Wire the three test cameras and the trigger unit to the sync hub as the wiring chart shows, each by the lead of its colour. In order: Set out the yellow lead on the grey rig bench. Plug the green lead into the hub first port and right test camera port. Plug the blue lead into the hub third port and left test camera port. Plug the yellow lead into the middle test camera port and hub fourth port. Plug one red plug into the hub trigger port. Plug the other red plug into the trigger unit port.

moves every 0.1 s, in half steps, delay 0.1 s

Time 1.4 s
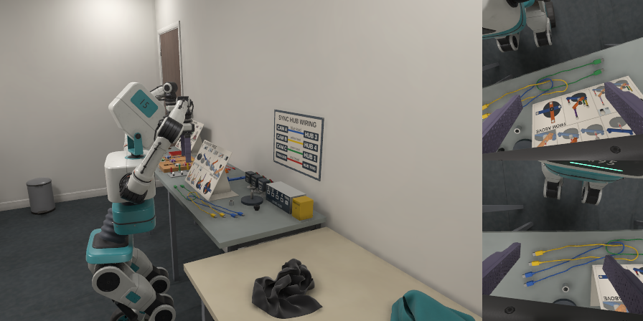C515 R435602648500600500469500595128e433554576 L407587716500600500469500595128e344554738

hold
R500496500 L500496500
R500486500e500486500 L500486500e500486500
R500472500e500470500 L500472500e500470500
R500460500e500460500 L500462500e500460500
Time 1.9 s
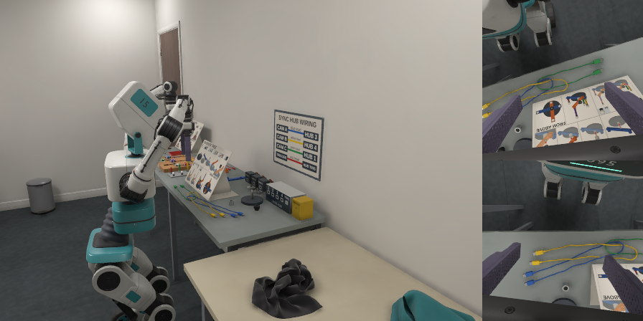C515 R435599648500600500469500595128e433553576 L407585716500600500469500595128e344553738

R500452500e499458502 L500452500e502456497
R500450500e499458502 L500448500e502456497
R500456500e499458502 L500456500e501458498
R500460500e500460500 L500462500e500460500
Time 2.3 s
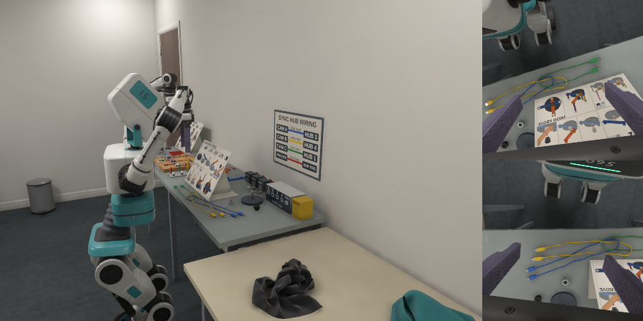C515 R435589648500600500469500595128e433544576 L407574716500600500469500595128e344543738

R500462500e500460500 L500462500e500460500
R500462500e500460500 L500460500e500460500
R500460500e500460500 L500458500e500460500
R500460500e500460500 L500460500e500460500
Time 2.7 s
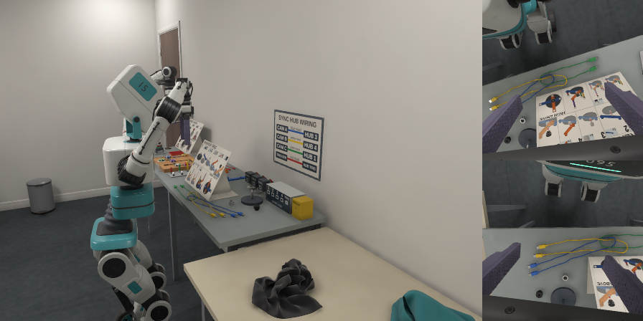C515 R435580648500600500469500595128e433535576 L407565716500600500469500595128e344534738

R500462500e501460498 L500462500e499460502
R500460500e500460500 L500460500e499460502
R500460500e500460500 L500460500e500460500
R500468500e501462498 L500468500e498462503
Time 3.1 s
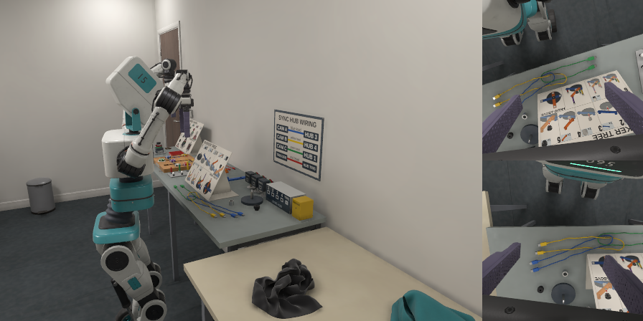C515 R435571648500600500469500595128e433526576 L407556716500600500469500595128e344525738

R500480500e502470497 L500480500e496470505
hold
hold
hold
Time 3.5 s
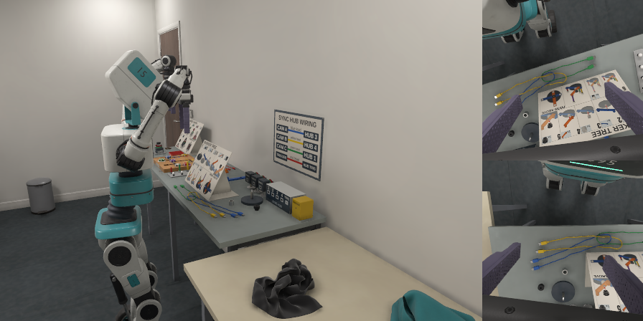C515 R435567648500600500469500595128e433519576 L407553716500600500469500595128e344519738

hold
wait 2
L502500501
L505502506502502497500
L509504512505502494500
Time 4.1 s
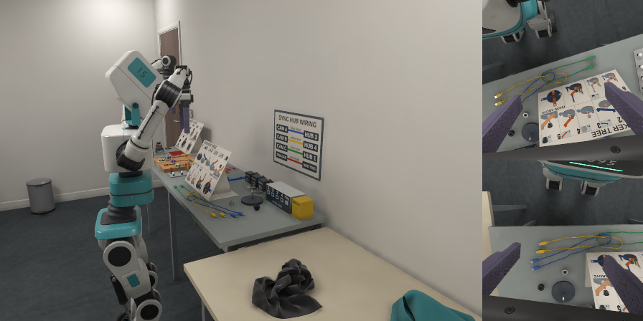C515 R435567648500600500469500595128e433520576 L407553716500600500469500595128e344519738

L514506515506502492500
L517506520507504490500
L521508528508506489500
L525508534511508486500e487506508
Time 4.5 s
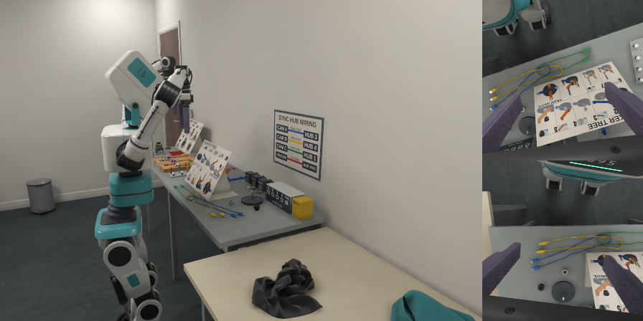C515 R435567648500600500469500595128e433520576 L410554719506600504471498596128e343520740

L530506537515510484500
L533504542519510482500
L537502548521512478500
L539500552524516478500e480514510
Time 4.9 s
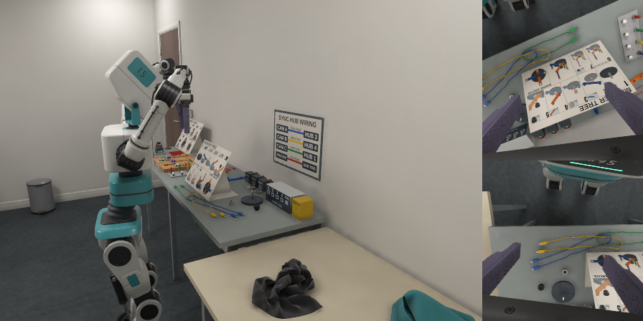C515 R435567648500600500469500595128e433519576 L416555727519597514477490597128e340522742

L541496556527518478500e480514510
L545488556532520477500e480516513
L548482556536524475500e481520516
L548476556539526474500e478522519
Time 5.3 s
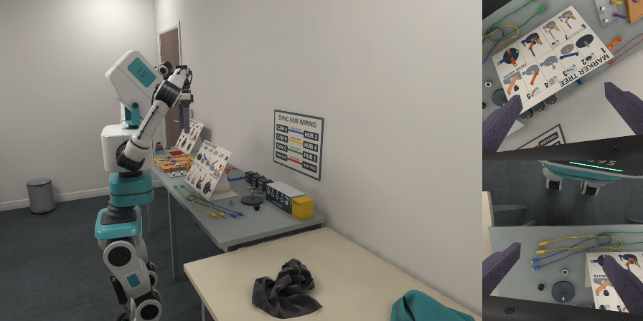C515 R435567648500600500469500595128e433519576 L426554739538588529488473596128e337526745

L549468554544528475500e478524519
L550458547548530476500e481526518
L548450536552532477500e481528518
L546442525558534479500e480530520
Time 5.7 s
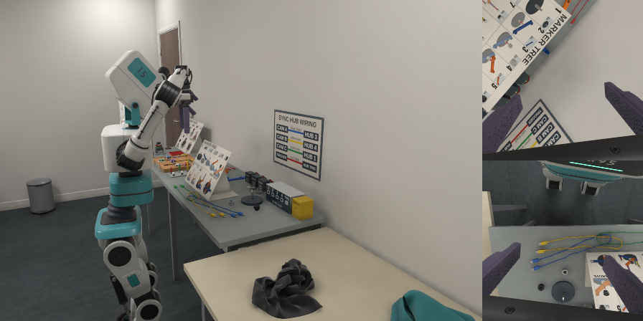C515 R435567648500600500469500595128e433520576 L437547751560566544500444583128e332531749

L542436511564536478500e482532521
L538430496567536478500e480536523
L534426475571538478500e483536522
L526426452578538479500e484538521
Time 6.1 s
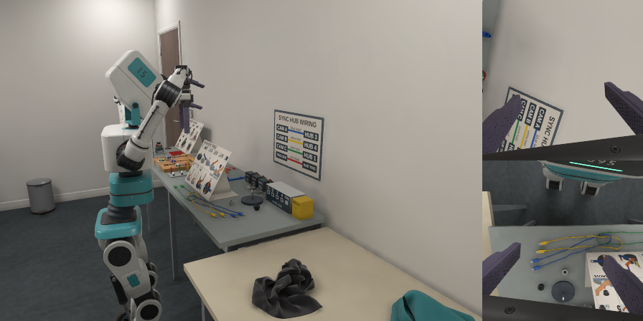C515 R435567648500600500469500595128e433519576 L446533754582531548506412546128e328538753

L516428429584538478500e487540520
L505434409587536478500e490542523
L491442391586536475500e492544521
L478452379582536471500e490548523
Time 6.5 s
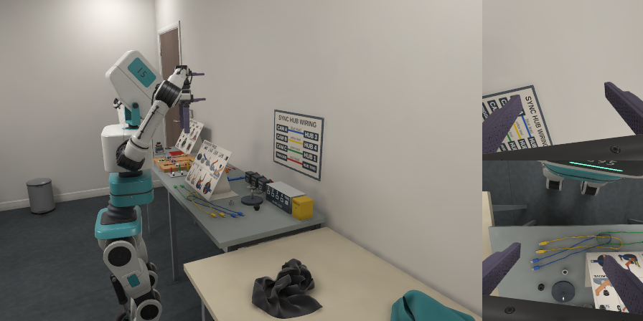C515 R435567648500600500469500595128e433519576 L450518739595491529495401484128e325546758

L464462378568536469500e494554525
L456470395540542467500e494562525
L458476426504552475500e495568524
L465488456478556489500e500568523
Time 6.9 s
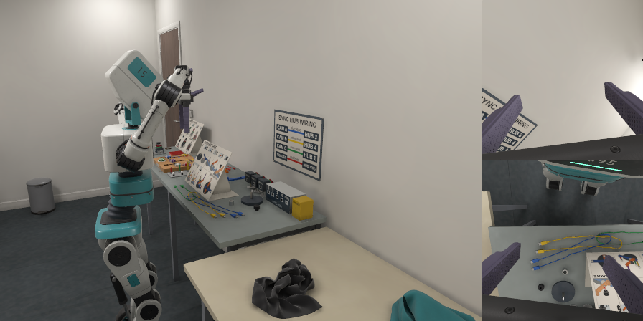C515 R435567648500600500469500595128e433519576 L443509713592462490463425445128e323557762

L474500468470558500500e509562522
L479516464470558510500e516556519
L485534456476558519500e521550518
L488548449481556526500e528546519
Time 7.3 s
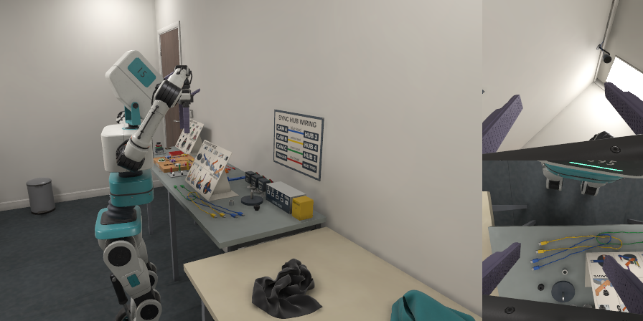C515 R435567648500600500469500595128e433519576 L436509704580456460445418481128e325571767

L492564444488554533500e535538516
L494580441493552542500e539534514
L497592440497548548500e543530512
Re501498498 L500606440503542552500e546520512
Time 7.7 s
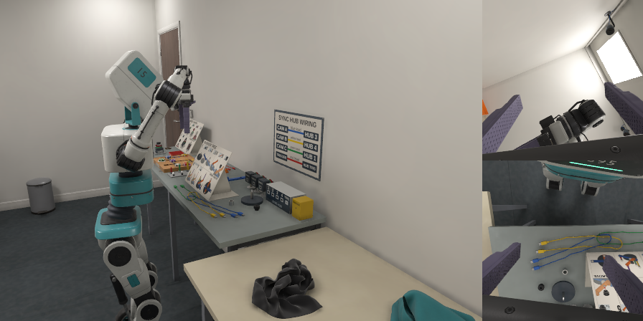C515 R435567648500600500469500595128e433520576 L434523691567468433466407510128e332580771

L499616442511536556500e552514511
Re500502500 L494632441520532563500e556506509
Re500504500 L494636451527524560500e554498508
Re502504501 L487636460531518556500e554492505
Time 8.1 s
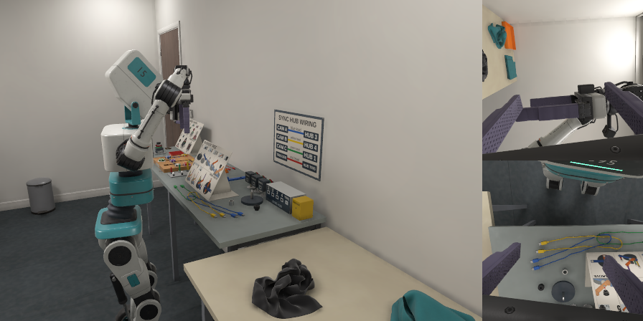C515 R435567648500600500469500595128e434519576 L434548678553500415510401507128e343583773

L485636474538514553500e550488503
L483634490543508550500e554476498
L482630507545502546500e551474496
L483622522548496543500e544468495
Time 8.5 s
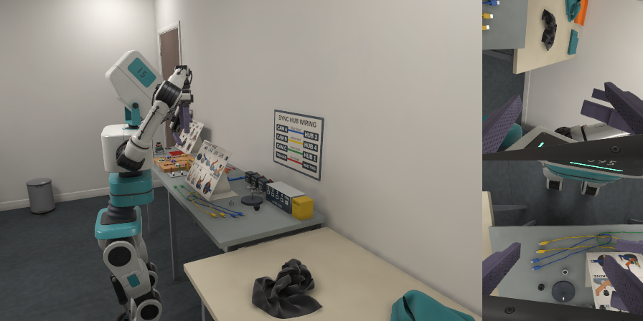C515 R435567648500600500469500595128e434520576 L431578672535542416548415478128e355581774

L486612539550490540500e543464492
L489598554552486534500e539464492
L491586566553482530500e536460489
L494572575552478527500e533462490
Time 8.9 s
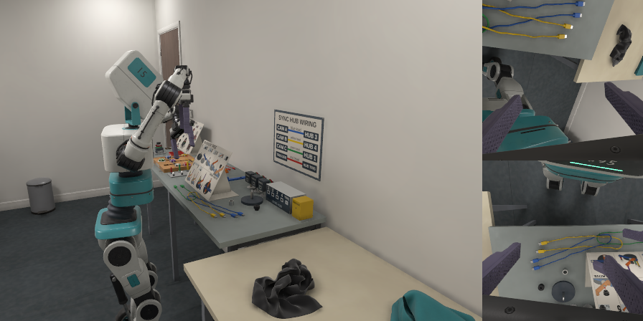C515 R435567648500600500469500595128e434520576 L428603681521577440572446455128e364574772

L495556581550476523500e527458488
L495544586548474516500e521462486
L495530586546474512500e515462486
L496518582546476509500e518462486
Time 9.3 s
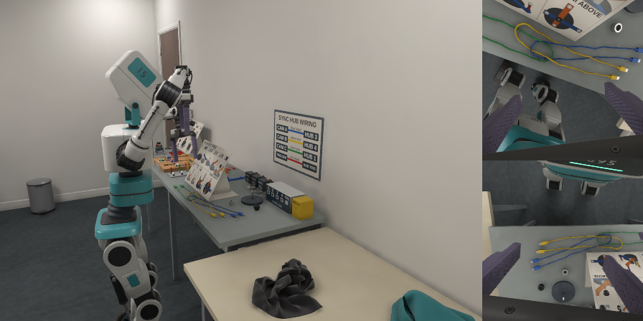C515 R435567648500600500469500595128e434520576 L427617699513596477587478456128e369565770

L498508579542476507500e515464486
L498500573538476503500e510468487
L497494568534478501500e507470488
L496490562530480500500e505474486
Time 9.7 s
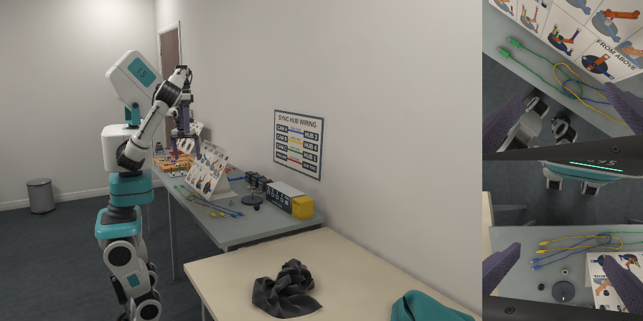C515 R435567648500600500469500595128e434520576 L426619716509599510595494469128e372558767

L496488552527482500500e506478489
L498488543523486500500e504482491
L498488533518490499500e503484492
L496490525513492500500e502488494
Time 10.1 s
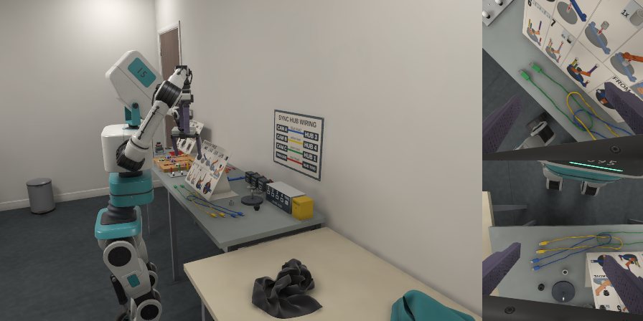C515 R435567648500600500469500595128e434520576 L425617728506595531598499482128e373553765

L498494516508494499500
L498498509
hold
hold
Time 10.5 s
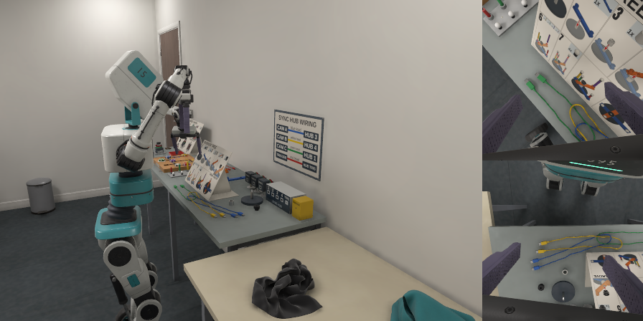C515 R435567648500600500469500595128e434520576 L425615732506592538599500486128e373551764

hold
R503500500
R507504500501498498500
R516508502502494494500e499500494
R526510502503492492500e498498493
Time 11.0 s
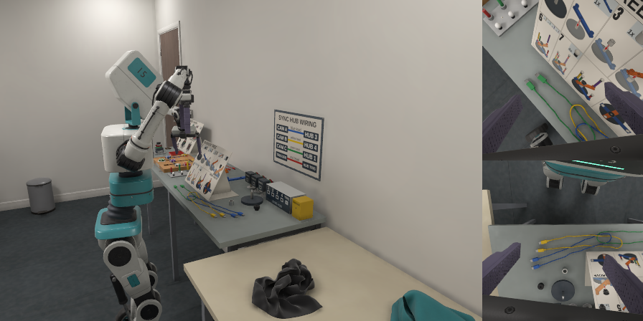C515 R436568648501600501468500595128e434520576 L425615732506592538599500486128e373551764

R535512504506488489500e500500490
R545516504505484486500e502504487
R556518502505482484500e504506485
R566520502506478479500e504506481
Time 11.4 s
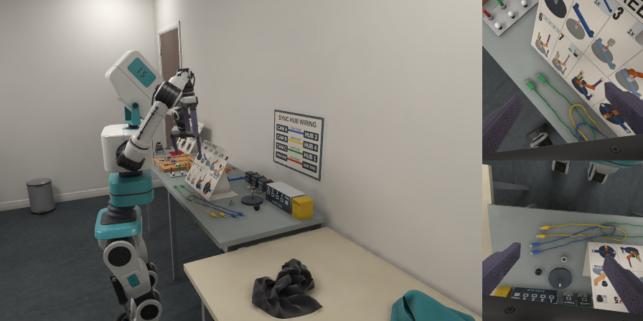C515 R445571649510599504459500591128e434520573 L425615732506592538599500486128e373552764

R572520501504472475500e506506479
R578520499500468473500e505506476
R585522496500464470500e505508474
R589522494498460466500e504510468
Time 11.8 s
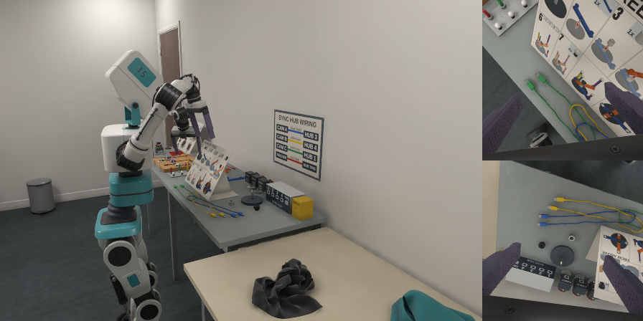C515 R462575649527596510440508579128e435522569 L425615732506592538599500486128e373551764

R589520491493454462500e504512468
R589518491489450462500e504514468
R587518490484446458500e504516465
R583518489478442456500e503516462
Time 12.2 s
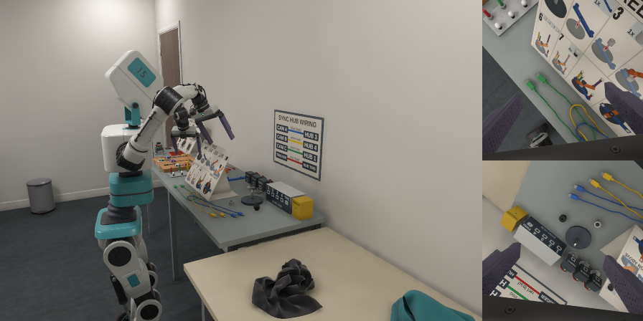C515 R482580647547586518421532552128e437525562 L425615732506592538599500486128e373552764

R574518491475436454500e503518462
R566516495472432451500e502520457
R554512501470428447500e499522454
R539502512475430444500e492520451
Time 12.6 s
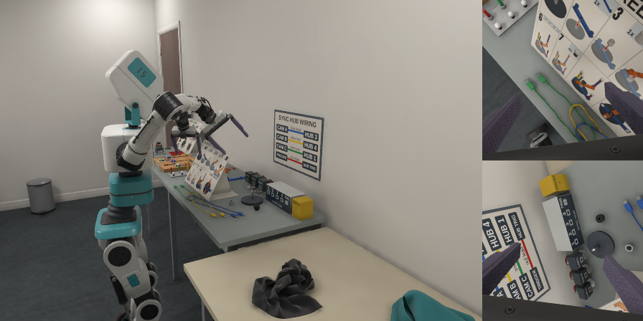C515 R498584646564571530426567501128e438529554 L425615732506592538599500486128e372551764

R519480524491440446500e483518450
R494454538512448454500e476514449
R467434548528452463500e472512451
R441424556532450471500e474512458
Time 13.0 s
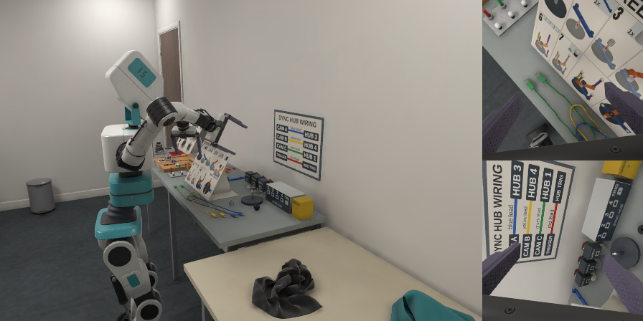C515 R500578652567545559463589474128e434533543 L425615732506592538599500486128e372552764

R418428563525442474500e484516465
R402440564511434466500e496520475 L502500501
R391458556497428450500e509526482
R388478543491424438500e518530486
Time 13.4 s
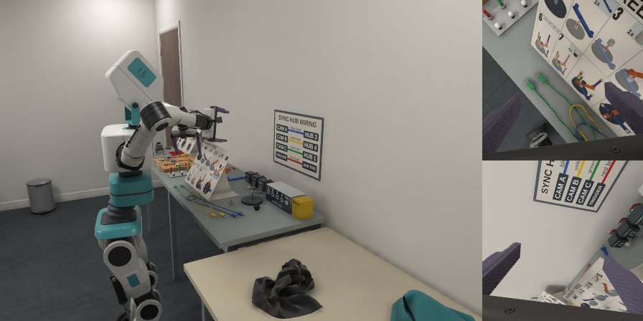C515 R481563666540521589499597477128e430536535 L425615732506592538599500486128e373551764

R391498526487424430500e523532490
R399520505484428428500e523532492
R411542486482434431500e522532491
R427558470482436434500e520530493
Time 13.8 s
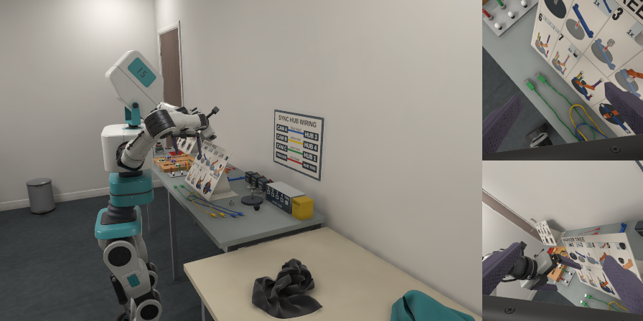C515 R457565669498523597559579483128e434542533 L425615732506592538599500486128e373551764

R444572455480440437500e518530493
R462580444477444440500e515528494
R479586434476448445500e514526495
R496586429476454449500e511522496
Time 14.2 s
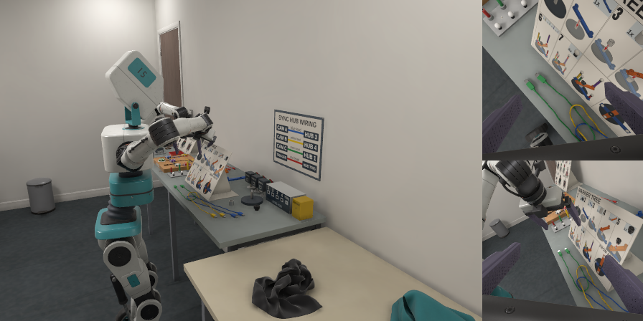C515 R446582658473546585591541507128e438548531 L425615732506592538599500486128e373552764

R508582426474458455500e511520496
R518578423473462460500e510518497
R525570424472466464500e507516498
R530562427474470468500e506512499
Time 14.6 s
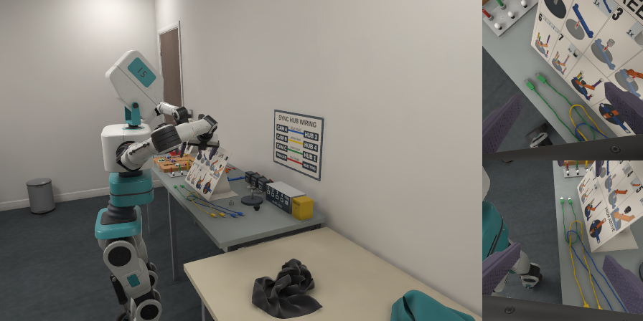C515 R448600642469570564594513531128e440554529 L425615732506592538599500486128e373551764

R532552431475476474500e506512499
R531542436477480478500e504512498
R529534442479482482500e504510498
R524528451481486486500e504506501
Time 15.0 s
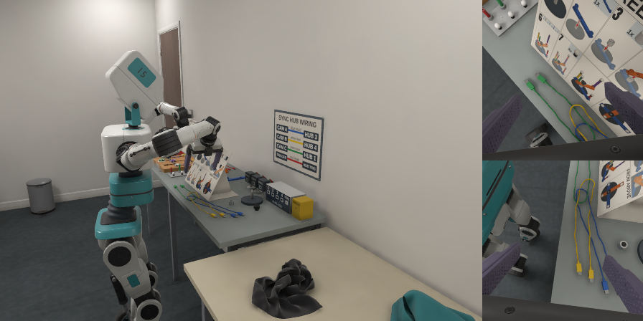C515 R455611626475586545588502547128e440557528 L425615732506592538599500486128e373552764

R519522462484488488500
R514516471489492492500
R510510480494496495500
R506504489497498498500
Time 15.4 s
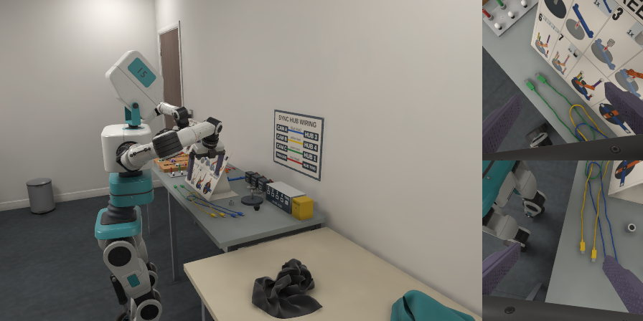C515 R459615618478592534584500554128e441558528 L425615732506592538599500486128e373552764

hold
hold
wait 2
R510514513498500499460 L500520493499500502460
R522532527497500498460 L499544484494500501460
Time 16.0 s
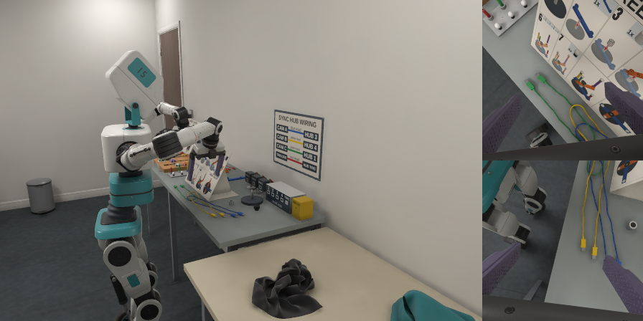C515 R459615617479592533584500554128e441559528 L425615732506592538599500486128e373552764

R536550542494500498460 L500570480492500501460
R544560551494500495500 L499586474489500502460
R548566556495500494460 L498594469486500502460e522530504
R548568553495500494460 L500596467486500502460e525532504
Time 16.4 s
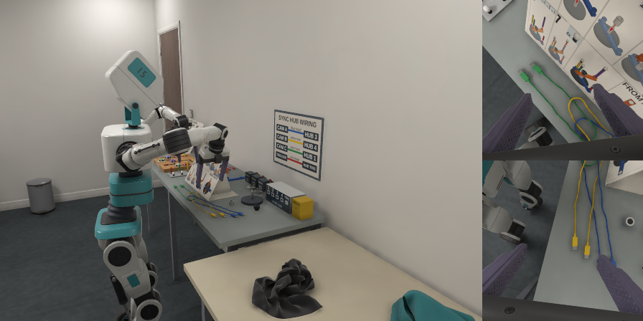C515 R466625626480594529584501554098e449557538 L425629728504594533599500486088e377557765

R542572547494500495460 L500594467486500502460e525536504
R539574542494502495473 L499586472486500502465e519536504
R529578532495502494500 L498566479490500500500
R520578520495500494500 L499542484493500500500
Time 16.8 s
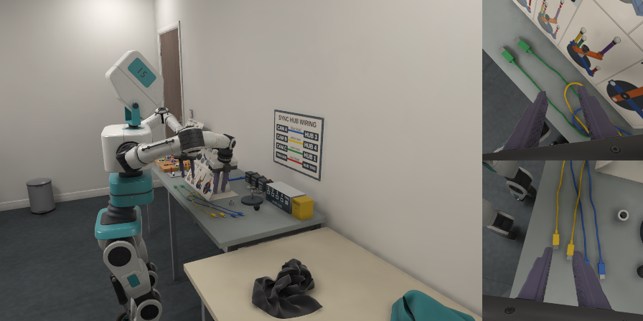C515 R476641636483596524584501554032e458559553 L425650721502597523599501486048e383564765

R512564511496500495500 L500520490496500499500
R508544506498500496500 L501506498
R504522501
R500506500
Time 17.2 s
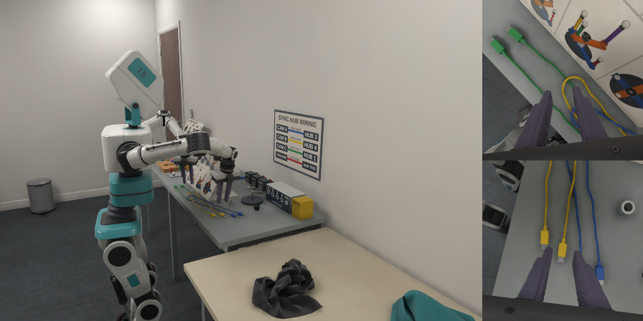C515 R479655640486597520584501555032e462564560 L425656719502598520599500487032e384567765

hold
hold
R499522502500500500496 L498524496500496500482
R499544504e506510512 L499548492500494500500
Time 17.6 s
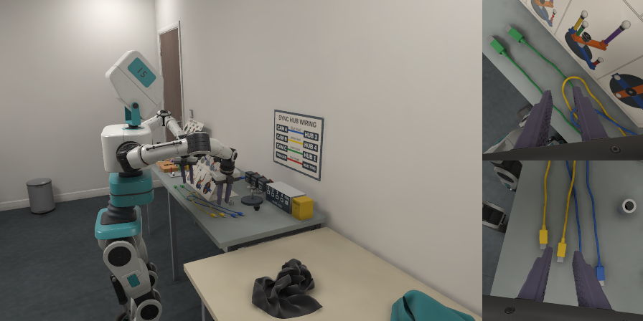C515 R479656640486597521584500555032e463565560 L424656719502598520599500487032e384567765

R499556504501500498500e508516513 L499560492500494500500
R499556502 L498560493498494499500
R497548500 L498552496
R500536500 L501538498
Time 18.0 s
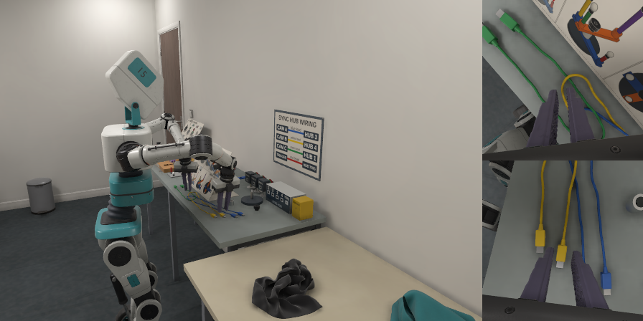C515 R479667640487597521584500555028e464569563 L424668717501598520600500492014e389573764

R500520500 L500520500
hold
hold
R500498500500500500472 L500500500500500500486
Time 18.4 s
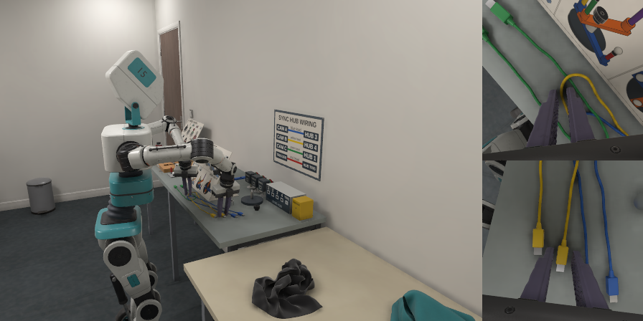C515 R478672640487597521584500555028e465572564 L424673717502598520600500492014e390576764

hold
hold
hold
hold
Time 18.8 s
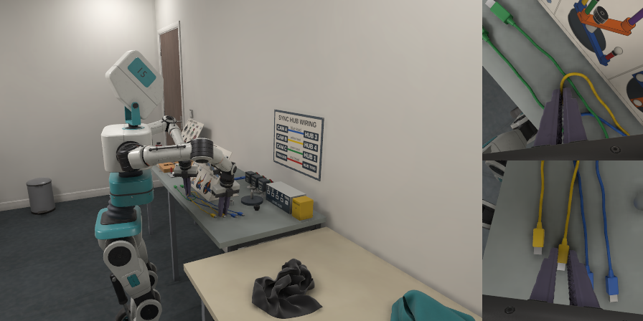C515 R478672640487597521584500555015e465572564 L424673717502598520600500492004e391576764

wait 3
R492490514 L491492516
R484478531 L482486534e448512526
R476478545498502499500 L474488548e428516533
R470484553 L468492559e420504530
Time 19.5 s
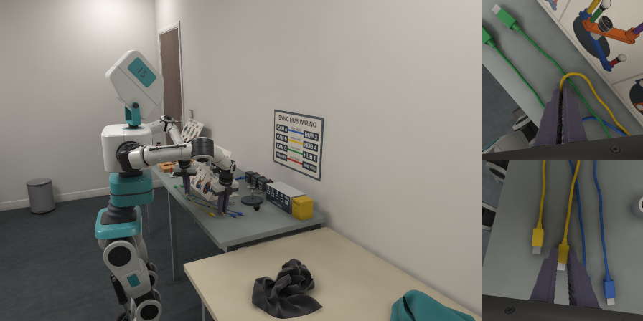C515 R477670643487597521584500554015e465570566 L422672721502598520600500492004e385577767

R468492556500504500500 L468486563
R468496559502504501500 L466480565
R467498560502504501500 L465482566
R467498560500504500500 L465488566
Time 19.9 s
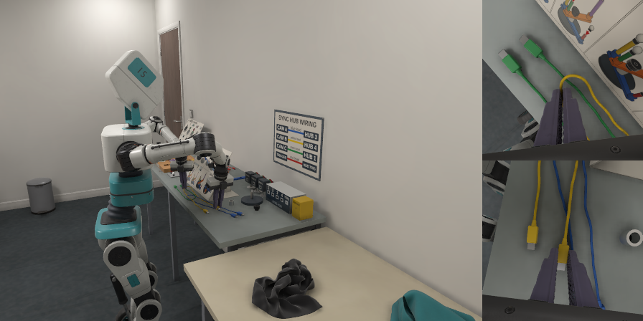C515 R470667656488597521585500552015e466568576 L415669734502598519600500492004e365578773

R468498559500504500500 L464494565
R468500559e495494556 L465498566
R470504557501504498500 L468502563
R473508552501504498500 L470506557
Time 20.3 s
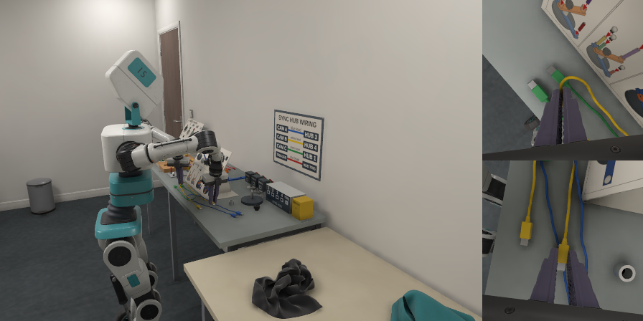C515 R463667669488597521587500550015e466568588 L407667749502598519600500492004e343582773

R482518534 L481504538
R494526515 L491502518
R499520504 L498502506
hold
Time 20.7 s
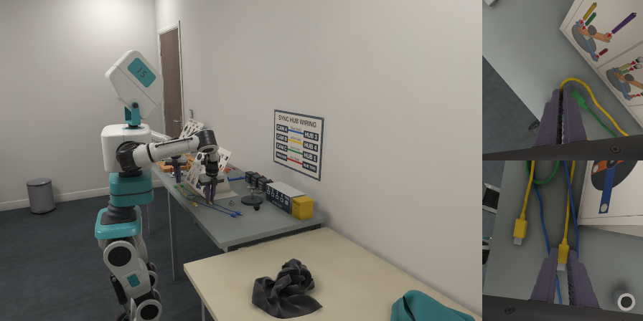C515 R459671677489597522587500549015e465570597 L403668758502598519600500492004e333586771

hold
hold
R500500500500500500510
hold
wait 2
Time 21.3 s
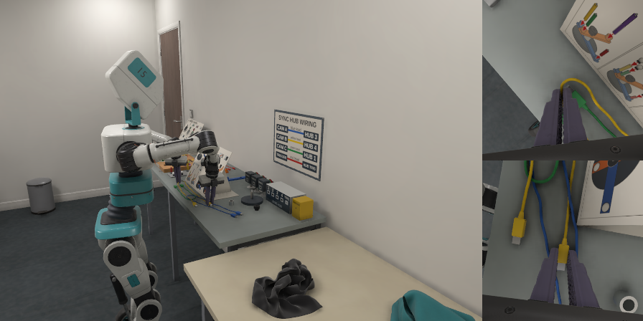C515 R459672677489597522587499548015e465570597 L403668758502598520600500492004e333586771

R500496500
R498480499
R491464498502502501500
R467466498506502505500
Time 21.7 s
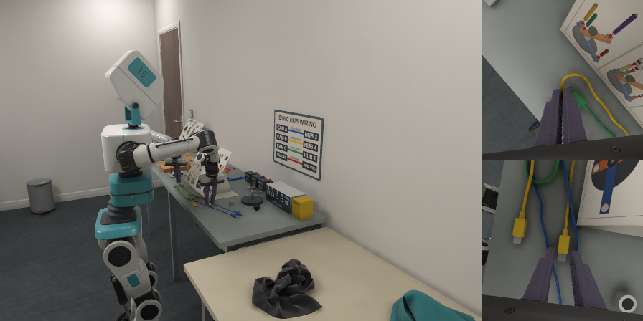C515 R459670677489597522587499548025e465569596 L403668758501598520600500492004e333586771

R445478494510504507500
R433488492512504507500
R432496494514504508500
R444512495510504507500e499494494
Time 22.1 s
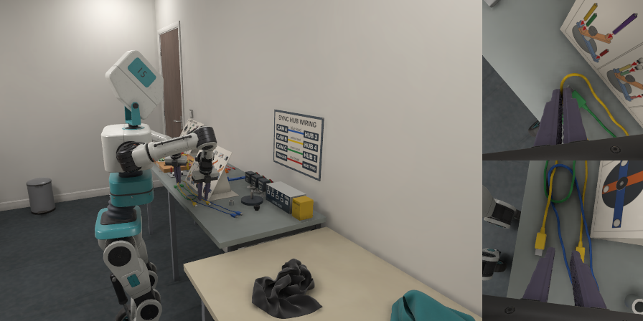C515 R448664676486595529589499546025e465564591 L403668758502598520600500492004e333586771

R465526496506504505500e498500509
R481532498
R493530500502500501500
R500518500
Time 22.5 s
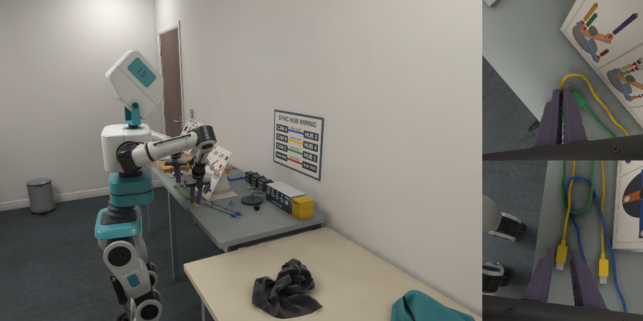C515 R439669676483592534590500544025e465564592 L403668758502598520600500492004e333586771

hold
hold
R500500500500500500475
hold
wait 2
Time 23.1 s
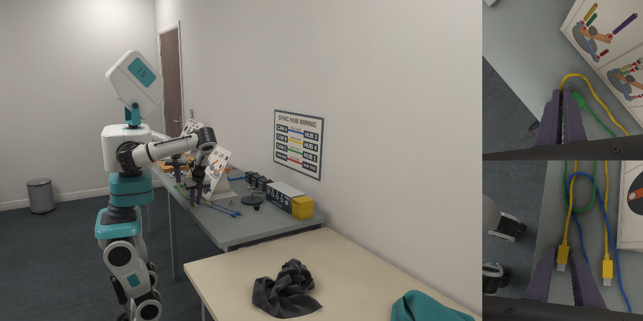C515 R439671676483592535590500544025e465566592 L403668758502598520600500492004e333586771

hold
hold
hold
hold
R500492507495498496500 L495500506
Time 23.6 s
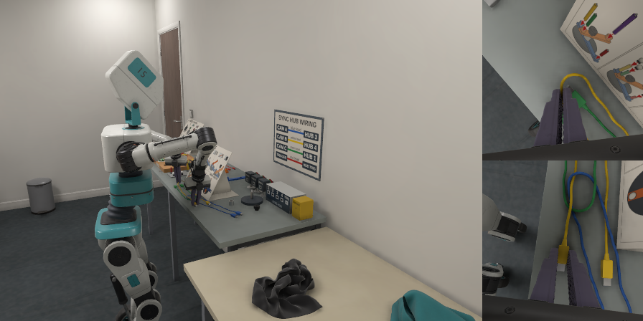C515 R439671676483592535590500544015e465566592 L403668758502598520600500492004e333586771

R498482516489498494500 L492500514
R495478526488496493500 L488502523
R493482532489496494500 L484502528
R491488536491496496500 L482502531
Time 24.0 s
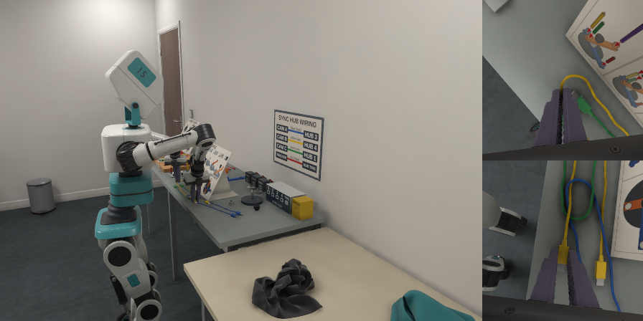C515 R439668680486595528589500546015e463563598 L401668761502598520600500492004e330587770

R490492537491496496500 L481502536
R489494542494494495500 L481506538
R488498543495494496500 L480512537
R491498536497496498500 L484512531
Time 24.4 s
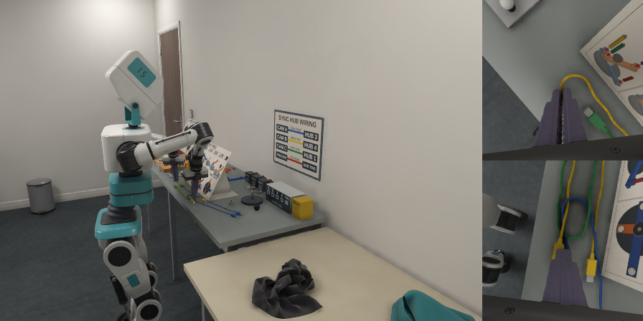C515 R436666689488597521587500549000e460564609 L396669769501598520600500492004e323589767

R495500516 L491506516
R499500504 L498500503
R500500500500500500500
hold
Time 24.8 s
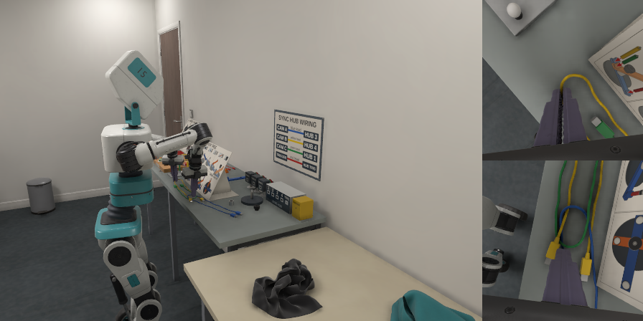C515 R435666692488597520586500550000e458565614 L395670772502598520600500492004e320589766

R500500500500500500526
L500500500
hold
hold
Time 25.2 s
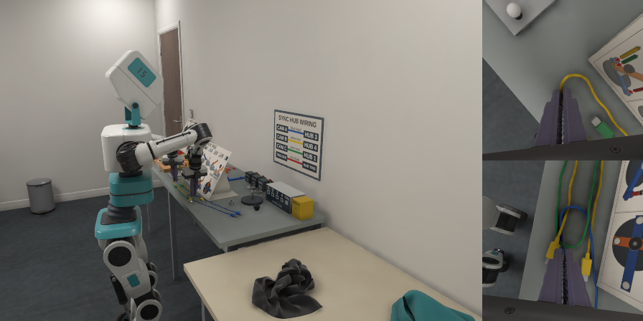C515 R435666692488597520586500550014e458565614 L395670772502598520600500492004e321589766

hold
R498500499500502500500
R494500498502508501500
R492500497503512502500
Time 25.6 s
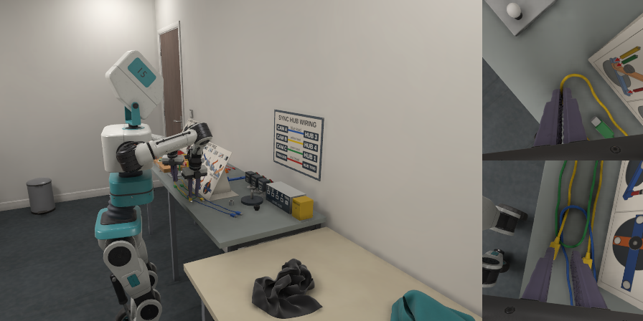C515 R435666692489597520587500549026e458565614 L395670772502598520600500492004e321589766

R494498495503512502500
R494498495504512501500
R494500495504512501500
R492500497503510502500
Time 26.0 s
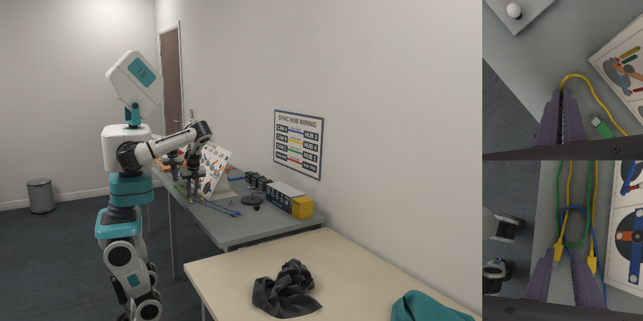C515 R433666691490597524591500541026e458562613 L395670772502598520600500492004e321589766

R492502497503510502500
R494508495504512501500
R495516496503512500500
R494522498502506501500
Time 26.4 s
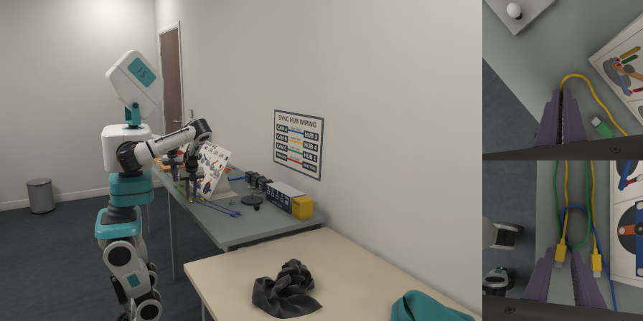C515 R432667690491596528595500533026e457560612 L395670772502598520600500492004e321589766

R497528500
R500522500
hold
hold
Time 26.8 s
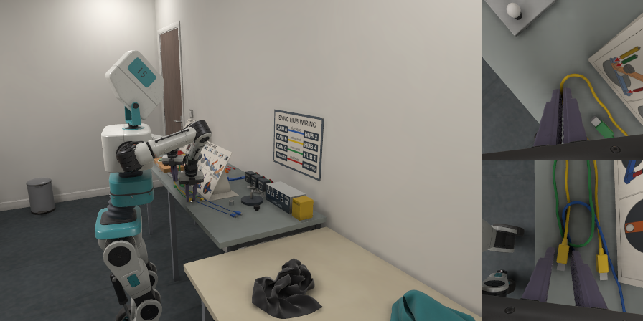C515 R432672690491596528595500531026e457562614 L395670772502598520600500492004e321589766

R500500500500500500474
hold
hold
hold
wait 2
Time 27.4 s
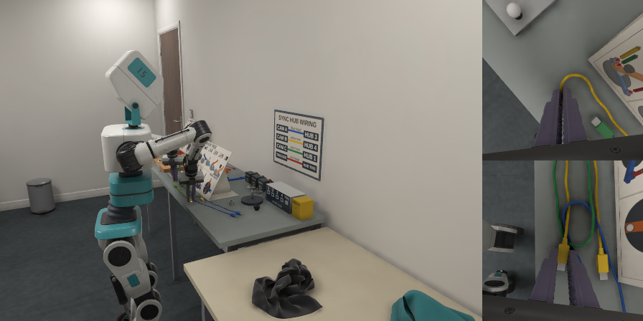C515 R432672690491596528595500531015e457562614 L395670772502598520600500492004e321589766

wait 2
R500486503497498498500 L499500502
R502474504492494497500 L498500503
R503476510492492497500 L497502508
R502484517494490498500 L494504511
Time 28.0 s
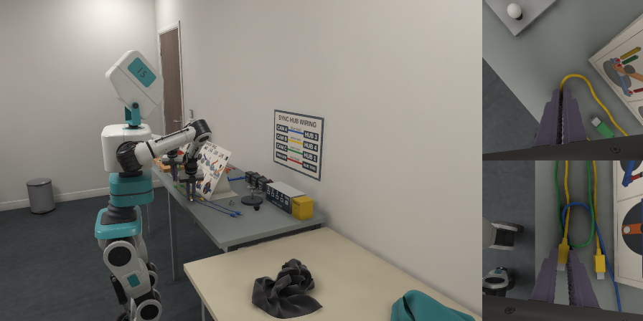C515 R432669690491596525594500533015e457561615 L395670773502598520600500492004e320589766

R502492521494488498500 L494504515
R502498521497488498500 L491504518
R500500523498488499500 L490506520
R502500524498488499500 L491506518
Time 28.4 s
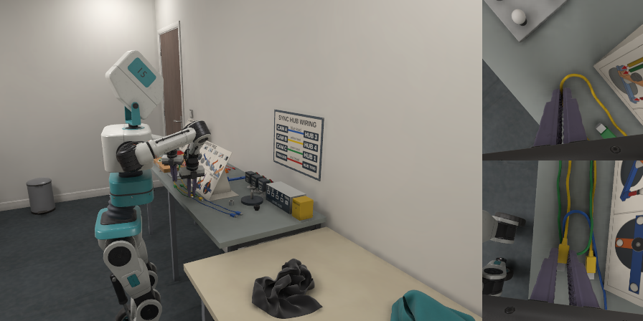C515 R432667694491597521591500541015e456563618 L393671776501598520600500492004e319590765

R502504524497488498500 L493504520
R499508524497488498500 L493504520
R500514520498492499500 L492506517
R499520514501494498500 L494504511
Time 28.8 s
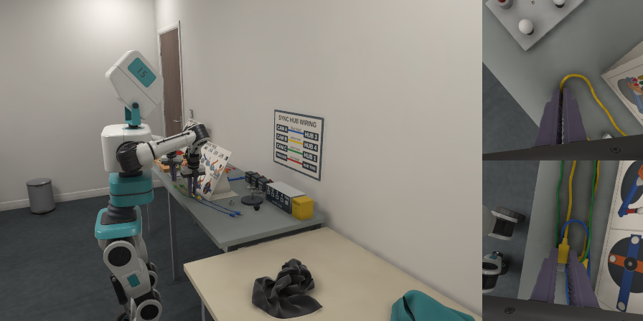C515 R432668700490598517587500549015e454568623 L391672780502598520600500492004e317590764

R500514507 L496502505
L499500502
hold
hold
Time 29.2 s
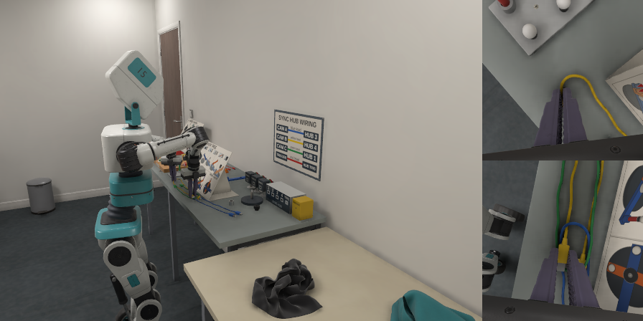C515 R432671702490598517586499552015e453570625 L391673782502598520600500492004e316590764

R502498511499498502500 L500500510500516500500
R500496523498496503500 L498502519500532500500
R500500527499496502500 L496502522500534500500
R499506522500496500500 L496500519500530500500e483508490
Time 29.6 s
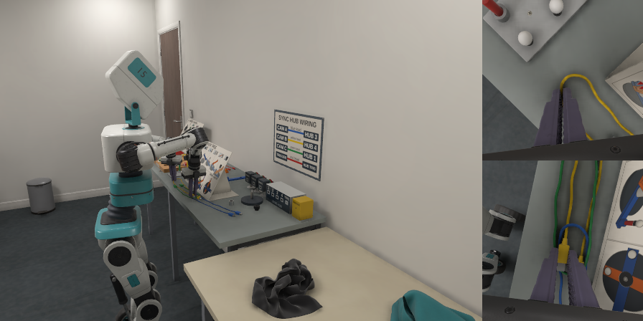C515 R432670704489598516585501553015e453572626 L390673784504598519598500480004e315590763

R499504512 L500500510501518498500
hold
R502500501 L499500502
hold
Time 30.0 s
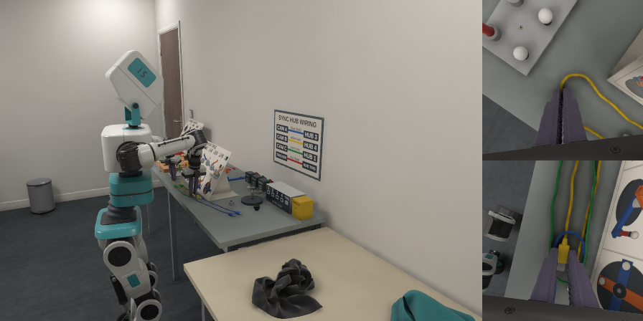C515 R432671707489598516584501555015e451574629 L390673786507598519594500466004e313591762

R500500500500500500510 L500500500499500502512
R500500500500500500508
hold
hold
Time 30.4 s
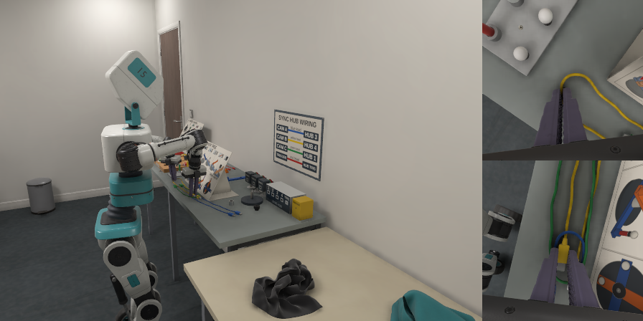C515 R432671707489598516584501555018e451574629 L390673786507598518594500466008e313591762

hold
hold
hold
hold
R500480500500500500509 L500478500500500500516
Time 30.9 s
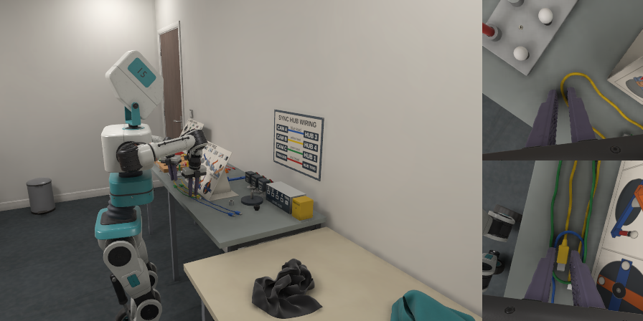C515 R432671707489598516584501555023e451574629 L390673786506598518594500466016e313591762

R500458500 L500452500500498500500
R501442498502504501500 L501436498
R500434497502510501500 L505428494496496502500
R505422494503516502500e502442474 L514418488493492502500e517502510
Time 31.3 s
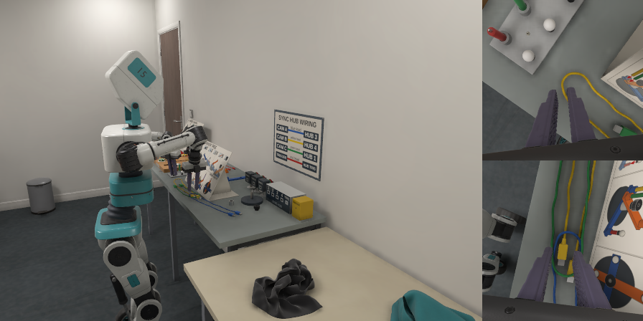C515 R432661707489598517585500552032e452570627 L390662786506598518594500467021e312591761

R506416485505522504500 L524414481490490503500e534496521
R515424464506528502500 L545422466490490503500e556480532
R520440443506532502500 L563440452489488504500e577472538
R527464428508532503500 L579462444489486504500
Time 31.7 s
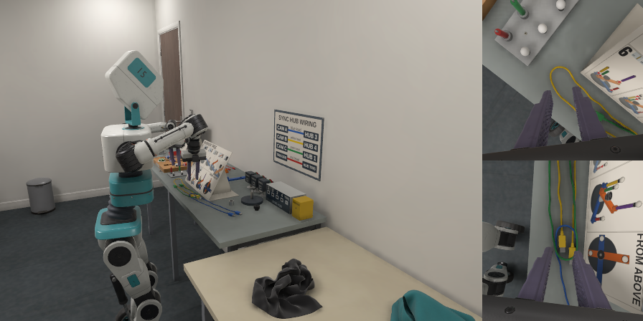C515 R435644701491597523593500536032e453556618 L398645780504599512597499474032e319589766

R530484420506528502500 L586480439488488503500
R524494435503520502500 L587492437489490502500
R515498456502514501500 L582496441490490500500
R508500479 L565500454493492500500
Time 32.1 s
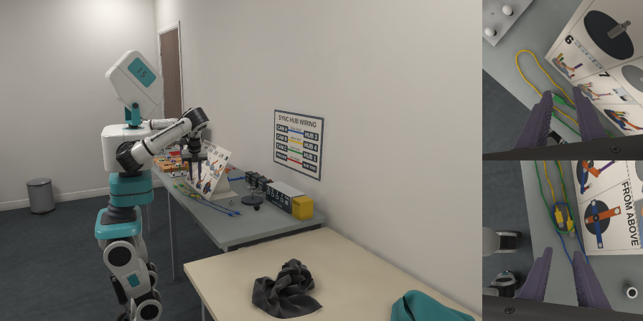C515 R440640686495595529599500517032e456547600 L416640766500600504599500483032e340581772

L544500471496494499500
R500500500499500502500 L522500484
L506498495498500499500
hold
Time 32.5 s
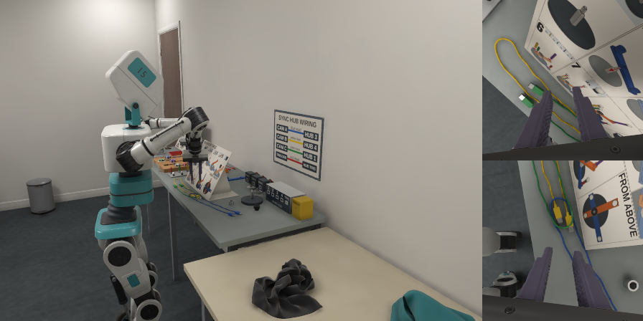C515 R441640685495595529599500515032e456546597 L425640760500600501599500487032e351578773

hold
hold
B500500506
B501500517
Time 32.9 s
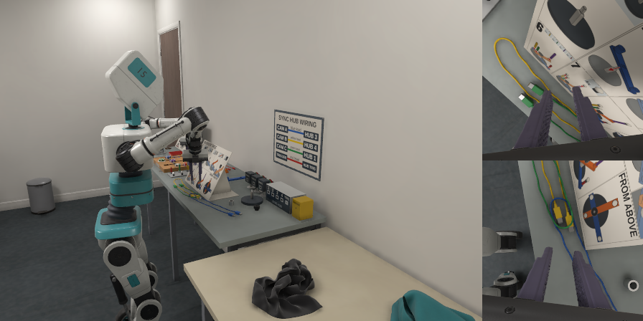C515 R441640685495595529599500515032e456546597 L424640761500600500599500487032e351578773

B501500529
R499500502 L498502503 B502500539
B502500549
R499500501 B502500558
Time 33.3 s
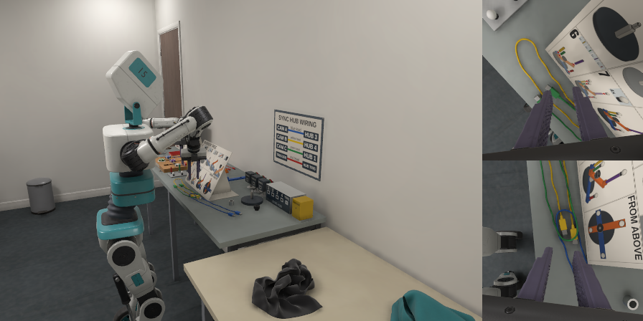C515 R436640693492595529597500525032e460546605 L412640767500600500600500497032e340578772

B503500565
R499500501 L499500501500498500500 B503500570
B503500574
B503501576
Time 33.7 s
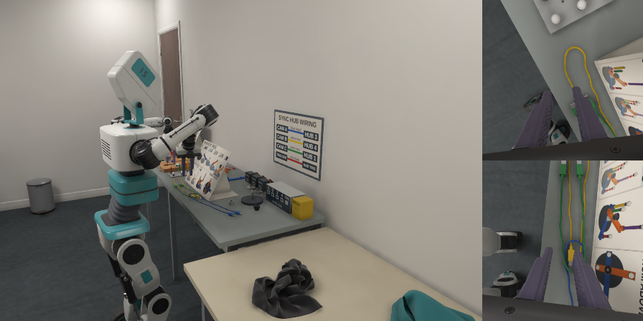C515 R423640708486596526590501544032e465546626 L385640775500600500598500518032e314578766

B503501576
B503500574
L499500498 B503500570
B503500564
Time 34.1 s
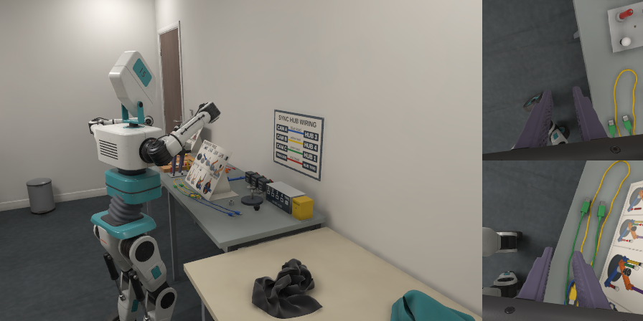C515 R406640721481596522577500564032e465546651 L353640778500600500591500541032e286579752

B502500557
B502500549
L502498499 B502500539
B501500528
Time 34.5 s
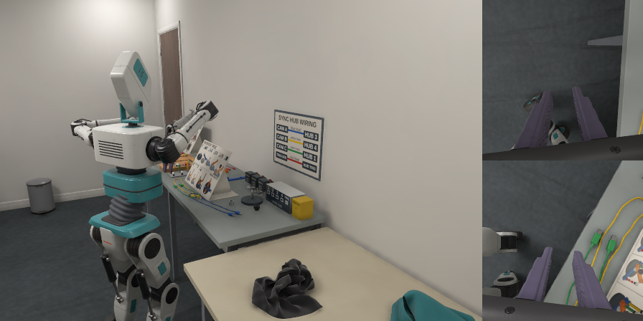C515 R392640728477596519565500576032e461546670 L330640775500600501583500556032e267579737

R502500500 L502500502 B501500516
R502500498 L502500502500502500500
hold
L502500500
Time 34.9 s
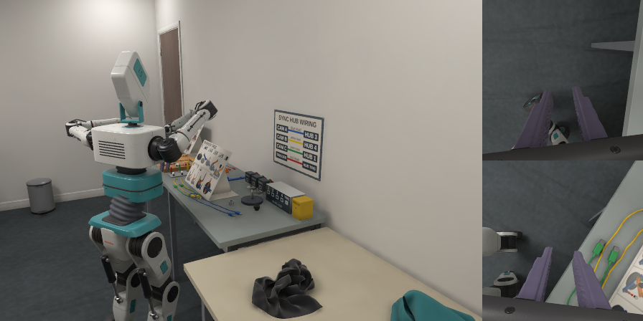C515 R388640729477596518562500579032e460546676 L325640774500600500581500558032e262578732

hold
hold
hold
R509498517500506500500
R519498537500512500500
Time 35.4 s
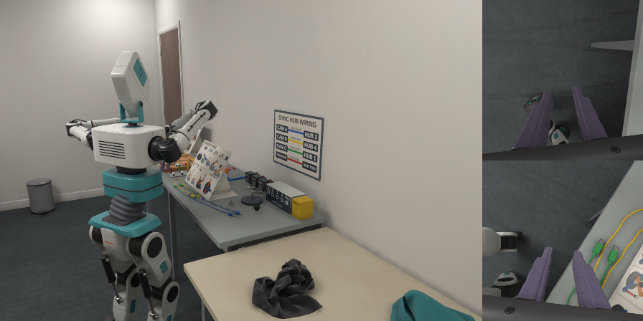C515 R389640729476595518562500579032e460546676 L325640774500600500581500558032e262578733

R528500556500520500500
R534504567500526500500
R534514565500528500500
R530530554502530500500
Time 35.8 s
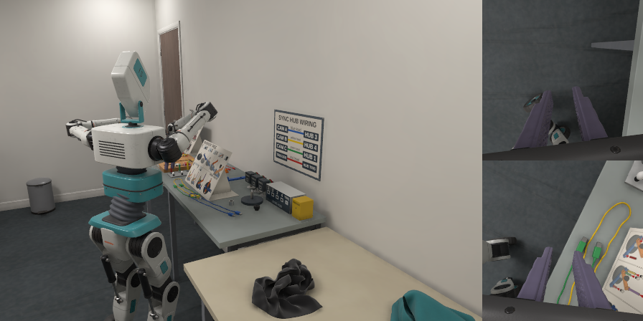C515 R394640740479596521573501569032e459549678 L325640774500600500581500558032e262578733

R521550537502528498500
R512560522502524498500
R506552511502520500500
R503536506502514500500
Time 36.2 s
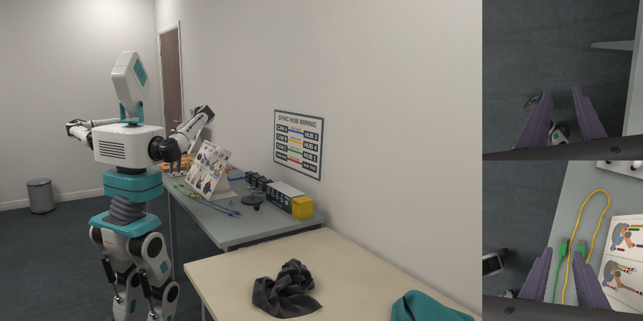C515 R399650749485596525585500552032e455553682 L325640774500600501581500558032e262578733

R502520502
hold
R500500500500500500500
hold
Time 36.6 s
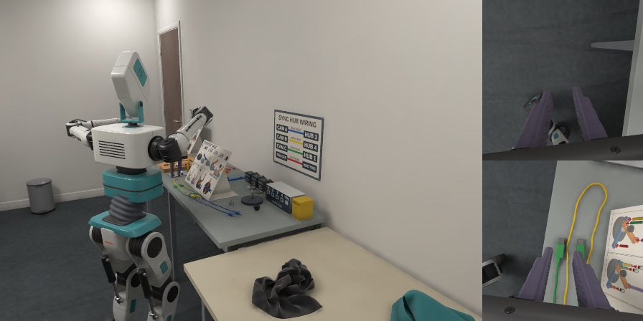C515 R400655750486596526588500547032e453554684 L325640774500600500581500558032e262578733

R498502500e494496501
R496522501e491508508
R496544503e490522514
R496558501e489528516
R496558499e489530516
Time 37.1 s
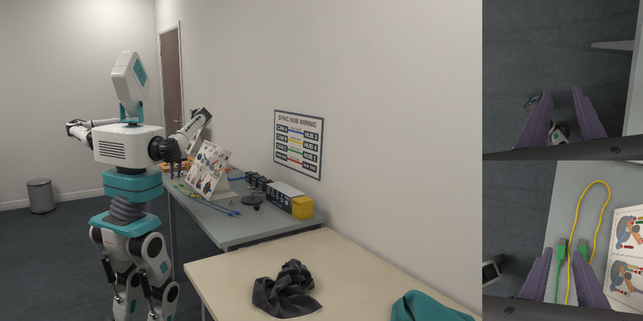C515 R399660750486596526588500547032e452556686 L325640774500600500581500558032e262578733

R498548500e492524512
R500536500e494520509
R500520500e497510505
R500506500e498500500
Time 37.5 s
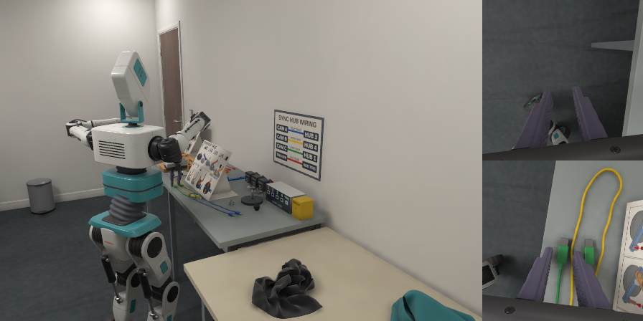C515 R399671750486596526588500547032e450562689 L325640774500600500581500558032e262578733

hold
R500500500500498500468
hold
hold
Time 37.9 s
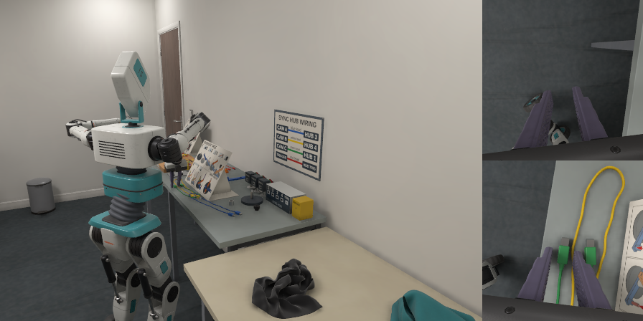C515 R398672750486596526588500547032e449563689 L325640774500600500581500558032e262578733

hold
hold
hold
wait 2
R498490498
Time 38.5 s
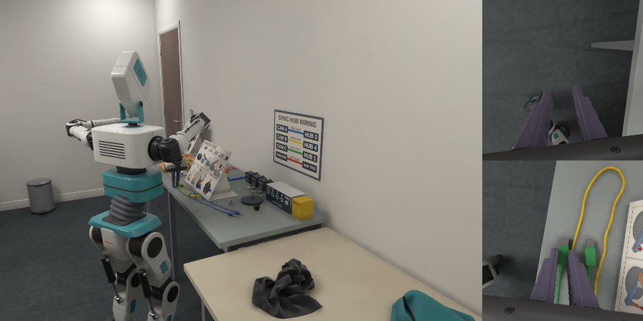C515 R398672750486596526588500548015e450563689 L325640774500600500581500558032e262578733

R495484497
R488488492
R482498489
R482508493
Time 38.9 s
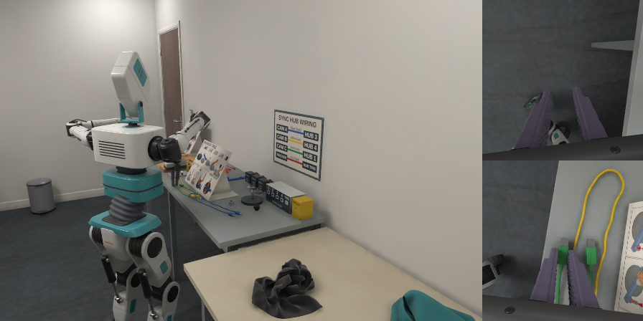C515 R397670749486596526588500548015e449561688 L325640774500600500581500558032e262578733

R491514496500500500510
R498510498
hold
R500500500
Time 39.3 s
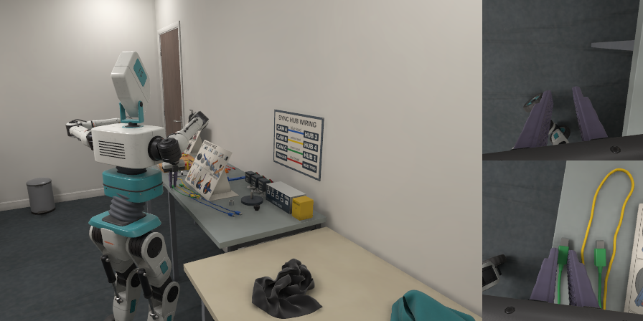C515 R395672748486596526588500548015e447561689 L325640774500600500581500558032e262578733

hold
hold
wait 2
R500506498
R500510498498500500475
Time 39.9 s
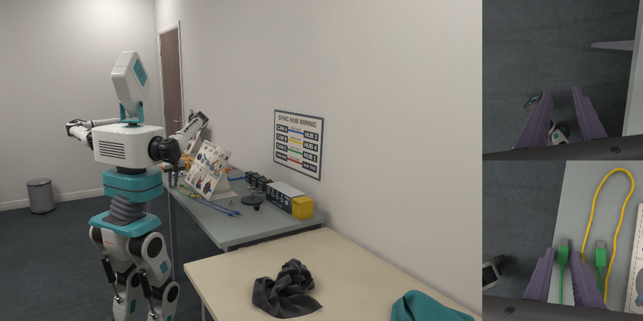C515 R395672748486596526588500548025e447561689 L325640774500600500581500558032e262578733

R500508498e506512501
Re506504499
hold
hold
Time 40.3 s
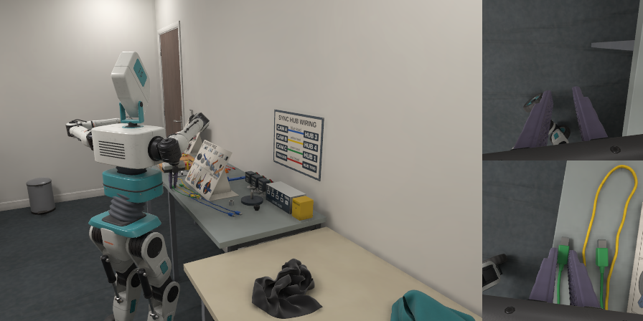C515 R395673748486596525588501548015e448563689 L325640774500600500581500558032e262579733

hold
hold
hold
R500482498 L524500496
R497464494502500500500 L553500488500502500500
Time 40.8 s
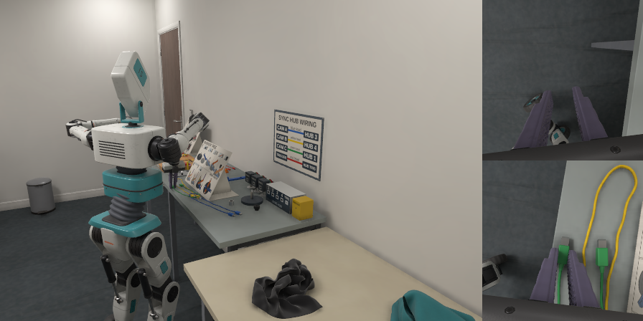C515 R395673747486596525588500548015e448563689 L325640774500600500581500558032e262578733

R489454484505496503500 L580498482498504500500
R481454471509492504500 L598498478498504498500
R475466462512488508500 L606498479498504498500
R470482455514484510500 L608498479498504498500e581478546
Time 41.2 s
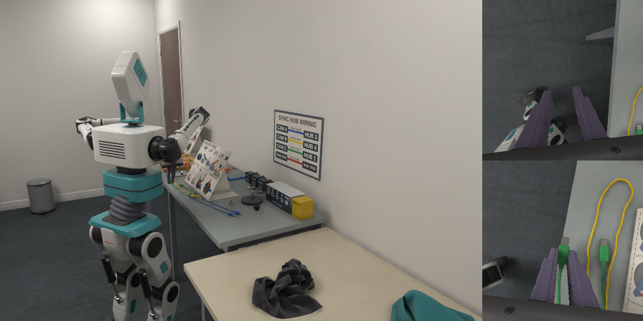C515 R392663743483594530586499551015e449554686 L344640770500600499583500556032e272576741

R467494451516484511500e516484485 L608498477498504498500
R465498449516482511500e537512489 L608498477499504496500
R465498449514482512500 L608498477499504496500
R467496453514484512500 L608498479500504498500
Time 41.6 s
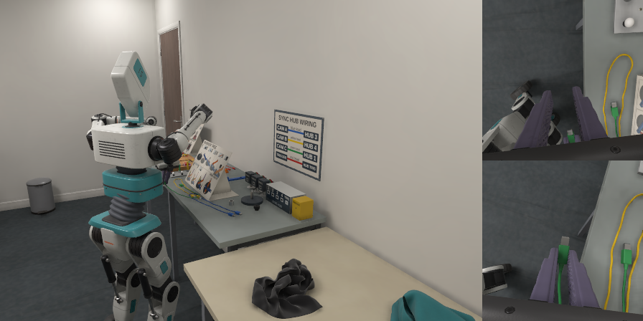C515 R384661732471588538578499562015e453551682 L368640764501600498585500553032e291572750

R473498464512486510500 L608498479498504498500
R482498477508490509500 L608502477498504498500
R490498488 L602512478499506496500
L596524481499506496500
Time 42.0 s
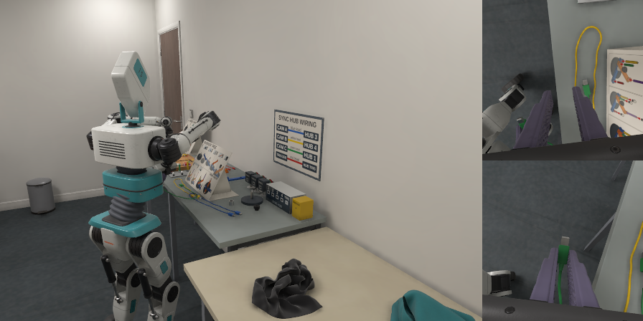C515 R379661725461582541573500569015e463560681 L392640759501600496586501550032e314571754

L576546484
L553566490500504498500
L531564494
L516548497500502498500
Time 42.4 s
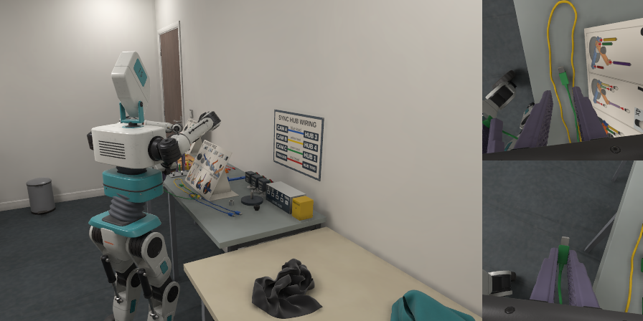C515 R379661725461582541573500569015e463560681 L407651756502600495588501548032e330576754

L506526499
hold
hold
hold
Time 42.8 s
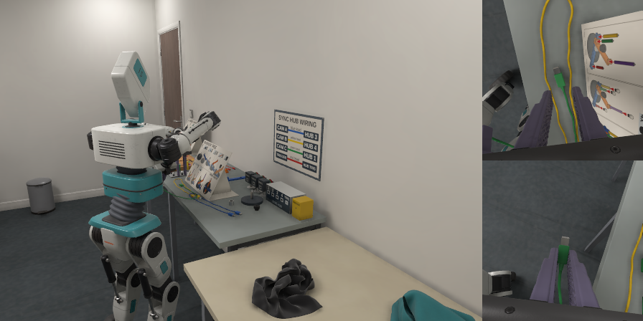C515 R379661725461582541573500569015e463560681 L409656756502600495588500547032e333579754

L500512500500494500490
L498528498500488500500e498504500
L496542499500484498500
L496548501500484498500
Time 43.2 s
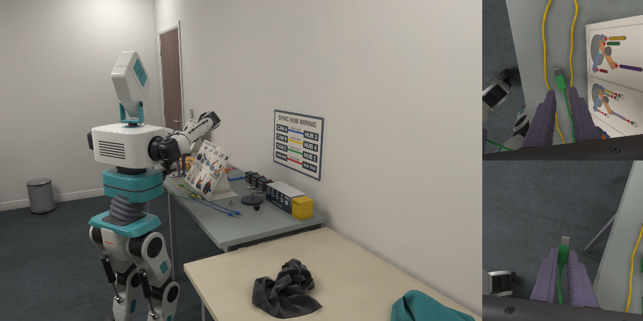C515 R379661725461582541573500569015e463560681 L408660756503600495585500552022e332580754

L498550498500486500500
L500544500500490500500
L500534500
L500526500
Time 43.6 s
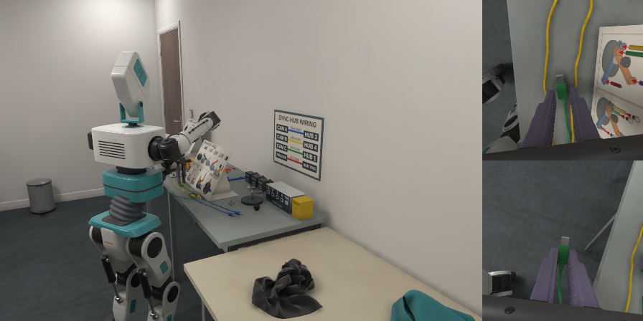C515 R379661725461582541573500569015e463560681 L408670756504600495580500560022e332585754

L500514500
L500504500
hold
L500500500500500500478
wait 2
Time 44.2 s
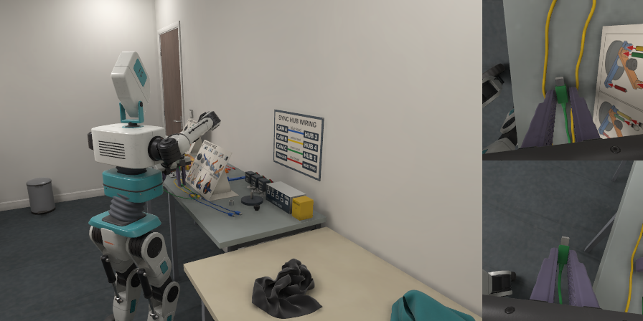C515 R379661725461582541573500569015e463560681 L408673756504600495580500560022e333587754

hold
hold
hold
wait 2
R502476500e494470491 L500480500
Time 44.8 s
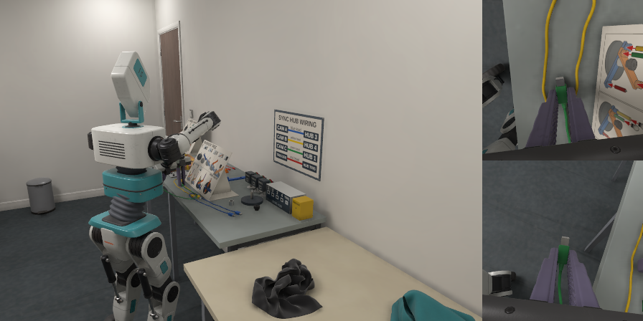C515 R379661725461582541573500569015e463560681 L408673756504600495580500560015e333587754

R504450501e488440480 L498456500502502500500
R504424501e480408465 L496440501502506502500
R506404501500502498500e466386447 L494432501503510504500
R506396501498504498500e470394436 L485424505507516505500
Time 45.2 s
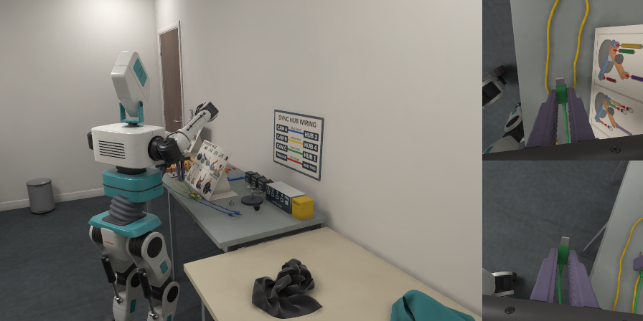C515 R380648725462582541573500568015e461548676 L407663756503600496582499557015e331582754

R504394501498506498500e497432438 L471418507509522506500
R505392503497506496500 L457414512512526508500
R506396501493508497500 L450414515512528508500
R506396499493510497500 L442416517512528508500
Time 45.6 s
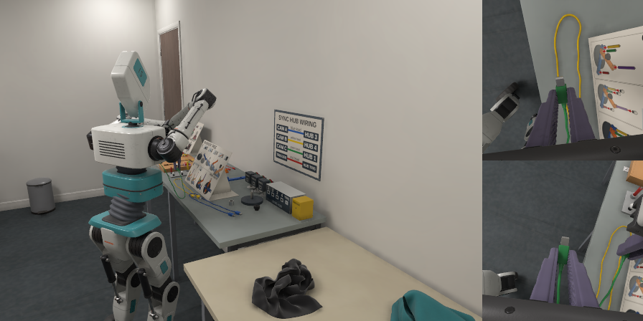C515 R382624726465584542576499565015e459531663 L400644758499600504591499542015e327572754

R512398500493512495500 L434420518513528506500
R530406507491514494500 L430424519515528505500
R551418513489518494500 L431428521513528506500
R579444522489522494500 L433428520513530504500
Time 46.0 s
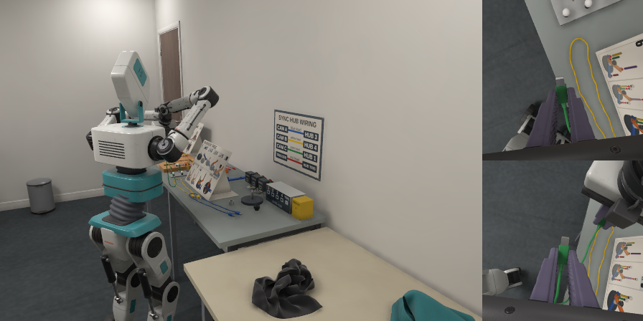C515 R386602726473588540582500557015e463528655 L385626762498599516598499521015e314563753

R596470527488522492500 L433428520513530504500
R605490528486522492500e514506489 L431428521515528503500
R607500530486524492500 L432426518514528501500
R605502530489524494500 L434428518512528500500
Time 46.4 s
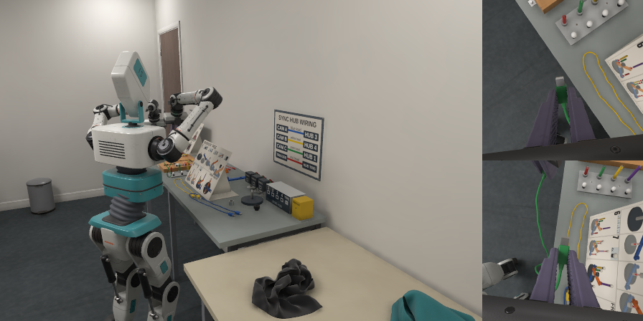C515 R408596732483592535591501542015e467529651 L370610766501596527600500498015e298558749

R598502527489522494500 L438434517512526500500
R577502521491516494500 L452450515510520500500e451496474
R551502513493512495500 L467466510506512501500
R526500508 L485482505
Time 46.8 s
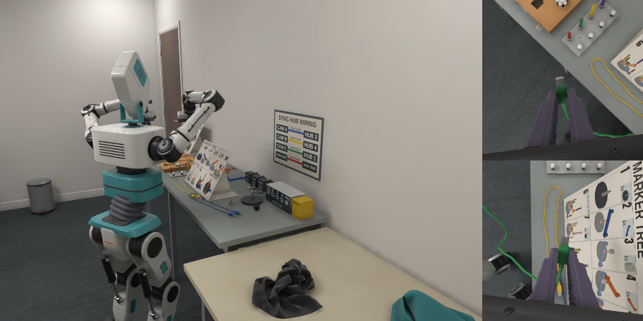C515 R427596737491595529596500529015e470532652 L358597770507594534598500480015e283558743

hold
hold
L500500500502500500500
L500500500
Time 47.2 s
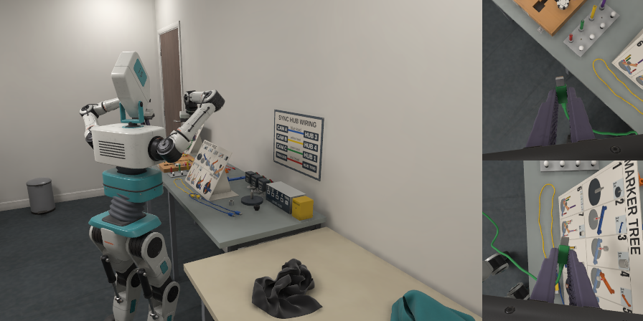C515 R429596738492596528596500527015e470532652 L357596770507594535598500480015e281557742

hold
hold
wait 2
B501500495
B503500486
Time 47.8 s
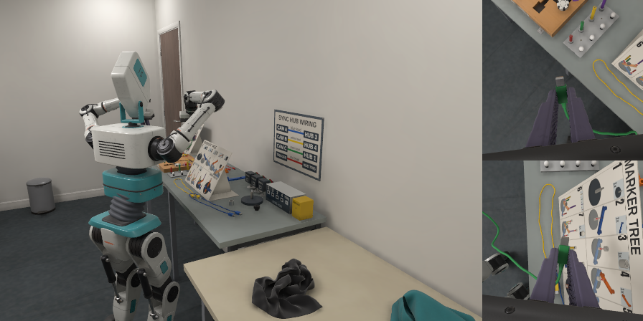C515 R429596738492596528596500527015e470532652 L357596770508593535598500480015e281558742

B505500476
R504502499 B508500466
L502500500 B510500457
B512499449
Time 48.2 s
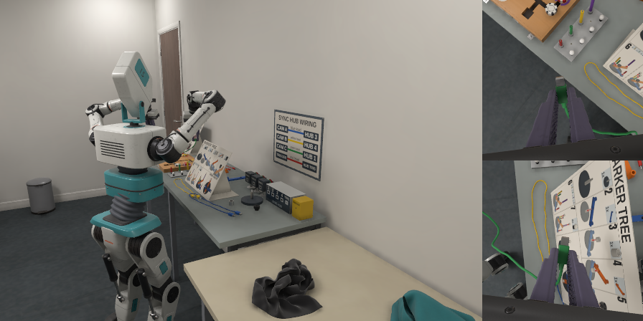C515 R437596735494596529598500521015e472532647 L367596772510593535596500473015e290558749

L502500501 B513499441
R502500499 L504500499500502500500 B514499435
L502500499 B515499430
B517499426
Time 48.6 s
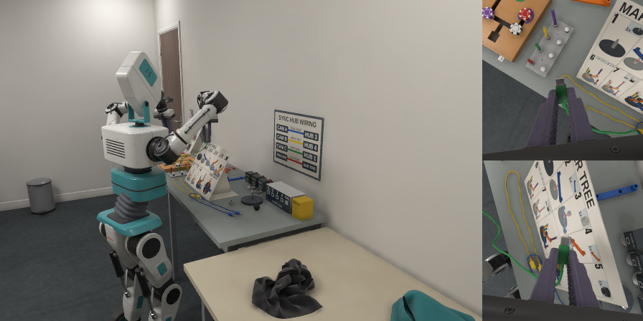C515 R456596725499596530600500503015e475533632 L395596774516593532590500456015e314557765

B517499423
R502500499 L502500499 B517499422
B517499422
R499498498500502500500 B517499424
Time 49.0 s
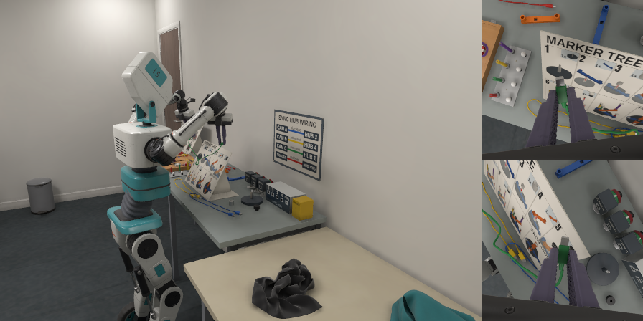C515 R479596707506596529598500480015e475533612 L430596769523593527577500436015e350558779

B516498427
B515499431
B514499437
B513499444
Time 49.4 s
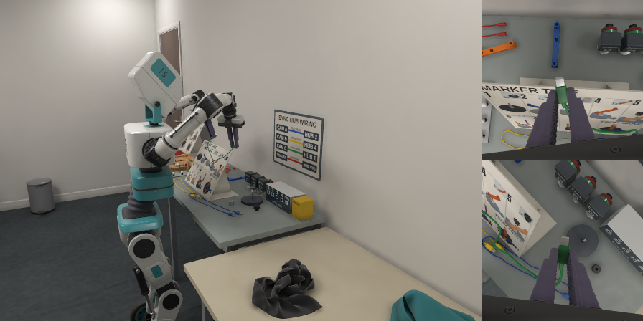C515 R495596684513596527590500457015e470532593 L463596756529593521560500420015e387557784

L499500502 B511499452
B509500460
R499500502 B506500469
B504500480
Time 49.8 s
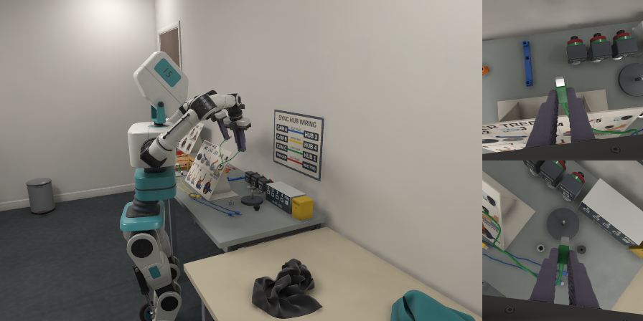C515 R504596668516596525583500444015e465532581 L483596743532593517547500412015e412558783

R499500502 L496500503 B502500490
R499500502498498499500
hold
R499500502500500500500
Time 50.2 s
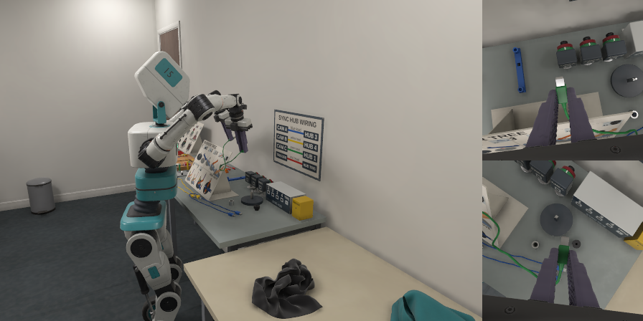C515 R505596663518596524581500441015e463532579 L487596740532593516543500410015e418558783

hold
hold
hold
hold
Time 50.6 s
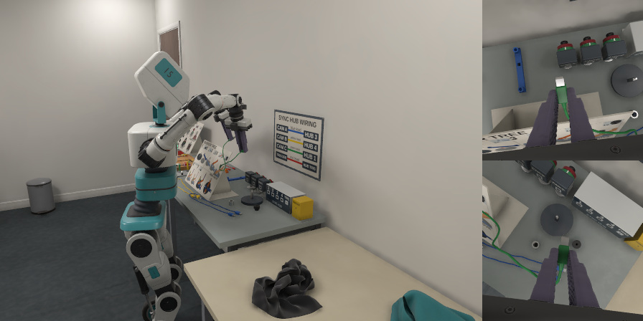C515 R505596664518596524581500441015e463532579 L487596740533593515543500410015e417558783

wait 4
L502500496
L516500483498500504500
L533500468495500509500
L551502450493500512500
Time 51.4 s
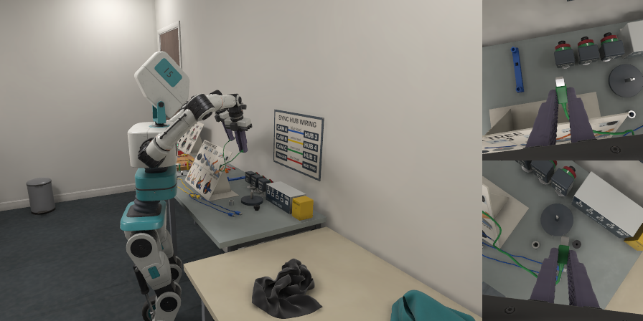C515 R505596664518596523581500441015e463532579 L489596738531594514544500410015e419557781

R504500500 L564502434493500514500
R525500504500504500500 L570502428492498516500
R548506507500510500500 L572502427492498516500
R565530510500516500500 L571512429492500516500
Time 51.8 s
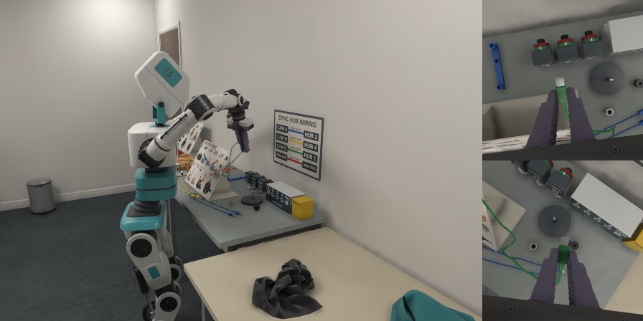C515 R509596664518596523579500439015e464533580 L503596723518598509545500410015e436553769

R569556511500520500500 L568526432492500516500
R551580507500520500500 L557550444493500514500
R529590504501518498500 L540574458492498511500
R514576503501514498500e511514508 L522592475493498510500
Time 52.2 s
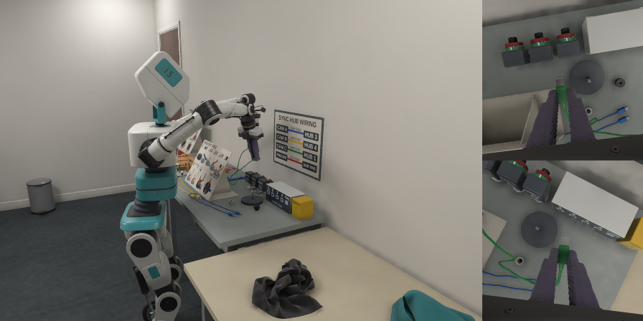C515 R521610666520596520570500428015e470538587 L516605709505600503545501411015e452555750

R506552501501510498500 L511600488494500508500
R503526499 L503602495495500509500
R500508500500502500500 L500600496496500507500
L503596495497500505500
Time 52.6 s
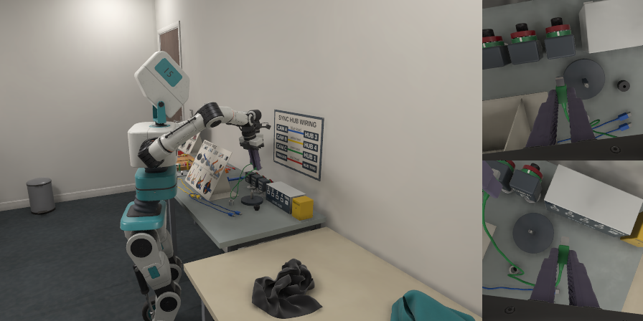C515 R523620666522596519565500424015e472541589 L519627707497600499545500411015e457565748

L502590496497500505500
L505570496
L506546494
L502522496
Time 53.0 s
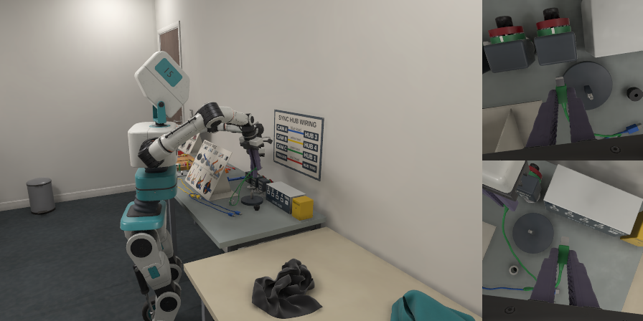C515 R523620666522596519565500424015e472541589 L519644705494600497545500411015e459575747

L500506500
hold
hold
L501520503
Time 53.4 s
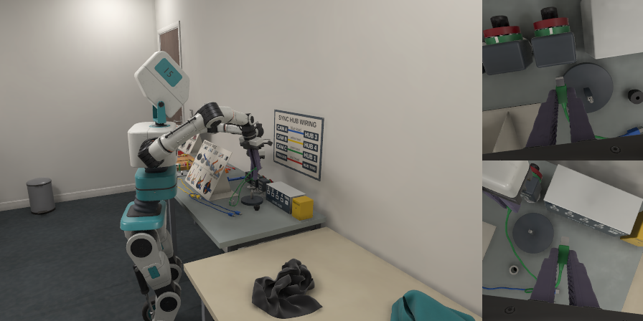C515 R523620666522596519565500424015e472541589 L520646705495600497545500411015e460577747

L501542503e499512502
L501552503
L503548504
L504540505
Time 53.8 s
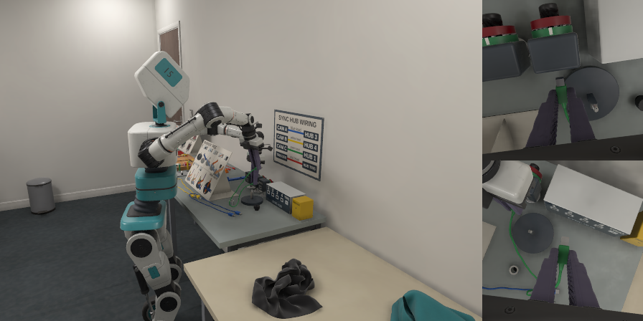C515 R523620666522596519565500424015e472541589 L520655706494600497545500411015e460579747

L507528504
L507516504
L509510505
L513504505
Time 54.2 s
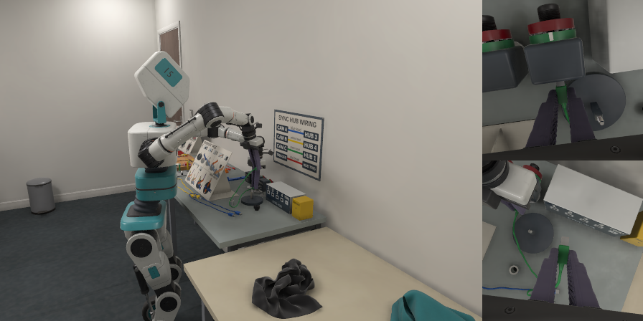C515 R523620666522596519565500424015e472541589 L521661707494600497545500411015e461583746

L515500506
L514498507
L518500509
L523500512
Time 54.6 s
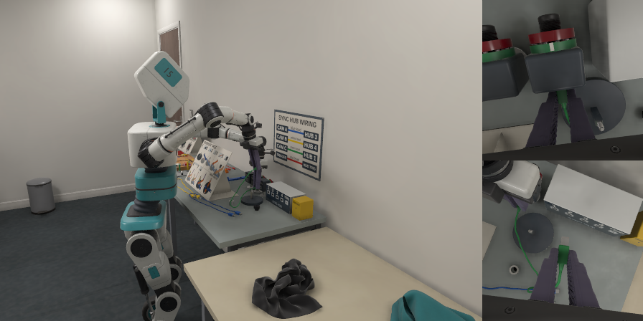C515 R523620666522596519565500424015e472541589 L524661708494600497545500411015e461584744

L523500512
L525502513
L521502511
L521502511
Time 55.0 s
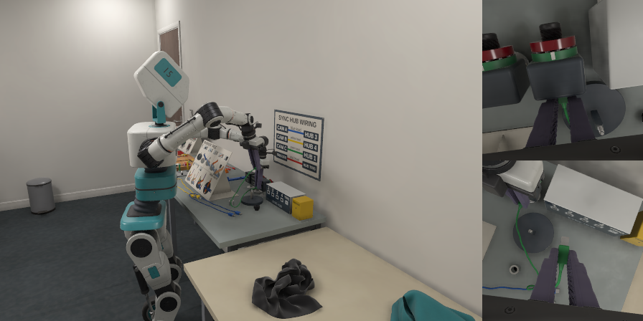C515 R522620666522596519565500424015e472541589 L525661709492600497545501411015e463584741

L519502510
L511502506
L502502501
L500502500
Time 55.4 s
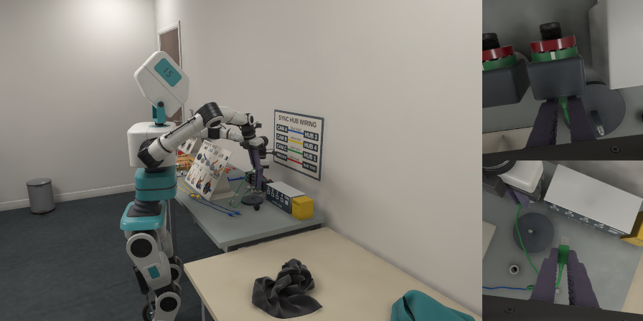C515 R523620666522596519565500424015e472541589 L525661709493600497545500411015e462584741

L500500500
hold
hold
L500500500500500500517
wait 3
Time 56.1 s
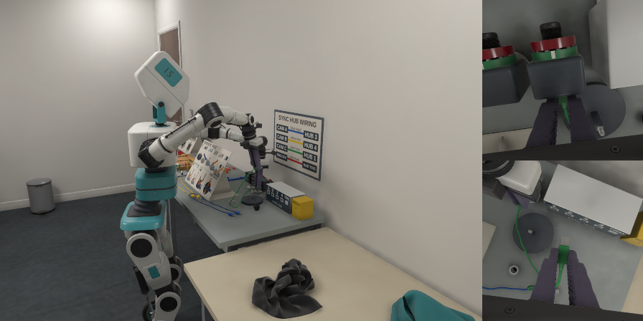C515 R523620666522596519565500424015e472541589 L525661709494600497545500411015e462584743

hold
hold
R504506488 L500488500
R512514468500502500500 L502466501
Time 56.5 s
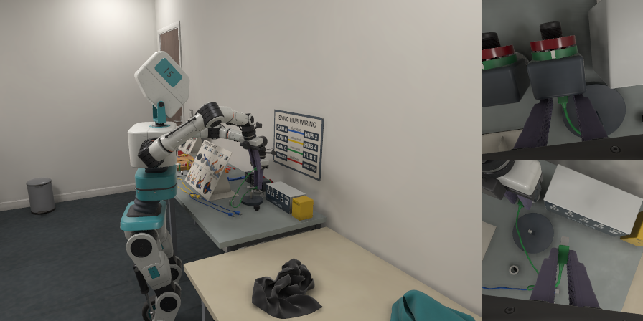C515 R523620666522596519565500424015e472541589 L525661709494600497545500411032e462584743

R523530449500508500500 L500444504
R532546435500512500500 L495428509
R528552469500514500500 L479430527
R516548538500516500500 L457446552
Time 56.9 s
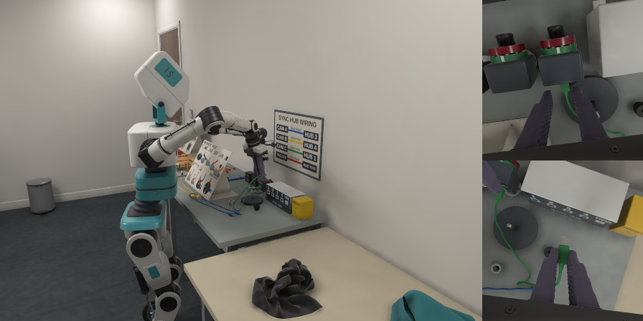C515 R528628655523596518560500420015e473544582 L524647710495600497545500411032e461578745

R505540589498514499500 L439466572
R499532606498512499500 L432482582
R497532600501510498500e507522599 L439492569
R497538591503510499500e502528591 L454498548499500502500
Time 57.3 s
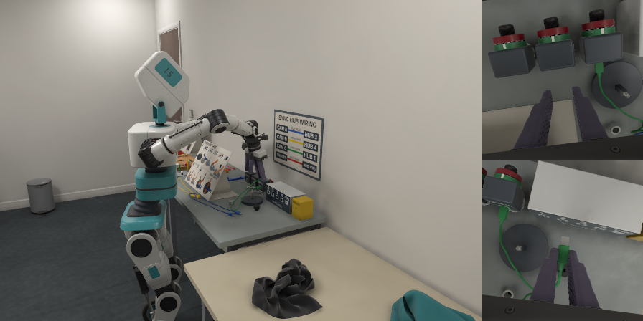C515 R530636673524596514551500414015e477549598 L511641726495600497546500411032e450573762

R498542572503508499500 L473500529
R501542541501506498500
R503532515 L497500501
R501514503
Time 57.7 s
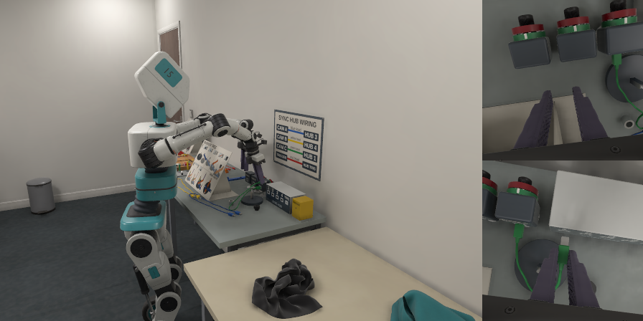C515 R529646686526596513546500411015e478555614 L506640731495600497545499411032e444574769

R500502500502500501500
hold
hold
R502520501
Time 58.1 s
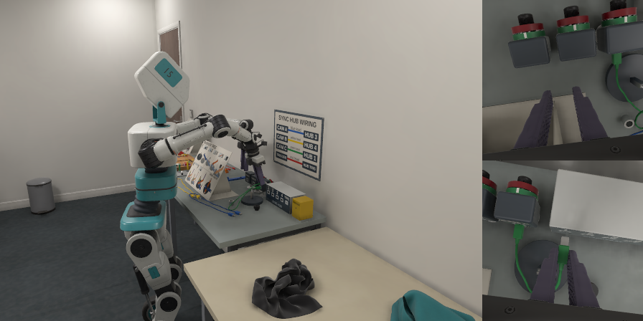C515 R530646686525596514546501411015e478557615 L506640731495600497545500411032e444574769

R502540501
R504550502
R503550504
R503540504e510534503
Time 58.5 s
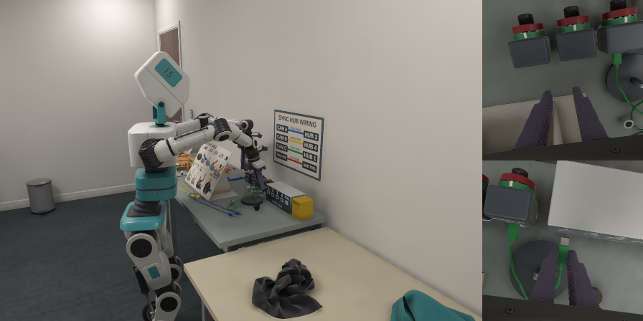C515 R530655686525596514546501411015e479561616 L506640731494600497545500411032e444574769

R505528503e509530500
R510516503e505522503
R511508506
R512504507
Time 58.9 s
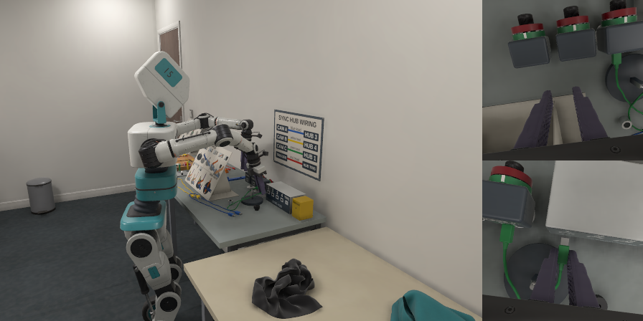C515 R532661687525596514546501411015e481567617 L506640731495600497545500411032e444573769

R512502507
R514500507
R518500509
R523500512
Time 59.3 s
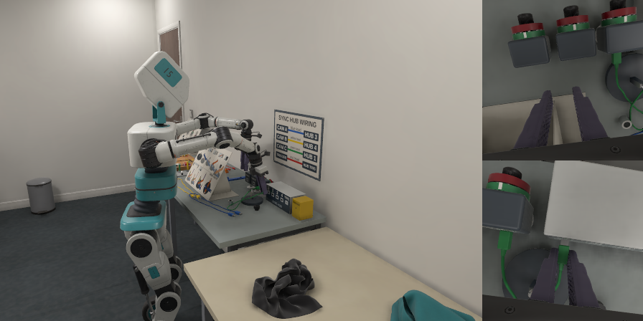C515 R534661688525596513546500411015e481570619 L506640731495600497545500411032e444574769

R523500512
R525500513
R519500510
R519502510
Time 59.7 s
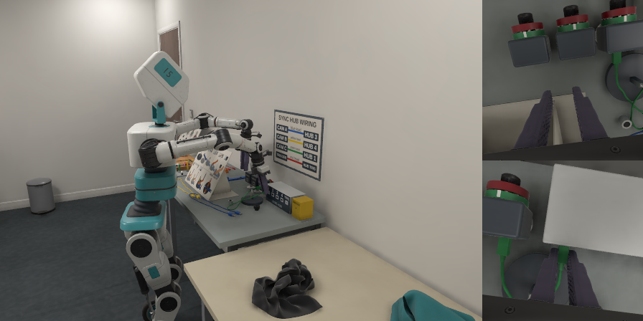C515 R536661689523596512546500411015e480573621 L506640731495600497545500411032e444573769

R518502509
R509502505
R500502500
R497500501
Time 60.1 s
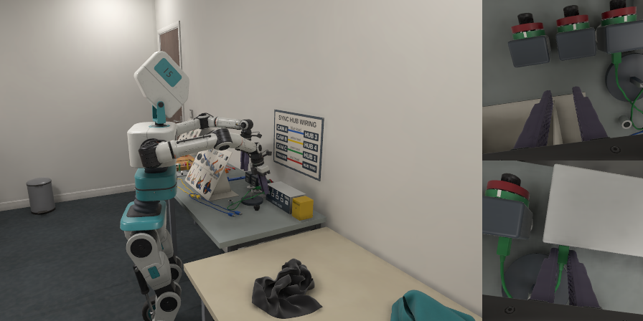C515 R536661689525596513546500411015e481572621 L506640731495600497545500411032e444574769

hold
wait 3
R497500501500500500517
hold
hold
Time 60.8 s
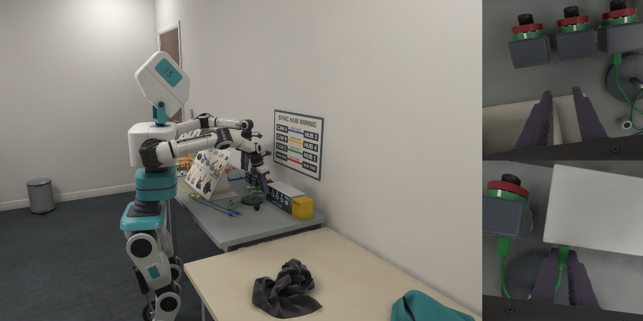C515 R536661689526596514546500411015e481571620 L506640731494600497545500411032e444574769

hold
hold
hold
R499488497
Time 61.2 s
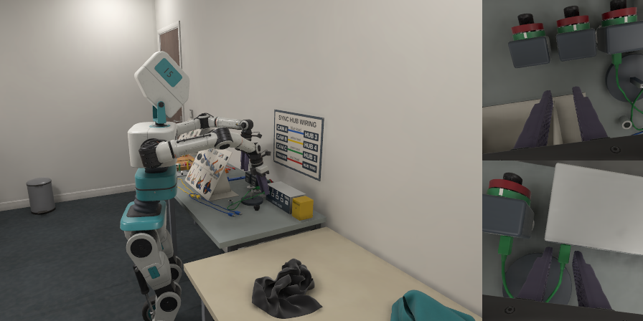C515 R535661689526596514546500411032e481571620 L506640731495600497545500411032e444573769

R494468494500502500500
R489446492500508500500
R485430490500512500500
R483430473499520502500 L503500490500504500500
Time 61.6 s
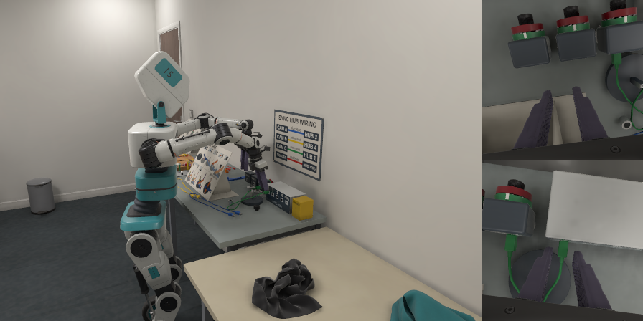C515 R533652688526596513542500409032e480565618 L506640731494600497545500411032e444574769

R478442448499530502500 L508500472500510500500
R472460424500536500500 L513498450500518500500
R471478405500536500500e482436441 L518498428501526498500
R469490396499536502500e485452431 L520500415501532498500
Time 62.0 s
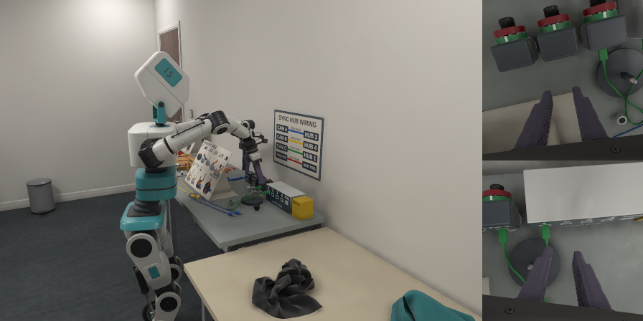C515 R528641675529595507521501402032e477552609 L508640723494600497536500407032e447573766

R467496392499538502500e490472420 L521500414500534500500
R466498394499538502500e493488415 L522500412500532500500
R461496398497538501500e489490422 L523500410500532500500
R455496413497538501500e488494433 L522500412498532499500
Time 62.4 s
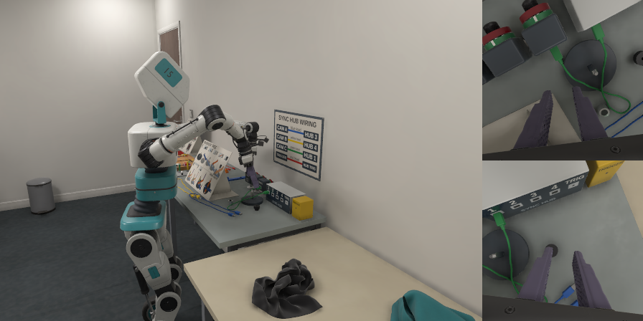C515 R520639652530596499492501400032e474544592 L513640704494600500511500401032e457573752

R445498433499538502500e486492454 L522500416499532497500
R432500462499538502500 L519500431499526497500
R419500491497538501500 L513498450500518500500
R414506513497536501500 L507498474500510500500
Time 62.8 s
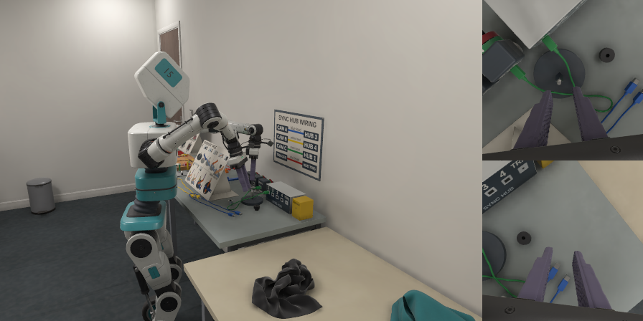C515 R507639640528596491464501407032e471541581 L517640687494600501490500401032e463574736

R416518521499536502500 L503500490499504497500
R433536519499536502500
R455558508499534502500
R475566500499528502500
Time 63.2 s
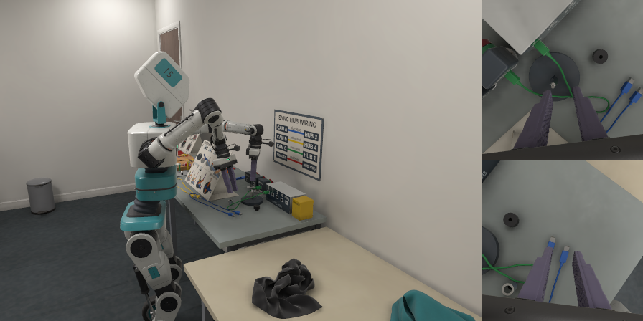C515 R491644644524595482440500420032e470537592 L518640684495600501486500401032e464574732

R488556496499522502500
R495536497502514501500
R498516499
hold
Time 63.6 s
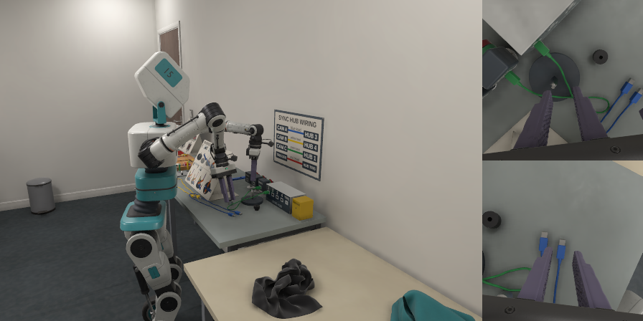C515 R488655643521596479429500429032e473542599 L518640684495600501486500401032e464574733

hold
hold
R500516500
R500534500
R502548501500498500500
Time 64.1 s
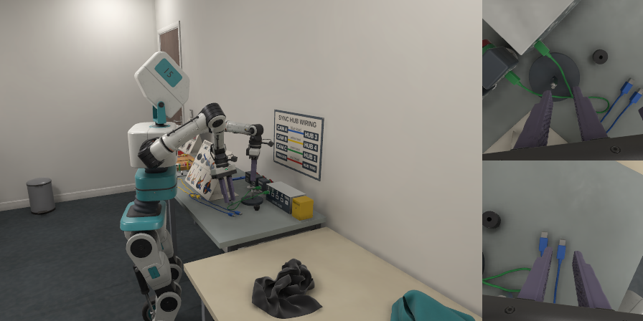C515 R488656643521596479429500429032e474543599 L518640684495600501486500401032e464574733

R501552503e512524529
R499550502e511526526
R500542500e516534508
R500534500e517536498
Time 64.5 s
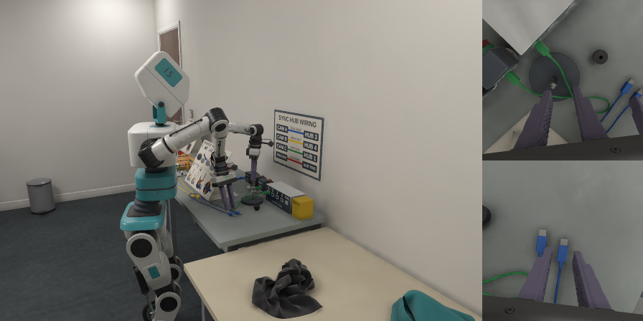C515 R488667643521596479430500429032e477549605 L518640684495600501486500401032e464574733

R500526500e513532500
R500514500e507518499
Re503506499
hold
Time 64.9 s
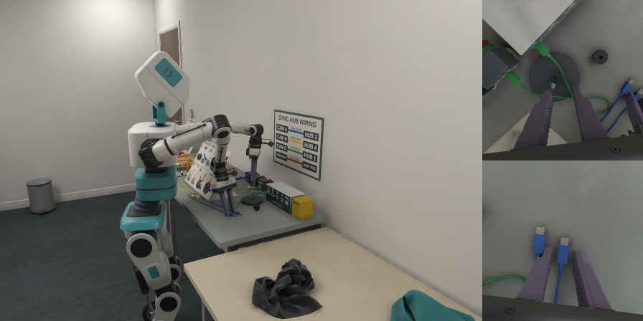C515 R488673643521596479430500429032e480555604 L518640684495600501486500401032e464574733

R500500500500500500468
hold
hold
hold
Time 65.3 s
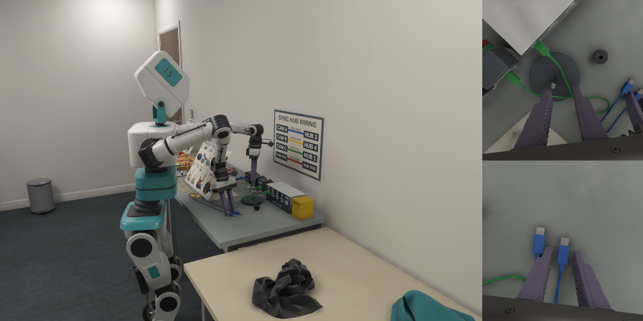C515 R488673643521596479430500429022e480555604 L518640684495600501486500401032e464574733

hold
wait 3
R498478499
R496458498
R493444496
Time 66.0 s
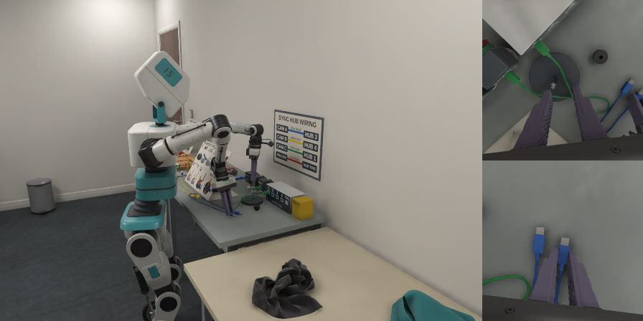C515 R488671643521596480430500429015e479554604 L518640684495600501486500401032e464574733

R488438496 L497500496500502500500
R484434492497502501500 L490500481500508500500
R474432489497504501500 L478500461500514500500
R464434483500506500500 L463498437500522500500
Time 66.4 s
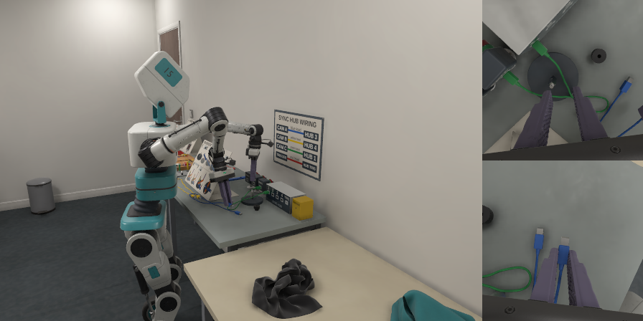C515 R486658642521596479429500429015e476546598 L517640683495600501484500401032e464573732

R455438478500508500500 L453496421500528500500
R446442474499510502500 L450498415500530500500
R442444474499510502500 L450502415499532502500
R442444474497510501500 L453514421499532502500
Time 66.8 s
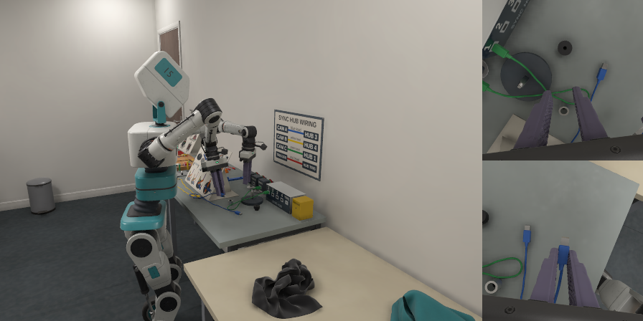C515 R476644638520596478426500433015e469536591 L507640667495600502465500406032e466573725

R446446474497510501500e459462474 L458528430500532500500
R457458479499508502500 L471550448500532500500
R469470486499506502500 L480564465499528502500
R485486494 L490558481499520502500
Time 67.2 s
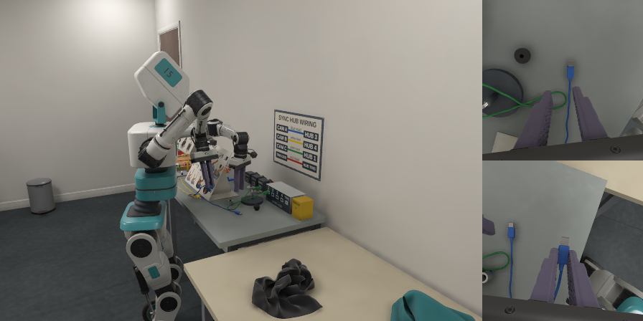C515 R464632632519595477421500438015e461529585 L498646651495600504442500418032e467576715

L494544490500514500500
R500500500 L498524495
L499506497498502499500
hold
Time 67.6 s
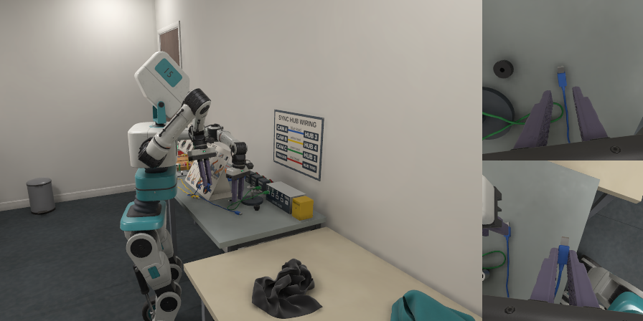C515 R462630631518595476421499439015e460528584 L497656648495600504434500425032e467581712

hold
L502516501
L499534502500502500500
L499548502
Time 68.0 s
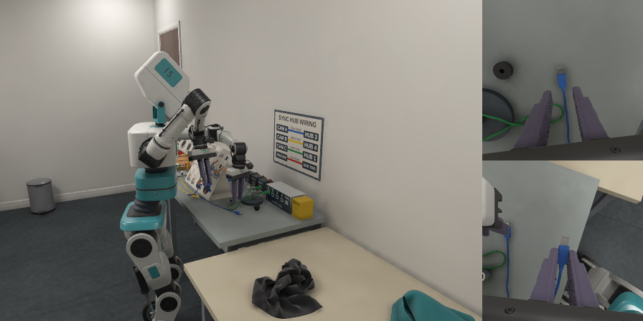C515 R462630631518595476421499439015e460528584 L497657648495600504433500425032e467582713

L499552502501502498500
L498550499501502498500
L498542499
L500534500
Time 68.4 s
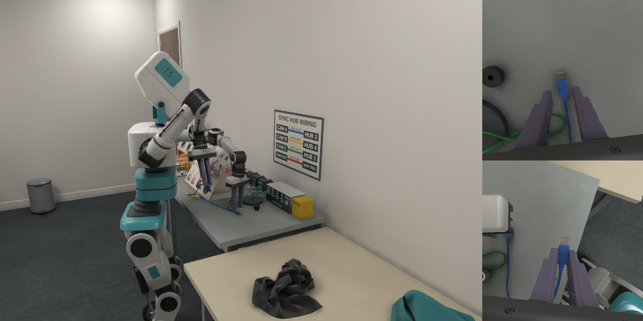C515 R462630631518595476421499439015e460528584 L496668649496600504432500427032e467587712

L502526501
L500514500
hold
hold
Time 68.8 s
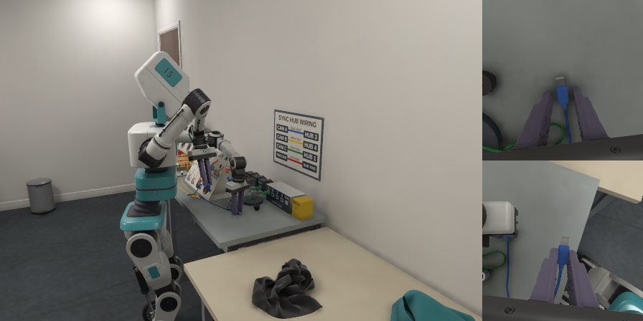C515 R462630631518595476421499439015e460528584 L496674649496600504432500427032e467591712

L500500500500500500468
hold
L500500500
hold
hold
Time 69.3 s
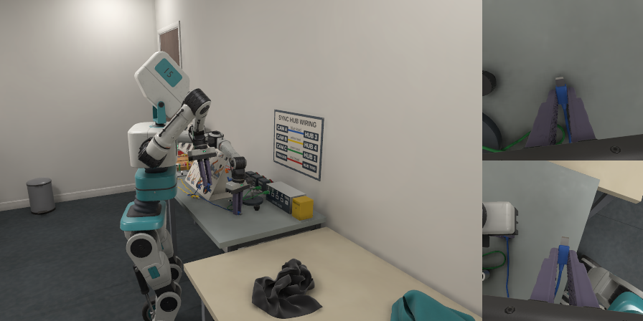C515 R462630631518595476421499439015e460528584 L496674649496600504432500427015e467591712

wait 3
L500478500
L500454500500498500500
L501440503500494500500
R502498501 L501432507500492500500
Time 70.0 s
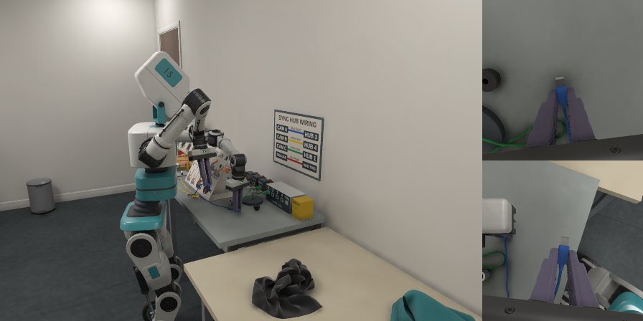C515 R462630631518595476421499439015e460528584 L497669649496600504432500426015e467588712

R515488506500492500500 L501422516499486502500e501450516
R533478515500482500500 L503418529501478503500e497448528
R553468524501474498500 L512422545502472501500
R568464529501468498500 L525434563502468501500
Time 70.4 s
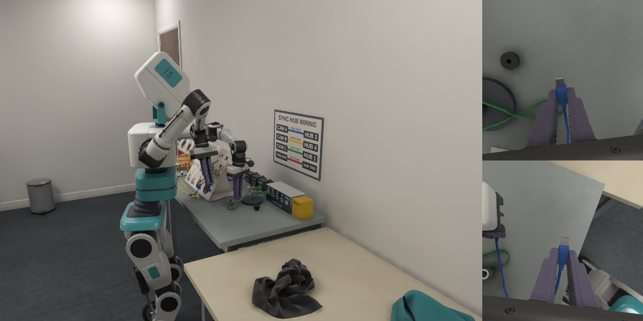C515 R466628633519595477425499434015e460528582 L497652652495600503441500419015e467578717

R577468534500464500500 L539456577499468502500
R581476536500462500500 L548476584499470502500
R582486537501462498500 L555488588502472501500
R582492537501464498500 L558496587503472499500
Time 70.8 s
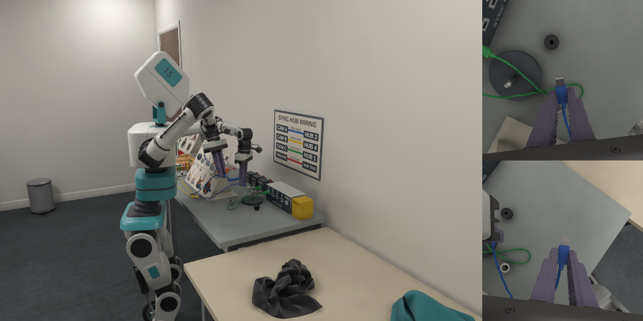C515 R482621640524596483445499417015e463532580 L505641668494600502462499407015e465573728

R584496538501464498500 L556498586501472498500
R586498539501462498500 L553498589501472498500
R584502538501462498500e521524516 L541498594500470500500
R581506538501462498500 L526498597500468500500
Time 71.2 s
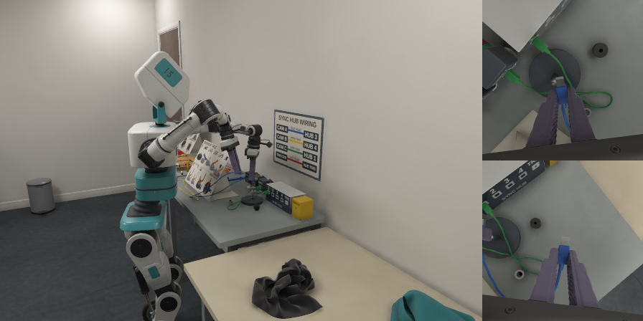C515 R501620648527596491470499405015e469538582 L517640688494600501483500401015e464573735

R579512539502462496500 L501498600501468498500
R576520536502462496500 L479496600503468499500
R570532535501464498500 L459496591502470501500
R563544531501464498500 L445496586501472503500
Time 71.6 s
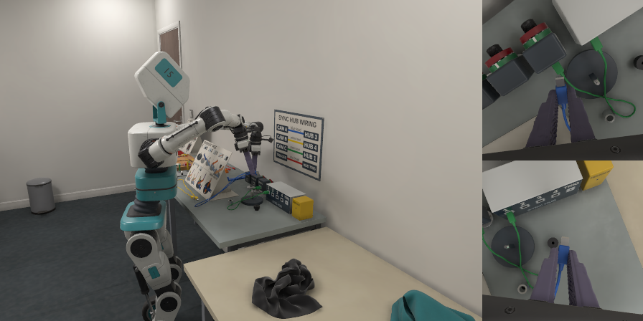C515 R519623656529596499499500400015e475546587 L518640710495600500508500400015e458573750

R557556530501462498500 L442500585499472502500
R553562528503462499500 L443504583499472502500
R547566527503466499500 L450514578501472503500
R542564522501468498500 L460526572501474503500
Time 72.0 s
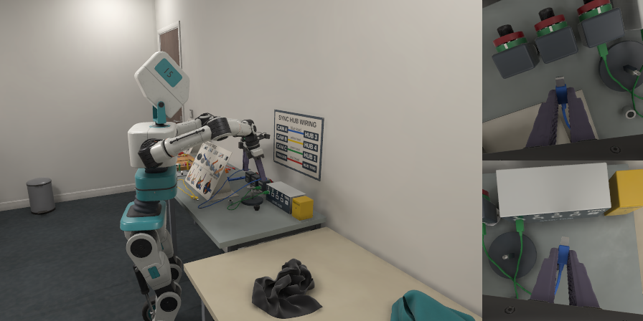C515 R532634662528596507526500404015e480557591 L506640729495600498530500405015e445573769

R532552517501474498500 L479534552501480503500
R520536513501482498500 L496532529499486502500
R510518507 L501520512
R504504502500498500500
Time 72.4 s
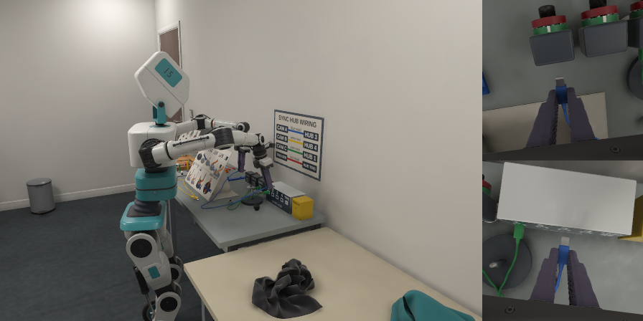C515 R539646666527596513545500411015e484566594 L501646741494600497545500411015e438577776

L498500499501500498500
hold
hold
L504520502
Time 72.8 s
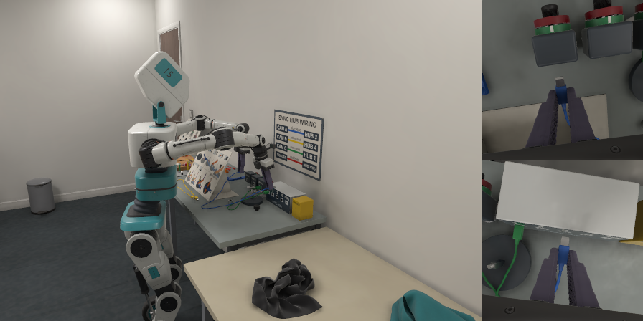C515 R540646666526596513546500411015e484567594 L501647741495600497545500411015e437577776

L504540502e506508497
L503550504
L504548502
L504540502
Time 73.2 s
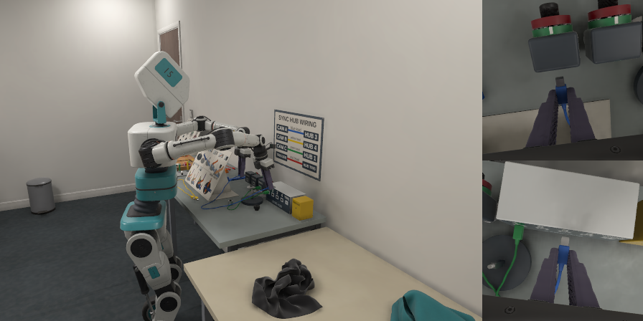C515 R540646666526596513546500411015e484567594 L501654741494600497545500411015e438579776

L505528503
L509516505
L511508506
L513504505
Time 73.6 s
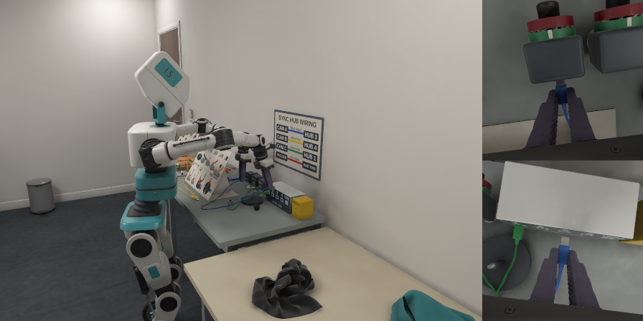C515 R540646666526596513546500411015e484567594 L503661742494600497545500411015e439582775

L515500506
L514498507
L518500509
R500502500 L523500512
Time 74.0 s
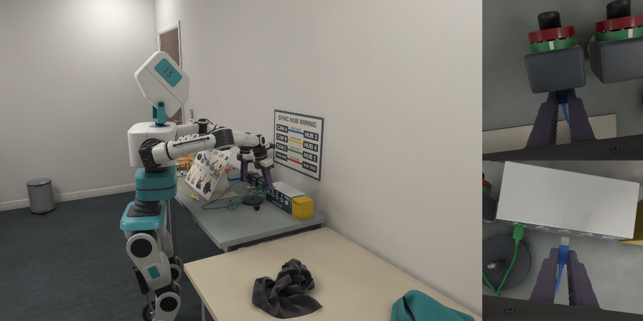C515 R539646666527596513546500411015e484567594 L505662743494600497545500411015e441582773

L525500513
L527500514
L521500511
hold
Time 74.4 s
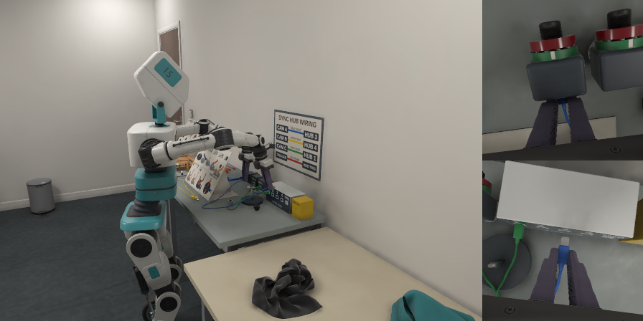C515 R539646666527595513546500411015e484567594 L507662744492600496545500411015e443583772

L519500510
L511500506
L502500501
L500500500
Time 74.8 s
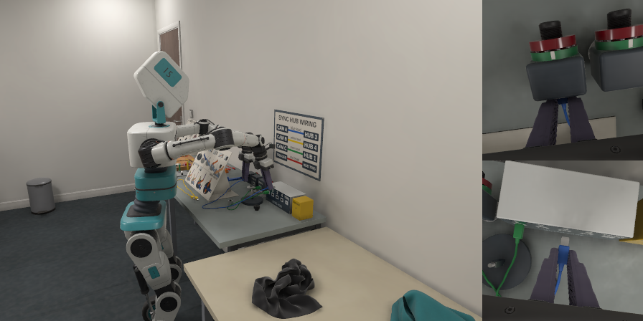C515 R539646666527595513546500411015e484567594 L507662744493600497545500411015e442583772

L500500500
hold
hold
R502520501
R503540504
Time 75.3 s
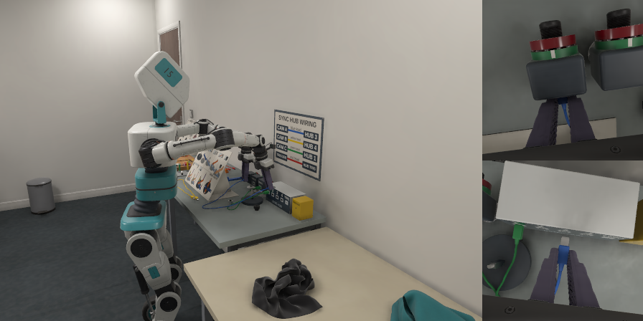C515 R540646666526596513545500411015e484567594 L507662744494600497545500411015e441582773

R503550504
R504550502
R504542502
R505530503
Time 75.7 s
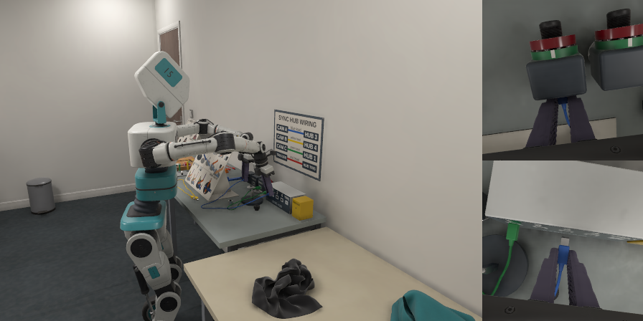C515 R540656667526596513545500411015e485572596 L507662744495600497545500411015e441582773

R509516505
R511508506
R512502507
R512500507
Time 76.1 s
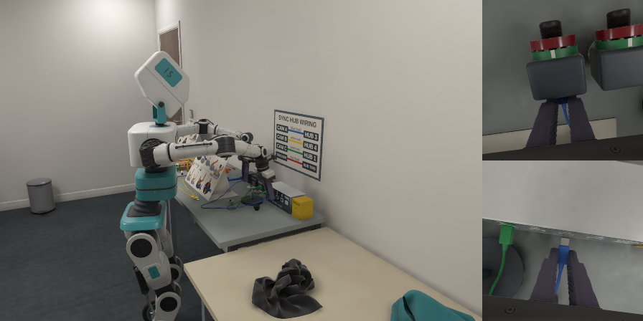C515 R542661668526596513546500411015e485575598 L507662744495600497545500411015e441582773

R514500507
R516500508
R521500511
R523500512
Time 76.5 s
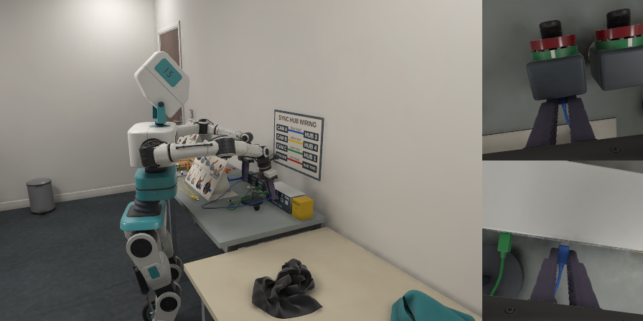C515 R544661669526596513545500411015e485577601 L507662744495600497545500411015e441582773

R523500512
R519500510
hold
R518500509
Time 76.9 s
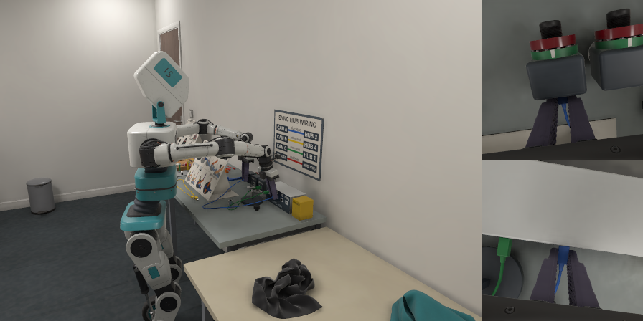C515 R546661669524596512545499411015e485578604 L507662744495600498545500411015e441583773

R509500505
R500500500
R497500501
hold
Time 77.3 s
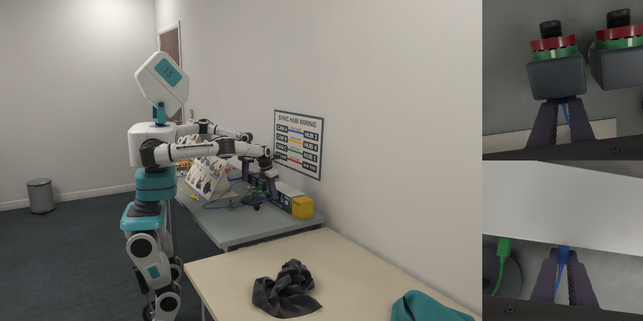C515 R546661669526596513545499411015e485578602 L507662744495600497545500411015e441582773

hold
R499500502502500501517 L500500500500500500517
hold
hold
hold
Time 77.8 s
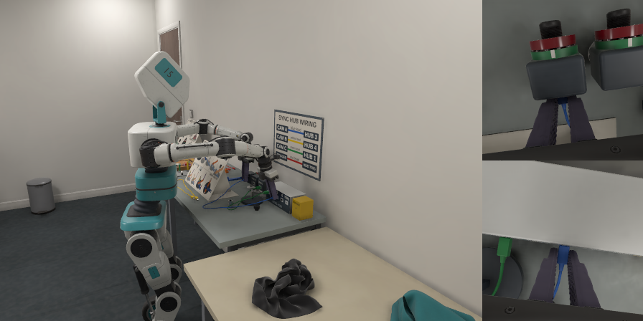C515 R546661670526596514545500411027e485578602 L507662744495600497545500411015e441582773

hold
hold
R499496497 L500496500
R495480497500496500500e498478495 L501480503
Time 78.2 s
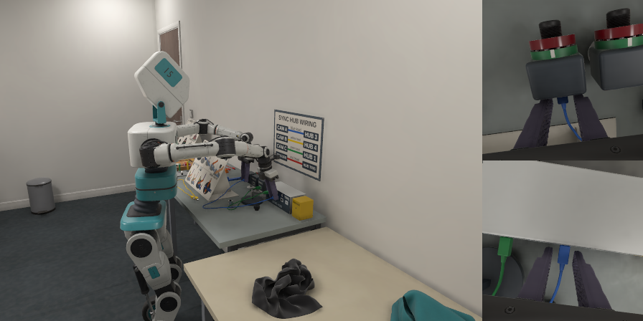C515 R545661670526596514545500411032e485578601 L507662744495600497545500411032e441582773

R491460495500494500500e497470485 L504462502501504498500
R485444490499490502500e497470476 L504444497502506496500
R482434486499484502500e495464470 L504432493503510495500
R484428478499478502500 L510422481506516489500
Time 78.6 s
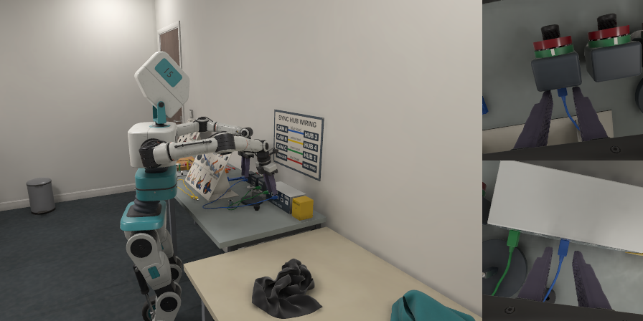C515 R543651668525596515551500414032e485572598 L507652744497600498542500409032e441579773

R485428469498470504500 L512416468506522485500
R485428465498466504500 L513412462507526483500
R486428466496466503500 L514412460505528482500
R486426466495466504500 L516410457503528481500e498456490
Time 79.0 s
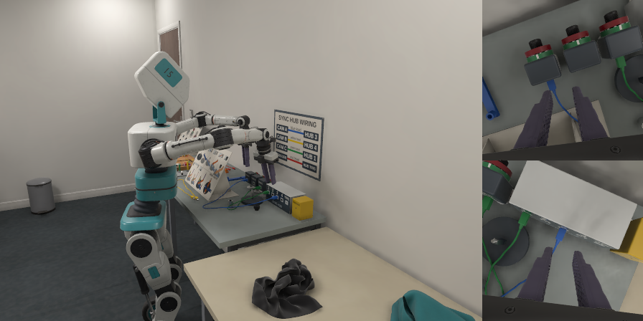C515 R540635661520596519569500428032e483565589 L510633737509600503526500403032e439572773

R486428466497466505500 L514412456502528483500e499458488
R486428466498466504500 L514412456502528483500
R489428465496466503500 L514412456501526480500
R486428466496466503500 L513414457500526482500
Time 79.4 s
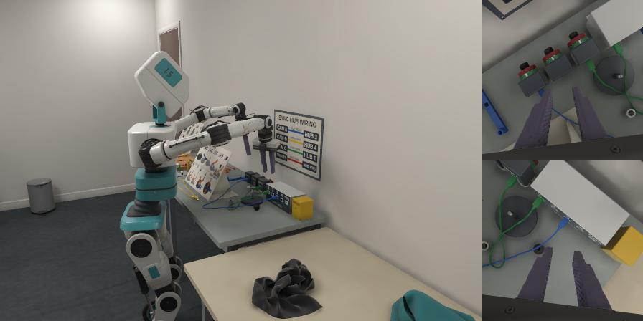C515 R537618653512597521586500449032e480560582 L513613727523597501504500400032e439563771

R486428466496466503500 L513420459499524484500
R487430464495466502500 L511438467498518487500
R488434467496470500500 L507460479498514490500
R492450476497476501500 L503480490
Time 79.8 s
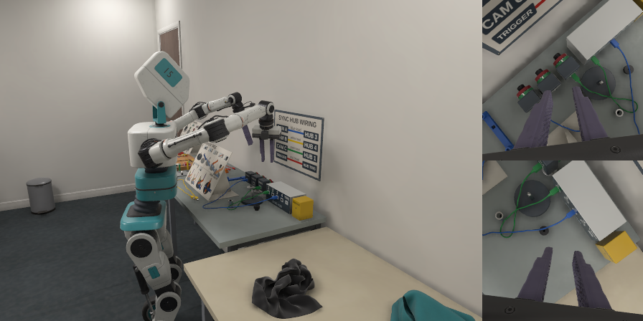C515 R534603646506598521596500472032e478555580 L516598719534594496488500401032e439558769

R495468484497484501500 L501494498
R497486494499492502500
hold
hold
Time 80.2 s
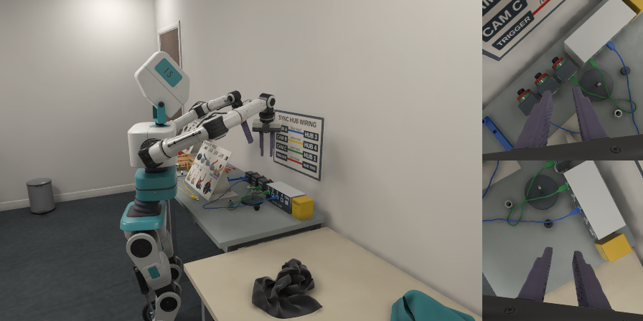C515 R533596643503598521599501483032e477552581 L516596718535594495486500401032e439557768

B500500501
B499500505
B498500514
B497500525
B495500535
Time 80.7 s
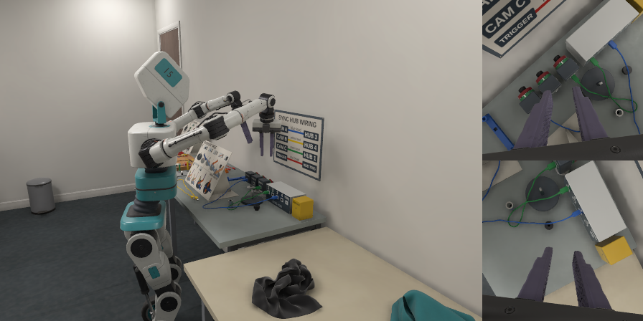C515 R533597645503598521599501484032e478552582 L514596721535594496488500401032e436557769

R501500503 L499500502 B494500543
B493500552
L499500502 B492499559
R499500502 B491499565
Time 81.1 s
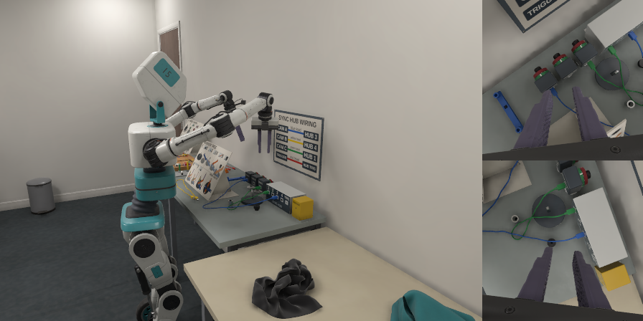C515 R530597664500598521600501497032e484552595 L502596737535594501502500400032e418557775

R499498502 B491499570
L497498500 B491499574
L499500501 B490499577
B490500578
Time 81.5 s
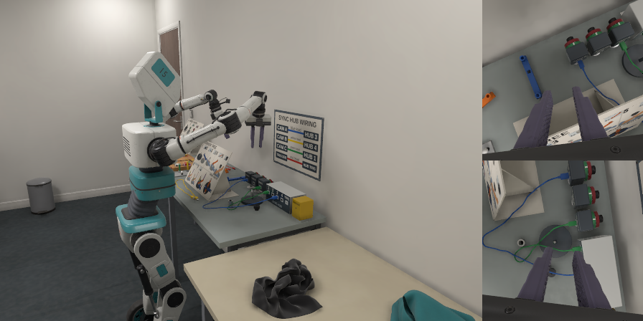C515 R520596694495598520598501519032e491552616 L477596759534594508523500403032e387557777

B490500578
B490499576
B490499573
B491499569
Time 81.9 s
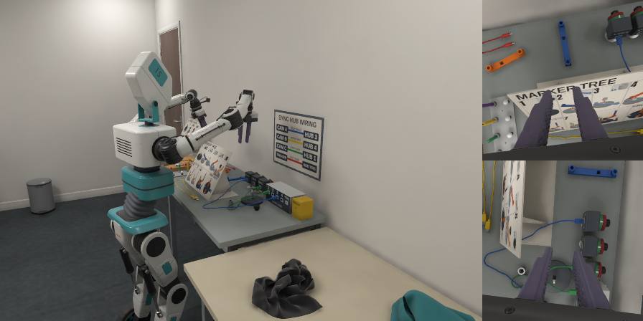C515 R502596724491598518591501542032e492552641 L445596776532594516546500411032e353557773

B491500564
B492500558
B494500550
B495500541
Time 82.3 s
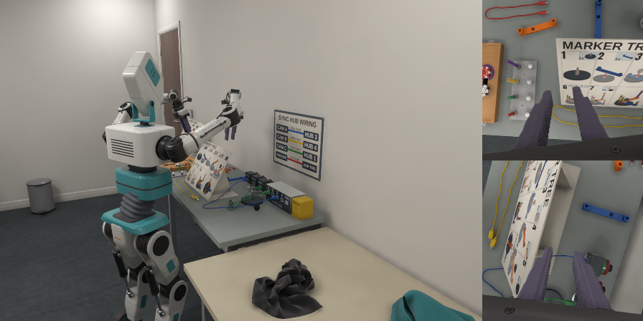C515 R482596744487598516581501559032e489552662 L416596785528593522562500422032e326557763

R504502499 L504500499 B496500532
B497500522
R502500498 B498500512
R504500497 L504500499
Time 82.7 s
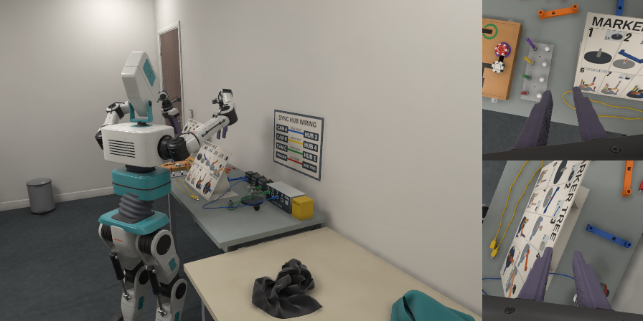C515 R470596753486598515574501567032e485552672 L400596786525593525570500429032e313557756

hold
hold
hold
hold
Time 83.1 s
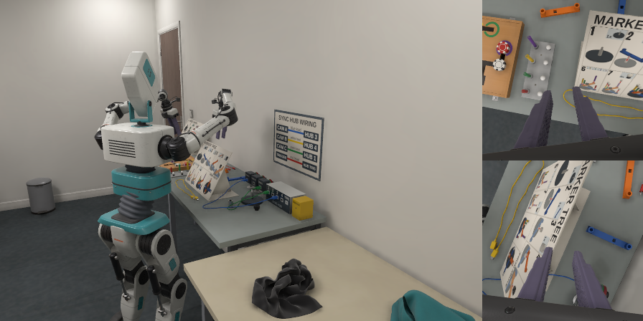C515 R470596753486598515574501568032e486552672 L400596786525594525571500429032e313557755

hold
hold
R518510489500492500500 L506508487500508500500
R537520478500482500500 L511516472498516502500
R560532468500474500500 L517524457497524505500
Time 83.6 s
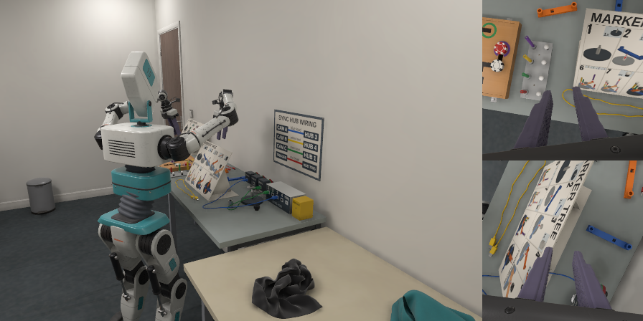C515 R473598752485598514571500571032e487553671 L400597784526594524568500426032e313557755

R572540460500468500500 L522530448497532505500
R580544454500464500500 L523534441497536505500
R580544454500464498500 L523534441497536505500
R580544454500464498500 L521534442497534505500
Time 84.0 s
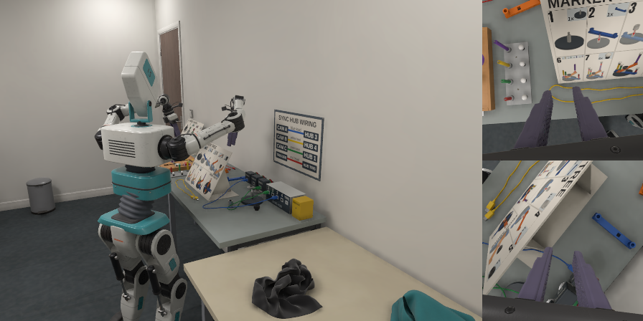C515 R489607743482598510551500586032e494559664 L405604773527595516548501412032e314560757

R582544454500464500500 L521536442497534505500
R580542454500464500500 L522536439497536505500
R574540459500466498500 L523534441497536505500
R558532468500474498500 L521532442499534504500
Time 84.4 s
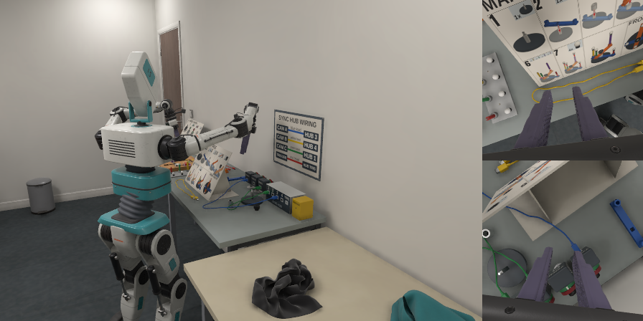C515 R506616733480598506525500597032e499566659 L410612759526596506522500403032e318563758

R539520477500482498500 L519534442499534504500
R520508488500490498500 L519534442499534504500
L521534442499536506500
L521534442501536506500e538502500
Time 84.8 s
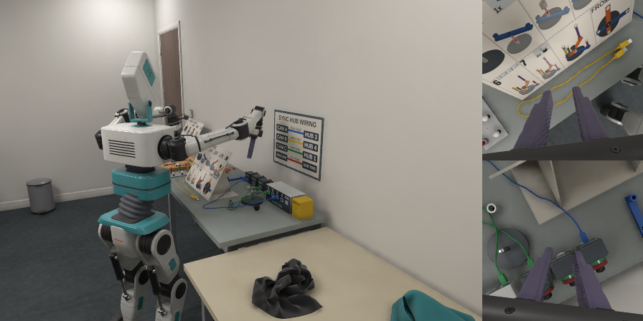C515 R514620729480598503514499599032e501568658 L414619746523597499496500400032e324566759

L521536442501534504500e538506500
L519534444501534504500
L519534444501534506500
R500502500 L519534444501534506500
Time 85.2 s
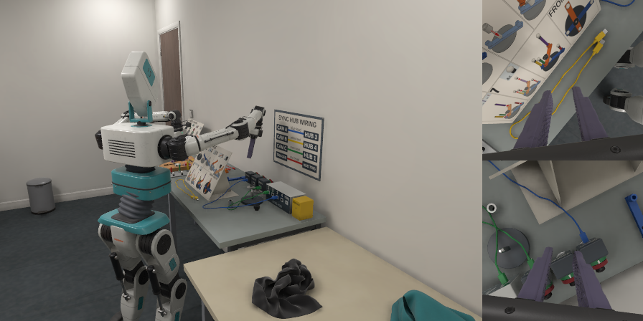C515 R514620729480598503514500599032e501568658 L419627734518598495469501405032e333568759

L519534446501536504500
L518534448501534504500
L518536450503534504500
L517540455503534504500
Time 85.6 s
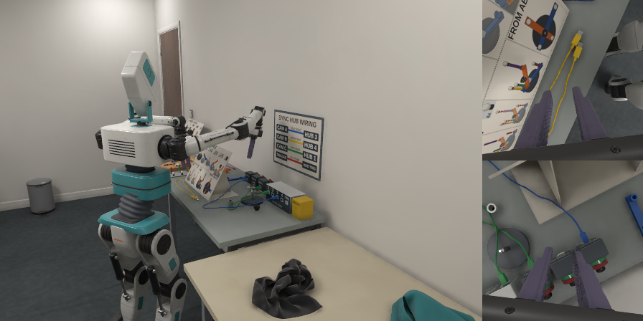C515 R514620729480598503514500599032e501568658 L423635722512599492445500417032e344571758

L514542461503532504500
L511544468503530504500
L510548472503530504500
L509550478504530501500
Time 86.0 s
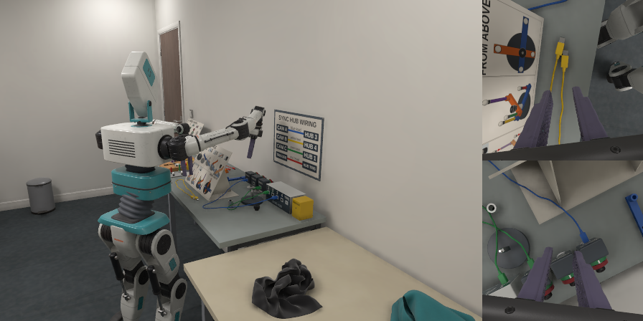C515 R514620729480598503514500599032e501568658 L426645713507599491426499433032e354575755

L505550483504528501500
L502542488502522502500
L501530492502516502500
L502514498500508500500
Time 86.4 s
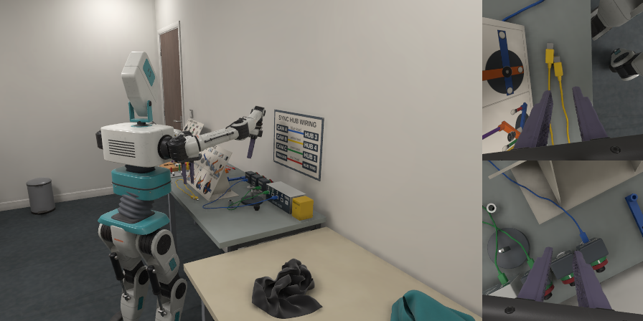C515 R514620729480598503514500599032e501568658 L427655710504600493414500448032e360580753

hold
L500500500500500500500
hold
L500502500
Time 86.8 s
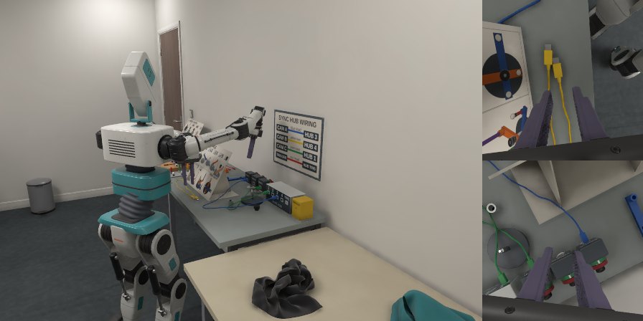C515 R514620729480598503514500599032e501568658 L427656710504600493413500450032e360581753

L498516502
L494532503
L492546503500498498500
L492552503
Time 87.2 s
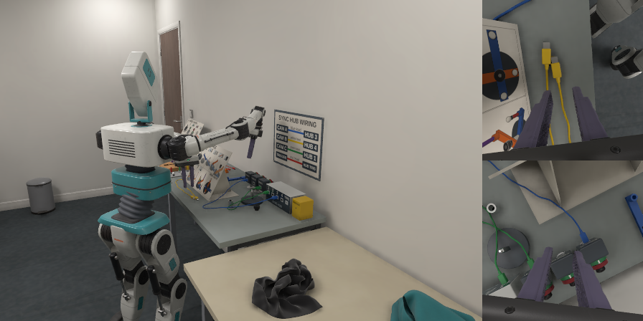C515 R514620729480598503514500599032e501568658 L426661710504600493413500450032e360583753

L494550503500498500500
L496542503
L498534502
L500526500
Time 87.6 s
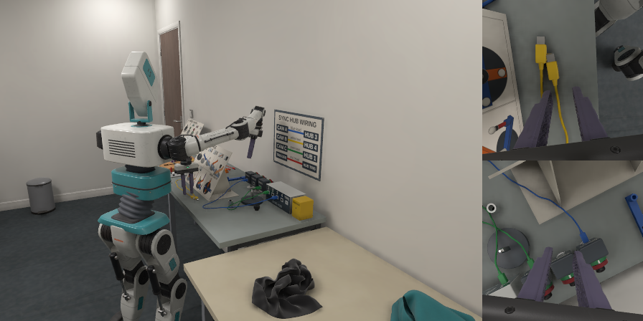C515 R514620729480598503514500599032e501568658 L425671711504600493414500449032e359589753

L512514496
L523504490
L523500480
L520500474
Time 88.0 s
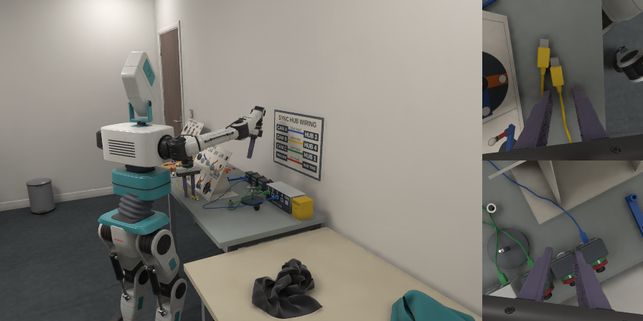C515 R514620729480598503514500599032e501568658 L428674709504600493414500449032e361591752

L520500474
L516500477
L508498487
hold
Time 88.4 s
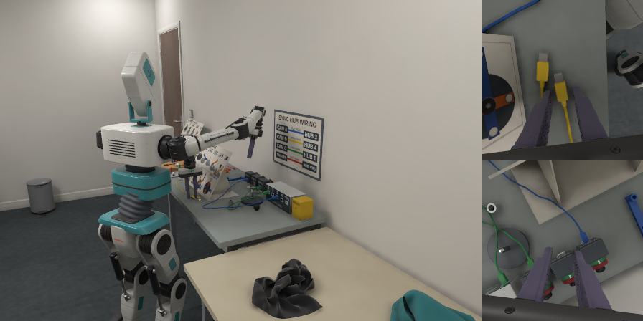C515 R514620729480598503514500599032e501568658 L432674704504600493414500449032e367592749

L500500500
L500500500500500500468
hold
hold
hold
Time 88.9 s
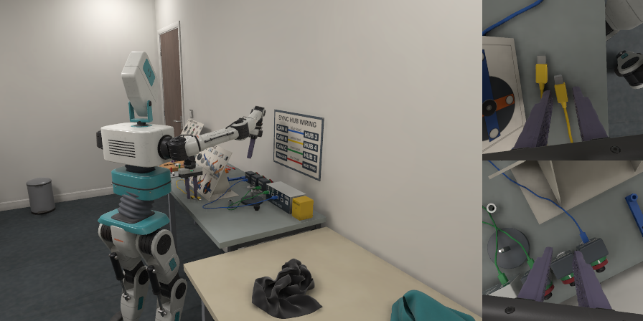C515 R514620729480598503514500599032e501568658 L432674704504600493414500449026e367592749

hold
hold
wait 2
R489482496500492500500 L498480500
R476460490500482500500 L494458503
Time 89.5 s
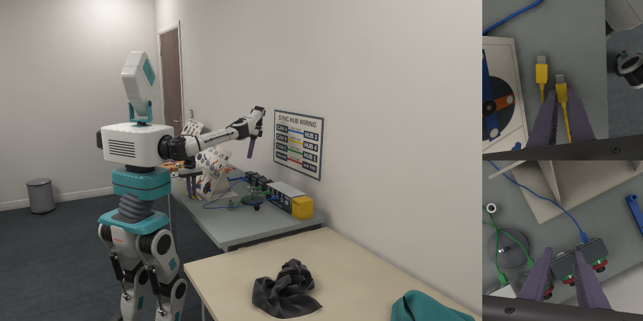C515 R513620729480598503513500599032e501568658 L432673704504600493414500449015e367592749

R463438486500474500500 L488444504
R453428484498468500500e488464500 L486438502500502500500e488458510
R445432485498464500500e486460500 L477436506500504500500
R437442488500464500500e486458500 L465436508500506500500
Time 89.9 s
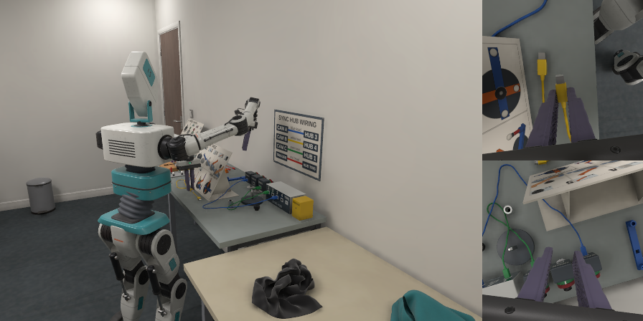C515 R504606725480598498492500600032e499562657 L429660705505600493413501450015e365585750

R428456494500464500500e484460501 L451442512500510502500
R421466499498462500500e479464508 L440448516500514502500
R414480504498462502500e480474515 L434452517500514502500
R408490509500464502500e483484517 L430454518500516502500
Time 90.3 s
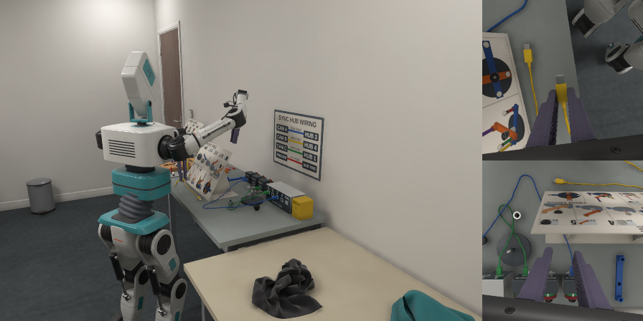C515 R488597725482598493464500593032e496554657 L418648707504600493410501457015e355577755

R406498510500464502500e477478520 L428456518500516502500
R406500510500464500500e472476525 L428456520498516502500
R414500504500464500500e476484524 L428456520498516502500
R424500494498464502500 L432458517500516502500
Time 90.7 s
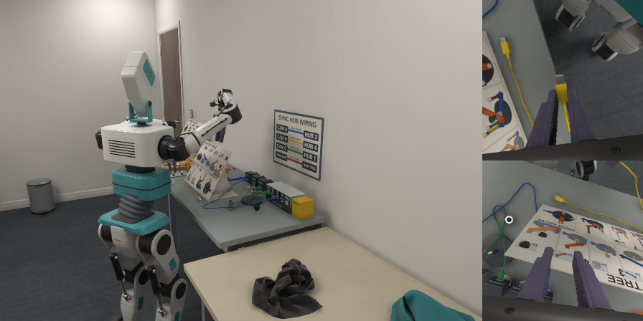C515 R467596726485598488439500579032e491549662 L402638712503600492405501469015e340573759

R441498477500464502500 L445468513500514502500
R461500460500464502500 L463478510500510502500
R486502441500464502500 L481488505
R505510430500464500500e526498451
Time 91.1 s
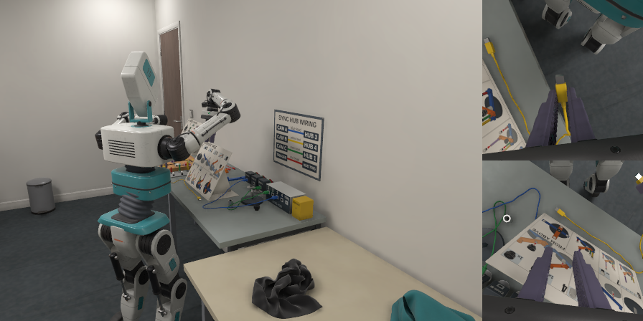C515 R456596720488598484419500559032e489548663 L391631714503600493403501477015e327570760

R507528434498464500500e524494449
R499546445498464502500e523508466
R487562462498464500500e520522485
R481576473498464500500e514530502
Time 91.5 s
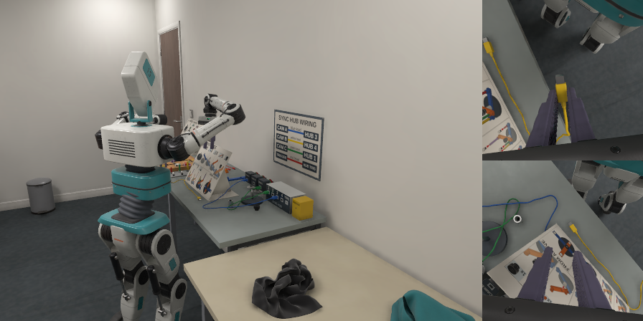C515 R456604707493598482406500534032e495548654 L391631715502600493403500477015e326570760

R477584482498464500500e510532512
R473590486500464500500e507532519
R472592488500464500500e504532524
R474590488500466500500e502538526
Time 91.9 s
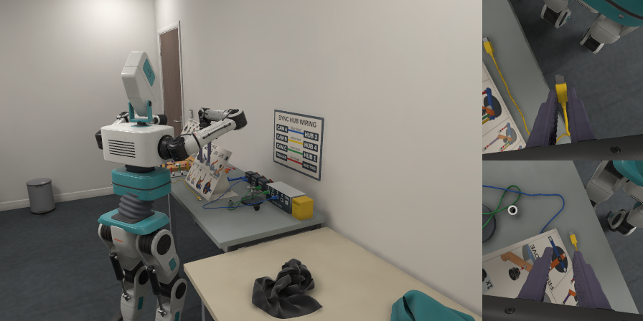C515 R451623702499598480400500507032e497555656 L391631715502600493403500477015e326570760

R474586490500466502500e503546528
R476584490500466502500
R476582492500468500500
R478578491502470500500
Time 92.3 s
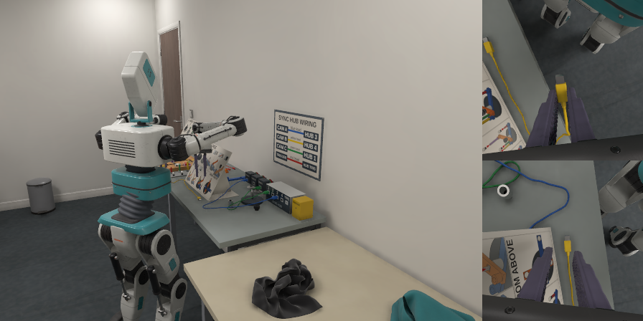C515 R445643700504598480402500480032e497564662 L391631715502600493403500477015e326570760

R483562493502476502500
R489542496500484502500
R494520499500492500500
R498506500
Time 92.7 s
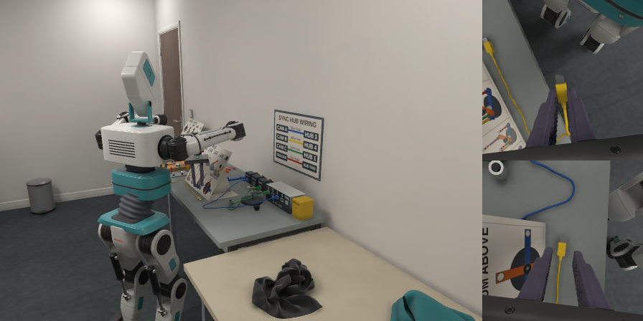C515 R442655699507598481407499464032e496571668 L391631715502600493403500477015e327570760

hold
hold
R502516500
R502534500e502510502
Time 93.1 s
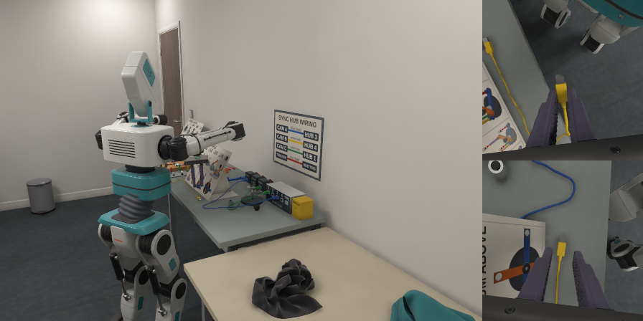C515 R442656699507598481407500464032e495571668 L391631715502600493403500477015e327570760

R502546500
R500552500502498500500
R500550500
R500544500
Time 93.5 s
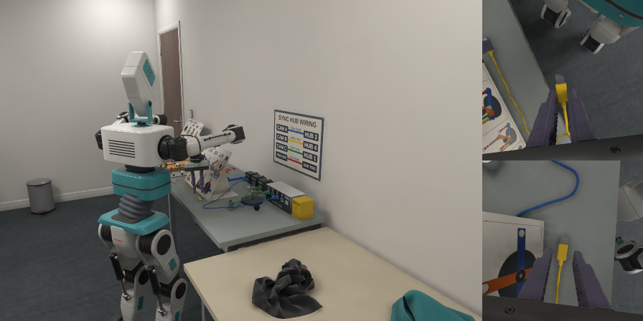C515 R442666699507598481407500464032e495576670 L391631715502600493403500477015e326570760

R500534502
R500526500
R500514500
hold
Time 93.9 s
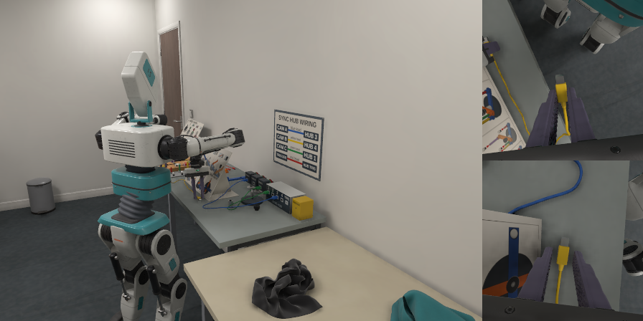C515 R442673699507598482407500464032e495580671 L391631715502600493403500477015e326570760

hold
R500500500500500500468
hold
hold
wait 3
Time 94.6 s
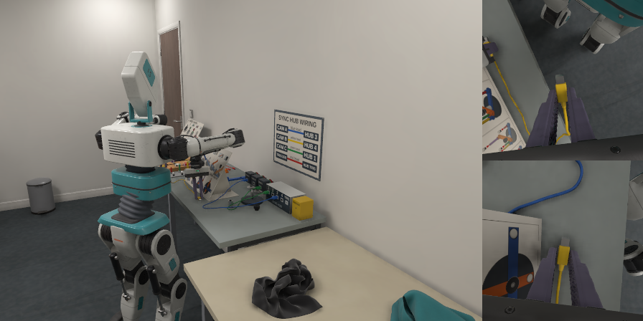C515 R442673699507598482407500464015e495581671 L391631715502600493403500477015e326570760

hold
hold
R500476500 L503484504500492500500
R500452500500502500500 L507464507500484500500
R500436498498512500500 L510446511500474500500
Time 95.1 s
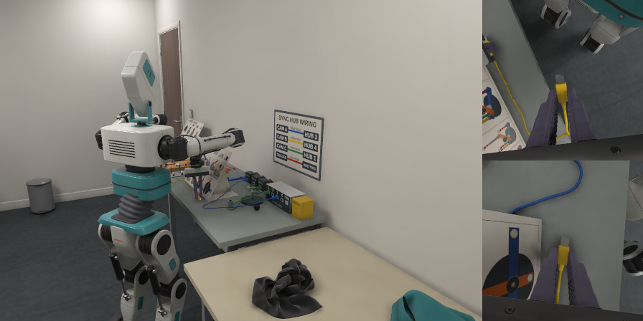C515 R442671699507598482407500464015e495580671 L391630715502600493403500475015e326569760

R500430498496522499500e502460489 L512434514500468500500
R498428498494528499500e500458490 L513426516500466500500
R498428498494532499500 L513426518500466500500
R500426498494536499500 L516430522500464500500
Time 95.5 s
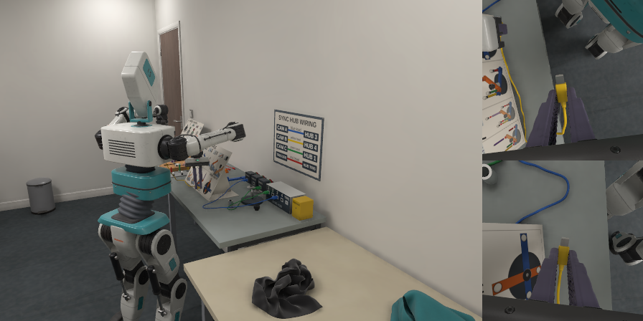C515 R442656699505598479403500477015e496571668 L394616718504600493411500454015e326562758

R498424498492536499500 L520434525500464500500
R498426498492536501500 L523440529500466500500
R498426498494536501500e499464482 L526446534500466500500e512464484
R498424498494538501500 L531452539500464500500
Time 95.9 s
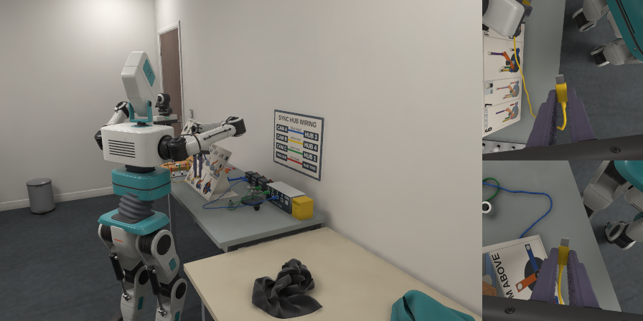C515 R441639698498596474400500505015e496565664 L398601723506600494427500432015e327554755

R496424499492538501500 L536456545502464500500
R496426499492536501500 L539462550502466500500
R498426498494536501500 L541466554502466500500
R498424500494536503500e498470478 L544468556502464500500
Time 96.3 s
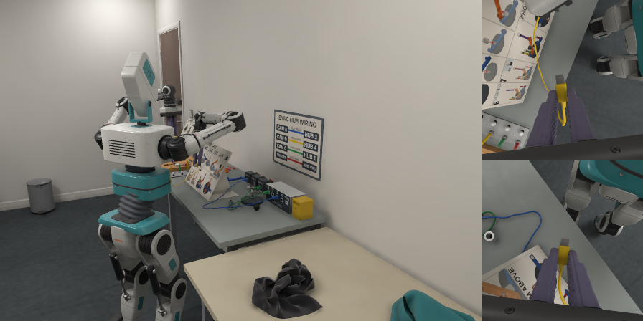C515 R441622698490595471406500533015e496557660 L406591733507600495448500414015e332548752

R498424500494536503500e496466476 L544470556502464500500
R496426501494536503500e494470479 L544470556502466500500e534468474
R496426501494536503500e496474478 L541472552502468498500e534468472
R496426501495538505500e496476478 L531478541502476498500e529482479
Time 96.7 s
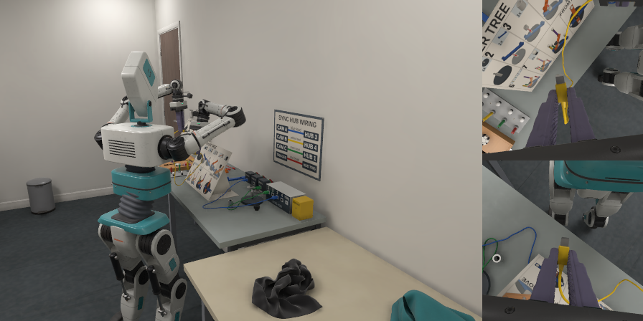C515 R440606698480594472419500558015e495551655 L415584745507600497473499404015e340543748

R496428501495538505500e496478476 L521486527502484500500
R500436500495536505500e498480476 L510492512502492500500
R502444500497536505500 L503498504
R504452499497536505500
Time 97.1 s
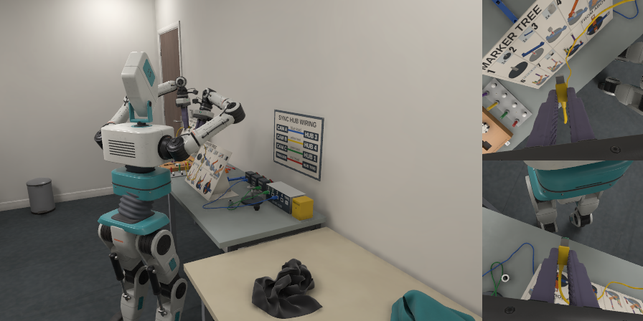C515 R440590698469592476439500579015e494546650 L420580752507600499487500401015e346540744

R508460497497536507500
R512472496497536507500
R513480496497538507500
R515488493497538507500e513504455
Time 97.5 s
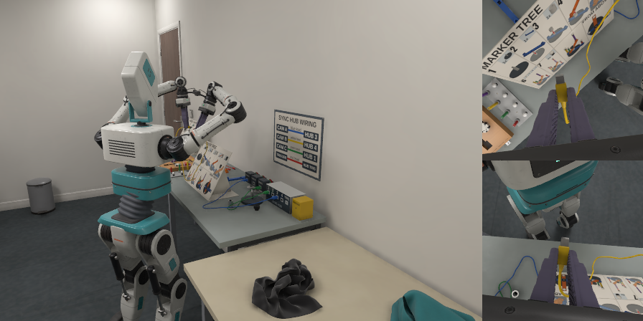C515 R441581698459590484464500593015e496545643 L420580752508600499487500401015e345540745

R517496493499536504500e512508451
R519500493499534504500e514514451
R519500495499534506500
R515498495501526504500
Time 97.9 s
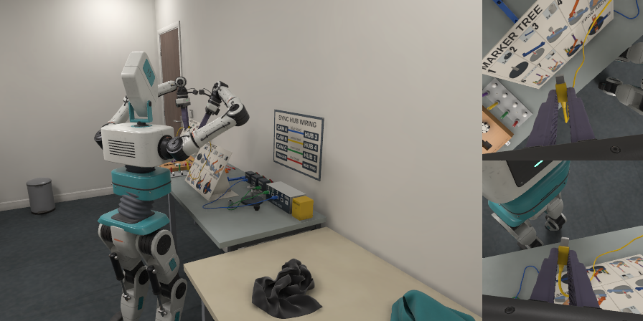C515 R445579696452588496491500600015e499547632 L420580752508600499487500401015e345540745

R510500496500518502500
R504500499
hold
R500500500500500500500
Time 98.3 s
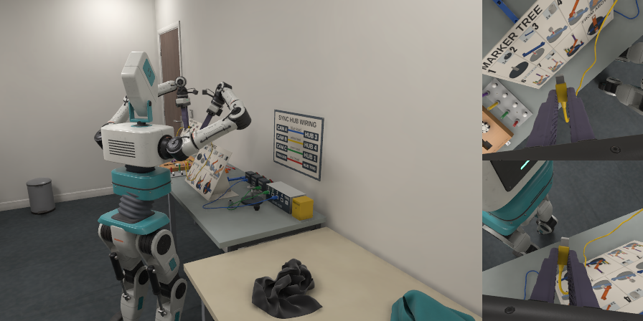C515 R447579695450586503506500600015e501549627 L420580752508600499487500401015e345540745

hold
hold
hold
hold
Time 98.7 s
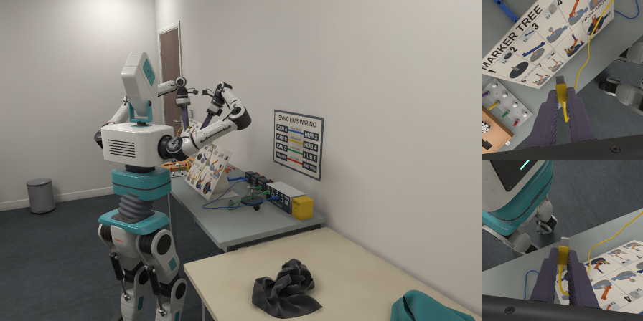C515 R447579695450586503506500600015e501549627 L420580752508600499487500401015e345540745

hold
hold
hold
hold
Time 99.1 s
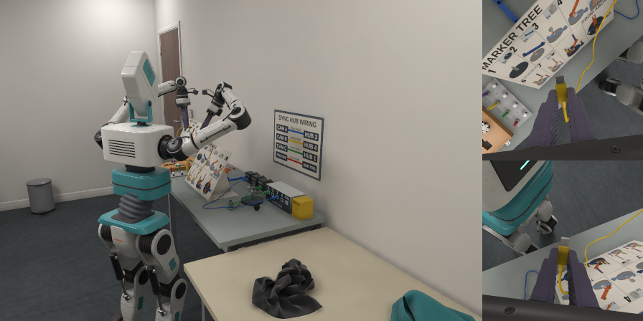C515 R447579695450586503506500600015e501549627 L420580752508600499487500401015e345540745

hold
hold
hold
hold
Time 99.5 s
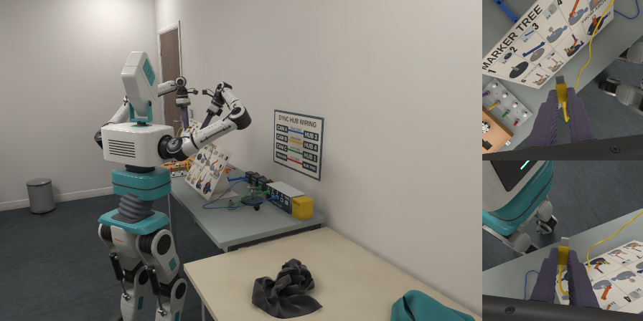C515 R447579695450586503506500600015e501549627 L420580752508600499487500401015e345540745

B500500499
B494500491
B483500475
L501498494 B472501458
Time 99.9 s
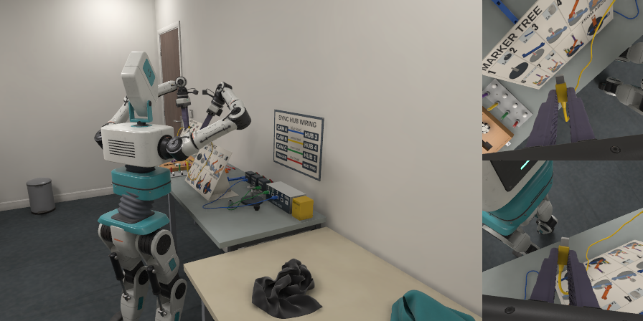C515 R447579694450586503507500600015e500549625 L421580751508600499486500401015e346540744

R500496490502502500500 B465502445
L501498496 B462502441
R500500500 B463502444
B469501453
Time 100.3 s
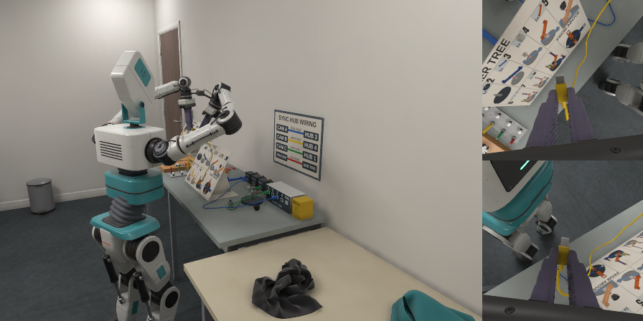C515 R447579669451586512523500597015e488549592 L429580729507600498470500404015e354540735

L499500503 B480501469
B493501486
R501502508 B507500489
R502502508498498501500 L502504508 B521499477
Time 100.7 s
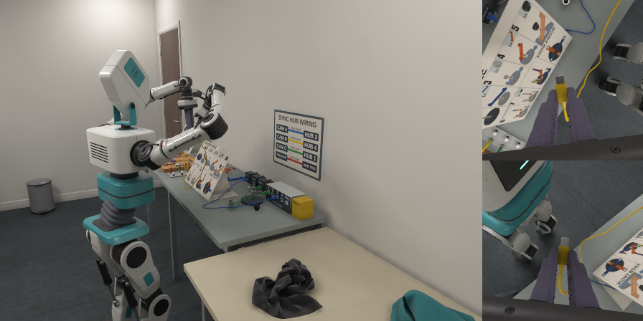C515 R443579653453586517533499594015e477549572 L432580714507600498461501408015e359540728

L504502503498500501500 B534499460
R506502499 L506502499 B543498446
B549497438
R502500499 B551497435
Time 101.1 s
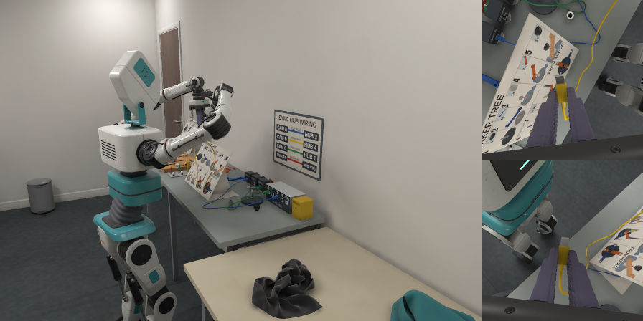C515 R456579653455586522543500590015e480549569 L452580716507600496451500413015e380540737

L501500497 B548497438
B541498446
B531499459
B519499475
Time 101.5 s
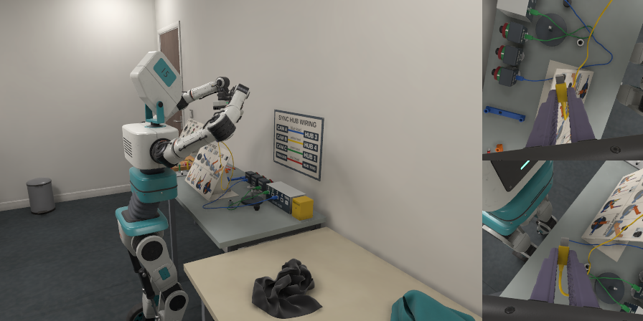C515 R476579648459586530559500581015e484549561 L484581710505600495435499424015e417540744

L496498501
L496498501
R496498501
L499498501
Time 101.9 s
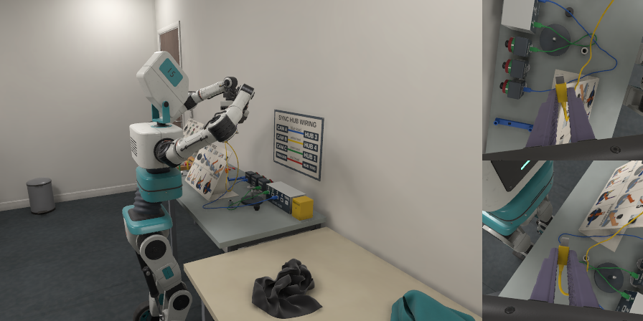C515 R480579646460586532562500578015e485549559 L491580708506600494432500427015e426540745

hold
hold
hold
hold
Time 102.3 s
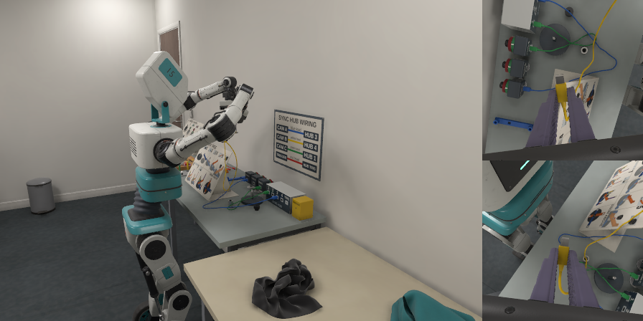C515 R480579646460586531562500578015e485549559 L491580708506600494432500426015e425540745

hold
hold
hold
hold
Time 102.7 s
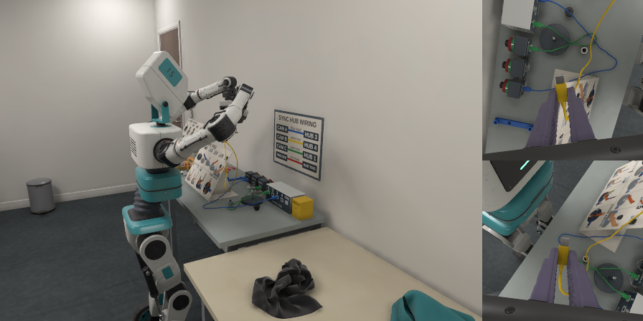C515 R480579647461586531562500578015e485549559 L491580708506600494432500427015e425540745

hold
R516500504499508499500 L516500487500492500500
R534500509499516499500 L533500473500484500500
R554500512497524497500 L548500458500476500500
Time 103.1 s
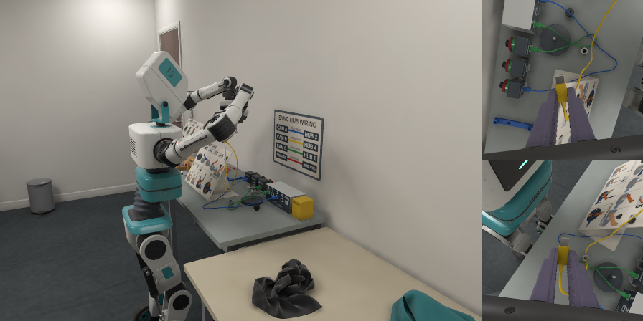C515 R481579647462587532564500577015e485549560 L492580707506600494434500425015e426540744

R566502513496532496500 L560500450501470499500
R572502516496536496500 L561500457501466499500
R573502515496536496500e498486513 L554500469501464499500
R573500515496536496500 L543500489500464497500
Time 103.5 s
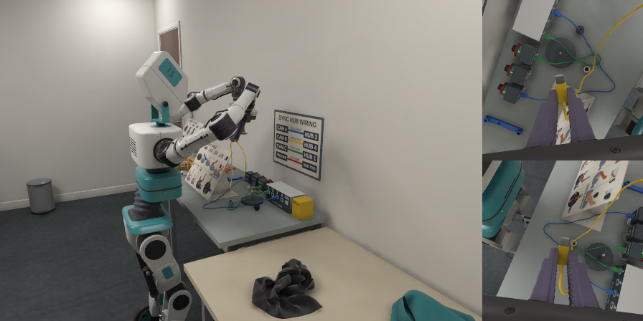C515 R495579650471588537580501560015e486548562 L504580698506600496452499412015e435541727

R572500516494536494500 L532500510500466497500
R571504515494534494500 L521498536500466497500
R568508515496534496500 L509500555500464500500
R561514513494536497500 L499504571500464500500
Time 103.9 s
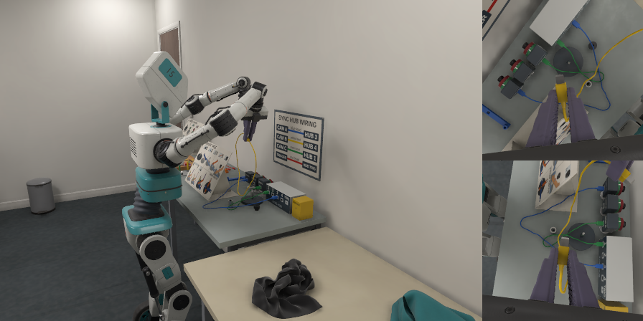C515 R511580653484590539593500537015e486545566 L511580699508600498477500403015e439543717

R555522510494536497500e501488516 L491512576500466500500
R549528510496536499500 L488530576500466500500
R544536507496536499500 L490550566500466500500
R538546505493534499500 L495572547501470501500
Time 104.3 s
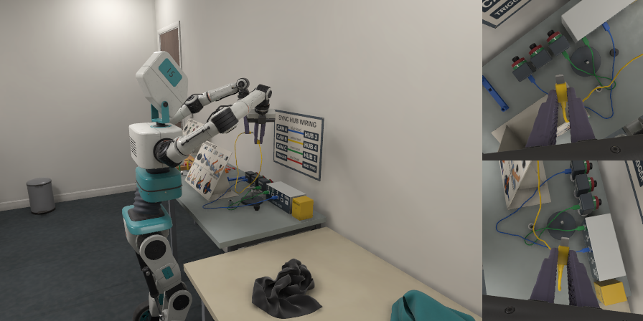C515 R524584655496592539599501510015e487544570 L510583715508600500505500400015e436543730

R531552503494534500500 L498590527501474501500
R524558502494536500500 L500600511500478500500
R520564500494536500500 L501600504500482500500
R517566500494534500500e501498504 L501600501500484500500e500530525
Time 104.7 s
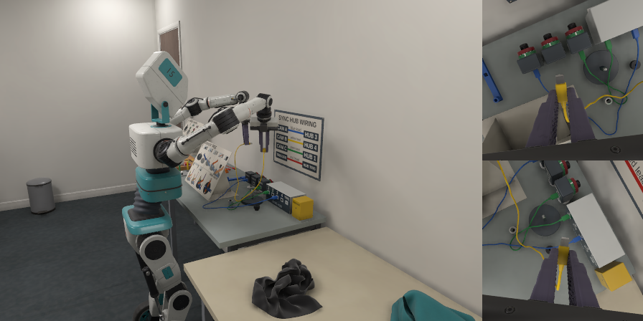C515 R531596656505594534598501483015e488545571 L509603723508600502525500403015e433549742

R516568499496534501500e504500507 L500602500500482500500e501530521
R514568500496536501500e513514507 L500600500499482499500e504534518
R514570500494536503500e518522513 L501598501499484499500
R514568500494534503500e521526516 L503594503500486500500
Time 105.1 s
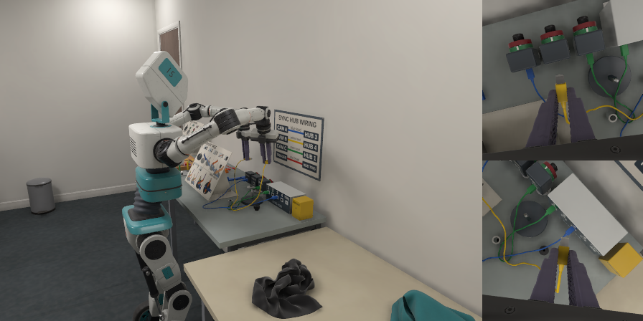C515 R535611656513595527590500457015e490546572 L509625723507600503538500408015e434557747

R514568500494534503500e520524517 L503588503500490500500
R514566500497534503500 L503568500500494500500
R516566499497534503500e518522521 L501544501
R516564499496534504500e521528524 L501522501
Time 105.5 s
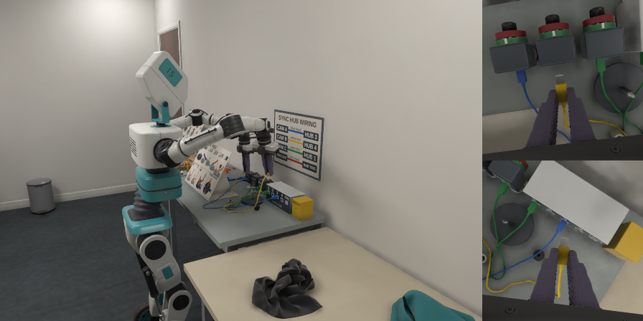C515 R538626656517597520576501434015e494551576 L510644723507600504546500411015e437565748

R517562500496534504500e518524527
R520558503497532503500
R521552502497528503500
R520540500499522501500e514524523
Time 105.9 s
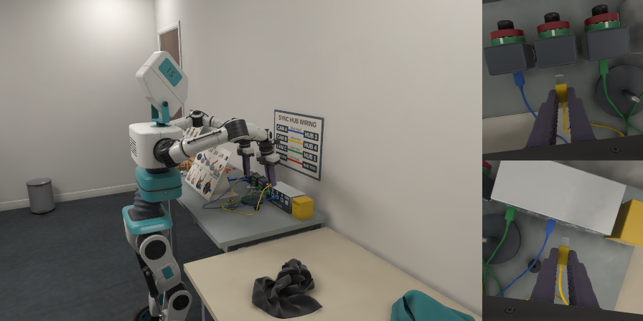C515 R542640657517598512556501417015e498556583 L510647723507600504546500411015e437566748

R516526502499516501500e511528511
R508512503500508500500
hold
hold
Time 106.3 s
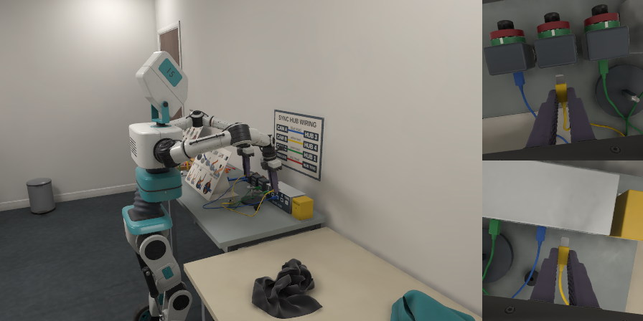C515 R545647657517598509545500411015e501561586 L510647723507600504546500411015e437566748

R499500499
R499504499
R500520500
R500540500
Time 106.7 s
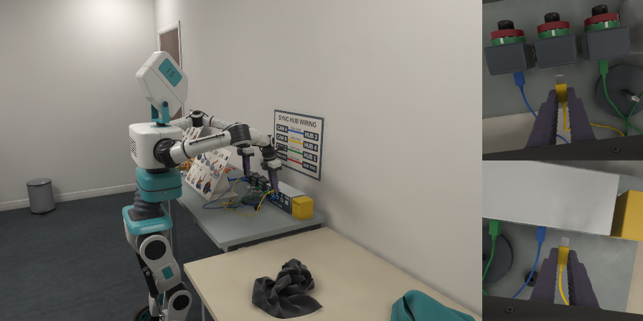C515 R545647657518598509545500411015e501561586 L510647723507600504546500411015e437566748

R503550500
R503550500
R503540500
R506528503
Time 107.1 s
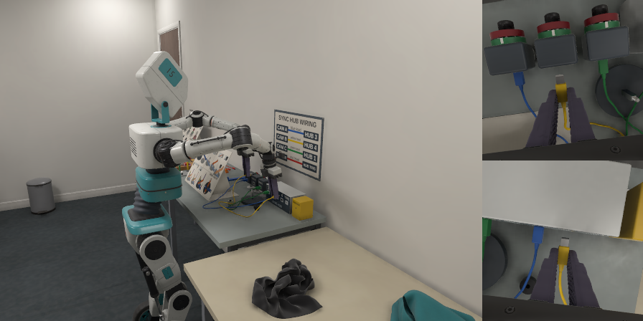C515 R545657657518598509546500411015e502566587 L510647723507600504546500411015e437566748

R508516506
R511508506
R511502506
R513500507
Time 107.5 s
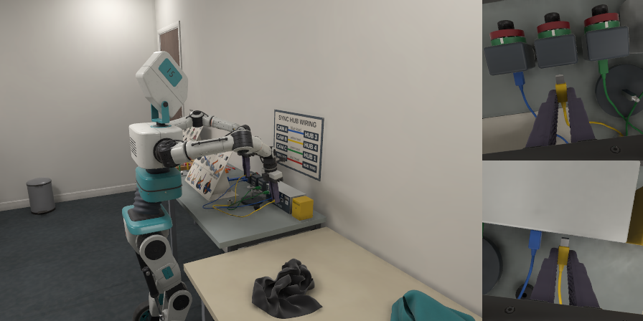C515 R547661658518598509545500411015e503568589 L510647723507600504546500411015e437566748

R516500507
R517500509
R521500510
R523500511
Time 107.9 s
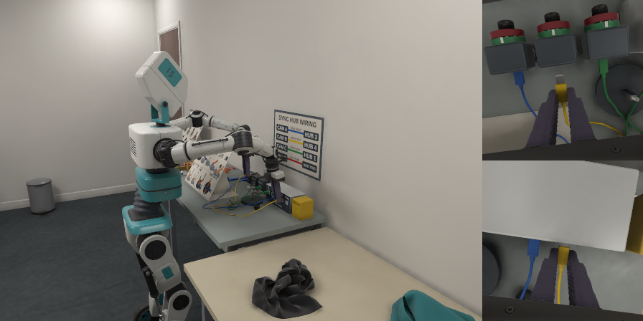C515 R550661659517598509545500411015e503569592 L510647723507600504546500411015e437566748

R524500513
R521500510
hold
R518502507
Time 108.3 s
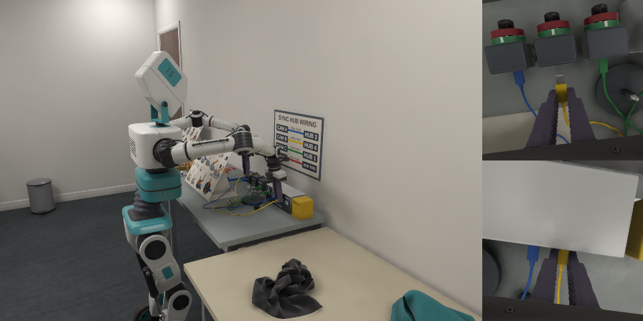C515 R551661660516598508545500411015e504570594 L510646723507600504546500411015e437566748

R508502503
R500502500
R497500500
R497500500
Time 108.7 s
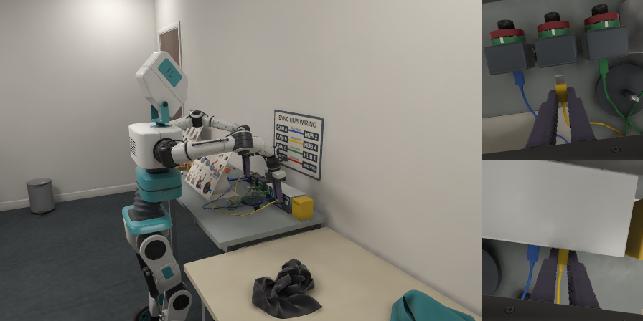C515 R551661660517598509545500411015e504570593 L510647723507600504546500411015e437566748

hold
hold
L499520499
L499540499
L497550500
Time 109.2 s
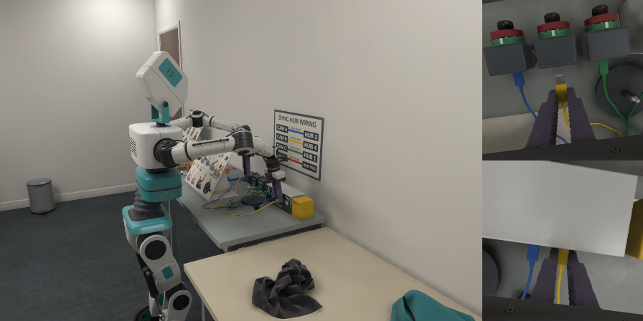C515 R551661660518598509545500411015e504570592 L510648723507600504546500411015e437567748

L500548500
L503540503
L506530503
L508518503
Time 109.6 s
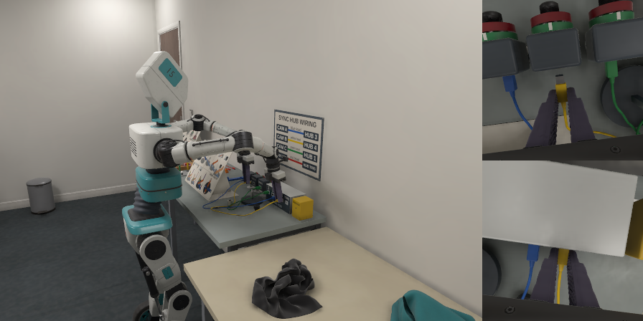C515 R551661660518598509545500411015e503570592 L510659724507600504546500411015e438572748

L510508504
L511502506
L514498506
L516498507
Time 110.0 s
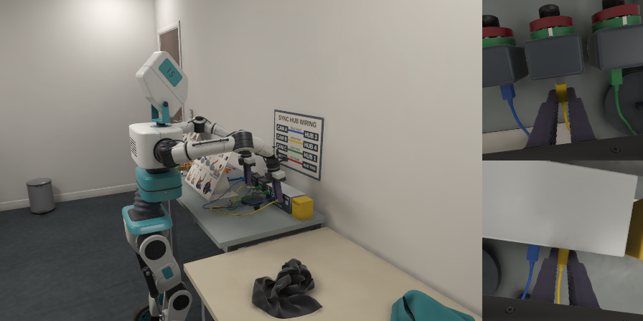C515 R551661660518598509545500411015e503570592 L513662725507600504546500411015e440575747

L517500509500500497500
L521500510
L523500511
L524500513
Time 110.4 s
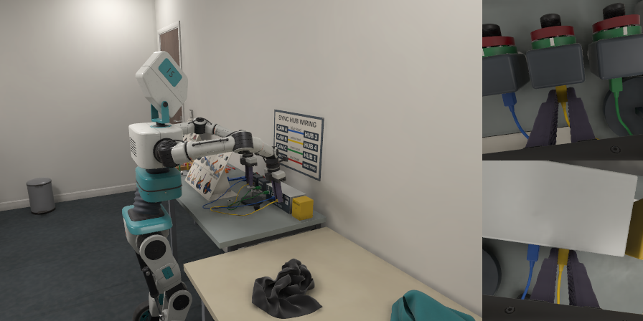C515 R551661660518598509545500411015e503570592 L515661726506600503546500411015e441576745

L520500511
L518500510
hold
L508500506
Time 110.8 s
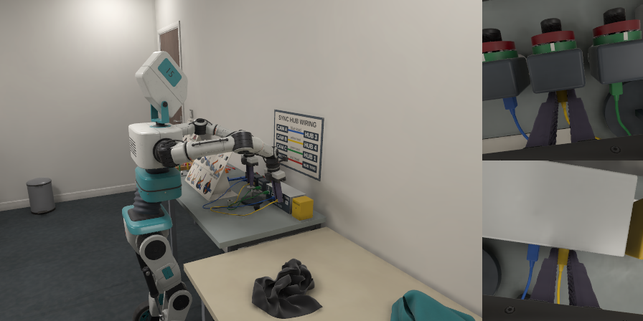C515 R551661660518598510545500411015e504570592 L516661726505600503546500411015e442577744

L500500500
L499500499
L499498499
hold
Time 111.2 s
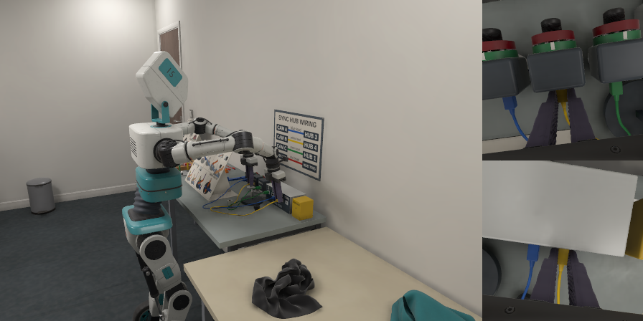C515 R551661660518598509545500411015e504570592 L516662726508600504546500411015e441576745

hold
R499500499499500501517 L499498499499500501517
hold
hold
hold
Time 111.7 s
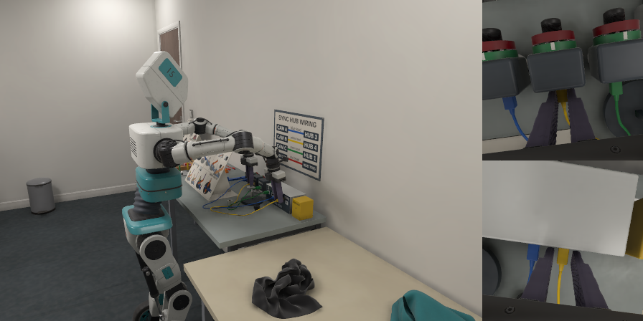C515 R551661660517598509545500411032e504570592 L516661726507600503546500411016e441576745

hold
hold
R500492500 L499490501501502499500
R497476497 L497468500
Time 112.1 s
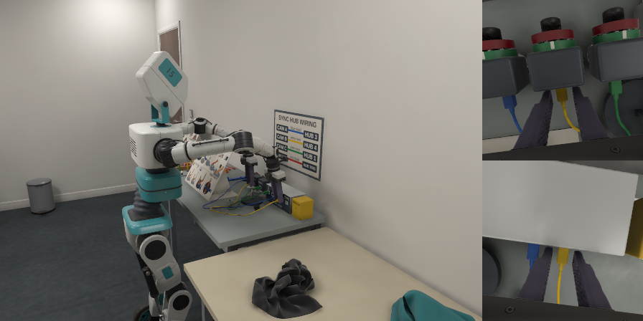C515 R550661659517598509545500411032e504570592 L515661726507600503546500411032e441576745

R494460497 L500446497501504496500
R494448497 L504430496503508494500
R496442499 L509418497506512492500
R503436500e492468497 L514410497506516489500
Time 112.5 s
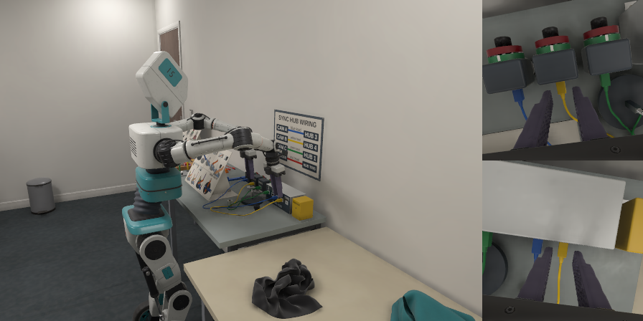C515 R550652659518598509545500411032e503566590 L516648725511599505541500409032e439570747

R506442503 L520404494504518484500
R506458503 L523400492506520483500
R504476501 L521412493506518486500
R503490500 L516436496503514489500
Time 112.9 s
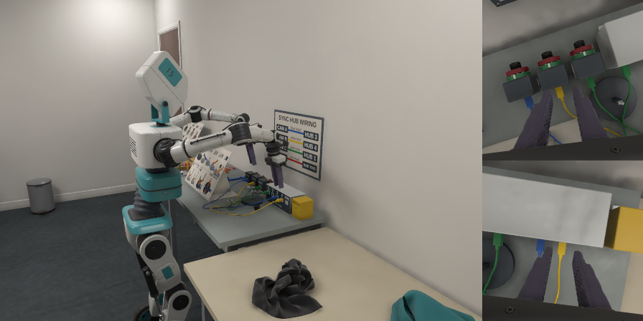C515 R550641659517598509545500411032e501561590 L520627724524597507528500404032e435559748

R501498501 L509462497501508493500
hold
L501498499
hold
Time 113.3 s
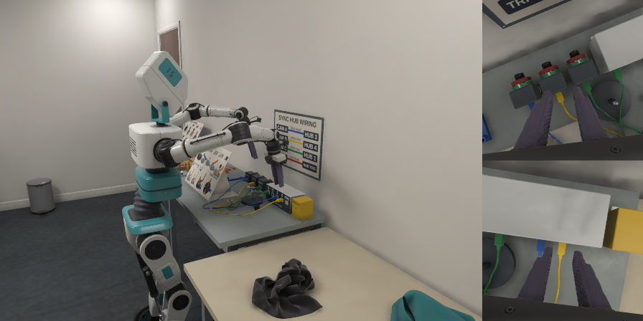C515 R551640660517598509545500411032e501560590 L522620724528596507523500403032e433555748

hold
B499500499
B498500494
B498500487
B497500480
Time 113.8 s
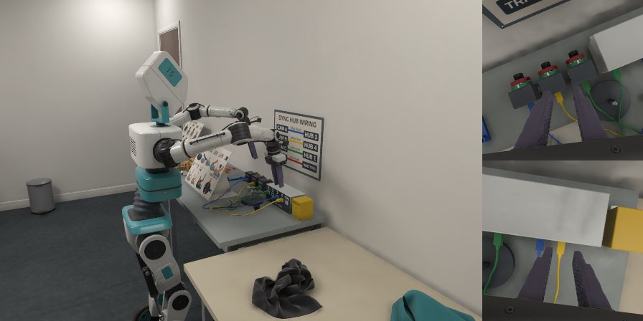C515 R550640658517598509545500411032e500560589 L522620723528596507522500403032e434555747

B495500474
R500500497 L501500499 B494500468
B493500462
B492500456
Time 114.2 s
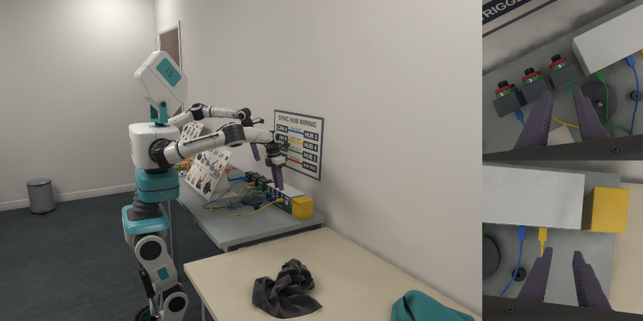C515 R549640645518598507538500407032e494560580 L526620711529596504515500401032e440556743

B491501450
R498500499500502500500 B490501445
B489501441
L499500497 B488500436
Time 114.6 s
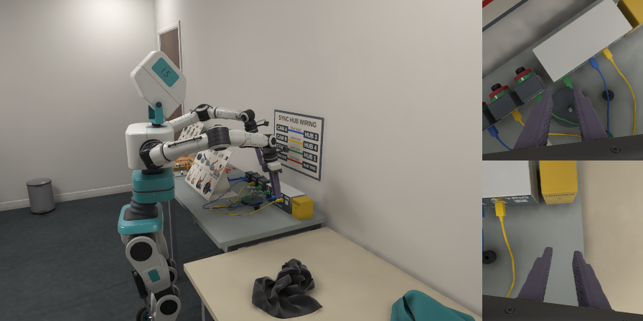C515 R543640619519598504523500403032e478560563 L530620688529596500500500400032e450556732

R501500498 L499500497500502500500 B488501432
B487501428
B487501425
R498498499 L500498500 B486501423
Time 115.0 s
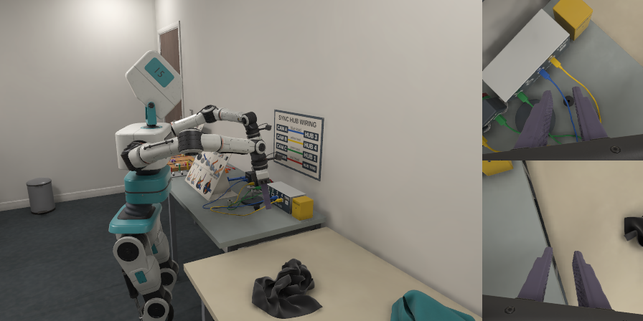C515 R529640585520598500502500400032e454560544 L530620656528596494478500402032e461556716

B486501421
B485501419
B485501418
B485501417
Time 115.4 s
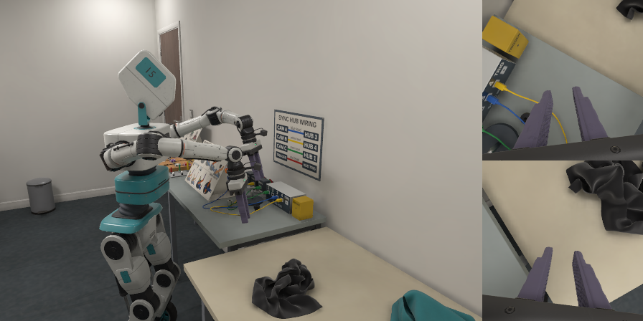C515 R503640551519598496477500403032e421560529 L522620619526596487455500411032e470556694

L500500500 B485501417
B485501418
B486501420
B486501421
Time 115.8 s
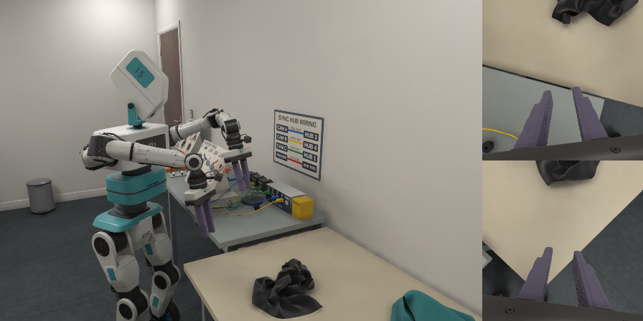C515 R468640523517598491453500412032e383560523 L504620583521596481434500425032e473556669

B486501423
B486501426
B487501430
B488501433
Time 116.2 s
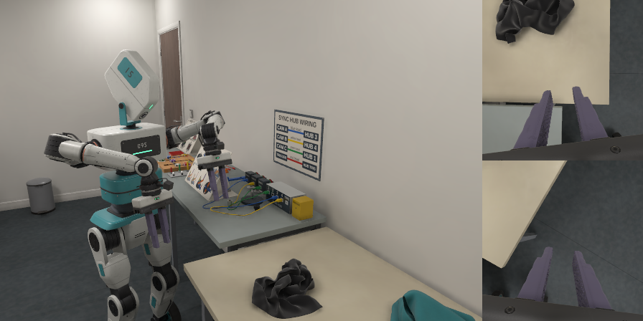C515 R431640505515598487433500425032e348560526 L480620556516596477418500443032e470556647

B489501437
B490501441
R501500502 L501500502 B490500446
R503500501 B491500452
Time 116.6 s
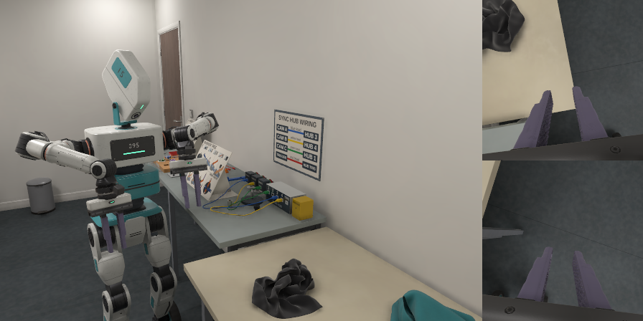C515 R397640498512598484420500440032e320560535 L455620538512596474408500461032e463556629

B492500458
B494500463
B495500469
B496500476
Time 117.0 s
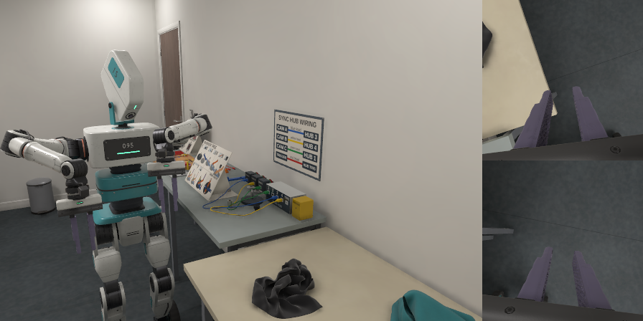C515 R374640497510598483413500451032e303560544 L437620529508596472404500473032e457556618

L503500500 B496500483
R504500501 L504500501 B498500489
B499500495
R501500499500498500500 B496500499
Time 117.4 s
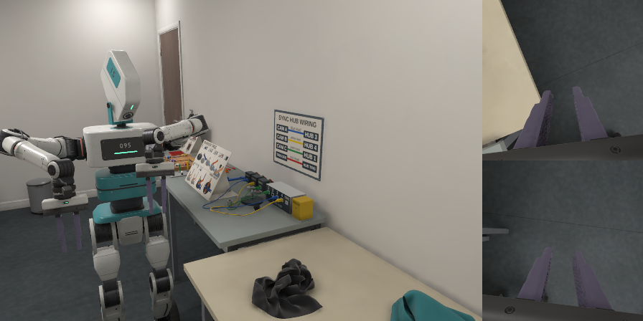C515 R364640498509598482410500457032e296560548 L429620526506596472402500479032e454556614

L500500500 B490500500
R499498501 B483500500
B475500500
B467500499
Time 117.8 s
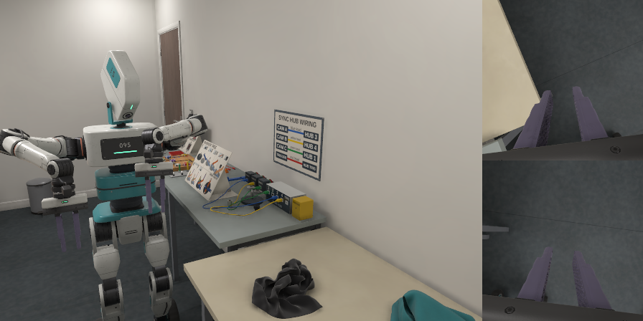C515 R362640501509598483410500456032e294560552 L427620529506596472402500479032e452556617

B461500499
B455500499
B449500500
B444500500
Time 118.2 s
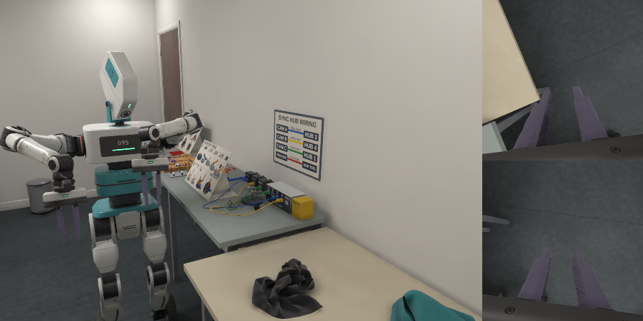C515 R355640516509598483410500456032e286560567 L419620544506596472402500479032e445556632

B440501499
B437501499
B434500499
B432500499
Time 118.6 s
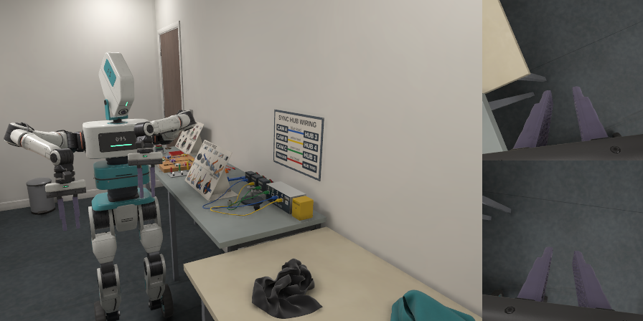C515 R343640541509598482410500456032e275560592 L408620568506596472402500480032e434556656

B431500499
B430500499
B430500499
B432500499
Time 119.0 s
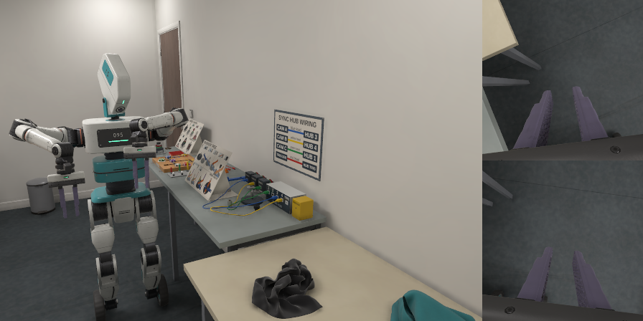C515 R330640568509598482410500457032e261560620 L394620596506596472402500480032e420556684

B434500499
L501500499500498500500 B437500500
B441500500
B445500499
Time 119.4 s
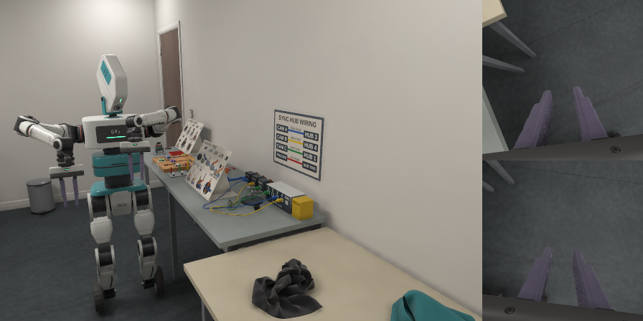C515 R316640595509598482410500457032e248560647 L381620623506596472402500480032e408556710

B450500499
B456500499
B462500500
B468500500
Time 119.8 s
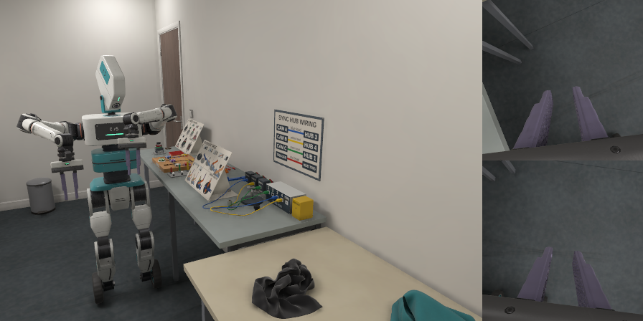C515 R306640616509598482410500457032e238560667 L371619643506596472402500479032e398555731

B475500500
B483500500
B491500500
B496500502
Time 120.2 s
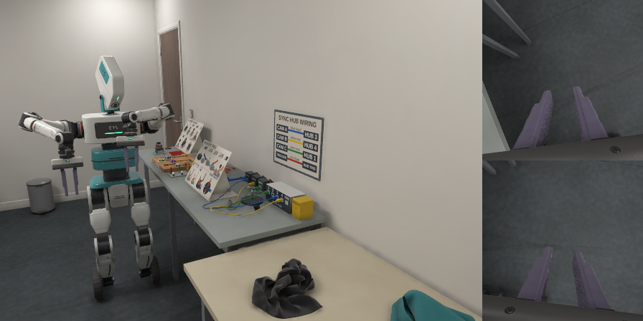C515 R302640626509598482410500457032e233560678 L366619654506596471402500479032e393555741

B493500512
B485499528
R501498504 L500498506 B476499544
R503496506 B469499556
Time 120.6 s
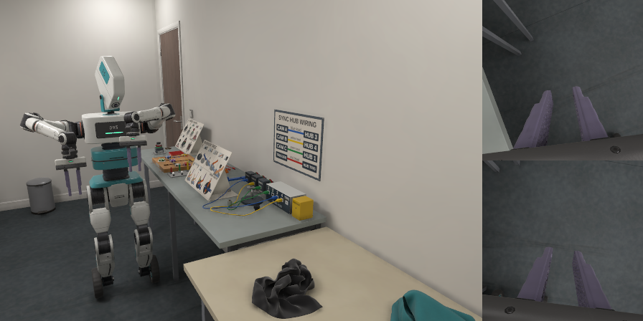C515 R306641629509598483412500453032e236560679 L370620659507596472403500475032e393556749

R503498503 L503498503 B464498563
B462498567
R500500500 B464498566
L500500500 B467498560
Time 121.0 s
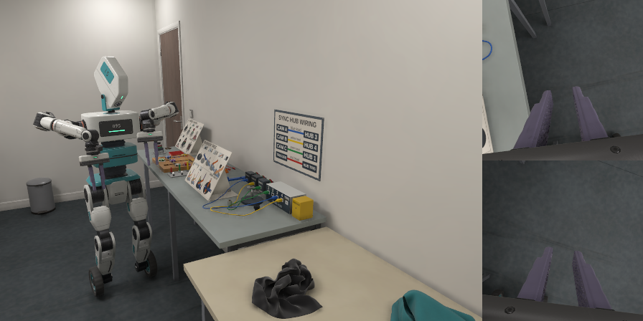C515 R329640649512598485422500437032e251560683 L386620690512596474409500458032e392555782

B472498550
B480499537
R498500496 B489500522
R498502496 L500502496
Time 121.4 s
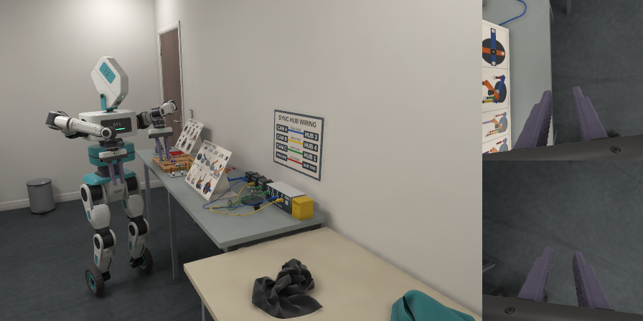C515 R344640667514598487433500426032e262560689 L394619717516596476417500444032e385556808

R498502496 L499502494
hold
L498500501
hold
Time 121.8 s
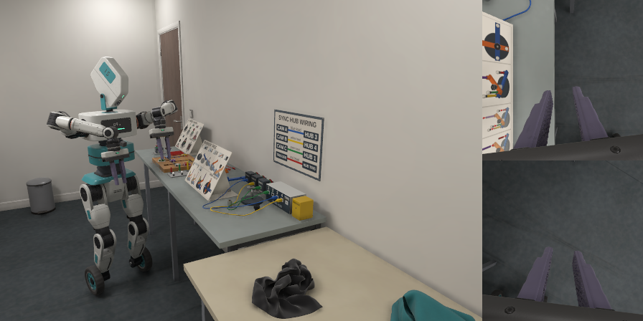C515 R345640668515598487434500425032e262560689 L394620718517596476418500443032e384556809

hold
hold
L505502522
L511506547
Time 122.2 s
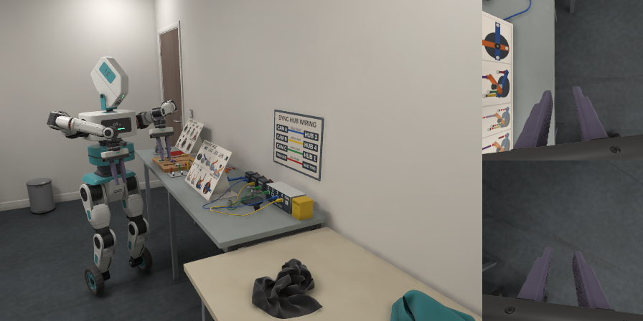C515 R345640668515598487434500425032e262560689 L394620718517596476418500443032e385556810

L521508574
L524510592
L525512600
L525512600
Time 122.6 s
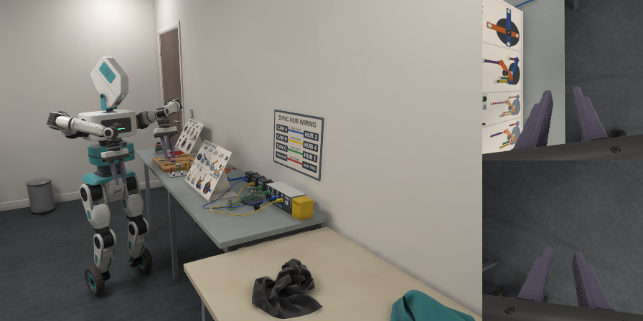C515 R345640668515598487434500425032e262560689 L398621734517596476418500443032e392554825

L525512600
L526514602
L526514602e508512601
L528512601503502501500e501516600
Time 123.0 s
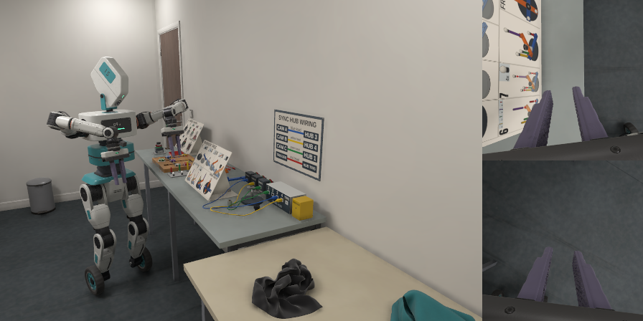C515 R345640668515598487434500425032e262560689 L404624756517595476418500443032e397557847

L526510602e495522600
L526512602
L531512598500500500500
L536514595
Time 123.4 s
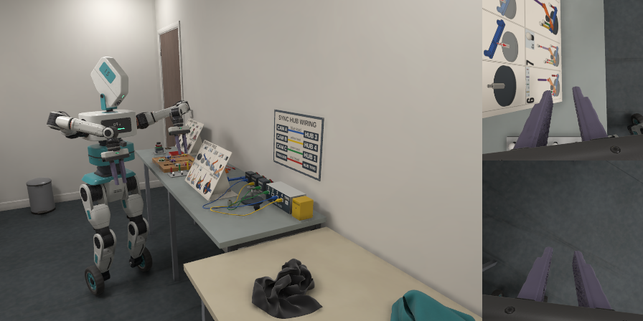C515 R345640668515598487434500425032e262560689 L410627778516596476417500444032e396562870

L544514592
L556514585
L568514578
L575514570
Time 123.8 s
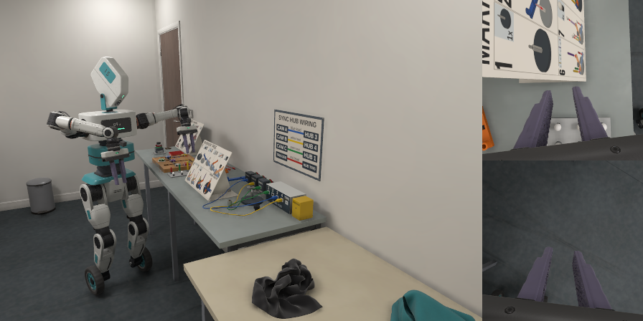C515 R345640668515598487434500425032e262560689 L420630799516595475417500444032e391572888

L580514566502500499500
L583514562e492506512
L586512559
L587510556
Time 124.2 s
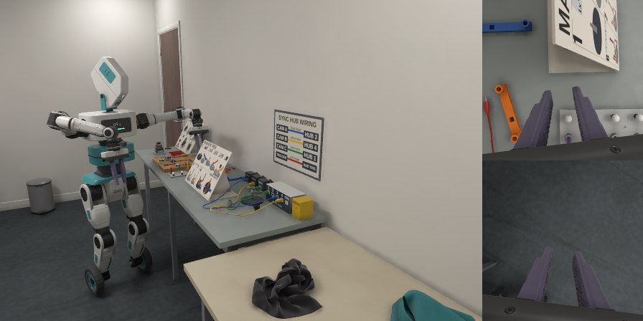C515 R345640668515598487434500425032e262560689 L437633814516596475417499444032e388576894

L585514557
L586514559
L584514560
L583516558499502498500
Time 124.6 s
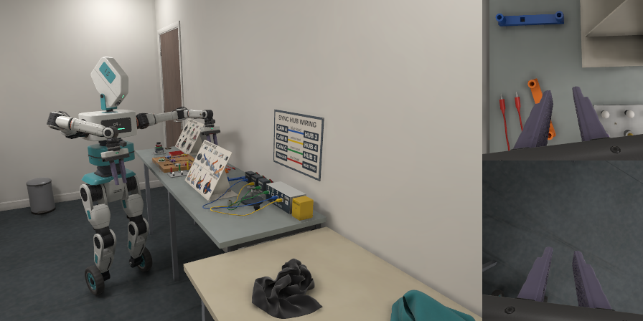C515 R345640668515598487434500425032e262560689 L456636827516596475417499444032e389576892

L579526553
L571538550e520498461
L553556543
L536566533
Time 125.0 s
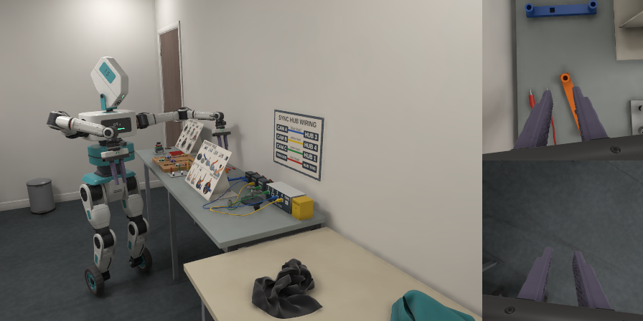C515 R345640668515598487434500425032e262560689 L474642839515595475416499445032e394576885

L521562519
L512546512
L504524505
hold
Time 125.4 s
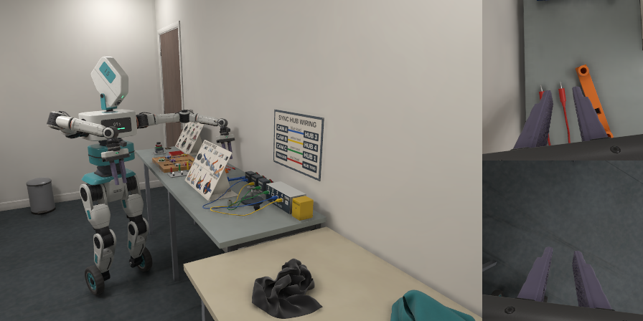C515 R345640668515598487434500425032e262560689 L479654845516595475416499445032e396580880

hold
hold
L499516503
L500532504
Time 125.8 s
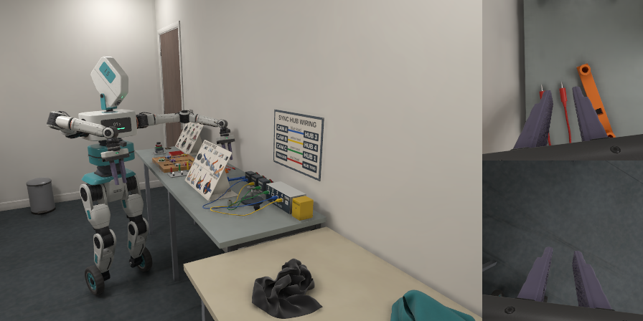C515 R345640668515598487434500425032e262560689 L479655845516595475416500445032e396580880

L501546506
L498554505502500499500
L498550505
L500542504
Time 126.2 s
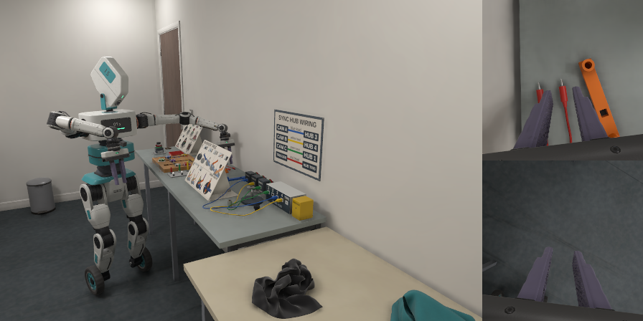C515 R345640668515598487434500425032e262560689 L479665846516596475417500445032e396584879

L501534502
L500526500
L500514500
L500504500
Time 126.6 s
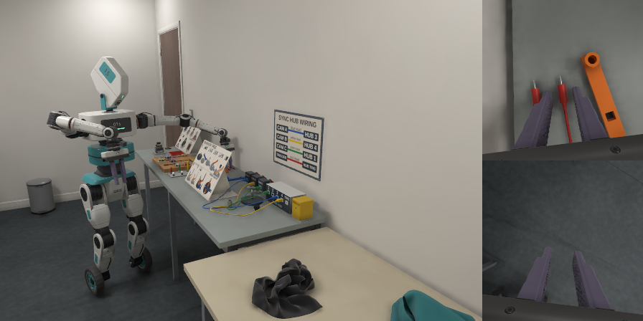C515 R345640668515598487434500425032e262560689 L479672846516596476417500445032e397587878

hold
L500500500500500500468
hold
hold
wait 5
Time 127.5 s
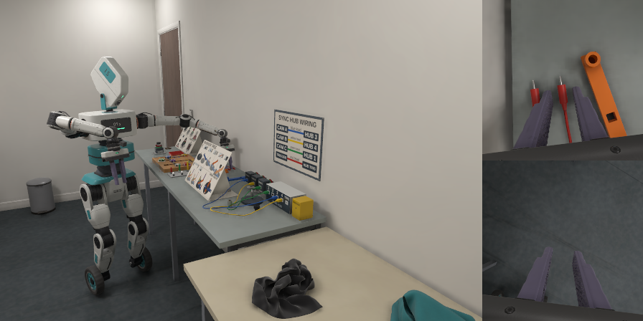C515 R345640668515598487434500425032e262560689 L479673846517596476417500445030e397587877

hold
hold
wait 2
L499478503
L497454503500498500500
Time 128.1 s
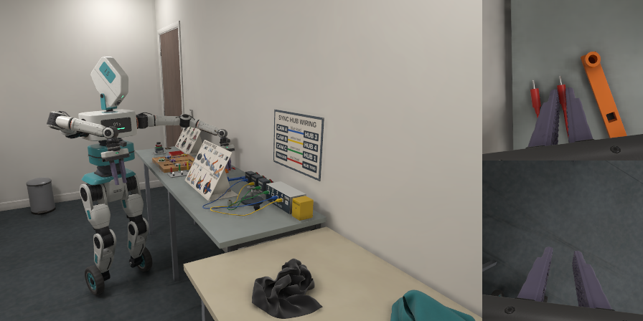C515 R345640668515598487434500425032e262560689 L479673846517596476417500445012e397587877

L497438503
L495430504498498501500
L496424502498494501500
L499420498497492499500
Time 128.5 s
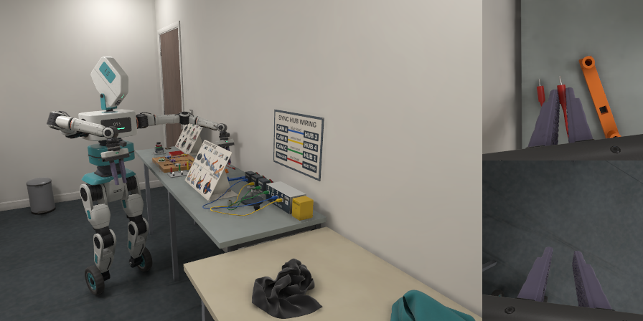C515 R345640668515598487434500425032e262560689 L478660847517595475417500444012e395582882

L500416496495492498500e491470515
L500414496495490498500
L502410495497488497500
L504408494496486495500
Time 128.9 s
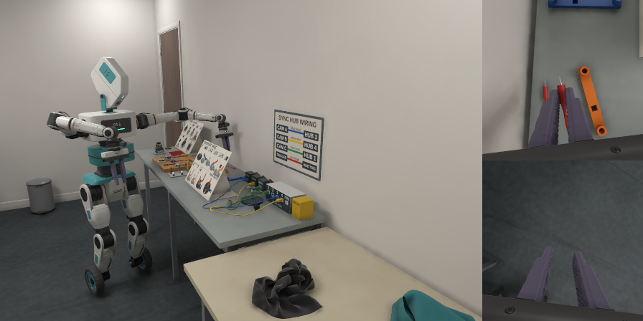C515 R345640668515598487434500425032e262561689 L478642846521594474422500438012e393576887

L503406492494486496500
L503404492494484496500
L505404491493484494500
L504406490495486493500
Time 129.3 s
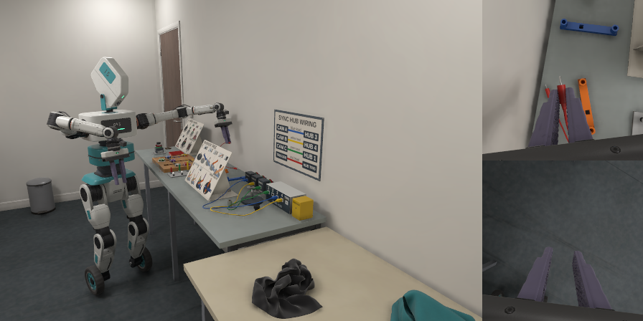C515 R345640668515598487434500425032e262560689 L479621845527592473429500429012e391572888

L503406488495486493500
L503406488494484492500
L503406488493484490500
L505406485492486491500e494468492
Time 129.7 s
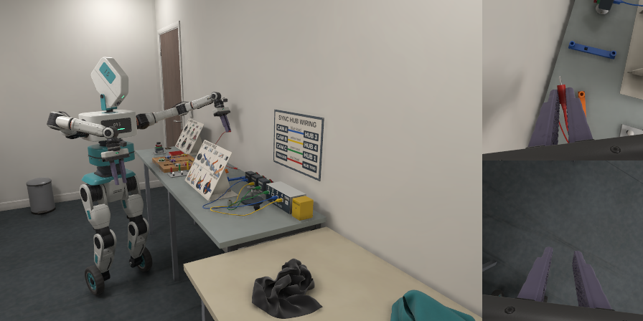C515 R345640668515598487434500425032e262561689 L480599843535589472438500422012e390566887

L506408484492486491500e493462488
L506410484493484488500
L506410482494484485500
L505408481492484486500
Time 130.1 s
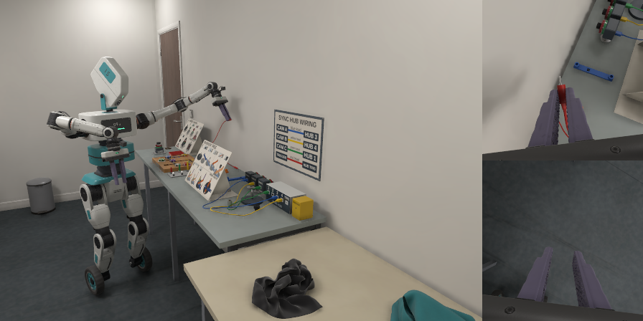C515 R345640668515598487434500425032e262560689 L481579840546584471448499415012e390559884

L503408481492484486500
L500408480494486485500
L492410475494486485500
L481416471495488487500
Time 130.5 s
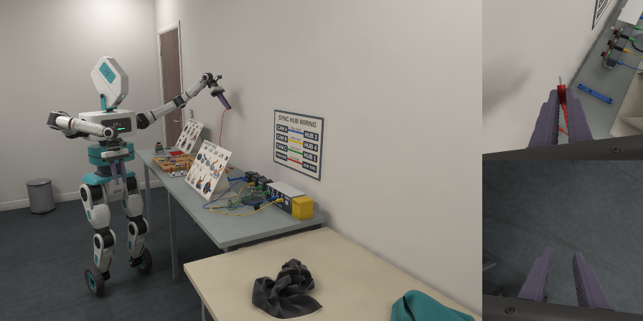C515 R345640668515598487434500425032e262560689 L481558835558577473458500409012e388551880

L467424464497492488500
L454434459498494490500
L439448454497498493500
L429462452498502494500e485482511
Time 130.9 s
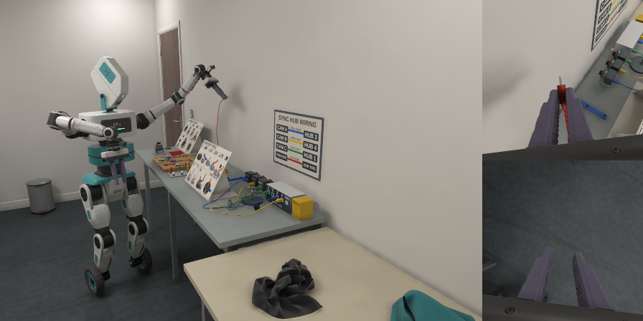C515 R345640668515598487434500425032e262560689 L474541827566570475465500406012e386545878

L425472451498504496500e485484511
L422478450497504499500e488486503
L421482447497506499500e489488500
L419484448500506500500
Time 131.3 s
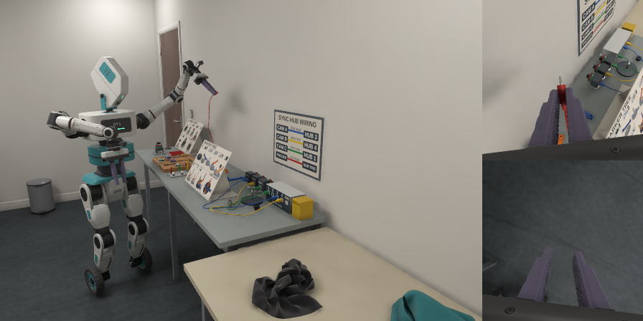C515 R345640668515598487434500425032e262560689 L458534817569567473463500407012e383542880

L420486449500506500500
L419490448500506500500
L419492448500504500500
L419496448500504500500
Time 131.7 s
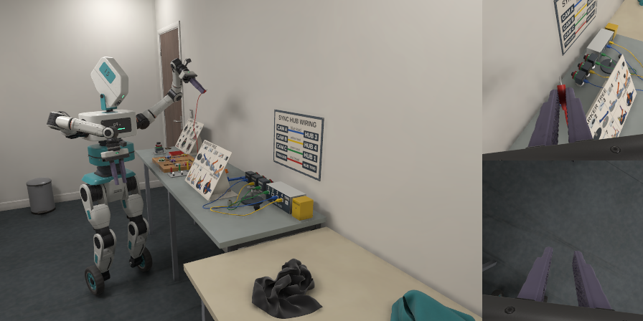C515 R345640668515598487434500425032e262560689 L440531805568566470459500409012e381538878

L419498448500506500500e485474485
L421500447e483472481
L421502447498504501500e485472476
L423502448498504501500e485474474
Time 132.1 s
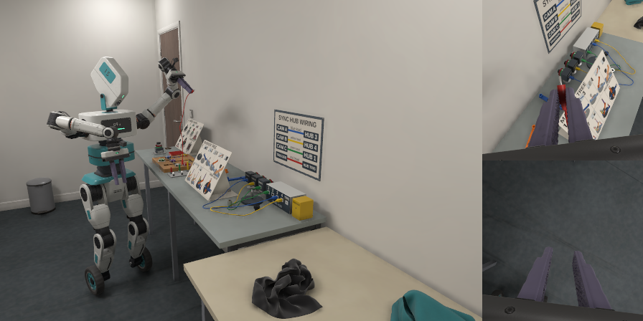C515 R345640668515598487434500425032e262560689 L422530793568566468457500410012e378533874

L439502459501504502500
L458502472
L481502486
hold
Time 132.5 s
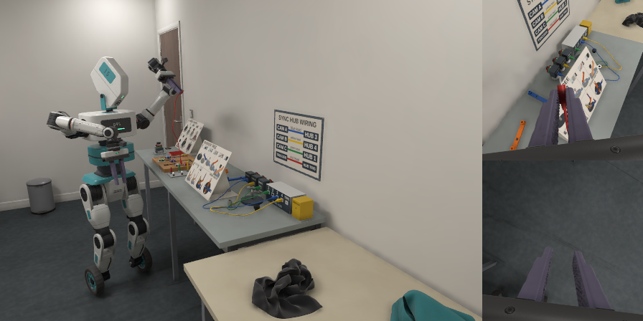C515 R345640668515598487434500425032e262560689 L408531784567566466455500411012e375528868

hold
L500500500
hold
hold
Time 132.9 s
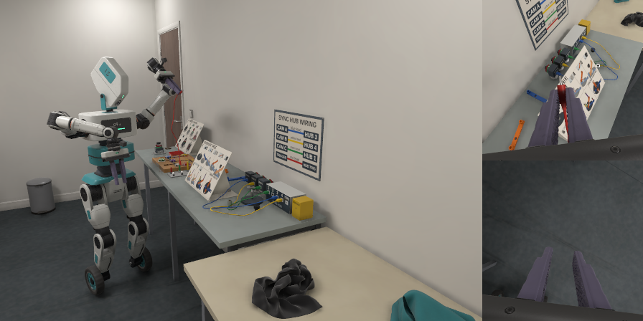C515 R345640668515598487434500425032e262560689 L407531784567566466455500411012e375527868

hold
hold
B501500498
B503500490
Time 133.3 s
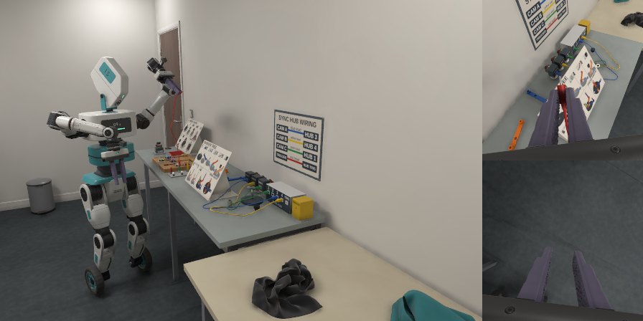C515 R345640668515598487434500425032e262560689 L407531784567566466455500411012e375527868

B507500475
R499502498 B512500458
R498502496 L499500494 B516499445
R498502496 L499500494500502500500 B519499438
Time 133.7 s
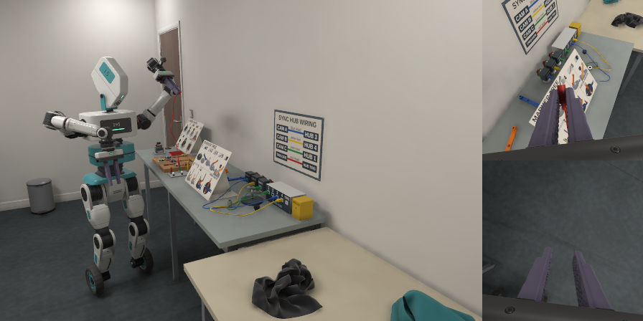C515 R337640662514598486428500430032e255560688 L407531772564566461448500414012e381527859

R497500499 B520499435
B518499437
B516499444
B513499456
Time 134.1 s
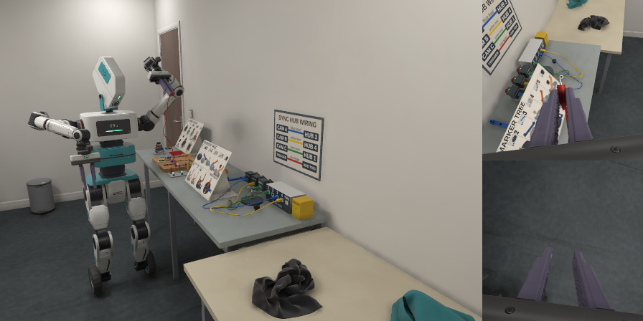C515 R311640646511598484416500445032e236560688 L402531740555566449432500427012e393528831

L500500503 B508499471
R503500500 L503500503 B503500488
R504498502 L503498506 B503500498
L503500506 B507500501
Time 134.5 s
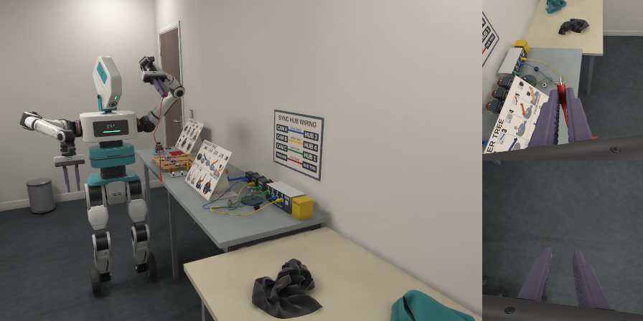C515 R297640640509598483411500454032e227560689 L397531725550566444425500434012e397528816

B513500501
B519500500
B525500499
L501500499500498500500 B530500500
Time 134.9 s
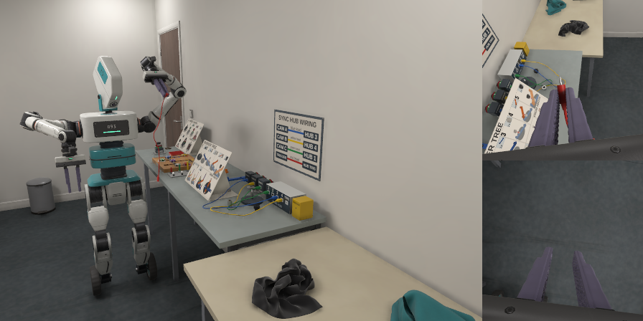C515 R301640636509598483411500454032e231560685 L400531722550566444425500434012e400528813

B535500500
B539500500
B544500500
B549500500
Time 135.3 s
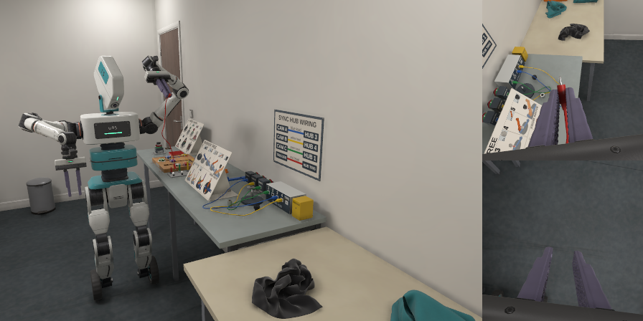C515 R307640622509598483411500454032e237560671 L407531708550566444426500433012e406528799

B553500500
B556500500
B559500500
B563500500
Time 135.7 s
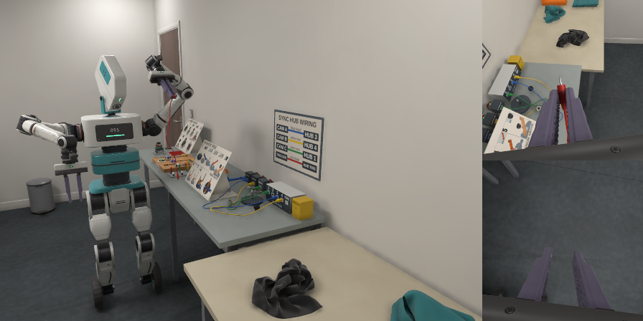C515 R318640602509598483411500454032e248560650 L417531688550566444426500433012e417528778

B565500500
B567500500
B569500500
B571500500
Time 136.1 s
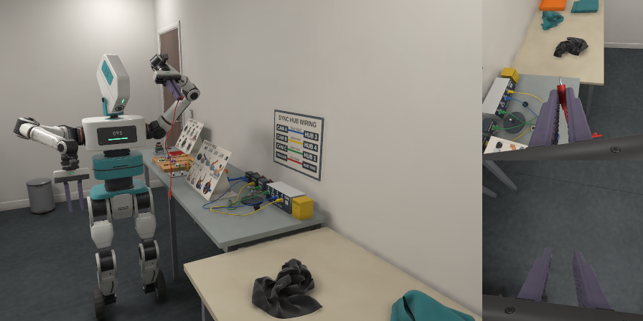C515 R331640576509598483411500454032e261560625 L430531662550566444426500433012e430528752

B572500500
B572500500
B572500500
B572500500
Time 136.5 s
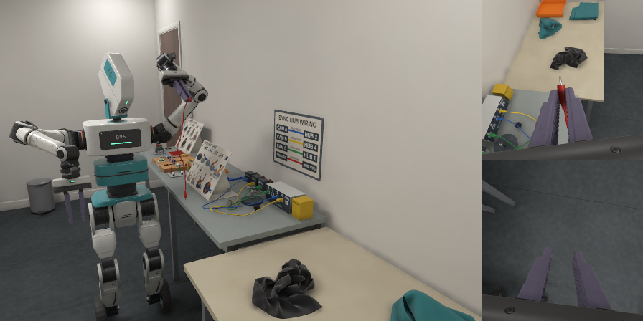C515 R346640547509598483411500454032e276560596 L445531633550566444426500433012e445528724

B571500500
B570500500
B568500500
B566500500
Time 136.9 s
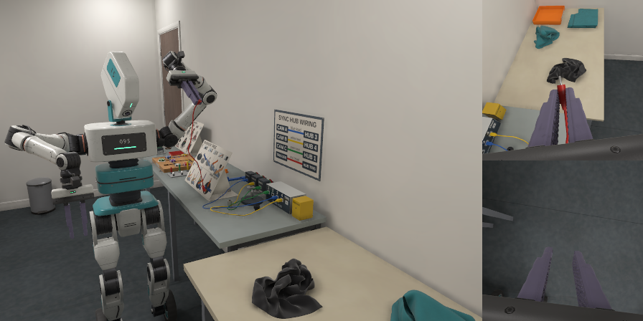C515 R360640519509598483411500454032e290560568 L460531605550566444426500433012e459528696

B563500500
B560500500
L499500501 B557500500
B554500500
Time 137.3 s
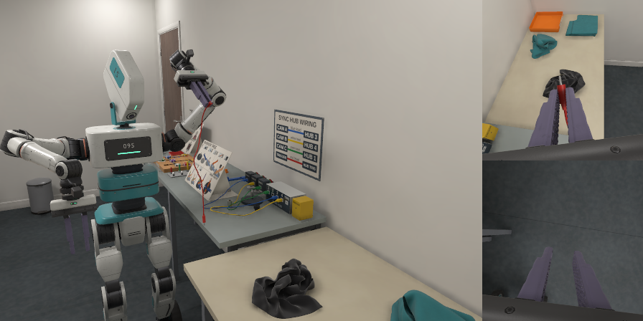C515 R373640494509598483411500454032e303560543 L473531579550566444426500433012e472528670

B550500500
B545500500
B540500500
B535500500
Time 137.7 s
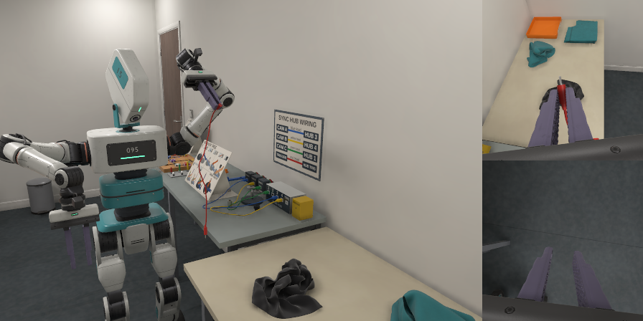C515 R384640473509598483411500454032e314560523 L483531559550566444426500433012e482528650

B531500500
B526500500
B520500500
B514500500
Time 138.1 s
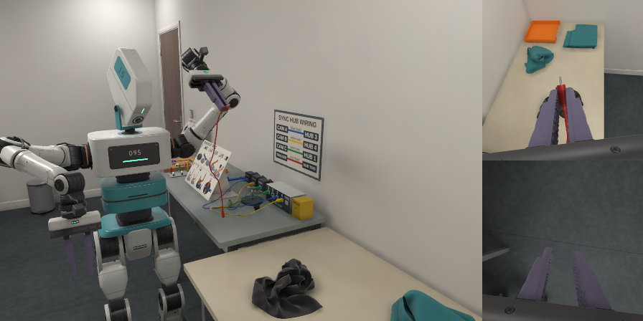C515 R390640461509598483411500454032e320560510 L489531547550566444426500433012e489528638

B509500500
B504500501
B501500507
B502500518
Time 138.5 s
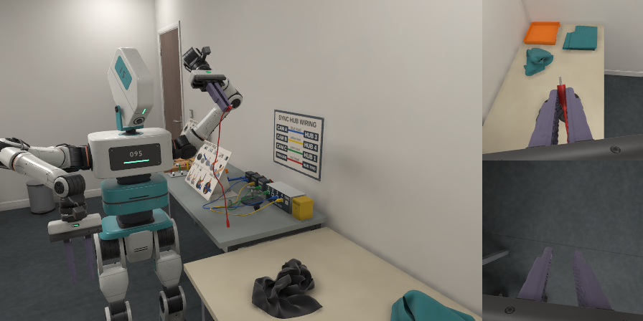C515 R392640457509598483411500453032e322560506 L491531543550566444426500433012e491528634

B505501530
R503500500 B507501542
L506502500 B508500552
R504500502 B509500561
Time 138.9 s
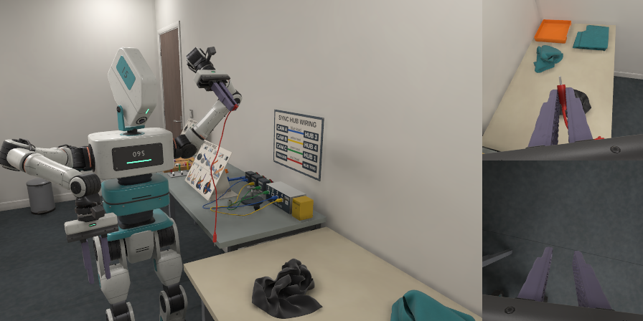C515 R407640458511598484416500446032e333560500 L498531552555566449432500427012e490528642

B510501567
L501500502 B511501572
B512501574
B512500574
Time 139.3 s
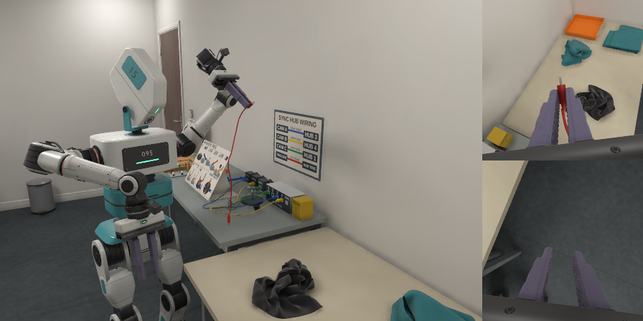C515 R442640463514598486429500430032e361560490 L512531574564566461448500414012e485528661

B511500573
B510501569
B509501562
B508501554
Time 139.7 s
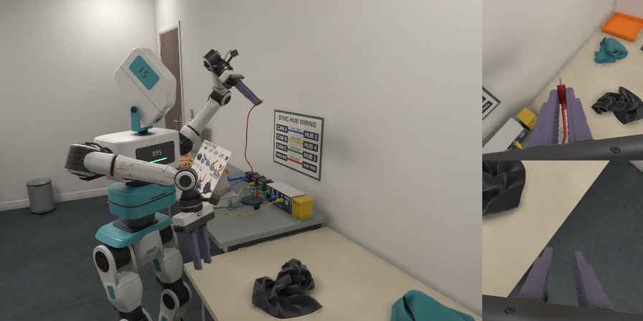C515 R478640477516598490446500416032e393560485 L521531601571566476469499405012e476528680

B507500544
R498500498 B505500533
L499500496 B503500521
R498498498 B501500509
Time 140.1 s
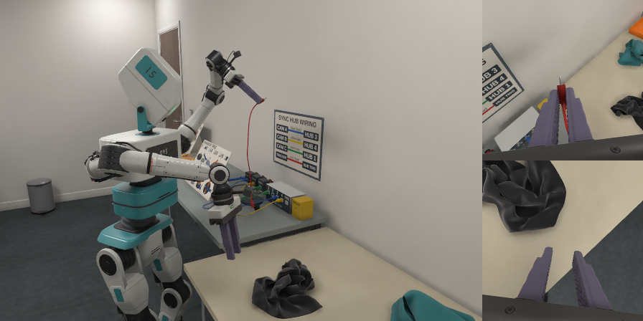C515 R498640490517598492458500409032e413560486 L524531619574566486482499402012e468528691

R498498496
hold
hold
L500500500
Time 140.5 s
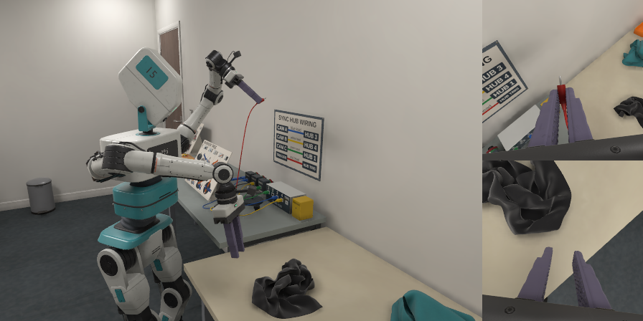C515 R500640491518598492460500408032e415560486 L524531621574566488484500401012e467528691

hold
hold
hold
hold
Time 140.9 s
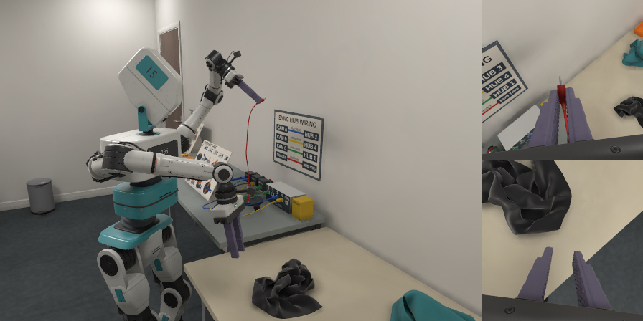C515 R500640492518598492460500408032e415560486 L524531621574566488484500401012e467528691

hold
hold
hold
hold
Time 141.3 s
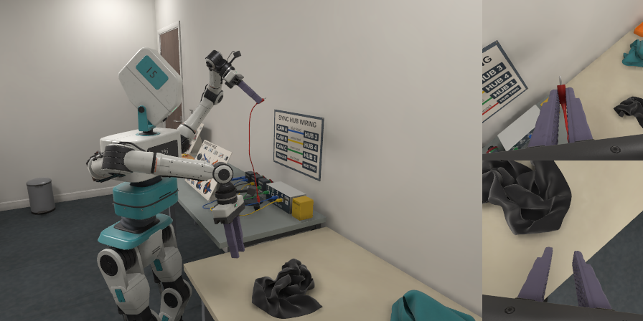C515 R500640492518598492460500408032e415560486 L524531621574566488484500401012e467528691

hold
hold
hold
hold
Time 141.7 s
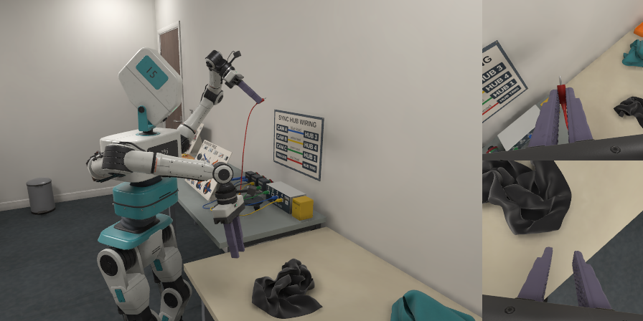C515 R500640492518598492460500408032e415560486 L524531621574566488484500401012e467528691

hold
hold
hold
hold
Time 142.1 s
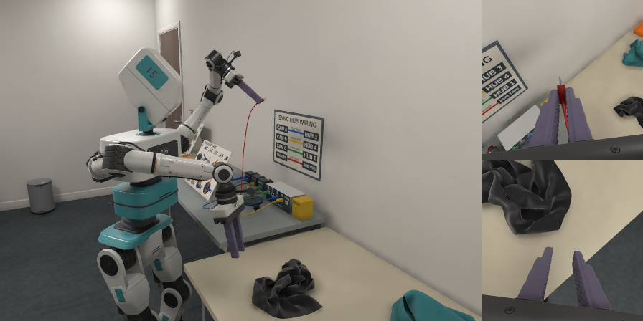C515 R500640492518598492460500408032e415560486 L524531621574566488484500401012e467528691

hold
hold
hold
hold
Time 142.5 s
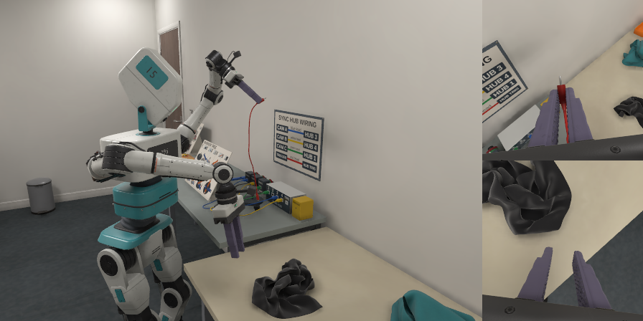C515 R500640492518598492460500408032e415560486 L524531621574566488484500401012e467528691

hold
hold
hold
hold
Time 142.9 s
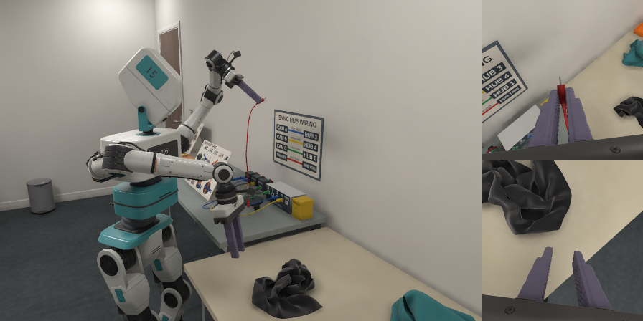C515 R500640492518598492460500408032e415560486 L524531621574566488484500401012e467528691

hold
hold
hold
hold
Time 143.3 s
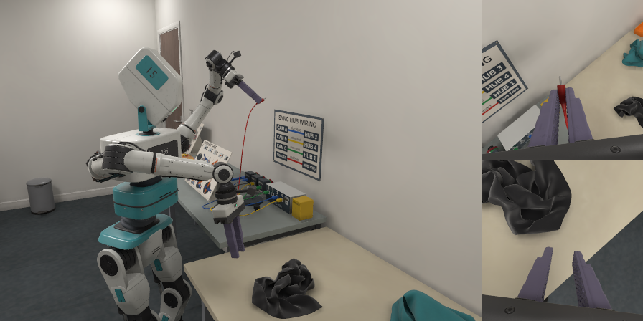C515 R500640492518598492460500408032e415560486 L524531621574566488484500401012e467528691

hold
hold
hold
hold
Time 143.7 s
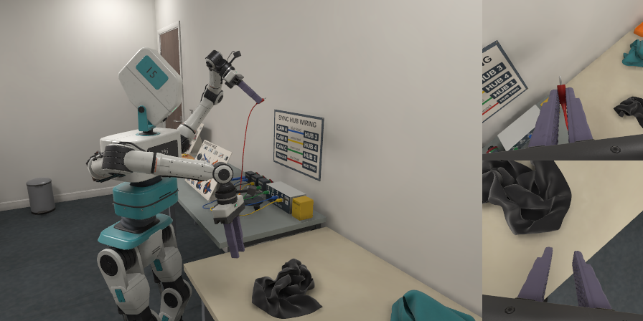C515 R500640492518598492460500408032e415560486 L524531621574566488484500401012e467528691

hold
hold
hold
hold
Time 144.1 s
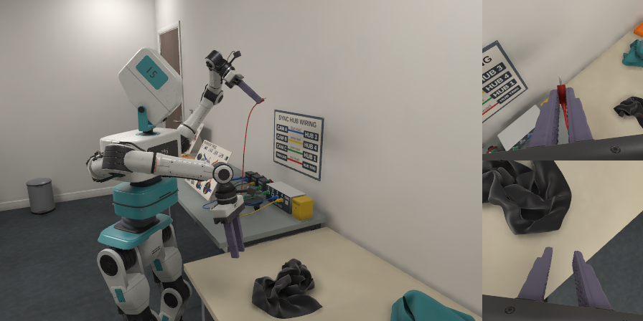C515 R500640492518598492460500408032e415560486 L524531621574566488484500401012e467528691

hold
hold
hold
hold
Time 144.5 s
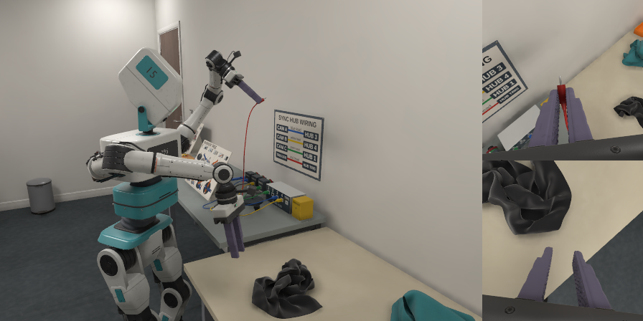C515 R500640492518598492460500408032e415560486 L524531621574566488484500401012e467528691

hold
hold
hold
hold
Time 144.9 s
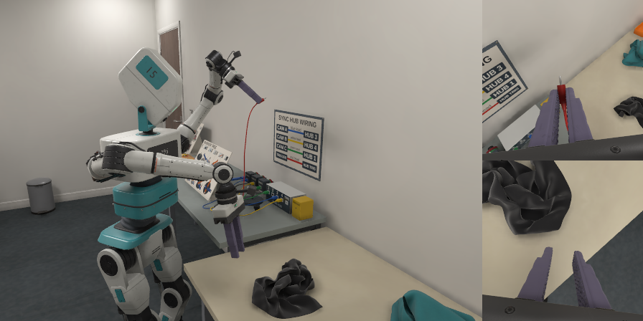C515 R500640492518598492460500408032e415560486 L524531621574566488484500401012e467528691

hold
hold
hold
hold
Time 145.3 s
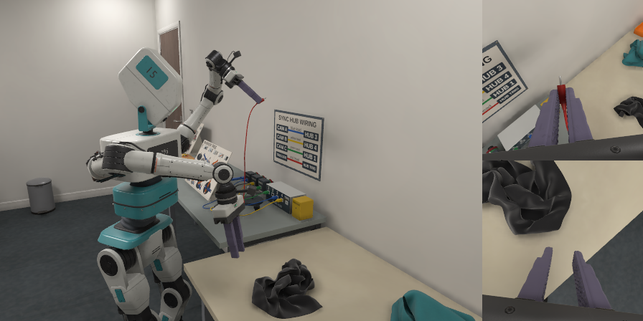C515 R500640492518598492460500408032e415560486 L524531621574566488484500401012e467528691

hold
hold
hold
hold
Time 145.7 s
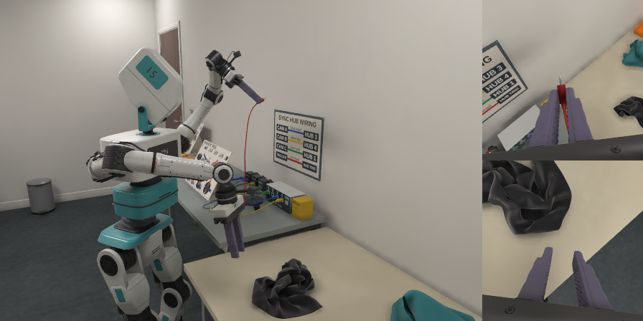C515 R500640492518598492460500408032e415560486 L524531621574566488484500401012e467528691

hold
hold
hold
L520514500500498504500
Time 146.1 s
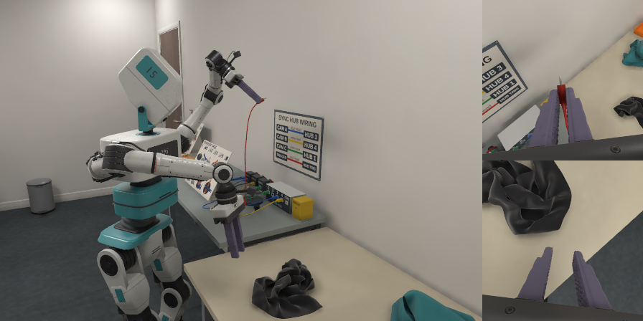C515 R500640492518598492460500408032e415560486 L524531621574566488484500401012e467528691

L542530500501496506500
L560544501501496508500
L570550500501496510500
L574552501503494512500
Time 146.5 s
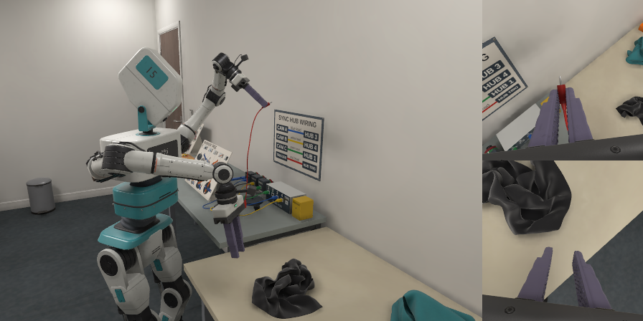C515 R500640492518598492460500408032e415560486 L532537621571569490486499401012e470530690

L574552499503494510500
L572554499501494510500
L572554501501494510500
L568558502501492510500
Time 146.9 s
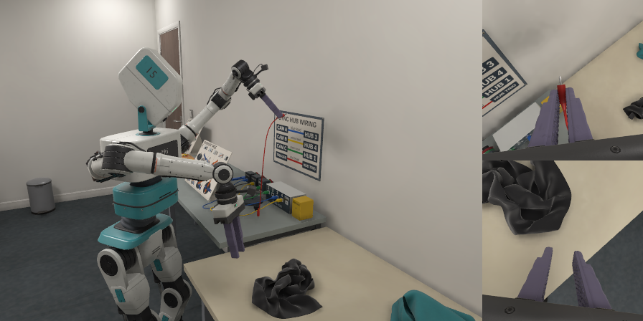C515 R500640491518598492460500408032e415560486 L548549621565576494491500400012e478534685

L562562500501492510500e524516474
L553568503499490510500e522518478
L541574504499490510500e523522484
L531578507501488510500
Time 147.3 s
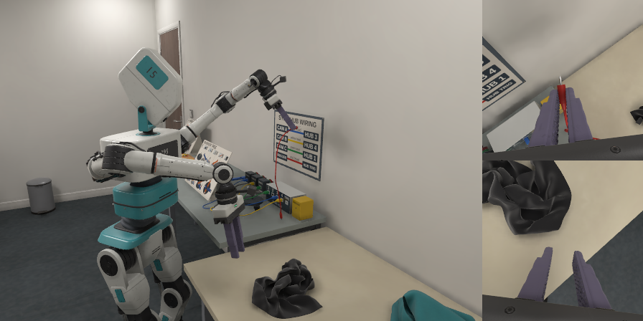C515 R500640491518598492460500408032e415560486 L562563621558581499498500400012e483538679

L521582506501486510500
L509582507499486510500
L499582508499486510500
L495582509499486510500
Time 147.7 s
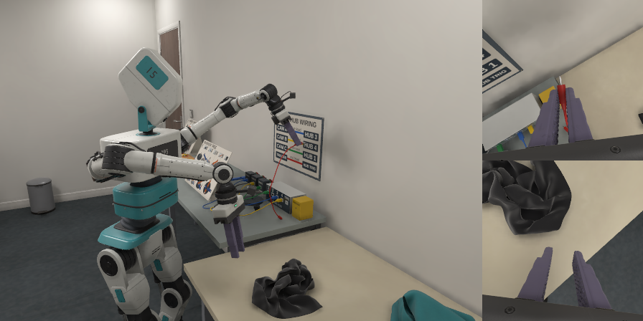C515 R500640491518598492460500408032e415560486 L567581622551586504508500400012e488544677

L493582509499486508500
L491582507499486508500
L489580507499486508500
L489580507497486510500e510520503
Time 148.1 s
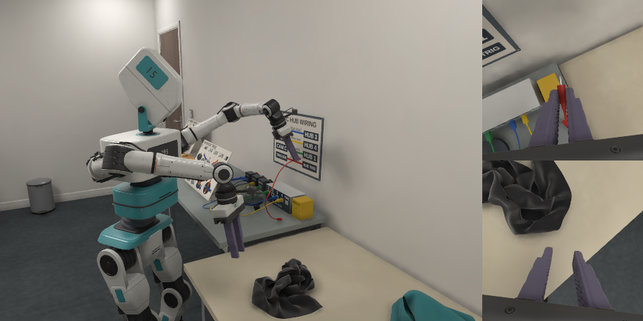C515 R500640492518598492460500408032e415560486 L565599624545589509519500402012e491550678

L491582507497486510500
L491582507499486508500
L491580507499486508500
L489580507497486508500
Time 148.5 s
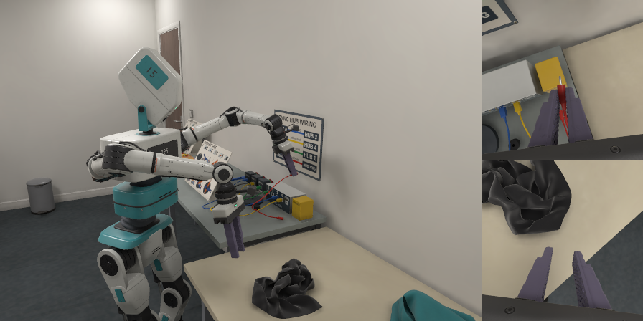C515 R500640492518598492460500408032e415560486 L563618626537592512529501404012e494555679

L489580507497486508500
L491580507497488508500
L491578507497488506500
L492566505496488504500
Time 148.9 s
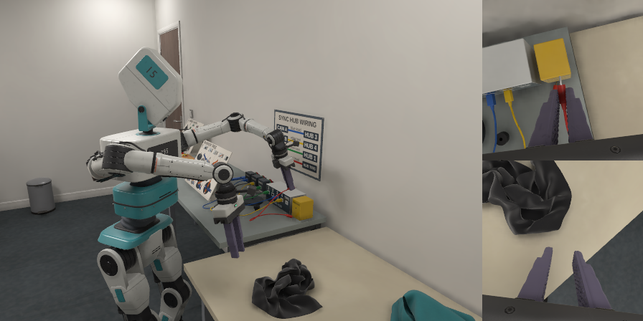C515 R500640492518598492460500408032e415560486 L561635627530594514539501408012e496562678

L494548503496492504500
L496524502
hold
hold
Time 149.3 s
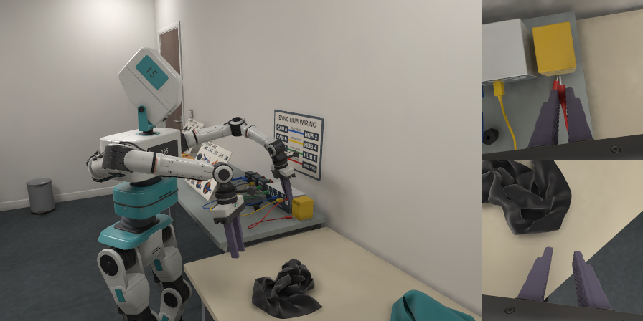C515 R500640492518598492460500408032e415560486 L559646628526596514545500411012e498567678

hold
L500500498500498500500
hold
L497500506e496492504
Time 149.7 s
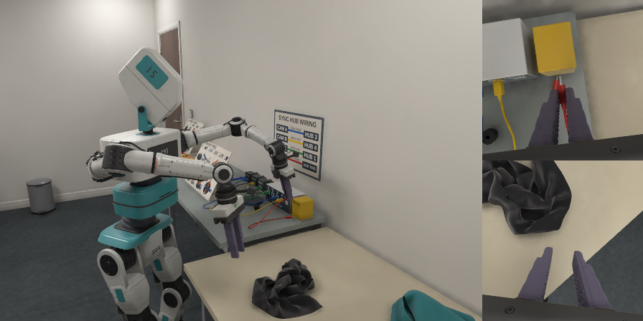C515 R500640492518598492460500408032e415560486 L559646628526596514546500411012e498567678

L488500527
L476500546
L468500563
L466500567
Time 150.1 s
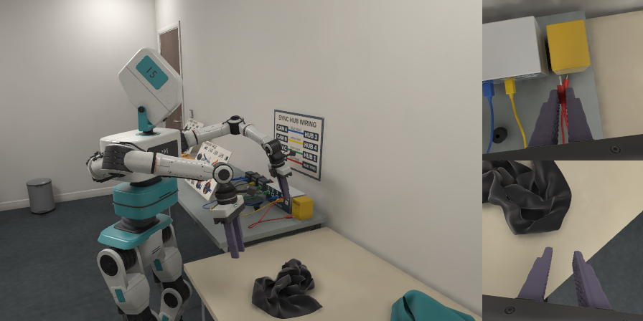C515 R500640492518598492460500408032e415560486 L556646635527595513545500411012e496566684

L473500555
L481500536
hold
L498500504
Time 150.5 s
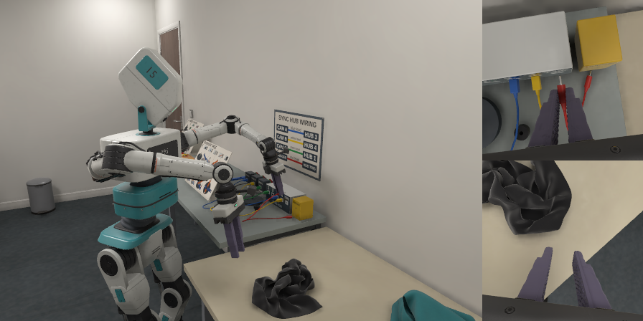C515 R500640492518598492460500408032e415560486 L551646646526596513546500411012e490567696

L500500500
hold
hold
L498512500
L496532502
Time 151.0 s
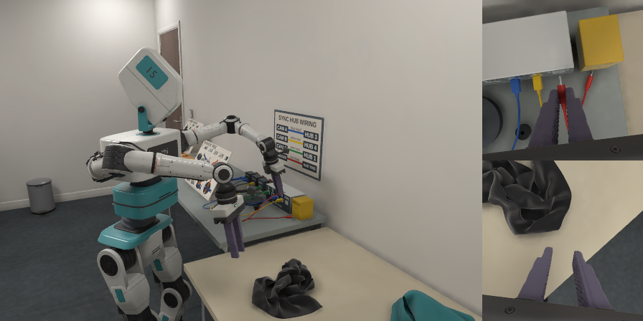C515 R500640492518598492460500408032e415560486 L551647646526596514546500411012e490567697

L496548504
L498552504
L500544504
L504532504e505508493
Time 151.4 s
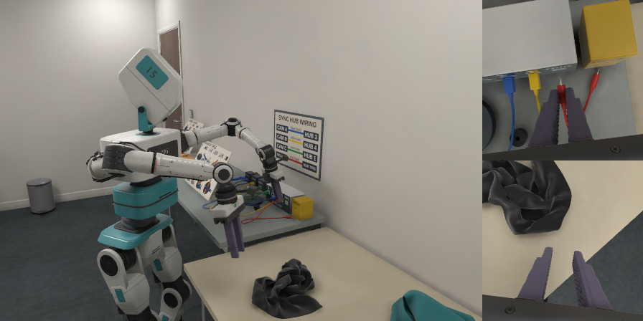C515 R500640492518598492460500408032e415560486 L550657647526596514546501411012e491570696

L509522505e505500491
L511512505e503500494
L511504505e502504498
L513500507
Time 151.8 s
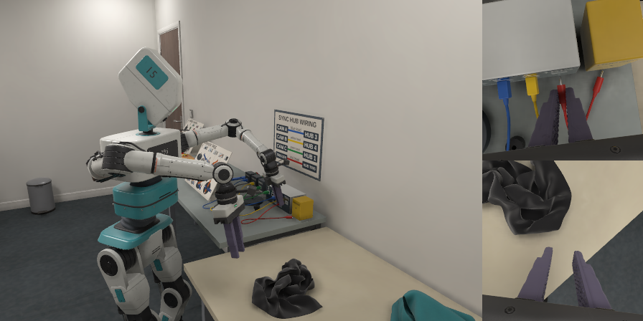C515 R500640492518598492460500408032e415560486 L552661648526596514546500411012e492571695

L515500509
L517500509
L521500510
L523500512
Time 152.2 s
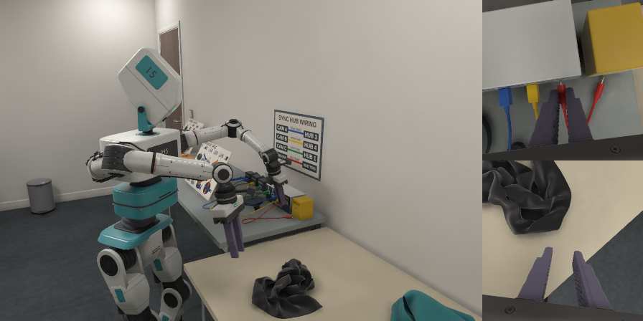C515 R500640491518598492460500408032e415560486 L554661649525596513546500411012e492572695

L525500512
L525500514
L519500510
hold
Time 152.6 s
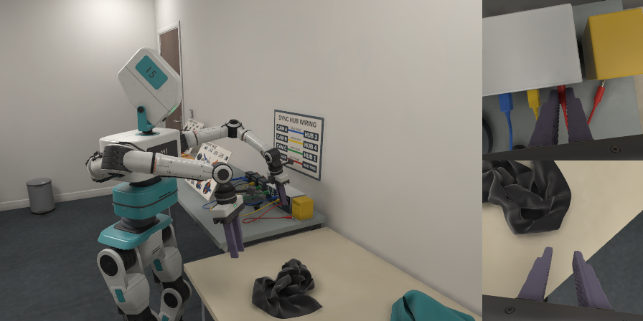C515 R500640491518598492460500408032e415560486 L556661650524596513545501411012e492572694

L513500507
L502500502
L498500498
hold
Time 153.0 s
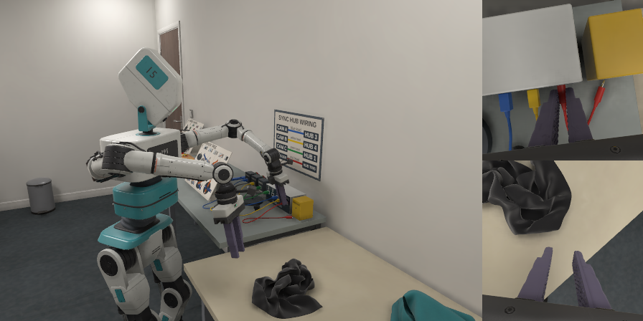C515 R500640492518598492460500408032e415560486 L556661650526596513546500411012e492572695

hold
hold
L498500500500500500521
hold
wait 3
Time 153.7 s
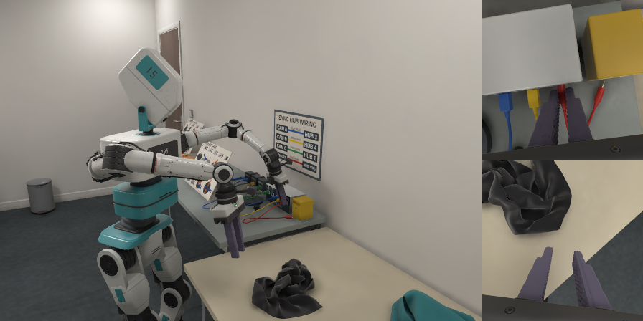C515 R500640492518598492460500408032e415560486 L556661650526595514546500411012e492572695

hold
hold
L498488498500502502500
L493472495500506502500
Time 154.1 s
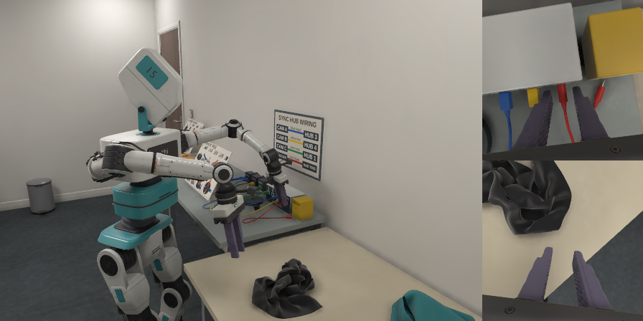C515 R500640492518598492460500408032e415560486 L555661650526596514546500411033e492572695

L493462489500510502500
L495462484498516502500
L502470476498522504500
L507486471499524506500
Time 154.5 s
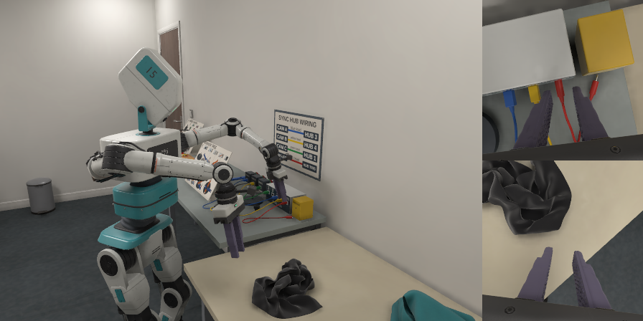C515 R500640492518598492460500408032e415560486 L554654647526596511538500408033e491570696

L513498465499526506500
L517508464499528506500
L519514462499530506500
L521514462498530504500
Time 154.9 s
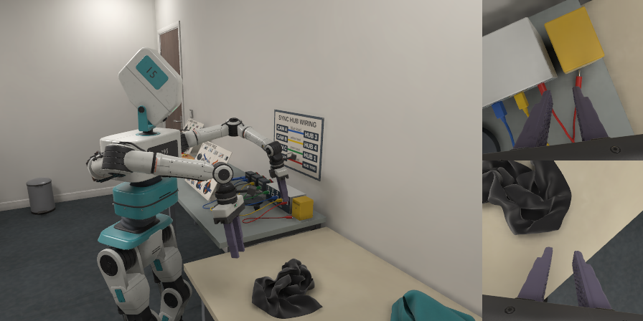C515 R500640492518598492460500408032e415560486 L557652640523597505519501402033e493570692

L517512470498524504500
L510508479498516504500
L507504487498510500500
L502502496500504500500
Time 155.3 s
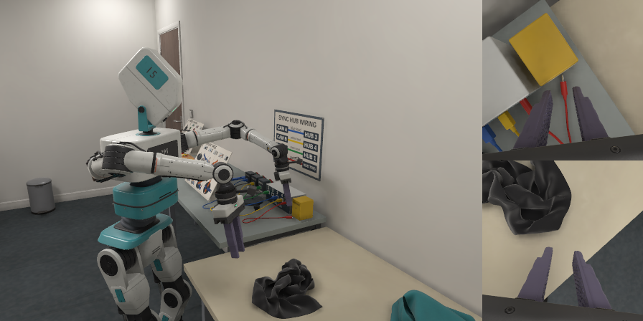C515 R500640492518598492460500408032e415560486 L560655634519598501501500400033e496572686

hold
hold
L500516502e498496500
L500534504e502508498
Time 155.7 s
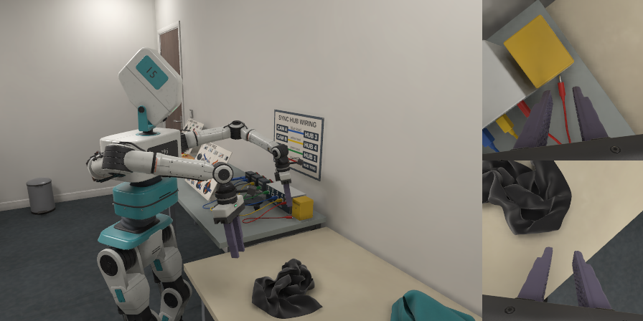C515 R500640492518598492460500408032e415560486 L560655633519598500499500400033e496573685

L500546504500498498500e502516500
L500554504
L498550502
L500542502
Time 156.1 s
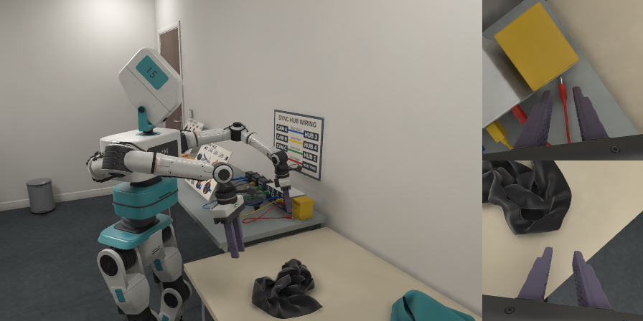C515 R500640492518598492460500408032e415560486 L560665634520598500500500400033e497575685

L500534502
L500526500
L500514500
hold
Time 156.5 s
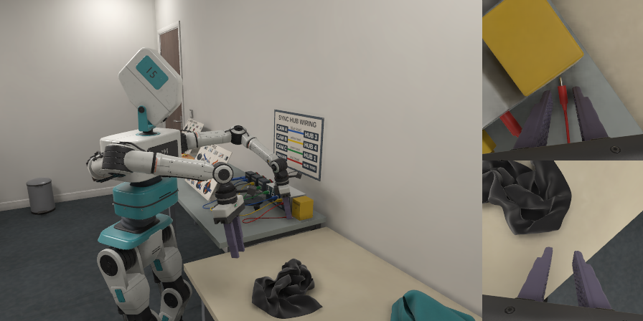C515 R500640492518598492460500408032e415560486 L560673634520598500500500400033e498579684

hold
L500500500500500500468
hold
hold
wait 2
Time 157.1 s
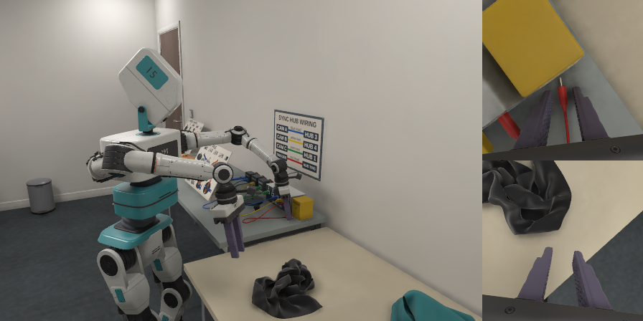C515 R500640492518598492460500408032e415560486 L560673634520598500500500400033e498579683

hold
hold
hold
L500476500500498500500
L500454500500492500500
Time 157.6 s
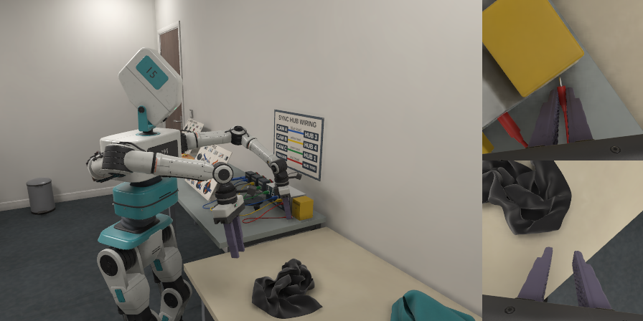C515 R500640492518598492460500408032e415560486 L560673634520598500500500400012e498579683

L498444496500484500500
L497444492500476500500
L497444488500468500500
L497446486500466500500
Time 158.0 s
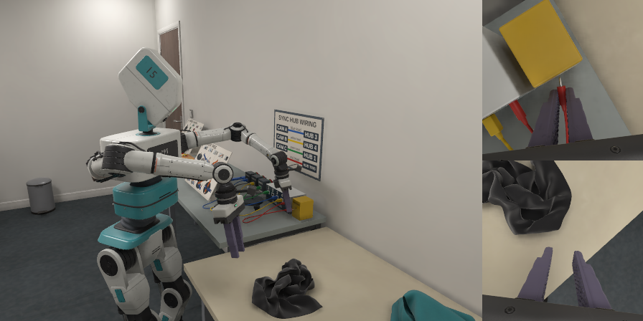C515 R500640492518598492460500408032e415560486 L560662633520598502511500401012e497574684

L497446484500466502500
L497448484500466502500
L497460488500472500500e502474478
L497474492500482500500
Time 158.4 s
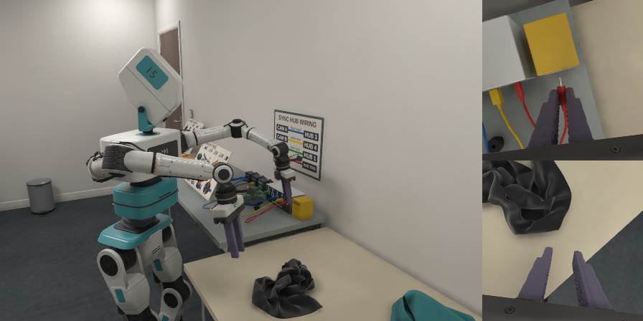C515 R500640492518598492460500408032e415560486 L559650630518598507537500407012e497569680

L500486498500490500500
L500496500
hold
hold
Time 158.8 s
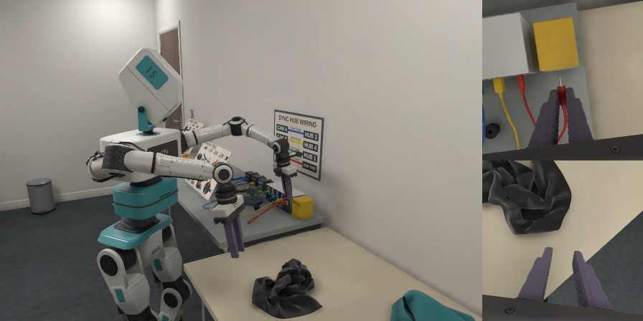C515 R500640492518598492460500408032e415560486 L559647629518598509546500411012e497566678

L502522500
L502542500
L502552500
L502550500
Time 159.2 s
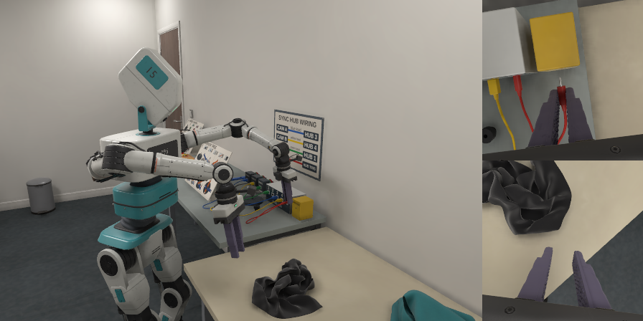C515 R500640492518598492460500408032e415560486 L559652629518598509545500411012e498569678

L504542502
L506530503
L509516505
L511508505
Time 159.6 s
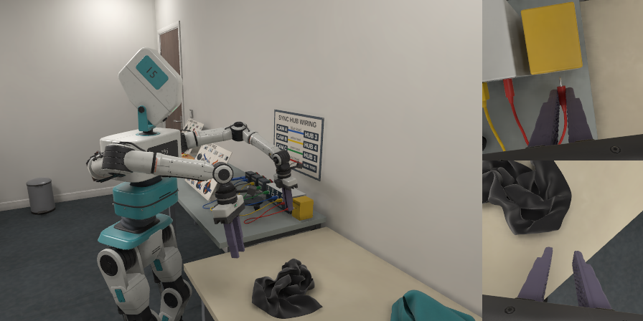C515 R500640492518598492460500408032e415560486 L560661630518598509545500411012e499573676

L513502507
L513500507
L515500507
L517500509
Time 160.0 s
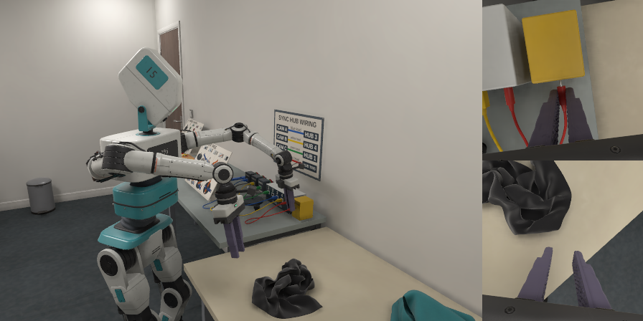C515 R500640492518598492460500408032e415560486 L563661631518598509545500411012e499574676

L523500510
L525500512
L525500512
L525502512
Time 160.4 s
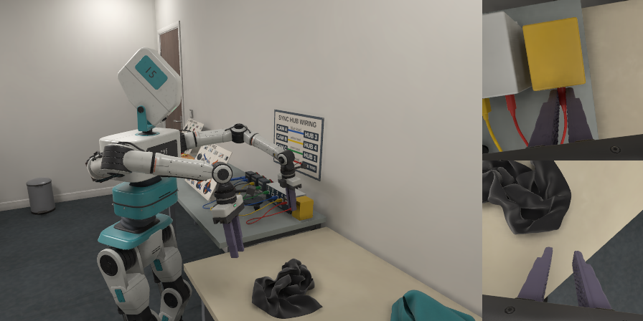C515 R499640491518598492460500408032e415560486 L565661632516598509545500411012e500575674

hold
L519502508
L508502503
L500502500
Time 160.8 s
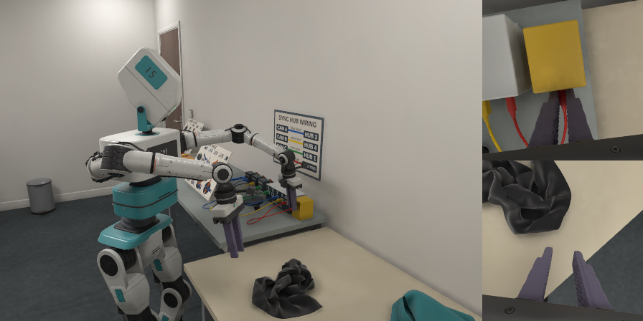C515 R499640491518598492460500408032e415560486 L565661632516598509545501411012e500575674

L498500498
hold
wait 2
L498500498500500500521
hold
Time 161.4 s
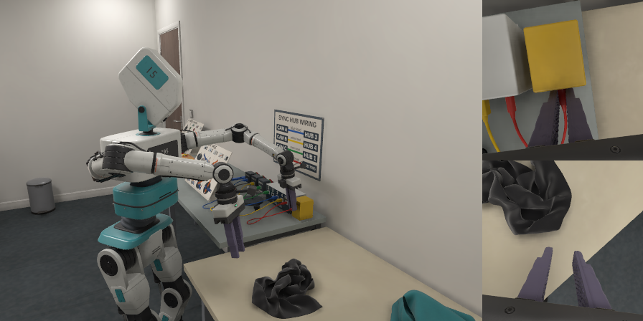C515 R500640492518598492460500408032e415560486 L565661632518598509545500411012e500575675

hold
hold
L500496500
L498480498
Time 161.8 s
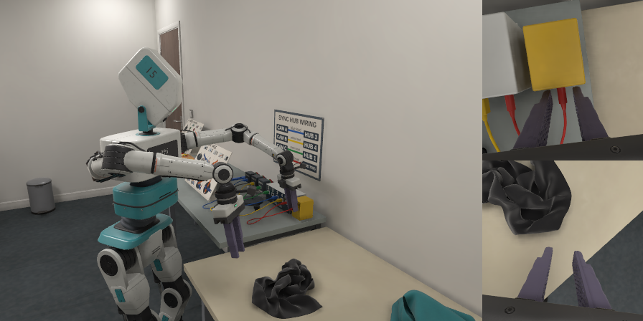C515 R500640492518598492460500408032e415560486 L565661632518598509545500411033e500575675

L494458497
L489440493
L487430485
L483424467
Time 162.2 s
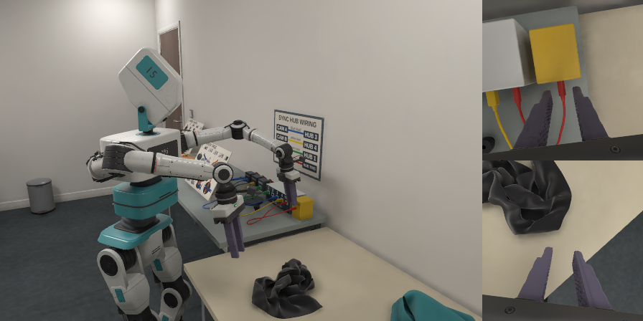C515 R500640492518598492460500408032e415560486 L563651631518598509545500411033e499571676

L477420450e496458474
L474422436e496458460
L472426430e498462452
L472432430
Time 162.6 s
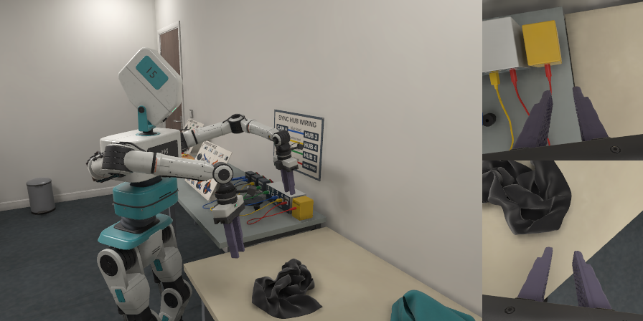C515 R500640492518598492460500408032e415560486 L558634619518598509545500411033e498562672

L474438434
L479452448
L487468465
L494484482
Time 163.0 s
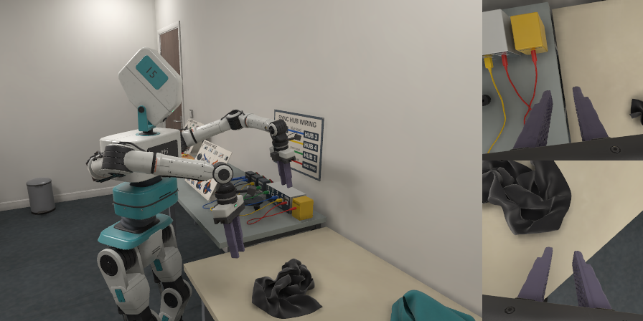C515 R500640491518598492460500408032e415560486 L553621606518598509545500411033e497556662

hold
L500500502
hold
L500500500
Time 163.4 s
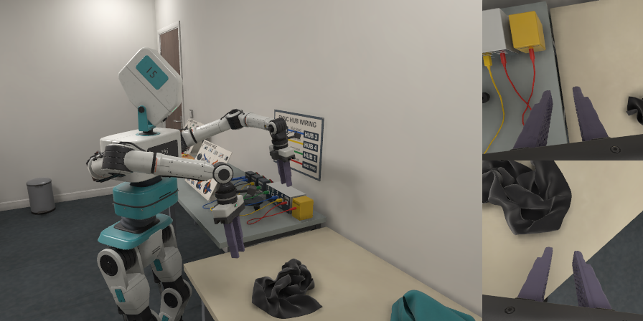C515 R500640492518598492460500408032e415560486 L552620605518598509545500411033e497555660

hold
hold
hold
hold
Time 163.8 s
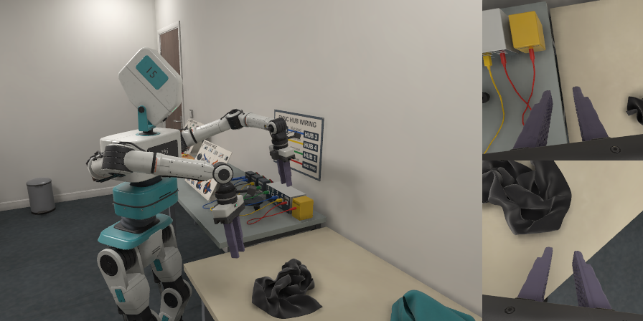C515 R500640492518598492460500408032e415560486 L552620605518598509545500411033e497555660

hold
hold
hold
hold
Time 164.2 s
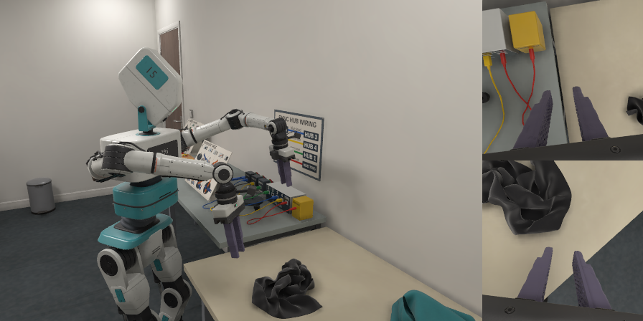C515 R500640492518598492460500408032e415560486 L552620605518598509545500411033e497555660

done
